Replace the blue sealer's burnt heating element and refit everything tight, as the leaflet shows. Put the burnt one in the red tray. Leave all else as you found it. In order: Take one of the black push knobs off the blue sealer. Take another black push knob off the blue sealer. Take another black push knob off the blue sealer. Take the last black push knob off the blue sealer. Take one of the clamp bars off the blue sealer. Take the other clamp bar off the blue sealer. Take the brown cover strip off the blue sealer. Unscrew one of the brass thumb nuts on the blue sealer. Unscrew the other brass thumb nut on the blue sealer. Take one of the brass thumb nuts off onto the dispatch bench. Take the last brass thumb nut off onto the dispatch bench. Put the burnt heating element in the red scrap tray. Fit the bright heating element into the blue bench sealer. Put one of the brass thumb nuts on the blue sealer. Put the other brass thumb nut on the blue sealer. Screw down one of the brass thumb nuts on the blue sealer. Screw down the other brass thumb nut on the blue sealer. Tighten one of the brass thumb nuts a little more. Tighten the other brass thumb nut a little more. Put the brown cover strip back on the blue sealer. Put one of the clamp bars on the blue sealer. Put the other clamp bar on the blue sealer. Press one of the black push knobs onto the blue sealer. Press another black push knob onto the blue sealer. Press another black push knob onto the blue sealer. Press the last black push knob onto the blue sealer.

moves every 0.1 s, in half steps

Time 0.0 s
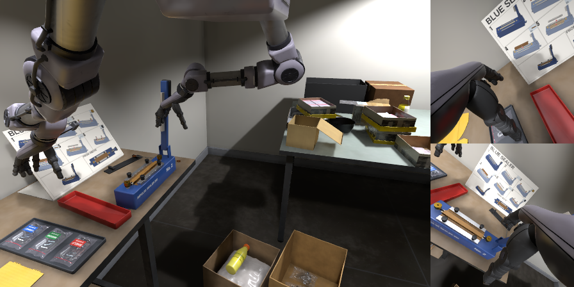C522 R456579488500600500405500531096t515488623i526605624m505606625r484606622l460602603e557521461 L364597427500600500595500469096t515512623i526395624m505394625r484394622l460398603e436513362

hold
Lm500502500
Lm500519499r501511501l500502501
Lm500544485r504542494l505524507
Lm500555462r505563467l511553495
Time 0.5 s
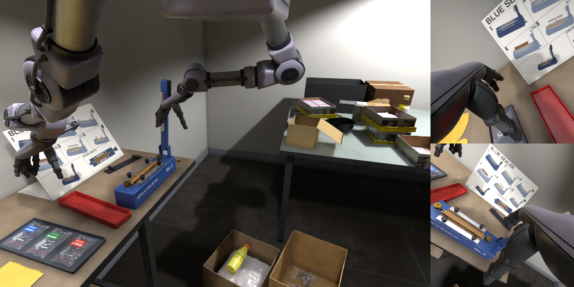C522 R456579488500600500405500531096t515488623i526605624m505606625r484606622l460602603e557521461 L364597427500600500595500469091t515512623i526395624m505417622r485411622l462405606e436513362

Li500501500m500540457r503550447l512560467
Lm500517470r501521458l507537454
Lm500504487r500503480l501510466
Li500499500m500501494r500501493l499498485
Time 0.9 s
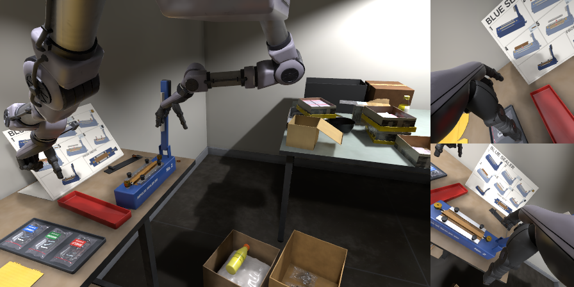C522 R456579488500600500405500531096t515488623i526605624m505606625r484606622l460602603e557521461 L364597427500600500595500469071t515512623i526396624m505456578r489460571l473463564e436513362

Lm500500495r500500495l500499494
hold
L497502495500498502500
L491506490501494506500
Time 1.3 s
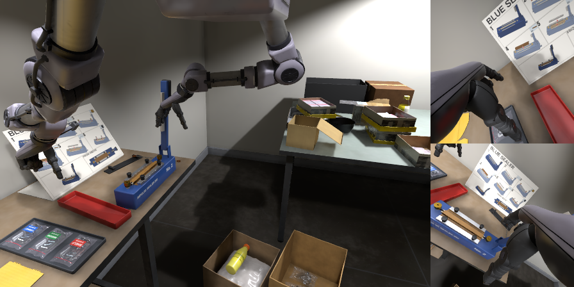C522 R456579489500600500405500531096t515488623i526605624m505606625r484606622l460602603e557521461 L363597426499600500595501470072t515512623i526395625m505456574r489460566l473462560e436513362

L487510481504492507500
L483512473505490511500
L477514464506486515500
L474516459509484518500
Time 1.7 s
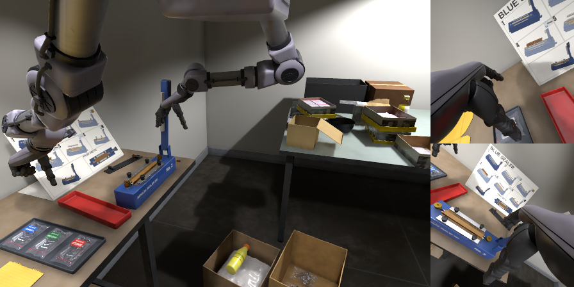C522 R456579488500600500405500531096t515488623i526605624m505606625r484606622l460602603e557521461 L359600420490599503597510478072t515512623i526395625m505456574r489460566l473462560e438516360

L472516451509484520500
L474516445512482524500
L475514438515482527500
L478512433517486527500
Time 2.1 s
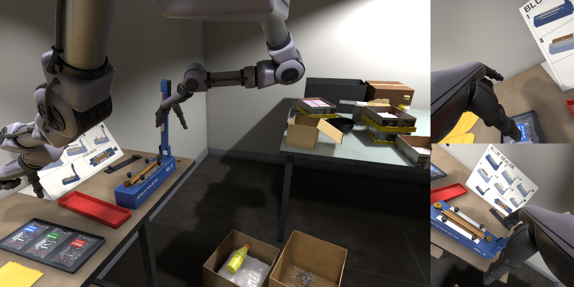C522 R456579489500600500405500531096t515488623i526605624m505606625r484606622l460602603e557521461 L354603411475596509596526490072t515512623i526395625m505456574r489460566l473462560e443523354

L481510430517490529500
L489506429519494528500
L500504430521498528500
L511504425523502525500
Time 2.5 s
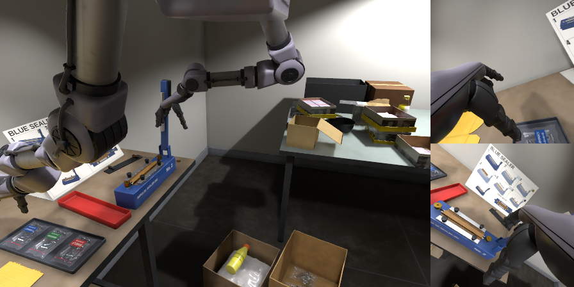C522 R456579488500600500405500531096t515488623i526605624m505606625r484606622l460602603e557521461 L350604395455586522589547500072t515512623i526395625m505456574r489460566l473462560e451530346

L521504427523508519500
L534502426522514515500
L546504427521518509500e569530444
L559506430517520502500e572524448
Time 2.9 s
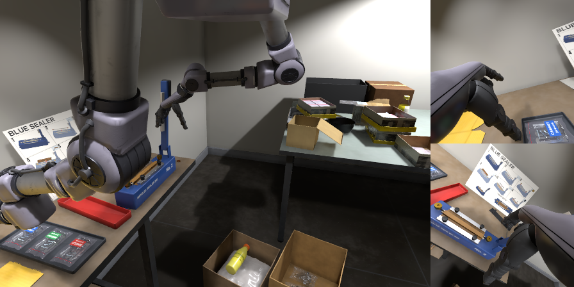C522 R455579488500600500405500531096t515488623i526605624m505606625r484606622l460602603e557521461 L358605381451578540584554498072t515512623i526395625m505456574r489460566l473462560e463537335

L571510429515522492500
L581510425511522485500
L586514422506522476500
L593516418503518468500
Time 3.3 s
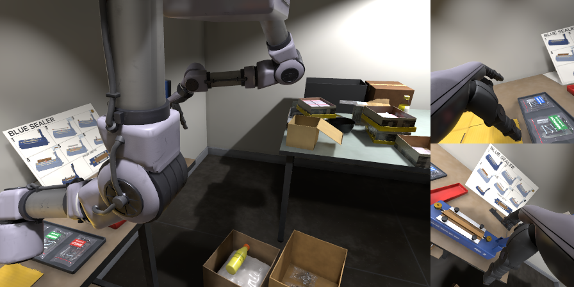C522 R456579488500600500405500531096t515488623i526605624m505606625r484606622l460602603e557521461 L375607366468580551589543488072t515512623i526395625m505456574r489460566l473462560e479540323

L594514413497512464500
L597512407493504461500
L593508401486498458500
L587502401482490459500
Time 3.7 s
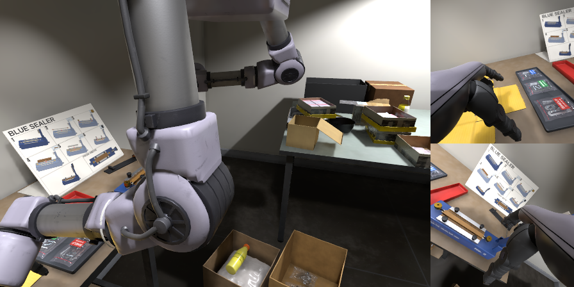C522 R456579488500600500405500531096t515488623i526605624m505606625r484606622l460602603e557521461 L396610347493589546597516484072t515512623i526395625m505456574r489460566l473462560e494539310

L582494398478484462500
L578486397477478464500
L570478397474472469500
L560468401474468476500
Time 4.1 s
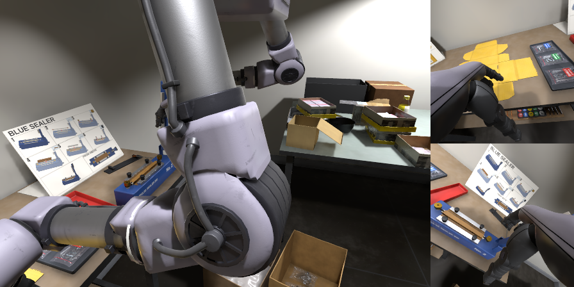C522 R456579488500600500405500531096t515488623i526605624m505606625r484606622l460602603e557521461 L411607327508594532600493498072t515512623i526395625m505456574r489460566l473462560e507533298

L552460407473466482500
L545454413472464488500
L536450421474464494500
L532446428477464499500
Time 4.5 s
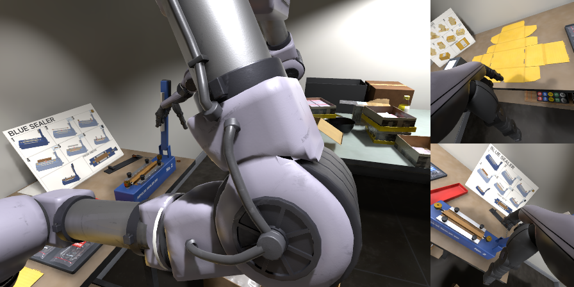C522 R456579488500600500405500531096t515488623i526605624m505606625r484606622l460602603e557521461 L421598308511598517596485525072t515512623i526395625m505456574r489460566l473462560e517527289

L524446437479468505500
L521446443481470507500
L517450453483472508500
L513454462486476510500
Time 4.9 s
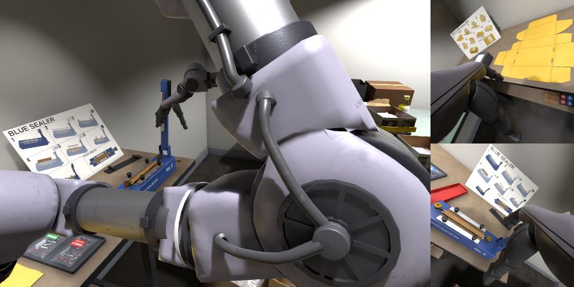C522 R456579488500600500405500531096t515488623i526605624m505606625r484606622l460602603e557521461 L426585295503600504587496549072t515512623i526395625m505456574r489460566l473462560e523520283

L511460469488480509500
L507468478491486506500
L504476485493490506500
L504486491
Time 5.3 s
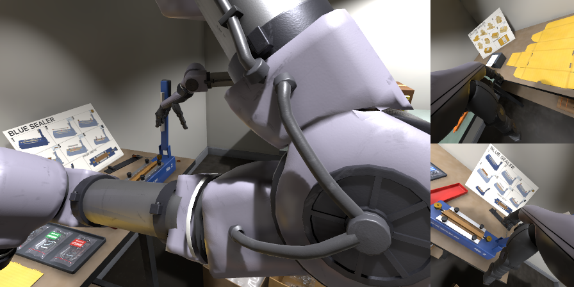C522 R455579488500600500405500531096t515488623i526605624m505606625r484606622l460602603e557521461 L427579290498600498582503557072t515512623i526395625m505456574r489460566l473462560e525517281

L501494496499498502500
hold
hold
hold
B500499497
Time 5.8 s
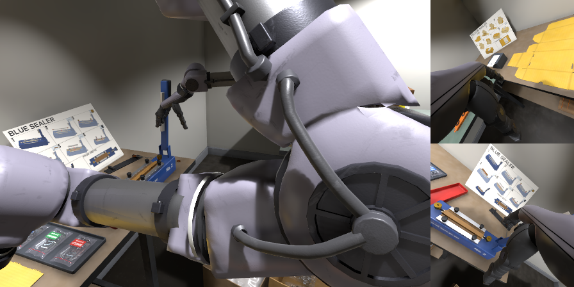C522 R456579488500600500405500531096t515488623i526605624m505606625r484606622l460602603e557521461 L427578290497600498582504557072t515512623i526395625m505456574r489460566l473462560e526517280

B501498491
B501495482
B502493472
B503490463
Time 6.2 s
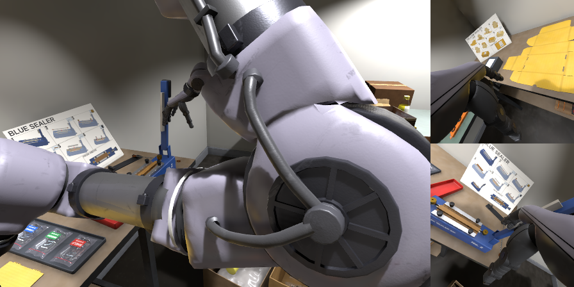C522 R463579494500600500407500536096t515488623i526605624m505606625r484606622l460602603e561521460 L423578297497600498585504552072t515512623i526395625m505456574r489460566l473462560e522517281

B503489455
B503486448
B504485441
B504483435
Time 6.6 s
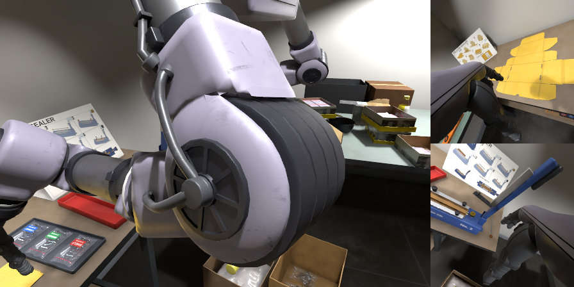C522 R483579505500600500414500550096t515488623i526605624m505606625r484606622l460602603e575521457 L413578317497600499592504539072t515512623i526395625m505456574r489460566l473462560e509517286

B505482429
B505480424
B505479420
B505478415
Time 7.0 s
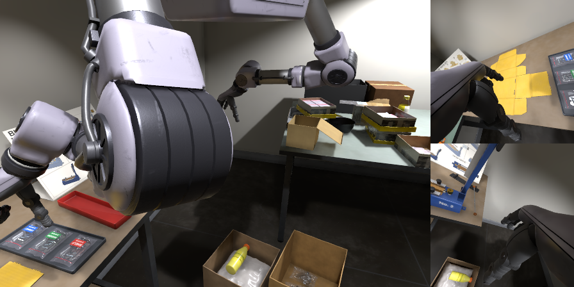C522 R514579516500600500427500568096t515488623i526605624m505606625r484606622l460602603e593521449 L405578348496600499598504518072t515512623i526395625m505456574r489460566l473462560e492517296

B505478414
B505477411
B505477413
B505477414
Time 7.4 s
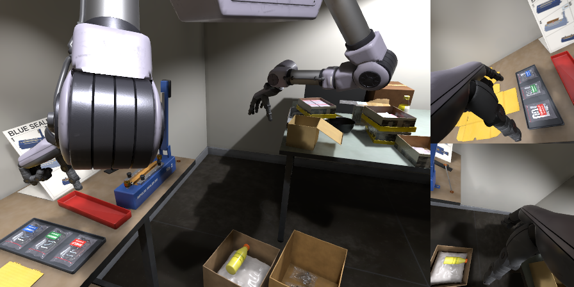C522 R552579519500600500446500584096t515488623i526605624m505606625r484606622l460602603e611521436 L404578384496600500600504492072t515512623i526395625m505456574r489460566l473462560e476517312

B505478415
B504479419
B504480421
B505480424
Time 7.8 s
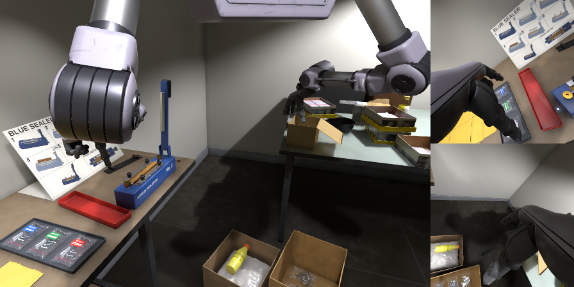C522 R587579514500600500467500594096t515488623i526605624m505606625r484606622l460602603e625521418 L411578416497600501595504470072t515512623i526395625m505456574r489460566l473462560e465517330

B505482432
B504483436
B503486444
B503488452
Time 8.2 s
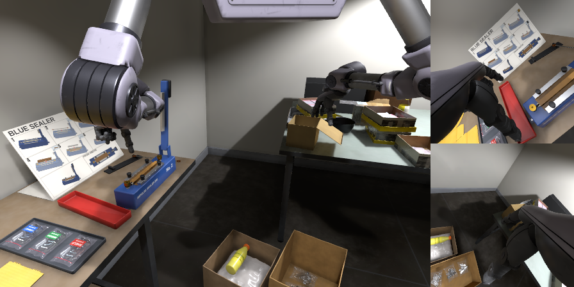C522 R612579504500600500484500599096t515488623i526605624m505606625r484606622l460602603e633521403 L422578439497600501588504453072t515512623i526395625m505456574r489460566l473462560e459517346

B503490460
L500500500 B502491468
B502494476
B501496485
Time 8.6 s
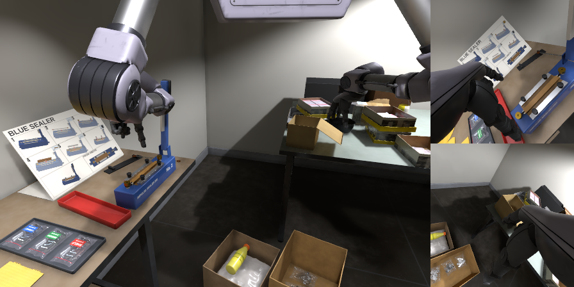C522 R623579498500600500493500600096t515488623i526605624m505606625r484606622l460602603e636521394 L429579450497600502584503446072t515512623i526395625m505456574r489460566l473462560e457517354

hold
hold
hold
hold
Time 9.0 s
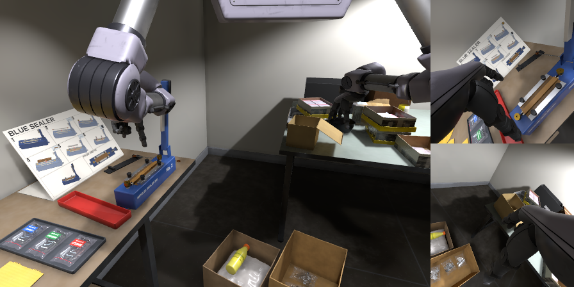C522 R623579498500600500493500600096t515488623i526605624m505606625r484606622l460602603e636521394 L429578450497600502584504446072t515512623i526395625m505456574r489460566l473462560e457517355

hold
hold
R500504500 L500504500
R500516500e500516500 L500516500e500516500
R500532500e502534500 L500532500e500534500
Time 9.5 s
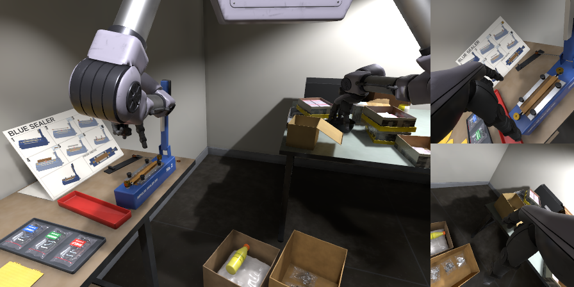C522 R624581498500600500493500600096t515488623i526605624m505606625r484606622l460602603e636522394 L429581450497600502584504446072t515512623i526395625m505456574r489460566l473462560e457518355

R500546500e500546500 L500546500e500546500
R500556500e492550500 L500556500e504548501
R500554500e494548499 L500552500e504546501
R500548500e498546500 L500548500e502544501
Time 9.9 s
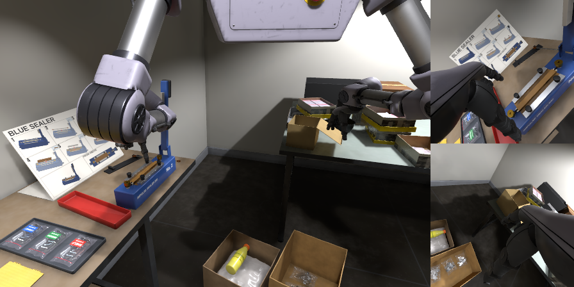C522 R623591498500600500493500600096t515488623i526605624m505606625r484606622l460602603e634532394 L429590450497600502584504446072t515512623i526395625m505456574r489460566l473462560e458527355

R500540500e502542500 L500540500e498542500
R500542500e502544500 L500542500e498544500
R500544500e500544500 L500544500e500544500
R500544500e500542500 L500544500e500544500
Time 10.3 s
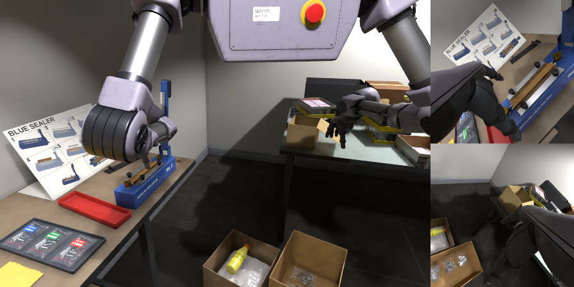C522 R624601498500600500493500600096t515488623i526605624m505606625r484606622l460602603e635541394 L429600450497600502584504445072t515512623i526395625m505456574r489460566l473462560e458536355

R500536500e504540501 L500538500e498542499
R500524500e512532499 L500524500e493536498
L500510500
R500502500
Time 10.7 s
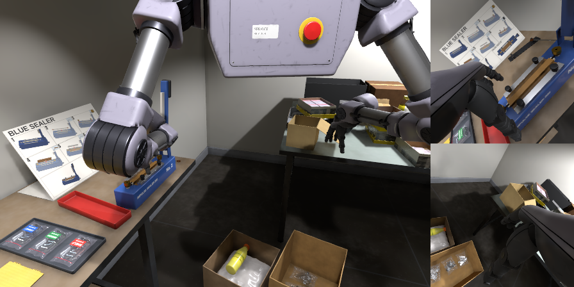C522 R624605498500600500493500600096t515488623i526605624m505606625r484606622l460602603e636547394 L429605450497600502584504445072t515512623i526395625m505456574r489460566l473462560e457543355

hold
hold
hold
L500500500500494500500t500498501i500503501
L502500501500488500500t500494501i499506501
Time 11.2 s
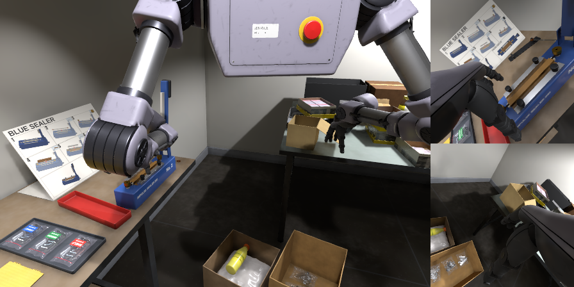C522 R623605498500600500493500600096t515488623i526605624m505606625r484606622l460602603e636547394 L429605450497600502585504447071t515512623i526395625m505456574r489460566l473462560e457543355

L505500503500478500500t500491501i499509501
L505500505500470500500t500489501i499510500
L506500507500464500500t500489501i499510499
L506500507500462500500i499510494
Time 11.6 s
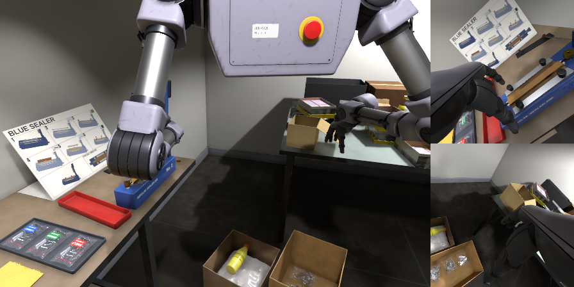C522 R624605498500600500493500600096t515488623i526605624m505606625r484606622l460602603e636547394 L430604451497600502593504464052t515500626i525409626m505456574r489460566l473462560e465549360

L505502505500460500500i499510490
L505504505498462500500t500499496i500509486
L504514507498464500500t500495492i499509490
L503528505500466500500t500492488i499509494
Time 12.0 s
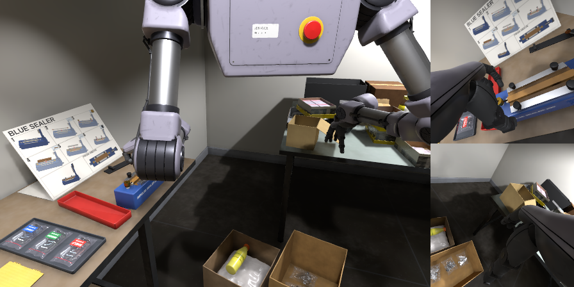C522 R624605498500600500493500600096t515488623i526605624m505606625r484606622l460602603e636547393 L431606452497600500599503490039t515494622i524423611m505456574r489460566l473462560e473556369

L503550503500478500500t500491486i499510498
L502564500500490500500t500491491i499505500
L500552500t500490495i500505500
L498530500500500500500t500489499
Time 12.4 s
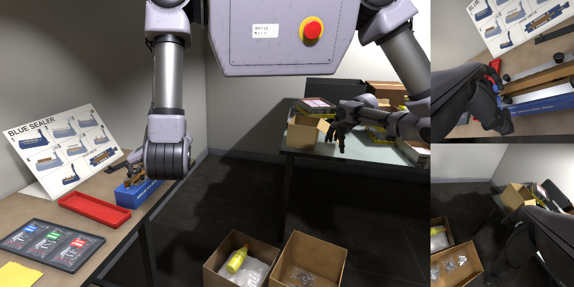C522 R624605498500600500493500600096t515488623i526605624m505606625r484606622l460602603e636547394 L431616453497600500600503501023t515482609i523431610m505456574r489460566l473462560e475558373

L500520500t500493498i499509497m500500499r500500499l500500499
L500514500t500501500i500501500m500500501r500500499
L500508500t500501500i500498501m500500501r500499500
Lt500499501r500500501
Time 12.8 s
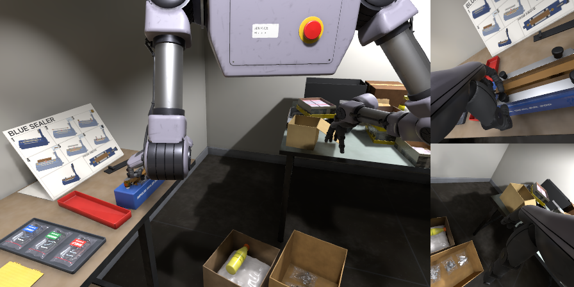C522 R624605498500600500493500600096t515488623i526605624m505606625r484606622l460602603e636547394 L431619453497600500600503501016t515477608i523435609m505456575r489460566l473462559e475558374

Lt501493498i500506497m500500499r500500499
Lt502483494i499517491m500500497r500500497l500500498
Lt500499500i500501500m500500499r500501500l500500501
Lt499505502i500496503m500500501r500500501l500500501
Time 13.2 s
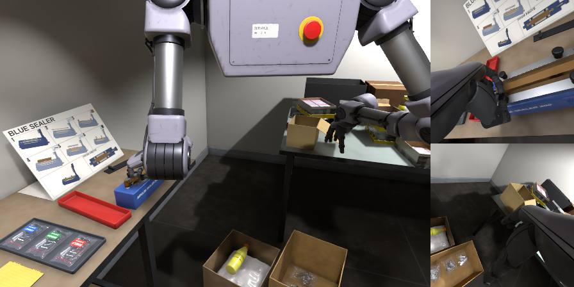C522 R623605498500600500493500600096t515488623i526605624m505606625r484606622l460602603e636547394 L431619453497600500600503501005t516468606i522441606m505456573r489460564l473462558e475558374

L502500500t500500501i500501501m500500501r500500501l500500501
Lt501490497i499510496m500500497r500500497l500500497
Lt502484493i499515492r500500497
Lt501487494m500500497r500500497
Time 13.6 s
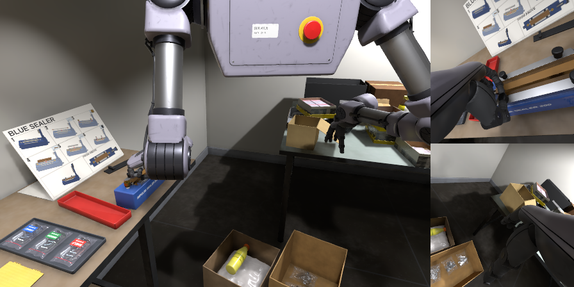C522 R623605498500600500493500600096t515488623i526605624m505606625r484606622l460602603e636547394 L431619453497600500600503501004t516468607i522442608m505456571r489460563l473462557e475558374

Lt502486494i499514493m500500497r500500497l500500498
L500492500t502487495m500500497l500500498
L500482498m500500497r500500497l500500498
L500476498t502487494m500500497r500499497l500499498
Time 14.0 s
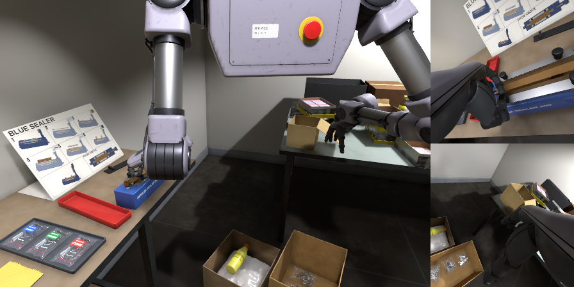C522 R623605498500600500493500600096t515488623i526605624m505606625r484606622l460602603e636547394 L431618453497600500600503501003t515467608i522442609m505456568r489460560l473462555e475558374

L498476499
L479484499500506500500t504486493i499514491m500500497r500499498l500499498
L454494497500512500500
L424498492500518500500
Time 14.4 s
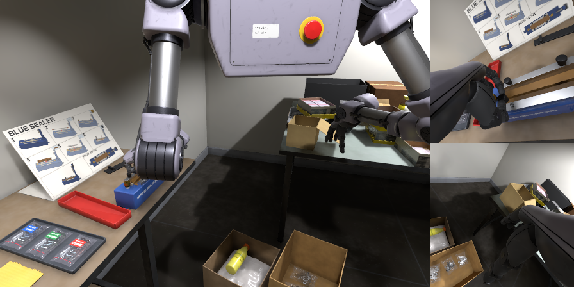C522 R624605498500600500493500600096t515488623i526605624m505606625r484606622l460602603e636547394 L429615452497600500600503498002t514467607i522443609m505456565r488459557l473461553e469556371

L405500488500520500500m500499498r500499499l500499499
L392498487500524500500
L388502488500526500500
L392516489500526500500
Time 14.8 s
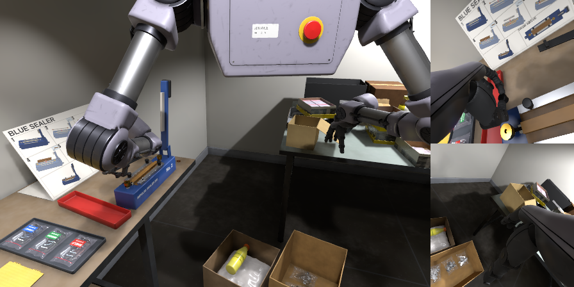C522 R623605498500600500493500600096t515488623i526605624m505606625r484606622l460602603e636547394 L409615450497600501599503483003t514467607i522443609m505455562r488458556l472460551e439544366

L403534489500522502500
L434564491500514502500
L468590495500508500500
L494596499
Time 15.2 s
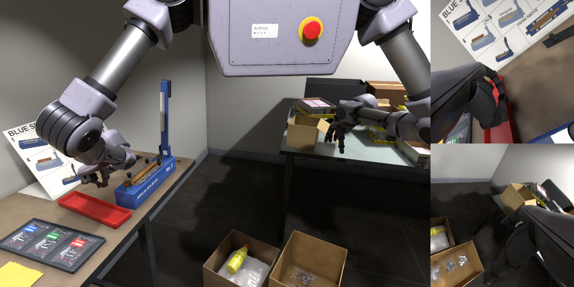C522 R623605498500600500493500600096t515488623i526605624m505606625r484606622l460602603e636547394 L391627448497600501595503470003t514467607i522443609m505455562r488458556l472460551e431540369

L502580500
L504550501
L504532501
L502514500
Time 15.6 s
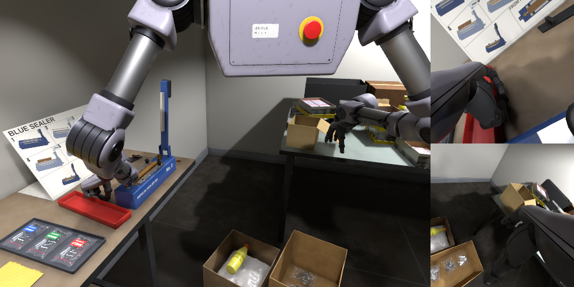C522 R624605498500600500493500600096t515488623i526605624m505606625r484606622l460602603e636547394 L392639448497600501595503469003t514467607i522443609m505455562r488458556l472460551e439548374

hold
hold
Lt506487493r500499500l500499499
Lt504490495i499511493
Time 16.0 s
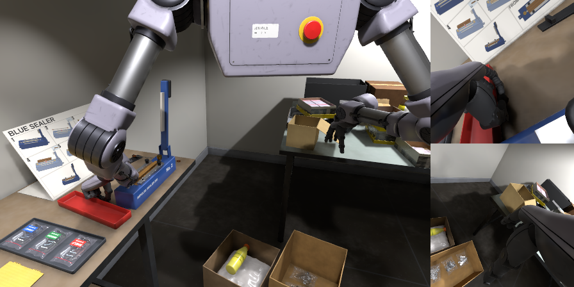C522 R623605498500600500493500600096t515488623i526605624m505606625r484606622l460602603e636547394 L391639448497600501595503469003t514467607i522443609m505455562r488458556l472460551e439548374

Lt501496499i500504498r500500499l500501500
Lt499500500i500500501r500501500l500501501
Lt499500500i500499500
hold
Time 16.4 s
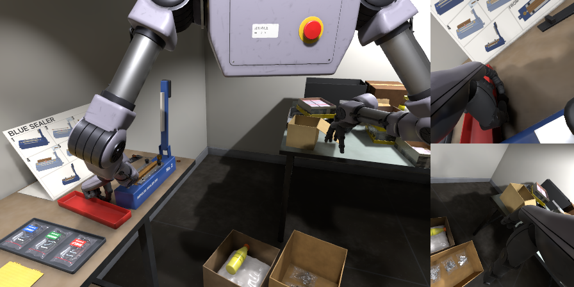C522 R623605498500600500493500600096t515488623i526605624m505606625r484606622l460602603e636547394 L392639448497600501595503469005t514469608i522441610m505455562r488458556l472461551e439548374

Lt500500499i500499499
Lt500503499i500497499
Lt501507500i501493500m500501503r500501503l500501502
Lt502507501i501493501m500501506r500501505l500501504
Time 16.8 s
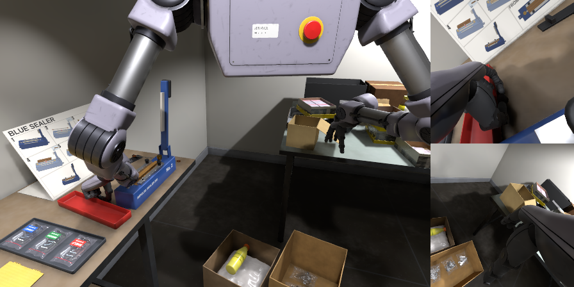C522 R624605498500600500493500600096t515488623i526605624m505606625r484606622l460602603e636547394 L392639448497600501595503469010t514472607i522437608m505456563r488458557l472461552e439548374

Lt501503501i500496501m500500507r500500506l500501505
L500498502t501499501m500500506r500501506l500501505
L500488500m500500506r500501505
L498474500l500500502
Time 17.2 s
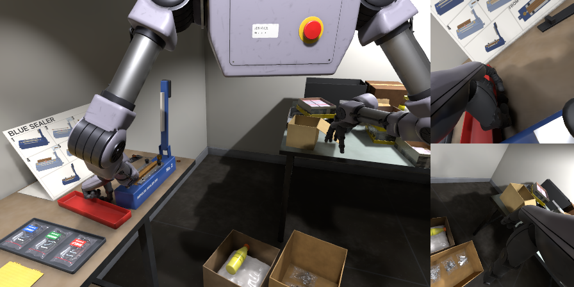C522 R624605498500600500493500600096t515488623i526605624m505606625r484606622l460602603e636547394 L392638448497600501595503469014t515474609i523433609m505456572r489460564l473462558e439548374

L498452499l500500501
L500432502m500500501l500500501
L511416503500496500500
L523412509500492500500
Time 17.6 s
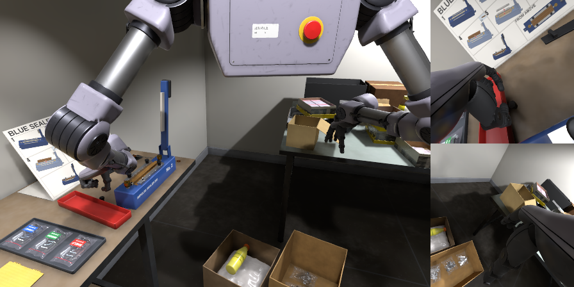C522 R623605498500600500493500600096t515488623i526605624m505606625r484606622l460602603e636547394 L392628448497600501595504469014t515473609i523433609m505456574r489460566l473462559e431540369

L549426517500484500500
L572450526500474500500
L590478532500468498500
L593494535500468498500
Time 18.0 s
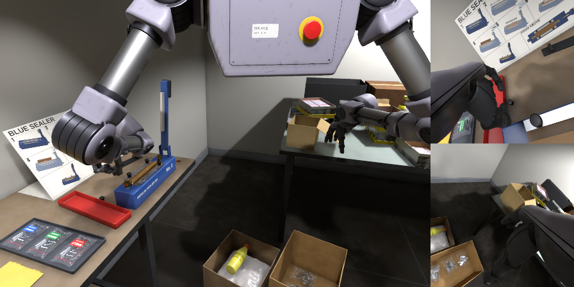C522 R623605498500600500493500600096t515488623i526605624m505606625r484606622l460602603e636547393 L402614452496600501598504483013t515473609i523433609m505456574r489460566l473462559e439546369

L579508528500472500500
L556516519498480500500
L529520509498490500500
L509520504
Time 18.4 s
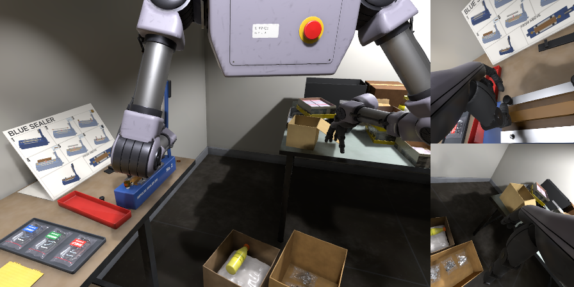C522 R624605498500600500493500600096t515488623i526605624m505606625r484606622l460602603e636547393 L417616457496600500600504500013t515473609i523433609m505456574r489460566l473462559e458557377

L500518500
L500514500
L500508502
hold
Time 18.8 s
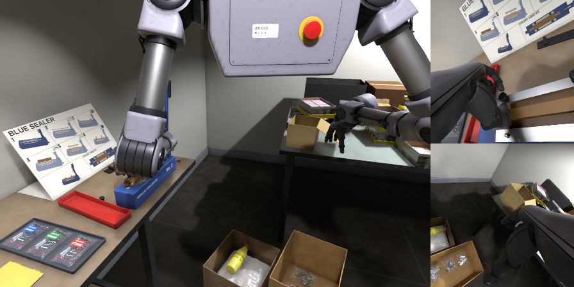C522 R624605498500600500493500600096t515488623i526605624m505606625r484606622l460602603e636547394 L417619457496600500600504500013t515473609i523433609m505456574r489460566l473462559e459558378

hold
hold
Lt500497500i500503500
Lt500496500i499505500
Lt500496500
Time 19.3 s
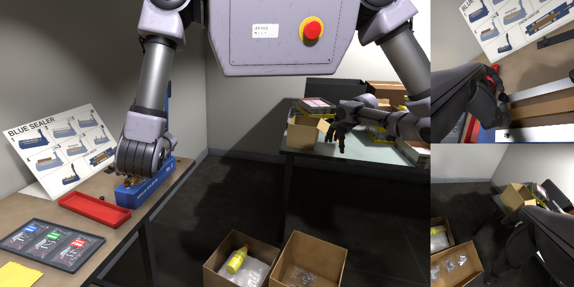C522 R624605498500600500493500600096t515488623i526605624m505606625r484606622l460602603e636547394 L417619457496600500600504500010t515471609i522436610m505456574r489460566l473462559e459558378

Li499505500
Lt500498500i499505500
Lt500500499i499505500
Lt501499498i500503498
Lt501492496i499508495m500500497r500500498l500500498
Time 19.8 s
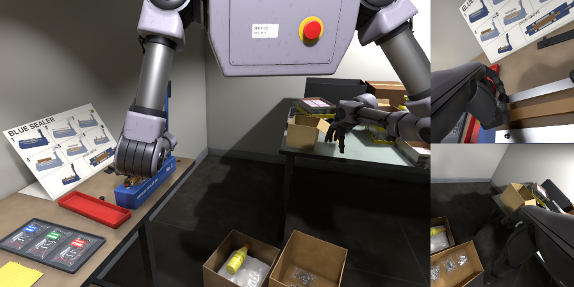C522 R623605498500600500493500600096t515488623i526605624m505606625r484606622l460602603e636547394 L417619457496600500600504500006t515470608i522441610m505456574r489460566l473462559e459558378

Lt502485493i499512491r500500497
Li499513491m500500497l500500497
L502494500t503485494i499515492m500500497r500500497
L500486500m500500497r500500497l500500498
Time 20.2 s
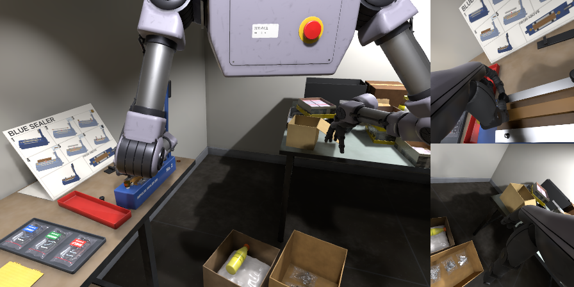C522 R623605498500600500493500600096t515488623i526605624m505606625r484606622l460602603e636547394 L417619457496600500600504500003t515467607i522442608m505456571r489460563l473462557e459558378

L500478500t503487495i499514493m500500497l500500498
L500472500t503486493i499516490m500500497r500499497l500500498
L489480505t502491496i499512493m500500497l500499498
L471490517t502495498i499507496m500500497r500499497l500499498
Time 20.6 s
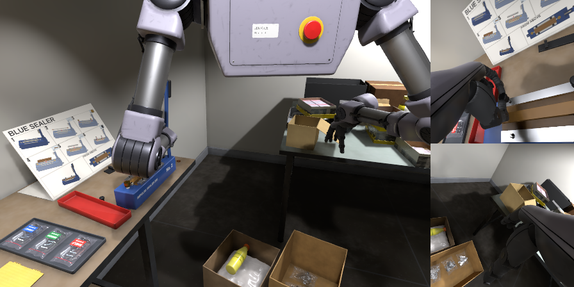C522 R624605498500600500493500600096t515488623i526605624m505606625r484606622l460602603e636547394 L417615457496600500600504500002t514466608i522442610m505456566r488459559l473462554e457557377

L448498531m500500497l500499498
L426500545m500499498r500499498l500499498
L411508550500502500500m500499498
L408522553t502492497i499509495r500498499l500499499
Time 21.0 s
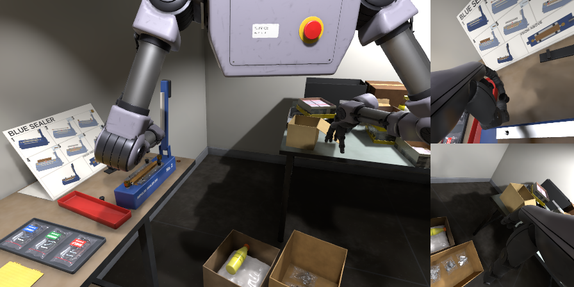C522 R624605498500600500493500600096t515488623i526605624m505606625r484606622l460602603e636547394 L405615464497600500600503500004t515468608i522442610m505456563r488458556l472461552e444556385

L427548540500502500500t502490496i499510494
L459580524t503489495i499512493
L484594510t503487494i499513491
L499590502t504486494i499514491
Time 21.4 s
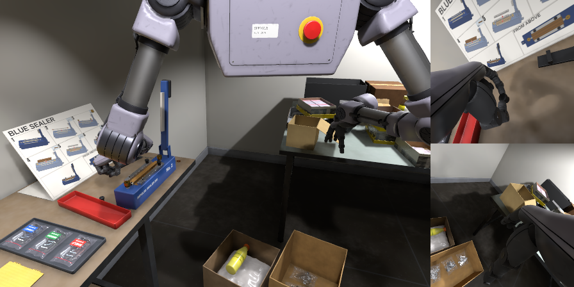C522 R624605498500600500493500600096t515488623i526605624m505606625r484606622l460602603e636547394 L392629471497600499600503499004t514467608i522443609m505455562r488457556l472460551e443558396

L502564500t504485493
L504542499i499514491
L504522499
L502508500t503490496i499510494
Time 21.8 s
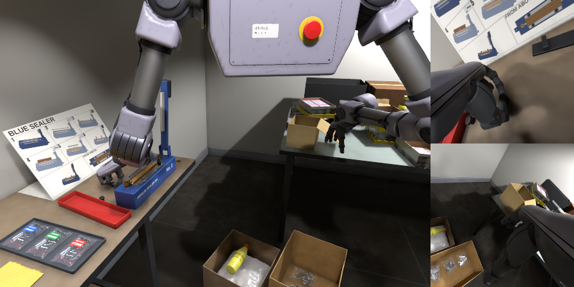C522 R624605498500600500493500600096t515488623i526605624m505606625r484606622l460602603e636547394 L392639471497600500600503499003t514467608i522443609m505455562r488457556l472460551e447560400

Lt503494498i500506496
hold
hold
Lt501497499i500504499
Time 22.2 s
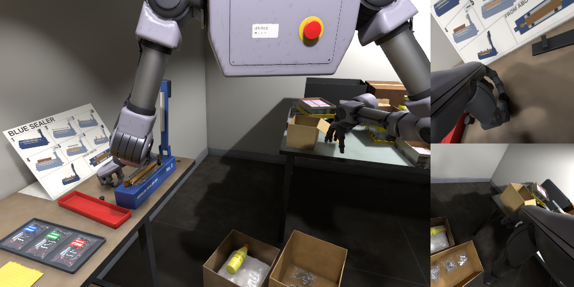C522 R624605498500600500493500600096t515488623i526605624m505606625r484606622l460602603e636547394 L392639471497600500600503499004t515468608i522442609m505455562r488457556l472460551e447560400

Lt499500500i500501500
Li500499500
Lt500500499
Lt500501499
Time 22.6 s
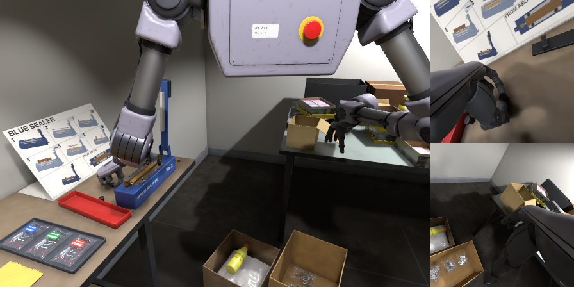C522 R624605498500600500493500600096t515488623i526605624m505606625r484606622l460602603e636547394 L392639471497600500600503499006t514469608i522440609m505455562r488457556l472460551e447560400

Li500499500
Lt500505500i500495500m500500501
Lt501506501i501492500m500501505r500502504l500501504
Lt501504501i501494500m500502507r500503506
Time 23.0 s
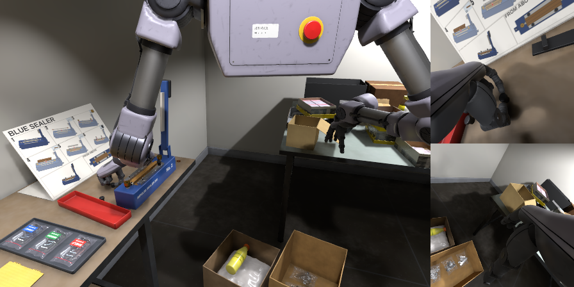C522 R624605498500600500493500600096t515488623i526605624m505606625r484606622l460602603e636547394 L392639471497600500600503499011t514472608i522437609m505455563r488457556l472460551e447560400

Lt501500500i500498500m500502508r500502507l500501505
L500494500t500499500m500500506r500501506l500501504
L500482500m500499504l500501504
L500464500r500500503
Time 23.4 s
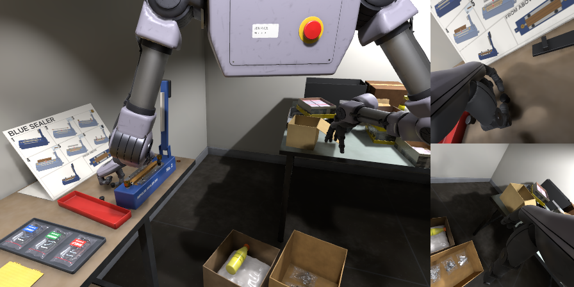C522 R624605498500600500493500600096t515488623i526605624m505606625r484606622l460602603e636547394 L393638471497600500600503499014t515474608i523434609m505457573r489460565l473462558e446560399

L500442500500502500500m500500501
L509424504500506500500m500500501r500500501
L523414511500514500500
L542426519500522500500
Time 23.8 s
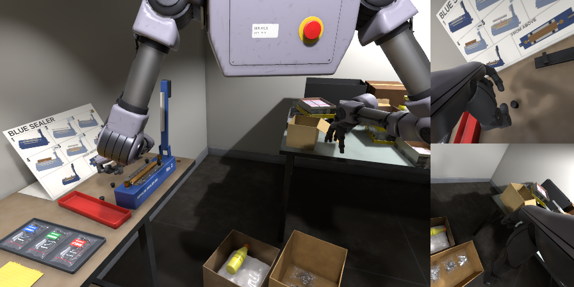C522 R623605498500600500493500600096t515488623i526605624m505606625r484606622l460602603e636547394 L395623472496600501600504494014t515474608i523434609m505457574r489460566l473462559e442557393

L555448524500528500500
L564474526500532498500
L567488529500534498500
L565498530500534500500
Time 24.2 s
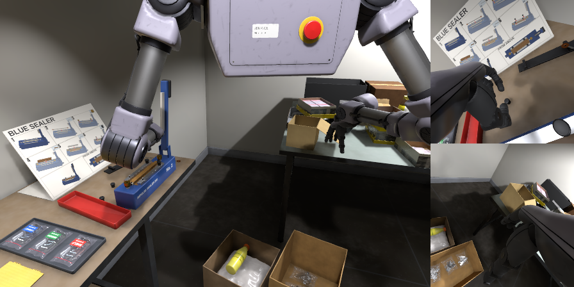C522 R624605498500600500493500600096t515488623i526605624m505606625r484606622l460602603e636547394 L407616478497600501596503473014t515474608i523434609m505456574r489460566l473462559e447559390

L565500530500536500500
L564500528500536500500
L562500526500534500500
L553500524502528500500
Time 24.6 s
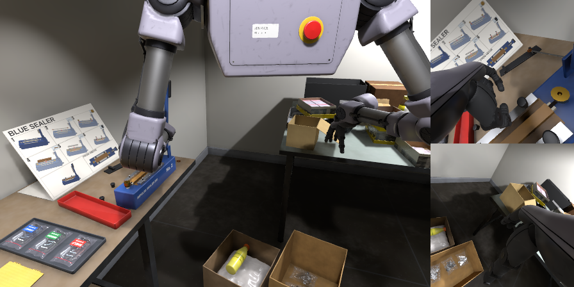C522 R624605498500600500493500600096t515488623i526605624m505606625r484606622l460602603e636547394 L418616483496600501588504453014t515474608i523434609m505456574r489460566l473462559e458562390

L544500520501522498500
L528504512501514498500
L512512505
L502516500
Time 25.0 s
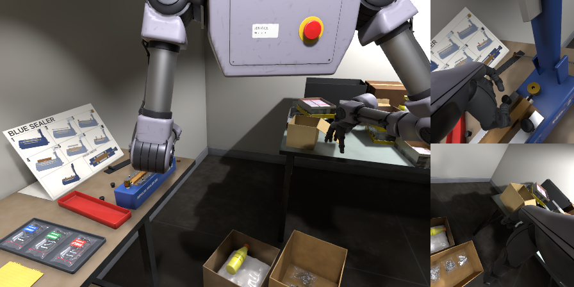C522 R624605498500600500493500600096t515488623i526605624m505606625r484606622l460602603e636547394 L426617486497600502581503441014t515474608i523434609m505456574r489460566l473462559e463563390

L500516500500500500500
L500514500
hold
hold
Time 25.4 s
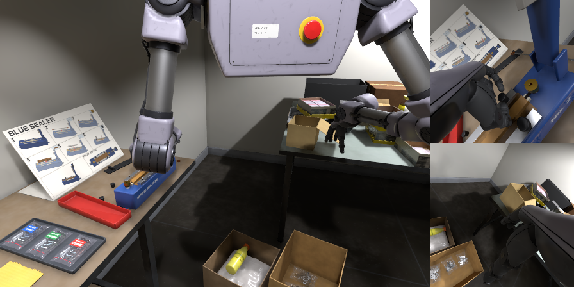C522 R624605498500600500493500600096t515488623i526605624m505606625r484606622l460602603e636547394 L426619486497600502581503441014t515474608i523434609m505456574r489460566l473462559e463563391

hold
Lt500497500i500503500
Lt500495500i499505500
hold
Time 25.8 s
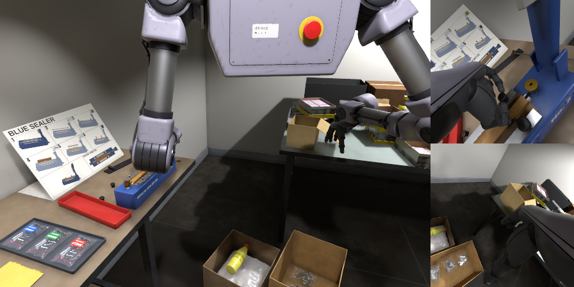C522 R624605498500600500493500600096t515488623i526605624m505606625r484606622l460602603e636547394 L426619486497600502581503441010t515472608i522436609m505456574r489460566l473462559e463563391

Li499505500
Lt500498500i499505500
Lt500503500i500502500
Lt501496498i500504497m500500499r500500499l500500499
Lt501489495i499510494m500500497r500500497l500500497
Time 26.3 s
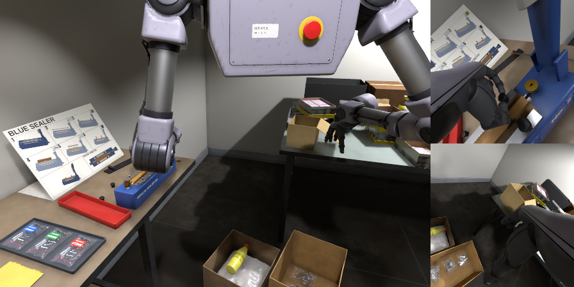C522 R623605498500600500493500600096t515488623i526605624m505606625r484606622l460602603e636547394 L426619486497600502581503441007t515471609i522441610m505456574r489460566l473462559e463563391

Lt502484493i499514491
Lt502487494m500500497r500500497l500500498
L500494498t503485494i499515492m500500497r500500497l500500498
L500486498m500500497l500500498
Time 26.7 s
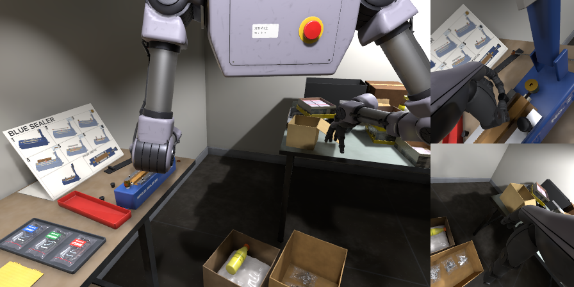C522 R624605498500600500493500600096t515488623i526605624m505606625r484606622l460602603e636547394 L426619486498600502581503441003t515467608i522442609m505456570r489460562l473462556e463563391

L500478500m500500497r500500497l500500498
L500472500t503486493i499516490m500500497l500499498
L489480498m500500497r500499497l500499498
L471490499
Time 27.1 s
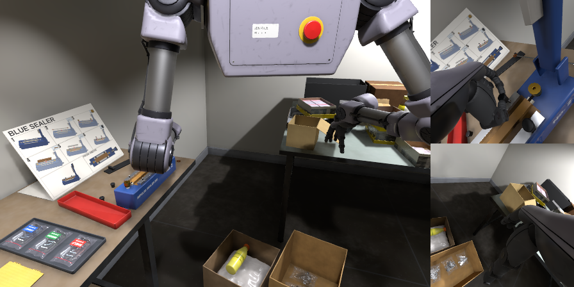C522 R624605498500600500493500600096t515488623i526605624m505606625r484606622l460602603e636547394 L425615486497600502581503441002t514467608i522442609m505456566r488459559l473461553e461562390

L444498497m500500497r500499498l500499498
L421500497500498500500
L406500494m500499498r500499498
L400500493500498500500
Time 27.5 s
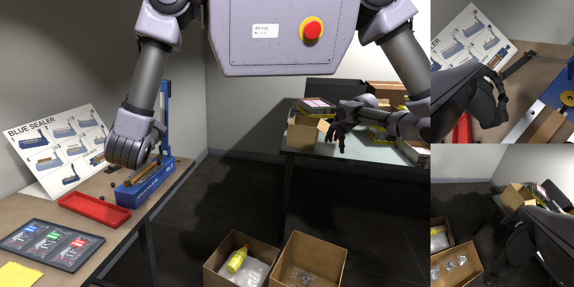C522 R624605498500600500493500600096t515488623i526605624m505606625r484606622l460602603e636547394 L411615485498600502581503441003t514467608i522442609m505456563r488458556l472460551e446558389

L402510493
L410530495
L431558496500498502500
L462582497
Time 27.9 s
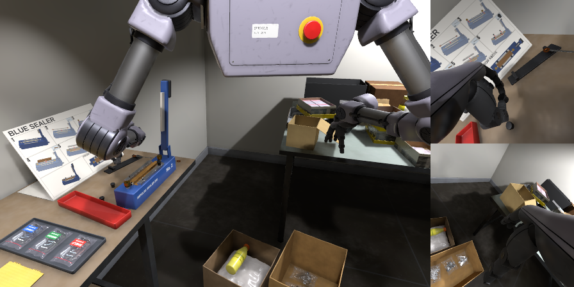C522 R623605498500600500493500600096t515488623i526605624m505606625r484606622l460602603e636547394 L392621484497600502581503442003t514467608i522442609m505455563r488458555l472460551e434552392

L489590498
L500582500
L502560501
L502538501500500500500
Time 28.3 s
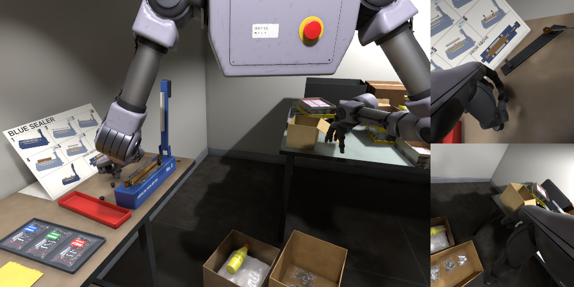C522 R624605498500600500493500600096t515488623i526605624m505606625r484606622l460602603e636547394 L391637484497600502582503443003t514467608i522443609m505455563r488458555l472460551e440557399

L502520500
L502508500
hold
hold
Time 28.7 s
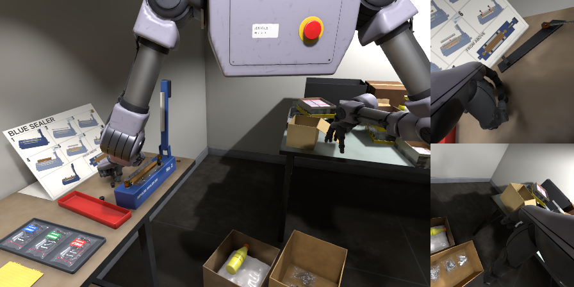C522 R624605498500600500493500600096t515488623i526605624m505606625r484606622l460602603e636547394 L391639484497600502582503443003t514467608i522443609m505455563r488458555l472460551e441558400

Lt504489495i499512493
Lt502496498i500504498
Lt500501500i500500501
Li500499500
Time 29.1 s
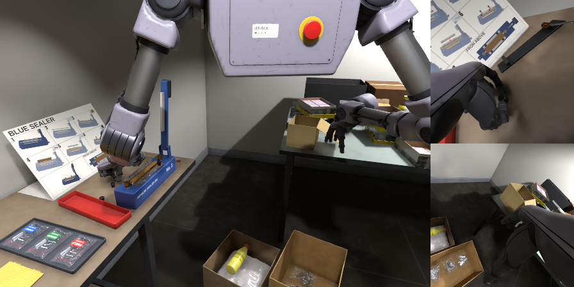C522 R624605498500600500493500600096t515488623i526605624m505606625r484606622l460602603e636547394 L391639484497600502582503443005t513469608i522441610m505455563r488458555l472460551e441558400

hold
Lt500500499i500499499
Lt500503499i500498499
Lt501507501i501492499m500501503r500501503l500501502
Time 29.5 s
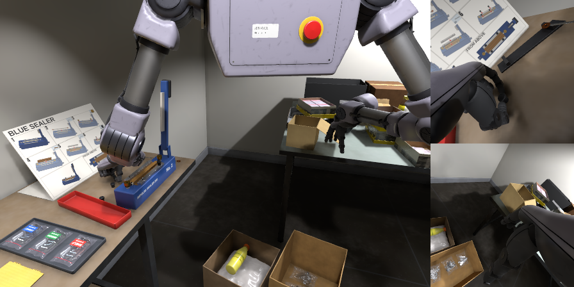C522 R624605498500600500493500600096t515488623i526605624m505606625r484606622l460602603e636547394 L391639484497600502582503443008t513471607i522439609m505455563r488458556l472460551e441558400

Lt502507501m500501507r500502506l500501504
Lt502503500i501495500m500502507r500503507l501502505
L500498500t501499500i500499501m500500506r500501506l500501505
L500488500m500500505r500500504l500501504
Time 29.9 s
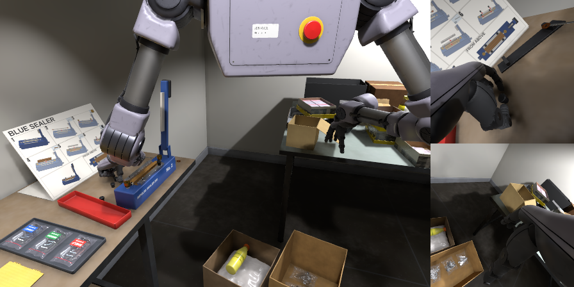C522 R624605498500600500493500600096t515488623i526605624m505606625r484606622l460602603e636547394 L391639484497600502582503443015t515475608i523433610m505457571r489460564l473462557e441558400

L500474500r500500503
L502448500r500500502
L510424500l500500501
L531410499
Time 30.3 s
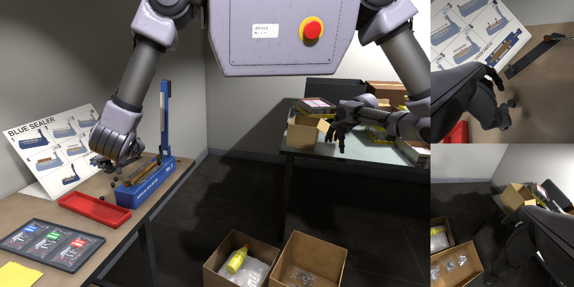C522 R624605498500600500493500600096t515488623i526605624m505606625r484606622l460602603e636547394 L392629484497600502582504443014t515474609i523433610m505457574r489460566l473463559e438555395

L557410497
L583432496500502500500
L600458496
L614480495
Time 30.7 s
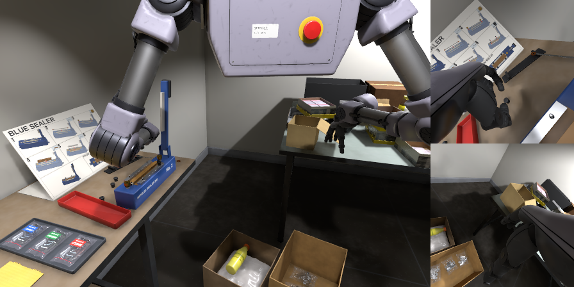C522 R623605498500600500493500600096t515488623i526605624m505606625r484606622l460602603e636547394 L407615483497600502581504442014t515474609i523433610m505457574r489460566l473463560e442555387

L616494495
L618500494500502498500
L614502495
L595510493
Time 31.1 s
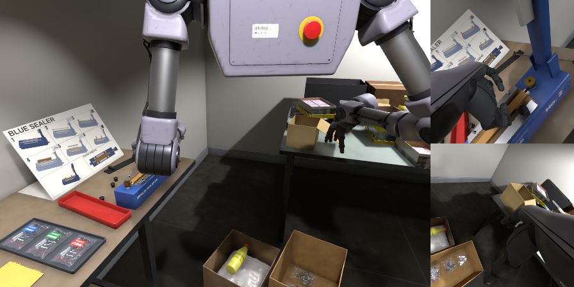C522 R623605498500600500493500600096t515488623i526605624m505606625r484606622l460602603e636547394 L430614482497600502581504441014t515474609i523433610m505457574r489460566l473463560e467562386

L569518496
L534520498
L513520501
L500518500
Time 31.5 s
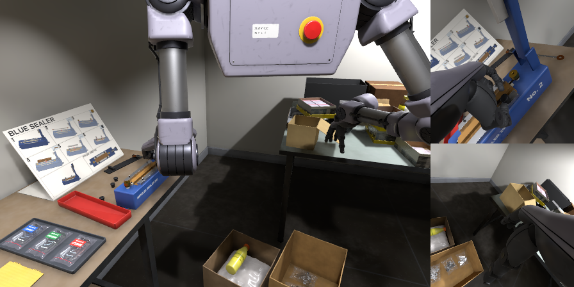C522 R623605498500600500493500600096t515488623i526605624m505606625r484606622l460602603e636547394 L440618482497600502581504441014t515474609i523433610m505457574r489460566l473463560e478563386

L500514500
L500508500
hold
hold
hold
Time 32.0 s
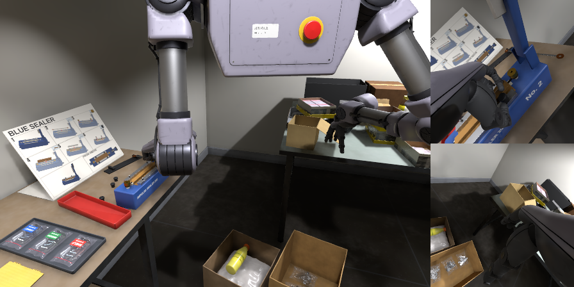C522 R624605498500600500493500600096t515488623i526605624m505606625r484606622l460602603e636547394 L440619482497600502581503441014t515474609i523433610m505457574r489460566l473463560e478563387

Lt500499500i500502500
Lt500496500i499505500
Li499505500
Lt500496500i499505500
Li499506500
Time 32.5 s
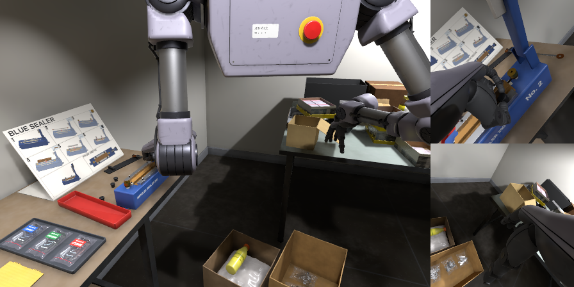C522 R624605498500600500493500600096t515488623i526605624m505606625r484606622l460602603e636547394 L440619482497600502581503441008t515470609i522438610m505457574r489460566l473463560e478563387

Lt500503500i499506500
Lt500502499i500501499
Lt501494497i500505496m500500499r500500499l500500499
Lt501487495i499511493m500500497r500500497l500500497
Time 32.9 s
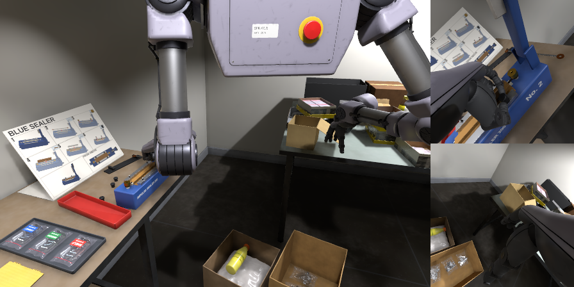C522 R623605498500600500493500600096t515488623i526605624m505606625r484606622l460602603e636547394 L439619482497600502581503441006t516471608i522441610m505457574r489460566l473463559e478563387

Lt501491497i499509495
Lt501492497i499510495m500500497r500500497l500500497
L502492500m500500497r500500497l500500498
L502482500m500500497l500500498
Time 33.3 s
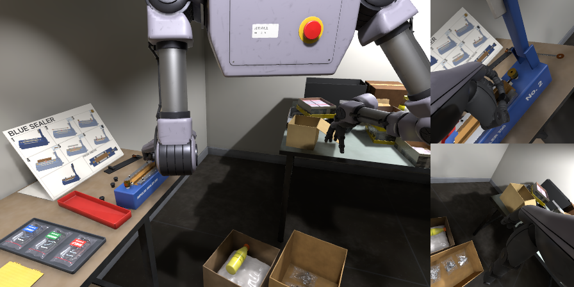C522 R623605498500600500493500600096t515488623i526605624m505606625r484606622l460602603e636547394 L440619482497600502581503441004t515468608i522442610m505457570r489460562l473463556e478563387

L500476500t502491496m500500497r500500497l500500498
L498474500500502500500t502490496i499512493m500500497l500499498
L482484502500506500500t502492497i499509495m500500497r500499497l500499498
L461494507500510500500t502495498i499507496m500500497l500499498
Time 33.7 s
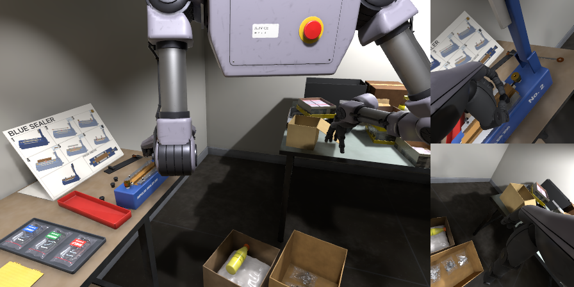C522 R624605498500600500493500600096t515488623i526605624m505606625r484606622l460602603e636547394 L439615482498600502580503440003t514468607i522443609m505457566r489460559l473462553e476563386

L433498514500516500500m500499498r500499498l500499498
L416498520500520500500t502494498m500499498r500499498
L402498522500522502500t502493498m500499499r500499499l500499499
L404504521500522500500t502491497i499509495m500499499r500498499l500499499
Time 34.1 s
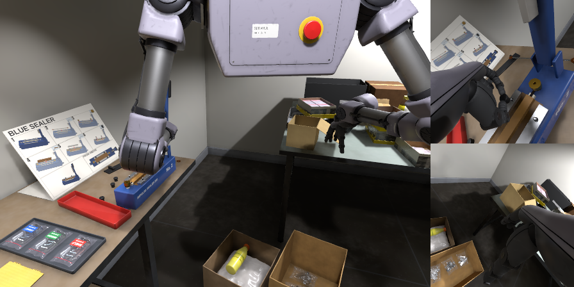C522 R623605498500600500493500600096t515488623i526605624m505606625r484606622l460602603e636547394 L423615485498600503571503430004t515469608i522443609m505456563r488458556l472461551e455560386

L410524520500522500500t502489496i499510494
L422544517500520500500t503488495i499512493
L451570510500512502500t503487494i499513492
L479586505t504485493i499514490
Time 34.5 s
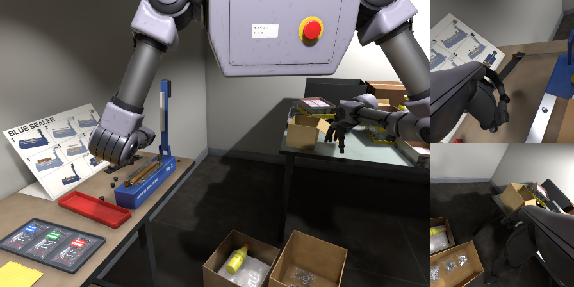C522 R623605498500600500493500600096t515488623i526605624m505606625r484606622l460602603e636547394 L407623489498600502561503421004t514468608i522444609m505455563r488457556l472460550e441556391

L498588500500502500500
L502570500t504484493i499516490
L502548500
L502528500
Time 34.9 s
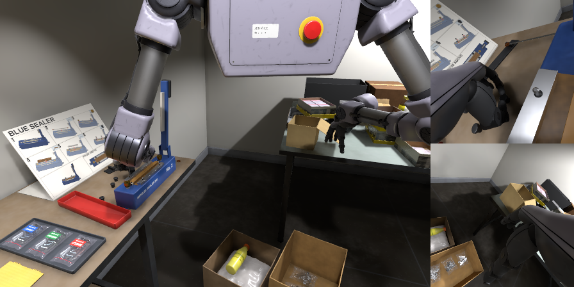C522 R624605498500600500493500600096t515488623i526605624m505606625r484606622l460602603e636547394 L406637489498600502561503420003t514468608i522444609m505455563r488457556l472460550e446560397

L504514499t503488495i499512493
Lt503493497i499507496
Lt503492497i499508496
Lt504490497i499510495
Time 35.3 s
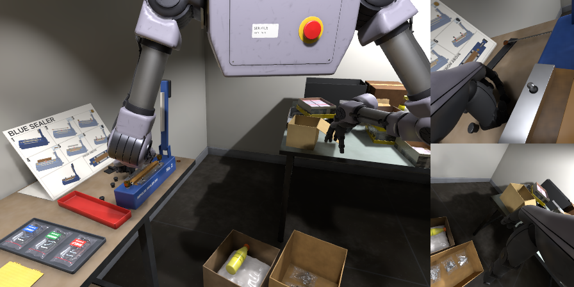C522 R623605498500600500493500600096t515488623i526605624m505606625r484606622l460602603e636547394 L406639489498600502561503421004t514469608i522443610m505455563r488457556l472460550e447560397

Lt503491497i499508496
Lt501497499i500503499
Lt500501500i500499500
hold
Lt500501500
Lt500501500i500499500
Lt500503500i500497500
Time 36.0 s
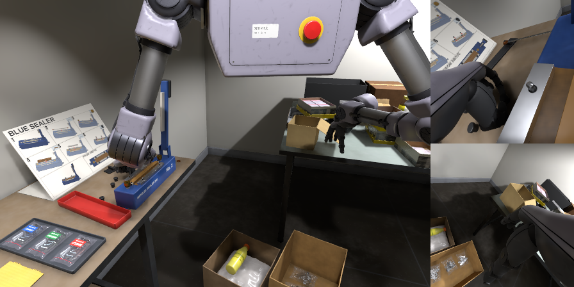C522 R623605498500600500493500600096t515488623i526605624m505606625r484606622l460602603e636547394 L406639489498600502561503421007t514470608i522442610m505455563r488457556l472460550e447560397

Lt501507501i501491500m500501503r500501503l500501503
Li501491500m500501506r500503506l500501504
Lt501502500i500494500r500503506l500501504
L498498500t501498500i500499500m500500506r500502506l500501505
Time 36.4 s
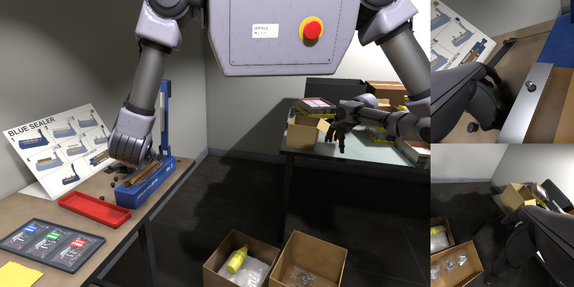C522 R624605498500600500493500600096t515488623i526605624m505606625r484606622l460602603e636547394 L406639489498600502561503421017t515476608i523433610m505456568r489460562l473461555e447560397

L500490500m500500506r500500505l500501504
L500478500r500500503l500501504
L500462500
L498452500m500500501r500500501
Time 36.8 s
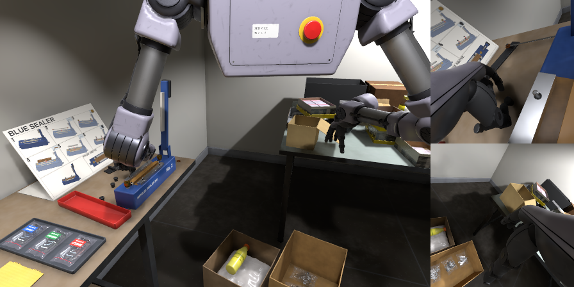C522 R624605498500600500493500600096t515488623i526605624m505606625r484606622l460602603e636547394 L406634489498600502561503421014t515474608i523434609m505456574r489460565l473462559e445559395

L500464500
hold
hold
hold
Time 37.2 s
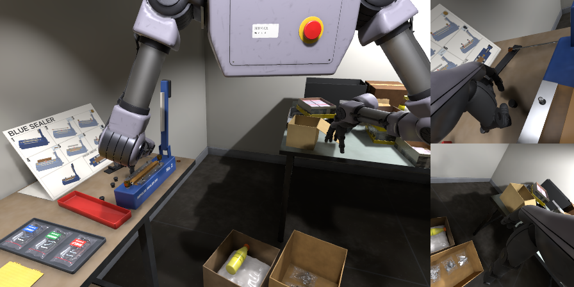C522 R624605498500600500493500600096t515488623i526605624m505606625r484606622l460602603e636547394 L406630489498600502561503421014t515474608i523434609m505456574r489460566l473462559e444558393

L500484500t500499500i500502500
L502468500500498500500
L505448495500490498500t501493498i500506498m500500498r500500498l500500499
L511442487497480497500t500498500i500501500m500500501r500501500l500500501
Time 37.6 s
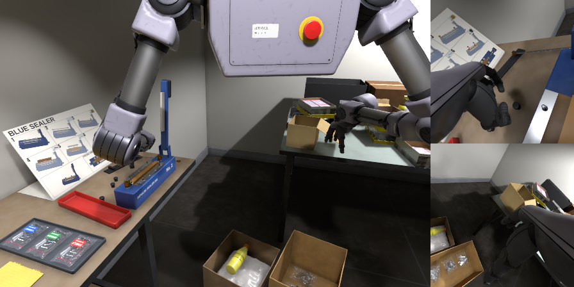C522 R624605498500600500493500600096t515488623i526605624m505606625r484606622l460602603e636547394 L407623488499600502564503424008t516470608i522438608m505456573r489460565l473462559e442556391

L518458479497472497500t501495498i500505498m500500499r500500499l500500499
L523482476497466495500t500502501i500498501m500500501r500500501l500500501
L525498475494464493500
L523498476494464493500
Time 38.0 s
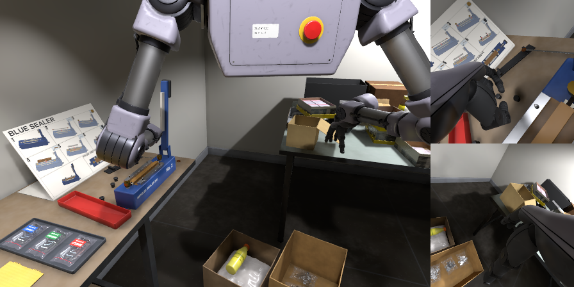C522 R624605498500600500493500600096t515488623i526605624m505606625r484606622l460602603e636547394 L412619483502600499581498441009t516471608i522437609m505456574r489460566l473462560e445557388

L523500476495466495500
L524502474495464495500
L524502474495464495500
L523500474495464495500
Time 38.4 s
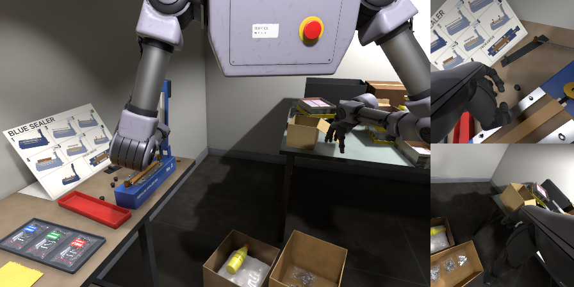C522 R624605498500600500493500600096t515488623i526605624m505606625r484606622l460602603e636547394 L416619478506600498592494460010t516471608i522436609m505456574r489460566l473462560e451560389

L521500474495466495500
L521500476494468493500
L518500481497472495500
L513502487497480497500
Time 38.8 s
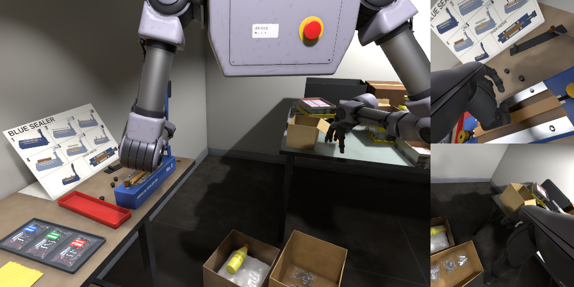C522 R624605498500600500493500600096t515488623i526605624m505606625r484606622l460602603e636547394 L421619473511599497598489484010t516471608i522436609m505456574r489460566l473462560e456561390

L506508492498490499500
L501512498
L500516500
L500514500500500500500
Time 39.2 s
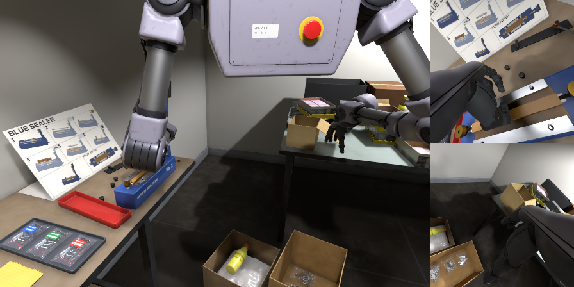C522 R623605498500600500493500600096t515488623i526605624m505606625r484606622l460602603e636547394 L422621472511599496598488487010t516471608i522436609m505456574r489460566l473462560e458562391

L500510500
hold
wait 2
Lt500496500i500503500
Lt500494500i500505500
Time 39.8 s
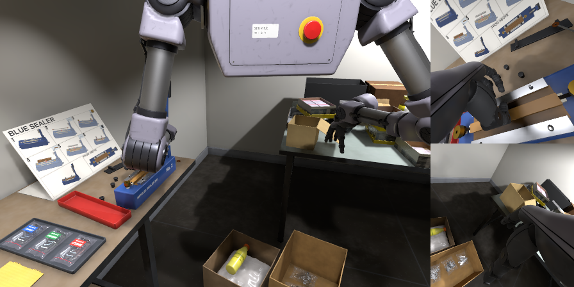C522 R623605498500600500493500600096t515488623i526605624m505606625r484606622l460602603e636547394 L421622472511599496598488487009t516471608i522437609m505456574r489460566l473462560e458562391

Lt500497500
Lt500501500i500505500
Li500505500
Li500505500
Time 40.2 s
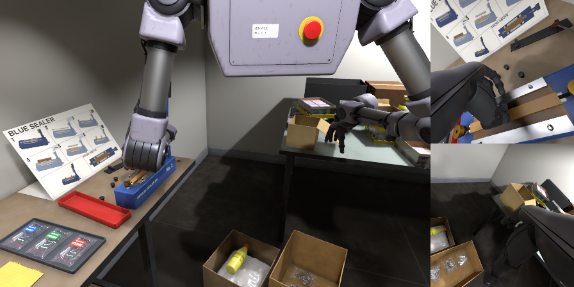C522 R623605498500600500493500600096t515488623i526605624m505606625r484606622l460602603e636547394 L421622472511599496598488487005t516470608i522443610m505456574r489460566l473462560e458562391

Lt500499500i500500499
Lt500495499i500502498m500500499r500500499l500500499
Lm500500497r500500497l500500497
Lt501494499i500504499
L500498500m500500497r500500497l500500497
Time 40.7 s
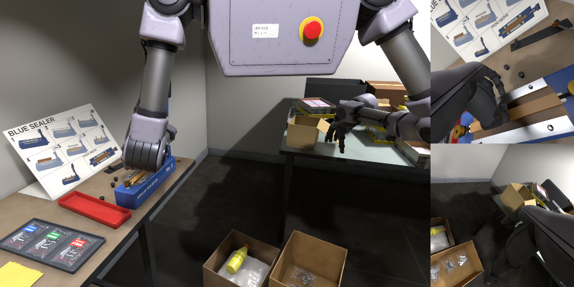C522 R624605498500600500493500600096t515488623i526605624m505606625r484606622l460602603e636547394 L421622472511599496598488487004t515469608i522443609m505456572r489460564l473462558e458562391

L500496500m500500497r500500497l500500498
L500494500i500504497m500500497l500499498
L498490500t501495498i500505497m500500497r500499498l500499498
L498490500t501493497i500507496m500500497r500499498l500499498
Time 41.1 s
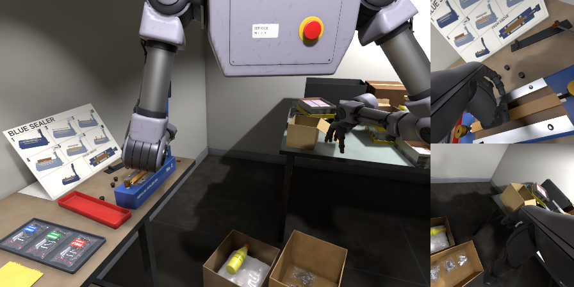C522 R624605498500600500493500600096t515488623i526605624m505606625r484606622l460602603e636547394 L422621472511599496598488487004t515468609i522443610m505456568r489460561l473462555e458562391

L500490500
L500492500t501492496i499508496m500500497r500499497l500499498
hold
hold
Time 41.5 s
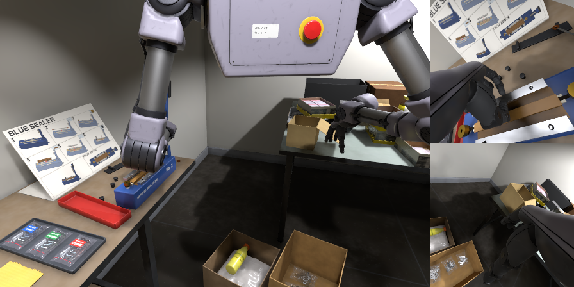C522 R624605498500600500493500600096t515488623i526605624m505606625r484606622l460602603e636547394 L421619472511599496598488487004t515468609i522444610m505456564r488458557l472461553e457562390

Lm500499498r500499498l500499498
hold
L500498502
L500494502
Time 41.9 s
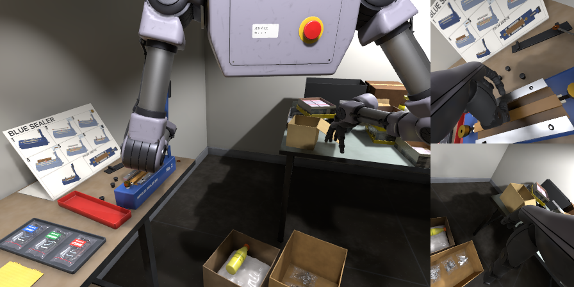C522 R624605498500600500493500600096t515488623i526605624m505606625r484606622l460602603e636547394 L421619473511599496598488487004t515468609i522444610m505455563r488457556l472460551e457562390

L500490502
L500490500
L500486500
L500480500
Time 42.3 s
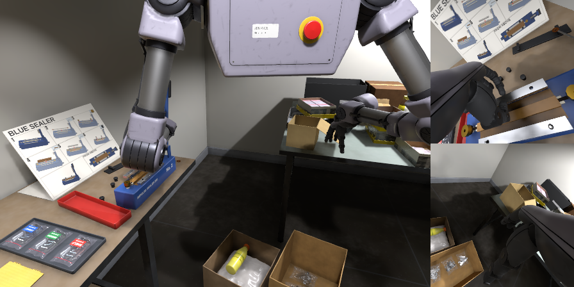C522 R624605498500600500493500600096t515488623i526605624m505606625r484606622l460602603e636547394 L422616473511599496598488487004t515468609i522444610m505455563r488457556l472460551e457562390

L489480497
L468490487500502500500
L443496477500504500500
L420500466500506500500
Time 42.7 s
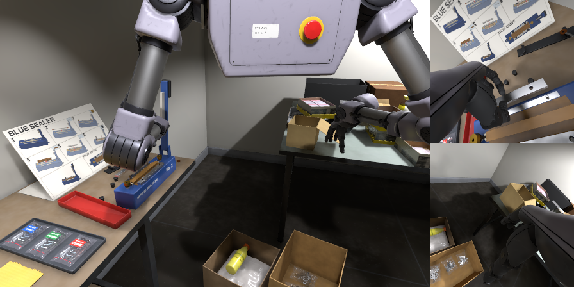C522 R624605498500600500493500600096t515488623i526605624m505606625r484606622l460602603e636547394 L414615469511599496598488485004t515468609i522444610m505455563r488457556l472460551e449558387

L406498461500506500500
L404498460500506500500
L399498459500506500500
L400500460502506500500
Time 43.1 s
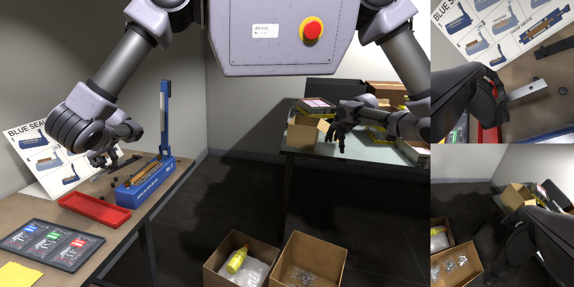C522 R624605498500600500493500600096t515488623i526605624m505606625r484606622l460602603e636547394 L394615461511599496597488481004t515468609i522444610m505455563r488457556l472460551e425542380

L399498459502506500500
L401498458502506500500
L402500460500508502500
L400502460500508502500
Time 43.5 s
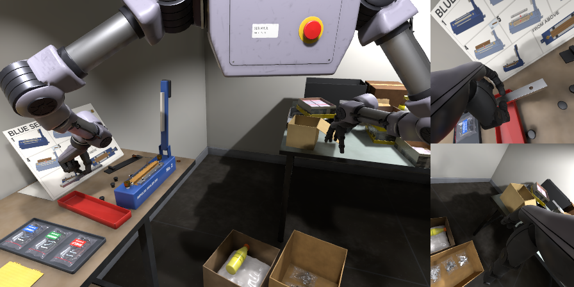C522 R623605498500600500493500600096t515488623i526605624m505606625r484606622l460602603e636547394 L373615453511599496596489476004t515468609i522444610m505455563r488457556l472460551e408522379

L413520465
L434552473500504500500
L463576482
L490578492
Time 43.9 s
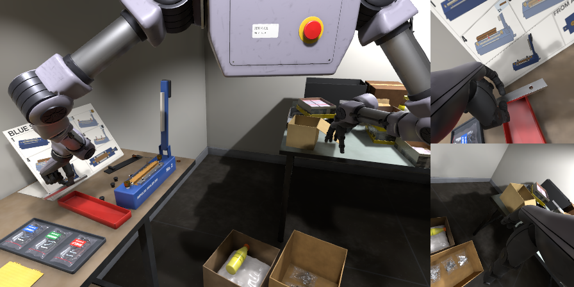C522 R624605498500600500493500600096t515488623i526605624m505606625r484606622l460602603e636547394 L361623448511599496596488473004t515468609i522444610m505455563r488457556l472460551e410526381

L500562500
L502542501
L502522501
L502508500
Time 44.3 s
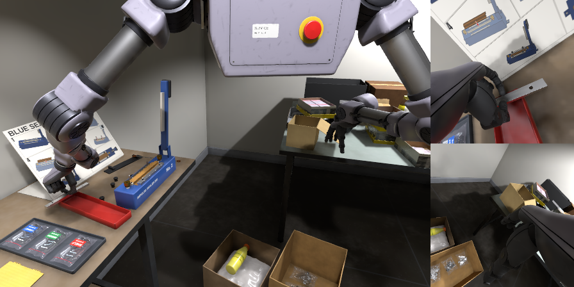C522 R624605498500600500493500600096t515488623i526605624m505606625r484606622l460602603e636547394 L361633448511599496596488473004t515468609i522444610m505455563r488457556l472460551e417537384

hold
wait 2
Lt501496498i500504498
Lt500500499i500501500
Lt500501500i500499500
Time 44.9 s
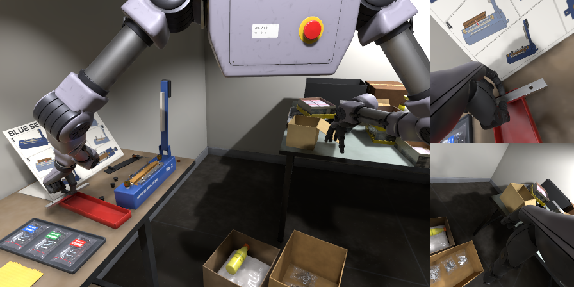C522 R623605498500600500493500600096t515488623i526605624m505606625r484606622l460602603e636547394 L361633447511599496596489473004t515469609i522444610m505455563r488457556l472460551e418537384

Lt500501500
Lt500501500i500498500
Lt500502500i500496500m500501502r500501502l500501501
Lt500504500i500493500m500501506r500501505l500501504
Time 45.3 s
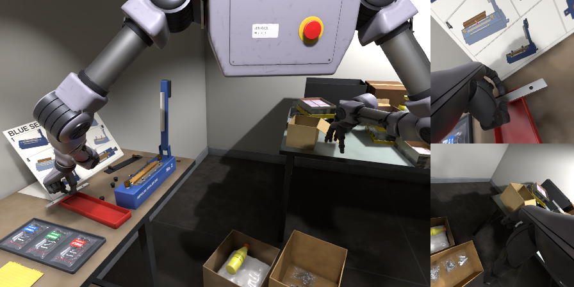C522 R624605498500600500493500600096t515488623i526605624m505606625r484606622l460602603e636547394 L362633447511599496596489473006t515470609i522441610m505455563r488458556l472460551e418537384

Lt500503500m500502507r500503506l500501504
Lt500501500m500501507r500502506l500501505
Lt500499500m500500506r500501505l500501504
L498494500r500500504l500501504
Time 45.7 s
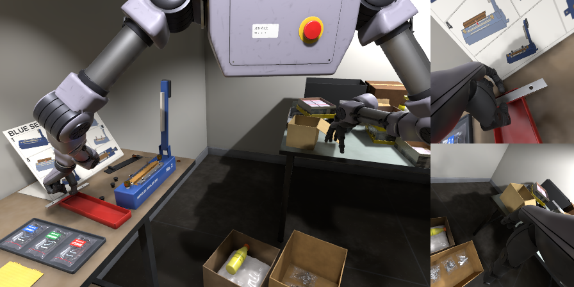C522 R624605498500600500493500600096t515488623i526605624m505606625r484606622l460602603e636547394 L362633447511599496596489473011t515472609i522436610m505457572r489460563l473461557e418537384

L498482500
L502460501
L511436503500500502500
L533428508501498504500
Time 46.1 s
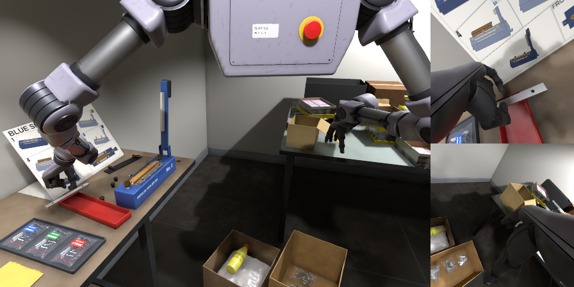C522 R624605498500600500493500600096t515488623i526605624m505606625r484606622l460602603e636547394 L362625448510599496596490474010t515471609i522436610m505457574r489460566l473462559e412529381

L566442517503496505500
L597464526503496505500
L612484528504496507500
L612496530504494507500
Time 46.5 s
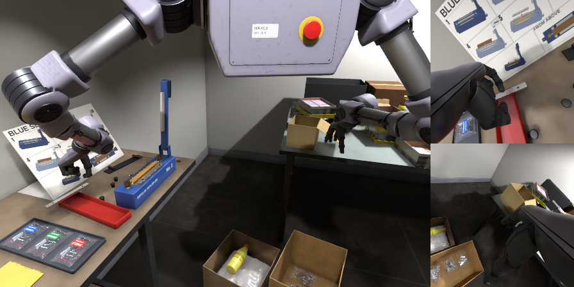C522 R623605498500600500493500600096t515488623i526605624m505606625r484606622l460602603e636547394 L379616452505600498597495476010t515471609i522436610m505457574r489460566l473462559e413527376

L614502530502494508500
L615502532502494508500
L613502532504494509500
L615502532504494509500
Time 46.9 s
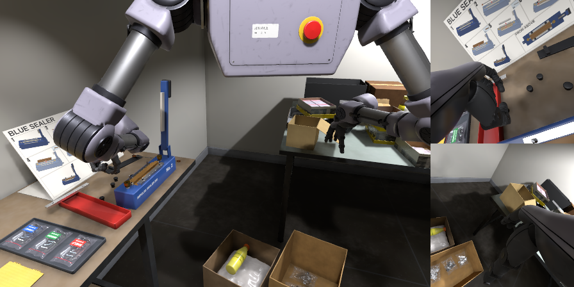C522 R623605498500600500493500600096t515488623i526605624m505606625r484606622l460602603e636547394 L398616458500600500598500480010t515471609i522436610m505457574r489460566l473462559e436547374

L614502530502494510500
L612502530502496510500
L610502531504496507500
L604506528504496507500
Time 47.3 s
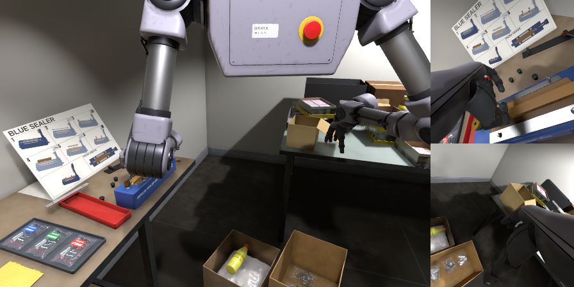C522 R623605498500600500493500600096t515488623i526605624m505606625r484606622l460602603e636547393 L424616465492600503598509484010t515471609i522436610m505457574r489460566l473462559e468560379

L581514521501496506500
L551522514501498504500
L522528507
L504524501
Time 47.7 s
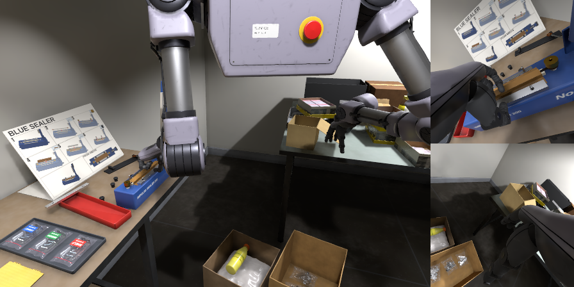C522 R624605498500600500493500600096t515488623i526605624m505606625r484606622l460602603e636547394 L436620468488599503598512486010t515471609i522436610m505457574r489460566l473462559e483562384

hold
L500504498
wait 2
Lt501497500i500503501
Lt500495500i499504501
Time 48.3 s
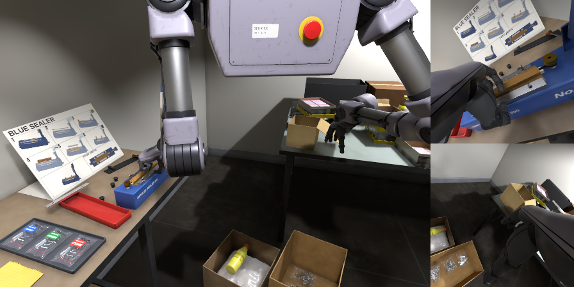C522 R623605498500600500493500600096t515488623i526605624m505606625r484606622l460602603e636547394 L435621468488599504598512486009t515471609i522437609m505457574r489460566l473462559e483562384

Li499505500
Lt500497500i500505500
Lt500502500i499505500
Lt500501499i500501499
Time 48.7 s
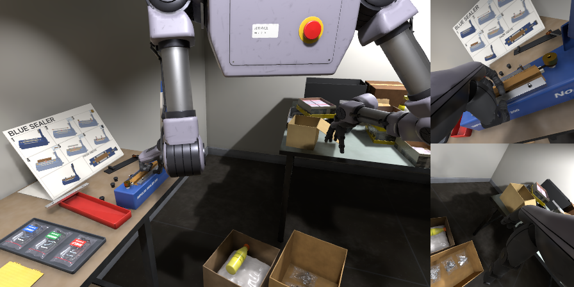C522 R623605498500600500493500600096t515488623i526605624m505606625r484606622l460602603e636547394 L435622468488599504598512486004t515468609i522442610m505457574r489460566l473462559e483562384

Lt501497498i500503498m500500499r500500499l500500499
Lm500500497r500500497l500500498
L500500500t501495499i500504499
L500496500m500500497r500500497l500500498
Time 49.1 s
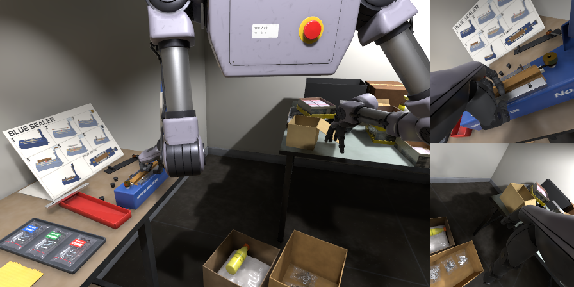C522 R623605498500600500493500600096t515488623i526605624m505606625r484606622l460602603e636547394 L435622468489599503598512486004t515468608i522442609m505457572r489460564l473462558e483562384

L500492500m500500497r500499497l500500498
L500490500t501495498i500505497m500500497l500500498
L498490500t501494498i500506497m500500497r500499498l500500498
L498490500t501493497i500507496m500500497r500499498l500500498
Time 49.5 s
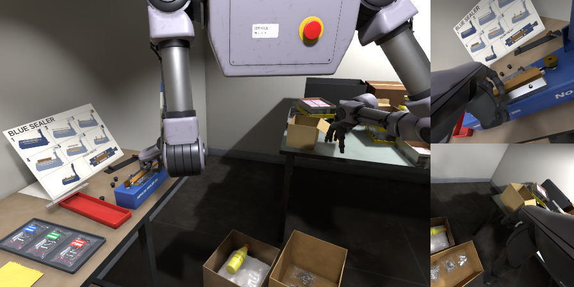C522 R624605498500600500493500600096t515488623i526605624m505606625r484606622l460602603e636547394 L435620468489599503598512486003t515468608i522443610m505457568r488459560l473462555e483562384

hold
L500496500t501492497m500500497r500499497l500499498
hold
hold
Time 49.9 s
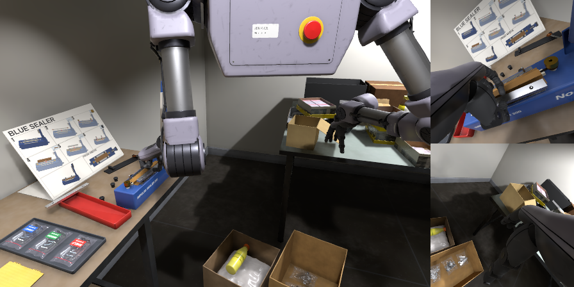C522 R624605498500600500493500600096t515488623i526605624m505606625r484606622l460602603e636547394 L435619468489599503598512486003t515468609i522443610m505456564r488458557l473461553e483562384

Lm500499499r500499499l500499498
L500500500504500499500
L500500500510500498500
L500498500510500498500
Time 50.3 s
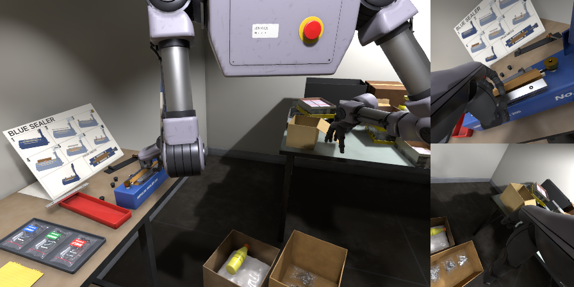C522 R624605498500600500493500600096t515488623i526605624m505606625r484606622l460602603e636547394 L436619468489599505598511486003t515468609i522443610m505456563r488457556l472460551e483561383

L500496500
L500494500
hold
hold
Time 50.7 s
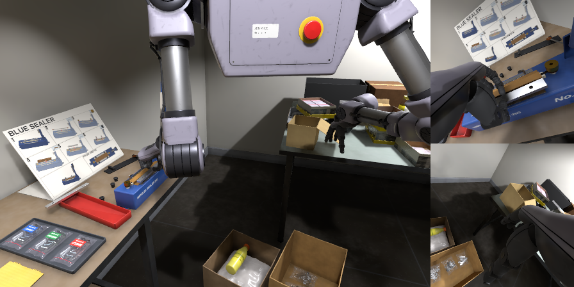C522 R624605498500600500493500600096t515488623i526605624m505606625r484606622l460602603e636547394 L436618468490599508598511486003t515468609i522443610m505456563r488457556l472460551e483561382

hold
L500496500
L500490500
L500484500
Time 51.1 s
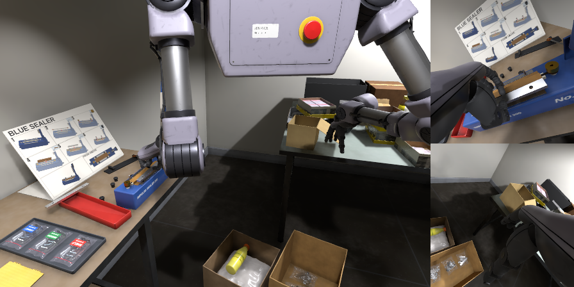C522 R624605498500600500493500600096t515488623i526605624m505606625r484606622l460602603e636547394 L436617468490599508598511486003t515468609i522443610m505456563r488457556l472460551e483561381

L498478500500498500500
L481476505500494498500
L457478510499490496500
L425486514497484495500
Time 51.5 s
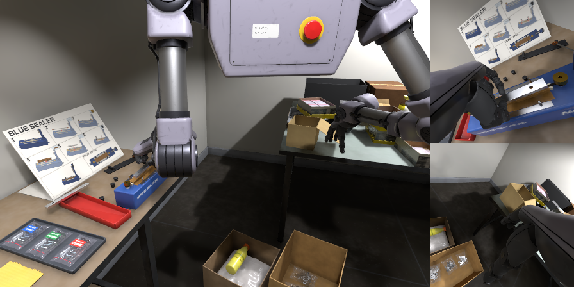C522 R624605498500600500493500600096t515488623i526605624m505606625r484606622l460602603e636547394 L430613469491599508599509491003t515468609i522443610m505456563r488457556l472460551e478562383

L404494511496478491500
L391498502496476491500
L390500488496474491500
L402522476496476491500
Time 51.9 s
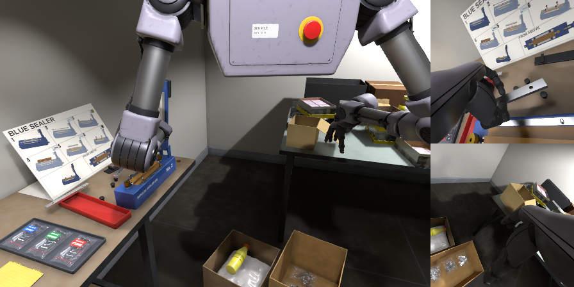C522 R623605498500600500493500600096t515488623i526605624m505606625r484606622l460602603e636547394 L411613469497600505600503506003t515468609i522443610m505456563r488457556l472460551e453560387

L422546476496480493500
L453576483
L480596493
L500594498500500500500
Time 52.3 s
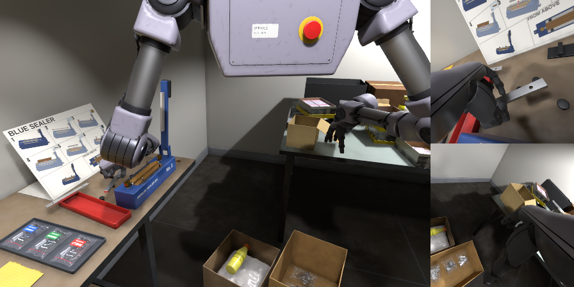C522 R624605498500600500493500600096t515488623i526605624m505606625r484606622l460602603e636547394 L400630465500600502599500515003t515467609i522443610m505456563r488457556l472460551e446558391

L504578501
L502550500
L502530500
hold
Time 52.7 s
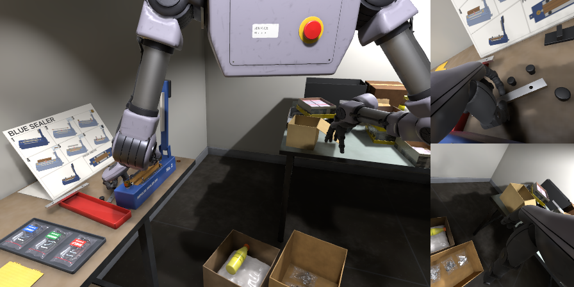C522 R624605498500600500493500600096t515488623i526605624m505606625r484606622l460602603e636547394 L400639465500600503599500515003t515467609i522443610m505456563r488457556l472460551e450561395

hold
hold
Lt501494497i500506497
Lt500498499i500502499
Lt500501500i500499500
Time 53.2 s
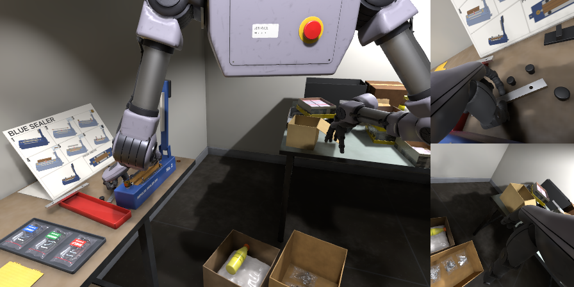C522 R624605498500600500493500600096t515488623i526605624m505606625r484606622l460602603e636547394 L400639465500600503599500515004t515468609i522442610m505456563r488457556l472460551e451561395

hold
Lt500502500i500498500
L500502500t500503500i500495500m500501504r500501503l500501503
Lt501506500i501493500m500501507r500502506l500501504
L500500500t501504500m500501507r500503507l500501504
Lm500500506r500502506l500501505
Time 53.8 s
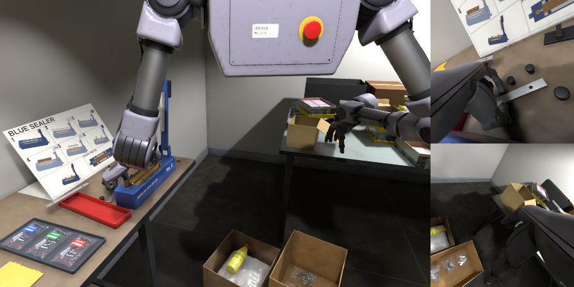C522 R624605498500600500493500600096t515488623i526605624m505606625r484606622l460602603e636547394 L400639465500600503599500515012t516473609i522436610m505457570r489459562l473461554e451561395

Lm500500504l500501504
L500498500r500500502l500501504
L500488500
L500474500t500499500m500500501r500500501
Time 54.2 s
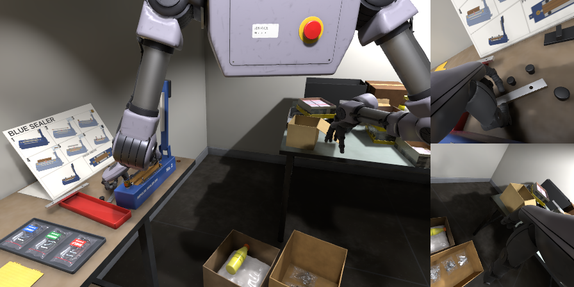C522 R624605498500600500493500600096t515488623i526605624m505606625r484606622l460602603e636547394 L400638465500600503599500515013t516473609i523435610m505457573r489460565l473463559e450561395

L500452500
L502432500
L513418503498504500500
L530420505498508499500
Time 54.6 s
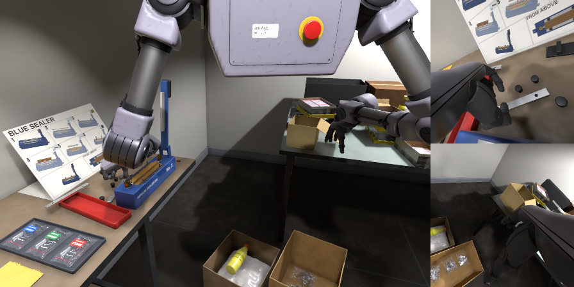C522 R623605498500600500493500600096t515488623i526605624m505606625r484606622l460602603e636547394 L401625465499600503599500514012t516473609i523435610m505457574r489460566l473463560e447558390

L560448510498518499500
L586480514498526500500
L599498517498530500500
L597502518498528500500
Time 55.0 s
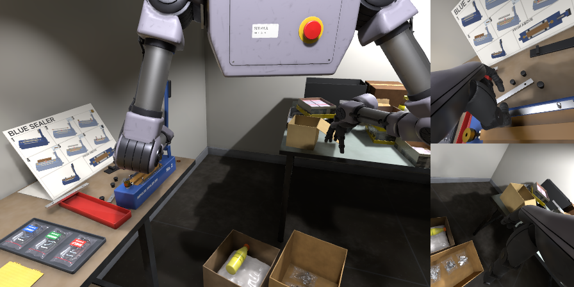C522 R624605498500600500493500600096t515488623i526605624m505606625r484606622l460602603e636547394 L416619468500600501600500499012t516472609i523435610m505457574r489460566l473463560e458561387

L577500512498524499500
L556502509498516499500
L528512506498510500500
L511522502500504500500
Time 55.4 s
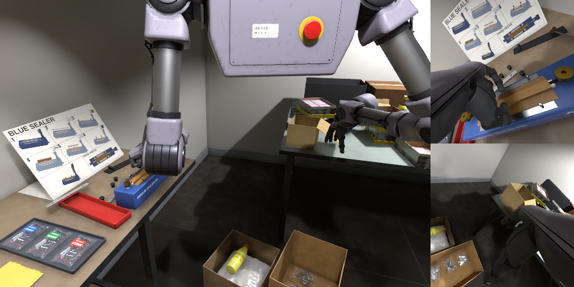C522 R624605498500600500493500600096t515488623i526605624m505606625r484606622l460602603e636547394 L429619470500600499599500486012t516472609i523435610m505457574r489460566l473463560e471563387

L502518500
hold
hold
hold
Lt500499500i500502500
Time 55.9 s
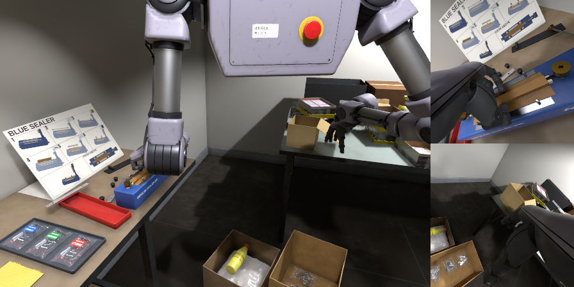C522 R624605498500600500493500600096t515488623i526605624m505606625r484606622l460602603e636547394 L429622470500600500599500486012t516472609i523435610m505457574r489460566l473463560e471563387

Lt500495500i500505500
Li500505500
Li500505500
Lt500498500i500505500
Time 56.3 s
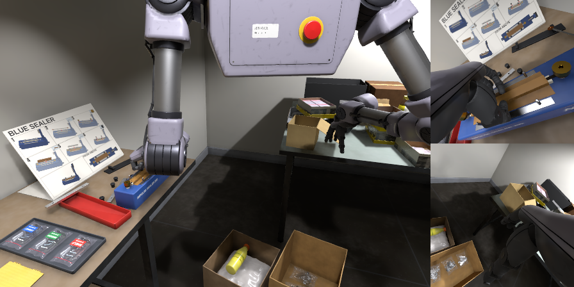C522 R623605498500600500493500600096t515488623i526605624m505606625r484606622l460602603e636547394 L429622470500600500599500486004t516468609i522441610m505457574r489460566l473463560e471563387

Lt500498500i500503500
Lt500501499i500502499
Lt500498497i500503497m500500498r500500498l500500498
Lt500498498m500500497r500500497
L500494500t501495498i500504498m500500497r500500497l500500497
L500484500t501495499i500505499m500500497r500500497
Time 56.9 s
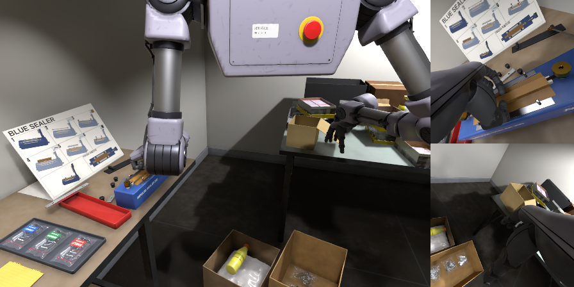C522 R624605498500600500493500600096t515488623i526605624m505606625r484606622l460602603e636547394 L429621470500600500599500486004t516468608i522442609m505457571r489460563l473463557e471563387

L498474500m500500497r500500497l500500498
L496468501500498500500t501494498i500506497m500500497r500500497l500500498
L478470501500492500500t501493498i500507497m500500497r500500497l500500498
L456476505500482500500m500500497r500499497l500500498
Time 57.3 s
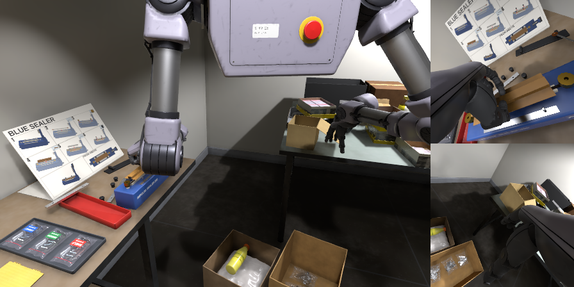C522 R624605498500600500493500600096t515488623i526605624m505606625r484606622l460602603e636547394 L426615470500600500599500489003t516468609i522443610m505457567r489460559l473463555e469563387

L430486509500474500500
L416494512500468500500t501493497m500500497r500499498l500499498
L410498511500466500500
L408498510498464500500
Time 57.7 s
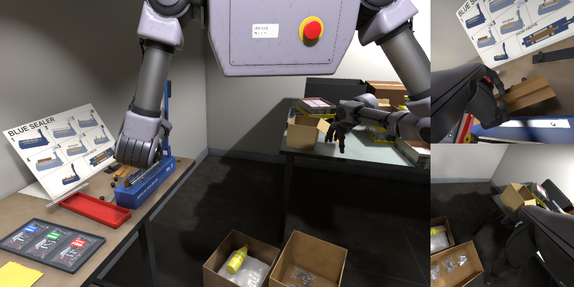C522 R624605498500600500493500600096t515488623i526605624m505606625r484606622l460602603e636547394 L409614472500600501599500512003t515468609i522443610m505457564r488459557l473462552e453561393

L410498510498464500500m500499499r500499499l500499499
L410500511500464500500
L408500512500464502500
L410502510499466502500m500499499r500499500l500499499
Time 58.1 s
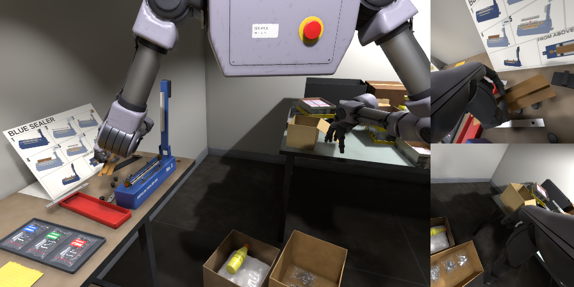C522 R623605498500600500493500600096t515488623i526605624m505606625r484606622l460602603e636547394 L390614474500600500593500537004t515468609i522443610m505456563r488458556l472461552e439557404

L418520510500468500500
L426544510500470500500
L452572505500482502500
L478590503500492502500
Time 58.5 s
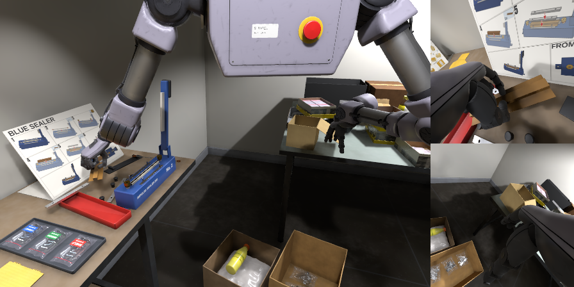C522 R623605498500600500493500600096t515488623i526605624m505606625r484606622l460602603e636547393 L377625476500600500585500553004t515468609i522443610m505455562r488457556l472460551e435555417

L498590499
L502572500
L502548501
L504528501
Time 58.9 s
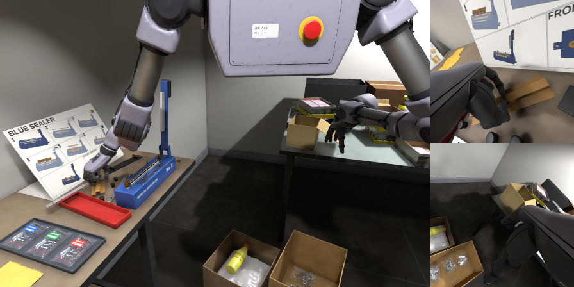C522 R624605498500600500493500600096t515488623i526605624m505606625r484606622l460602603e636547394 L377638476500600500585500553004t515468609i522443610m505455562r488457556l472460551e440557425

L502512501
hold
hold
hold
Lt501497499i500504498
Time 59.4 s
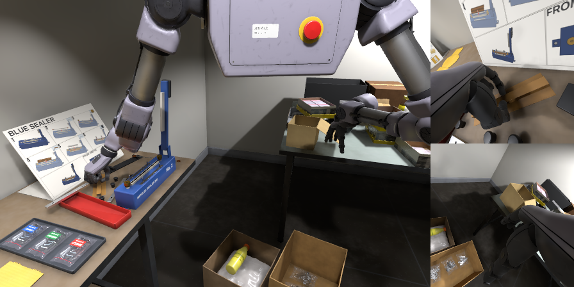C522 R623605498500600500493500600096t515488623i526605624m505606625r484606622l460602603e636547394 L377638476500600500585500553004t515468609i522443610m505455562r488457556l472460551e441557426

Lt499500500i500501500
Lt500501500i500499500
hold
Lt500502500i500498500
Lt500504500i500494500m500501505r500502504l500501503
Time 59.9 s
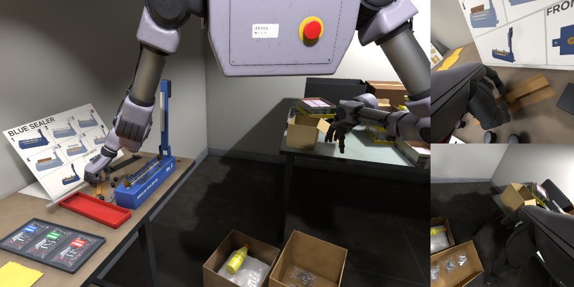C522 R624605498500600500493500600096t515488623i526605624m505606625r484606622l460602603e636547394 L377639476500600500585500553006t515470609i522441610m505455562r488457556l472460551e441557426

Lt500506499i501492499m500501506r500503506l500501504
Lt500503499m500500506r500503507l500501505
Lm500500506r500501506l500501505
Lm500500505l500501504
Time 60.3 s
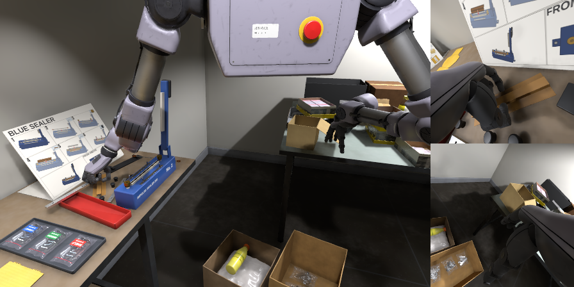C522 R624605498500600500493500600096t515488623i526605624m505606625r484606622l460602603e636547394 L377639476500600500585500553013t515473608i523434609m505456571r489460564l473462557e441557426

L500496500t500499500m500501504l500501503
L500486500
L500470498
L498454500m500500501
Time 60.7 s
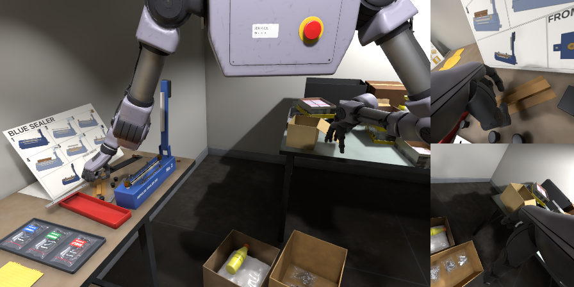C522 R624605498500600500493500600096t515488623i526605624m505606625r484606622l460602603e636547394 L377636476500600500585500553012t515473608i523434609m505457574r489460565l473462559e440557424

L498456500
L500476500r500500501
hold
hold
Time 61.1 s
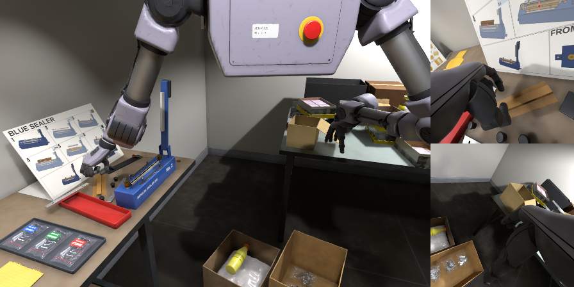C522 R624605498500600500493500600096t515488623i526605624m505606625r484606622l460602603e636547394 L377630475500600500585500553012t515473608i523434609m505457574r489460566l473462559e438556420

hold
L500482502t500504500i500496500
L502462501500502500500t500508500i500493500
L509434504500508500500t500511502i501490500
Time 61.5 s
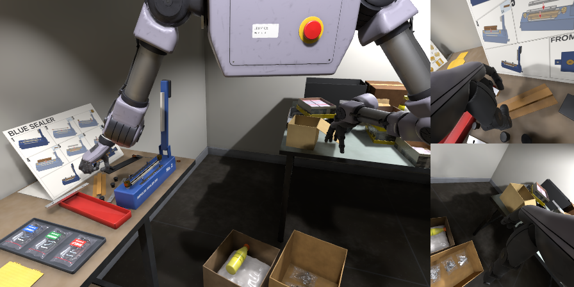C522 R623605498500600500493500600096t515488623i526605624m505606625r484606622l460602603e636547394 L377625476500600500586500552020t515478608i523429610m505457574r489460566l473462559e436556419

L518420508500516498500t500511504i501490504
L532432513500528500500t500511507i501489508
L541462517500536500500t500511511i501490511
L548486519498538499500t500511512i500493511
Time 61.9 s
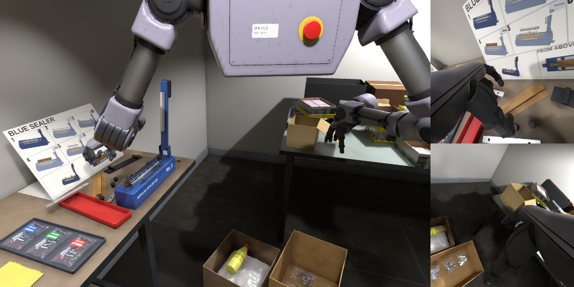C522 R624605498500600500493500600096t515488623i526605624m505606625r484606622l460602603e636547394 L384613478499600500594500533042t515493619i524414620m505457574r489460566l473462559e434555410

L546496520500538498500i500494507
L546500520500540500500i500496504
L545500518500540500500t500501501i500498501
L546502520500538500500
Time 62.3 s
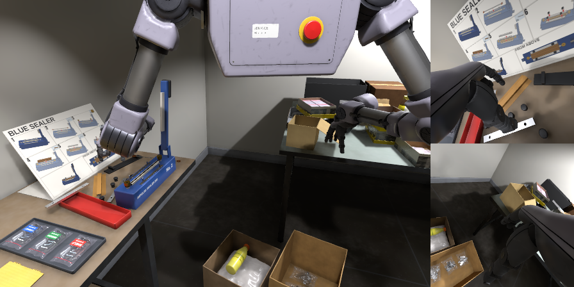C522 R624605498500600500493500600096t515488623i526605624m505606625r484606622l460602603e636547394 L394613483500600499600500506050t515498625i524409626m505457574r489460566l473462559e439558405

L546500522502540500500
L553500522502540500500
L559500523500538500500
L576500533500540498500
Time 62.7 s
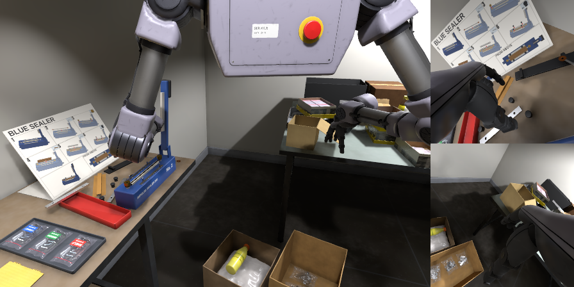C522 R623605498500600500493500600096t515488623i526605624m505606625r484606622l460602603e636547394 L405613488499600500598500478050t515498625i524409626m505457574r489460566l473462559e446560402

L589502538500538498500
L599502542502534500500
L601500541502530500500
L587500537502526500500
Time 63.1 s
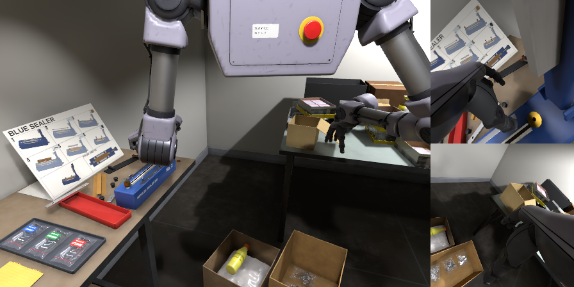C522 R624605498500600500493500600096t515488623i526605624m505606625r484606622l460602603e636547394 L425613496500600500589500455050t515498625i524409626m505457574r489460566l473462559e462565404

L567502529500520500500
L537514516500512500500
L514524505
L500520500
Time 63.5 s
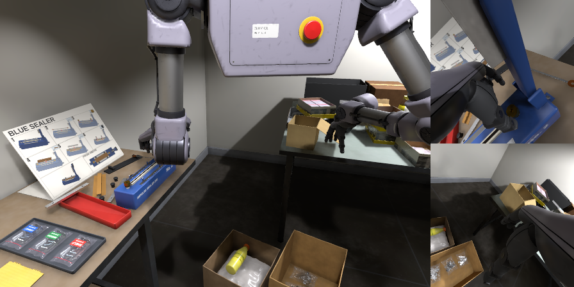C522 R623605498500600500493500600096t515488623i526605624m505606625r484606622l460602603e636547394 L432616499499600500586501449050t515498625i524409626m505457574r489460566l473462559e471566406

L500510498
hold
hold
L495500522
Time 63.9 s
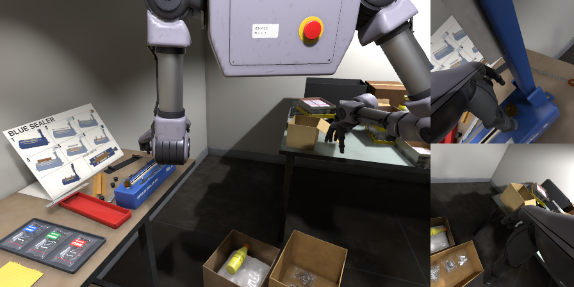C522 R624605498500600500493500600096t515488623i526605624m505606625r484606622l460602603e636547394 L432616499500600500586500449050t515498625i524409626m505457574r489460566l473462559e471566406

L490500542
L482498544
L475498531
L464498511500500500500t501491501
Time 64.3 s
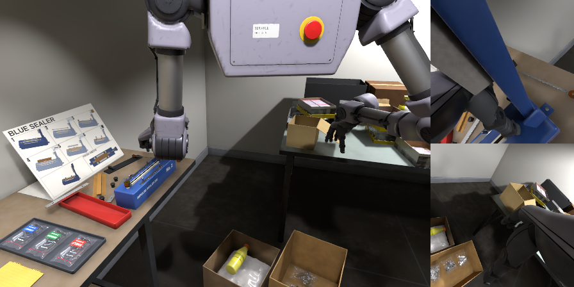C522 R624605498500600500493500600096t515488623i526605624m505606625r484606622l460602603e636547393 L429617506500600500586500449058t516506623i524409626m505457574r489460566l473462559e469566413

L461498491t499489501
L473498472t497490500
L490502459t494494500
L512502466500500500500t498501500
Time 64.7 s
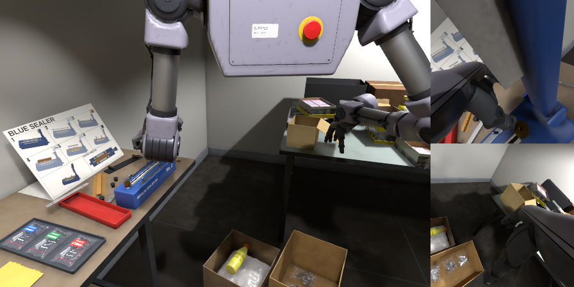C522 R623605498500600500493500600096t515488623i526605624m505606625r484606622l460602603e636547394 L424616501500600500586500449045t515493624i524409626m505457574r489460566l473462559e464565409

L526500481t499504500
L533500498t500507500
L534502512t502509500
L525500527t504510500
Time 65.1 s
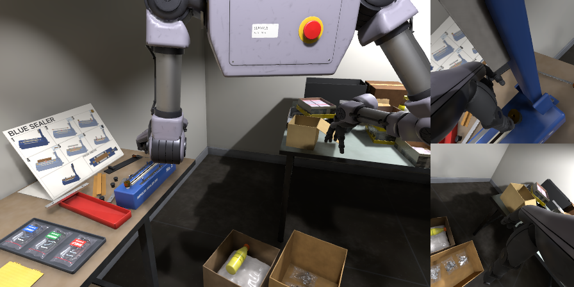C522 R623605498500600500493500600096t515488623i526605624m505606625r484606622l460602603e636547394 L430616501500600500586500449051t510499624i524409626m505457574r489460566l473462559e468566408

L512500534t506506500
L492498535t507501500
L476498528t505496501
L463496509t502495500
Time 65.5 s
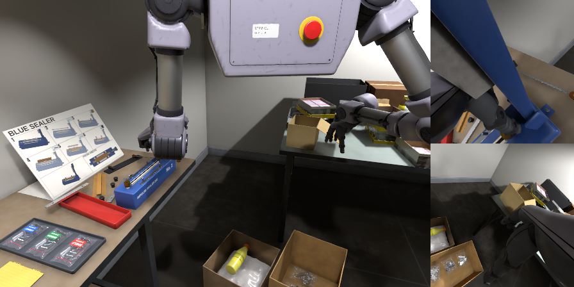C522 R624605498500600500493500600096t515488623i526605624m505606625r484606622l460602603e636547394 L428616507500600500586500449055t519503624i524409626m505457574r489460566l473462559e468566414

L465498490t499493501
L476500471t497495500
L492502459t493496500
L511504462t493500500
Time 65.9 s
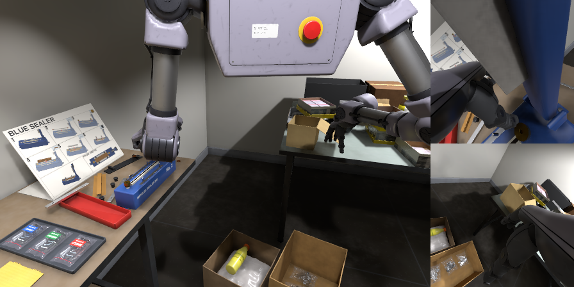C522 R623605498500600500493500600096t515488623i526605624m505606625r484606622l460602603e636547394 L424616501500600500586500450045t518493625i524409626m505457574r489460566l473462559e464565410

L529504476t494504500
L536500497t497505500
L534500512t500507499
L523500525t502507499
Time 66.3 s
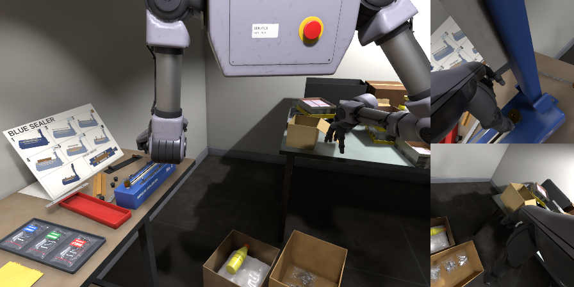C522 R623605498500600500493500600096t515488623i526605624m505606625r484606622l460602603e636547394 L430616500500600500586500449051t508499624i524409626m505457574r489460566l473462559e468566408

L510500535t506504500
L492498537t508499501
L476496530t508496501
L462496513t505493501
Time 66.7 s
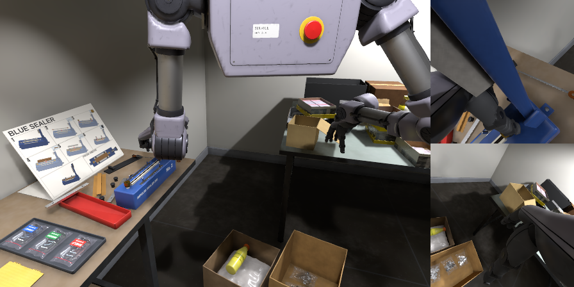C522 R624605498500600500493500600096t515488623i526605624m505606625r484606622l460602603e636547393 L428616507501600500586500449056t518504624i524409626m505457574r489460566l473462559e468566413

L461498491t501492501
L473500472t498493501
L490500459t494494500
L511502462t493498500
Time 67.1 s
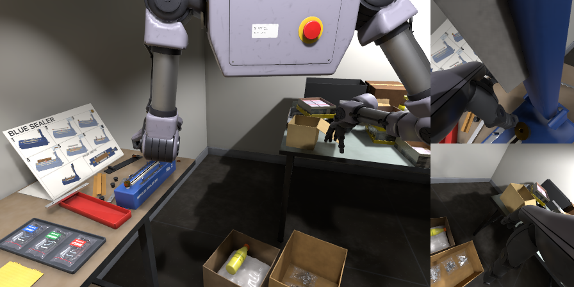C522 R623605498500600500493500600096t515488623i526605624m505606625r484606622l460602603e636547394 L424616501500600500586500450044t518492625i524409626m505457574r489460566l473462559e464565409

L530502478t495502499
L535500500t497504500
L532502513t500508500
L523500527t503509500
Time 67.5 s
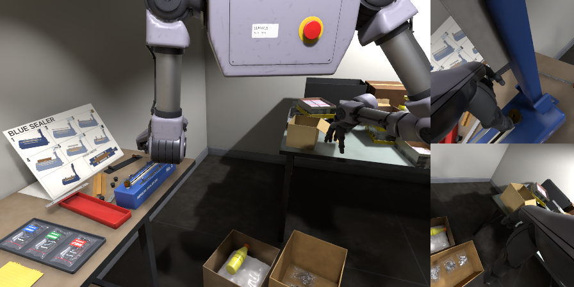C522 R623605498500600500493500600096t515488623i526605624m505606625r484606622l460602603e636547394 L430616500500600500586500449049t509497624i524409626m505457574r489460566l473462559e468566408

L512500534t505507500
L492496537t507501500
L476496528t507496501
L464496513t504493501
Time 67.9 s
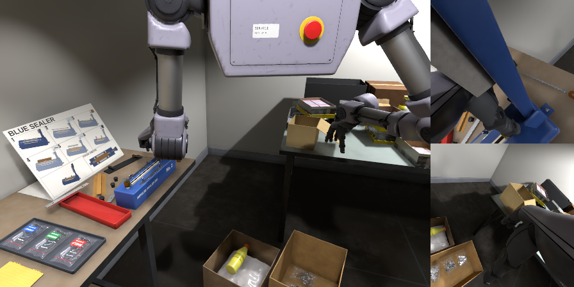C522 R624605498500600500493500600096t515488623i526605624m505606625r484606622l460602603e636547393 L428616506501600500586500449057t518505624i524409626m505457574r489460566l473462559e468566413

L461498493t500492501
L473500474t498492501
L488502460t494494500
L511502460t493498500
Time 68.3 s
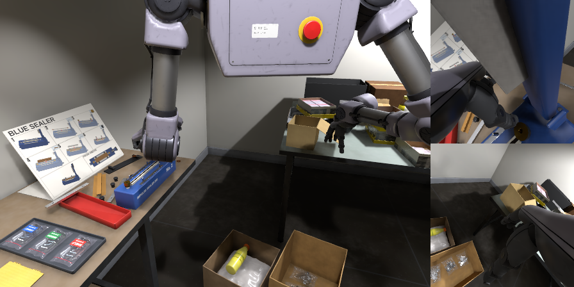C522 R623605498500600500493500600096t515488623i526605624m505606625r484606622l460602603e636547394 L424616501500600500586500450044t518492625i524409626m505457574r489460566l473462559e464565410

L529502476t495503499
L535500500t497504500
L532500515t500507500
L523500527t502508500
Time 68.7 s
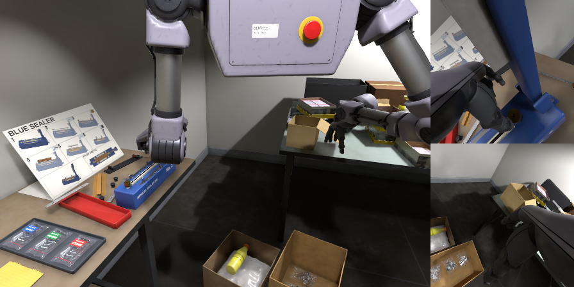C522 R623605498500600500493500600096t515488623i526605624m505606625r484606622l460602603e636547394 L430616500500600500586500449050t508498624i524409626m505457574r489460566l473462559e468566408

L510500535t506505500
L491498537t508500500
L475496531t508495501
L462494513t505493501
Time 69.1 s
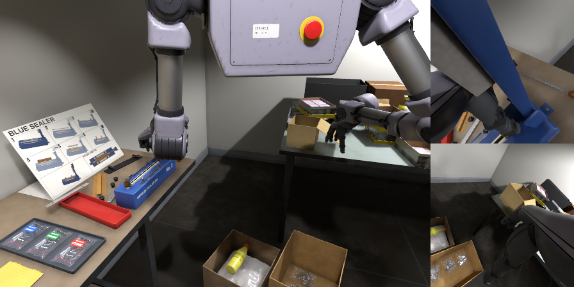C522 R624605498500600500493500600096t515488623i526605624m505606625r484606622l460602603e636547393 L428616507501600500586500449055t518503624i524409626m505457574r489460566l473462559e468566413

L459496493t501492501
L473500472t498494500
L490502459t494495500
L511502462t494499500
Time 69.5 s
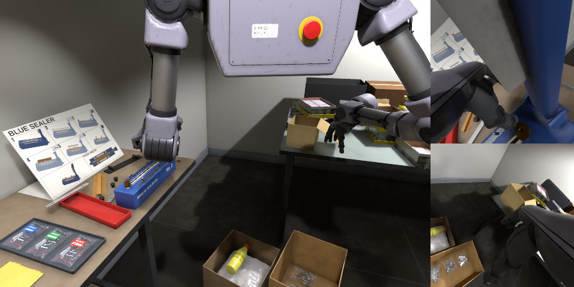C522 R623605498500600500493500600096t515488623i526605624m505606625r484606622l460602603e636547394 L424616501500600500586500450044t518492624i524409626m505457574r489460566l473462559e464565409

L530502478t495503500
L535500500t497505500
L532500515t499508500
L523500527t502508500
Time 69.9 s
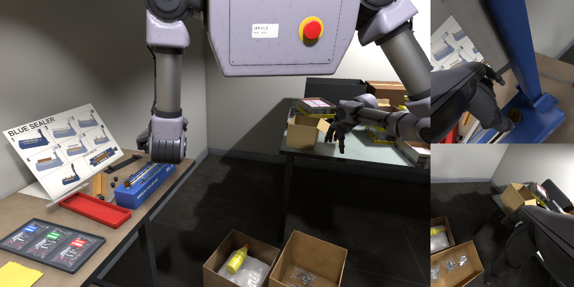C522 R623605498500600500493500600096t515488623i526605624m505606625r484606622l460602603e636547394 L429616500500600500586500449048t509496624i524409626m505457574r489460566l473462559e468566407

L510500535t506505500
L492498537t508500500
L475496531t507495501
L462496513t504493501
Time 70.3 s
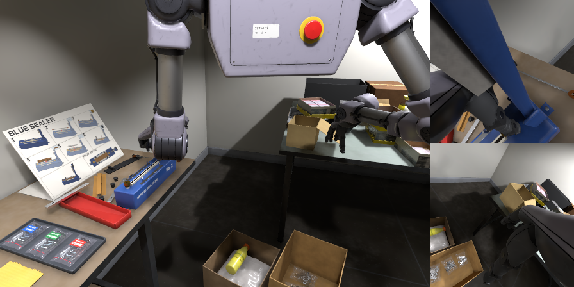C522 R624605498500600500493500600096t515488623i526605624m505606625r484606622l460602603e636547393 L429616506501600500586500449056t518504624i524409626m505457574r489460566l473462559e468566413

L459496493t500493501
L473500472t497493501
L491502461
L512502464t495499500
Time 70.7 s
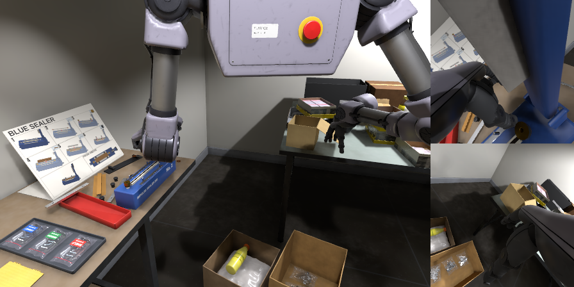C522 R623605498500600500493500600096t515488623i526605624m505606625r484606622l460602603e636547394 L424615502500600500586500450045t518493625i524409626m505457574r489460566l473462559e464565409

L530502478t496503499
L539500491t498504499
L538500497
L523498503t502503500
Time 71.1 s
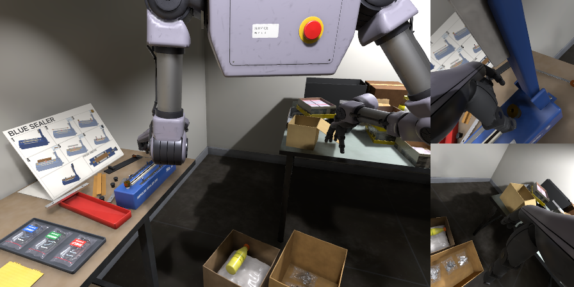C522 R624605498500600500493500600096t515488623i526605624m505606625r484606622l460602603e636547394 L431616499500600500586500449049t513497624i524409626m505457574r489460566l473462559e469566406

L509500502
Lt501501500
hold
L500498500
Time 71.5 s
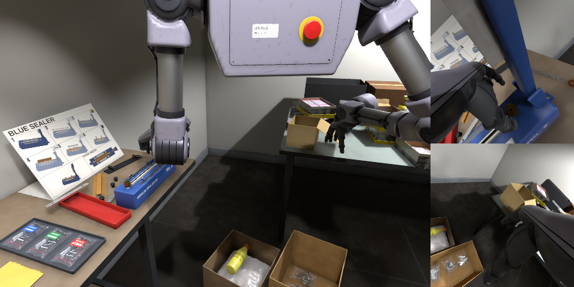C522 R623605498500600500493500600096t515488623i526605624m505606625r484606622l460602603e636547394 L432616499500600500586500449050t515498624i524409626m505457574r489460566l473462559e471566406

L500486498
L496472491
L487470464500496500500
L478474435500492500500
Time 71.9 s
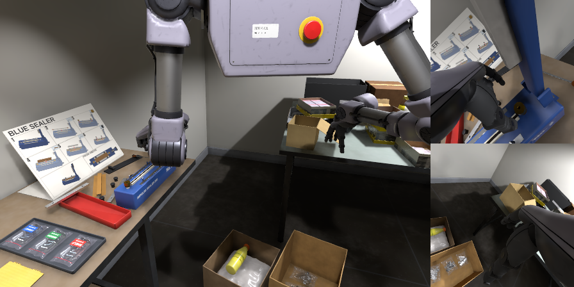C522 R624605498500600500493500600096t515488623i526605624m505606625r484606622l460602603e636547394 L430611494500600500587500451050t515498624i524409626m505457574r489460566l473462559e469566403

L473486414500490500500
L469494405500490500500
L467500399498488500500
L465500397498488500500
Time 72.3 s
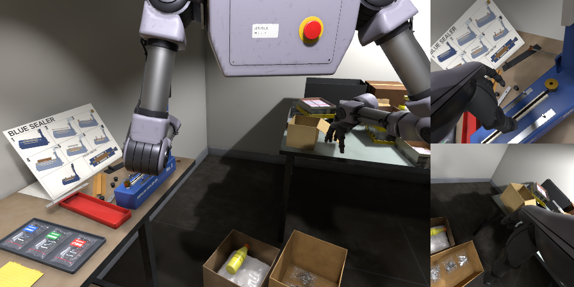C522 R623605498500600500493500600096t515488623i526605624m505606625r484606622l460602603e636547394 L424609474500600500591500458050t515498624i524409626m505457574r489460566l473462559e460561385

L468500401500488500500
L468500403500488500500
L467502399500488500500
L469504405500490500500
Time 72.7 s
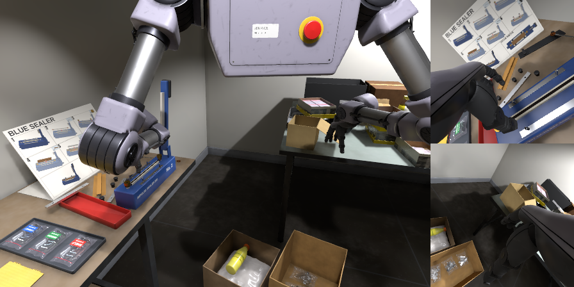C522 R624605498500600500493500600096t515488623i526605624m505606625r484606622l460602603e636547394 L417609454500600500594500466050t515498624i524409626m505457574r489460566l473462559e448548366

L473514422500492500500
L481526447498494499500
L491534473
L498530492500498500500
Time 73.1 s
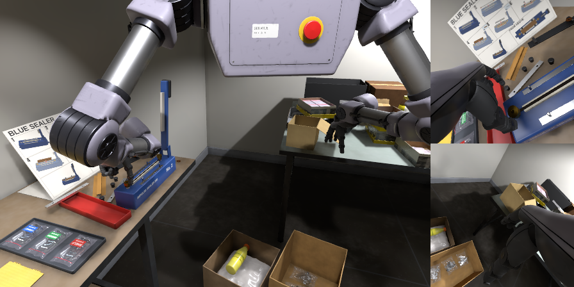C522 R623605498500600500493500600096t515488623i526605624m505606625r484606622l460602603e636547394 L414614445500600500595500469050t515498624i524409626m505457574r489460566l473462559e442539359

L501520498
L500508500
hold
hold
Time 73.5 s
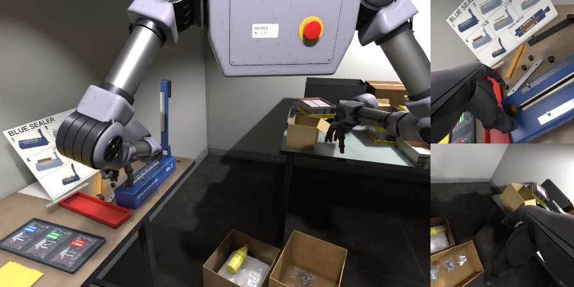C522 R623605498500600500493500600096t515488623i526605624m505606625r484606622l460602603e636547394 L414616444500600500595500469050t515498624i524409626m505457574r489460566l473462559e444541359

L493500520
L482500537
L474500537
L468498522t501495501
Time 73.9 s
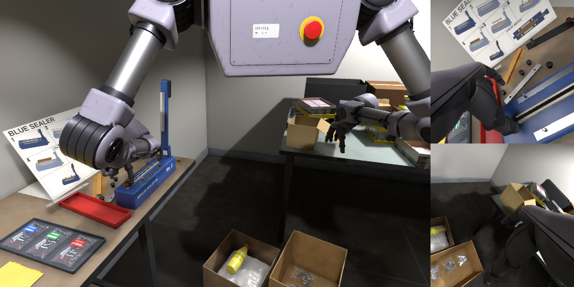C522 R624605498500600500493500600096t515488623i526605624m505606625r484606622l460602603e636547394 L411617450501600500595500469056t516503624i524409626m505457574r489460566l473462559e442543363

L463498501t500493501
L465500484t498492501
L480500468t496493500
L498502459t494497500
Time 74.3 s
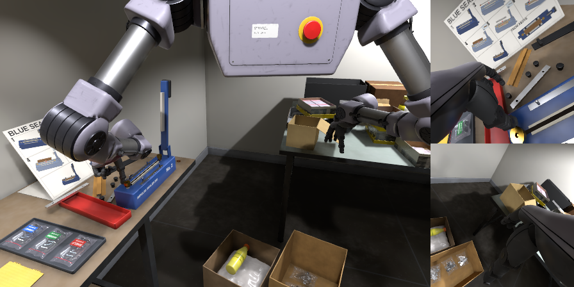C522 R623605498500600500493500600096t515488623i526605624m505606625r484606622l460602603e636547394 L406616448500600500595500470047t517495625i524409626m505457574r489460566l473462559e435539363

L520500471
L532500486t498503500
L534500504t500506500
L529500518t502509499
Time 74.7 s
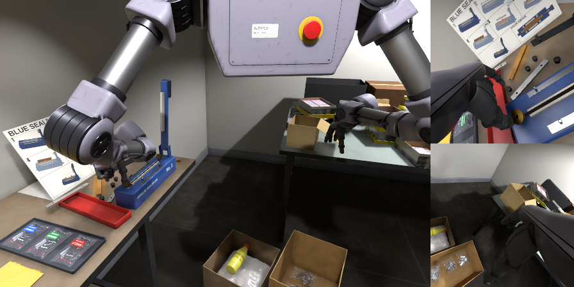C522 R623605498500600500493500600096t515488623i526605624m505606625r484606622l460602603e636547394 L411616444500600500595500469046t510494625i524409626m505457574r489460566l473462559e439539360

L518500531t504509499
L503500536t506505500
L484498535t507500501
L469498524t506496501
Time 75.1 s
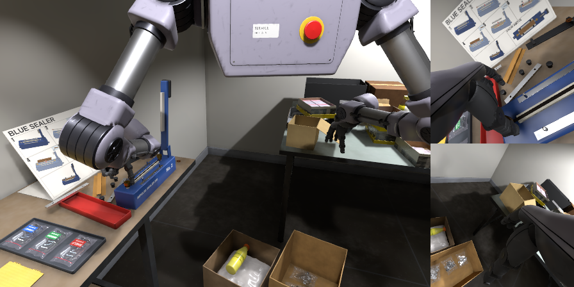C522 R624605498500600500493500600096t515488623i526605624m505606625r484606622l460602603e636547394 L411616450500600500595500469058t516506624i524409626m505457574r489460566l473462559e442543363

L462496505t504493501
L465498484t500491501
L479500466t498493500
L498502457t494494500
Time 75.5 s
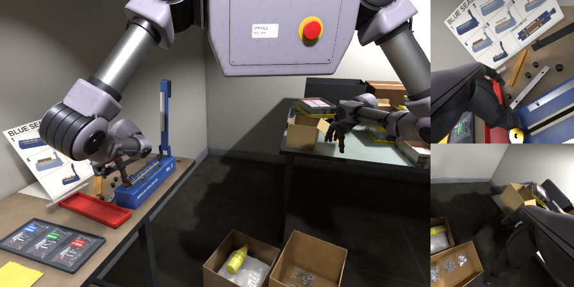C522 R623605498500600500493500600096t515488623i526605624m505606625r484606622l460602603e636547394 L406616447500600500595500470046t521494624i524409626m505457574r489460566l473462559e434538363

L518502465t492499500
L533502484t494503500
L536500506t496507500
L530500522t499507500
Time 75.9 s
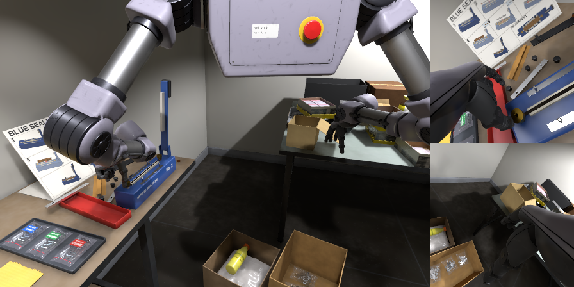C522 R623605498500600500493500600096t515488623i526605624m505606625r484606622l460602603e636547394 L411616444500600500595500469046t510494624i524409626m505457574r489460566l473462559e439538359

L514500534t502507500
L501500539t505504500
L483498533t507500500
L471496524t508494501
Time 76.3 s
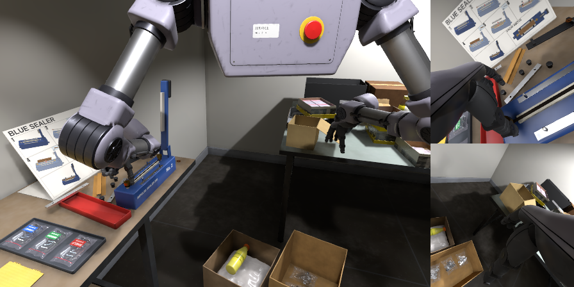C522 R624605498500600500493500600096t515488623i526605624m505606625r484606622l460602603e636547394 L411616450501600500595500469058t515506623i524409626m505457574r489460566l473462559e441543363

L462496505t505492501
L463498484t501491501
L479500466t498494501
L498502457t494495500
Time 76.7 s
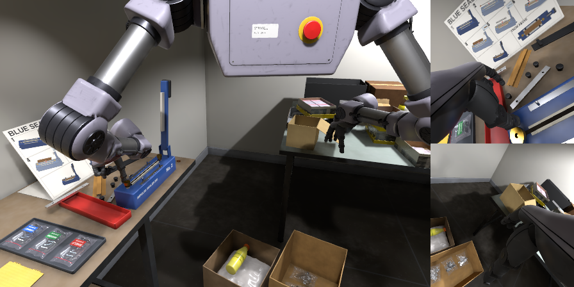C522 R623605498500600500493500600096t515488623i526605624m505606625r484606622l460602603e636547394 L406616447500600500595500470046t520494625i524409626m505457574r489460566l473462559e434538363

L519502467t493499500
L534502486t495503499
L534500506t497505500
L530500522t500508500
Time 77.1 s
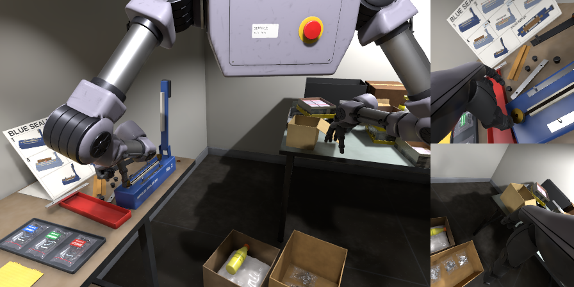C522 R623605498500600500493500600096t515488623i526605624m505606625r484606622l460602603e636547394 L411616444500600500595500469046t510494624i524409626m505457574r489460566l473462559e439538359

L516500533t502508500
L501498537t506505500
L483498533t508500500
L469498524t507495501
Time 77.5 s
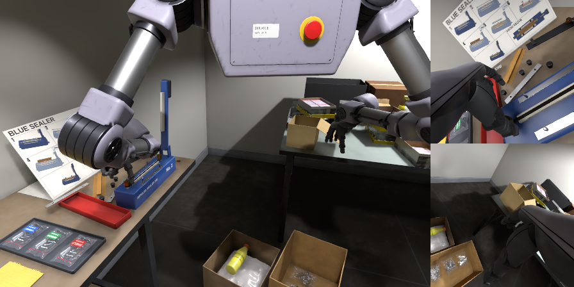C522 R624605498500600500493500600096t515488623i526605624m505606625r484606622l460602603e636547394 L411616450500600500595500469057t516505624i524409626m505457574r489460566l473462559e441543363

L462498505t504492501
L463498484t500492501
L479500466t498494500
L498500459t494495500
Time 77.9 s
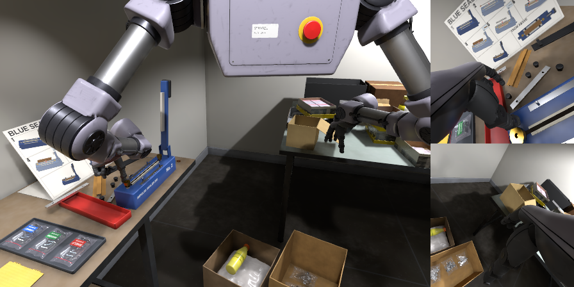C522 R623605498500600500493500600096t515488623i526605624m505606625r484606622l460602603e636547394 L406616448500600500595500470048t521496625i524409626m505457574r489460566l473462559e434538363

L519502467t493499500
L534502486t495503500
L536500506t496507500
L529500520t499510500
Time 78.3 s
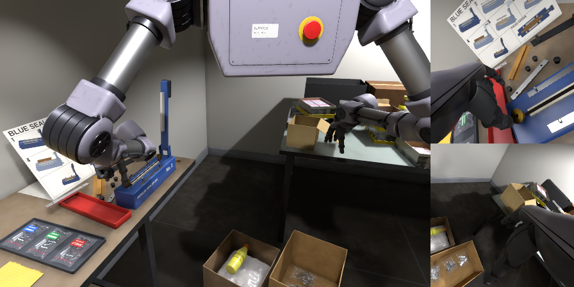C522 R623605498500600500493500600096t515488623i526605624m505606625r484606622l460602603e636547394 L411616444500600500595500469045t510493624i524409626m505457574r489460566l473462559e439538359

L516500533t502510499
L501500537t506506500
L484498535t508501500
L471496524t507496501
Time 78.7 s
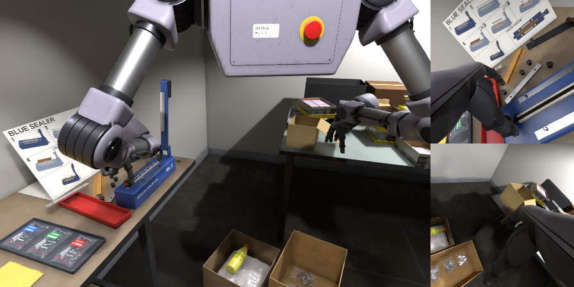C522 R624605498500600500493500600096t515488623i526605624m505606625r484606622l460602603e636547394 L411616450501600500595500469058t516506623i524409626m505457574r489460566l473462559e441543363

L462496505t504493501
L463498484t500492501
L478500468t498492501
L498502457t494494500
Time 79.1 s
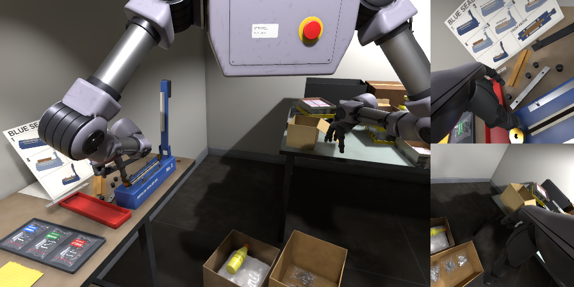C522 R623605498500600500493500600096t515488623i526605624m505606625r484606622l460602603e636547394 L406615447500600500595500470046t521494625i524409626m505457574r489460566l473462559e434538363

L520502464t492499500
L535502483t493504499
L534500506t496506500
L528500522t499508500
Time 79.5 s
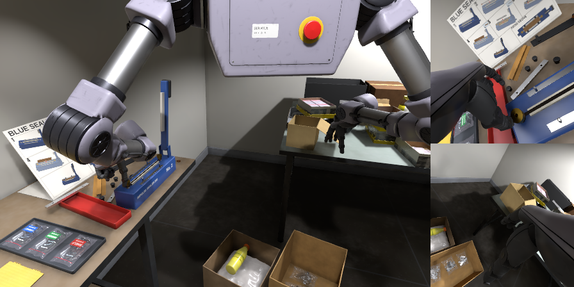C522 R623605498500600500493500600096t515488623i526605624m505606625r484606622l460602603e636547394 L410616444500600500595500469044t511492624i524409626m505457574r489460566l473462559e439538359

L514500532t502508500
L501500539t506505500
L484498535t508501500
L471496525t508495501
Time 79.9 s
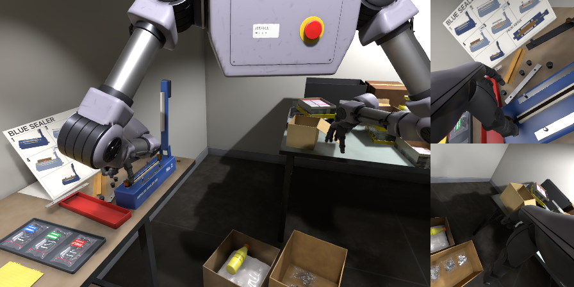C522 R624605498500600500493500600096t515488623i526605624m505606625r484606622l460602603e636547393 L411616450500600500595500469057t516505624i524409626m505457574r489460566l473462559e441543363

L462498505t505493501
L465500484t501494501
L481500465t499496500
L501500461t497498500
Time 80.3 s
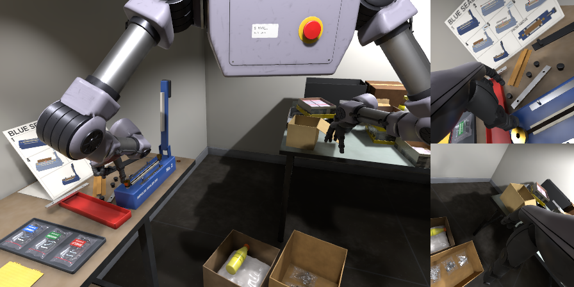C522 R623605498500600500493500600096t515488623i526605624m505606625r484606622l460602603e636547394 L405615448500600500595500469048t519496625i524409626m505457574r489460566l473462559e433538363

L522502470t496501500
L536502485
L541500500t499504500
L537500508t501504500
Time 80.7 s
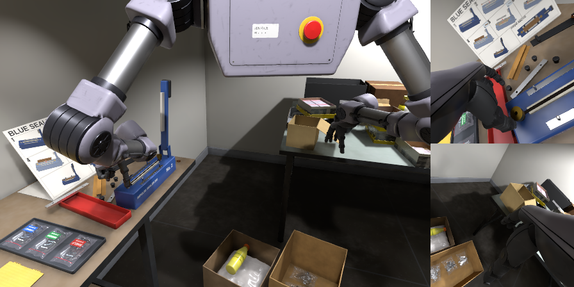C522 R623605498500600500493500600096t515488623i526605624m505606625r484606622l460602603e636547394 L411616443500600500595500469049t513497625i524409626m505457574r489460566l473462559e439538359

L525500508
Lt501501500
Lt501500500
hold
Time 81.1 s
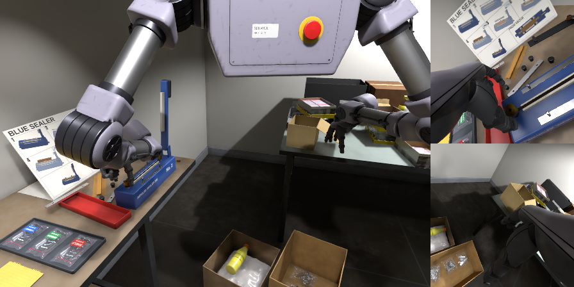C522 R623605498500600500493500600096t515488623i526605624m505606625r484606622l460602603e636547394 L414616444500600500595500469051t515499625i524409626m505457574r489460566l473462559e443541359

L500498500t500499500i500502499
L500484500t500496498i500506494
L502470500500502500500t500493492i499509489
L508468498500512502500t500490488i499509486
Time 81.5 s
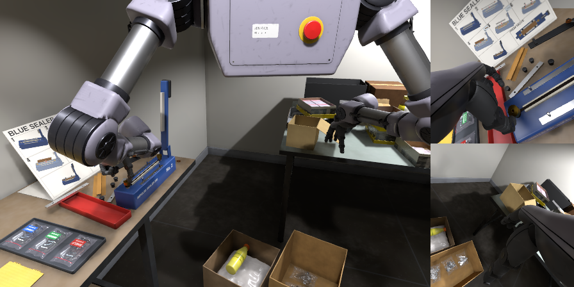C522 R624605498500600500493500600096t515488623i526605624m505606625r484606622l460602603e636547394 L414613444500600500595500469042t515494622i524417619m505457574r489460566l473462559e441539358

L516476496500524502500t500490486i499509490
L521488493501532504500t500490491i499509495
L521498493503534503500t500490496i500504499
L517510496503530503500t500492499i500504500
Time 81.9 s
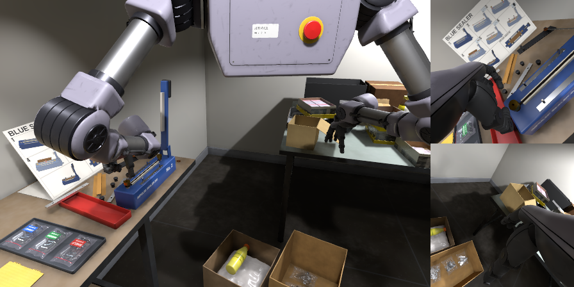C522 R624605498500600500493500600096t515488623i526605624m505606625r484606622l460602603e636547394 L418609443498600501587503451024t515481609i523428610m505457574r489460566l473462559e440533353

L512520497502520501500t500497499i500504500
L508522498500510500500t500498500
L504522499500504500500t500501500i500501500
L502520501t500499499i500503499m500500499r500500498l500500499
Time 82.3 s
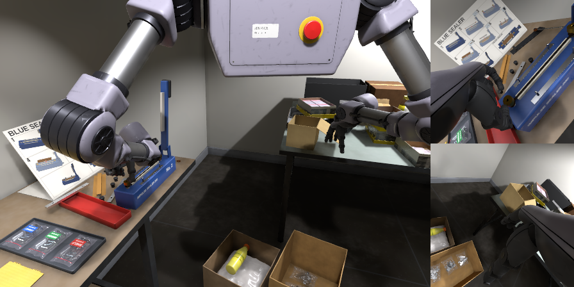C522 R624605498500600500493500600096t515488623i526605624m505606625r484606622l460602603e636547394 L420614443497600502582504442018t515477609i523431609m505457574r489460566l473462559e443534352

L500518500t500501500i500501500m500499500r500500499l500500501
L500516500m500499500l500500501
L498518500t500499501i500499501m500500501r500500501
L500518500m500501500
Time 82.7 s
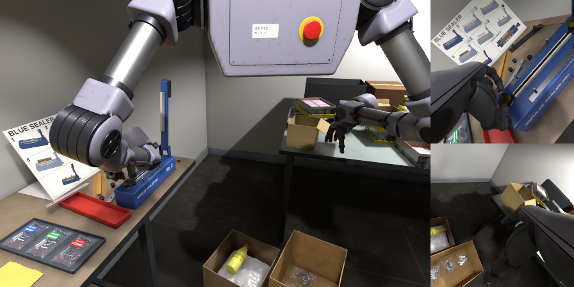C522 R623605498500600500493500600096t515488623i526605624m505606625r484606622l460602603e636547394 L420618443497600502582504442018t515477609i523432610m505456575r489460566l473462560e446537353

L500516500
L500510500
hold
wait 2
Lt500497500i500504500
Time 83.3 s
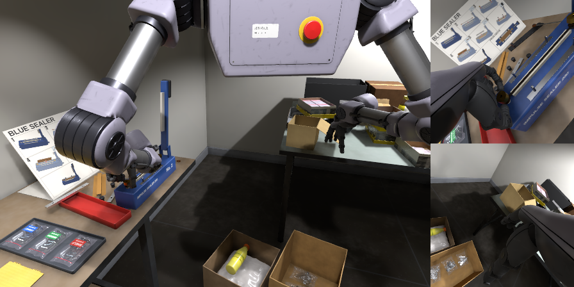C522 R623605498500600500493500600096t515488623i526605624m505606625r484606622l460602603e636547394 L420620443497600502582504442017t516476609i523432610m505457574r489460566l473462560e447538354

Lt500495500i500505500
Lt500496499i500505499
Lt500497499i500505499
Li500505500
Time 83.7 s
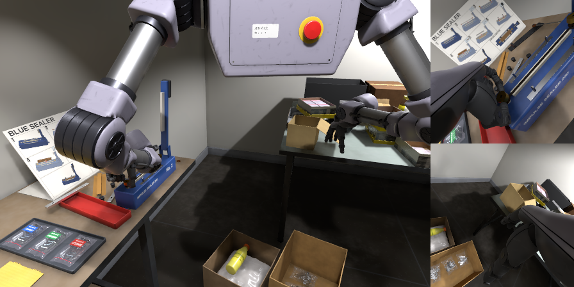C522 R624605498500600500493500600096t515488623i526605624m505606625r484606622l460602603e636547394 L420619443497600502582504442010t516472608i522437609m505457574r489460566l473462560e447538354

Lt500503500i500501500
Lt500499499i500502499m500500499r500500499l500500499
Lt501495498i500504497m500500497r500500497l500500497
Lt501493497i500507496
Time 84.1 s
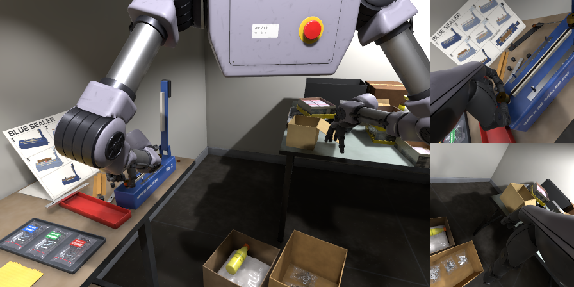C522 R623605498500600500493500600096t515488623i526605624m505606625r484606622l460602603e636547394 L420619443497600502582504442010t515472608i522439609m505457574r489460565l473462560e447538354

Lm500500497r500500497l500500497
L502498500500492500500t501492498i500508497m500500497r500500497l500500498
L501498498500478500500t501493498m500500497l500500498
L501498498500468500500m500500497r500500497l500500498
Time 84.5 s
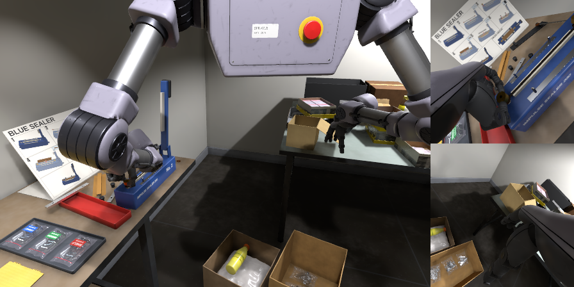C522 R623605498500600500493500600096t515488623i526605624m505606625r484606622l460602603e636547394 L420619443497600502584504445007t515470608i522440609m505457569r489460561l473462556e449539354

L501498498500464500500m500500497l500500498
L502498500500470500500m500500497r500499497l500499498
L502498500
Lm500500497r500499498l500499498
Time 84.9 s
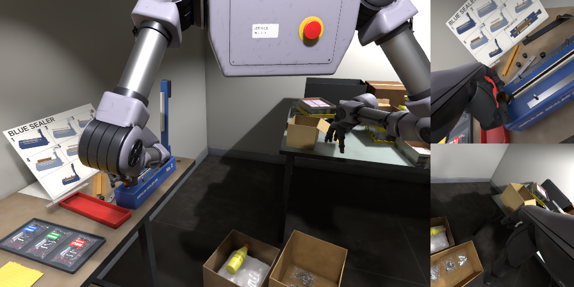C522 R624605498500600500493500600096t515488623i526605624m505606625r484606622l460602603e636547394 L420619443497600502594504465007t515470608i522440609m505457566r488459558l473462553e454544357

hold
hold
L500490500m500498499r500499499l500499499
L496480499
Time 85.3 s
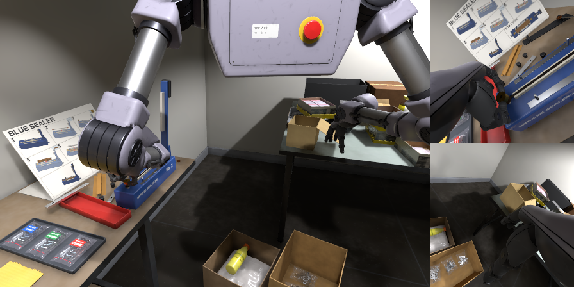C522 R624605498500600500493500600096t515488623i526605624m505606625r484606622l460602603e636547394 L420618443497600501594504465007t515470608i522440609m505456563r488458557l473461552e453543357

L478482493
L456494488500498500500
L429498480
L413500472500498500500
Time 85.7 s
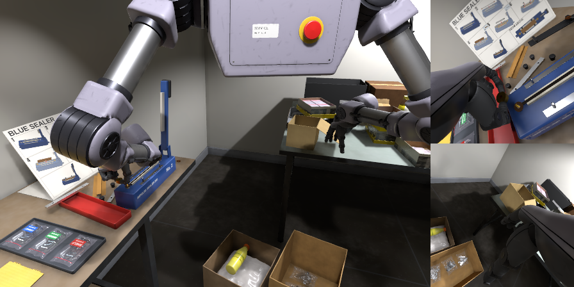C522 R624605498500600500493500600096t515488623i526605624m505606625r484606622l460602603e636547394 L414616441497600501594504466008t515471608i522440609m505455563r488458556l472460551e441536356

L405500463500498500500
L403500458
L409498448500496500500
L414502441
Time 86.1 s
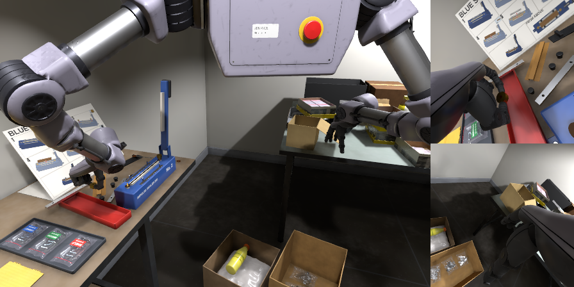C522 R623605498500600500493500600096t515488623i526605624m505606625r484606622l460602603e636547394 L392616432497600502594503467008t515471608i522440609m505455563r488458556l472460551e417516360

L422516441
L431536445500498502500
L453566460
L478586478
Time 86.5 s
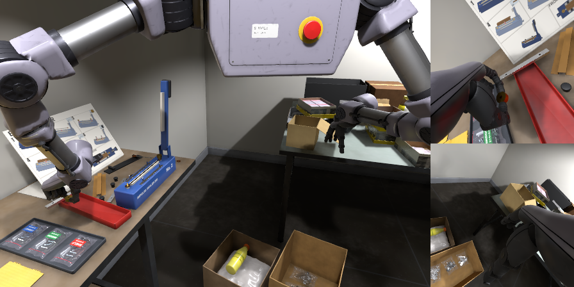C522 R623605498500600500493500600096t515488623i526605624m505606625r484606622l460602603e636547394 L378623421496600502595504469008t515471608i522440609m505455563r488458556l472460551e415514361

L497588495
L502572501
L502548501
L502528501
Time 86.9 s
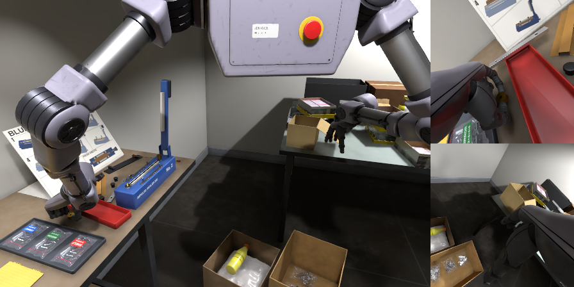C522 R624605498500600500493500600096t515488623i526605624m505606625r484606622l460602603e636547394 L377638420496600502595504469008t515471608i522440609m505455563r488458556l472460551e428532362

L500512500
hold
hold
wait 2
Lt502494498i500506497r500499500
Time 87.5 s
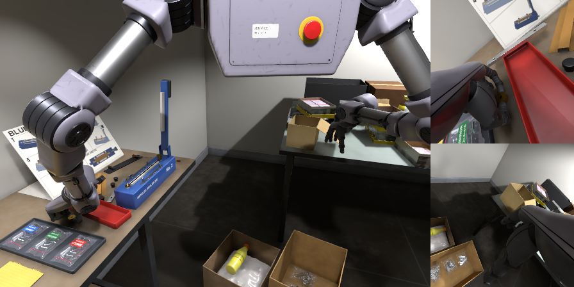C522 R624605498500600500493500600096t515488623i526605624m505606625r484606622l460602603e636547394 L378640420496600502595504469008t515471608i522440609m505455563r488458556l472460551e429534363

Lt501498499i500502499r500499500
Lt500501500i500499500r500501500
Lr500501500
Lt500501500i500499500
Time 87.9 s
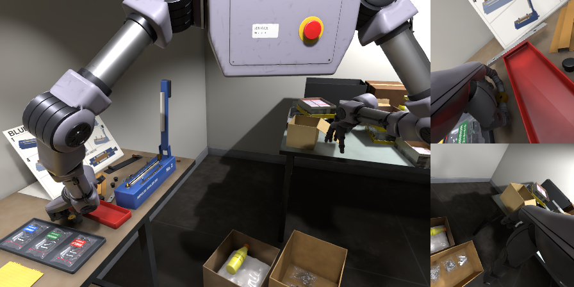C522 R624605498500600500493500600096t515488623i526605624m505606625r484606622l460602603e636547394 L378640420496600502595504469010t515472608i522439610m505455563r488458556l472460551e429534363

Lt500501500
Lt500503500i500497500
Lt500506500i500493500m500501503r500501503l500501502
Lt501504500m500502507r500501505l500501504
Lt500501500m500502507r500500506l501502505
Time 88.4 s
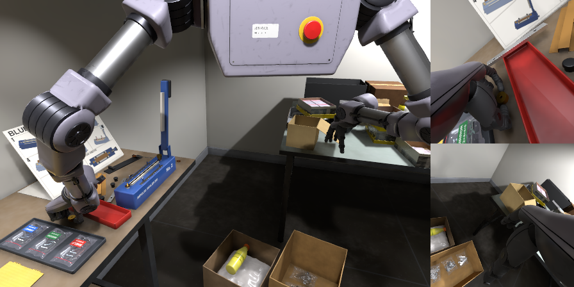C522 R624605498500600500493500600096t515488623i526605624m505606625r484606622l460602603e636547394 L378640420496600502595504469018t515477608i523432610m505456566r488459559l473461553e429534363

L500498500t500499500i500499500m500501507r500501506l500501505
L500488500m500500505r500501505l500501504
L500472500l500500503
L501446504
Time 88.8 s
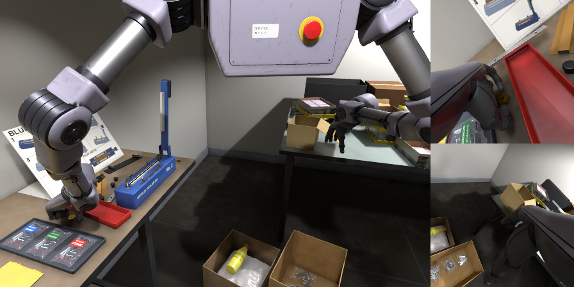C522 R624605498500600500493500600096t515488623i526605624m505606625r484606622l460602603e636547394 L378637420496600502595504469017t515476608i523431610m505457573r489460565l473463559e427531362

L505422511
L519412528500502500500m500500501
L538418548500506498500
L558440570500508498500
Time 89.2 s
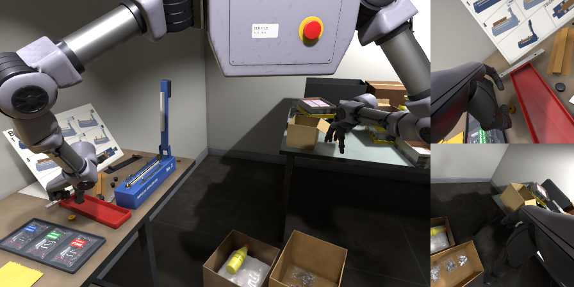C522 R623605498500600500493500600096t515488623i526605624m505606625r484606622l460602603e636547394 L381621425496600502594504467017t515476608i523431610m505457574r489460566l473462559e415514361

L565466583500510500500
L573486589500510500500
L574496591500510500500
L572500592500510500500
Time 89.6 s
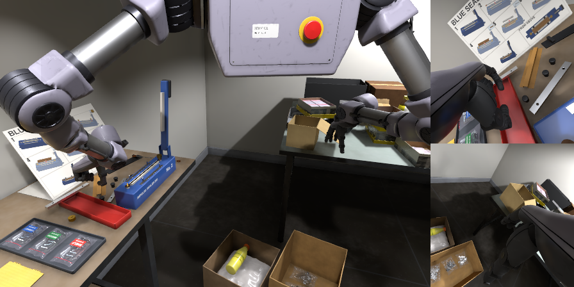C522 R624605498500600500493500600096t515488623i526605624m505606625r484606622l460602603e636547394 L395616443496600502592504461017t515476608i523431610m505457574r489460566l473462559e422526362

L572500594500512500500
L574498593500512500500
L571500590500510500500
L572500592500510500500
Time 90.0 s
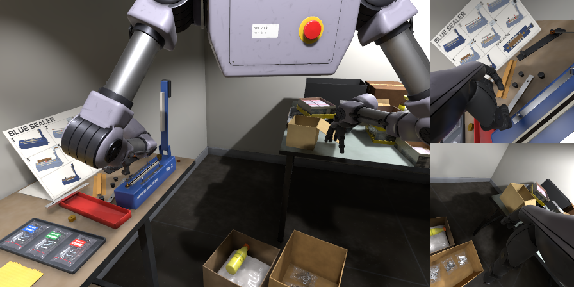C522 R623605498500600500493500600096t515488623i526605624m505606625r484606622l460602603e636547393 L410616461496600502589504454017t515476608i523431610m505457574r489460566l473462559e442548370

L572500592500510500500
L572500592500510500500
L571500590500510500500
L571500590502512500500
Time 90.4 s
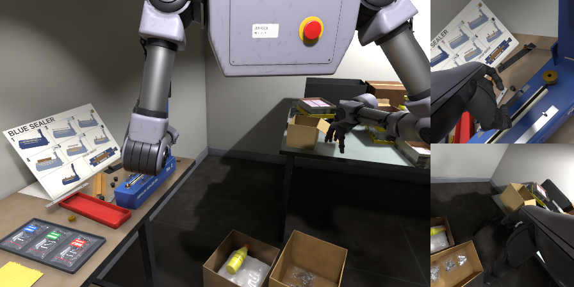C522 R624605498500600500493500600096t515488623i526605624m505606625r484606622l460602603e636547393 L425616480497600502585504448017t515476608i523431610m505457574r489460566l473462559e462562386

L566500585502510500500
L556500571500508500500
L541502552500506500500
L521512526
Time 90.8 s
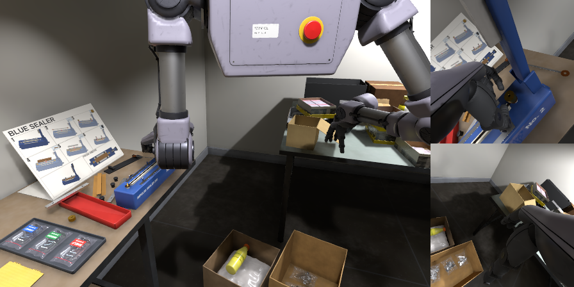C522 R624605498500600500493500600096t515488623i526605624m505606625r484606622l460602603e636547394 L436616495497600502582504443017t515476608i523431610m505457574r489460566l473462559e475566400

L508520508
L500516500
hold
hold
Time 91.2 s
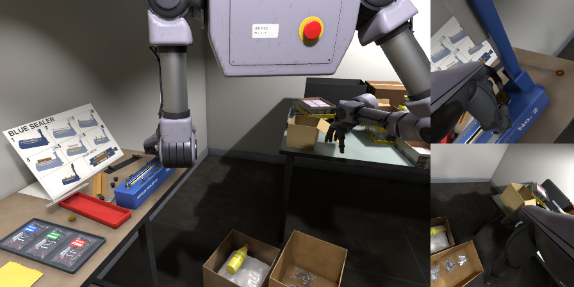C522 R624605498500600500493500600096t515488623i526605624m505606625r484606622l460602603e636547394 L437619496497600502582504442017t515476608i523431610m505457574r489460566l473462559e476566401

L500500498
Lt501499500i500502500
Lt501495500i500505500
hold
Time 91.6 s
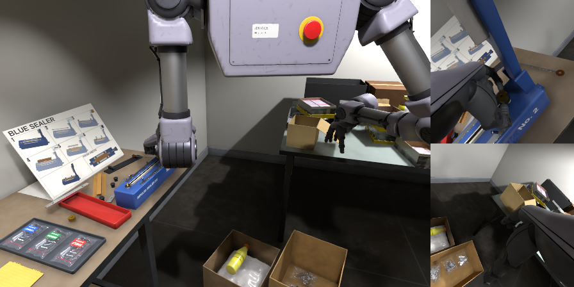C522 R624605498500600500493500600096t515488623i526605624m505606625r484606622l460602603e636547394 L437619496497600502582504442013t516474608i523435610m505457574r489460566l473462559e476566401

Li500505500
Li500505500
Lt500499500i500501500
Lt500501500i500502499
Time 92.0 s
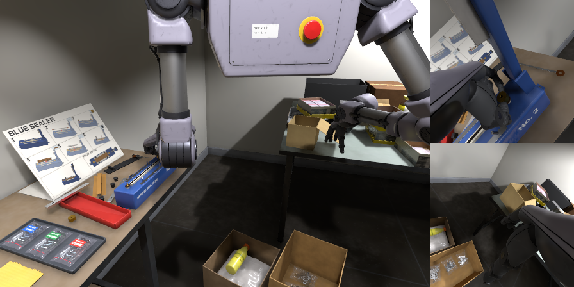C522 R623605498500600500493500600096t515488623i526605624m505606625r484606622l460602603e636547394 L437619496497600502582504442010t516472608i522438610m505457574r489460566l473462559e476566401

Lt500498498i500504497m500500498r500500498l500500498
Lt500494498i499508496m500500497r500500497
Lm500500497l500500497
L500500500500498500500t500493498i499508497m500500497r500500497
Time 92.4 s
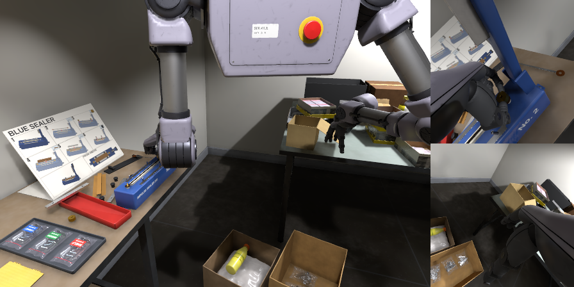C522 R623605498500600500493500600096t515488623i526605624m505606625r484606622l460602603e636547394 L437619496497600502582504442008t515471607i522439609m505457571r489460563l473462557e476566401

L500498500500486500500t501494499m500500497r500500497l500500498
L502498500500472500500t501497499i500504499m500500497l500500498
L502498500500464500500t501498499m500500497r500499497l500500498
L502498500500466500500m500500497l500499498
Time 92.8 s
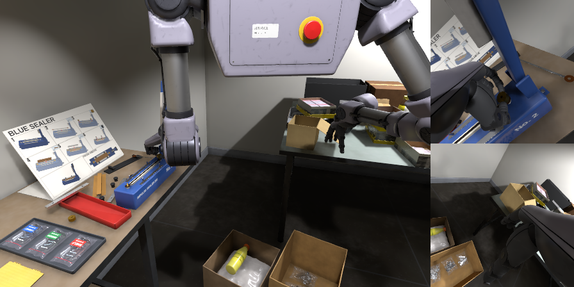C522 R623605498500600500493500600096t515488623i526605624m505606625r484606622l460602603e636547394 L437619496496600502591504459009t515471608i522439610m505457567r488459559l473462554e478566405

L502498500500478500500t501496499i500505498m500500497l500499498
Lt501497499i500504498m500499498r500499499
Ll500499499
hold
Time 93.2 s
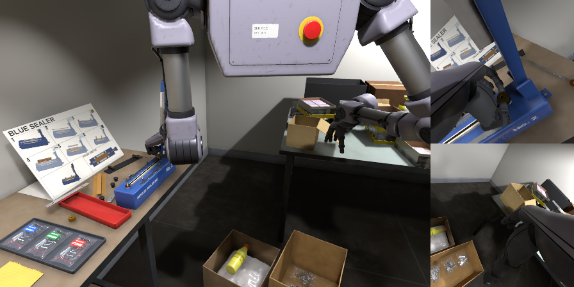C522 R623605498500600500493500600096t515488623i526605624m505606625r484606622l460602603e636547394 L437619496496600502594504466009t516471608i522439609m505456565r488458558l473461552e480566407

hold
L500488500
L498480499500502500500
L480484495500504500500
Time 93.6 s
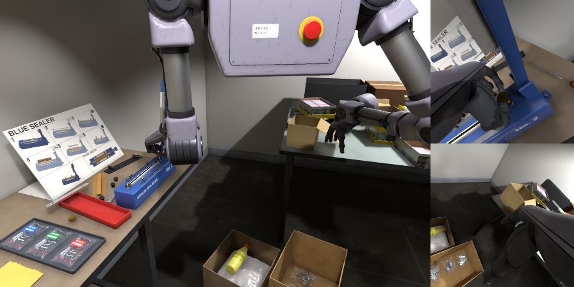C522 R624605498500600500493500600096t515488623i526605624m505606625r484606622l460602603e636547394 L437616496497600502594504465009t516472608i522439609m505456565r488458558l472461552e480566407

L459494491500510500500
L434498489500516500500
L415498490500520500500
L405498500500520500500
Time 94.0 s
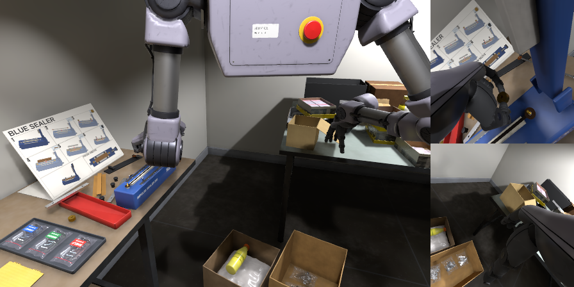C522 R624605498500600500493500600096t515488623i526605624m505606625r484606622l460602603e636547394 L423616494497600502589504455009t516472608i522439609m505456565r488458558l472461552e466565402

L402504513500522500500t501495499i500505498m500500499
L413522523500520500500r500499499l500499499
L428542524500518500500t501493498i500506497m500499498
L459570516i500507497r500499499
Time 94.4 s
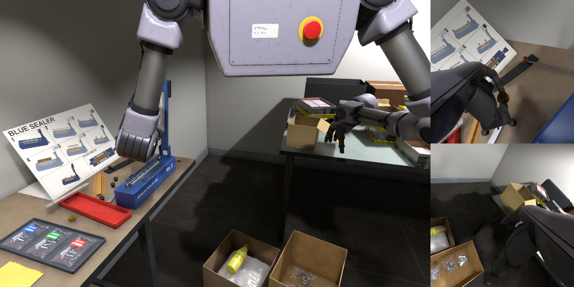C522 R623605498500600500493500600096t515488623i526605624m505606625r484606622l460602603e636547394 L406622498497600502582503443009t516471608i522440609m505455563r488457557l472460551e449562404

L483586508t501492497r500500499
L500586502i499508496
L504566499t501491497i499509496
L504546499
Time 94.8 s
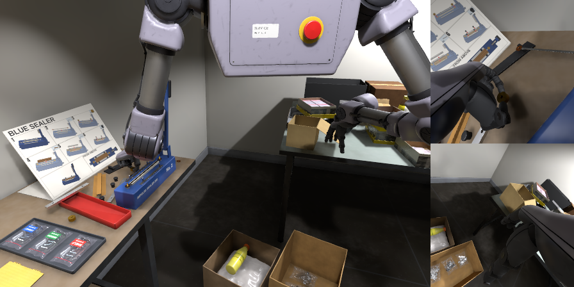C522 R624605498500600500493500600096t515488623i526605624m505606625r484606622l460602603e636547394 L405636499498600502582503443008t515471608i522440609m505455563r488457556l472460551e452563410

L504528499500502502500
L502512501t502493498i500507497
Lt502495499i500505498l500500499
Lt502496499i500504499m500500501l500501500
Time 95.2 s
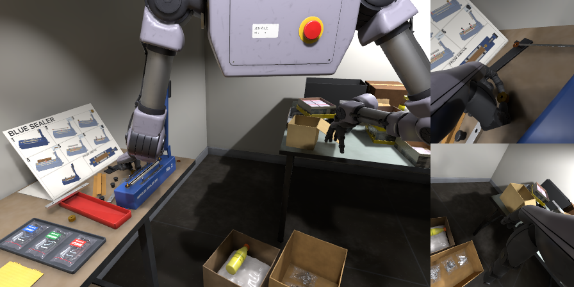C522 R623605498500600500493500600096t515488623i526605624m505606625r484606622l460602603e636547394 L405640499497600502581504442009t515471608i522440610m505455563r488457556l472460551e453563412

Lt501496499i500504498m500501501r500500501
Lt501497499i500503498l500500501
Lt500499499i500501499m500500499l500499500
Lt500501500i500501500r500500499
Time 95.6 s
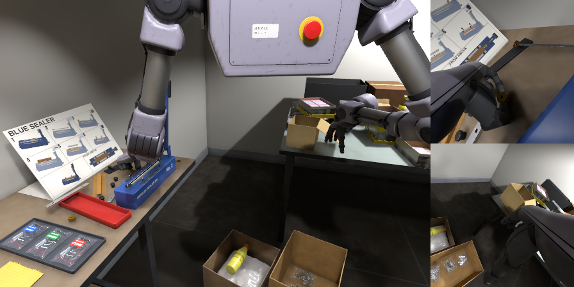C522 R623605498500600500493500600096t515488623i526605624m505606625r484606622l460602603e636547394 L405640499497600502581504442010t516472608i522439610m505455563r488457557l472460551e453563412

Li500499500r500500499
Lt500501500
Lt500501500i500499500
Lt500503500i500497500
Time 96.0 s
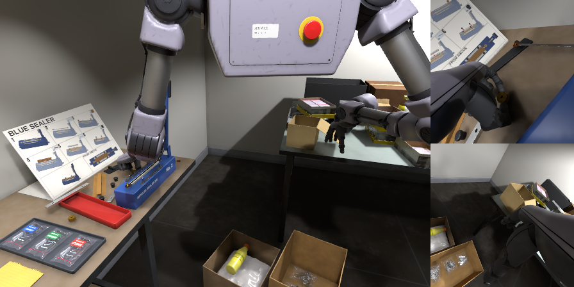C522 R624605498500600500493500600096t515488623i526605624m505606625r484606622l460602603e636547394 L405640499497600502581504442012t515473608i522438610m505455563r488457556l472460551e453563412

Lt500506500i501492499m500501503r500501503l500501502
Lt500504500i501493499m500501506r500502506l500501504
Lt500501500i500497500r500503507l500501504
Lt500498500m500500506r500501506l500501504
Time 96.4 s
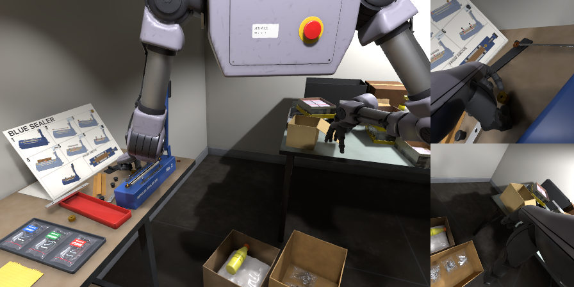C522 R624605498500600500493500600096t515488623i526605624m505606625r484606622l460602603e636547394 L405640499497600502581504442019t515477608i523431610m505456568r489460562l473461555e453563412

L500490500m500500506r500500504l500501504
L500478500l500501503
L500460500l500501502
L500452500m500500501r500500501
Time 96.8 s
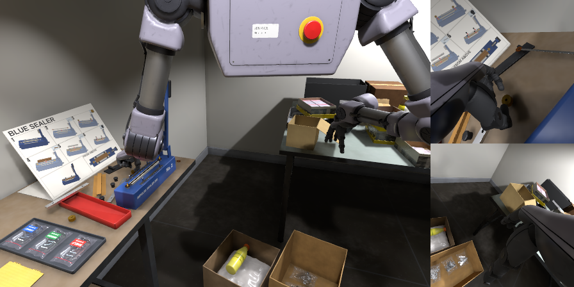C522 R624605498500600500493500600096t515488623i526605624m505606625r484606622l460602603e636547394 L405634499497600502581504442017t515476608i523432610m505456574r489460565l473462559e452563410

L500466500
hold
hold
hold
L500486500t500497500i500504499
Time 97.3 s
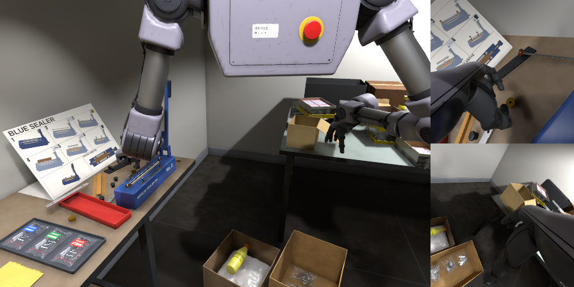C522 R624605498500600500493500600096t515488623i526605624m505606625r484606622l460602603e636547394 L405631499497600502581504442017t515476608i523432610m505456574r489460566l473462559e451562408

L501470498500498500500t500496500i499505499
L511450485500492500500t500496500i499505500
L522442472500486498500i499505500
L540450451500478498500t500498500i500505500
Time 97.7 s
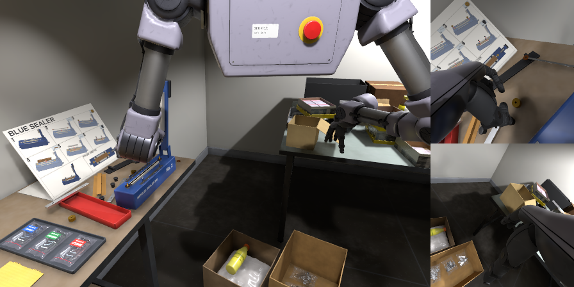C522 R623605498500600500493500600096t515488623i526605624m505606625r484606622l460602603e636547394 L407622496497600502584504446010t515471608i522438610m505456574r489460566l473462559e450562403

L550470436499470496500t500498500i500505500
L560490426499466496500t500497500i500505500
L560498426497466497500t500497500i500504500
L559502428497466497500t500496500
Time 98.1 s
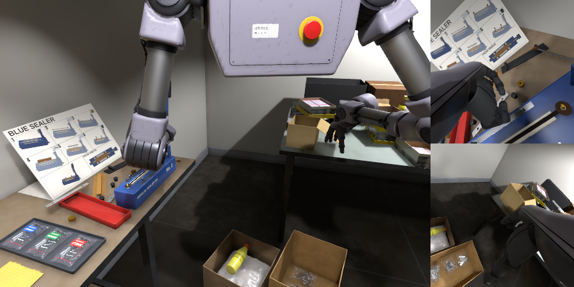C522 R624605498500600500493500600096t515488623i526605624m505606625r484606622l460602603e636547394 L419618482498600501594502466003t515468608i522444609m505456574r489460566l473462559e459563393

L556502433497468497500t500496500
L544502444498474499500t500496500
L533502459498480499500t500499500
L518506479t500499499i500503499m500500499r500500499
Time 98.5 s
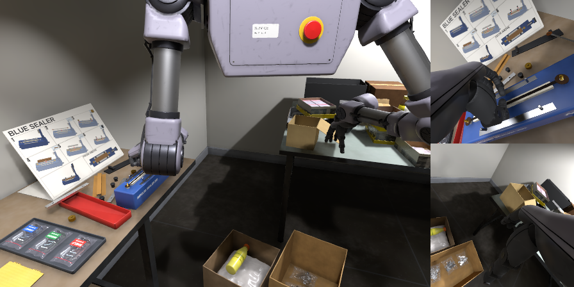C522 R624605498500600500493500600096t515488623i526605624m505606625r484606622l460602603e636547394 L428618470500600500599500484000t516464608i522445609m505456574r489460566l473462559e470563386

L506510492t500499500i500501500m500500501r500501500
L500508498500500500500t500499500m500500501
Lt501496499i500502499m500500499r500500499l500500499
Lt500498500i500499500m500500499r500499500l500500501
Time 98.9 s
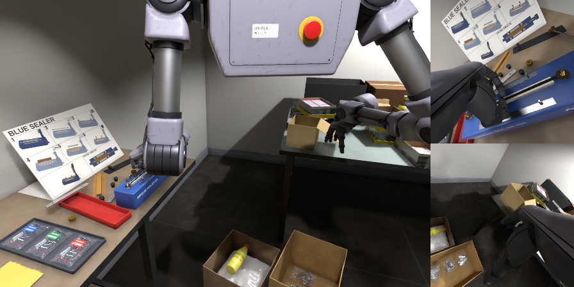C522 R623605498500600500493500600096t515488623i526605624m505606625r484606622l460602603e636547394 L429620470500600500599500486000t516463608i521446609m505456574r489460566l473462559e471563386

Ll500500501
Li500498501m500500501r500500501
L500506502
L500510502
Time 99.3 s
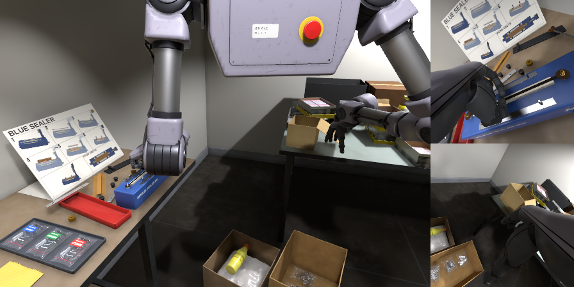C522 R623605498500600500493500600096t515488623i526605624m505606625r484606622l460602603e636547394 L429620470500600500599500486000t516462608i522445609m505456574r489460566l473462560e471563386

L500510500
L500508500
hold
hold
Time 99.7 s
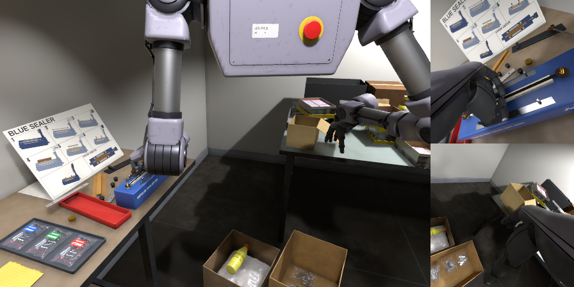C522 R623605498500600500493500600096t515488623i526605624m505606625r484606622l460602603e636547394 L429622470500600500599500486000t516461608i522445609m505456574r489460566l473462560e471563387

hold
Lt500498500i500503500
Lt500496500i500505500
hold
Lt500499499i500501499l500500499
Lt501496498i500503497m500500498r500500498l500500498
Lt501494496i499506495m500500497r500500497l500500497
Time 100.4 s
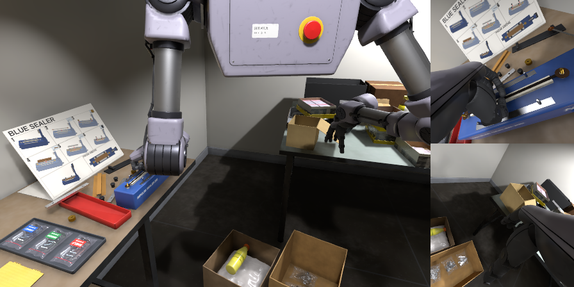C522 R623605498500600500493500600096t515488623i526605624m505606625r484606622l460602603e636547394 L429621470500600500599500486000t515461608i521447610m505456574r489460566l473462559e471563386

Lm500500497r500500497
L500498500m500500497r500500497l500500498
L500494500m500500497r500500497l500500498
L500492500m500500497r500500497l500500498
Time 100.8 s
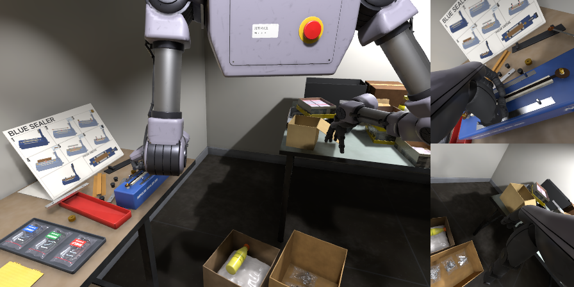C522 R623605498500600500493500600096t515488623i526605624m505606625r484606622l460602603e636547394 L429621470500600500599500486000t515461608i521447609m505456570r489460562l473462556e471563387

L500492500
L500492500m500500497r500499497l500499498
L500494500
hold
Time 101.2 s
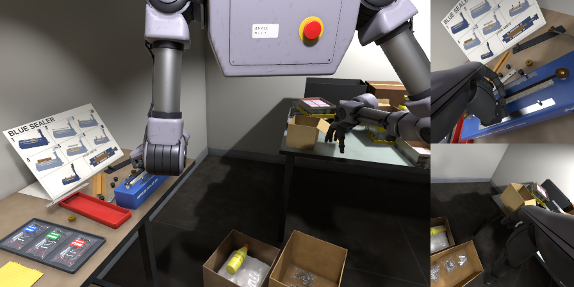C522 R624605498500600500493500600096t515488623i526605624m505606625r484606622l460602603e636547394 L429620470500600500599500486000t515461608i521447609m505456566r488459558l473462554e471563386

Lm500500497r500499498l500499498
hold
hold
L500496500m500499499r500499499l500499499
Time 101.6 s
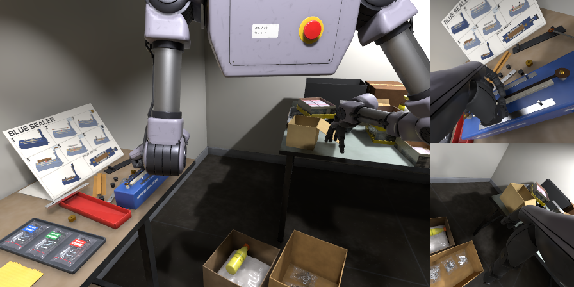C522 R624605498500600500493500600096t515488623i526605624m505606625r484606622l460602603e636547394 L429619470500600500599500486000t515461608i521447609m505456564r488458556l472461552e471563386

L500492500
L500488500
L500486500
L500482500
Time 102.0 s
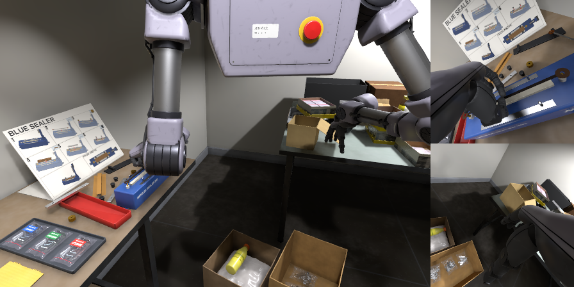C522 R624605498500600500493500600096t515488623i526605624m505606625r484606622l460602603e636547394 L429617470500600500599500486000t515461608i521447609m505455563r488457556l472460551e471563386

L498480499500498500500
L492484494500492500500
L487494487500484500500
L480500476500476500500
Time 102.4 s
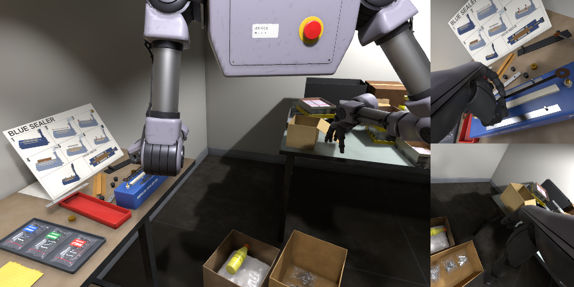C522 R623605498500600500493500600096t515488623i526605624m505606625r484606622l460602603e636547394 L428614469500600500600500491000t515461608i521447609m505455563r488457556l472460551e469562386

L472500470500468500500
L469500466498464500500
L470500468498464500500
L470500468500464500500
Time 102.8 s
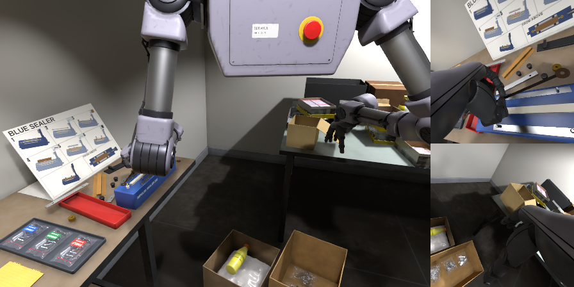C522 R623605498500600500493500600096t515488623i526605624m505606625r484606622l460602603e636547394 L422615462500600500599500515000t515461608i521447609m505455563r488457556l472460551e463561385

L467500467500462500500
L467500465498462500500
L469498466498462500500
L469498466500464500500
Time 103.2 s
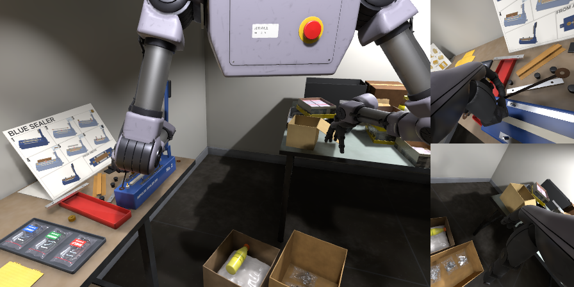C522 R624605498500600500493500600096t515488623i526605624m505606625r484606622l460602603e636547394 L415615455500600500591500541000t515461608i521447609m505455563r488457556l472460551e455560385

L469500466500464498500
L467500465498464499500
L469500466498464500500
L469500466500462500500
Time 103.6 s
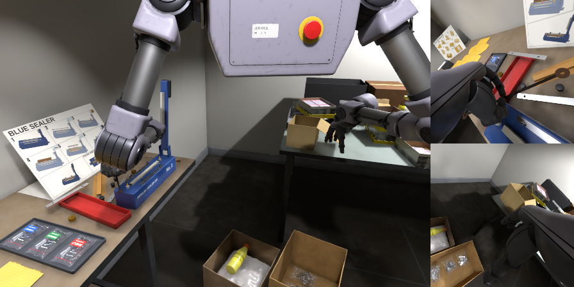C522 R623605498500600500493500600096t515488623i526605624m505606625r484606622l460602603e636547394 L409615448500600500578500563000t515461608i521447609m505455563r488457556l472460551e445556384

L469500466500462500500
L467498467500464500500
L467498467498464500500
L467500465500464498500
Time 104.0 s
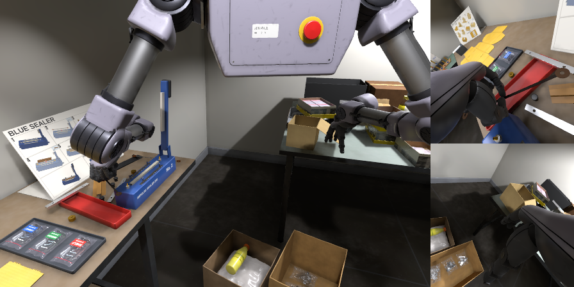C522 R624605498500600500493500600096t515488623i526605624m505606625r484606622l460602603e636547394 L403615441500600500558500581000t515461608i521447609m505455563r488457556l472460551e433549383

L467500465500462498500
L467500465500462498500
L470508468500464500500
L477536475500472500500
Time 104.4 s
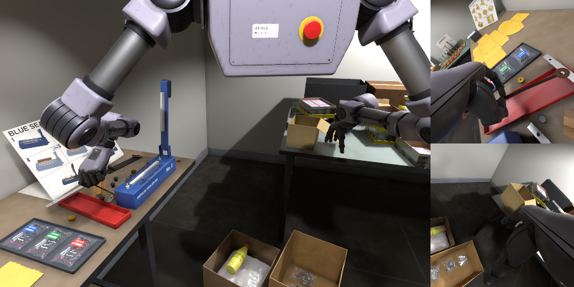C522 R623605498500600500493500600096t515488623i526605624m505606625r484606622l460602603e636547394 L396615434500600500535500594000t515461608i521447609m505455563r488457556l472460551e421540382

L488564484500484498500
L499566494500494498500
L500548500
L500524500
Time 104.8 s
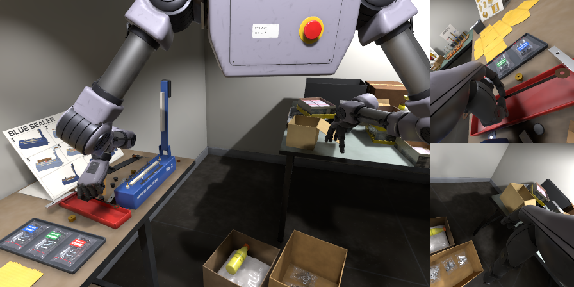C522 R624605498500600500493500600096t515488623i526605624m505606625r484606622l460602603e636547394 L394627432501600500528500596000t515461608i521447609m505455563r488457556l472460551e427546386

L500508500
L500502500
hold
L500502500
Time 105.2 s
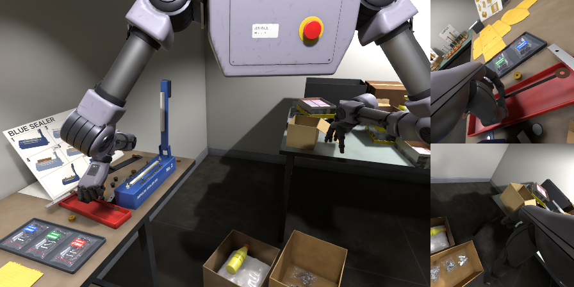C522 R624605498500600500493500600096t515488623i526605624m505606625r484606622l460602603e636547394 L394628431501600500528500596000t515461608i521447609m505455563r488457556l472460551e428547386

L498510500500498502500
L494522501
L497526503500498500500
L498526500
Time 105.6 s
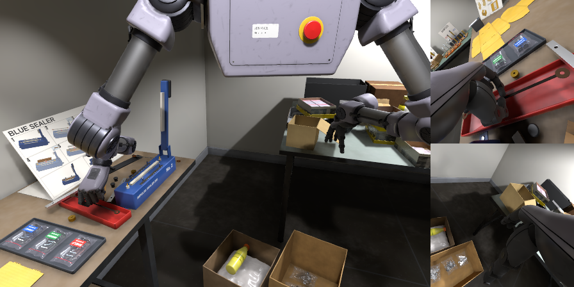C522 R624605498500600500493500600096t515488623i526605624m505606625r484606622l460602603e636547394 L394632432500600500527500596000t515461608i521447609m505455563r488457556l472460551e430549388

L500522500
L500520500
hold
L500504500
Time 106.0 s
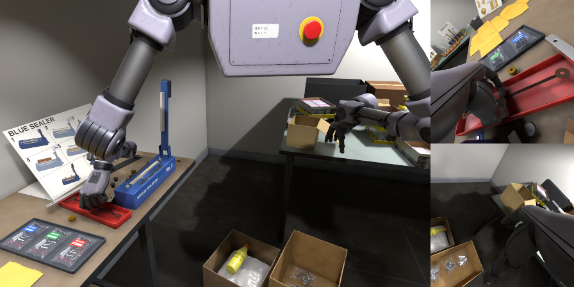C522 R624605498500600500493500600096t515488623i526605624m505606625r484606622l460602603e636547394 L394636432500600500527500596000t515461608i521447609m505455563r488457556l472460551e433552391

hold
hold
Lt501495498i499505498
Lt501498499i500502499
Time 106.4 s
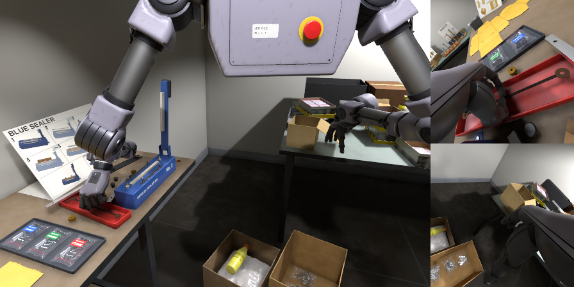C522 R624605498500600500493500600096t515488623i526605624m505606625r484606622l460602603e636547394 L394636432500600500527500596000t515461608i521447610m505455563r488457556l472460551e433552390

L500500500t500501500i500499500
hold
Lt500502500i500498500
Lt500504500i500496500m500501504r500501503l500501503
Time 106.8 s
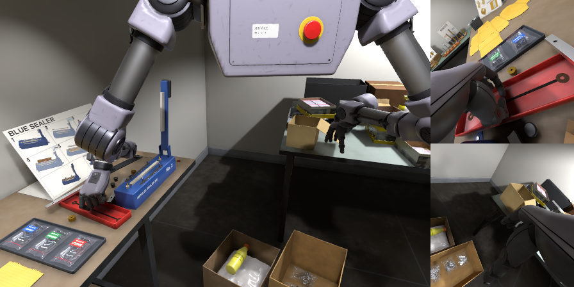C522 R624605498500600500493500600096t515488623i526605624m505606625r484606622l460602603e636547394 L394636432500600500527500596000t515462608i522445610m505455563r488457556l472460551e433552390

Lt500506500i501494500m500500506r500503506l501502505
Lm500500506r500502508l501502506
Lm500500506
Lm500501505r500500504l500501503
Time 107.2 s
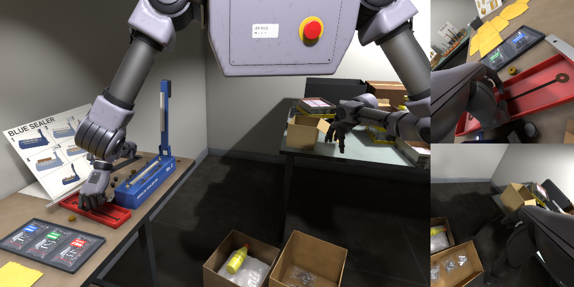C522 R624605498500600500493500600096t515488623i526605624m505606625r484606622l460602603e636547394 L394636432500600500527500596005t515468608i522440609m505456571r489460564l473462557e433552390

L500498500m500501504l500500502
L500488500r500500502
L500474500r500500501l500500501
L499448502
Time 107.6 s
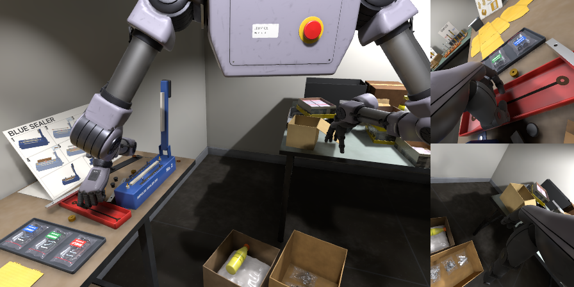C522 R624605498500600500493500600096t515488623i526605624m505606625r484606622l460602603e636547394 L394632432500600500527500596005t515468608i522440610m505457574r489460566l473462559e431550389

L500426508500506500500
L501420520498518500500
L504432534498528499500
L509460545498534499500
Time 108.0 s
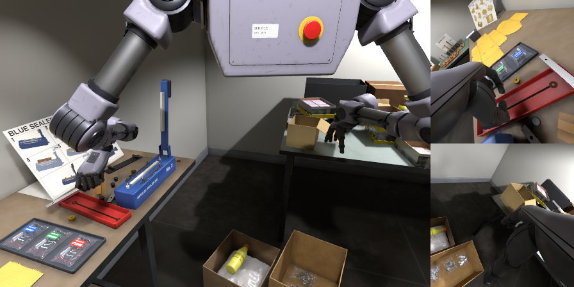C522 R623605498500600500493500600096t515488623i526605624m505606625r484606622l460602603e636547394 L394618436500600500537500593005t515468608i522440610m505457574r489460566l473463559e424544385

L508484550498538500500
L508498551498540500500
L507500548498538500500
L505500548498538500500
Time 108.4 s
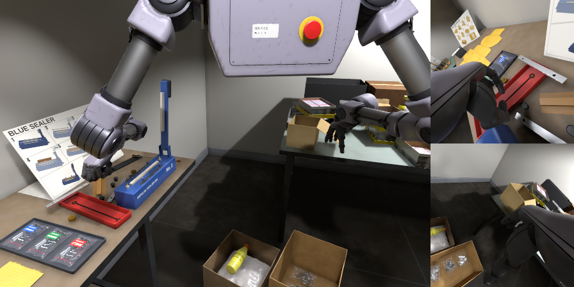C522 R624605498500600500493500600096t515488623i526605624m505606625r484606622l460602603e636547394 L395616447500600498563502578005t515468608i522440610m505457574r489460566l473463559e431550389

L507500548499538502500
L508502550499538502500
L508502550500538502500
L505500548500538500500
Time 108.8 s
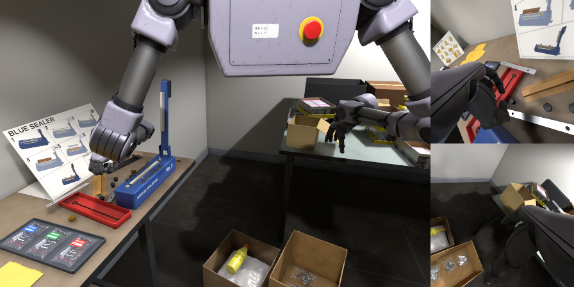C522 R624605498500600500493500600096t515488623i526605624m505606625r484606622l460602603e636547394 L397616457498600497582503557005t515468608i522440610m505457574r489460566l473463559e438556394

L507500548498538500500
L507500548499538502500
L508500550500538502500
L507500546500538500500
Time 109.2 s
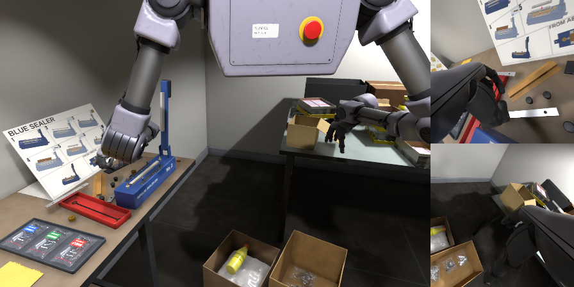C522 R624605498500600500493500600096t515488623i526605624m505606625r484606622l460602603e636547394 L398616467497600497594504533005t515468608i522440610m505457574r489460566l473463559e443559397

L505500548500540500500
L507500548500538500500
L507500548500538500500
L507500548498538500500
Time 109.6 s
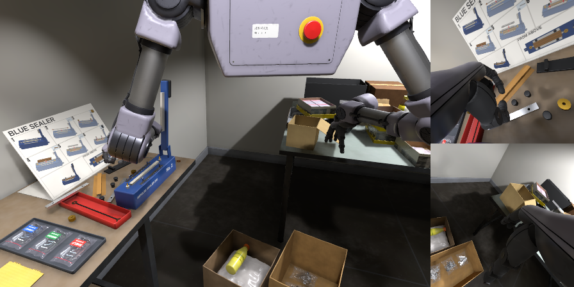C522 R624605498500600500493500600096t515488623i526605624m505606625r484606622l460602603e636547394 L399616477496600496600504506005t515468608i522440610m505457574r489460566l473463559e446560400

L506500550498538500500
L506500550500538502500
L507500546500538502500
L507500546500538500500
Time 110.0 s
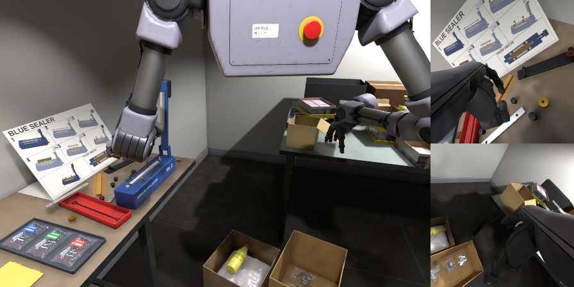C522 R624605498500600500493500600096t515488623i526605624m505606625r484606622l460602603e636547394 L401616487495600496598505479005t515468608i522440610m505457574r489460566l473463559e447561403

L507500548500538500500
L505500548500538500500
L507500548500538500500
L505498548500538500500
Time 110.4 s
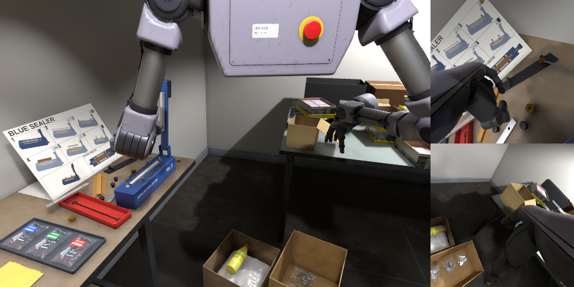C522 R624605498500600500493500600096t515488623i526605624m505606625r484606622l460602603e636547394 L402616497494600497588504453005t515468608i522440610m505457574r489460566l473463559e447561407

L507500548498538500500
L507500548498538500500
L507500548500538500500
L505498548500538500500
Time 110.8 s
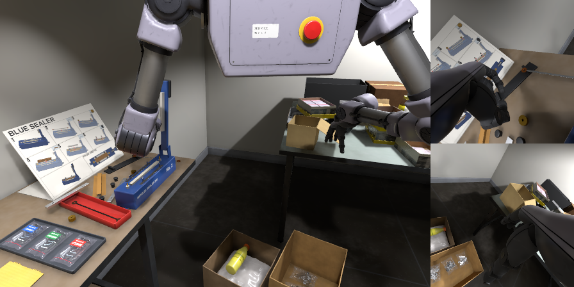C522 R624605498500600500493500600096t515488623i526605624m505606625r484606622l460602603e636547394 L403616507493600498572504431005t515468608i522440610m505457574r489460566l473463559e446561411

L505498548500538500500
L505500548500538500500
L507500548500538500500
L505498548500538500500
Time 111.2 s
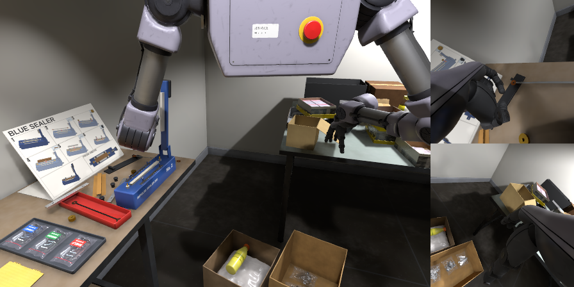C522 R624605498500600500493500600096t515488623i526605624m505606625r484606622l460602603e636547394 L404616515492600499554503416005t515468608i522440610m505457574r489460566l473463559e445560418

L507498548498538500500
L505500548498538500500
L507502548498538500500
L505504548500538500500
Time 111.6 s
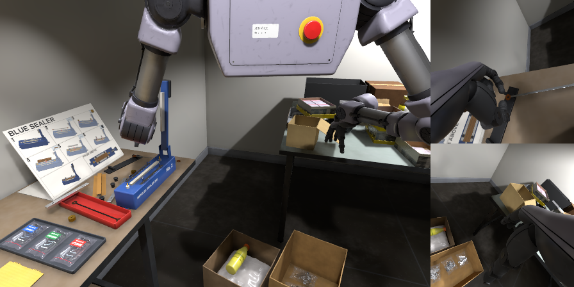C522 R624605498500600500493500600096t515488623i526605624m505606625r484606622l460602603e636547394 L406617527491600500526502403005t515468608i522440610m505457574r489460566l473463559e443558427

L507510546500538500500
L504542534498528500500
L503570522500518500500
L504572507
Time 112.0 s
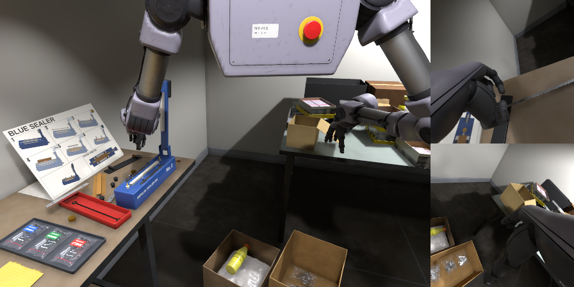C522 R624605498500600500493500600096t515488623i526605624m505606625r484606622l460602603e636547394 L406626533492600501508502400005t515468608i522440610m505457574r489460566l473463559e444555438

L502552500500502500500
L500528498
hold
hold
hold
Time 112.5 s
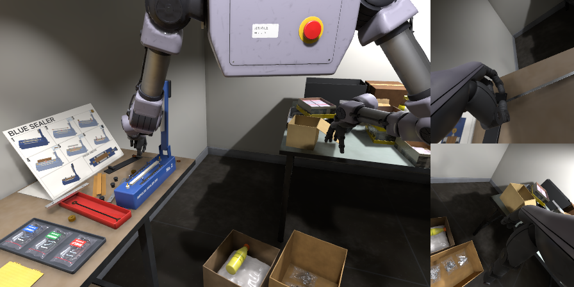C522 R623605498500600500493500600096t515488623i526605624m505606625r484606622l460602603e636547394 L406631533492600501508501400005t515468608i522440610m505457574r489460566l473463559e446555441

L500502500496500501500
L500500502492500502500
L501500504489498505500
L500500502487498505500
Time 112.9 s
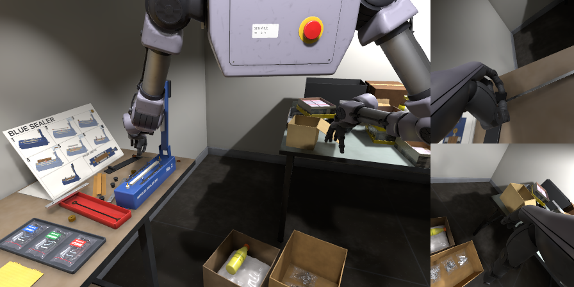C522 R623605498500600500493500600096t515488623i526605624m505606625r484606622l460602603e636547394 L406631533490599496508497400005t515468608i522440610m505457574r489460566l473463559e447554444

L502500501487500505500
L500500502487500505500
L501500504489500505500
L500500502489500505500
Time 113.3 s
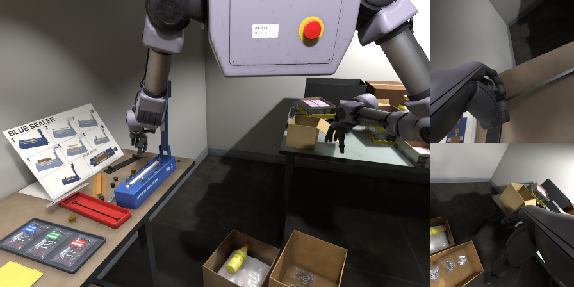C522 R624605498500600500493500600096t515488623i526605624m505606625r484606622l460602603e636547394 L407632533486598487509488401005t515468608i522440610m505457574r489460566l473463559e448552448

L500500502487500505500
L500502502487498505500
L501500504487498505500
L505500505488500503500
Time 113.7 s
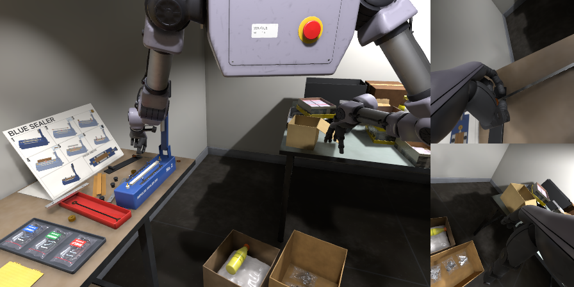C522 R623606498500600500493500600096t515488623i526605624m505606625r484606622l460602603e636547394 L405632532483596477511478403005t515468608i522440610m505457574r489460566l473463559e450550453

L511500510488500503500
L511500512489500505500
L516500517489500505500
L523500519490500502500
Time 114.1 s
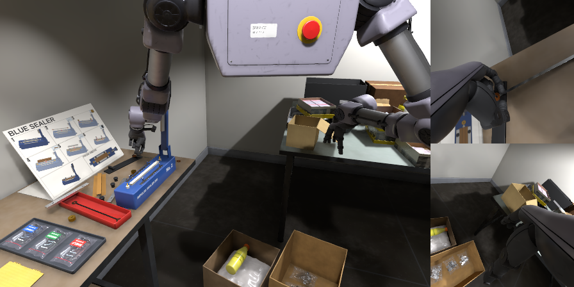C522 R622606497499600500493500600096t515488623i526605624m505606625r484606622l460602603e636547394 L403632530480593469512471405005t515468608i522440610m505457574r489460566l473463559e451546459

L528500522490500502500
L529498528490502502500
L535498533490502502500
L542496537492502500500e515436569
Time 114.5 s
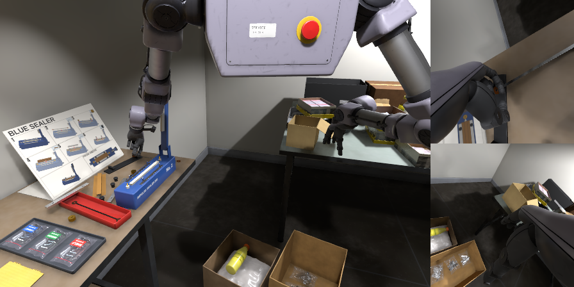C522 R621607496499600499493501600096t515488623i526605624m505606625r484606622l460602603e636547394 L400633527476588458515461409005t515468608i522440610m505457574r489460566l473463559e451540467

L522498522505500497500e498514484 B500500500
B500500500
L524498523509502496500
hold
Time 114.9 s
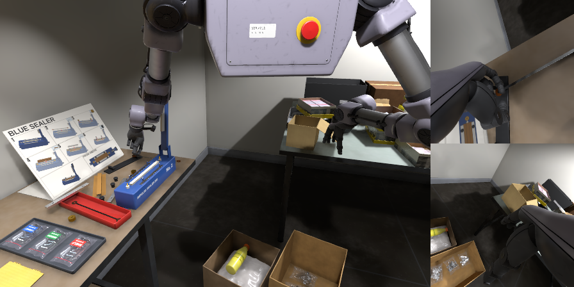C522 R621606497499600500493500600096t515488623i526605624m505606625r484606622l460602603e636547394 L400632529477589460515463408005t515468608i522440610m505457574r489460566l473463559e451540467

hold
L518504506503500497500
L522504507509502496500
L528504506517502492500
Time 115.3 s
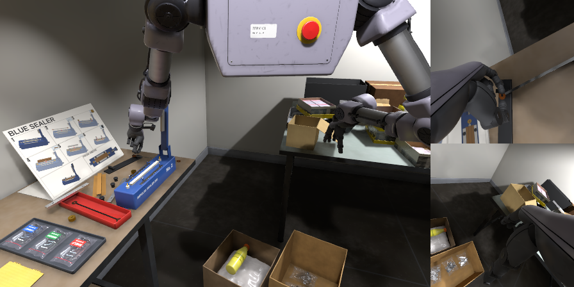C522 R622605499499600500493500600096t515488623i526605624m505606625r484606622l460602603e636547394 L400630532477591466514469406005t515468608i522440610m505457574r489460566l473463559e450543463

L531506501520502489500
L533508498522502489500
L525504502522504489500
L521502503522504489500
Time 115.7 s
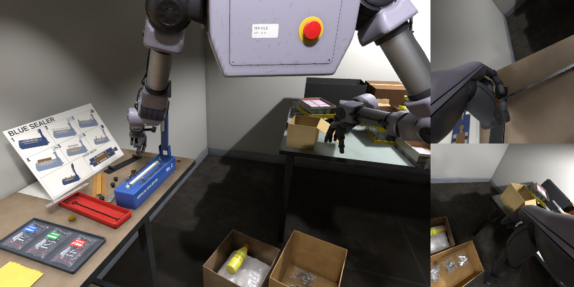C522 R623605498500600500493500600096t515488623i526605624m505606625r484606622l460602603e636547394 L405631532483596479511480403005t515468608i522440610m505457574r489460566l473463559e449550453

L513498503522502490500
L507496504522502490500
L509498504522502490500
L509498504518502491500
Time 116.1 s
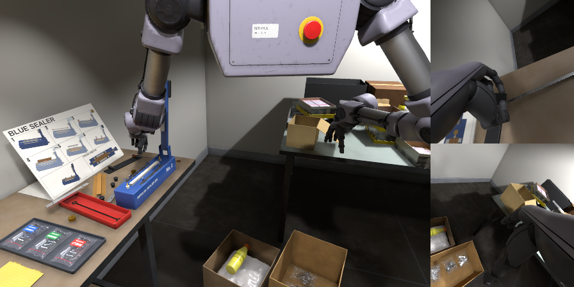C522 R623605498500600500493500600096t515488623i526605624m505606625r484606622l460602603e636547394 L407631534489599495508495400005t515468608i522440610m505457574r489460566l473463559e447554445

L507500502515500494500
L502498501
L502500500503500497500
hold
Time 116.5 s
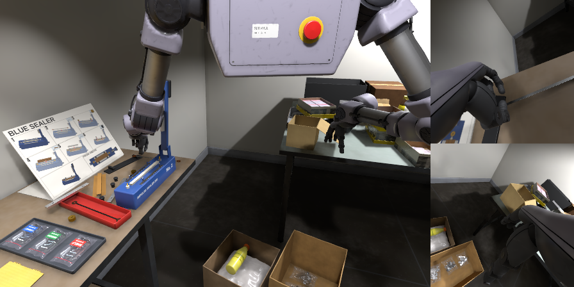C522 R623605498500600500493500600096t515488623i526605624m505606625r484606622l460602603e636547394 L408631534492600501508502400005t515468608i522440610m505457574r489460566l473463559e447555442

hold
L494508499
L489518497499500502500
L489524497
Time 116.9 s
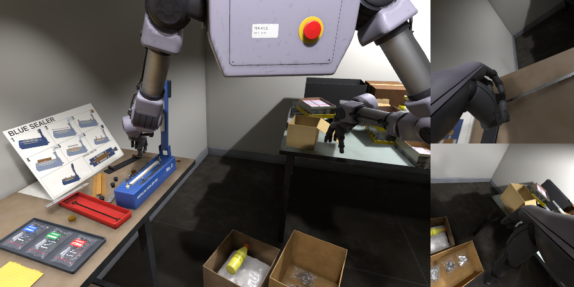C522 R623605498500600500493500600096t515488623i526605624m505606625r484606622l460602603e636547394 L407633534492600501508501400005t515468608i522440610m505457574r489460566l473463559e446554443

L496522499
L500522498
L500518500
L500512500
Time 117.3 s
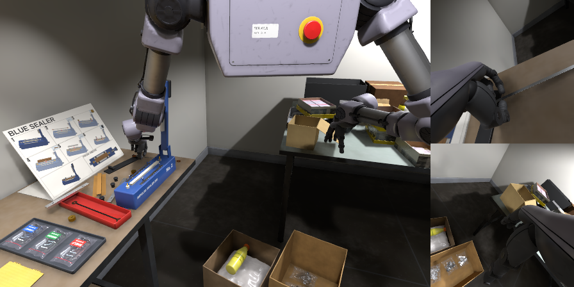C522 R623605498500600500493500600096t515488623i526605624m505606625r484606622l460602603e636547394 L406637533491600501508501400005t515468608i522440610m505457574r489460566l473463559e447553446

hold
hold
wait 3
L500500502
hold
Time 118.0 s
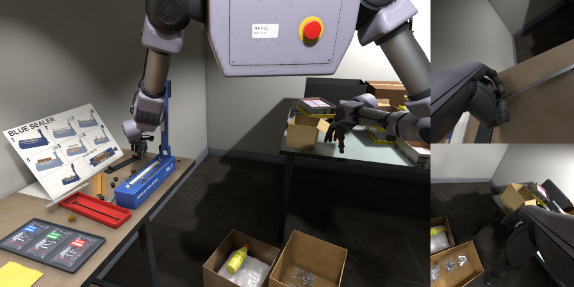C522 R623605498500600500493500600096t515488623i526605624m505606625r484606622l460602603e636547394 L406637534491600501508501400005t515468608i522440610m505457574r489460566l473463559e447552447

L500500502
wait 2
Lt500497500i500503500
Lt500495500i499505500
hold
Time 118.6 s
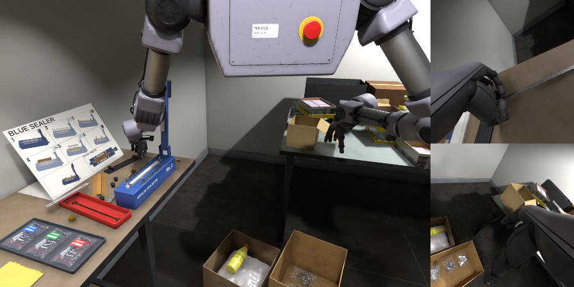C522 R623605498500600500493500600096t515488623i526605624m505606625r484606622l460602603e636547394 L406637534491600501508501400000t515465608i522443610m505457574r489460566l473463559e447552448

Lt500497500i499505500
Lt500497500i499505500
Li499505500
Lt500501500i500501499
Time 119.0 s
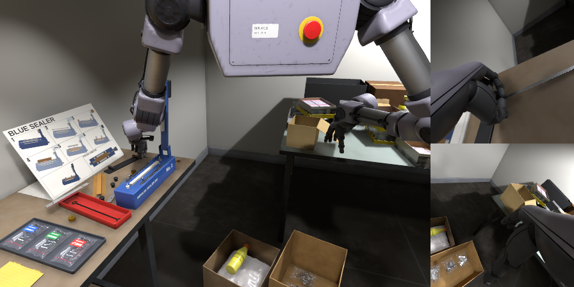C522 R623605498500600500493500600096t515488623i526605624m505606625r484606622l460602603e636547394 L406637534491600501508501400000t515463608i521448610m505457574r489460566l473463559e447552448

Lt501497498i500503497m500500499r500500499l500500499
L500498498m500500498r500500498l500500498
L500490498t501496499i500504499m500500497r500500497
L500476498i500503499l500499498
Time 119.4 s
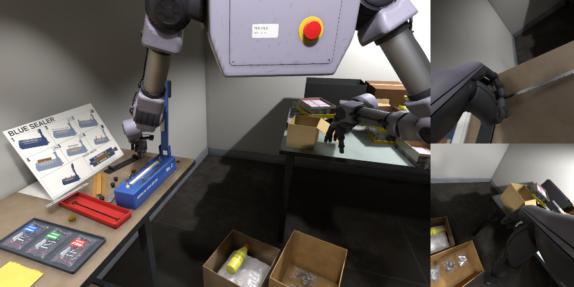C522 R623605498500600500493500600096t515488623i526605624m505606625r484606622l460602603e636547394 L406636534491600501508501400000t515462608i521449609m505457572r489460563l473462558e447553447

L497460497500498500500m500500498r500500498
L491456490500494498500t501495498i500504499
L485464481501488498500t501495497i500504498m500500498l500500499
L479478474501484498500
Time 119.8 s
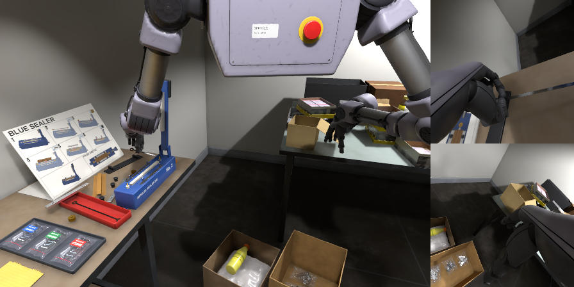C522 R623605498500600500493500600096t515488623i526605624m505606625r484606622l460602603e636547394 L404628531492600501514502401000t515462608i521450609m505457569r489460562l473462556e445555439

L479492472501480498500i500503499
L477498473500480498500
L479500472500480498500i500502499
L478500470501482498500
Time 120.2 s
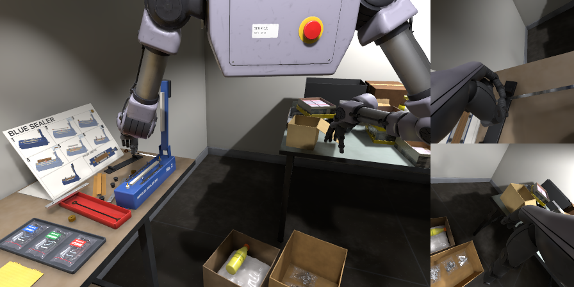C522 R623605498500600500493500600096t515488623i526605624m505606625r484606622l460602603e636547394 L400627525494600500528502404000t515462608i521450609m505457569r489460562l473462556e443556433

L480502468501482498500
L482500469501480498500
L484500469499480496500
L488500466499480496500
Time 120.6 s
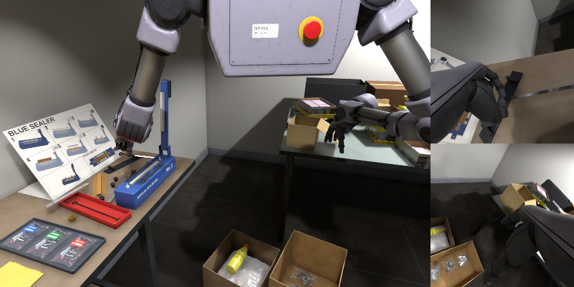C522 R623605498500600500493500600096t515488623i526605624m505606625r484606622l460602603e636547394 L396627519496600500540501409000t515461608i521450609m505457569r489460562l473462556e441557426

L488500468500482498500
L492500465501480498500
L492500465501480498500
L493500465500480498500
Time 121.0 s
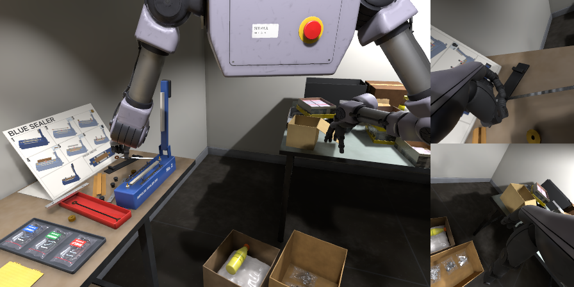C522 R623605498500600500493500600096t515488623i526605624m505606625r484606622l460602603e636547394 L395627511498600500553501415000t515461608i521450609m505457569r489460562l473462556e440558419

L495502464500482498500
L495502464501482498500
L495504464501480498500
L496514468500482498500
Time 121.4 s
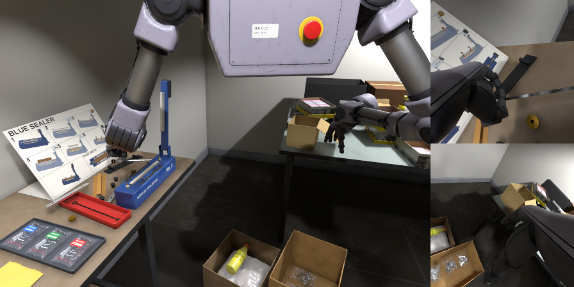C522 R623605498500600500493500600096t515488623i526605624m505606625r484606622l460602603e636547394 L394628504499600500564501423000t515461608i521450609m505457569r489460562l473462556e439558413

L498532476500486498500
L500548484
L501554494
L500546500
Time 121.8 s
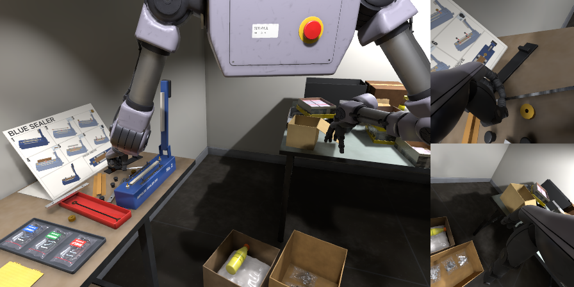C522 R623605498500600500493500600096t515488623i526605624m505606625r484606622l460602603e636547394 L394637501500600500568500426000t515461608i521450609m505457569r489460562l473462556e442559414

L500534500t501495497i500501500m500500501
L500518500t501496498i500503498
hold
L500502500500498500500
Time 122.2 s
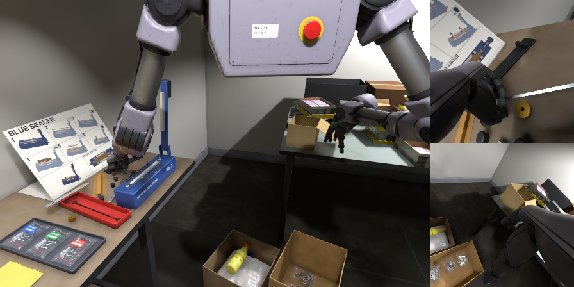C522 R623605498500600500493500600096t515488623i526605624m505606625r484606622l460602603e636547394 L394641501500600500567500426000t515462608i521449609m505457570r489460562l473462556e444560417

hold
hold
hold
Lt501498499i500502499
Lt500499500i500501500
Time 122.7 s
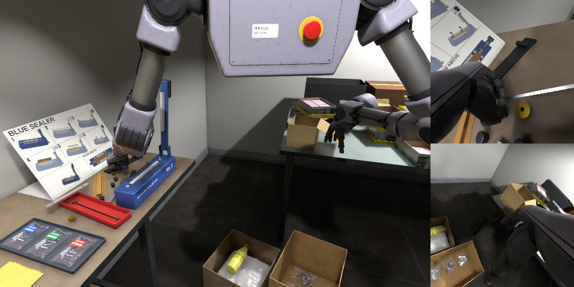C522 R623605498500600500493500600096t515488623i526605624m505606625r484606622l460602603e636547394 L394641501500600500568500427000t515462608i521449609m505457570r489460562l473462556e444560417

Lt500501500i500499500
hold
Lt500502500i500498500
Lt500502500i500498500
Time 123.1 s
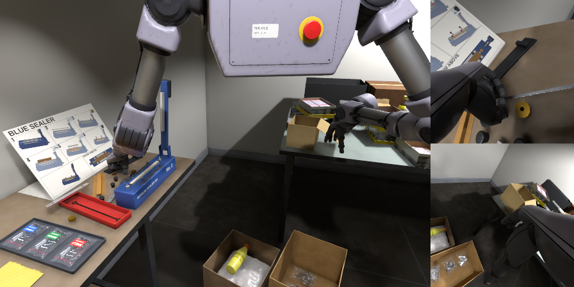C522 R623605498500600500493500600096t515488623i526605624m505606625r484606622l460602603e636547394 L394641501500600500568500427000t515462608i521448609m505457570r489460562l473462556e444560417

Lt500505500i500495500
Lt501505500i501492500m500500502r500500502l500500502
Lm500500503r500500503l500501503
Lt500501500m500500503r500500503
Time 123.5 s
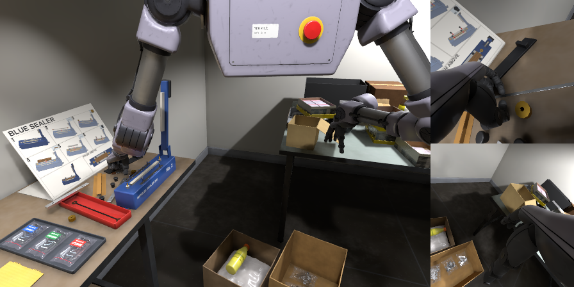C522 R623605498500600500493500600096t515488623i526605624m505606625r484606622l460602603e636547394 L394641501500600500568500427004t515468608i522441609m505457572r489460564l473462558e444560417

Lm500500502
Lr500500501l500500501
L500494500m500500501
L500482500
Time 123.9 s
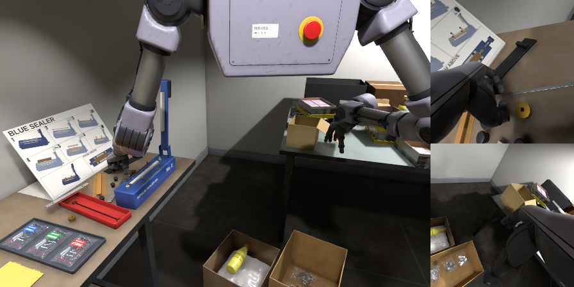C522 R623605498500600500493500600096t515488623i526605624m505606625r484606622l460602603e636547394 L394640502500600500568500427005t515468608i522439609m505457574r489460566l473463559e444560417

L504468501500502500500
L513456503500506500500
L531458511500512500500
L557476521500520500500
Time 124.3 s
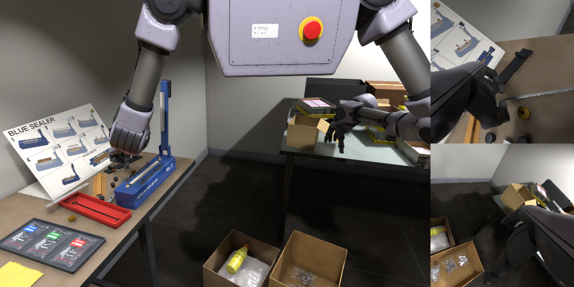C522 R623605498500600500493500600096t515488623i526605624m505606625r484606622l460602603e636547394 L397633502500600500565500424005t515468608i522439609m505457574r489460566l473463559e442559412

L570494526500526500500
L568504527500526500500
L545512518500518498500
L523520511
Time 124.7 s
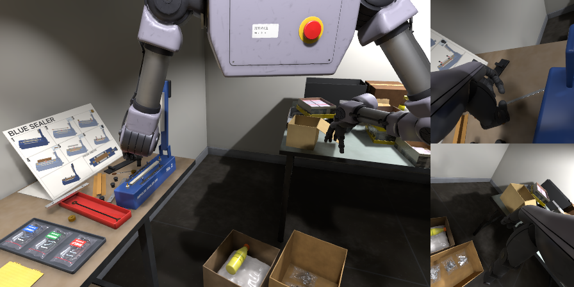C522 R623605498500600500493500600096t515488623i526605624m505606625r484606622l460602603e636547394 L410633508500600500551500414005t515468608i522439609m505457574r489460566l473463559e448562413

L507518502500502500500
hold
L500504498
hold
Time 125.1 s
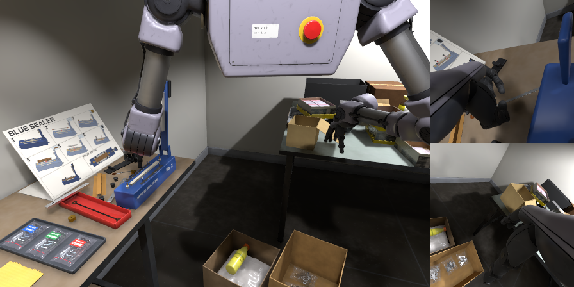C522 R623605498500600500493500600096t515488623i526605624m505606625r484606622l460602603e636547394 L410635508500600500551500414005t515468608i522439609m505457574r489460566l473463559e449562414

hold
L500510500500504500500
L502520500500506500500
L501524498500506500500
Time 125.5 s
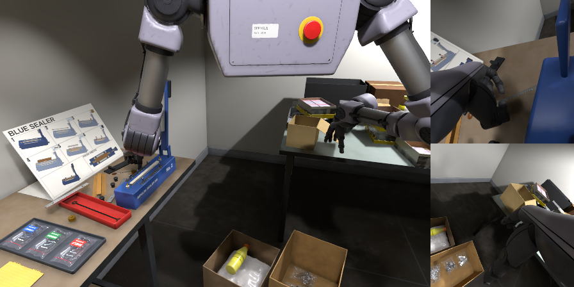C522 R623605498500600500493500600096t515488623i526605624m505606625r484606622l460602603e636547394 L410638507500600500549500413005t515468608i522439609m505457574r489460566l473463559e450562415

L501522498500506500500
L502516500
L500510502
L500506500
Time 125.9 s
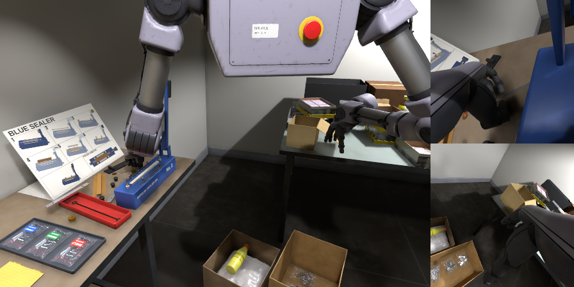C522 R623605498500600500493500600096t515488623i526605624m505606625r484606622l460602603e636547394 L410641507500600500547500412005t515468608i522440609m505457574r489460566l473463559e450562416

hold
L500502498t501500501
Li500500501
hold
L499502502500496500500
L497502505500494500500
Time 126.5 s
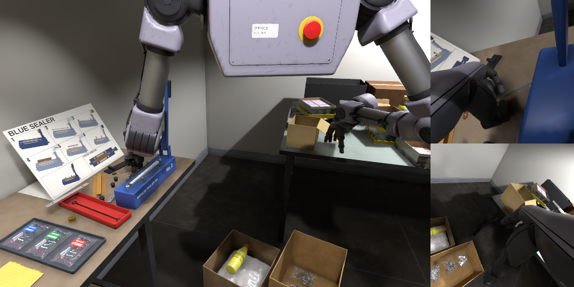C522 R623605498500600500493500600096t515488623i526605624m505606625r484606622l460602603e636547394 L410641508500600500548500412004t516467608i522440609m505457574r489460566l473463559e450562416

L499502504
L500502502500498500500i500499501
hold
Lt499501501
Lt500499500i500501500
Lt500495500i500505500
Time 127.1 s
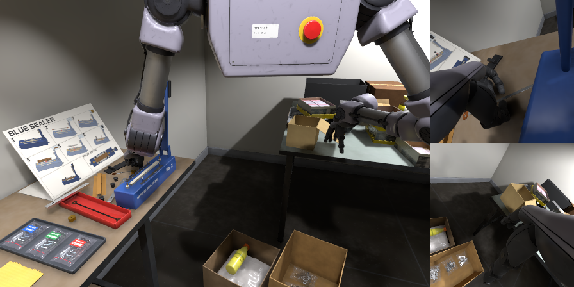C522 R623605498500600500493500600096t515488623i526605624m505606625r484606622l460602603e636547394 L410641508500600500549500413003t516467608i522441610m505457574r489460566l473463559e451562417

hold
Li500505500
L500502500t500497500i500505500
Li500505500
Lt500497500
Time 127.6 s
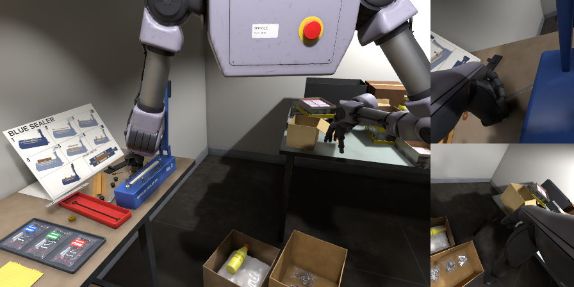C522 R623605498500600500493500600096t515488623i526605624m505606625r484606622l460602603e636547394 L410641508500600500549500413000t516462609i521448610m505457574r489460566l473463559e451562417

Lt500500499i500501499
Lt500497498i500503497m500500498r500500499l500500499
Lt501494497i500505496m500500497r500500497l500500497
Lm500500497
L498494500i500506496m500500497r500500497l500500497
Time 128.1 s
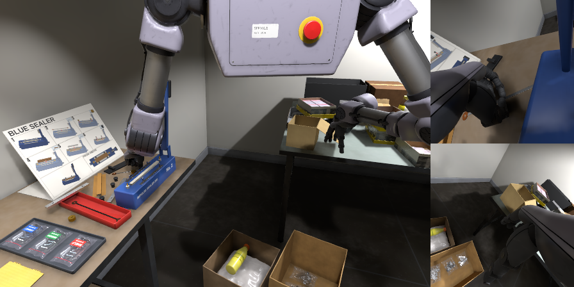C522 R623605498500600500493500600096t515488623i526605624m505606625r484606622l460602603e636547394 L410641508500600500549500413000t516462608i521448609m505457571r489460563l473463557e451562417

L493484506m500500497r500500497l500500498
L483470514m500500497l500500498
L474460519m500500497r500500497l500500498
L479436513500498498500
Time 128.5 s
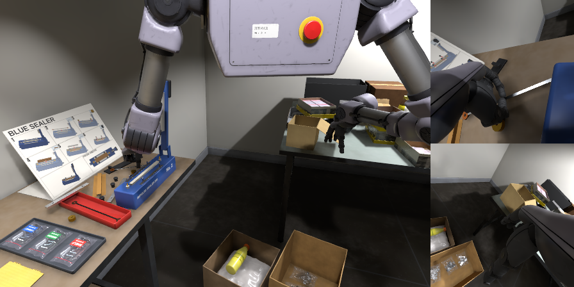C522 R623605498500600500493500600096t515488623i526605624m505606625r484606622l460602603e636547394 L408637510500600500549500413000t516462609i521448609m505457568r489460560l473463555e448561418

L488416503500496500500t501493496i500505497m500500497r500499497l500499498
L498408484500486500500
L503416468500476500500t501495497i500502501m500499498
L504444458500470500500
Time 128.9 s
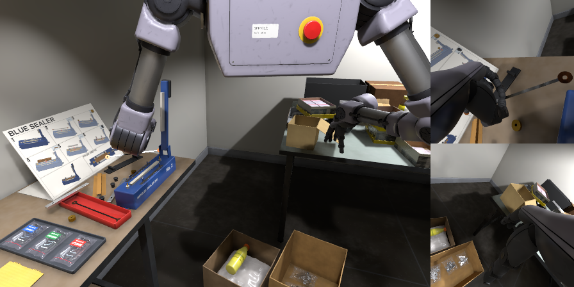C522 R623605498500600500493500600096t515488623i526605624m505606625r484606622l460602603e636547394 L406620509500600500555500417000t515462608i521451607m505457565r488459557l473462553e442559410

L506472455500466500500t501496498m500499500r500499500l500499500
L505492452500462498500t501495498i500504499
L507500451500462498500t501494497i500504498l500499499
L505502452498464500500t501493497i500505498m500500499r500499499l500499499
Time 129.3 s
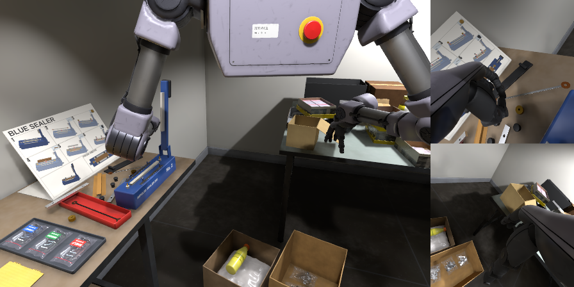C522 R623605498500600500493500600096t515488623i526605624m505606625r484606622l460602603e636547394 L407615498500600501576500435000t515461608i521451608m505455565r488458557l472461552e444559402

L507500451498464500500
L510500448498464500500
L518500448500464500500t501497499i500501499m500499499r500500499l500500499
L537502440500464500500m500500501r500501501l500500501
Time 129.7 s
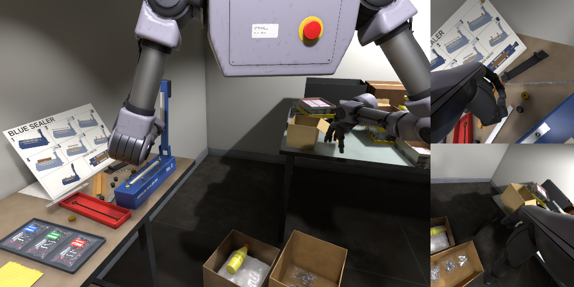C522 R623605498500600500493500600096t515488623i526605624m505606625r484606622l460602603e636547394 L409614488500600501590500457000t515460608i521451609m505455563r488457556l472460551e448560396

L554502435498464500500t501498499m500501503r500501503l500501502
L570502432498466499500i500501500l500501503
L577502436500472498500m500500503r500501503
L565510447500480500500m500500502
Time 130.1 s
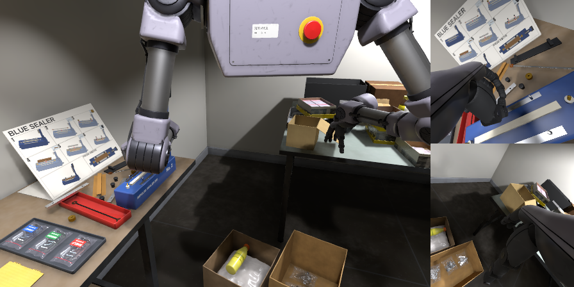C522 R623605498500600500493500600096t515488623i526605624m505606625r484606622l460602603e636547394 L422615475500600501598500479000t515461608i521451609m505456566r488458559l473461554e462562388

L548516462498486500500
L524516482498492500500i500501499
L507512494
hold
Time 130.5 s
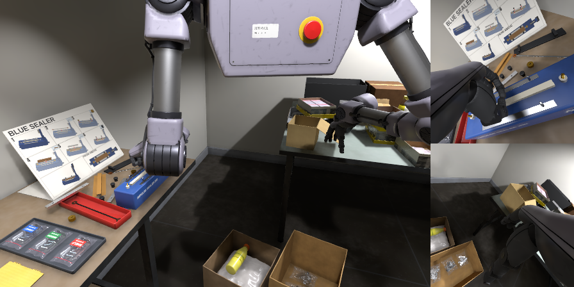C522 R623605498500600500493500600096t515488623i526605624m505606625r484606622l460602603e636547394 L429617470500600500599500486000t515461608i521451609m505456568r488459560l473461554e471563386

Ll500500501
hold
hold
L494500510500504500500t500499499i500499500m500500501r500500501
L489500521500510500500t500503500i500495501m500500503r500501503l500501502
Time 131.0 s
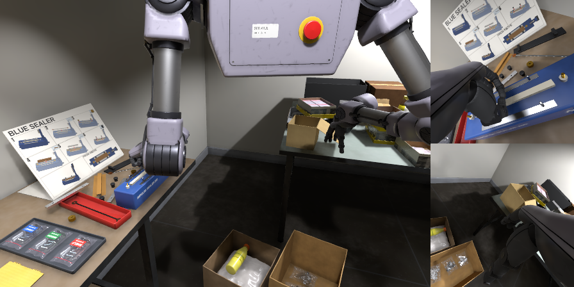C522 R623605498500600500493500600096t515488623i526605624m505606625r484606622l460602603e636547394 L428618470500600500599500485000t515461608i521450608m505456568r488459560l473461555e470563386

L478500538500520500500t500507500i501490501m500500505r500501505l500501504
L471500550500528500500t500507500i501490501m500500505r500501505
L465500558500532500500
L462498565500534500500
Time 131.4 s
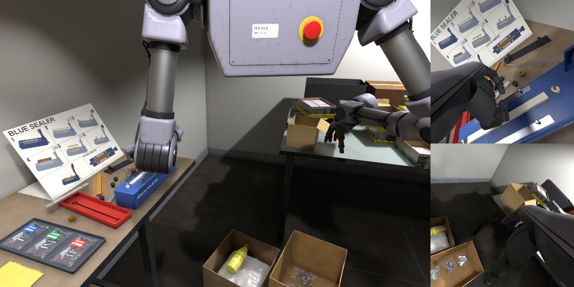C522 R623605498500600500493500600096t515488623i526605624m505606625r484606622l460602603e636547394 L423618479500600500595500468005t515468608i522439609m505456574r489460566l473462559e463563391

L461498567500536500500t501500500
L461498569500536502500
L463500567500536502500i500501500
L463500567500536502500
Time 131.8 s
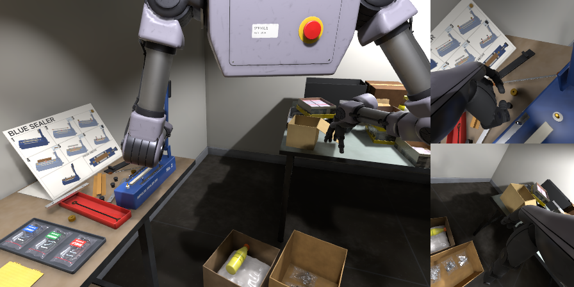C522 R623605498500600500493500600096t515488623i526605624m505606625r484606622l460602603e636547394 L415618493499600499584500445005t516468608i522439610m505456574r489460566l473462559e454563400

L461498567500536500500
L462502565500534500500
L464516562500534500500
L470534553500528502500
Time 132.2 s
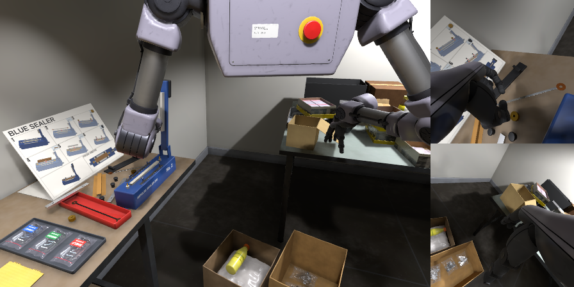C522 R623605498500600500493500600096t515488623i526605624m505606625r484606622l460602603e636547394 L407619507499600499567500426005t516468608i522440610m505456574r489460566l473462559e446561411

L481560533500518502500
L495576512
L502570500
L501550498500500500500
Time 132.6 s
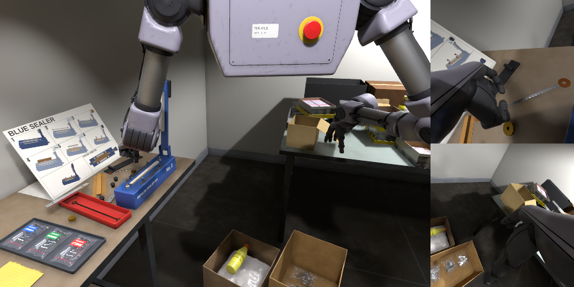C522 R623605498500600500493500600096t515488623i526605624m505606625r484606622l460602603e636547394 L404631511498600499561500421005t516468608i522440610m505456574r489460566l473462559e448561419

L500524500
L502510500
hold
hold
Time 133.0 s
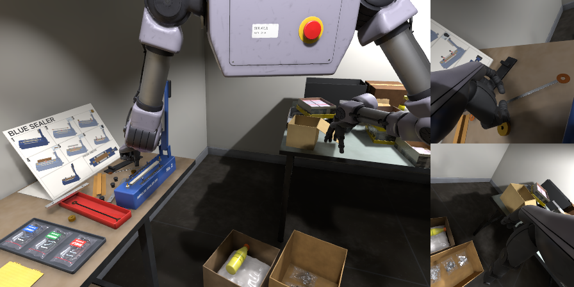C522 R623605498500600500493500600096t515488623i526605624m505606625r484606622l460602603e636547394 L404635511498600499561500421005t516468608i522440610m505456574r489460566l473462559e449561420

L502510500
L502522500
L504526501
L502524501
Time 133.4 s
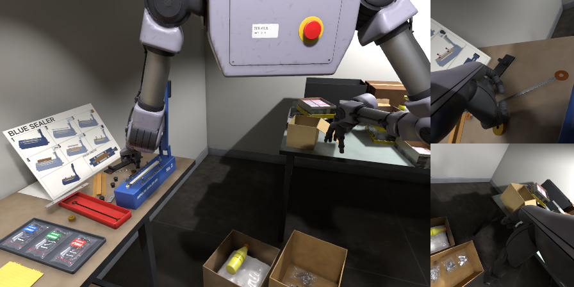C522 R623605498500600500493500600096t515488623i526605624m505606625r484606622l460602603e636547394 L405638511498600499561500421005t516468608i522440610m505456574r489460566l473462559e450561422

L500518500
L500512498
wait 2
Lt500499500i500501500
Lt500496500i500505500
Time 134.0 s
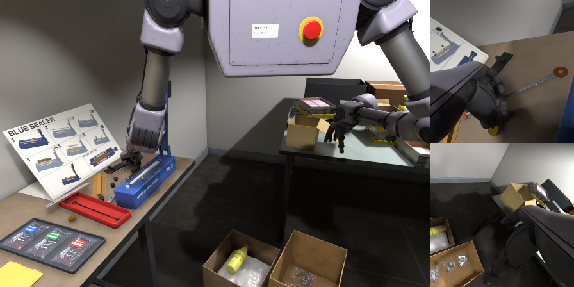C522 R623605498500600500493500600096t515488623i526605624m505606625r484606622l460602603e636547394 L405641511498600499561500421004t516468608i522440609m505456574r489460566l473462559e451561423

hold
L500502500t500496500i500505500
Lt500497500i500505500
hold
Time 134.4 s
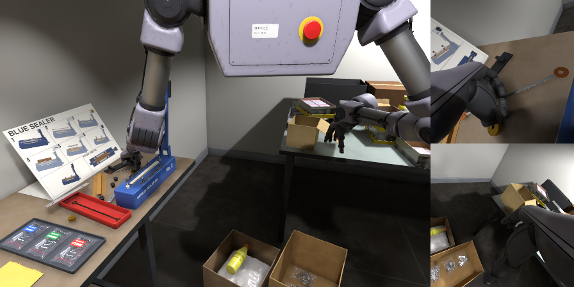C522 R623605498500600500493500600096t515488623i526605624m505606625r484606622l460602603e636547394 L405641511498600499561500421000t516463608i521447609m505456574r489460566l473462559e451561423

Lt500502500i500499500
Lt501498498i500503498m500500499r500500499
Lm500500498r500500498l500500499
L502492500t500497499m500500497r500500497l500500498
L502482500
L500476500t500497499m500500498r500499498l500500498
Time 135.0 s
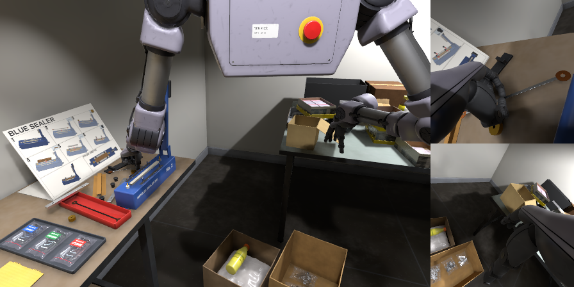C522 R623605498500600500493500600096t515488623i526605624m505606625r484606622l460602603e636547394 L405639511498600499561500421000t516462607i521449608m505456571r489460563l473462557e451562422

L498474500i500502499
L498480500
hold
hold
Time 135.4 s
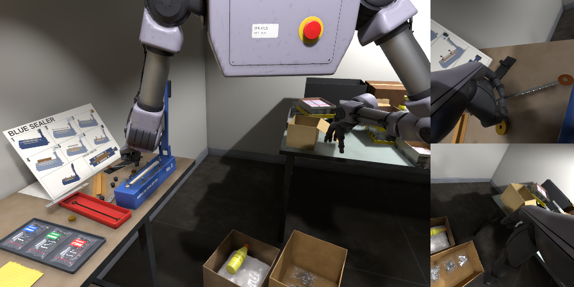C522 R623605498500600500493500600096t515488623i526605624m505606625r484606622l460602603e636547394 L405636511498600499561500421000t516462607i521449608m505456570r489459562l473462556e450561420

hold
L500486500
L500468500
L500442498
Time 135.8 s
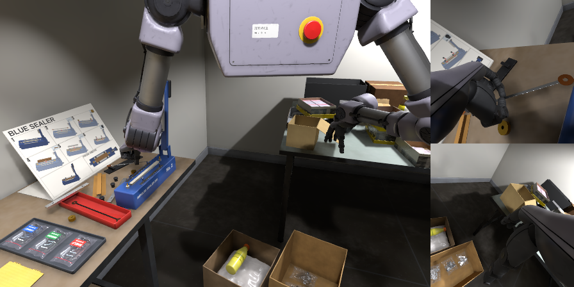C522 R623605498500600500493500600096t515488623i526605624m505606625r484606622l460602603e636547394 L405633511498600499561500421000t516462607i521449608m505456570r489459562l473462556e449561419

L501424494500496500500
L502420483502488500500
L505428468501478498500
L504458458501470498500
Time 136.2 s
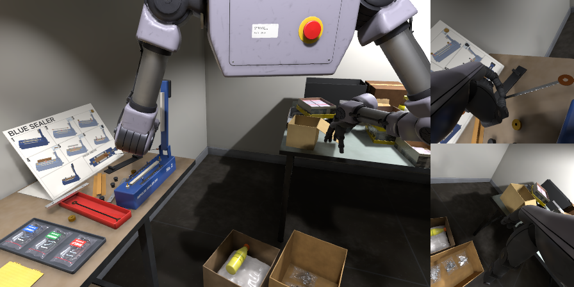C522 R623605498500600500493500600096t515488623i526605624m505606625r484606622l460602603e636547394 L406617508498600500567501426000t516462607i521449608m505456570r489459562l473462556e445560411

L505484453501466498500
L507498453501464498500
L507500451501464498500
L505502452500464498500
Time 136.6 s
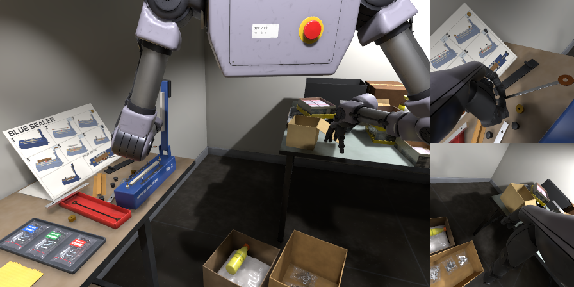C522 R623605498500600500493500600096t515488623i526605624m505606625r484606622l460602603e636547394 L407615499500600501582501442000t516462607i521449608m505456570r489459562l473462556e446561404

L505502452500464500500
L511500452502464500500
L522502445501464498500
L539502441501466498500
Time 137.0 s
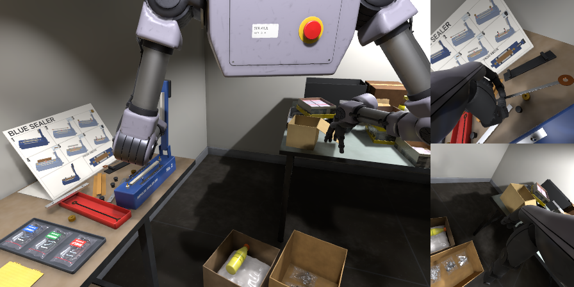C522 R623605498500600500493500600096t515488623i526605624m505606625r484606622l460602603e636547394 L409615488500600503595500468000t516462607i521449608m505456570r489459562l473462556e450561398

L556502435500466498500
L573502435500468498500
L576502440500474498500
L566508451500480498500
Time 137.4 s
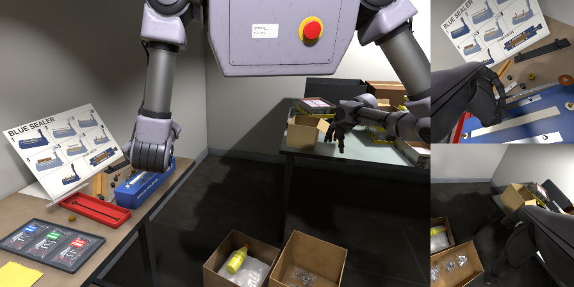C522 R623605498500600500493500600096t515488623i526605624m505606625r484606622l460602603e636547394 L423615475501600504599499490000t516462607i521449609m505456570r489459562l473462556e464563390

L543516467500486500500
L521516485
L507512494
L500506500500500498500
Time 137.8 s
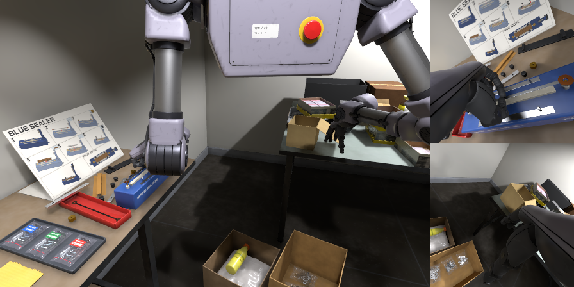C522 R623605498500600500493500600096t515488623i526605624m505606625r484606622l460602603e636547394 L429618470501600504600500496000t516462607i521449609m505456570r489459562l473462556e472563387

hold
hold
hold
hold
L500502502502500500500
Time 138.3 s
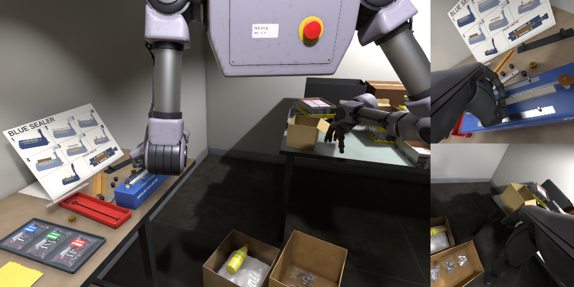C522 R623605498500600500493500600096t515488623i526605624m505606625r484606622l460602603e636547394 L429618470501600504600499496000t516462607i521449609m505456570r489459562l473462556e471563388

L500504502
L500508500
L500508500
L500508500
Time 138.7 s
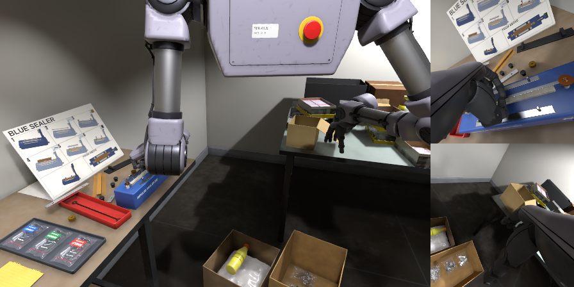C522 R623605498500600500493500600096t515488623i526605624m505606625r484606622l460602603e636547394 L429620470502600504600499496000t516462607i521449609m505456570r489459562l473462556e471563388

L500508500
L500506500
L500506500
hold
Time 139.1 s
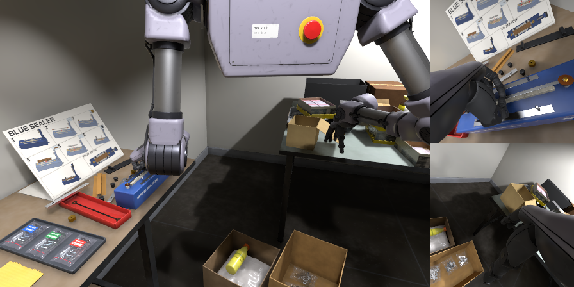C522 R623605498500600500493500600096t515488623i526605624m505606625r484606622l460602603e636547394 L429621471502600504600499496000t516462607i521449609m505456570r489459562l473462556e471563388

hold
L500502500
hold
hold
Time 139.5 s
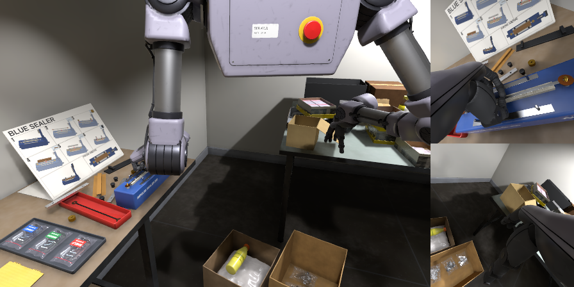C522 R623605498500600500493500600096t515488623i526605624m505606625r484606622l460602603e636547394 L429622470502600504600499496000t516462607i521449609m505456570r489459562l473462556e471563388

Lt500498500
Lt500499500i500501500
Lt500501500i500499500
hold
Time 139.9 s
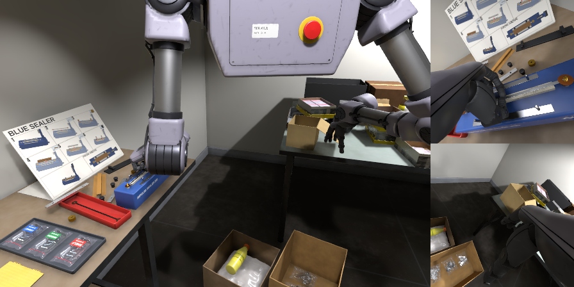C522 R623605498500600500493500600096t515488623i526605624m505606625r484606622l460602603e636547394 L429622470502600504600499496000t516462607i521448609m505456570r489459562l473462556e471563388

Lt500502500i500498500
Lt500502500
Lt500504500i500497500
Lt500507500i501492500m500500502r500500502l500500501
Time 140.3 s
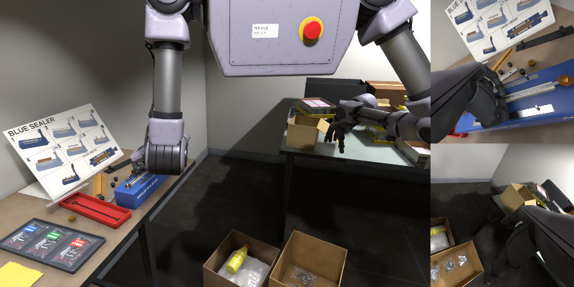C522 R623605498500600500493500600096t515488623i526605624m505606625r484606622l460602603e636547394 L429622470502600504600499496000t516464607i521447609m505456570r489459562l473462556e471563388

Lt500510502i501488501m500500503l500500502
Lt500510501i501488501m500500503r500501503l500501503
Lm500500502
Lt500502500
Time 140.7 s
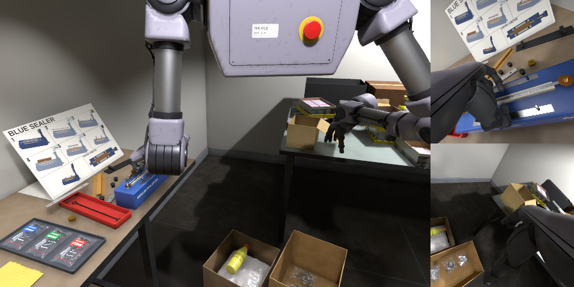C522 R623605498500600500493500600096t515488623i526605624m505606625r484606622l460602603e636547394 L429622470502600504600499496016t516476608i523433610m505456573r489460565l473463559e471563388

L500498500m500500501
L500488500
L499478502500502500500
L487482515500510502500
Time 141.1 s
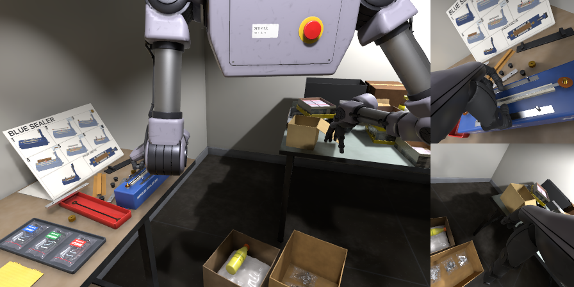C522 R623605498500600500493500600096t515488623i526605624m505606625r484606622l460602603e636547394 L429619471502600504600499496017t516476609i523432610m505456574r489460566l473463559e471563388

L475492531499518502500
L462500546499526502500
L456500556499532504500
L453500559499534504500
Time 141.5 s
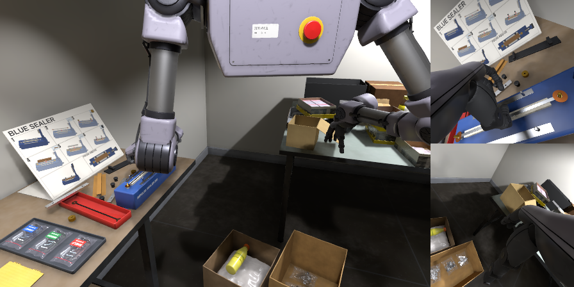C522 R623605498500600500493500600096t515488623i526605624m505606625r484606622l460602603e636547394 L423619478501600504598500482017t516476609i523432610m505456574r489460566l473463559e463563392

L453498559499534504500
L453498559499534504500
L451500559499534504500
L454514556501534504500
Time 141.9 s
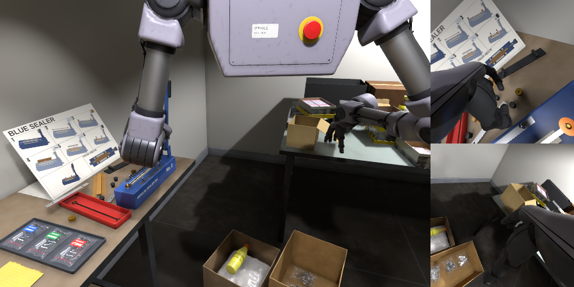C522 R623605498500600500493500600096t515488623i526605624m505606625r484606622l460602603e636547394 L412619491498600502590503456017t516476609i523432610m505456574r489460566l473463559e453562399

L457530552501532504500
L473554533500520502500
L489570515500508502500
L500566502
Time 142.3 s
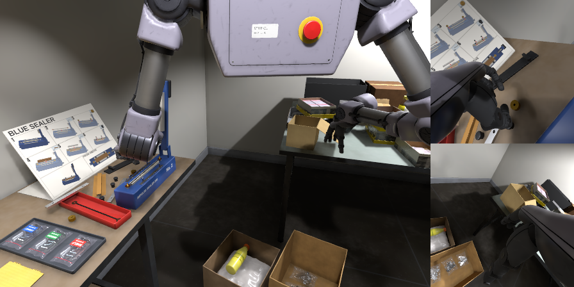C522 R623605498500600500493500600096t515488623i526605624m505606625r484606622l460602603e636547394 L405628499497600502582504442016t516475609i523432610m505456574r489460566l473463559e450562407

L502548500
L500524500
hold
hold
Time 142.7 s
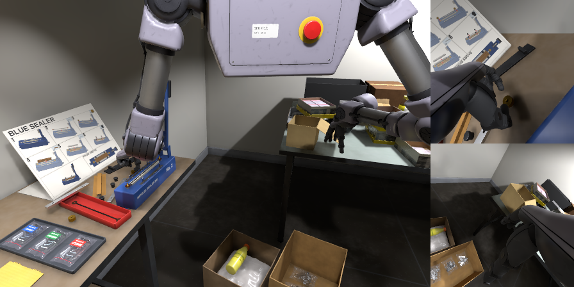C522 R623605498500600500493500600096t515488623i526605624m505606625r484606622l460602603e636547394 L405634499496600503582505442016t516475609i523432610m505456574r489460566l473463559e452563409

hold
L502512500
L502524500500500498500
L502528500
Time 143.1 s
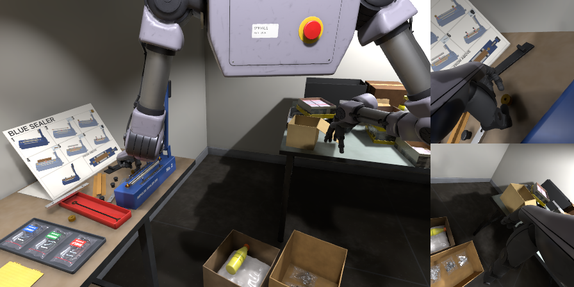C522 R623605498500600500493500600096t515488623i526605624m505606625r484606622l460602603e636547394 L406637499497600502582504442016t516475609i523432610m505456574r489460566l473463559e453563410

L500522500
L500512500
hold
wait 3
Lt500496500i500504500
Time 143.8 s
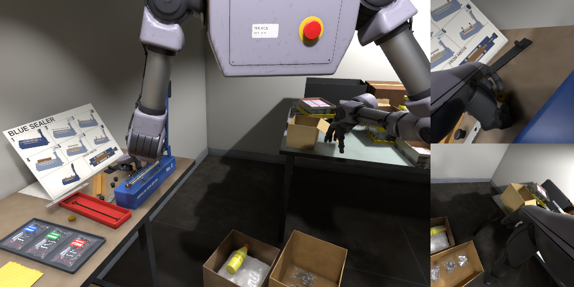C522 R623605498500600500493500600096t515488623i526605624m505606625r484606622l460602603e636547394 L406640499497600502582504442016t516475609i523432610m505456574r489460566l473463559e453563411

Lt500495500i500505500
Li500505500
Li500505500
Li500505500
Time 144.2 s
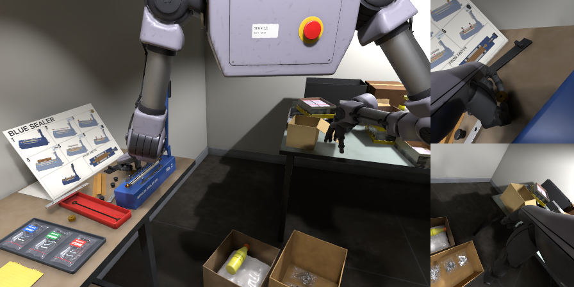C522 R623605498500600500493500600096t515488623i526605624m505606625r484606622l460602603e636547394 L406640499497600502582504442009t516471609i522438610m505456574r489460566l473463559e453563411

L500502500t500502499i500501499
Lt501498498i500503498m500500498r500500499l500499499
Lt501494497i500506496m500500497r500500497l500500497
L500496500t501493498m500500497
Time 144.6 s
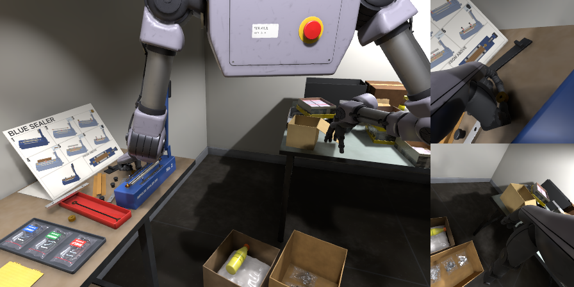C522 R623605498500600500493500600096t515488623i526605624m505606625r484606622l460602603e636547394 L406640499497600502582504442009t516471608i522439609m505456572r489460564l473462558e453563412

L500488500t500492498i499508497m500500497r500500497l500500498
L498472500m500500497r500500497l500500498
L498450500t501492498m500500497l500500498
L502426500i499508496m500500497r500500497l500500498
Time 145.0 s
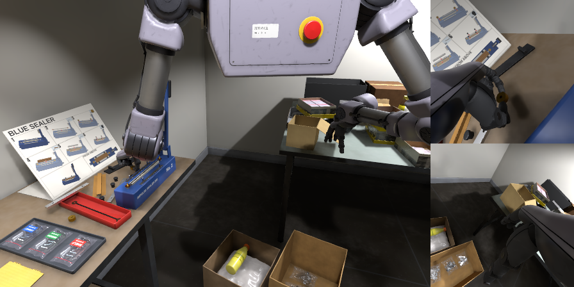C522 R623605498500600500493500600096t515488623i526605624m505606625r484606622l460602603e636547394 L406632499497600503582504442008t515470608i522439610m505456568r489460560l473463555e452563409

L507408494500498500500m500500497l500499498
L522412482500488500500m500500497r500499497l500499498
L549432463500476500500
L572464458498468499500t502492497m500500497l500499498
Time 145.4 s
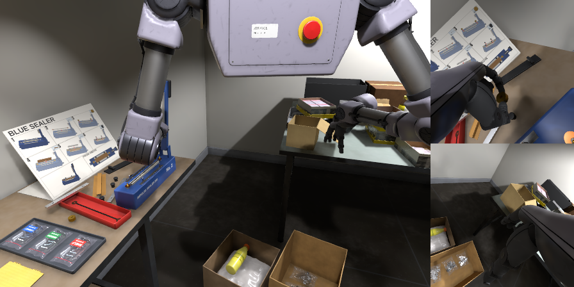C522 R623605498500600500493500600096t515488623i526605624m505606625r484606622l460602603e636547394 L410617495496600503586505449007t515470608i522440610m505456565r488459557l473462553e452562401

L582486464498462499500m500499498r500499499
L585496488500460500500
L587502512500460500500
L581502530498464500500r500498499l500499500
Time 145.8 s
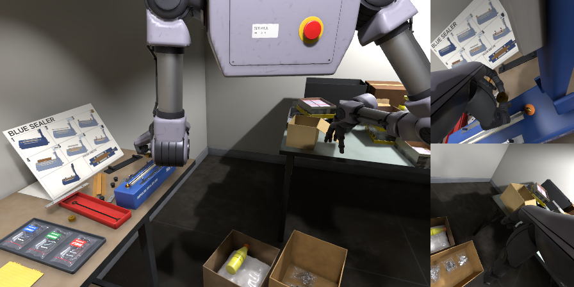C522 R623605498500600500493500600096t515488623i526605624m505606625r484606622l460602603e636547394 L430616492496600502597504478008t515470608i522440610m505455563r488458556l472461551e471566404

L570502533498470500500
L544502522500482500500
L521506509
L505508503
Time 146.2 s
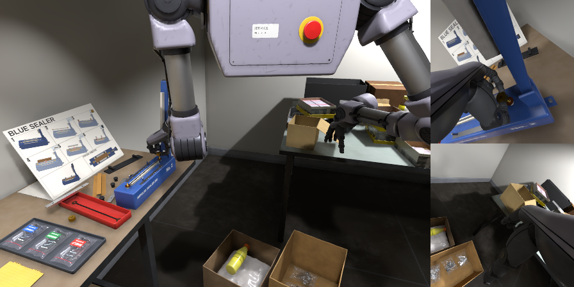C522 R623605498500600500493500600096t515488623i526605624m505606625r484606622l460602603e636547394 L437616496496600501599504488008t515470608i522440610m505455563r488457556l472460551e482566413

hold
hold
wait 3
L500502500502500501500
L500504500
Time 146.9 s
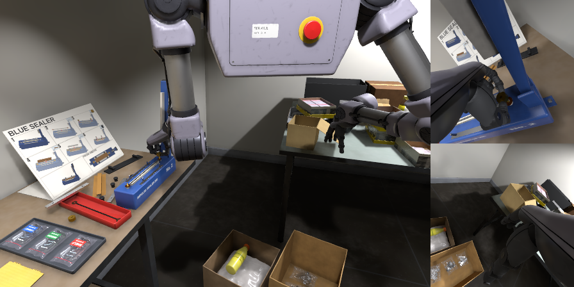C522 R623605498500600500493500600096t515488623i526605624m505606625r484606622l460602603e636547394 L437617496496600502599504488008t515470608i522440610m505455563r488457556l472460551e482566413

L500508500
L500508502
L500508502
L500508500
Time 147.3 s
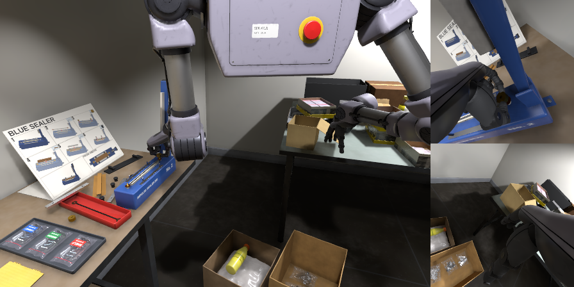C522 R623605498500600500493500600096t515488623i526605624m505606625r484606622l460602603e636547394 L437619496495600502599505488008t515470608i522440610m505455563r488457556l472460551e482566413

L500506500500502500500
L498504500500514500500
L500500500500528500500
L500500500500538500500
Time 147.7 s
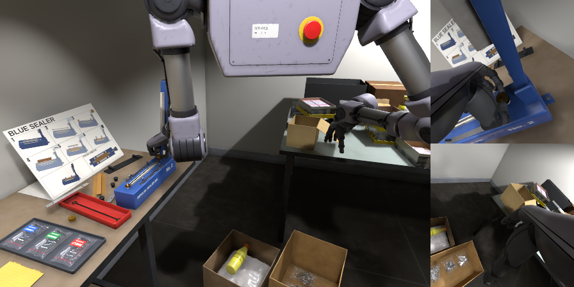C522 R623605498500600500493500600096t515488623i526605624m505606625r484606622l460602603e636547394 L437619496496600502598505479008t515470608i522440610m505455563r488457556l472460551e481566410

L498500500500540500500
L500500500500540500500
L500500500500540500500
L500500500502540500500
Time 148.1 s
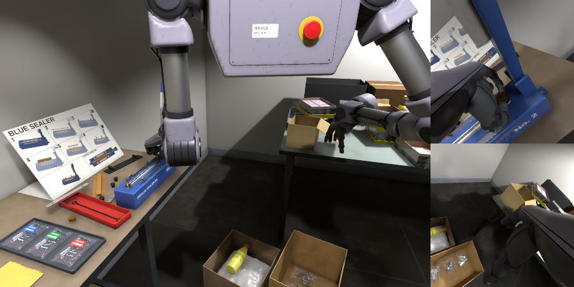C522 R623605498500600500493500600096t515488623i526605624m505606625r484606622l460602603e636547394 L437619497496600503588505452008t515470608i522440610m505455563r488457556l472460551e478566404

L500500500502536500500
L500500500500524500500
hold
hold
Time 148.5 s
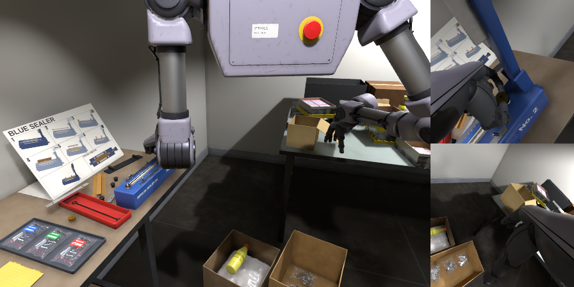C522 R623605498500600500493500600096t515488623i526605624m505606625r484606622l460602603e636547394 L437619497497600504578505438008t515470608i522440610m505455563r488457556l472460551e475566400

hold
Lt501496499i500505498
Lt499500500i500501500
Lt500501500i500499500
hold
Lt500501500i500499500
L500502500i500499500
Lt500505500i500495500m500500501
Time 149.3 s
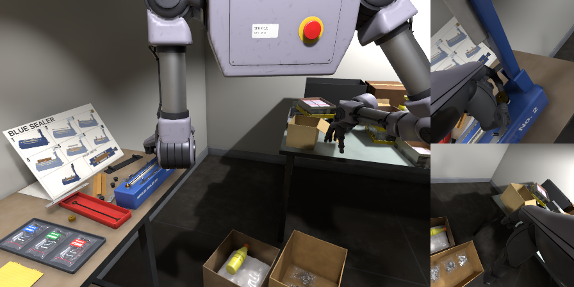C522 R623605498500600500493500600096t515488623i526605624m505606625r484606622l460602603e636547394 L437619497497600504578505438011t515472608i522437610m505455563r488457556l472460551e475566400

Lt501505500i501492499m500501505r500502504l500501504
Lt500503500i500495500m500500506r500503506
Li500498500m500500506r500502507l500501505
L500492500t500499500m500500506r500501506l500501504
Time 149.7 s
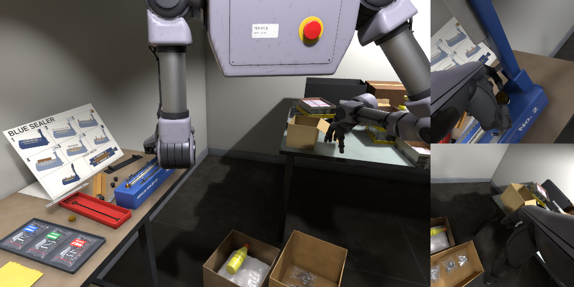C522 R623605498500600500493500600096t515488623i526605624m505606625r484606622l460602603e636547394 L437620497497600504578505438018t515476608i523431610m505456570r489459562l473461556e475566400

L500482500m500501505l500501504
L491480488r500500503
L473490463500496500500
L452498439500492500500r500500501
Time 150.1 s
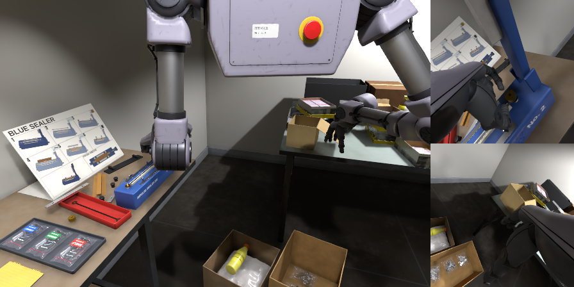C522 R623605498500600500493500600096t515488623i526605624m505606625r484606622l460602603e636547394 L435617494497600504579505439017t515476608i523431610m505457574r489460566l473462559e473565397

L438500424500490500500
L435500417500488498500
L431500412498488500500
L432500414498488500500
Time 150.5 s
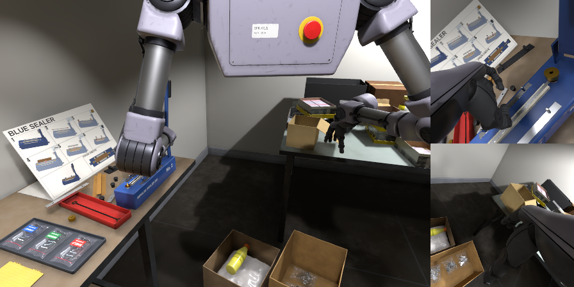C522 R623605498500600500493500600096t515488623i526605624m505606625r484606622l460602603e636547394 L420617475497600503584505446017t516475608i523431610m505457574r489460566l473462559e458559381

L434500415500488500500
L432500414500488500500
L431500412498488500500
L432500416498488500500
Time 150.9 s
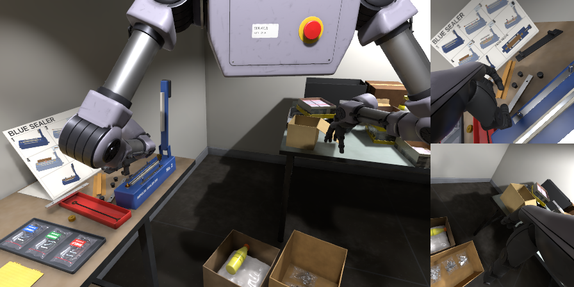C522 R623605498500600500493500600096t515488623i526605624m505606625r484606622l460602603e636547394 L406617457497600503588504453017t516475608i523431610m505457574r489460566l473462559e439545368

L435500417500488500500
L432500414500488500500
L432500414498488500500
L432500414498488500500
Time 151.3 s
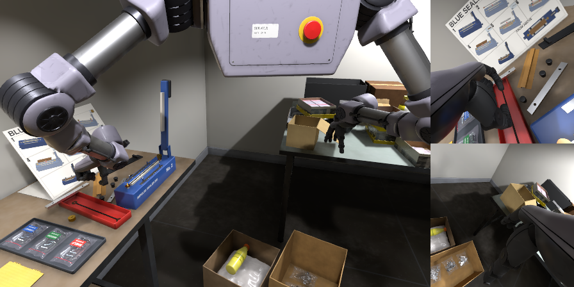C522 R623605498500600500493500600096t515488623i526605624m505606625r484606622l460602603e636547394 L394617441497600502591504460017t516475608i523431610m505457574r489460566l473462559e421525361

L434500413500488500500
L434510415500490500500
L438524422500490500500
L452548439500490500500
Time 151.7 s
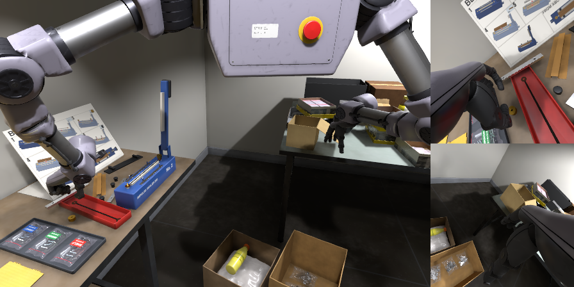C522 R623605498500600500493500600096t515488623i526605624m505606625r484606622l460602603e636547394 L380620423496600502595504468017t516475608i523431610m505457574r489460566l473462559e411510362

L473572463
L493580487
L502562500
L500536502
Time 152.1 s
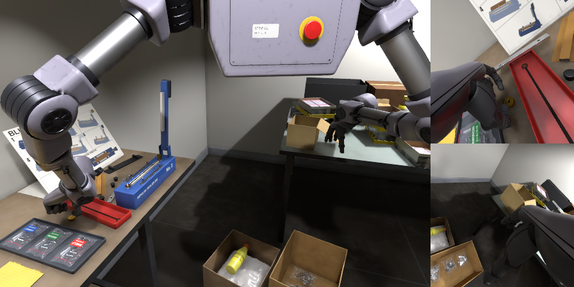C522 R623605498500600500493500600096t515488623i526605624m505606625r484606622l460602603e636547394 L378633420497600502595504469017t516475608i523431610m505457574r489460566l473462559e423526360

hold
L500504500
hold
hold
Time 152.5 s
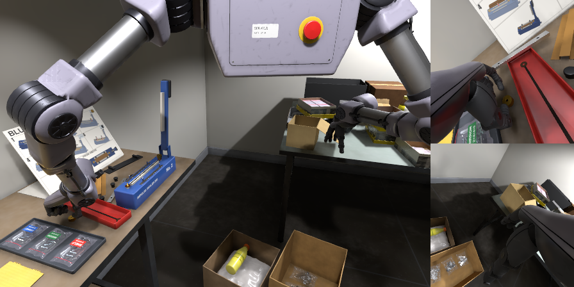C522 R623605498500600500493500600096t515488623i526605624m505606625r484606622l460602603e636547394 L378635420496600502595504469017t516475608i523431610m505457574r489460566l473462559e425528360

L500510500
L502522500
L502528500498500500500
L502524500
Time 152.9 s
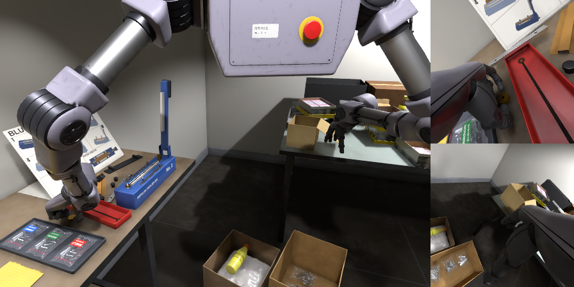C522 R623605498500600500493500600096t515488623i526605624m505606625r484606622l460602603e636547394 L378639420496600501595504469017t516475608i523431610m505457574r489460566l473462559e428532362

L500514500
hold
hold
Lt500499500i500502500
Lt500496500i500505500
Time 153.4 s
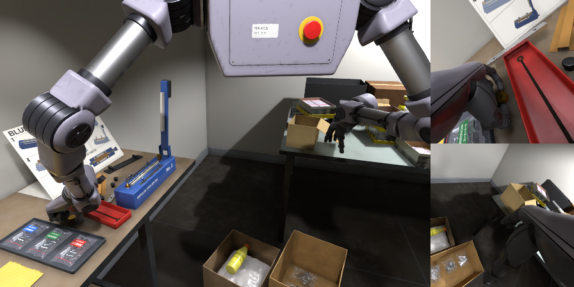C522 R623605498500600500493500600096t515488623i526605624m505606625r484606622l460602603e636547394 L378640420496600501595504469016t516475608i523432610m505457574r489460566l473462559e429534362

Li500505500
Li500505500
Lt500498500i500505500
Li500505500
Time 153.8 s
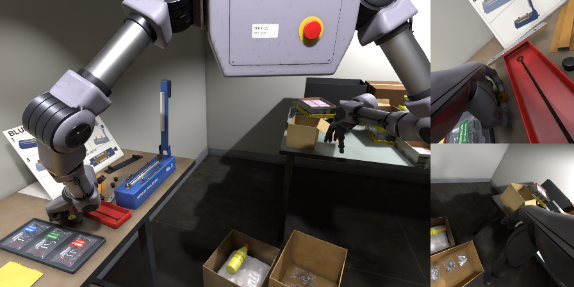C522 R623605498500600500493500600096t515488623i526605624m505606625r484606622l460602603e636547394 L378640420496600501595504469009t516471608i522438610m505457574r489460566l473462559e429534362

Lt500502500i500501500
Lt501499499i500503498m500500499r500500499
Lt501494497i500505496m500500497r500500497l500500497
Lt501492497i500507496
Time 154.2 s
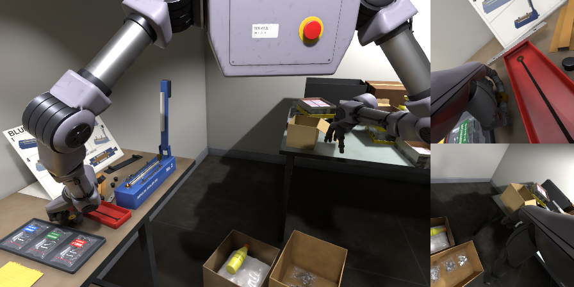C522 R623605498500600500493500600096t515488623i526605624m505606625r484606622l460602603e636547394 L378640420496600501595504469008t516471608i522440609m505457572r489460564l473462558e429534362

Lm500500497r500500497
L500492500t501492498i499508497m500500497r500500497l500500498
L500482500m500500497l500500498
L500466500t501491497m500500497r500500497l500500498
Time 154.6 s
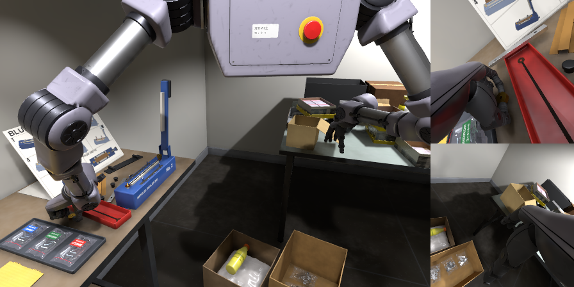C522 R623605498500600500493500600096t515488623i526605624m505606625r484606622l460602603e636547394 L378638420496600501595504469007t515471608i522441609m505456568r489460561l473462555e428532362

L502450501m500500497l500499498
L512432507500498500500m500500497r500499497l500499498
L524420515500496500500
L545424526500494500500t503492497m500499497r500499498l500499498
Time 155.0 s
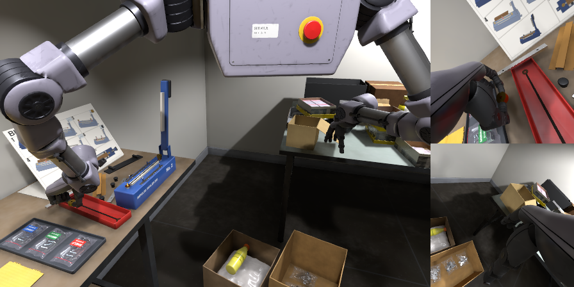C522 R623605498500600500493500600096t515488623i526605624m505606625r484606622l460602603e636547394 L380625421496600501595504470007t514470608i522440609m505456565r488459558l473461553e419519359

L562440534500492498500
L578462543500490498500r500499498
L585478545500488500500
L590492548500488500500
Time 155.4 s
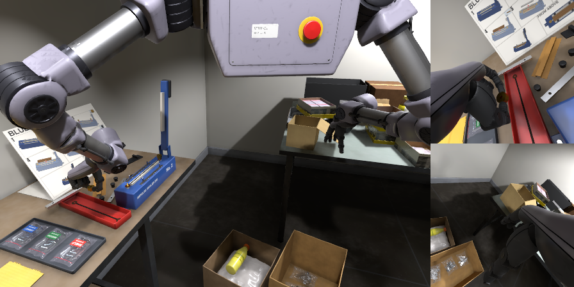C522 R623605498500600500493500600096t515488623i526605624m505606625r484606622l460602603e636547394 L397616430496600501598504478008t515471608i522440609m505455563r488458556l472460551e421520357

L592498550500488500500
L586500549500488500500
L583500546500488500500
L569500537500492500500
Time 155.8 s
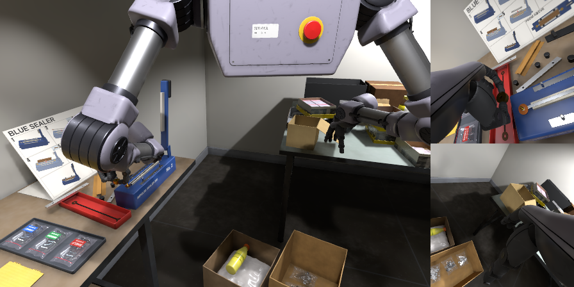C522 R623605498500600500493500600096t515488623i526605624m505606625r484606622l460602603e636547394 L415616440496600500599504486008t515471608i522440609m505455563r488458555l472460551e447542358

L555502530500494500500
L529504516500496500500
L510508506
hold
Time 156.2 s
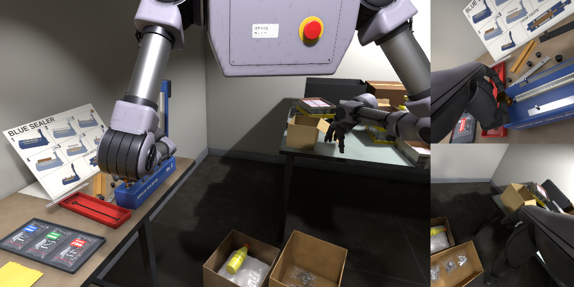C522 R623605498500600500493500600096t515488623i526605624m505606625r484606622l460602603e636547394 L420617443496600500599504489008t515471608i522440609m505455563r488458555l472460551e459549361

hold
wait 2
L498502500
L500506500
L500508500
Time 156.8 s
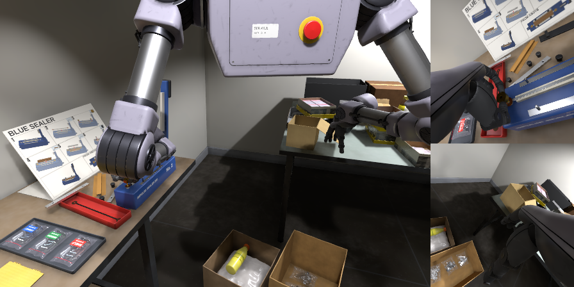C522 R623605498500600500493500600096t515488623i526605624m505606625r484606622l460602603e636547394 L420617443496600500599504489008t515471608i522440609m505455563r488458555l472460551e458549361

L500508500
L500508500
L500508500
L500506500500502500500
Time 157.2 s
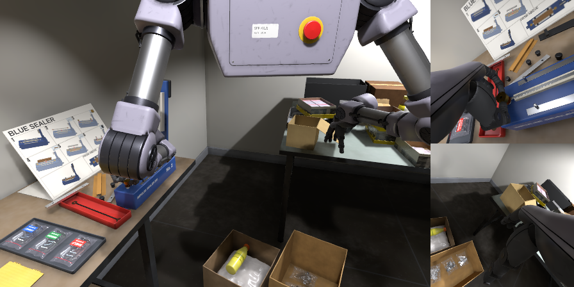C522 R623605498500600500493500600096t515488623i526605624m505606625r484606622l460602603e636547394 L420619443496600500599504489008t515471608i522440609m505455563r488458555l472460551e459549362

L500504500500516500500
L500502500500530500500
L500500500502538500500
L500500500502538500500
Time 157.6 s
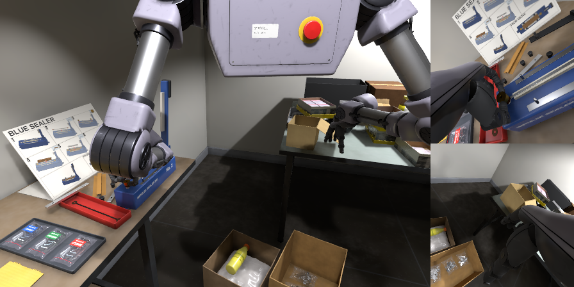C522 R623605498500600500493500600096t515488623i526605624m505606625r484606622l460602603e636547394 L420620443496600500597504475008t515470608i522440610m505455563r488458555l472460551e456546358

L500500502500540500500
L500500502500540500500
L500500500500540500500
L500500500502538500500
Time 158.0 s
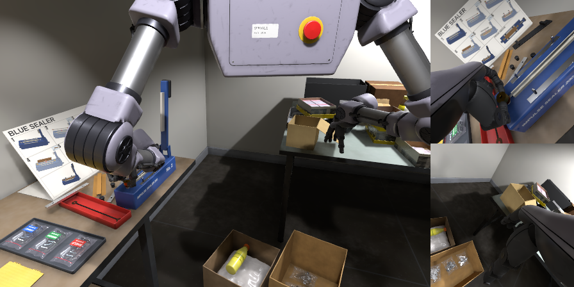C522 R623605498500600500493500600096t515488623i526605624m505606625r484606622l460602603e636547394 L420620443496600502586504449008t515470608i522440610m505455563r488458555l472460551e449540354

L500500502502524500500
hold
hold
hold
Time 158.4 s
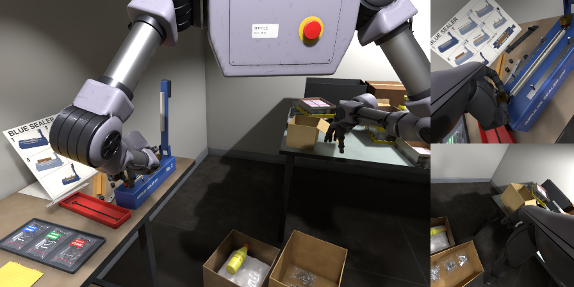C522 R623605498500600500493500600096t515488623i526605624m505606625r484606622l460602603e636547394 L420620443497600503578505438008t515471608i522440610m505455563r488458555l472460551e446537353

Lt501494498i499506497
Lt500498499i500502499
Lt500501500i500499500
hold
Lt500501500i500499500
hold
Lt500503500i500497500
Lt501507500i501492500m500501503r500501503l500501502
Lt501505500i501494499m500501507r500502506l500501504
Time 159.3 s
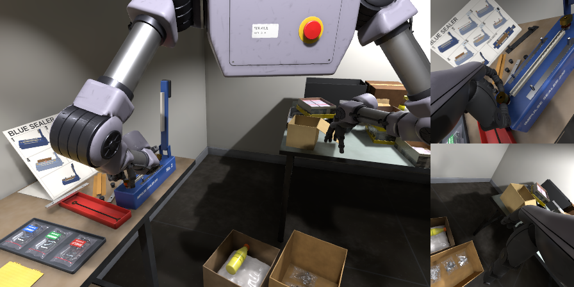C522 R623605498500600500493500600096t515488623i526605624m505606625r484606622l460602603e636547394 L420620444497600503578505438015t515475608i523435610m505456564r488458556l472461552e446537353

Lt500501501i500496500m500502507r500503507l501502505
Lm500500506r500501506l500501505
L500490500t500498500m500500505r500500504l500501504
L500478500r500500503
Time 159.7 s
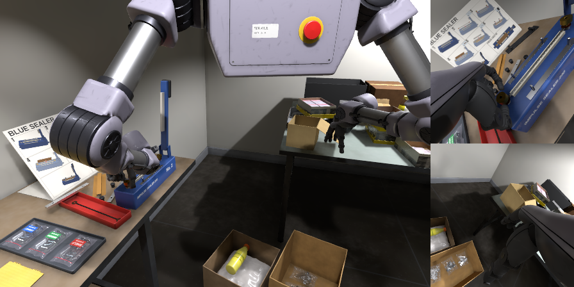C522 R623605498500600500493500600096t515488623i526605624m505606625r484606622l460602603e636547394 L420619444497600503578505438018t515477609i523431610m505457571r489460564l473462557e445537353

L500462498r500500502
L500454498
L500464500
hold
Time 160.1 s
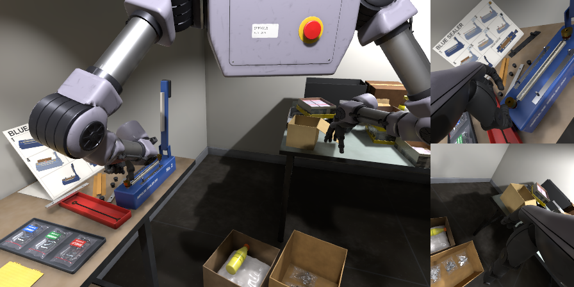C522 R623605498500600500493500600096t515488623i526605624m505606625r484606622l460602603e636547394 L419611443497600503578505438017t515476608i523431610m505457574r489460566l473463559e440531351

hold
hold
hold
hold
hold
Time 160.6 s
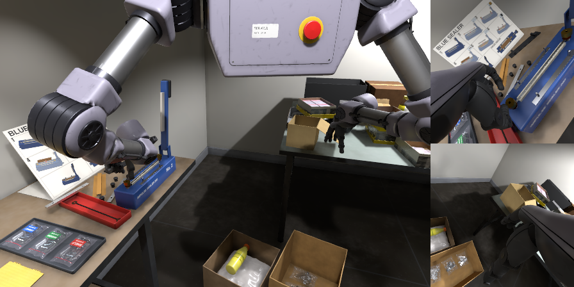C522 R623605498500600500493500600096t515488623i526605624m505606625r484606622l460602603e636547394 L420611443497600503578505438017t515476608i523431610m505457574r489460566l473463559e440531351

L498500499
hold
hold
hold
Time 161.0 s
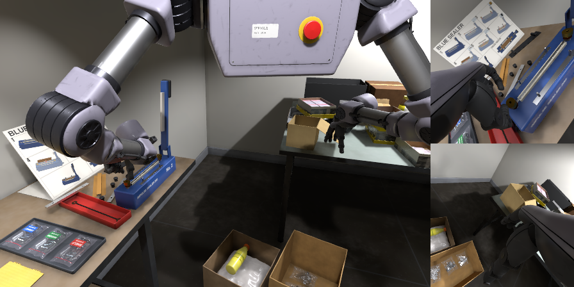C522 R623605498500600500493500600096t515488623i526605624m505606625r484606622l460602603e636547394 L419611443497600503578505438017t515476608i523431610m505457574r489460566l473463559e439531351

L503486503t500502501i500498500
L503472514498498499500t500506501i501495500
L508472541498496499500t500509500i501492500
L515480572500496498500t500511505i501490505
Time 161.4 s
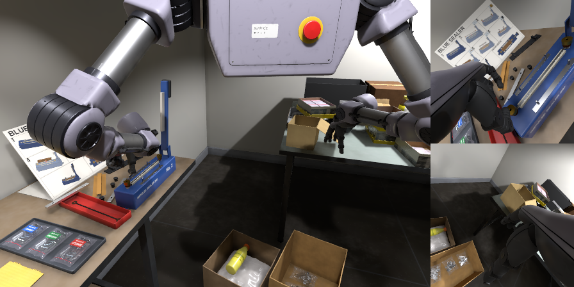C522 R623605498500600500493500600096t515488623i526605624m505606625r484606622l460602603e636547394 L420607447497600502579504439025t515481609i523426610m505457574r489460566l473463559e438532353

L523490593500494498500t500511509i501490509
L523496602498492499500t500511513i501489513
L523500605498492499500t500509510i501491510
L523500605500492498500t500505506i500494506
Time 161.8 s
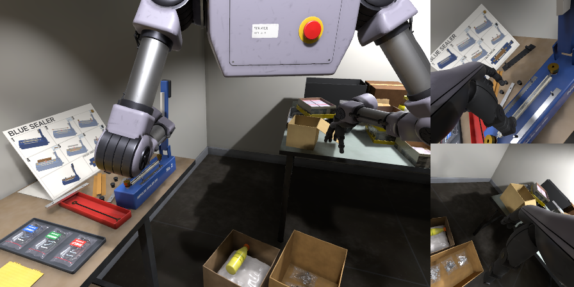C522 R623605498500600500493500600096t515488623i526605624m505606625r484606622l460602603e636547394 L424606467499600501582502443046t515495622i524411624m505457574r489460566l473463559e453553370

L523500603500492498500i500498502
L523500603498494500500t500501501
L523500605498494500500
L522504600500492498500
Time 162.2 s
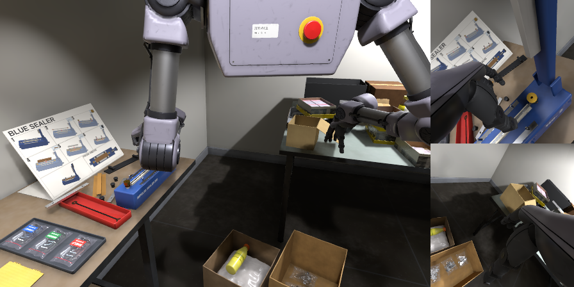C522 R623605498500600500493500600096t515488623i526605624m505606625r484606622l460602603e636547394 L430606491500600500585500447050t515498625i525409626m505457574r489460566l473463559e466564395

L515522572
L510544541
L505550511
L500540502
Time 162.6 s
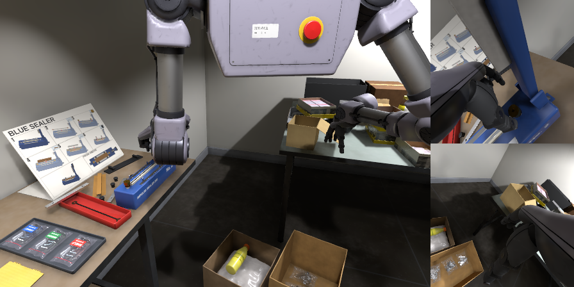C522 R623605498500600500493500600096t515488623i526605624m505606625r484606622l460602603e636547394 L432614499500600500586500449050t515498624i525409626m505457574r489460566l473463559e471566406

L498520500
hold
hold
L500500500
L498500500500498500500
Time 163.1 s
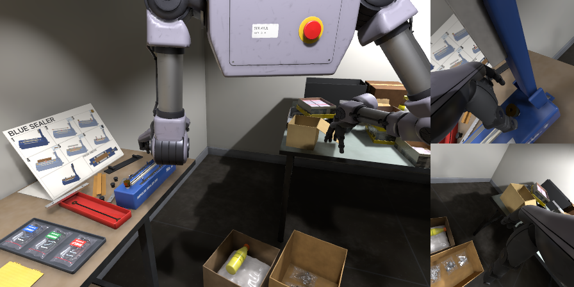C522 R623605498500600500493500600096t515488623i526605624m505606625r484606622l460602603e636547394 L431615499500600500586500449050t515498624i525409626m505457574r489460566l473463559e471566406

L486502501
L472502505
L463500509
L464498515
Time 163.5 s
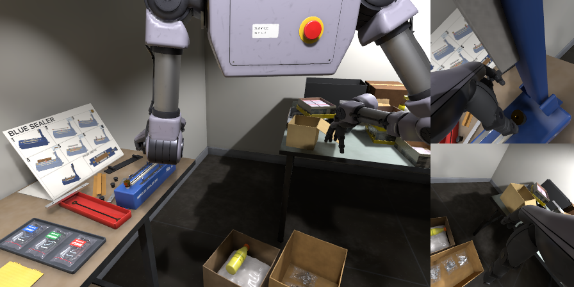C522 R623605498500600500493500600096t515488623i526605624m505606625r484606622l460602603e636547394 L426616500500600500586500449055t513503624i525409626m505457574r489460566l473463559e466566407

L476498526t501494501
L491498539t503493501
L513498538t503495501
L533500525t504498500
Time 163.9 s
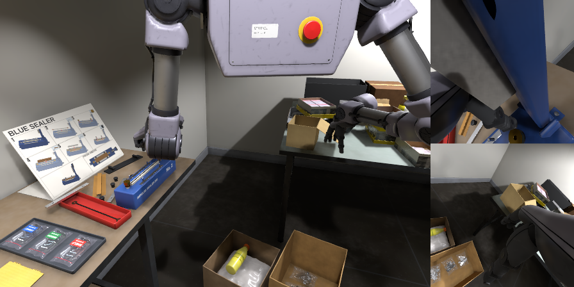C522 R623605498500600500493500600096t515488623i526605624m505606625r484606622l460602603e636547394 L425615506500600500586500449048t515495625i525409626m505457574r489460566l473463559e465566413

L537502501t501501500
L533502484
L518502471t498506500
L504502464t497508499
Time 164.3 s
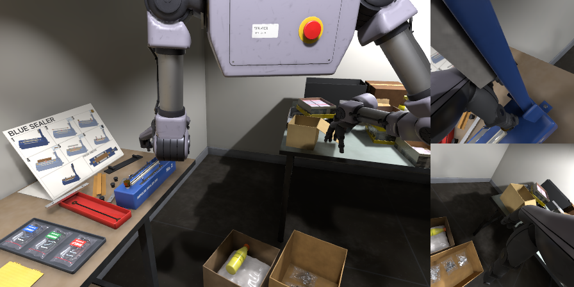C522 R623605498500600500493500600096t515488623i526605624m505606625r484606622l460602603e636547394 L431615504500600501586500450047t520495625i525409626m505457574r489460566l473463559e470566412

L488502466t495508499
L473502474t492505499
L463500491t492500500
L463500509t495495500
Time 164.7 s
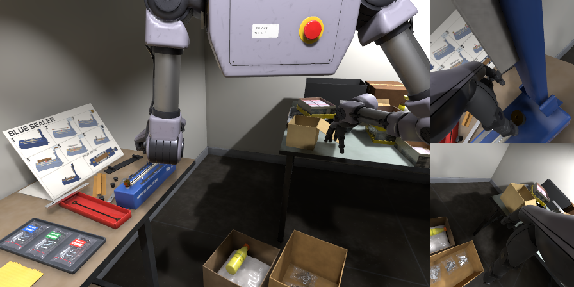C522 R623605498500600500493500600096t515488623i526605624m505606625r484606622l460602603e636547394 L426616500500600500586500450057t512504624i525409626m505457574r489460566l473463559e467566407

L476498526t498493501
L492500535t501494501
L512500534t502496500
L530500524t505498500
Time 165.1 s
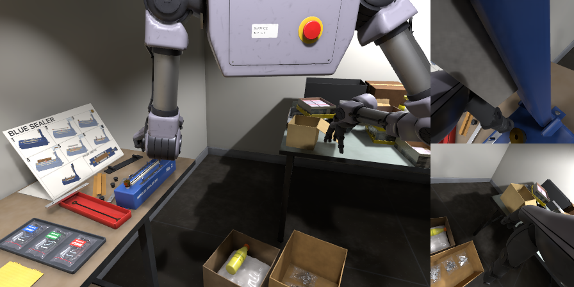C522 R623605498500600500493500600096t515488623i526605624m505606625r484606622l460602603e636547394 L425616506500600500586500449047t509495624i525409626m505457574r489460566l473463559e465566413

L540500505t507500500
L537502485t505504500
L521504468t503507500
L503504462498500500500t500509500
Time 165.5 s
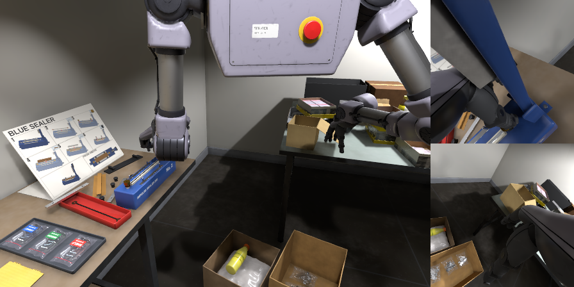C522 R623605498500600500493500600096t515488623i526605624m505606625r484606622l460602603e636547394 L431616504500600501586500449046t520494625i525409626m505457574r489460566l473463559e470566412

L488504466t497509500
L475502473t494506499
L464500488t493500500
L462500505t493495500
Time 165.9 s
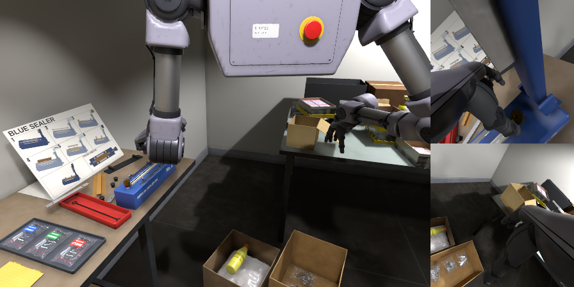C522 R623605498500600500493500600096t515488623i526605624m505606625r484606622l460602603e636547394 L427616500500600500586500449059t515506623i525409626m505457574r489460566l473463559e467566407

L471498525t496493501
L491498537t499492501
L513498536t502494501
L531500525
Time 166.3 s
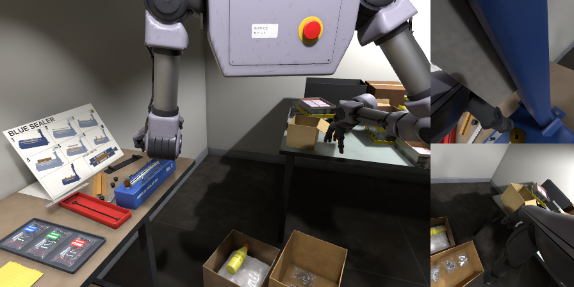C522 R623605498500600500493500600096t515488623i526605624m505606625r484606622l460602603e636547394 L424616505500600500586500449049t509497624i525409626m505457574r489460566l473463559e465566413

L538502505t507499500
L535502483
L521504468t503505500
L506504464t500509500
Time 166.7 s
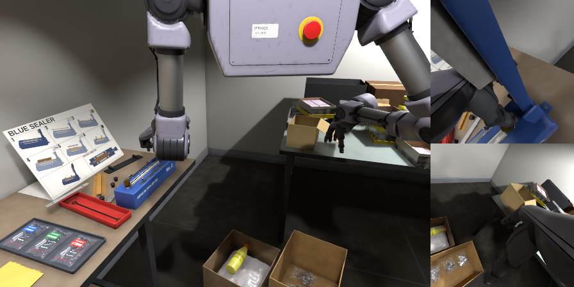C522 R623605498500600500493500600096t515488623i526605624m505606625r484606622l460602603e636547394 L431616505500600500586500449042t519490625i525409626m505457574r489460566l473463559e470566412

L489504464t497511499
L476504469t493510499
L465504482t491506499
L461500501t490498500
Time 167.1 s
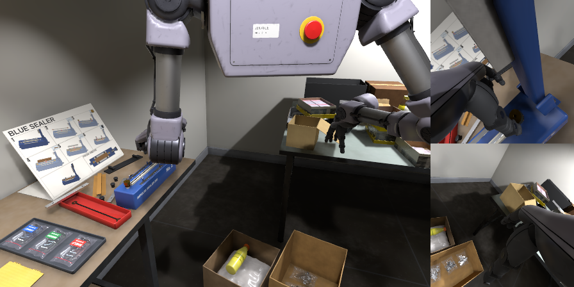C522 R624605498500600500493500600096t515488623i526605624m505606625r484606622l460602603e636547394 L427617500501600500586499450059t516507623i525409626m505457574r489460566l473463559e467566408

L469498524t492494500
L487498540t497493501
L513498538t501494501
L531500525t504496501
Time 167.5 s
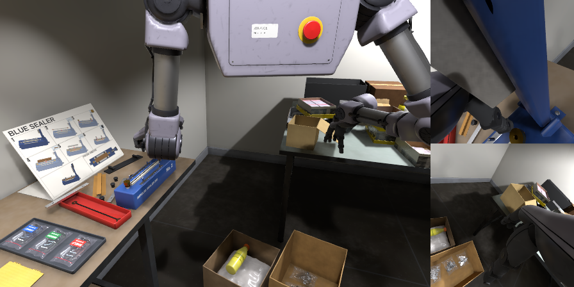C522 R623605498500600500493500600096t515488623i526605624m505606625r484606622l460602603e636547394 L424616505500600500586500449049t507497624i525409626m505457574r489460566l473463559e465566413

L538502503t507499500
L537502485t506504500
L523504468t505507500
L507504461t502512500
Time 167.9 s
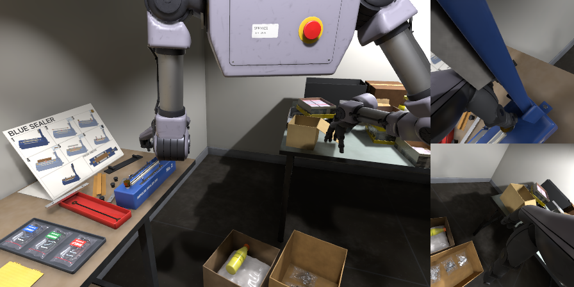C522 R623605499500600500493500600096t515488623i526605624m505606625r484606622l460602603e636547394 L431616504500600501586500449044t520492625i525409626m505457574r489460566l473463559e470566412

L489504462t498511499
L474504469t494509499
L464502486t492503499
L460500506t492497500
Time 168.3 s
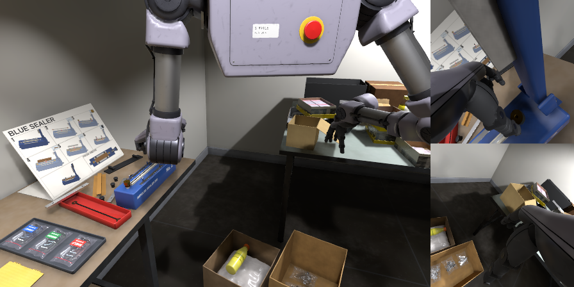C522 R623605498500600500493500600096t515488623i526605624m505606625r484606622l460602603e636547394 L427617500500600500586500449059t515506623i525409626m505457574r489460566l473463559e467566407

L471498525t495494500
L489498540t499493501
L513500538t501495501
L533500525t504497501
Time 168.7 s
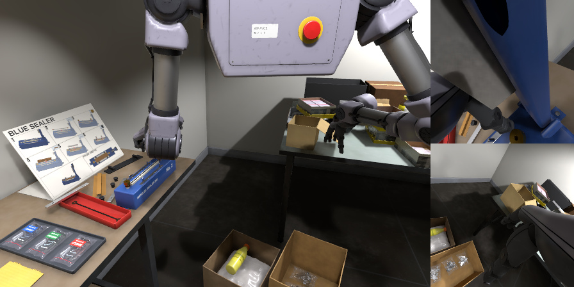C522 R623605498500600500493500600096t515488623i526605624m505606625r484606622l460602603e636547394 L425616506500600500586500449048t510496624i525409626m505457574r489460566l473463559e465566413

L540502505t506500500
L537502483t504502500
L523504466t503506500
L507504459t500508500
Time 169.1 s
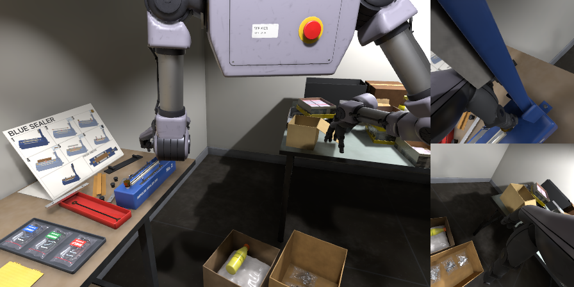C522 R623605498500600500493500600096t515488623i526605624m505606625r484606622l460602603e636547394 L431616504500600500586500449046t520494625i525409626m505457574r489460566l473463559e470566412

L498504457t497508499
L493502461t494506499
L494500475t494501499
Lt498499500
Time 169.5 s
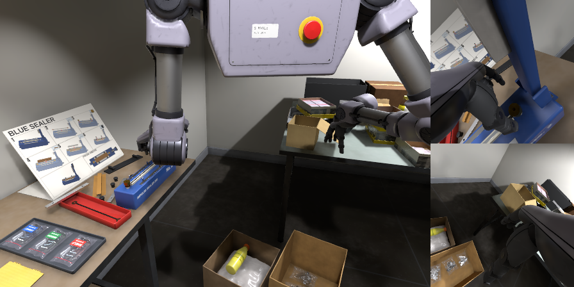C522 R623605498500600500493500600096t515488623i526605624m505606625r484606622l460602603e636547394 L430616498500600500586500449053t515501624i525409626m505457574r489460566l473463559e470566405

Lt500497501
hold
hold
L497500503
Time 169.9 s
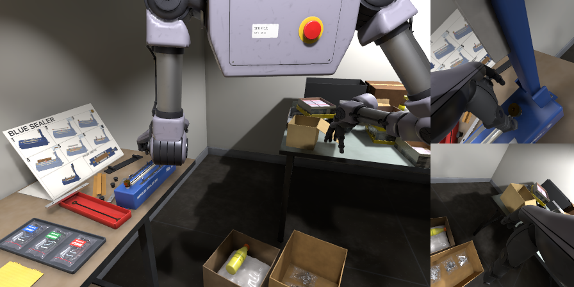C522 R623605498500600500493500600096t515488623i526605624m505606625r484606622l460602603e636547394 L430616498500600500586500449050t515498625i525409626m505457574r489460566l473463559e470566405

L494500508
L490500509
L490500509
L489500507
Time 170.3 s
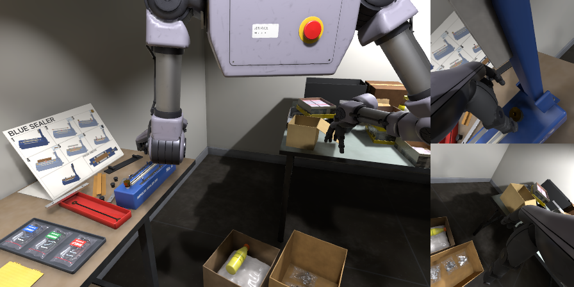C522 R623605498500600500493500600096t515488623i526605624m505606625r484606622l460602603e636547394 L429616499500600500586500449054t514502624i525409626m505457574r489460566l473463559e468566407

L489500507t501497500
L487498505t502495500
L487498505t502493500
L487498507t503492501
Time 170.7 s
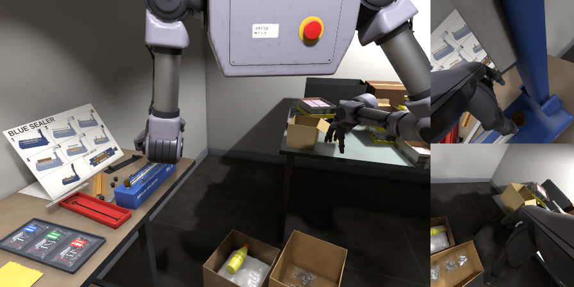C522 R623605498500600500493500600096t515488623i526605624m505606625r484606622l460602603e636547394 L427617500500600499586500449054t513502624i525409626m505457574r489460566l473463559e466566407

L490498511t503492501
L491498514t504492501
L494498516
L498498517
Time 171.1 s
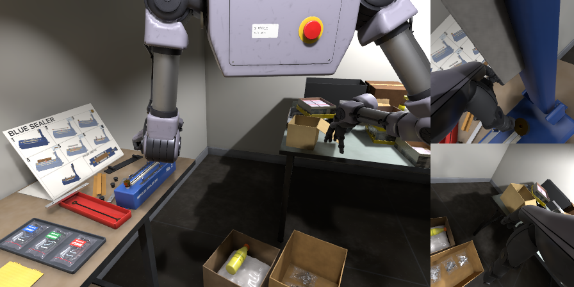C522 R623605498500600500493500600096t515488623i526605624m505606625r484606622l460602603e636547394 L424616502500600500586500449046t513494624i525409626m505457574r489460566l473463559e464566409

L502498516t505498500
L505500513
L507500513t504503500
L509502510t503505500
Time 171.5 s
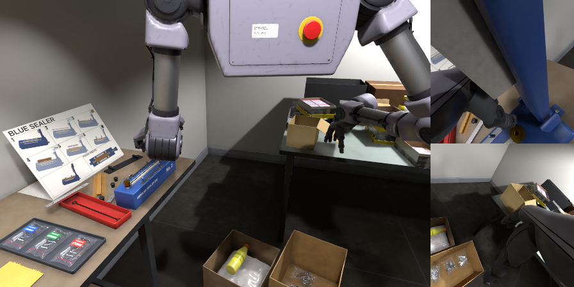C522 R623605498500600500493500600096t515488623i526605624m505606625r484606622l460602603e636547394 L425616504500600500586500449044t517492624i525409626m505457574r489460566l473463559e465566412

L510502508t501506500
L512502505t500506500
L514502505t499507500
L515502501t499508500
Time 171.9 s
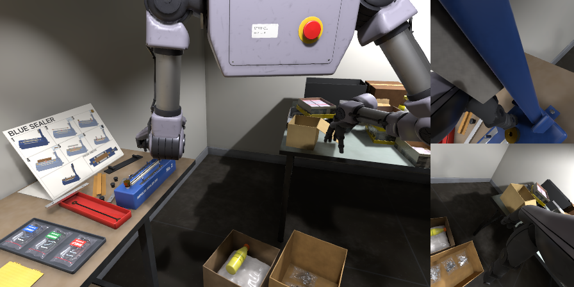C522 R623605498500600500493500600096t515488623i526605624m505606625r484606622l460602603e636547394 L427616506500600500586500449045t518493625i525409626m505457574r489460566l473463559e467566413

L514502497t499509499
L515502494t498510499
L514502490t497511499
L511502487t496510498
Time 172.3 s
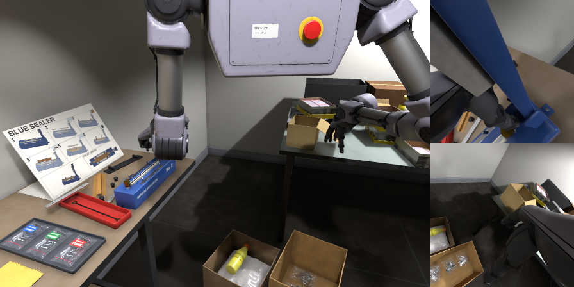C522 R623605498500600500493500600096t515488623i526605624m505606625r484606622l460602603e636547394 L430616506500600500586500449050t519497625i525409626m505457574r489460566l473463559e469566413

L509502486t495509498
L506502484t494507498
L504502483
L498502484t495501499
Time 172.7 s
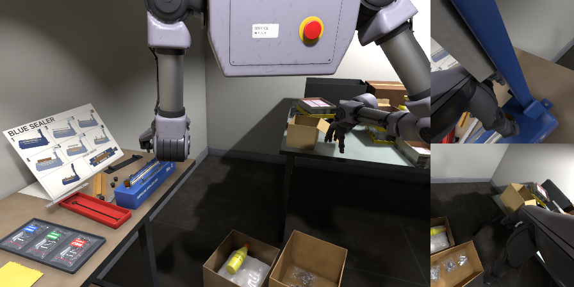C522 R623605498500600500493500600096t515488623i526605624m505606625r484606622l460602603e636547394 L431616503500600500586500450058t515506623i525409626m505457574r489460566l473463559e470566411

L497500488t497498500
L495500489t497496501
L493500489t499495501
L490500492t500495501
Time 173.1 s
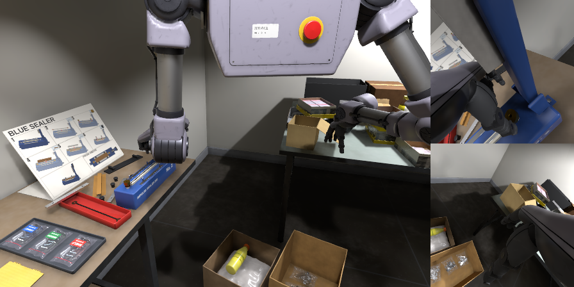C522 R623605498500600500493500600096t515488623i526605624m505606625r484606622l460602603e636547394 L430617501500600500586500449056t512504623i525409626m505457574r489460566l473463559e470566408

L490498494t501494501
L488498495t501493501
L487498499t502492501
L486500501t503493501
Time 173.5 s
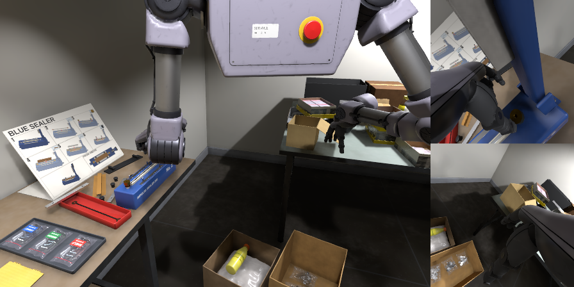C522 R623605498500600500493500600096t515488623i526605624m505606625r484606622l460602603e636547394 L428616500500600500586500449053t512501624i525409626m505457574r489460566l473463559e467566407

L486500503t503493501
L487498507t504492501
L490498511
L493500514t505495500
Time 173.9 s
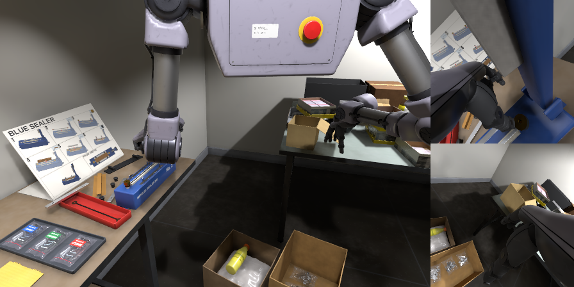C522 R623605498500600500493500600096t515488623i526605624m505606625r484606622l460602603e636547394 L425616500500600499586500449048t513496624i525409626m505457574r489460566l473463559e465566408

L495500514
L497498515t505498500
L500498516t505500500
L504500516t505502500
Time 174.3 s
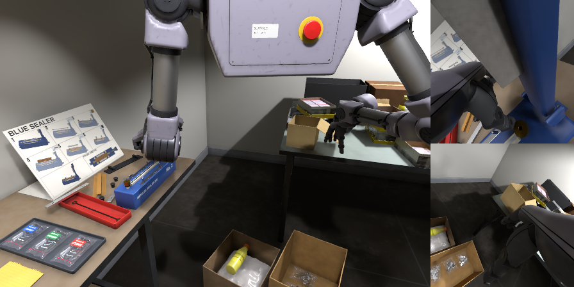C522 R623605498500600500493500600096t515488623i526605624m505606625r484606622l460602603e636547394 L424616502500600499586500449046t513494624i525409626m505457574r489460566l473463559e464566410

L506500517
L510500516t507502501
L514500515t508503501
L502500501500500500500
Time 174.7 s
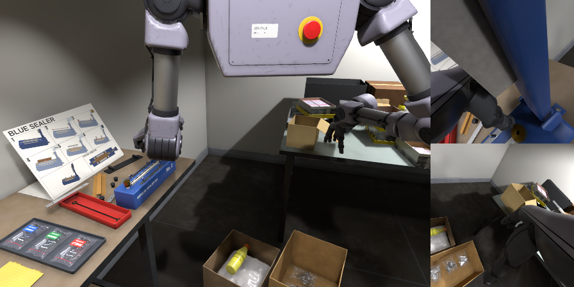C522 R623605498500600500493500600096t515488623i526605624m505606625r484606622l460602603e636547394 L425616504500600500586500448045t516493625i525409626m505457574r489460566l473463559e465566412

L500500500t509506500
L497502495500498500500
Lt500506499
Lt498507499
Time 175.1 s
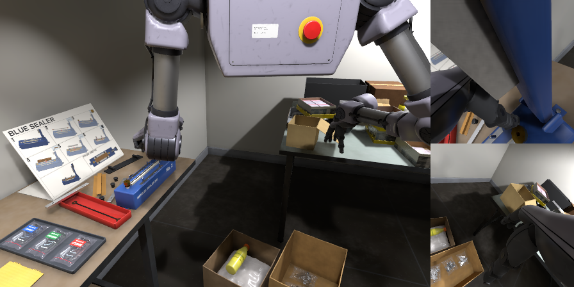C522 R623605498500600500493500600096t515488623i526605624m505606625r484606622l460602603e636547394 L424616504500600500586500449047t520495625i525409626m505457574r489460566l473463559e465566412

Lt498507499
Lt497507499
L501494504t496508499
L498482511t495508499
L494464499500498500500t496508499
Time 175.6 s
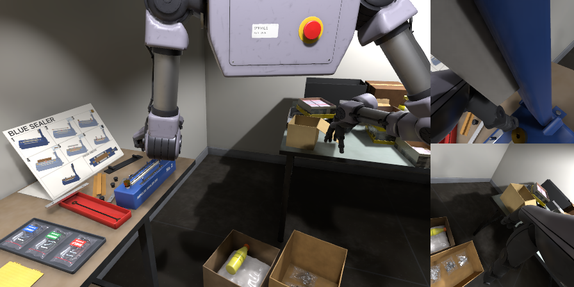C522 R623605498500600500493500600096t515488623i526605624m505606625r484606622l460602603e636547394 L424615505500600500586500449051t517499624i525409626m505457574r489460566l473463559e464566413

L492448477500496500500t497505499
L488456443500494500500t499498500
L488480416500492498500t500496501
L484496399500490498500t501496501
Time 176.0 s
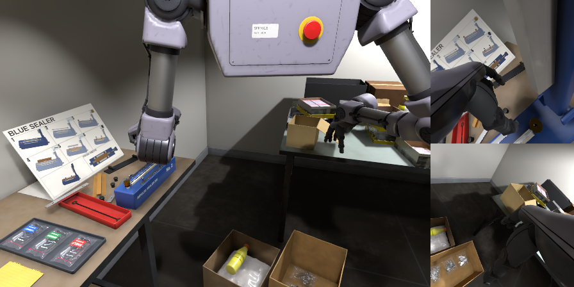C522 R623605498500600500493500600096t515488623i526605624m505606625r484606622l460602603e636547394 L422607498500600500588500452054t514502624i525409626m505457574r489460566l473463559e460565403

L483500395500490500500
L483500395500488500500
L485502397500488500500t500499500
L483502395500490500500
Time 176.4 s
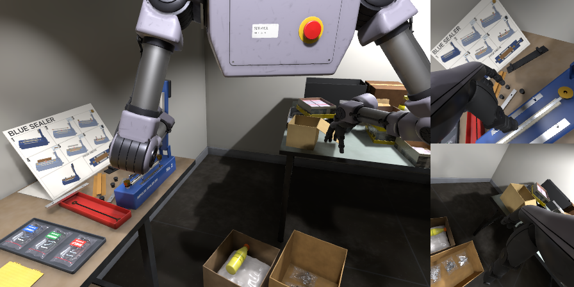C522 R623605498500600500493500600096t515488623i526605624m505606625r484606622l460602603e636547394 L419607474500600501592500460051t515499625i525409626m505457574r489460566l473463559e452558382

L483502395500490500500
L483500395500488498500
L483500395498488499500
L486514417498492500500
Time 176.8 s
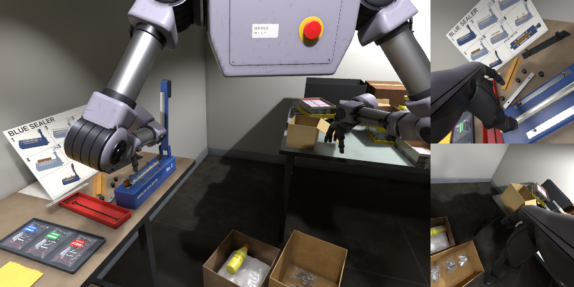C522 R623605498500600500493500600096t515488623i526605624m505606625r484606622l460602603e636547394 L416607452500600501594500467050t515498625i525409626m505457574r489460566l473463559e442543363

L490534443500494500500
L498544474
L500540492
L500528498
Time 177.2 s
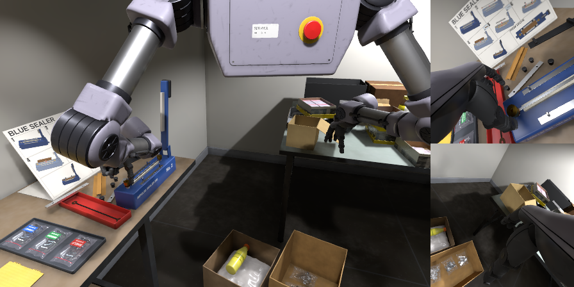C522 R623605498500600500493500600096t515488623i526605624m505606625r484606622l460602603e636547394 L415614444500600501595500470050t515498625i525409626m505457574r489460566l473463559e443540358

hold
hold
hold
hold
L498500500
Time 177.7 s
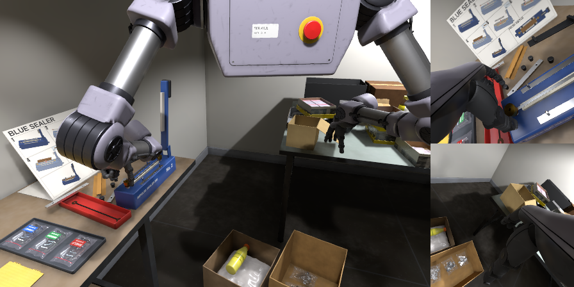C522 R623605498500600500493500600096t515488623i526605624m505606625r484606622l460602603e636547394 L414616444500600501595500469050t515498625i525409626m505457574r489460566l473463559e444541359

L483500498498500500500
L468498497
L461498499
L463498507
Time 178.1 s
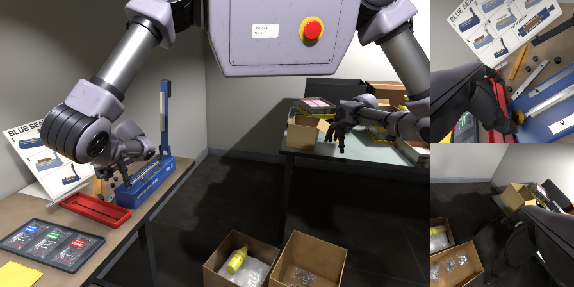C522 R623605498500600500493500600096t515488623i526605624m505606625r484606622l460602603e636547394 L409616444500600499595500469055t513503624i525409626m505457574r489460566l473463559e437538360

L471500524t501494501
L482498537t502493501
L506498540t504495501
L525500535
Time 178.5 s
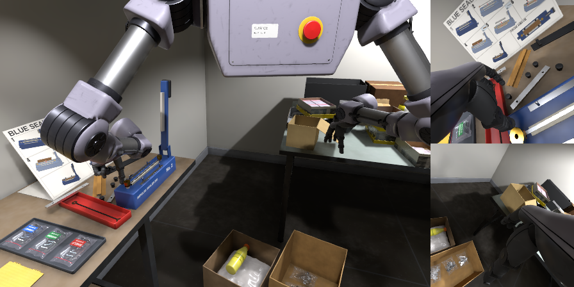C522 R623605498500600500493500600096t515488623i526605624m505606625r484606622l460602603e636547394 L406616449500600499595500469048t511496625i525409626m505457574r489460566l473463559e435539364

L537500516t506500500
L537502493t503502500
L523500476t500504500
L509502469t498504500
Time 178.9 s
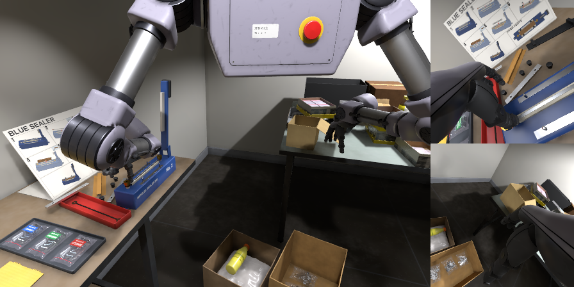C522 R623605498500600500493500600096t515488623i526605624m505606625r484606622l460602603e636547394 L412616449500600500595500470047t520494625i525409626m505457574r489460566l473463559e442544363

L492502467t496506499
L480502468t493504499
L469500481t491499499
L463498499t492494500
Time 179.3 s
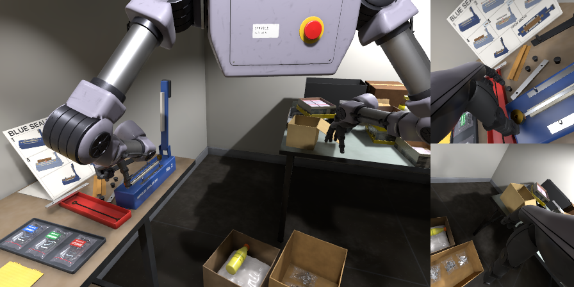C522 R623605498500600500493500600096t515488623i526605624m505606625r484606622l460602603e636547394 L409616444500600499595500470056t513504624i525409626m505457574r489460566l473463559e438538360

L466498521t496493500
L482498535t500494501
L507500537
L526500531t504498501
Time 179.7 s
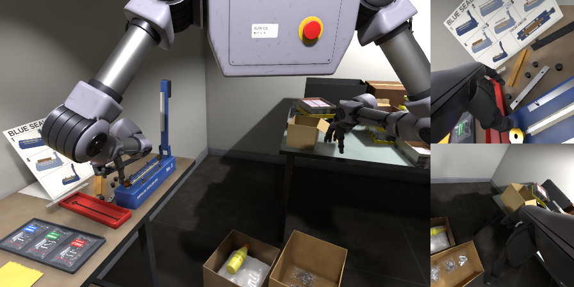C522 R623605498500600500493500600096t515488623i526605624m505606625r484606622l460602603e636547394 L406616450500600500595500469046t510494624i525409626m505457574r489460566l473463559e435540364

L536502514t506501500
L535502492t505504500
L527502475t504508500
L512504466t500511500
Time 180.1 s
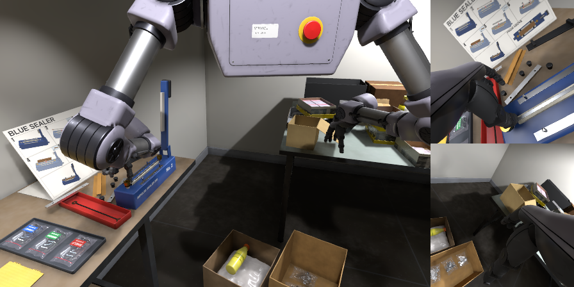C522 R623605498500600500493500600096t515488623i526605624m505606625r484606622l460602603e636547394 L412615450500600500595500469043t519491625i525409626m505457574r489460566l473463559e442544363

L495504462t497510499
L479502466t494508499
L469500481t492502499
L463500499t493496500
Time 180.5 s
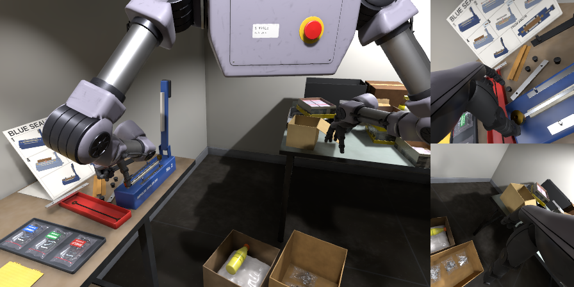C522 R623605498500600500493500600096t515488623i526605624m505606625r484606622l460602603e636547394 L409616444500600500595500470059t514507623i525409626m505457574r489460566l473463559e438538360

L468500520t496493500
L482498535t500492501
L505498538t502495501
L526500531t505496501
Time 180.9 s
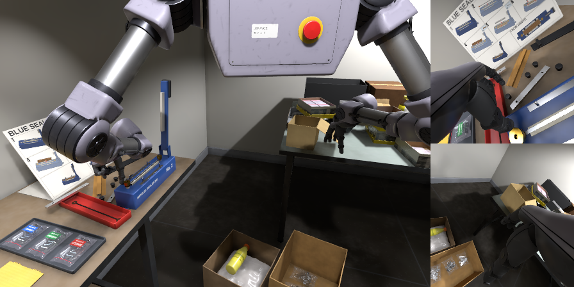C522 R623605498500600500493500600096t515488623i526605624m505606625r484606622l460602603e636547394 L406616450500600500595500469047t510495624i525409626m505457574r489460566l473463559e435540364

L536502514t506500501
L537502493t505504500
L527502475t503508500
L512502464t501510499
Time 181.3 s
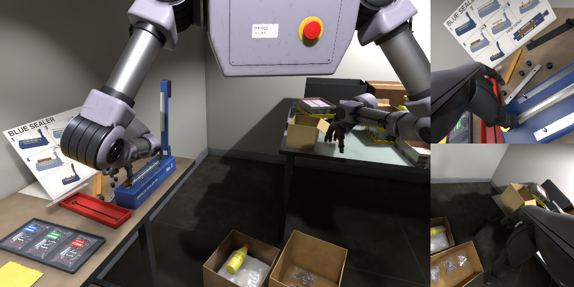C522 R623605498500600500493500600096t515488623i526605624m505606625r484606622l460602603e636547394 L412616449500600500595500469045t520493625i525409626m505457574r489460566l473463559e442544363

L495502464t497510499
L480502468t494508499
L469502481t492502499
L462500497t492496500
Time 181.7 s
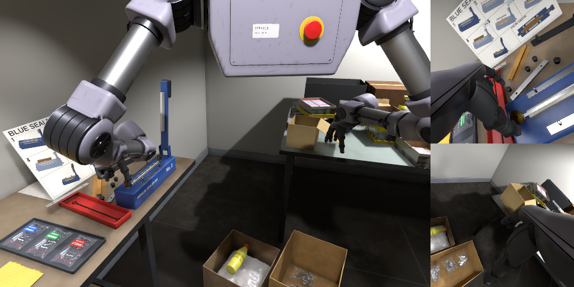C522 R623605498500600500493500600096t515488623i526605624m505606625r484606622l460602603e636547394 L409616444500600500595499470059t515507623i525409626m505457574r489460566l473463559e438539360

L467500518t495493500
L480498536t499492501
L505500538t501494501
L526500531t505496501
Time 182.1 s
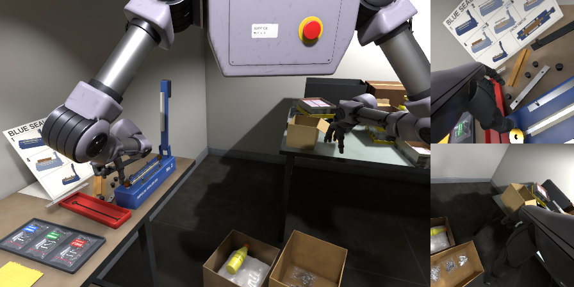C522 R623605498500600500493500600096t515488623i526605624m505606625r484606622l460602603e636547394 L406616449500600499595500469049t508497624i525409626m505457574r489460566l473463559e435540364

L539500515t507500501
L540502494t506504500
L527502475t504508500
L511502462t501509499
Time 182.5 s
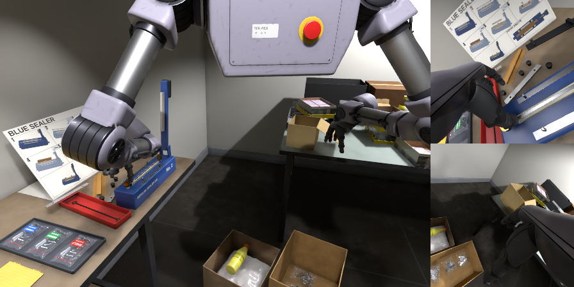C522 R623605498500600500493500600096t515488623i526605624m505606625r484606622l460602603e636547394 L413616449500600500595500469046t520494625i525409626m505457574r489460566l473463559e443544363

L493502463t498509499
L480502468t494507499
L469502481t492501500
L460500497t491496500
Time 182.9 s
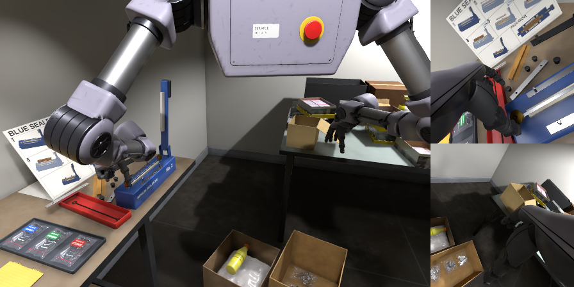C522 R624605498500600500493500600096t515488623i526605624m505606625r484606622l460602603e636547394 L409616444500600500595499470059t515507623i525409626m505457574r489460566l473463559e438539360

L465500519t494492501
L480498536t499492501
L505500538t502494501
L526500533
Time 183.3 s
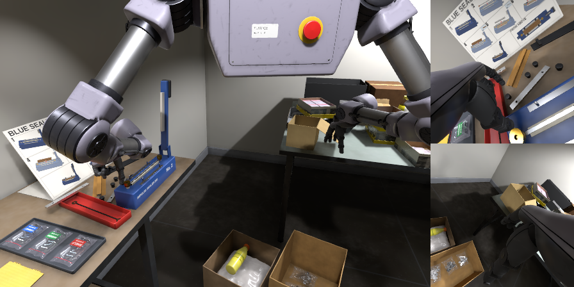C522 R623605498500600500493500600096t515488623i526605624m505606625r484606622l460602603e636547394 L406616449500600499595500469049t509497624i525409626m505457574r489460566l473463559e435540364

L539500515t506499500
L539502493t504502500
L526502471t503506499
L513502462t501508499
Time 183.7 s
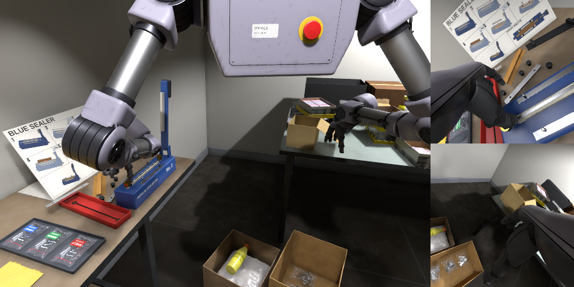C522 R623605498500600500493500600096t515488623i526605624m505606625r484606622l460602603e636547394 L413616449500600500595500469045t520493625i525409626m505457574r489460566l473463559e443544363

L507502459t498508499
L503502460t494507499
L500502473t493502500
L498500492t497499501
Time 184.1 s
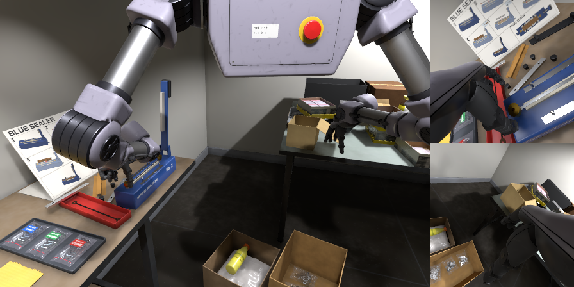C522 R623605498500600500493500600096t515488623i526605624m505606625r484606622l460602603e636547394 L413616443500600500595500470053t515501624i525409626m505457574r489460566l473463559e443540358

hold
Lt501497501
Lt501498500
hold
L499500502
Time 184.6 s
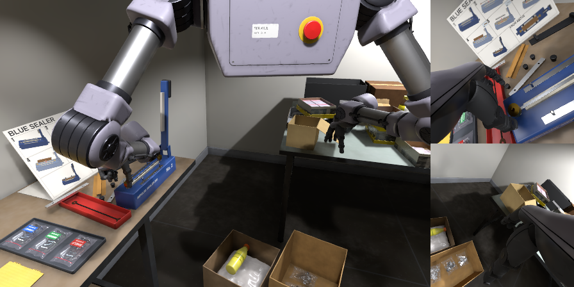C522 R623605498500600500493500600096t515488623i526605624m505606625r484606622l460602603e636547394 L413616443500600500595500469050t515498624i525409626m505457574r489460566l473463559e442540358

L495500503
L491500506
L487498507
L487498505
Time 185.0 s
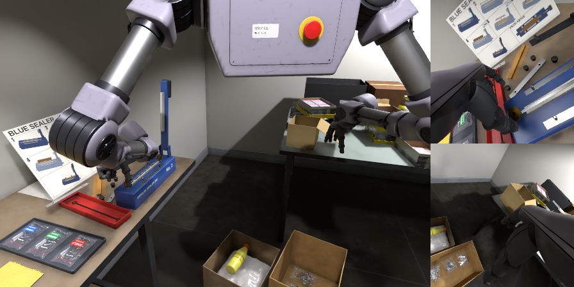C522 R623605498500600500493500600096t515488623i526605624m505606625r484606622l460602603e636547394 L412616444500600500595500469053t514501624i525409626m505457574r489460566l473463559e441540359

L486498503
L486500501t501495501
L486500501t502493501
L486500503
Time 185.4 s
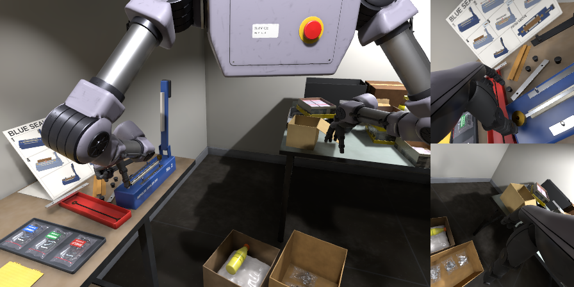C522 R623605498500600500493500600096t515488623i526605624m505606625r484606622l460602603e636547394 L409616444500600499595500469055t513503624i525409626m505457574r489460566l473463559e438538360

L487498507t503491501
L488498511t504491501
L491498513t504491501
L494498516t505492501
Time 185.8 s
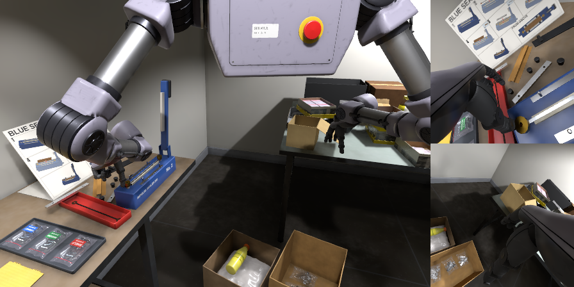C522 R623605498500600500493500600096t515488623i526605624m505606625r484606622l460602603e636547394 L407616445500600499595500469050t512498624i525409626m505457574r489460566l473463559e435538361

L496498517t506493501
L500500516t506498501
L502500518
L505500519t506501500
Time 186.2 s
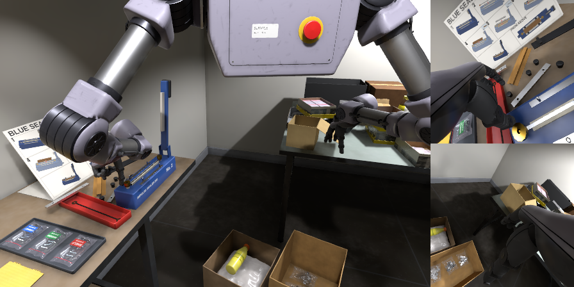C522 R623605498500600500493500600096t515488623i526605624m505606625r484606622l460602603e636547394 L406616447500600499595500469045t513493625i525409626m505457574r489460566l473463559e435539363

L508500517t507502500
L511502510t501504500
L510502506500500500500t498505500
L512500505t497507499
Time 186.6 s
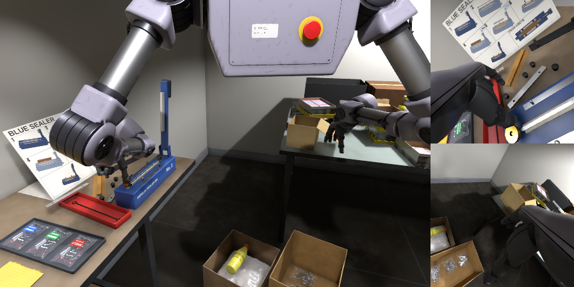C522 R623605498500600500493500600096t515488623i526605624m505606625r484606622l460602603e636547394 L408616450500600500595500469044t517492625i525409626m505457574r489460566l473463559e438542364

L513500503t498509499
L516500500t499511499
L516502498t499514499
L502502500500500500500t500517498
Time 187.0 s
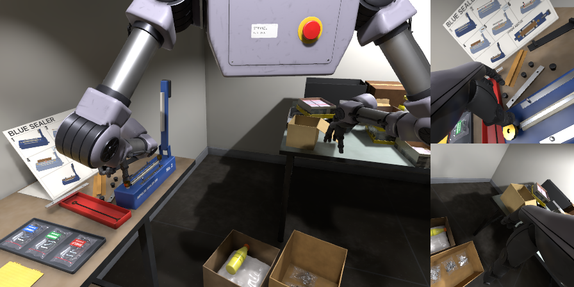C522 R623605498500600500493500600096t515488623i526605624m505606625r484606622l460602603e636547394 L409616450499600500595501469039t515487625i525409626m505457574r489460566l473463559e440543364

L500502500t500520498
Lt500521497
Lt500520497
Lt500521497
Lt500522496
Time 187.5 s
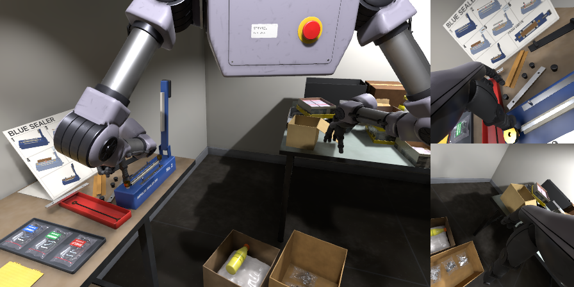C522 R623605498500600500493500600096t515488623i526605624m505606625r484606622l460602603e636547394 L408616451499600500595501468044t515492625i525409626m505457574r489460566l473463559e439543364

Lt500518497
L504502499t500504494i500504497
L498500500t500496489i499507493
L492492502t500492485i499509489
L490480502t500489489i499509487
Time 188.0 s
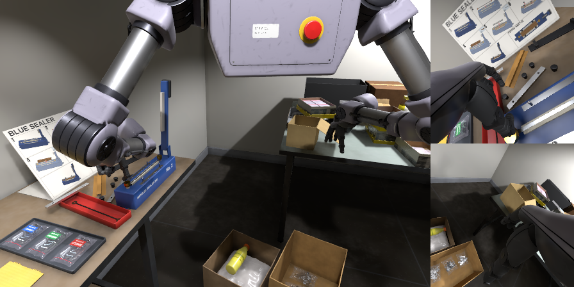C522 R623605498500600500493500600096t515488623i526605624m505606625r484606622l460602603e636547394 L408616451500600500595500469036t515488614i524417619m505457574r489460566l473463559e437542365

L503462514500496500500t500489494i499509491
L525450527500488500500t500491498i499509495
L549460548500478502500t500498499i500499500
L568480568500470502500t501496499i500501499m500500499r500500499
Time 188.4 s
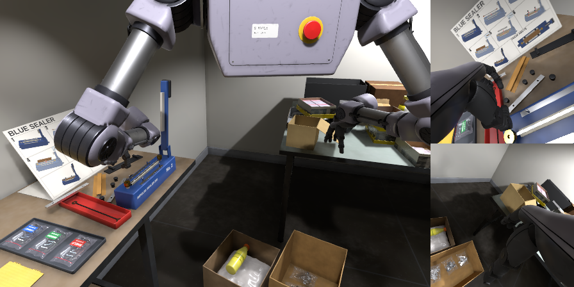C522 R623605498500600500493500600096t515488623i526605624m505606625r484606622l460602603e636547394 L411607456499600500597501476020t515477608i523427610m505457574r489460566l473463559e441546368

L580496584500464500500t500501500i500502500m500499500r500500501
L580500592498462500500t500498501i499505500r500500501
L568500595499464502500i500505500m500500501
L560500596499464502500t500498500i500502499m500501500r500500499
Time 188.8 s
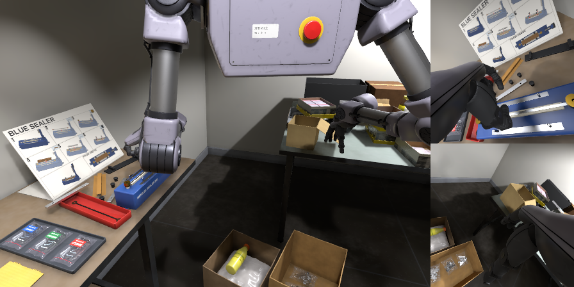C522 R623605498500600500493500600096t515488623i526605624m505606625r484606622l460602603e636547394 L425607471499600499600501499019t515476608i523429610m505456574r489460567l473463559e470565394

L555500600500464502500t500503500i500501500m500500501r500500499
L552500605500464502500t500501500
L541516583500472502500t500499499i500503499m500500499
L524538548500484500500t500501500i500501500m500500499
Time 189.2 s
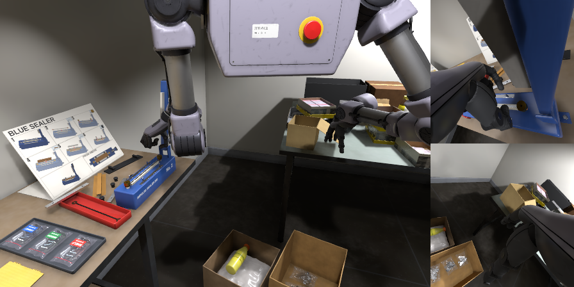C522 R623605499500600500493500600096t515488623i526605624m505606625r484606622l460602603e636547394 L437607494497600499597503526017t516476608i523432609m505456574r489460566l473463559e482566421

L510546516500494500500t500499500i500499500
L501534504i500499501m500500501
L499522502t500499500
L500518500
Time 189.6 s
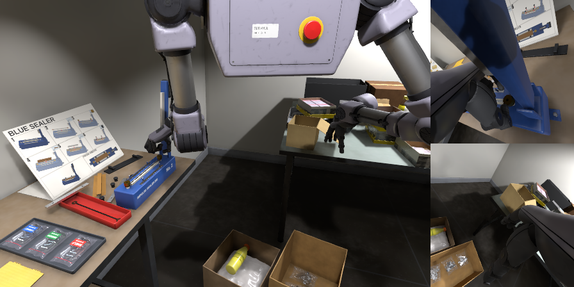C522 R623605498500600500493500600096t515488623i526605624m505606625r484606622l460602603e636547394 L438615496497600499596503528017t516476608i523431610m505457574r489460566l473463559e482565424

L500518498
L500518498
L500518500
L500516500
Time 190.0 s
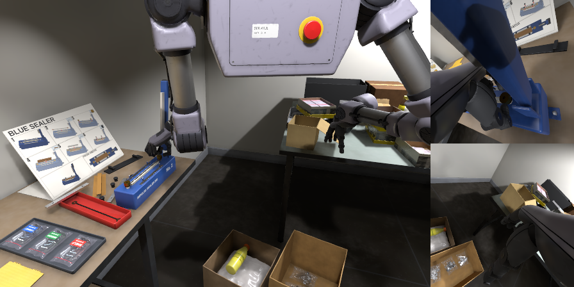C522 R623605498500600500493500600096t515488623i526605624m505606625r484606622l460602603e636547394 L438618496497600499596503528017t516476608i523432610m505457575r489460566l473463559e482565424

L500512500
hold
hold
Li500501500
Lt500496500i500504500
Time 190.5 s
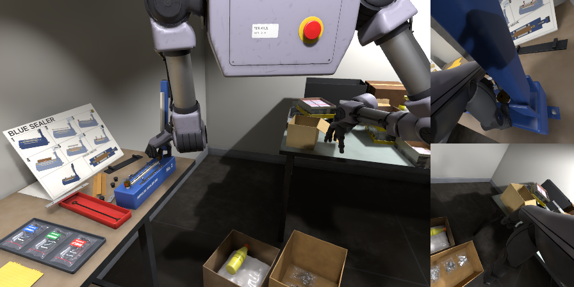C522 R623605498500600500493500600096t515488623i526605624m505606625r484606622l460602603e636547394 L438620496497600499596503528016t516476608i523432610m505457575r489460566l473463559e482565424

Li500505500
Lt500496500i500505500
Li500505500
Lt500498500i500505500
Lt500498500i500500499
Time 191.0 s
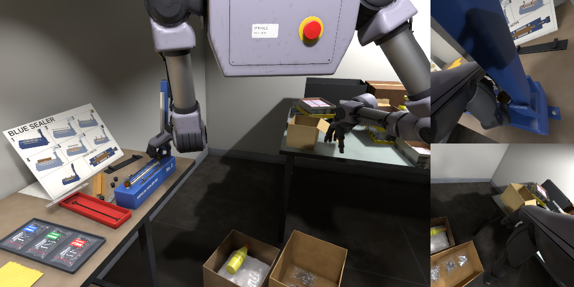C522 R623605498500600500493500600096t515488623i526605624m505606625r484606622l460602603e636547394 L438620496497600499596503528009t516471609i522438610m505457575r489460566l473463559e482565424

Lt501496498i500505497m500500499
Lt501488494i499513492m500500497r500500497l500500498
Lt502482491i498519488
Lt502482491i498519488m500500497r500500497l500500497
L500498500500508500500t503481491i498520488m500500497r500500497
L500498500500522500500t503481491m500500497l500500498
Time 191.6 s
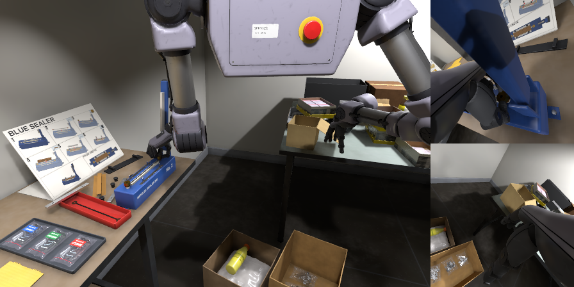C522 R623605498500600500493500600096t515488623i526605624m505606625r484606622l460602603e636547394 L438620496497600499596503528006t515469607i522440609m505457571r489460562l473463556e482565424

L500498500500532500500m500500497r500500497l500500498
L500498500500536500500m500500497r500499497l500500498
L500498500500536500500
L500498500500536500500m500500497r500499498l500499498
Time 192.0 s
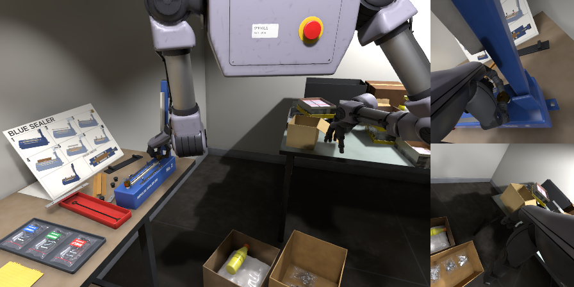C522 R623605498500600500493500600096t515488623i526605624m505606625r484606622l460602603e636547394 L437620496497600499600503504006t515469608i522440609m505456567r488459558l473463554e482566417

L500498500502528500500
L500498500502520500500m500500497r500499498
L500498500500514500500m500499498l500499499
L500498500500512500500
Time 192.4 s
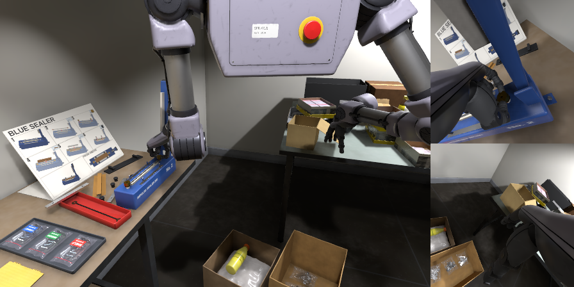C522 R623605498500600500493500600096t515488623i526605624m505606625r484606622l460602603e636547394 L437620496497600500599503488006t515469608i522440609m505456563r488458556l473461552e481566413

L500498500500512500500
L500498500500512500500r500499500l500499499
L500498500500514500500
L500498500502512500500
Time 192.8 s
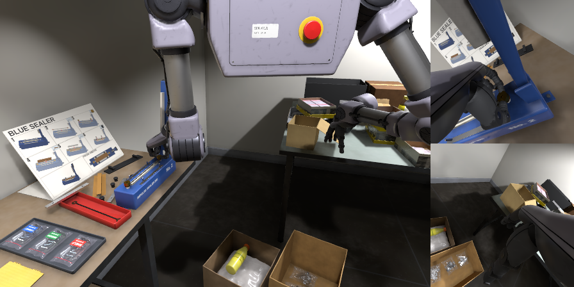C522 R623605498500600500493500600096t515488623i526605624m505606625r484606622l460602603e636547394 L437620496497600500598503480006t516469608i522440609m505456563r488457556l472460551e481566411

L500498500502512500500
L500498500500512500500
L500498500500514500500
L500498500500514500500
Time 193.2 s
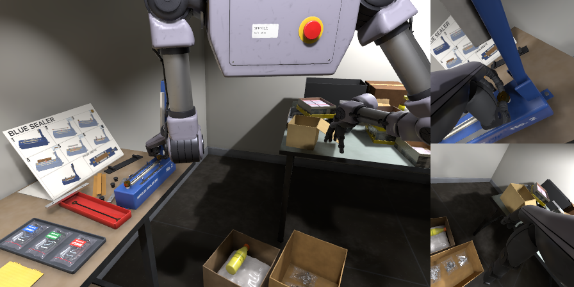C522 R623605498500600500493500600096t515488623i526605624m505606625r484606622l460602603e636547394 L437620496497600500596503474006t516469608i522440609m505456563r488457556l472460551e480566409

L500498500500512500500
L500500500500500500500
hold
hold
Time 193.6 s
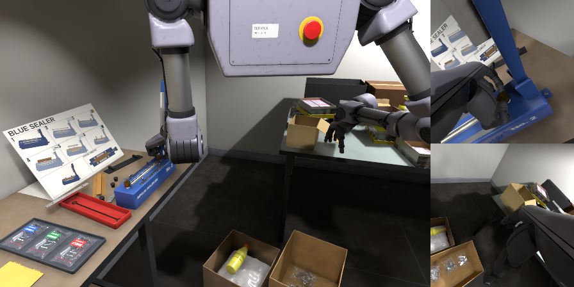C522 R623605498500600500493500600096t515488623i526605624m505606625r484606622l460602603e636547394 L437620496497600501596503471006t516469608i522440609m505456563r488457556l472460551e480566408

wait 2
Lt502482492i499518489
Lt501492497i499509496
Lt500501500i500501500
Li500499500
hold
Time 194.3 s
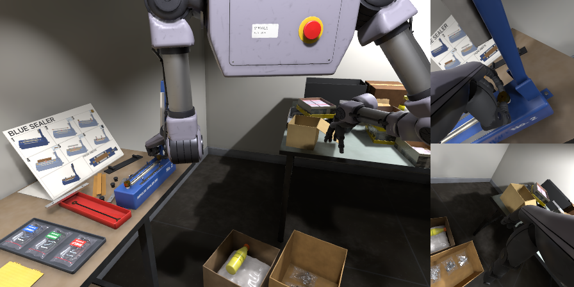C522 R623605498500600500493500600096t515488623i526605624m505606625r484606622l460602603e636547394 L437620496497600501595503470010t516471608i522438610m505456563r488457556l472460551e480566408

Lt500500499
Lt500501500i500499500
Lt500506501i501494500m500500502r500501501l500501501
Lt500507501i501492499m500501506r500501505l500501504
Lt500504500i501494499m500502507r500503506l500501504
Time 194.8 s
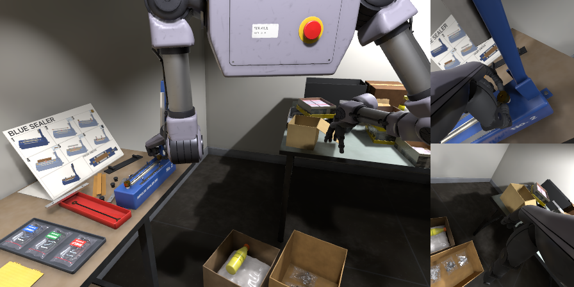C522 R623605498500600500493500600096t515488623i526605624m505606625r484606622l460602603e636547394 L437620496497600501595503470017t516476609i523433610m505456565r488458558l473461552e480566408

Lt499500500i500499500m500501507r500502507l500501505
L500492500m500500505r500501505l500501504
L500480500t500498500l500501504
L498464490500496500500m500499502r500500502
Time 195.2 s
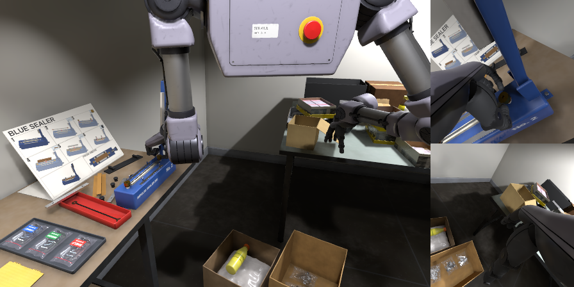C522 R623605498500600500493500600096t515488623i526605624m505606625r484606622l460602603e636547394 L437618496497600501595503470017t515477609i523431610m505457573r489460565l473462558e480566408

L492450475500490500500
L484460450500482500500
L476480426500472500500
L472498410498466500500
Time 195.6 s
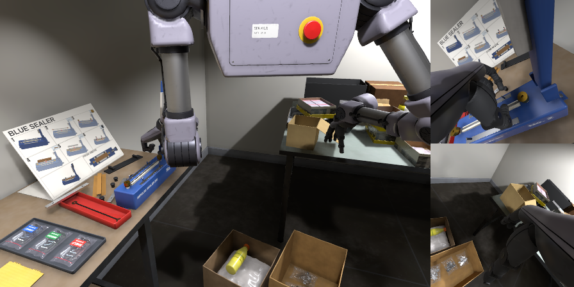C522 R623605498500600500493500600096t515488623i526605624m505606625r484606622l460602603e636547394 L435611489497600501598503479017t516476609i523432610m505456574r489460566l473462559e479566402

L469500405498466500500
L470500409500466500500
L469500407500466502500
L469500405499464502500
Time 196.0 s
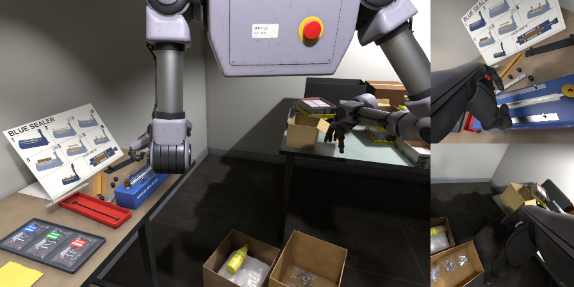C522 R623605498500600500493500600096t515488623i526605624m505606625r484606622l460602603e636547394 L429611470497600500600503503017t516476609i523432610m505456574r489460566l473462559e473563388

L469500407498466500500
L470500409498466500500
L470502411498466500500
L477518429500472500500
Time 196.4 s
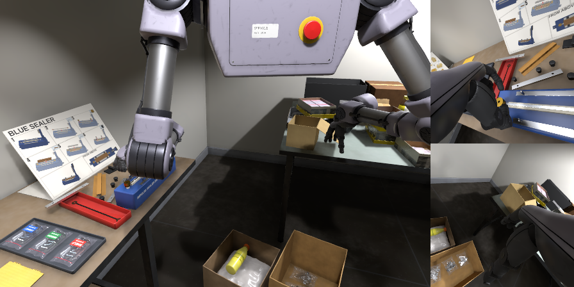C522 R623605498500600500493500600096t515488623i526605624m505606625r484606622l460602603e636547394 L422611448496600499595504530017t516476609i523432610m505456574r489460566l473462559e464558376

L486540458500484500500
L496546484
L501538498
L500522500
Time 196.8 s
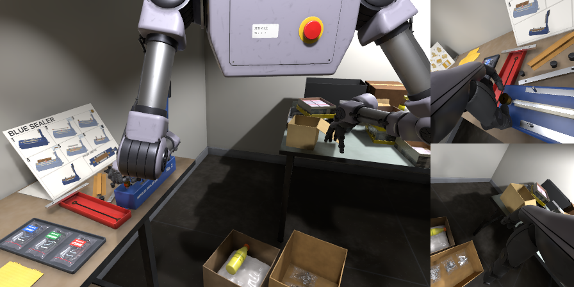C522 R623605498500600500493500600096t515488623i526605624m505606625r484606622l460602603e636547394 L420619443496600499593504537017t516476609i523432610m505456574r489460566l473462559e462557374

hold
hold
hold
Lt500499500i500503500
Lt500496500i500505500
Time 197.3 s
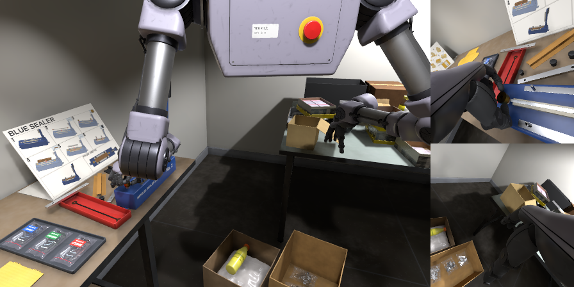C522 R623605498500600500493500600096t515488623i526605624m505606625r484606622l460602603e636547394 L420620443496600499593504537015t516475609i523433610m505456574r489460566l473462559e463557374

Li500505500
Lt500497500i500505500
Lt500502500i500505500
Li500505500
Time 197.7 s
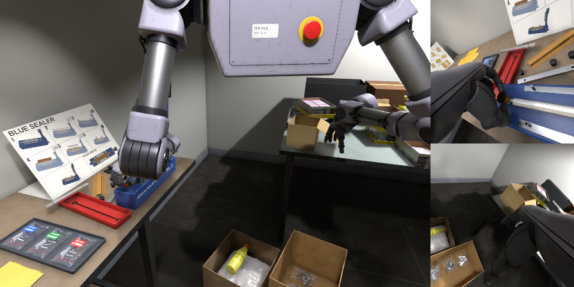C522 R623605498500600500493500600096t515488623i526605624m505606625r484606622l460602603e636547394 L420620443496600499593504537011t516473609i522439610m505456574r489460566l473462559e463557374

Lt501496498i500505497m500500499r500500499
Lt501486494i499511492m500500497r500500497l500500498
Lt502479491i499517488
Lm500500497r500500497l500500497
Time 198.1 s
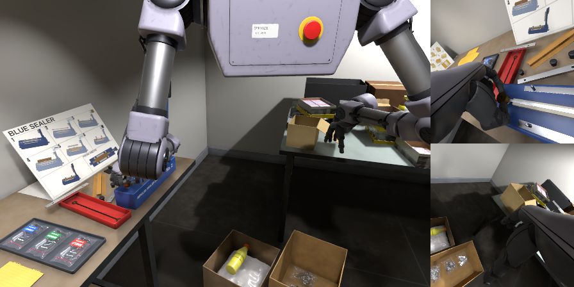C522 R623605498500600500493500600096t515488623i526605624m505606625r484606622l460602603e636547394 L420620443496600499593504537008t515471608i522440609m505456571r489460563l473462557e463557374

L500498502500504500500t503480491i499519488m500500497r500500497
L500498500500518500500m500500497l500500498
L500498500500528500500i498520488m500500497r500500497l500500498
L500498500500526500500m500500497l500500498
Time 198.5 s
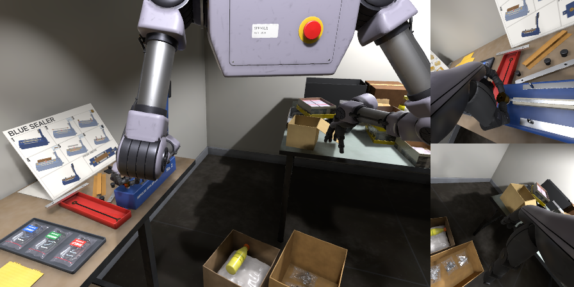C522 R623605498500600500493500600096t515488623i526605624m505606625r484606622l460602603e636547394 L420620443496600499597504525007t514470608i522440609m505456567r489460560l473462555e463556372

L500500500500520500500m500500497r500499497l500499498
L500500500500516500500
L500500500500514498500t504480490m500500497r500499498l500499498
L500500500500514498500
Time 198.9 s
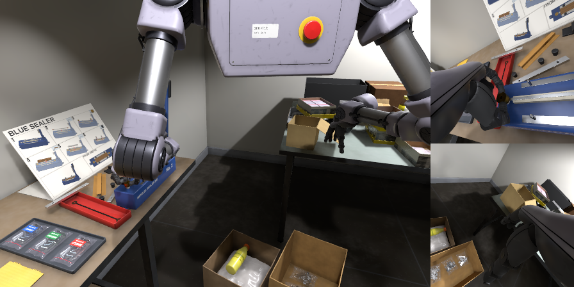C522 R623605498500600500493500600096t515488623i526605624m505606625r484606622l460602603e636547394 L420620443496600499599504515007t514470608i522440609m505456564r488459557l473461552e462554369

L500500500500514500500
L500500500500514500500m500499499r500499499l500499499
L500500500500512500500
L500500500501512498500
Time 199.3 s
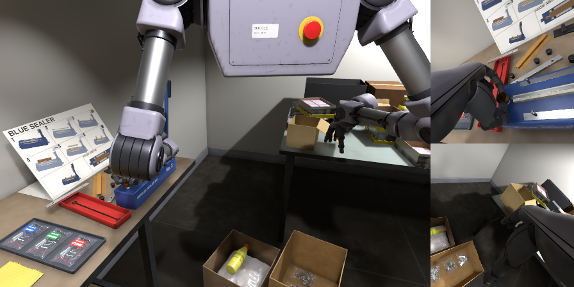C522 R623605498500600500493500600096t515488623i526605624m505606625r484606622l460602603e636547394 L420620443496600499600504507008t514470608i522440610m505455563r488458556l472460551e462553366

L500500500500514498500
L500500500500514500500
L500500500500518500500
L500500500500526498500
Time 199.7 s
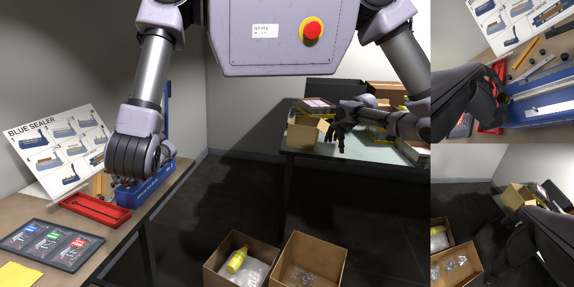C522 R623605498500600500493500600096t515488623i526605624m505606625r484606622l460602603e636547394 L420620443496600500600504494008t515470608i522440610m505455562r488458556l472460551e460551364

L500500500500532498500
L500500500500528500500
L500500500500520500500
L500500502501514498500
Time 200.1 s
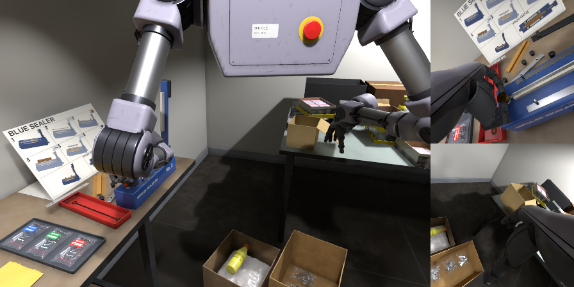C522 R623605498500600500493500600096t515488623i526605624m505606625r484606622l460602603e636547394 L420620443496600501598504479008t515470608i522440610m505455562r488458556l472460551e458548360

L500500502501514498500
L500500502500514500500
L500500502500514500500
L500500502500514498500
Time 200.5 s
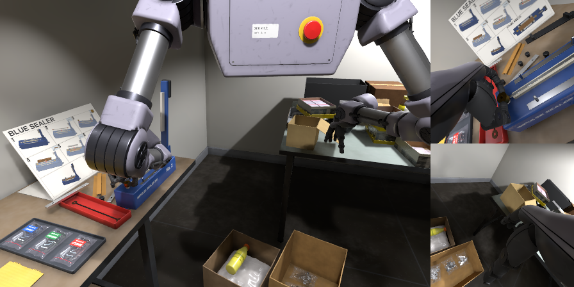C522 R623605498500600500493500600096t515488623i526605624m505606625r484606622l460602603e636547394 L420620443496600501595504469008t516471608i522440610m505455562r488458556l472460551e456546358

L500500502500514498500
L500500500500496500500
hold
hold
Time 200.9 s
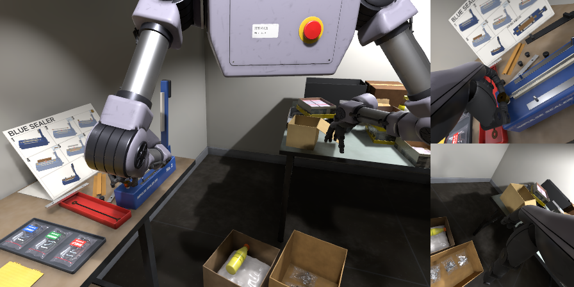C522 R623605498500600500493500600096t515488623i526605624m505606625r484606622l460602603e636547394 L420620443496600502595504470008t515470608i522440610m505455562r488458556l472460551e455545358

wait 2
Lt502487494i499513493
Lt501498499i500503499
Lt500501500i500499500
hold
Lt500501500i500499500
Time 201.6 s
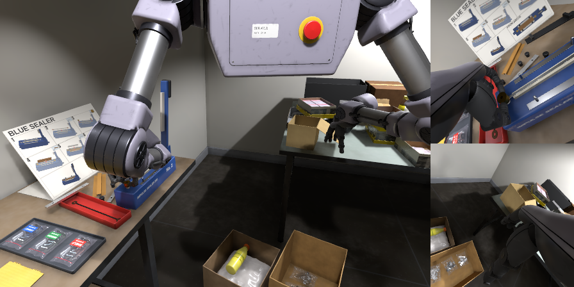C522 R623605498500600500493500600096t515488623i526605624m505606625r484606622l460602603e636547394 L420620443496600501595504470010t515472609i522439610m505455562r488458556l472460551e455545358

Li500499500
Lt500504500i500496500
Lt500506499i501492499m500501505r500501504l500501503
Lt500505500i500494500m500502507r500501505l500501504
Lt500501500i500497500m500501508r500500506l500501505
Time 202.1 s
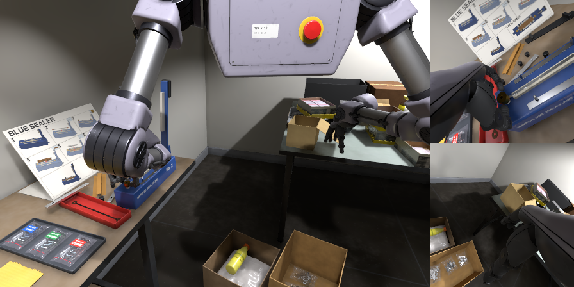C522 R623605498500600500493500600096t515488623i526605624m505606625r484606622l460602603e636547394 L420620443496600501595504469019t515478608i523432610m505456567r488459559l473461554e455545358

L500496500t500498500m500500506r500501505l500501505
L500484500m500500504r500501505
L495476505500496500500t500498500m500500503
L479476517500488500500l500500501
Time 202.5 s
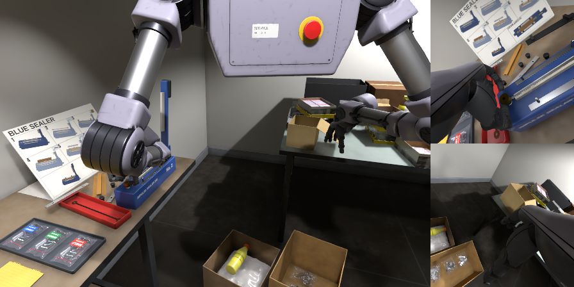C522 R623605498500600500493500600096t515488623i526605624m505606625r484606622l460602603e636547394 L419617443496600501595504470017t515476608i523431610m505457573r489460565l473462559e454545358

L462482532500478500500
L447490544500470500500
L441496547500466498500
L438498550500464498500
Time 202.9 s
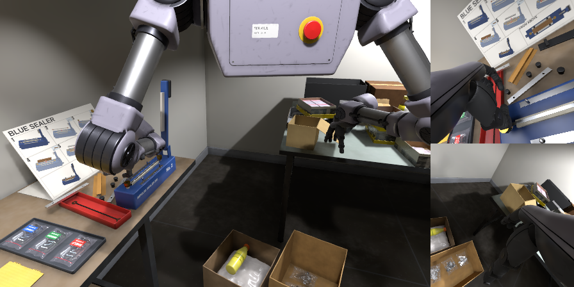C522 R623605498500600500493500600096t515488623i526605624m505606625r484606622l460602603e636547394 L411615450497600501599503486017t515476608i523431610m505457574r489460566l473462559e445548368

L436498549500462498500
L438500548500462500500
L438500548500464500500
L438500550500464498500
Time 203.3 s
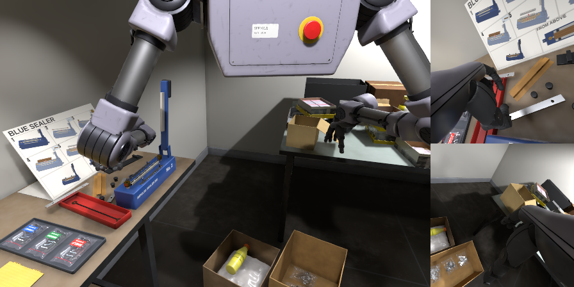C522 R623605498500600500493500600096t515488623i526605624m505606625r484606622l460602603e636547394 L397615461498600501599502515017t515476608i523431610m505457574r489460566l473462559e438553384

L438498550498464499500
L438500550498462499500
L439508548500464500500
L441524545500466500500
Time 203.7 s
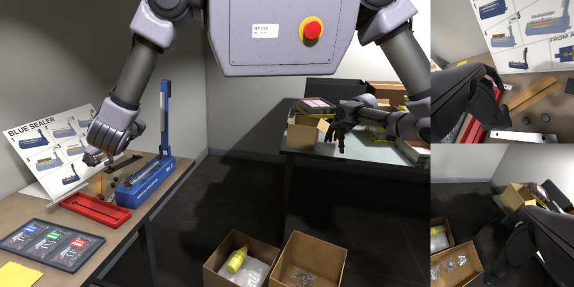C522 R623605498500600500493500600096t515488623i526605624m505606625r484606622l460602603e636547394 L384616471500600500592500540017t515476608i523431610m505457574r489460566l473462559e433555403

L451548537500472500500
L473572523500482500500
L492580508
L502568500
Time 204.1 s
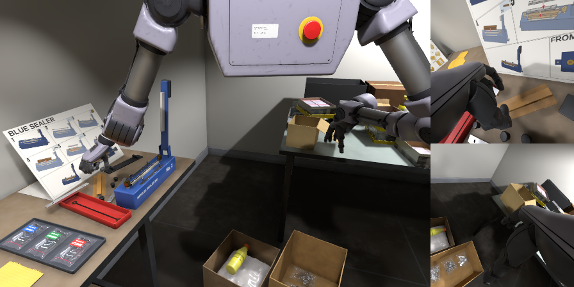C522 R623605498500600500493500600096t515488623i526605624m505606625r484606622l460602603e636547394 L377628476501600500585499553017t515476608i523431610m505457574r489460566l473462559e437556420

L502544500
L500520500
L502508500
hold
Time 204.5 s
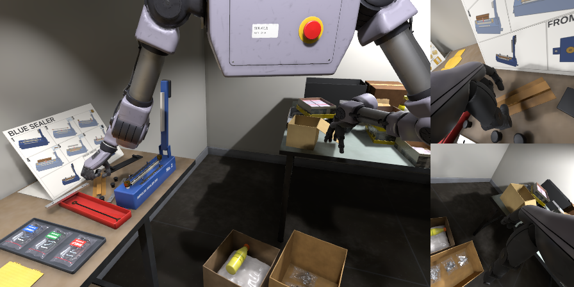C522 R623605498500600500493500600096t515488623i526605624m505606625r484606622l460602603e636547394 L377634476500600500585500553017t515476608i523431610m505457574r489460566l473462559e439557423

hold
hold
L498512499i500501500
L498524499500498500500t500499500
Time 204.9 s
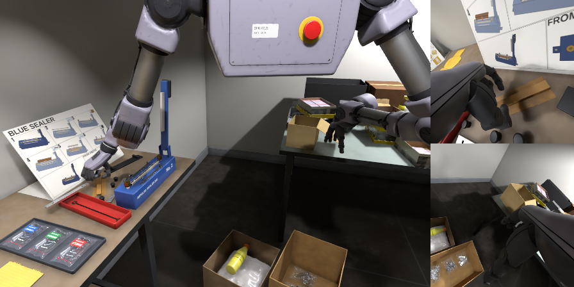C522 R623605498500600500493500600096t515488623i526605624m505606625r484606622l460602603e636547394 L377634476500600500585500553017t515476608i523431610m505457574r489460566l473462559e439557424

L500528498t501495499i500506498m500500499r500500499
L500522502t500499500i500502500m500499500r500500501
L500514500t500499500i500502500m500500501r500500501
Lt501492497i500508496m500500498r500500498l500500499
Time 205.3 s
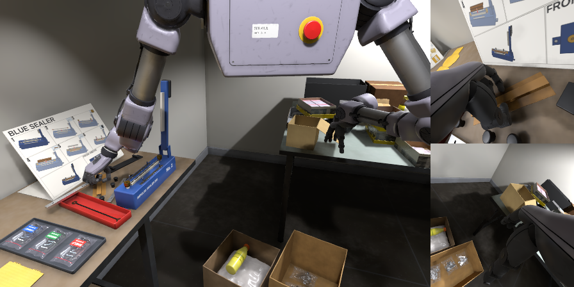C522 R623605498500600500493500600096t515488623i526605624m505606625r484606622l460602603e636547394 L377639476500600500585500553012t516473608i523435609m505456574r489460566l473462559e441557427

Lt500501500i500499500m500501500r500501500l500500501
Lt499501501i500497501l500500501
Lt499502502i500499503m500500501r500500501
Lt500496501i500504501
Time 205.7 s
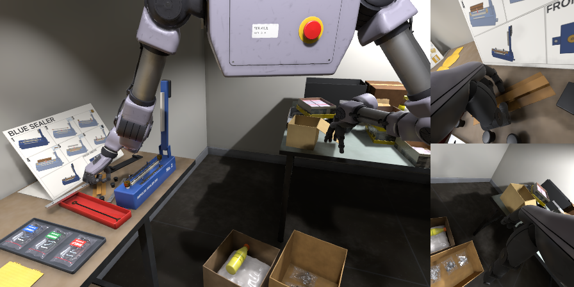C522 R623605498500600500493500600096t515488623i526605624m505606625r484606622l460602603e636547394 L377639476500600500585500553010t515472609i522436610m505457574r489460566l473462560e441557427

Lt500495500
Lt500495500i499505500
Li499505500
Lt500502500i500501500
Lt501500499i500502498m500500499r500500499l500500499
Lt501497498i500503497m500500497r500500497l500500497
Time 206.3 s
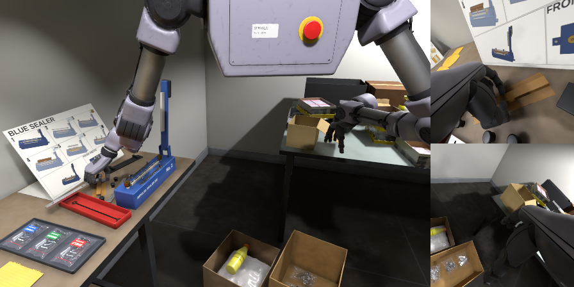C522 R623605498500600500493500600096t515488623i526605624m505606625r484606622l460602603e636547394 L377639476500600500585500553005t515469609i522441610m505457574r489460566l473462560e441557427

L502498500
L500492500t501495499i500504499m500500497r500500497l500500498
L500484500m500500497r500500497l500500498
L500464500t500495498i499505498m500500497l500500498
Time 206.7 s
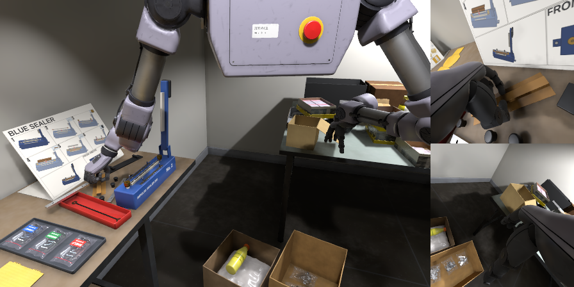C522 R623605498500600500493500600096t515488623i526605624m505606625r484606622l460602603e636547394 L377638476500600500585500553003t516467608i522442610m505457570r489460562l473462556e440557426

L502444500500502500500t500494497i499506497m500500497r500500497l500500498
L510420500500508500500m500500497l500500498
L525410502500514500500m500500497r500499497l500499498
L542420504500524500500
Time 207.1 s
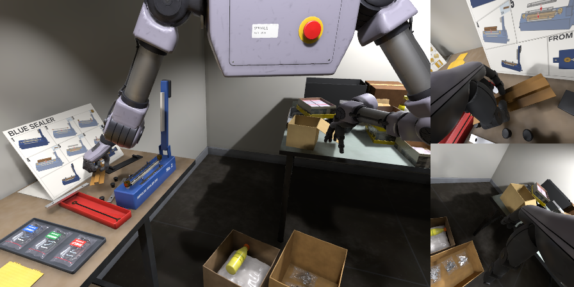C522 R623605498500600500493500600096t515488623i526605624m505606625r484606622l460602603e636547394 L380623476499600500587500549003t515467608i522442610m505457566r489460559l473462554e436556415

L557442505500532498500m500499498r500499498l500499498
L564470503500538498500
L567486504500538500500
L569498504500538500500m500499499r500499499l500499499
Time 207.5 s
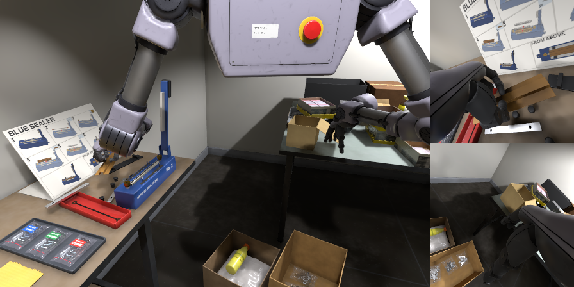C522 R623605498500600500493500600096t515488623i526605624m505606625r484606622l460602603e636547394 L392615477500600500597500526004t515467608i522442610m505456564r488459557l472461552e440558404

L572500501500536500500
L584502492500536498500
L597502483500534498500
L603502475500530500500
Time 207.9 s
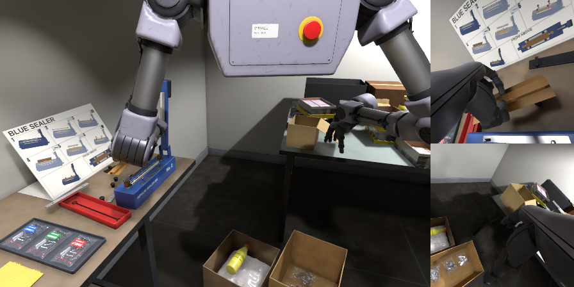C522 R623605498500600500493500600096t515488623i526605624m505606625r484606622l460602603e636547394 L406614476500600500600500504004t515467608i522442610m505455563r488458556l472460551e452561395

L602500471500524500500
L585500475500518500500
L565504480500512498500
L535514490501506498500
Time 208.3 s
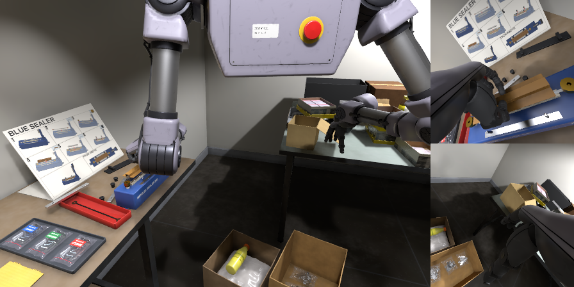C522 R623605498500600500493500600096t515488623i526605624m505606625r484606622l460602603e636547394 L426614471499600500599501488004t515467608i522442610m505455563r488458556l472460551e469563387

L514520497
L500516500
L500508500500500500500
hold
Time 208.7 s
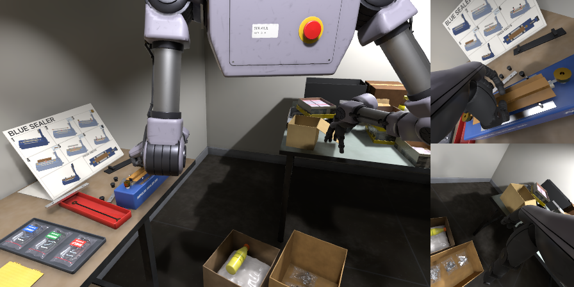C522 R623605498500600500493500600096t515488623i526605624m505606625r484606622l460602603e636547394 L429618470500600500599500486004t515467608i522442610m505455563r488458556l472460551e471563386

L500500500
hold
L500500500502498501500
L502504500505498503500
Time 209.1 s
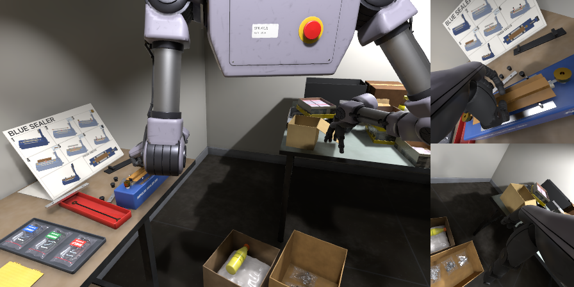C522 R623605498500600500493500600096t515488623i526605624m505606625r484606622l460602603e636547394 L429618470500600501599500486004t515467608i522442610m505455563r488458556l472460551e471563386

L501506498
L500508500
L500508500
L500510500
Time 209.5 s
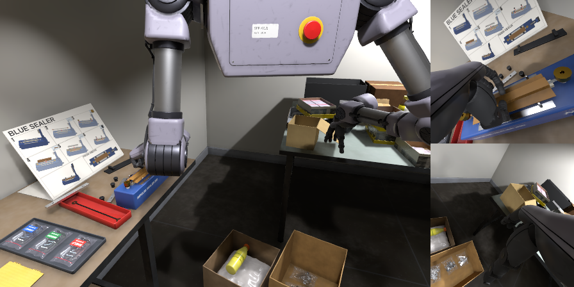C522 R623605498500600500493500600096t515488623i526605624m505606625r484606622l460602603e636547394 L429619470499600502599502487004t515467608i522442610m505455563r488458556l472460551e472563386

L502510500
L500510500
L500506500
hold
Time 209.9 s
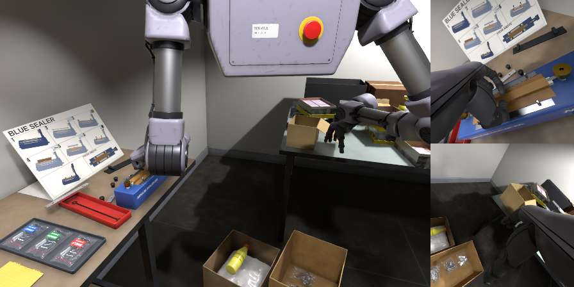C522 R623605498500600500493500600096t515488623i526605624m505606625r484606622l460602603e636547394 L429621470499600502599502487004t515467608i522442610m505455563r488458556l472460551e472563386

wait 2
Lt501495498i500505497r500499500
Lt500498499i500502499r500499500
Lt500501500i500499500r500501500
Lr500501500
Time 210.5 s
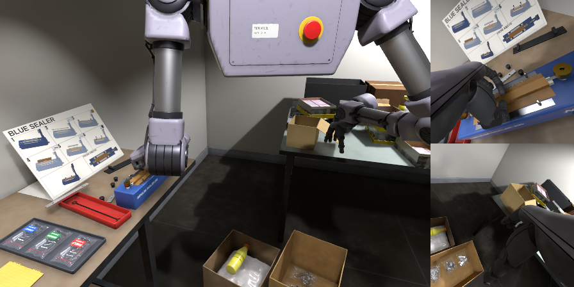C522 R623605498500600500493500600096t515488623i526605624m505606625r484606622l460602603e636547394 L429621470499600502599502487004t515468608i522442610m505455563r488458556l472460551e472563386

Lt500502500i500498500
Lt500503500i500496500m500501504r500501503l500501503
Lt500506500i500493500m500502507r500501505l500501504
Lt500504500m500502508r500501508l500501504
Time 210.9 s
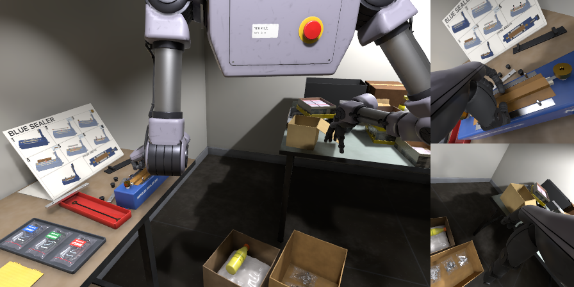C522 R623605498500600500493500600096t515488623i526605624m505606625r484606622l460602603e636547394 L429621470499600502599502487009t515471608i522437610m505456567r488459559l473461554e472563386

Li500497500m500500506l500501504
Lm500500504r500501504l500501504
Lt501500500r500501502l500501503
L500490500
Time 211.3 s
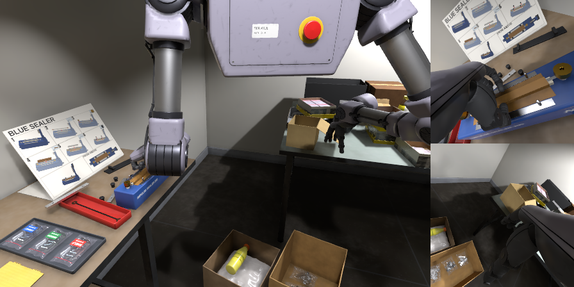C522 R623605498500600500493500600096t515488623i526605624m505606625r484606622l460602603e636547394 L429621470499600502599502487013t515473608i523434610m505457574r489460565l473462559e472563386

L496480499500498500500r500500501
L472482496500492500500l500500501
L442492491498484499500
L417498487498476499500
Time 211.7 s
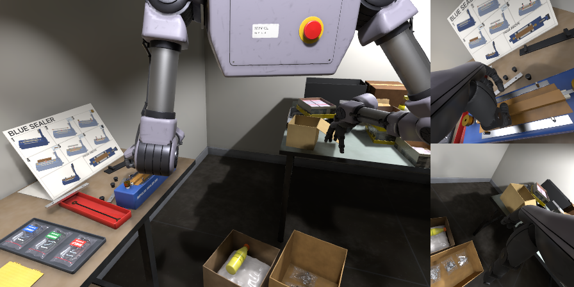C522 R623605498500600500493500600096t515488623i526605624m505606625r484606622l460602603e636547394 L421618469499600501600501495013t516473608i523434610m505457574r489460566l473462560e466562386

L404502484498472499500
L402510485498472499500
L408524487498474499500
L438550490498482500500
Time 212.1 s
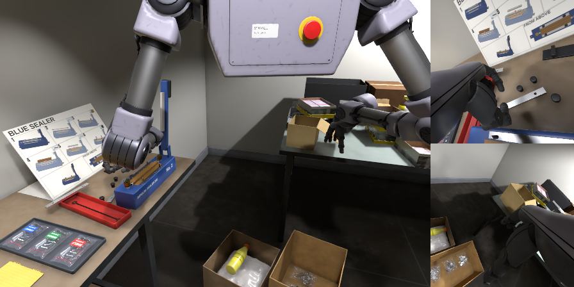C522 R623605498500600500493500600096t515488623i526605624m505606625r484606622l460602603e636547394 L402622466500600500599500514012t516473608i523434610m505457574r489460566l473462560e447559389

L472572494
L495568497500498500500
L502546500
L500522500
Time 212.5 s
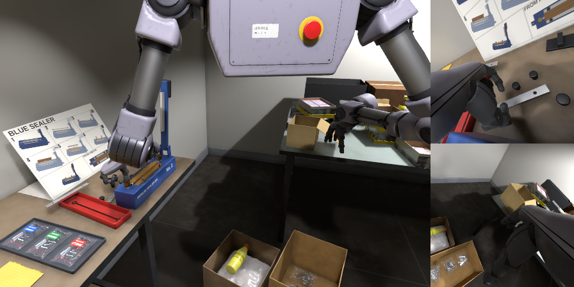C522 R623605498500600500493500600096t515488623i526605624m505606625r484606622l460602603e636547394 L400633465500600500599500516012t516473608i523434610m505457574r489460566l473462560e448560394

L502510500
hold
hold
L500512500t500498500i500502500
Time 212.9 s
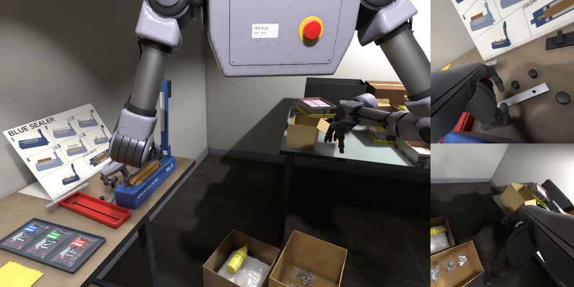C522 R623605498500600500493500600096t515488623i526605624m505606625r484606622l460602603e636547394 L400634465500600500599500515012t516473608i523434610m505457574r489460566l473462560e449560394

L502522500500502500500i500502499l500500499
L502526501t500496499i500505498m500500498r500499498l500500498
L500522502t500501500i500501500m500500501r500500501l500501500
L500514500t500500501i500499501r500500501l500500501
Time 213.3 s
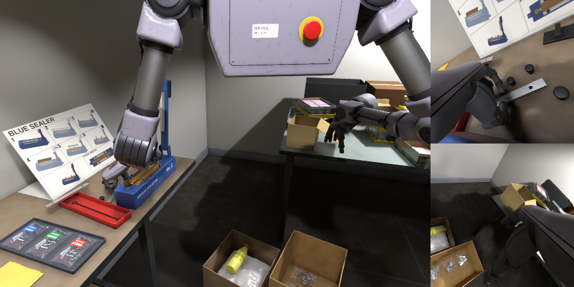C522 R623605498500600500493500600096t515488623i526605624m505606625r484606622l460602603e636547394 L400639465500600500599500515009t516471608i522438609m505457574r489460566l473463559e451561396

L500506498
hold
hold
Lt500498499i500502500
Lt500495499i500505500
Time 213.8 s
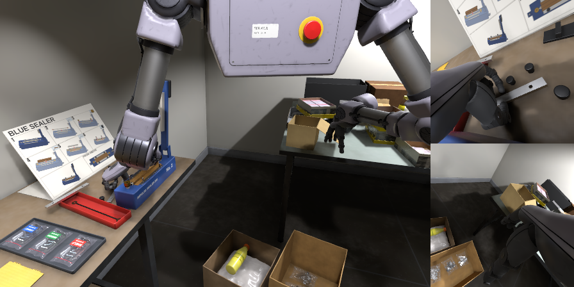C522 R623605498500600500493500600096t515488623i526605624m505606625r484606622l460602603e636547394 L400639465500600500599500515008t516470609i522437610m505457575r489460566l473462560e451561396

hold
Li500505500
Lt500503500i500505500
Lt500502500i500501499
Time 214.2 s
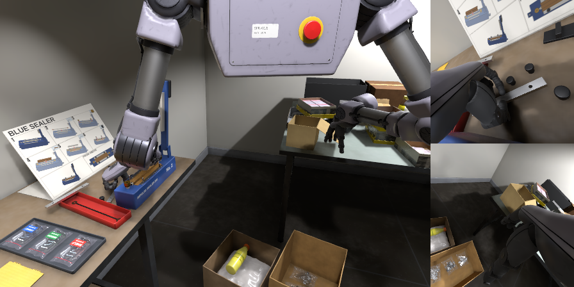C522 R623605498500600500493500600096t515488623i526605624m505606625r484606622l460602603e636547394 L400639465500600500599500515003t516468608i522442610m505457575r489460566l473462560e451561396

Lt500498499i500503498m500500498r500500498l500500499
Li500502498m500500497r500500497l500500497
Lt501495498i500504498m500500497r500500497
L500494500m500500497r500500497l500500497
L500482500m500500497r500500497l500500498
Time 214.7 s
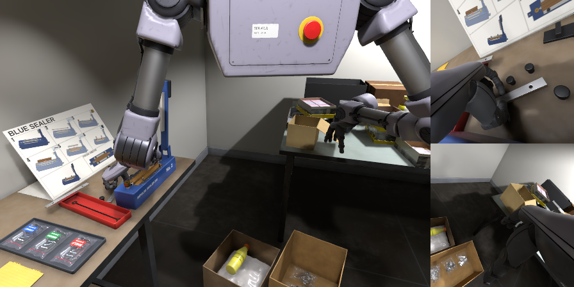C522 R623605498500600500493500600096t515488623i526605624m505606625r484606622l460602603e636547394 L400639465500600500599500515003t515468608i522443609m505457572r489460563l473462557e451561396

L500462500t501494499i500505498m500500497r500500497l500500498
L500442502t501494498i500506497m500500497r500499497l500500498
L499418502t501493498i500507497m500500497l500499498
L505402503500502500500
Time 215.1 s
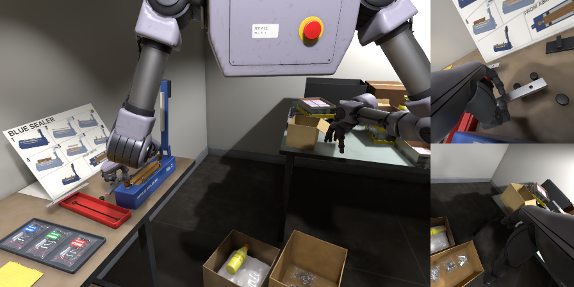C522 R623605498500600500493500600096t515488623i526605624m505606625r484606622l460602603e636547394 L400628465500600500599500515003t516468609i522443610m505457567r488459559l473462554e447559392

L530406511500508500500t501492497m500500497r500499498l500499498
L559430521498514500500
L587460526498520500500
L604486522500524498500i499507496m500499498r500499498l500499499
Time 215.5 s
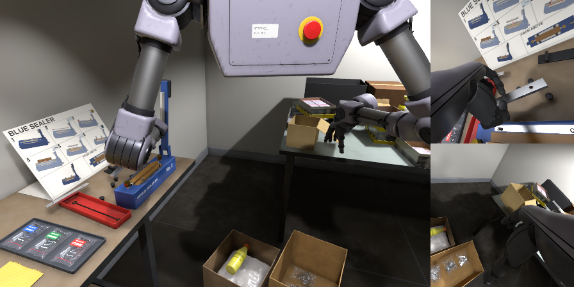C522 R623605498500600500493500600096t515488623i526605624m505606625r484606622l460602603e636547394 L411613469499600500600501506003t515468609i522443610m505457564r488458557l473461552e451560389

L611500508500526498500
L608504496500524500500
L588510489500520500500
L561516489502514500500
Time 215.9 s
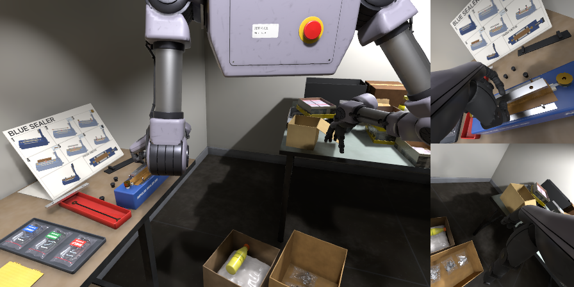C522 R623605498500600500493500600096t515488623i526605624m505606625r484606622l460602603e636547394 L432613469500600499599500489003t515468609i522443610m505456563r488457556l472460551e474563386

L530514495502508500500
L510510498
L500506500
hold
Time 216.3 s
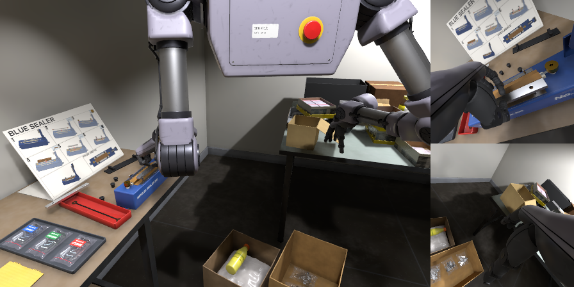C522 R623605498500600500493500600096t515488623i526605624m505606625r484606622l460602603e636547394 L436616468500600500599500486003t515468609i522443610m505456563r488457556l472460551e479562385

hold
hold
L500502500501500496500
L500504500502500493500
L498506500
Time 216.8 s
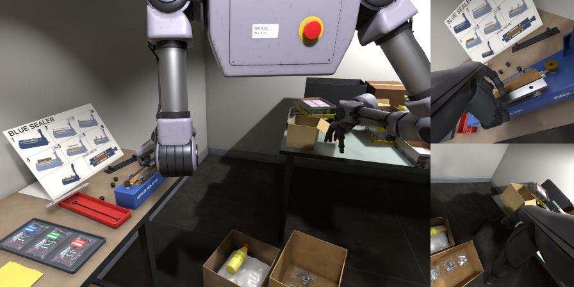C522 R623605498500600500493500600096t515488623i526605624m505606625r484606622l460602603e636547394 L436616468502600501599499486003t515468609i522443610m505456563r488457556l472460551e478562384

L500508500
L500510500
L500512500
L500514500
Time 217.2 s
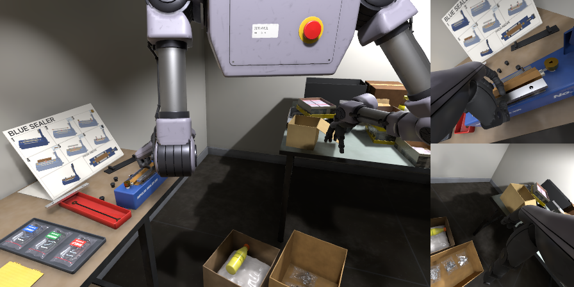C522 R623605498500600500493500600096t515488623i526605624m505606625r484606622l460602603e636547394 L436618468503600501599497486003t515468609i522443610m505456563r488457556l472460551e478562384

L500514500
L500512500
L500510500
hold
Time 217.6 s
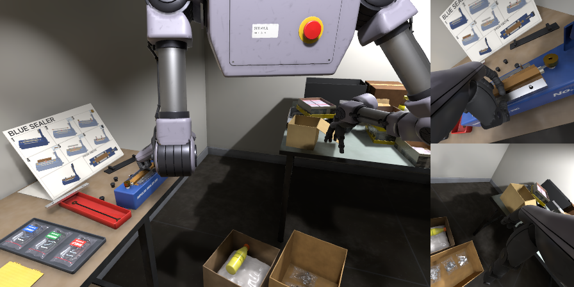C522 R623605498500600500493500600096t515488623i526605624m505606625r484606622l460602603e636547394 L435621468503600501599498486003t515468609i522443610m505456563r488457556l472460551e478562385

hold
Lt501494497i500505497
Lt500498499i500502499
Lt500501500i500499500
hold
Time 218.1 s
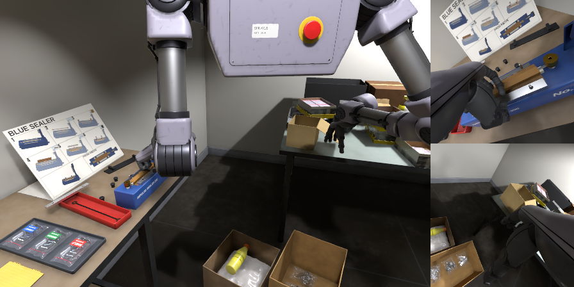C522 R623605498500600500493500600096t515488623i526605624m505606625r484606622l460602603e636547394 L436621468503600501599498486004t515468609i522443610m505456563r488457556l472460551e478562385

Lt500502500i500498500
hold
Lt500504500i500496500
Li501492501m500501503r500501503l500501502
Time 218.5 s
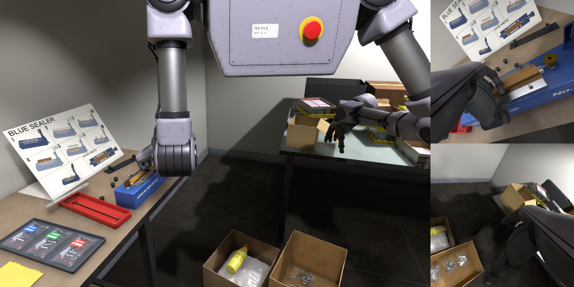C522 R623605498500600500493500600096t515488623i526605624m505606625r484606622l460602603e636547394 L436621468503600501599498486008t515471609i522440609m505456563r488457556l472460551e478562384

Lt500501499i501492500m500501506r500501505l500501504
Li501493501m500500506r500501505l500501505
L498500500m500500506r500501506l500501505
L498488500i500495501m500500506r500501505l500501504
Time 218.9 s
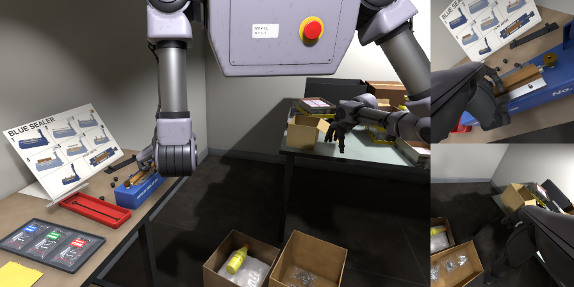C522 R623605498500600500493500600096t515488623i526605624m505606625r484606622l460602603e636547394 L436621468503600501599497486010t515472608i522436609m505457571r489459563l473462558e478562384

L494478499i500495502r500501504
L471474493500502500500i500499501
L447480484i500503500
L419488479500504500500
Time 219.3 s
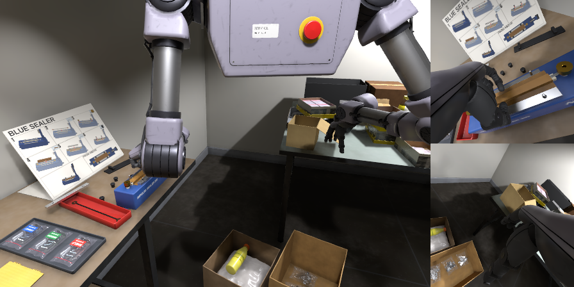C522 R623605498500600500493500600096t515488623i526605624m505606625r484606622l460602603e636547394 L428617466503600501599498485011t515472608i523434610m505457574r489460565l473462559e471561382

L406494476498506500500
L397498474498506500500i500501500
L396498472500506502500i500501500
L398498471500504502500
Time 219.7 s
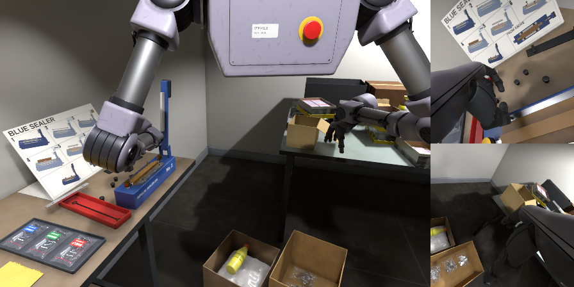C522 R623605498500600500493500600096t515488623i526605624m505606625r484606622l460602603e636547394 L408616460502600501598498480010t515471608i522436610m505457574r489460566l473462559e445552375

L398500471499504502500
L397500474499506502500
L397498474500506502500
L396498472500506502500
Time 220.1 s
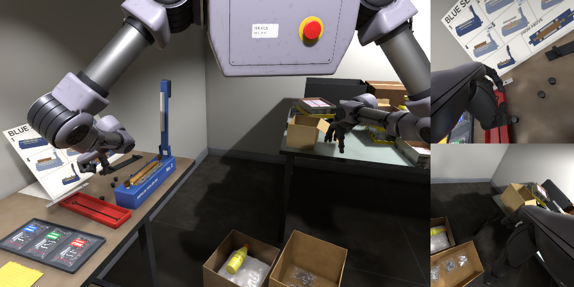C522 R623605498500600500493500600096t515488623i526605624m505606625r484606622l460602603e636547394 L387616455501600500597499477010t515471608i522436610m505457574r489460566l473462559e422536373

L396500472
L396500472500506502500
L401506473500506502500
L423530478
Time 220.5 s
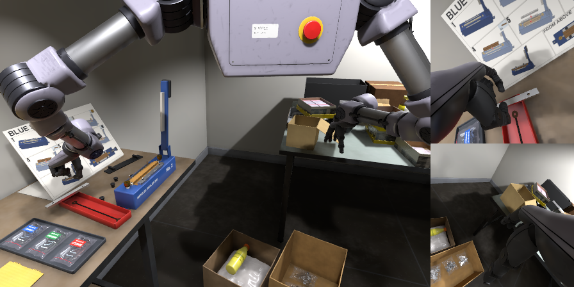C522 R623605498500600500493500600096t515488623i526605624m505606625r484606622l460602603e636547394 L366617449500600500596500473010t515471608i522436610m505457574r489460566l473462559e409522376

L451554485498502500500
L482560494
L496546499
L500524500500500502500
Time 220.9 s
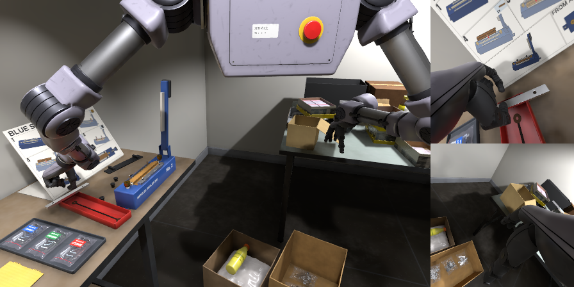C522 R623605498500600500493500600096t515488623i526605624m505606625r484606622l460602603e636547394 L361627447501600499596499472010t515471608i522436610m505457574r489460566l473462559e416533379

L502510500
hold
hold
L500512500
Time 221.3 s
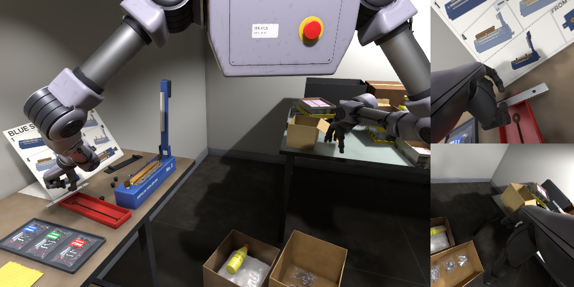C522 R623605498500600500493500600096t515488623i526605624m505606625r484606622l460602603e636547394 L361628447500600500596500472010t515471608i522436610m505457574r489460566l473462559e417534379

L500524500
L502528500
L502524500
L500514500
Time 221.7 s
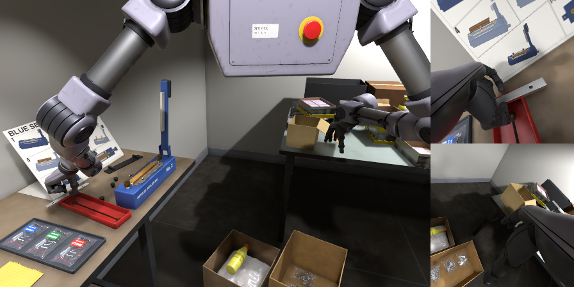C522 R623605498500600500493500600096t515488623i526605624m505606625r484606622l460602603e636547394 L362633447500600500596500472010t515471608i522436610m505457574r489460566l473462559e420539382

hold
hold
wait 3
Lt500497500i500504500
Lt500496500i499505500
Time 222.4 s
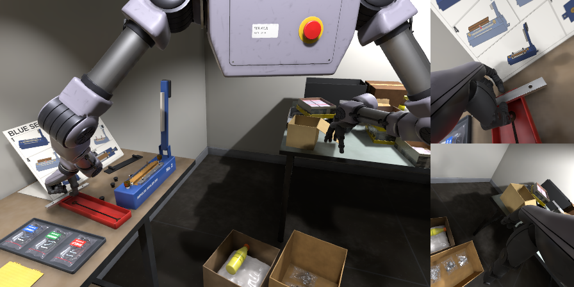C522 R623605498500600500493500600096t515488623i526605624m505606625r484606622l460602603e636547394 L362633447500600500596500472009t515471608i522437610m505457574r489460566l473462559e421540382

Li499505500
Lt500497500i499505500
Lt500500501i499505500
Lt500501500i500501499
Lt501498498i500503497m500500499r500500499l500500499
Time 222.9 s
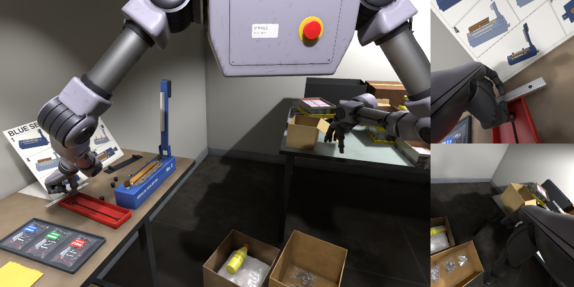C522 R623605498500600500493500600096t515488623i526605624m505606625r484606622l460602603e636547394 L361633447500600500596500472004t515469609i522443611m505457574r489460566l473462559e421540382

Lt501496498m500500497r500500497l500500498
L500498500t501495498i500504498l500500497
L500490500m500500497r500500497
L500474500t501495498i500505498m500500497r500500497l500500498
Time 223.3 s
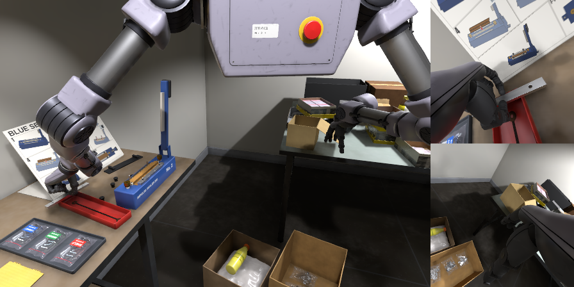C522 R623605498500600500493500600096t515488623i526605624m505606625r484606622l460602603e636547394 L362633447500600500596500472003t516468608i522443609m505457571r489460562l473462556e420539382

L502454501t501494498i500506498m500500497l500500498
L514440507t501493497i500507497m500500497r500500497l500500498
L532428515500498500500
L555436524500496500500t501492497m500500497r500499497l500499498
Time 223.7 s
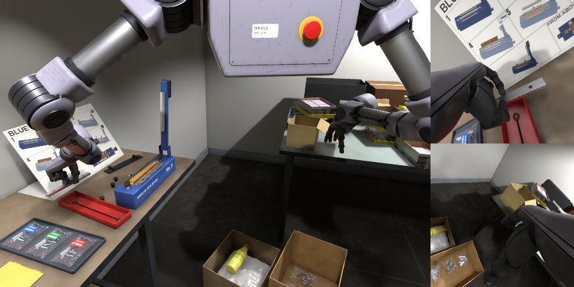C522 R623605498500600500493500600096t515488623i526605624m505606625r484606622l460602603e636547394 L366619449499600500596500473003t515468608i522443610m505457567r489460559l473462554e413528377

L578454533500494500500
L594476539500494498500m500500497l500499498
L598492540500494498500m500499498r500499499
L596498540500494500500
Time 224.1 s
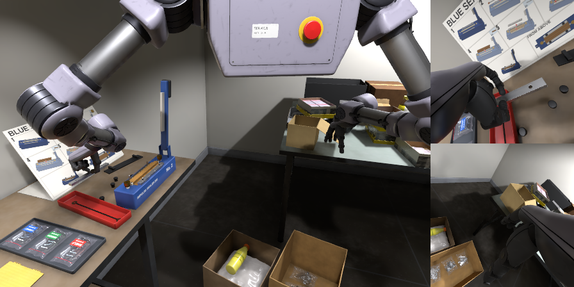C522 R623605498500600500493500600096t515488623i526605624m505606625r484606622l460602603e636547394 L384615457500600500597500478003t515468608i522443610m505456564r488458557l473461552e417532376

L598502540500494500500m500499499r500499499l500499499
L596502540500494498500
L597500542500494498500
L596500540500494500500
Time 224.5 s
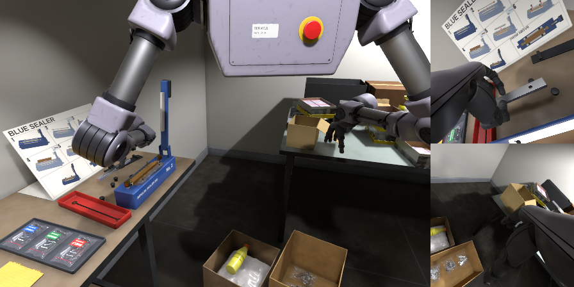C522 R623605498500600500493500600096t515488623i526605624m505606625r484606622l460602603e636547394 L404615465500600500598500482004t515468608i522443610m505455563r488457556l472460551e438551379

L596502539500494500500
L585502535500494500500
L567500529
L544502520500498500500
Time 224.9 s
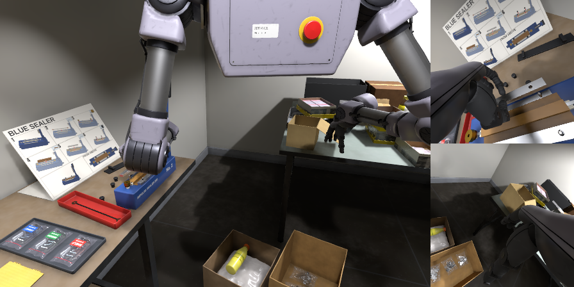C522 R623605498500600500493500600096t515488623i526605624m505606625r484606622l460602603e636547394 L420615472500600500599500485004t515468608i522443610m505455563r488457556l472460551e459561387

L520506507
L504508501
hold
hold
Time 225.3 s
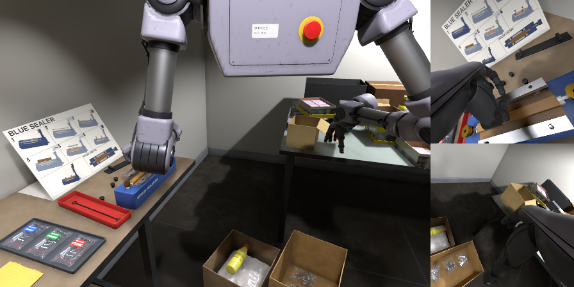C522 R623605498500600500493500600096t515488623i526605624m505606625r484606622l460602603e636547394 L422616473500600500599500486004t515468608i522443610m505455563r488457556l472460551e463563389

hold
L500500500502500500500
L500502500502500501500
L500506500
L500508500
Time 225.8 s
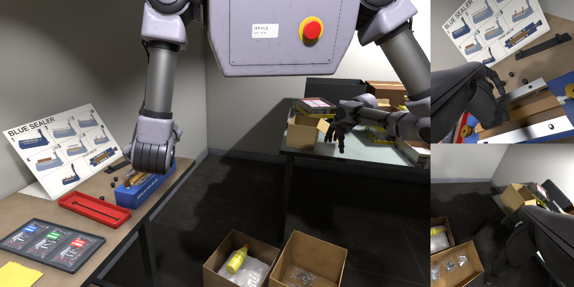C522 R623605498500600500493500600096t515488623i526605624m505606625r484606622l460602603e636547394 L422616473499600501599501486004t515468608i522443610m505455563r488457556l472460551e463562388

L500512500
L500514500
L502514500
L500512502
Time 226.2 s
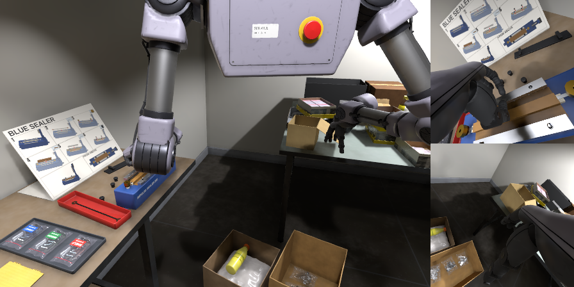C522 R623605498500600500493500600096t515488623i526605624m505606625r484606622l460602603e636547394 L422619473499600501599501486004t515468608i522443610m505455563r488457556l472460551e464563389

L500512500
L500510500
hold
hold
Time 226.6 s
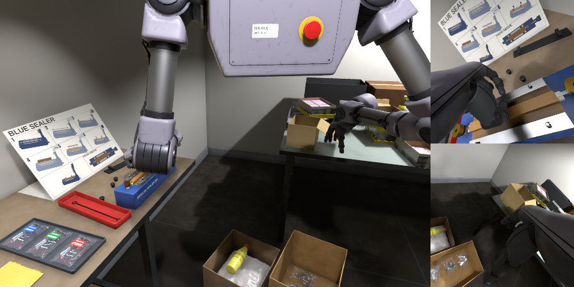C522 R623605498500600500493500600096t515488623i526605624m505606625r484606622l460602603e636547394 L422621473499600501599501486004t515468608i522443610m505455563r488457556l472460551e464563389

hold
Lt501496499i500504498
Lt500499500i500501500
Lt500501500i500499500
hold
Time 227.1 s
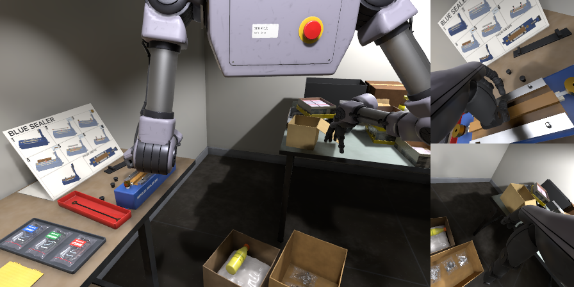C522 R623605498500600500493500600096t515488623i526605624m505606625r484606622l460602603e636547394 L422621473499600501599501486004t515468609i522443611m505455563r488457556l472460551e464563389

Lt500502500i500498500
Lt500502500i500498500
Lt500505500i500495500m500500501
Lt500507500i501492499m500501505r500502505l500501504
Lt500506501m500500506r500501505
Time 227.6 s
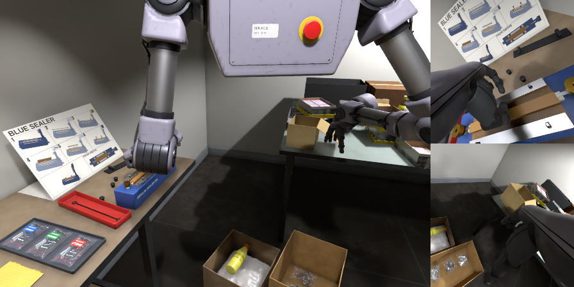C522 R623605498500600500493500600096t515488623i526605624m505606625r484606622l460602603e636547394 L422621473499600501599501486011t515472608i522437610m505456565r488458557l472460552e464563389

Lt500504500m500500506r500501505l500501505
Lt500503500i500499500m500500506r500501505l500501504
Lt500503500m500501505r500501505l500501504
L502494500
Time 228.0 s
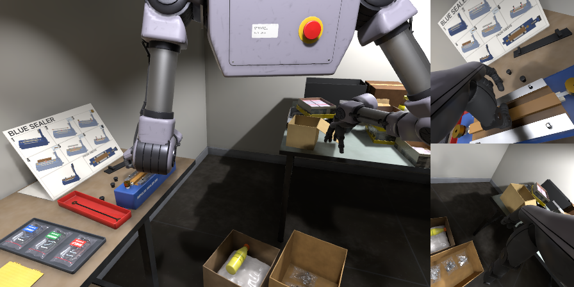C522 R623605498500600500493500600096t515488623i526605624m505606625r484606622l460602603e636547394 L422621473499600501599501486015t515474607i523433610m505456573r489460564l473462558e464563389

L502484500t500503501
L497480505500506500500t500501501
L488488511500516500500t500498500
L482496519500524502500t500497500
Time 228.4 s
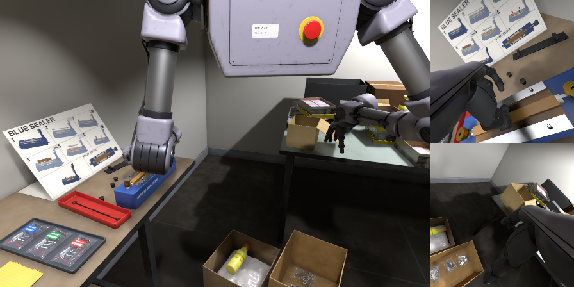C522 R623605498500600500493500600096t515488623i526605624m505606625r484606622l460602603e636547394 L421618474499600501598501481017t515476609i523433610m505457574r489460566l473462559e462562388

L477500522500532502500
L476500526500536502500
L474498527500536502500
L474498527502536501500
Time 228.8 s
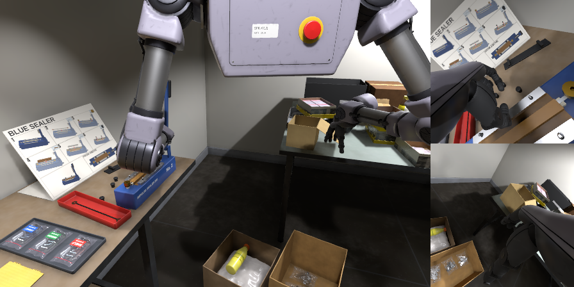C522 R623605498500600500493500600096t515488623i526605624m505606625r484606622l460602603e636547394 L416618479498600501591502458014t515474608i523433610m505457574r489460566l473462559e455560388

L476500526502536500500
L476500526500536500500
L474498529500536502500
L474502527500538502500
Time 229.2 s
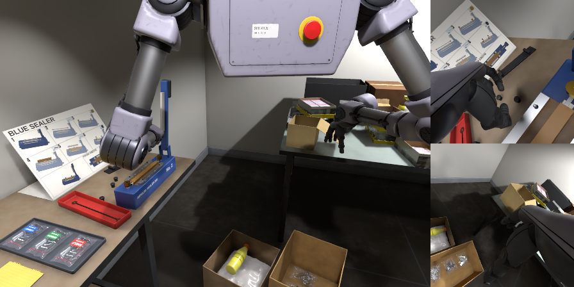C522 R623605498500600500493500600096t515488623i526605624m505606625r484606622l460602603e636547394 L411618484498600502577503436014t515474608i523433610m505457574r489460566l473462559e446558388

L475512525502538501500
L480532521502530500500
L487562513500518500500
L496574507
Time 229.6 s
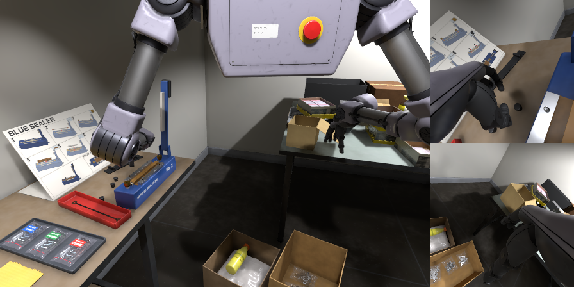C522 R623605498500600500493500600096t515488623i526605624m505606625r484606622l460602603e636547394 L406624489498600502562503421014t515474608i523433610m505457574r489460566l473462559e442557391

L500564502
L502536500502500500500
L500514498
hold
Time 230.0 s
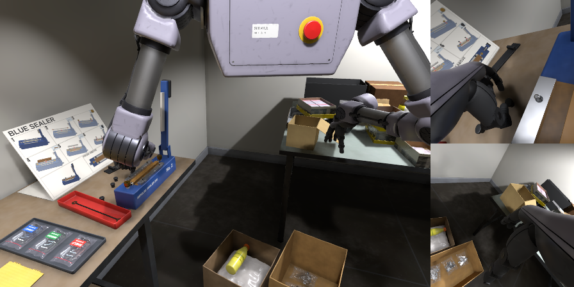C522 R623605498500600500493500600096t515488623i526605624m505606625r484606622l460602603e636547394 L407633489498600503561503421014t515474608i523433610m505457574r489460566l473462559e445559395

hold
L502512500
L503524497
L503528497
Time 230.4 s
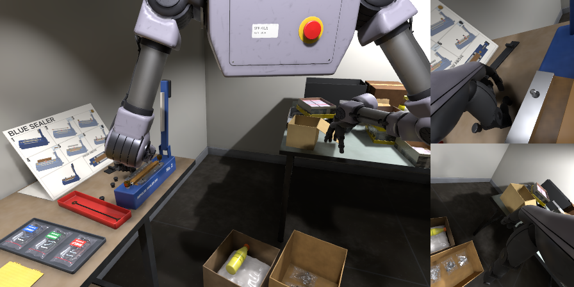C522 R623605498500600500493500600096t515488623i526605624m505606625r484606622l460602603e636547394 L407637489498600503561503421014t515474608i523433610m505457574r489460566l473462559e446560395

L501524498
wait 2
L500500500
hold
Li500502500
Lt500497500i499505500
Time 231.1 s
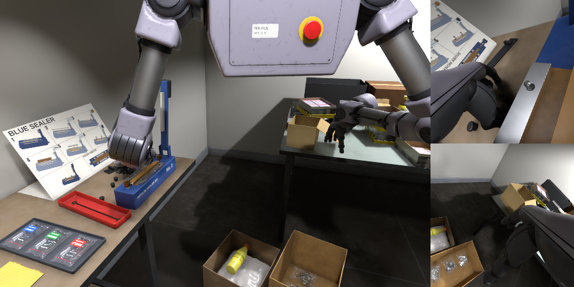C522 R623605498500600500493500600096t515488623i526605624m505606625r484606622l460602603e636547394 L407639488498600503561503421014t515474608i523434610m505457574r489460566l473462559e447560397

Lt500496500
Li500505500
Lt500497500i500505500
Li500505500
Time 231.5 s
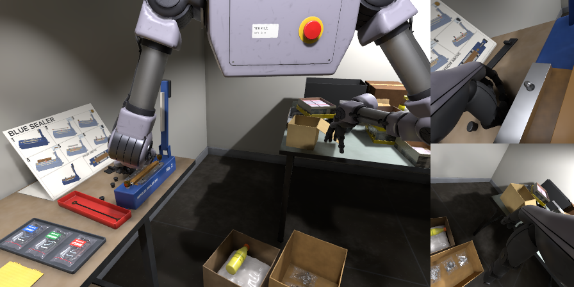C522 R623605498500600500493500600096t515488623i526605624m505606625r484606622l460602603e636547394 L407639488498600503561503421006t515470609i522441610m505457574r489460566l473462559e447560397

Lt500497500i500505500
Lt501499499i500502499
Lt501493496i499506495m500500498r500500498l500500498
Lt502488494i499510492m500500497r500500497
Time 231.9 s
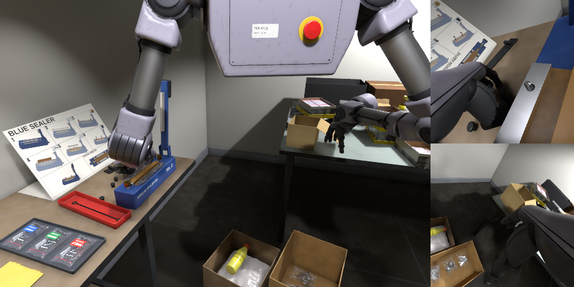C522 R623605498500600500493500600096t515488623i526605624m505606625r484606622l460602603e636547394 L407639488498600503561503421004t515469608i522443609m505457573r489460565l473462558e447560397

Li499511493m500500497l500500497
L500492500t502487495i499512494m500500497r500500497
L500482500i499511495m500500497r500500497l500500498
L500466500m500500497l500500498
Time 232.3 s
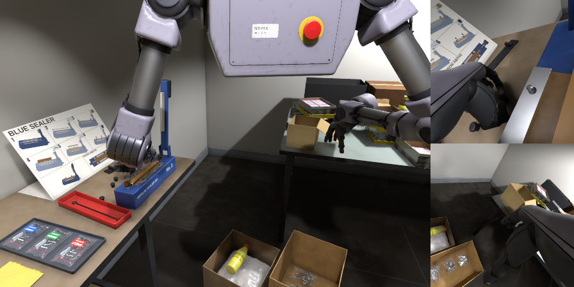C522 R623605498500600500493500600096t515488623i526605624m505606625r484606622l460602603e636547394 L407637488498600503561503421003t514468608i522443609m505457569r489460561l473462555e447560396

L500452500i499511494m500500497r500499497l500500498
L502430500
L510418498500498500500m500500497r500499497l500499498
L532420494500492500500
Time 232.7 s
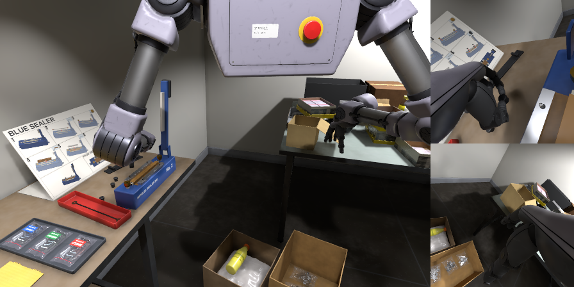C522 R623605498500600500493500600096t515488623i526605624m505606625r484606622l460602603e636547394 L408622488498600503562504422003t514468608i522443609m505456565r488459557l473461553e442557390

L557434488498486500500
L581460485498480500500t504488495m500499498r500499499l500499499
L592484482500478500500
L596498481500476500500
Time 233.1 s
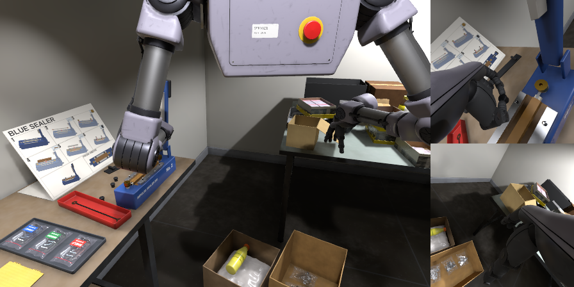C522 R623605498500600500493500600096t515488623i526605624m505606625r484606622l460602603e636547394 L425615485497600503572504431003t514468608i522443609m505456563r488458556l472460552e454560386

L592502482500478500500
L577502487500482498500
L561502489500486498500
L534504494
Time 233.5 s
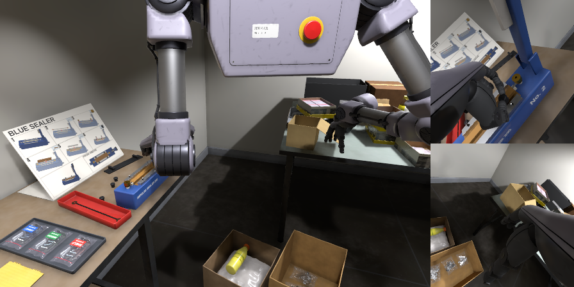C522 R623605498500600500493500600096t515488623i526605624m505606625r484606622l460602603e636547394 L439615482497600502580504440003t514468608i522443609m505455563r488458556l472460552e476563386

L512508497
hold
L498502500
hold
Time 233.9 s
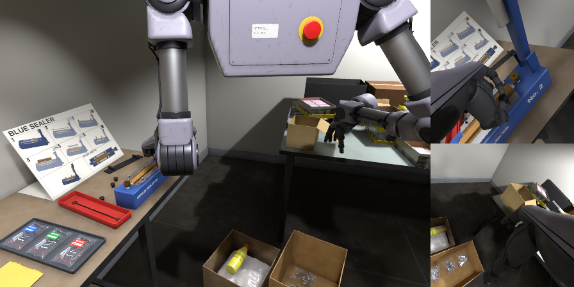C522 R623605498500600500493500600096t515488623i526605624m505606625r484606622l460602603e636547394 L440616482497600502580504440003t514468608i522443609m505455563r488458556l472460552e479563387

hold
L500502500498498500500t505486493i499513492l500499499
L500504500496498501500t505485493i499514492
L500506502t505483492i499515491
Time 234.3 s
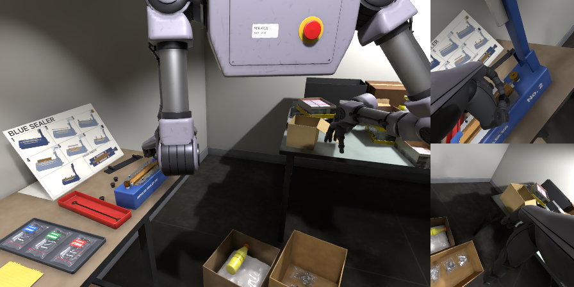C522 R623605498500600500493500600096t515488623i526605624m505606625r484606622l460602603e636547394 L440616482497600501581503441003t515468608i522443609m505455563r488458556l472459551e479563387

L500508500
L500510500i499516491
L500514500
L500514500
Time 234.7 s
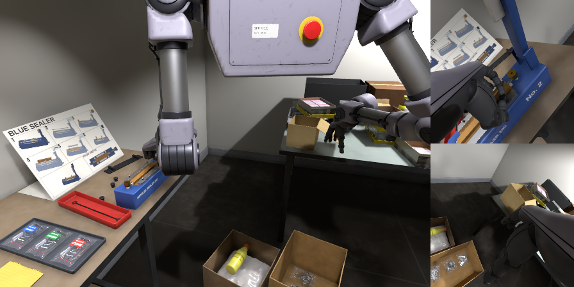C522 R623605498500600500493500600096t515488623i526605624m505606625r484606622l460602603e636547394 L440619482497600501581503441003t514467608i522443610m505455563r488458556l472459551e479563388

L500514500
L502516500
L502516500
L502514500
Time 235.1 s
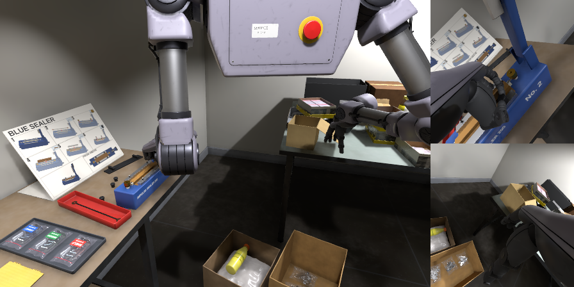C522 R623605498500600500493500600096t515488623i526605624m505606625r484606622l460602603e636547394 L440619482497600501581503441003t514468607i522444609m505455563r488458556l472459551e479563388

hold
L501506498
L501500498
L502498500
L502496500
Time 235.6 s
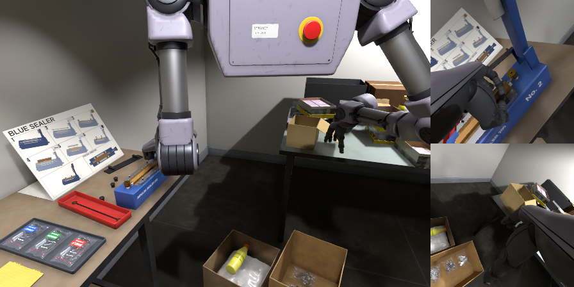C522 R623605498500600500493500600096t515488623i526605624m505606625r484606622l460602603e636547394 L440619482497600501581503441003t514468608i522444609m505455563r488458556l472459551e479563388

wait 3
Lt503491496i499509495
Lt500500499i500501500
Lt500501500i500499500
hold
Lt501500500
Lt500501500i500499500
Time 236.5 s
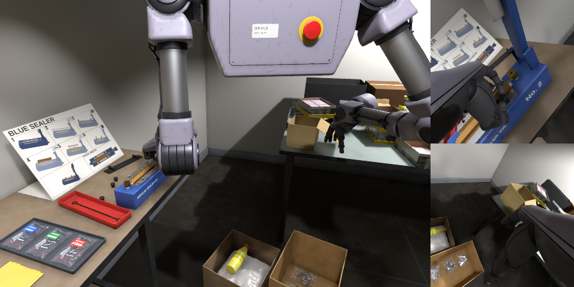C522 R623605498500600500493500600096t515488623i526605624m505606625r484606622l460602603e636547394 L440619482497600501581503441006t514470608i522441610m505455563r488458556l472459551e479563388

Lt501505500i501495500m500500501
Lt501508501i501490499m500501505r500502505l500502504
Lt501505500i501492499m500500506r500502506l500501504
Lt501501500i501497500m500500506r500502506l500501504
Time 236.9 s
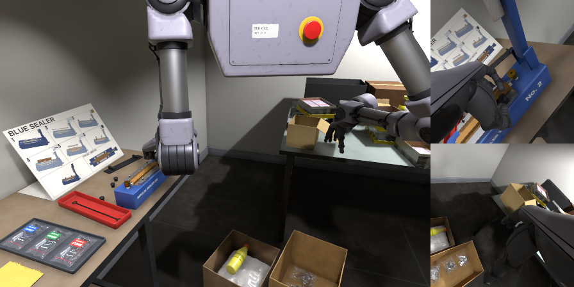C522 R623605498500600500493500600096t515488623i526605624m505606625r484606622l460602603e636547394 L440619482497600501581503441017t515476609i523433609m505456567r489459560l473461554e479563388

L500494500t501498499m500500506r500500505l500501504
L500482500i500501500m500501505r500500504l500501504
L485474499l500501504
L459476502t500499500
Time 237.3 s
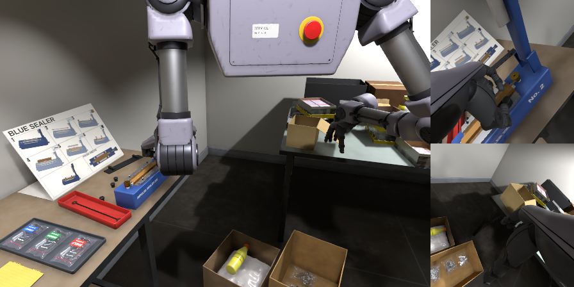C522 R623605498500600500493500600096t515488623i526605624m505606625r484606622l460602603e636547394 L439616482497600501581503441014t516474608i523433610m505457574r489460566l473462559e478563387

L429482503
L406490504
L394498505502498500500
L390500506
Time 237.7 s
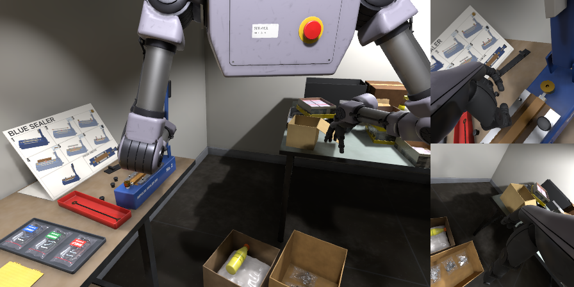C522 R623605498500600500493500600096t515488623i526605624m505606625r484606622l460602603e636547394 L419614483497600501581503442014t516474608i523433610m505457574r489460566l473462560e457561387

L392498506
L392498506500498502500
L396514505
L410538503
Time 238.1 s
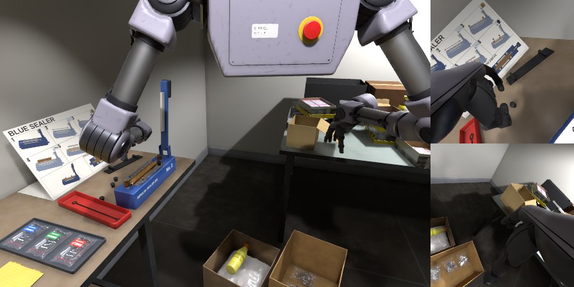C522 R623605498500600500493500600096t515488623i526605624m505606625r484606622l460602603e636547394 L400614484497600501582503442014t516474608i523433610m505457574r489460566l473462560e436553389

L435564501502500500500
L467582500
L494580499
L506562501
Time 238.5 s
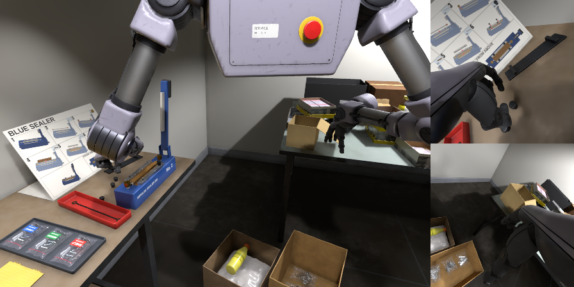C522 R623605498500600500493500600096t515488623i526605624m505606625r484606622l460602603e636547394 L391629484498600502582503442014t516474608i523433610m505457574r489460566l473462560e437555395

L504538501
L502516500
hold
hold
hold
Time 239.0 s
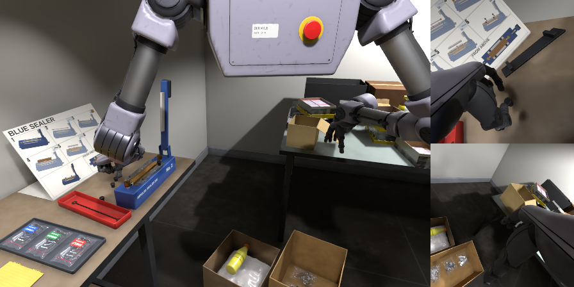C522 R623605498500600500493500600096t515488623i526605624m505606625r484606622l460602603e636547394 L391633484497600502582504442014t516474608i523433610m505457574r489460566l473462560e439557397

L500512498
L497524497
L499528496
L500524500
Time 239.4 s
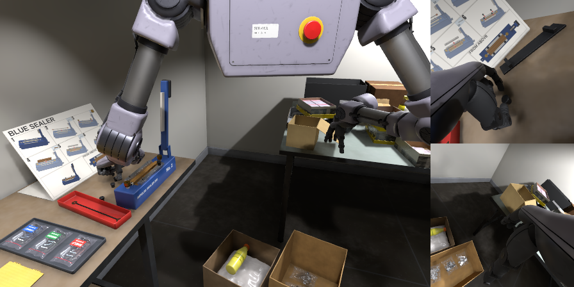C522 R623605498500600500493500600096t515488623i526605624m505606625r484606622l460602603e636547394 L391637484497600502582504442014t516474608i523433610m505457574r489460566l473462560e441558399

hold
L500506500
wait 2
Lt500499500i500502500
Lt500496500i500505500
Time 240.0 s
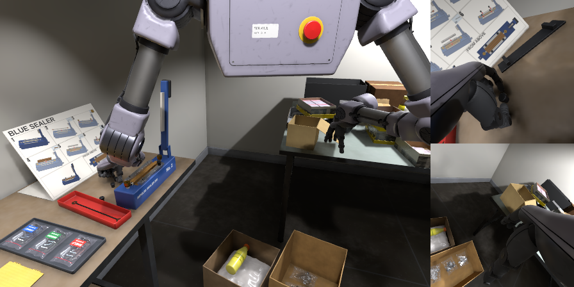C522 R623605498500600500493500600096t515488623i526605624m505606625r484606622l460602603e636547394 L391639484497600502582504442013t516474608i523434609m505457574r489460566l473462560e441558400

hold
Lt500496500i500505500
Li500505500
Lt500498500i500505500
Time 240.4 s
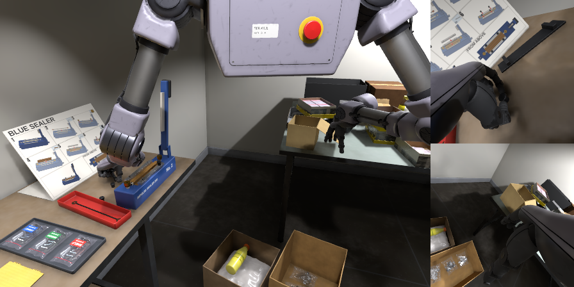C522 R623605498500600500493500600096t515488623i526605624m505606625r484606622l460602603e636547394 L391639484497600502582504442006t516469608i522440610m505457574r489460566l473462560e441558400

Lt500502500i500501500
Lt501497498i500504497m500500499r500500499l500500499
Lt501491496i499508495m500500497r500500497l500500497
Lt501487494i499511493
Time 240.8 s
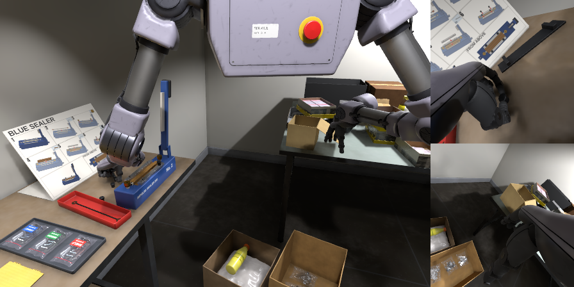C522 R623605498500600500493500600096t515488623i526605624m505606625r484606622l460602603e636547394 L391639484497600502582504442005t516470608i522442609m505457573r489460565l473462559e441558400

L500498500m500500497r500500497l500500498
L500492500t502487495i499511494m500500497r500500497l500500498
L500482500t503488496m500500497l500500498
L500468500m500500497r500500497l500500498
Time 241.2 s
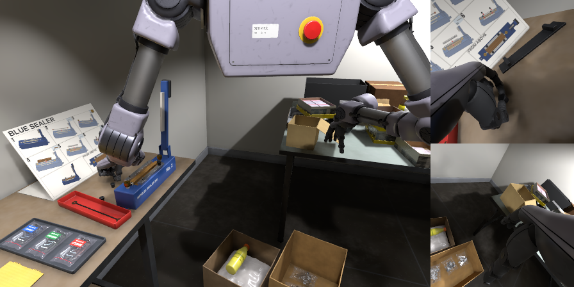C522 R623605498500600500493500600096t515488623i526605624m505606625r484606622l460602603e636547394 L391638484497600502582504442003t514467607i522443608m505457569r489460561l473462556e441558399

L502452500t504488495m500500497l500500498
L508432500i499512494m500500497r500499497l500499498
L519420502
L542422504m500499498r500499498l500499498
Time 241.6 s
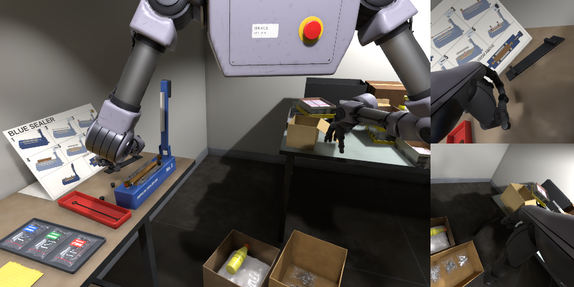C522 R623605498500600500493500600096t515488623i526605624m505606625r484606622l460602603e636547394 L393625484497600502582504442003t514467608i522443609m505457565r488459558l473461553e436554392

L565436507
L584460508
L595480508498502500500m500499499r500499499l500499499
L599494509
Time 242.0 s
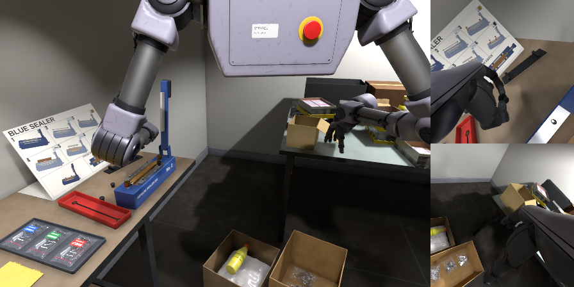C522 R623605498500600500493500600096t515488623i526605624m505606625r484606622l460602603e636547394 L408615485497600502581504442003t514467608i522443609m505456564r488458556l472461552e444557389

L595500508500502498500
L578500508
L559500506
L532504503
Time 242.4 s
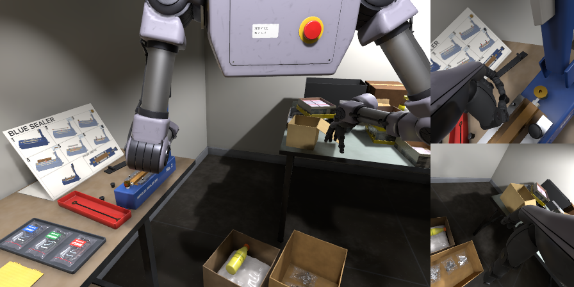C522 R623605498500600500493500600096t515488623i526605624m505606625r484606622l460602603e636547394 L424615487497600502581504441003t514467608i522443609m505455563r488458556l472460551e461563390

L512508499
hold
hold
hold
L500502500t504486494i499513492
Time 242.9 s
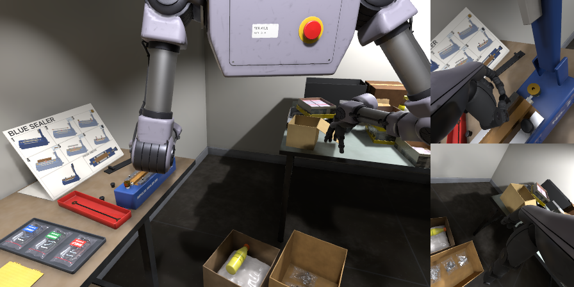C522 R623605498500600500493500600096t515488623i526605624m505606625r484606622l460602603e636547394 L426616486497600502581503441003t514467608i522443609m505455563r488458556l472460551e463563391

L498504500500502500500t504485493i499514491
L498506500
L498508500i499515490
L500510500
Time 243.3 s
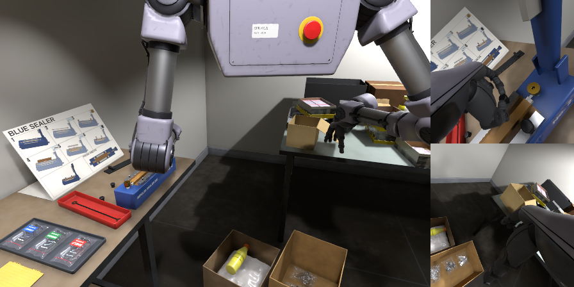C522 R623605498500600500493500600096t515488623i526605624m505606625r484606622l460602603e636547394 L426617487497600502580503441003t514467607i522443609m505455563r488458556l472460551e463563391

L502512500t505485493
L500514500
L500514500
L500514500
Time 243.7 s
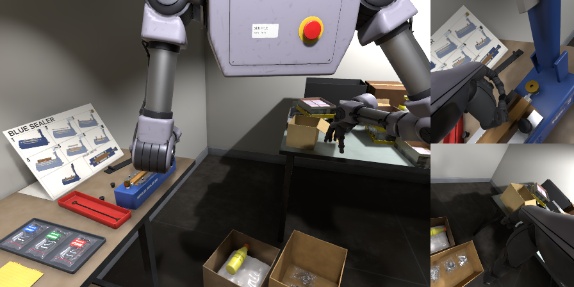C522 R623605498500600500493500600096t515488623i526605624m505606625r484606622l460602603e636547394 L426619487497600502580503441003t515467607i522443609m505455563r488458556l472460551e463563391

L501516498
hold
Lt505485495i499513493
L502506500
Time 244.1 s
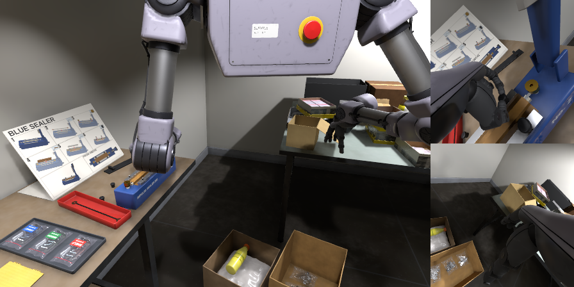C522 R623605498500600500493500600096t515488623i526605624m505606625r484606622l460602603e636547394 L426619487497600503580504440003t514468606i522444608m505455563r488458556l472460551e463563391

L502500500
L500496500
L500496500
L500496500i499514491
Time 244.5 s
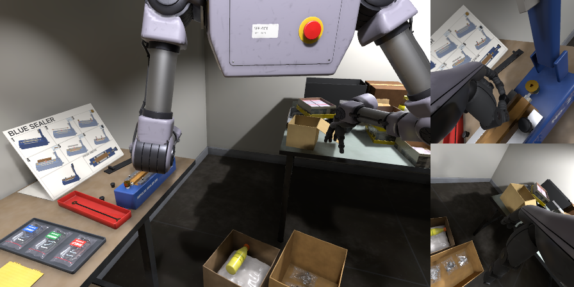C522 R623605498500600500493500600096t515488623i526605624m505606625r484606622l460602603e636547394 L426619486498600502580503441003t515467607i522443609m505455563r488458556l472460551e463563391

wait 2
Lt502492497i499508496
Lt500500499i500501500
Lt500501500i500499500
hold
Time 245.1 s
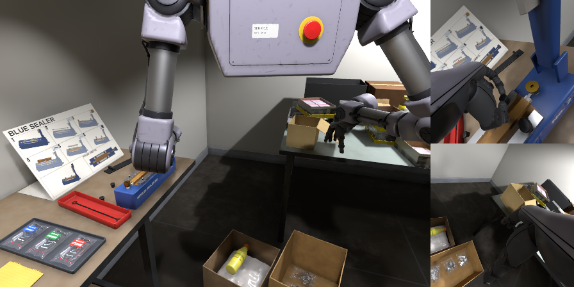C522 R623605498500600500493500600096t515488623i526605624m505606625r484606622l460602603e636547394 L426618487497600502580503441006t514469608i522442610m505455563r488458556l472460551e463563391

Lt501500499i500499499
Lt501501500
Lt501505500i501495500m500500501
Lt501508501i501491500m500501505r500502505l500501504
Lt500505500i500493500m500502507r500501505
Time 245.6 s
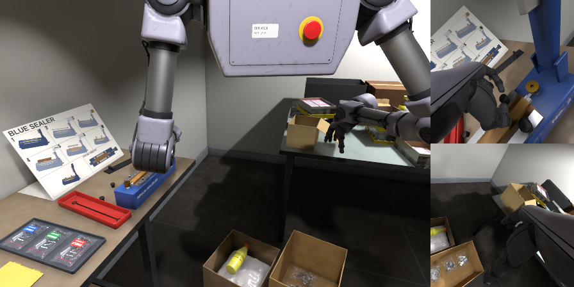C522 R623605498500600500493500600096t515488623i526605624m505606625r484606622l460602603e636547394 L426618486497600502580503441015t515475608i523434610m505456566r488459558l472461553e463563391

Lt500501500i500497500m500501507r500500506l500501505
L500494500t500498500m500500506r500501506l500501504
L500484500l500501504
L489480497500494500500
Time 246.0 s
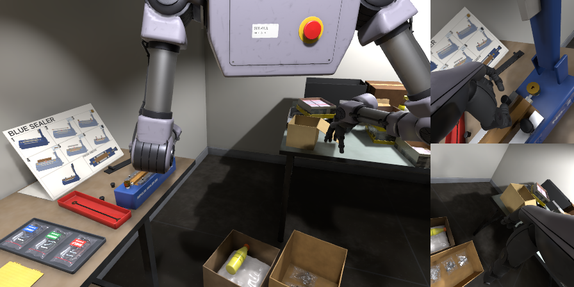C522 R623605498500600500493500600096t515488623i526605624m505606625r484606622l460602603e636547394 L426616486497600502581503441014t515474608i523433610m505456573r489460565l473462559e463563391

L470488487500484500500m500500501r500500501
L452496479500474500500
L440500473498468500500
L433500471498464500500
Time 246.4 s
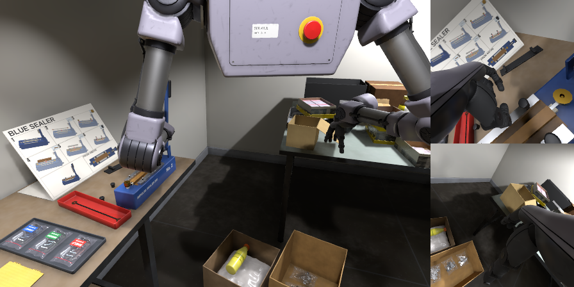C522 R623605498500600500493500600096t515488623i526605624m505606625r484606622l460602603e636547394 L416615482497600501590503457014t516474608i523433610m505456574r489460566l473462559e456561390

L429500470500462502500
L429500470500462502500
L431500469500464500500
L431508471500464500500
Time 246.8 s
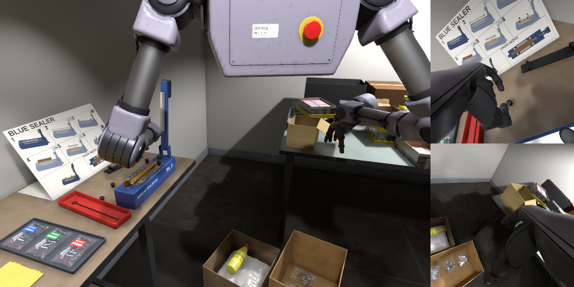C522 R623605498500600500493500600096t515488623i526605624m505606625r484606622l460602603e636547394 L401615476497600501598503482014t516474608i523433610m505456574r489460566l473462559e445558390

L434524473498464500500
L449550477498472500500
L472574488500486500500
L492580494500494500500
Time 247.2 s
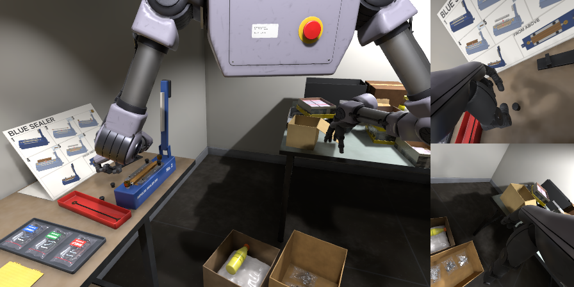C522 R623605498500600500493500600096t515488623i526605624m505606625r484606622l460602603e636547394 L392627472497600500600503498014t516474608i523433610m505456574r489460566l473462559e441557394

L502562500
L502538501500500502500
L500516500
hold
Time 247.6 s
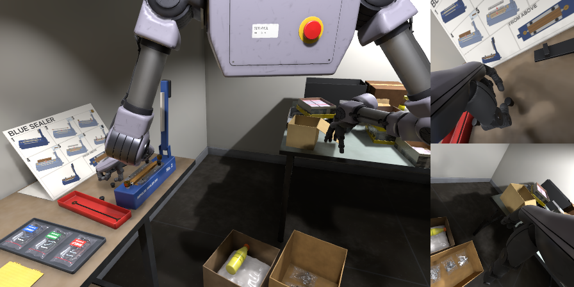C522 R623605498500600500493500600096t515488623i526605624m505606625r484606622l460602603e636547394 L392634472496600500600504499014t516474608i523433610m505456574r489460566l473462559e445560398

hold
hold
L502512500
L502524500
L502528500
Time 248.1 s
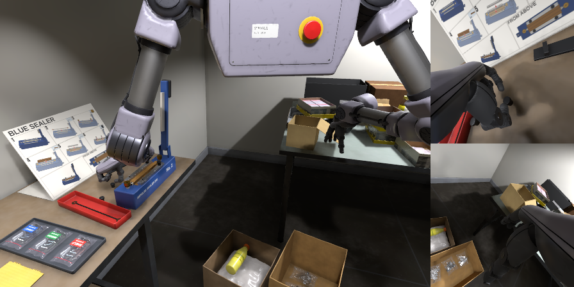C522 R623605498500600500493500600096t515488623i526605624m505606625r484606622l460602603e636547394 L392636472496600500600504499014t516474608i523433610m505456574r489460566l473462559e446560399

L500524500
L500514500
hold
hold
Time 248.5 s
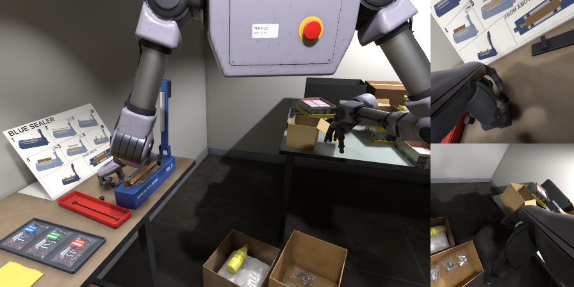C522 R623605498500600500493500600096t515488623i526605624m505606625r484606622l460602603e636547394 L393639472496600500600504499014t516474608i523433610m505456574r489460566l473462559e447561400

hold
Lt500497500i500503500
Lt500496500i500505500
Lt500496500i500505500
Lt500497500i500505500
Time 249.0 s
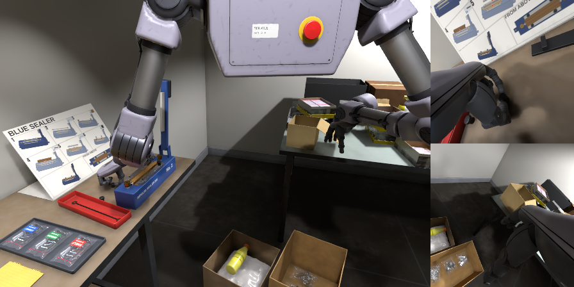C522 R623605498500600500493500600096t515488623i526605624m505606625r484606622l460602603e636547394 L393639472496600500600504499008t516470608i522438610m505456574r489460566l473462559e447561400

Li500505500
Lt500498500i500505500
Lt500500499i500502499
Lt501494497i500506496m500500498r500500498l500500498
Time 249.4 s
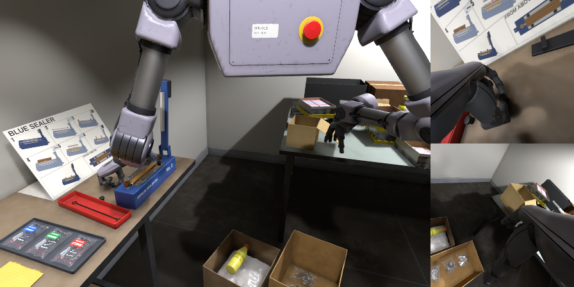C522 R623605498500600500493500600096t515488623i526605624m505606625r484606622l460602603e636547394 L393639472496600500600504499006t515470608i522441610m505456574r489460566l473462559e447561400

Lt501489495i499510494m500500497r500500497
Lt502488495i499510494m500500497l500500497
L500496500t502487495i499512494m500500497r500500497
L500488500t503487495m500500497r500500497l500500498
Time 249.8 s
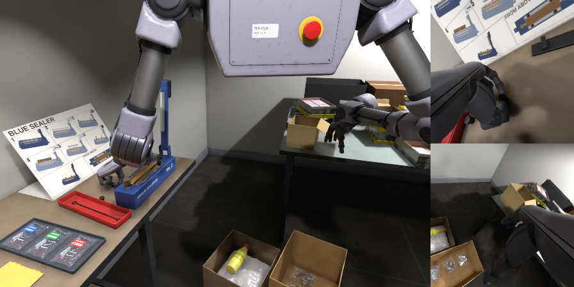C522 R623605498500600500493500600096t515488623i526605624m505606625r484606622l460602603e636547394 L393639472496600500600504499003t514468608i522443609m505456570r489460562l473462556e447561400

L498474500m500500497l500500498
L498456500m500500497r500500497l500500498
L501434498
L511414493m500500497r500499497l500499498
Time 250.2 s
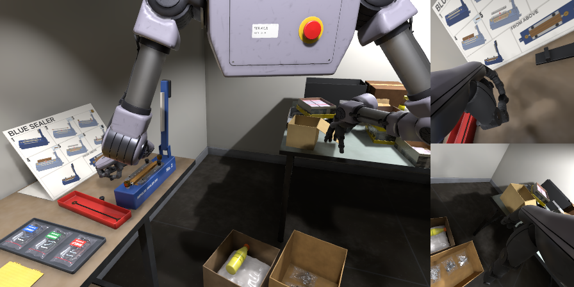C522 R623605498500600500493500600096t515488623i526605624m505606625r484606622l460602603e636547394 L393628471496600500600504499003t514468608i522443609m505456567r489460559l473462554e444559396

L529412483
L554428468t504487494m500500497l500499498
L576454455m500499498r500499499
L589480450500498498500
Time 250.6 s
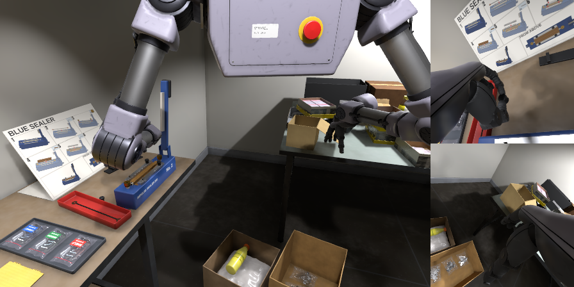C522 R623605498500600500493500600096t515488623i526605624m505606625r484606622l460602603e636547394 L405615465496600501600504499003t514467608i522443609m505456563r488458557l472461552e444556385

L583496453500496498500m500499499r500499499l500499499
L569502461
L547504472
L521508487
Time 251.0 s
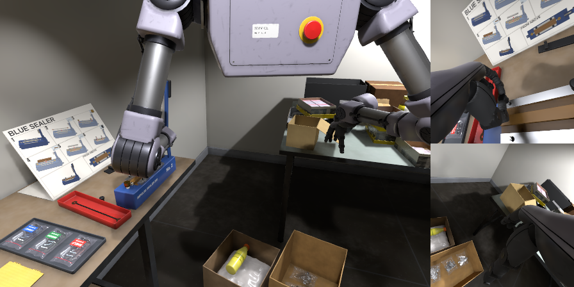C522 R623605498500600500493500600096t515488623i526605624m505606625r484606622l460602603e636547394 L417615458497600500600503500003t514467608i522443609m505455563r488458556l472460551e457557377

hold
hold
hold
hold
L500502502t505485493i499514492r500499500
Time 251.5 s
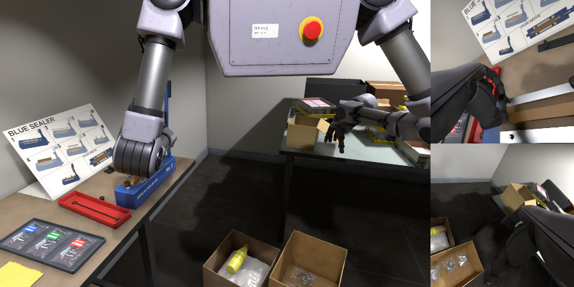C522 R623605498500600500493500600096t515488623i526605624m505606625r484606622l460602603e636547394 L417616457497600500600503500003t514467608i522443609m505455563r488458556l472460551e458558377

L500504502498500500500t505484492i499514491
L500508502t505483492i499516491
L500508500
L500512498
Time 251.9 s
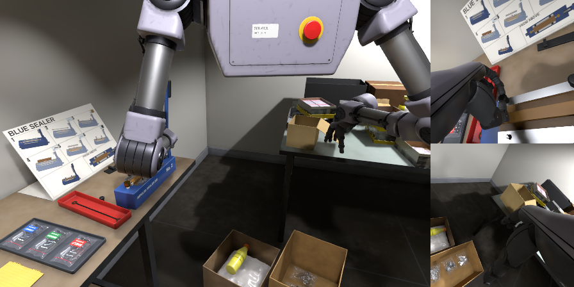C522 R623605498500600500493500600096t515488623i526605624m505606625r484606622l460602603e636547394 L417617458497600499600503500003t514467608i522443610m505455563r488457556l472460551e459558378

L500514498
L500514500
L500514500
L500516500
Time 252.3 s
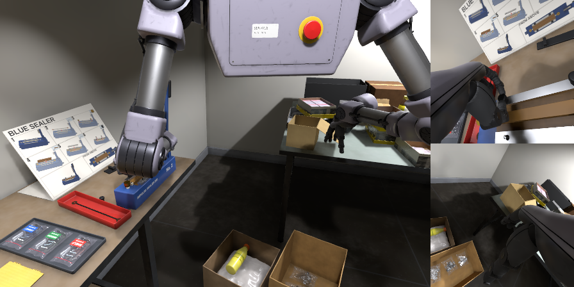C522 R623605498500600500493500600096t515488623i526605624m505606625r484606622l460602603e636547394 L417619458496600499600504500003t514467607i522443609m505455563r488457556l472460551e459558378

L502516500
L502514500
hold
L501506498
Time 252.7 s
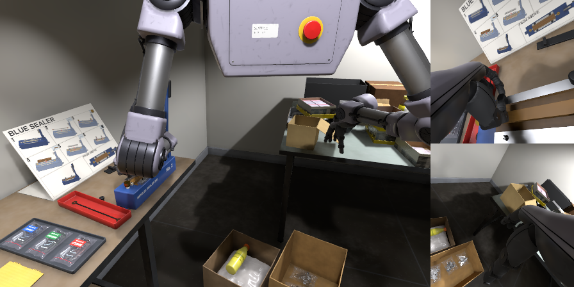C522 R623605498500600500493500600096t515488623i526605624m505606625r484606622l460602603e636547394 L417620458496600500600504500003t514467607i522444609m505455563r488457556l472460551e460558378

L502500500
L502498500
L502496500500500500500
hold
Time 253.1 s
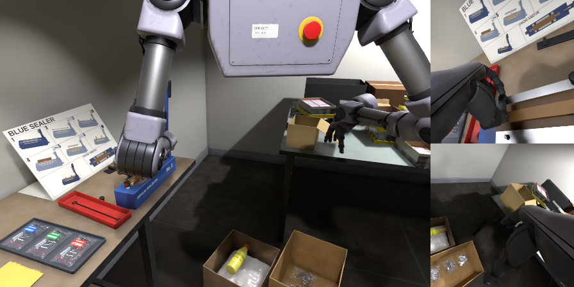C522 R623605498500600500493500600096t515488623i526605624m505606625r484606622l460602603e636547394 L417619458496600500600504500003t514467608i522443610m505455563r488457556l472460551e459558378

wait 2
Lt503491496i499509495
Lt500500499i500501500
Lt500501500i500499500
hold
Lt501500500
L500500500t500501500i500500499
Lt500505500i500495500m500500501
Lt501508501i501491499m500501505r500502504l500501504
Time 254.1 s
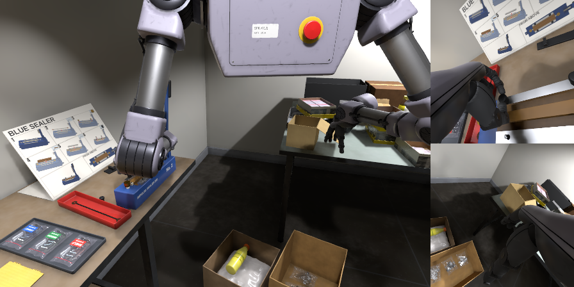C522 R623605498500600500493500600096t515488623i526605624m505606625r484606622l460602603e636547394 L417619458496600500600504500008t514471608i522440610m505455563r488457556l472460551e459558378

Lt502505500m500501506r500501505
Lt501501500i500496500m500500506r500501505l500501504
L500494500t501498499i500500501m500500506r500501505l500501504
L500482500t500498500i500501500m500501505r500501504l500501504
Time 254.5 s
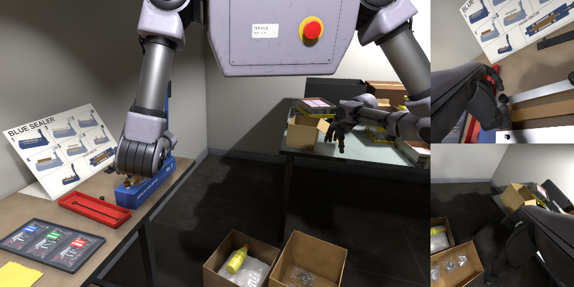C522 R623605498500600500493500600096t515488623i526605624m505606625r484606622l460602603e636547394 L417618458496600500600504500016t515475608i523433610m505456570r488459562l473461556e459558378

L485476496500504500500m500501504r500501504l500501503
L459476485500514500500m500500502
L430482476500524500500l500500501
L410492466500532500500l500500501
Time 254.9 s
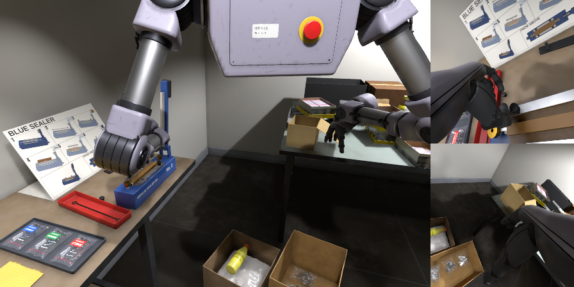C522 R623605498500600500493500600096t515488623i526605624m505606625r484606622l460602603e636547394 L410614455496600500600504492014t515473609i523433609m505457574r489460566l473462559e447552372

L405510465500534500500
L414534469500530500500
L439560478502522500500
L468582487502512500500
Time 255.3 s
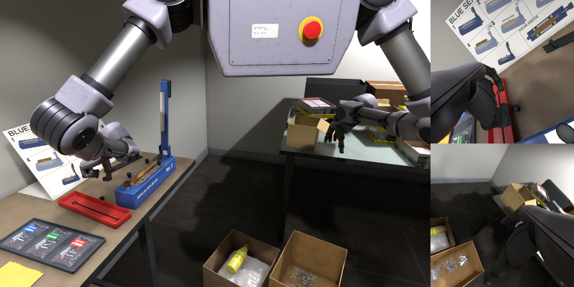C522 R623605498500600500493500600096t515488623i526605624m505606625r484606622l460602603e636547394 L392620449496600501596504471013t515473609i523433609m505456574r489460566l473462560e428537368

L493580496500504500500
L502564501
L502538501
L500516500
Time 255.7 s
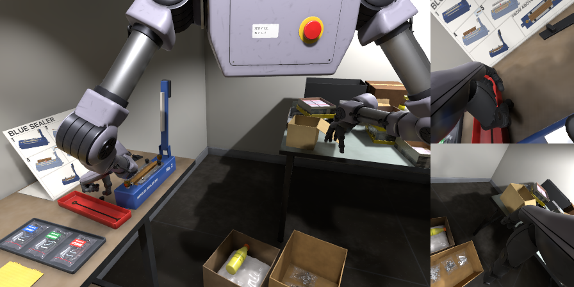C522 R623605498500600500493500600096t515488623i526605624m505606625r484606622l460602603e636547394 L391633448497600501595503469014t515473609i523433609m505456574r489460566l473462560e436545371

hold
L500500500
hold
L500506498
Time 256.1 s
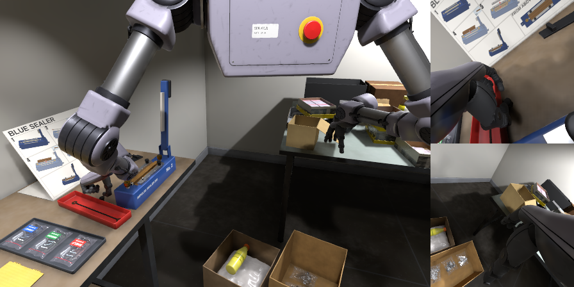C522 R623605498500600500493500600096t515488623i526605624m505606625r484606622l460602603e636547394 L391634448496600501595504469014t515473609i523433609m505456574r489460566l473462560e436546372

L499518496
L499526496
L501526496
L501518498
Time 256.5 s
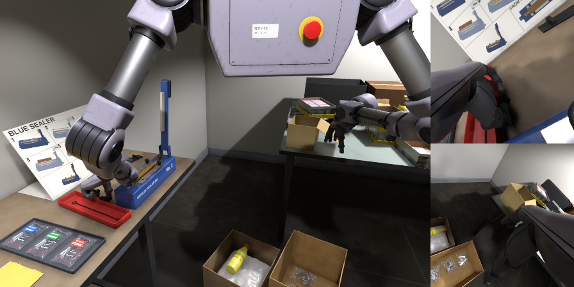C522 R623605498500600500493500600096t515488623i526605624m505606625r484606622l460602603e636547394 L391638447497600501595504469014t515473609i523433609m505456574r489460566l473462560e438548373

L500510500
hold
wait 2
Lt500497500i500503500
Lt500496500i499505500
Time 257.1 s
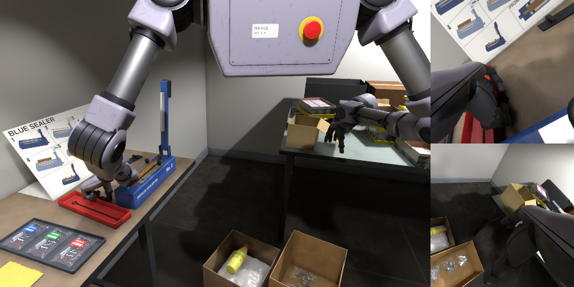C522 R623605498500600500493500600096t515488623i526605624m505606625r484606622l460602603e636547394 L391639448496600501595504469013t515473609i523434609m505456574r489460566l473462560e439549374

Lt500496500
Lt500497500i499505500
Li499505500
Lt500498500i499505500
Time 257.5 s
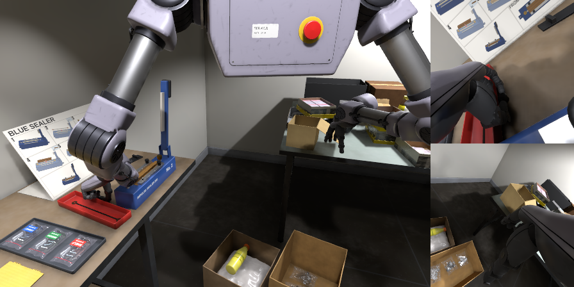C522 R623605498500600500493500600096t515488623i526605624m505606625r484606622l460602603e636547394 L391639448496600501595504469006t515469609i522440610m505456574r489460566l473462560e439549374

Lt501499499i500502499
Lt501494496i499505496m500500497r500500498l500500498
Lt502489494i499510493r500500497
Lt501488494m500500497l500500497
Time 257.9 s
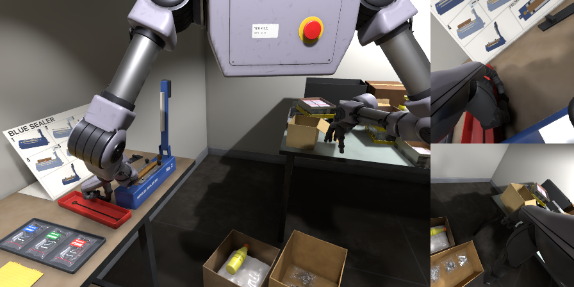C522 R623605498500600500493500600096t515488623i526605624m505606625r484606622l460602603e636547394 L391639448496600501595504469004t515468607i522442608m505456572r489459564l473462558e439549374

L500496500t502487495i499512494m500500497r500500497
L500488500m500500497r500500497l500500498
L500474500m500500497l500500498
L500456500m500500497r500500497l500500498
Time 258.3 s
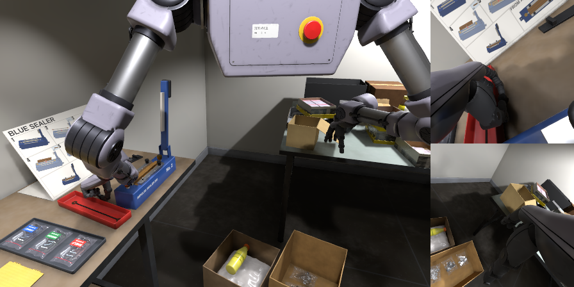C522 R623605498500600500493500600096t515488623i526605624m505606625r484606622l460602603e636547394 L391637447496600501595504469003t514467607i522442609m505456569r489459561l473462556e438547372

L508436500500498500500
L521420503500494500500m500500497r500499497l500499498
L543418506500490500500
L566430511500486500500m500500497r500499498l500499498
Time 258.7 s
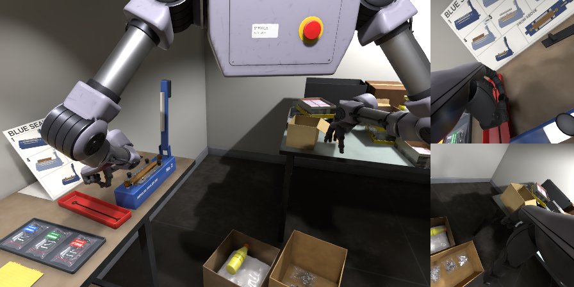C522 R623605498500600500493500600096t515488623i526605624m505606625r484606622l460602603e636547394 L395622448496600501596504473003t514467608i522443609m505456565r488459557l473461553e432540367

L587452512500480498500
L600474513500476498500
L605490516500476500500t504488495m500499499r500499499l500499499
L605498516500476500500
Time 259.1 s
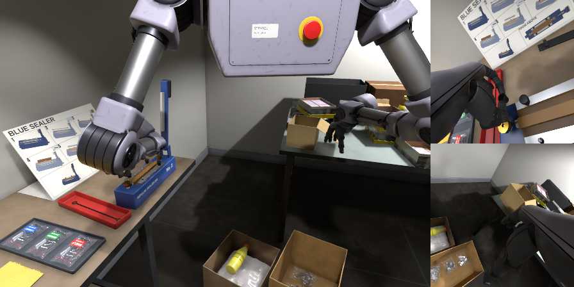C522 R623605498500600500493500600096t515488623i526605624m505606625r484606622l460602603e636547394 L414615450496600501599504487003t514467608i522443609m505456563r488458556l472461552e451550367

L594502514500478500500
L577502512500482500500
L549504509500490500500
L521506503
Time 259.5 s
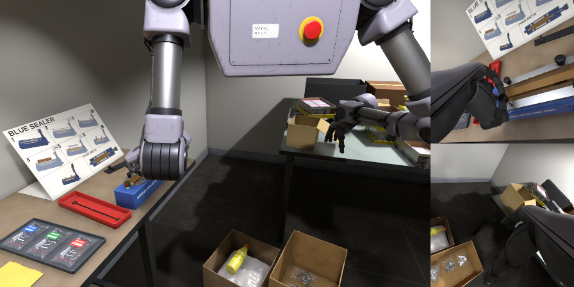C522 R623605498500600500493500600096t515488623i526605624m505606625r484606622l460602603e636547394 L430615453496600500600504500004t514467608i522443609m505455562r488457556l472460551e474558373

L504506499500498498500
L500504498
L500502500
hold
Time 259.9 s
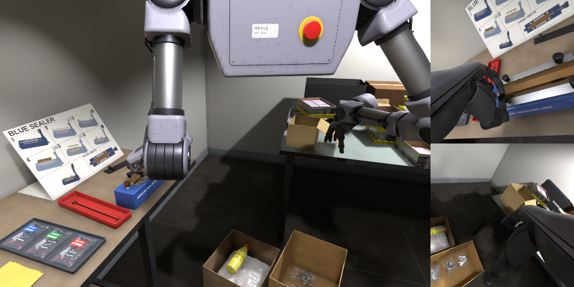C522 R623605498500600500493500600096t515488623i526605624m505606625r484606622l460602603e636547394 L431616453497600500600503501004t514467608i522443609m505455563r488457556l472460551e475558374

hold
L500502502500500502500t504485493i499514492
L500504502
L502506501t504484492i499515491
L502508500
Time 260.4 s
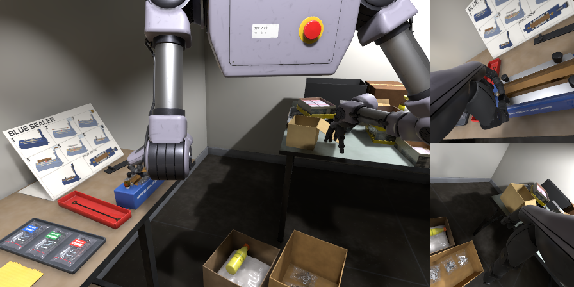C522 R623605498500600500493500600096t515488623i526605624m505606625r484606622l460602603e636547394 L431616453496600500600504501003t514467608i522443609m505455563r488457556l472460551e476558374

L500510500
L500512500
L500514500
L500516500
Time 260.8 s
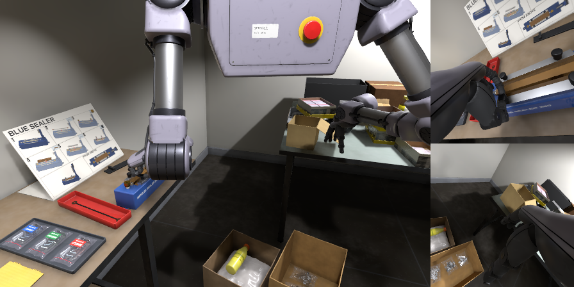C522 R623605498500600500493500600096t515488623i526605624m505606625r484606622l460602603e636547394 L431619453496600500600504501003t514467608i522443609m505455562r488457556l472460551e476558374

L500514500
L502514500
L502512500
L502510500500500500500
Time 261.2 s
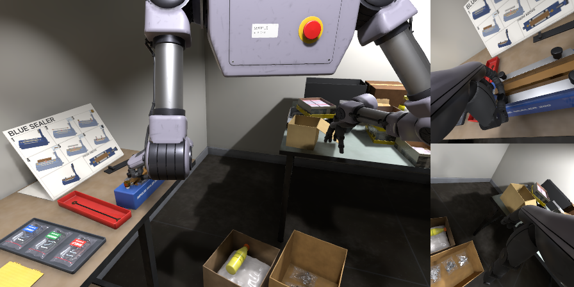C522 R623605498500600500493500600096t515488623i526605624m505606625r484606622l460602603e636547394 L431620453496600501600504501003t513467606i522443608m505455562r488457556l472460551e476558374

L502504500t506484495
L502498500
L502496500
L502494500
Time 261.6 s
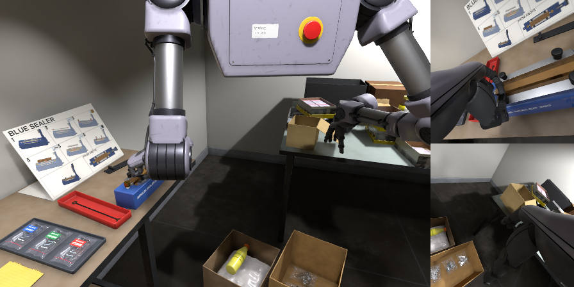C522 R623605498500600500493500600096t515488623i526605624m505606625r484606622l460602603e636547394 L431619453496600501600504501003t514467608i522443609m505455562r488457556l472460551e476558374

hold
Lt505484492i499516490
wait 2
Lt502492496i499509495
Lt500500501i500501500
Lt500501500i500499500
hold
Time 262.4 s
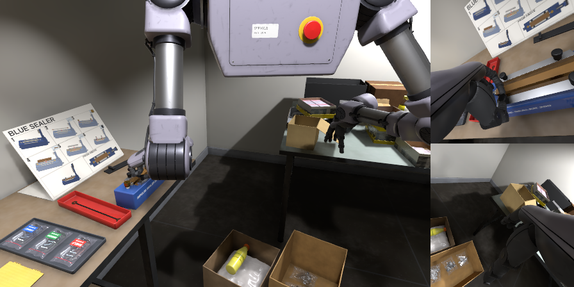C522 R623605498500600500493500600096t515488623i526605624m505606625r484606622l460602603e636547394 L431619453496600501600504501006t513468609i522441610m505455562r488457556l472460551e476558374

Lt501500499i500500499
Lt501501499i500500499
Lt501505499i501496499m500500501r500500501
Lt501508499i501492499m500501505r500502505l500501504
Lt501505500m500502507r500503506l501502505
Lt500501500i500497500m500502508r500502507l501502506
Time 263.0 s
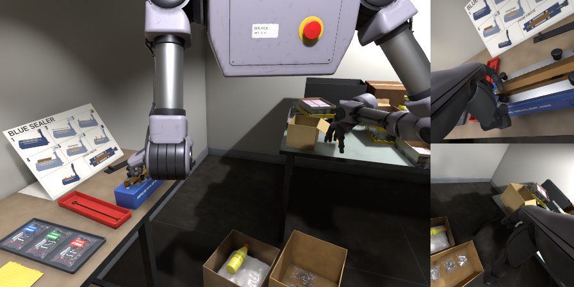C522 R623605498500600500493500600096t515488623i526605624m505606625r484606622l460602603e636547394 L431619453496600501600504501015t515475608i523433609m505457567r489459560l473461555e476558374

L500494500t500499501m500500506r500501505l500501504
L500486500m500499504r500500504l500500503
L500470500
L500454500m500500501
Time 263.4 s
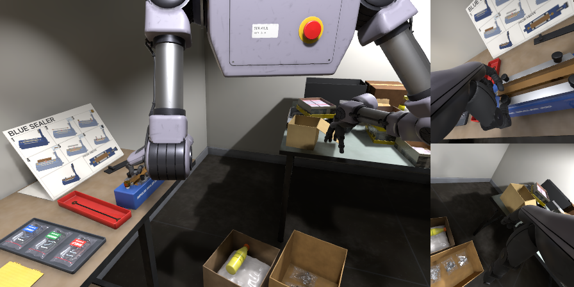C522 R623605498500600500493500600096t515488623i526605624m505606625r484606622l460602603e636547394 L431615453496600501600504501014t515474609i523433609m505456573r489460565l473462559e476558373

L500456500m500500501
L500476500
hold
hold
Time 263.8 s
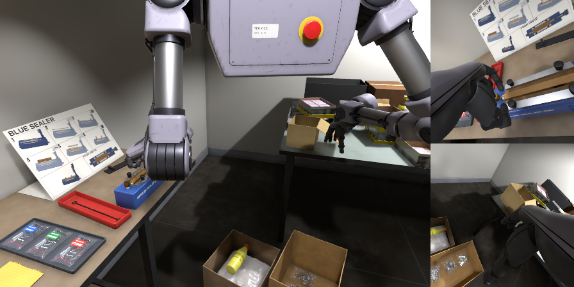C522 R623605498500600500493500600096t515488623i526605624m505606625r484606622l460602603e636547394 L431610453496600501600504501014t515474609i523433609m505456574r489460566l473462559e476558373

L500486500t500502500i500498501
L500468500t501506500i501494501
L502442500500502500500t500509501i501491500
L505428495500506500500t500511502i501490502
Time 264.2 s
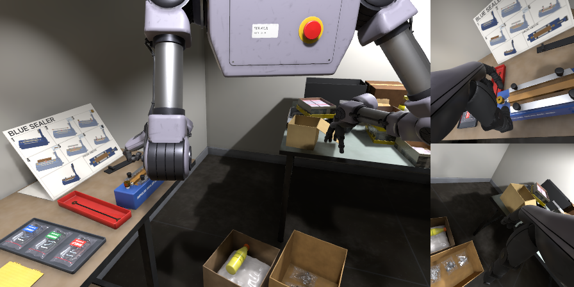C522 R623605498500600500493500600096t515488623i526605624m505606625r484606622l460602603e636547394 L431601453496600501600504500025t515481609i523426610m505456574r489460566l473462559e476558373

L516436482500516498500t500511507i501489507
L527458467497528497500t500511511i500492510
L533480459497534497500t500511513i501491513
L532494461499534496500t500510508i501490508
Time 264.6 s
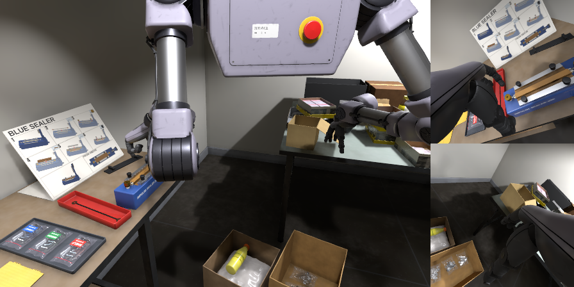C522 R623605498500600500493500600096t515488623i526605624m505606625r484606622l460602603e636547394 L436594447497600500599503483044t515494621i524414622m505456574r489460566l473462559e481553364

L530498464499534496500t500510503i501489504
L528500464500530498500t500509501i501489501
L522500472501524498500t500510500i501490500
L516502482501516498500t500509499i501493499
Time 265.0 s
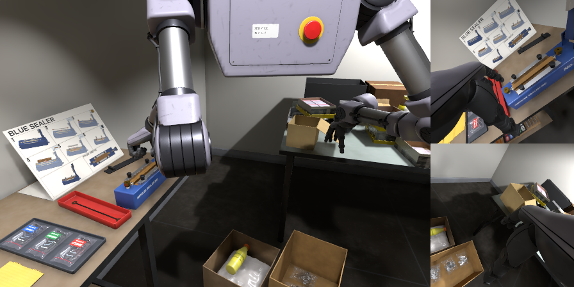C522 R623605498500600500493500600096t515488623i526605624m505606625r484606622l460602603e636547394 L442593440499600500592501461066t515508624i526397625m505456574r489460566l473462559e487543352

hold
hold
hold
L500500500
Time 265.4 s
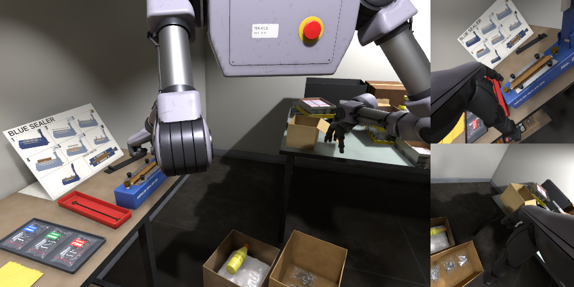C522 R623605498500600500493500600096t515488623i526605624m505606625r484606622l460602603e636547394 L443593440500600500592500460071t515512623i526395625m505456574r489460566l473462559e488541351

hold
hold
hold
hold
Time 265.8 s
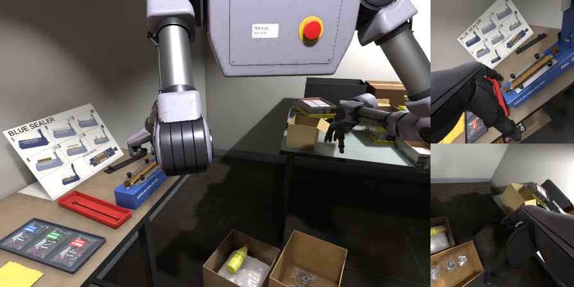C522 R623605498500600500493500600096t515488623i526605624m505606625r484606622l460602603e636547394 L443593440500600500592500460071t515512623i526395625m505456574r489460566l473462559e488541351

hold
hold
hold
hold
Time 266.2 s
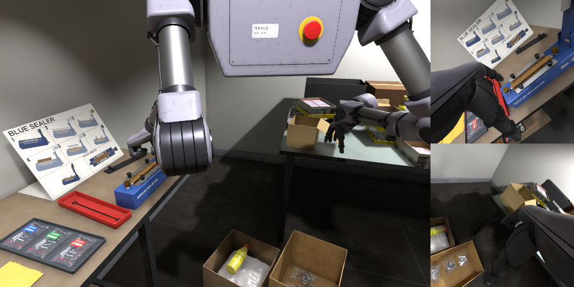C522 R623605498500600500493500600096t515488623i526605624m505606625r484606622l460602603e636547394 L443593440500600500592500460071t515512623i526395625m505456574r489460566l473462559e488541351

done
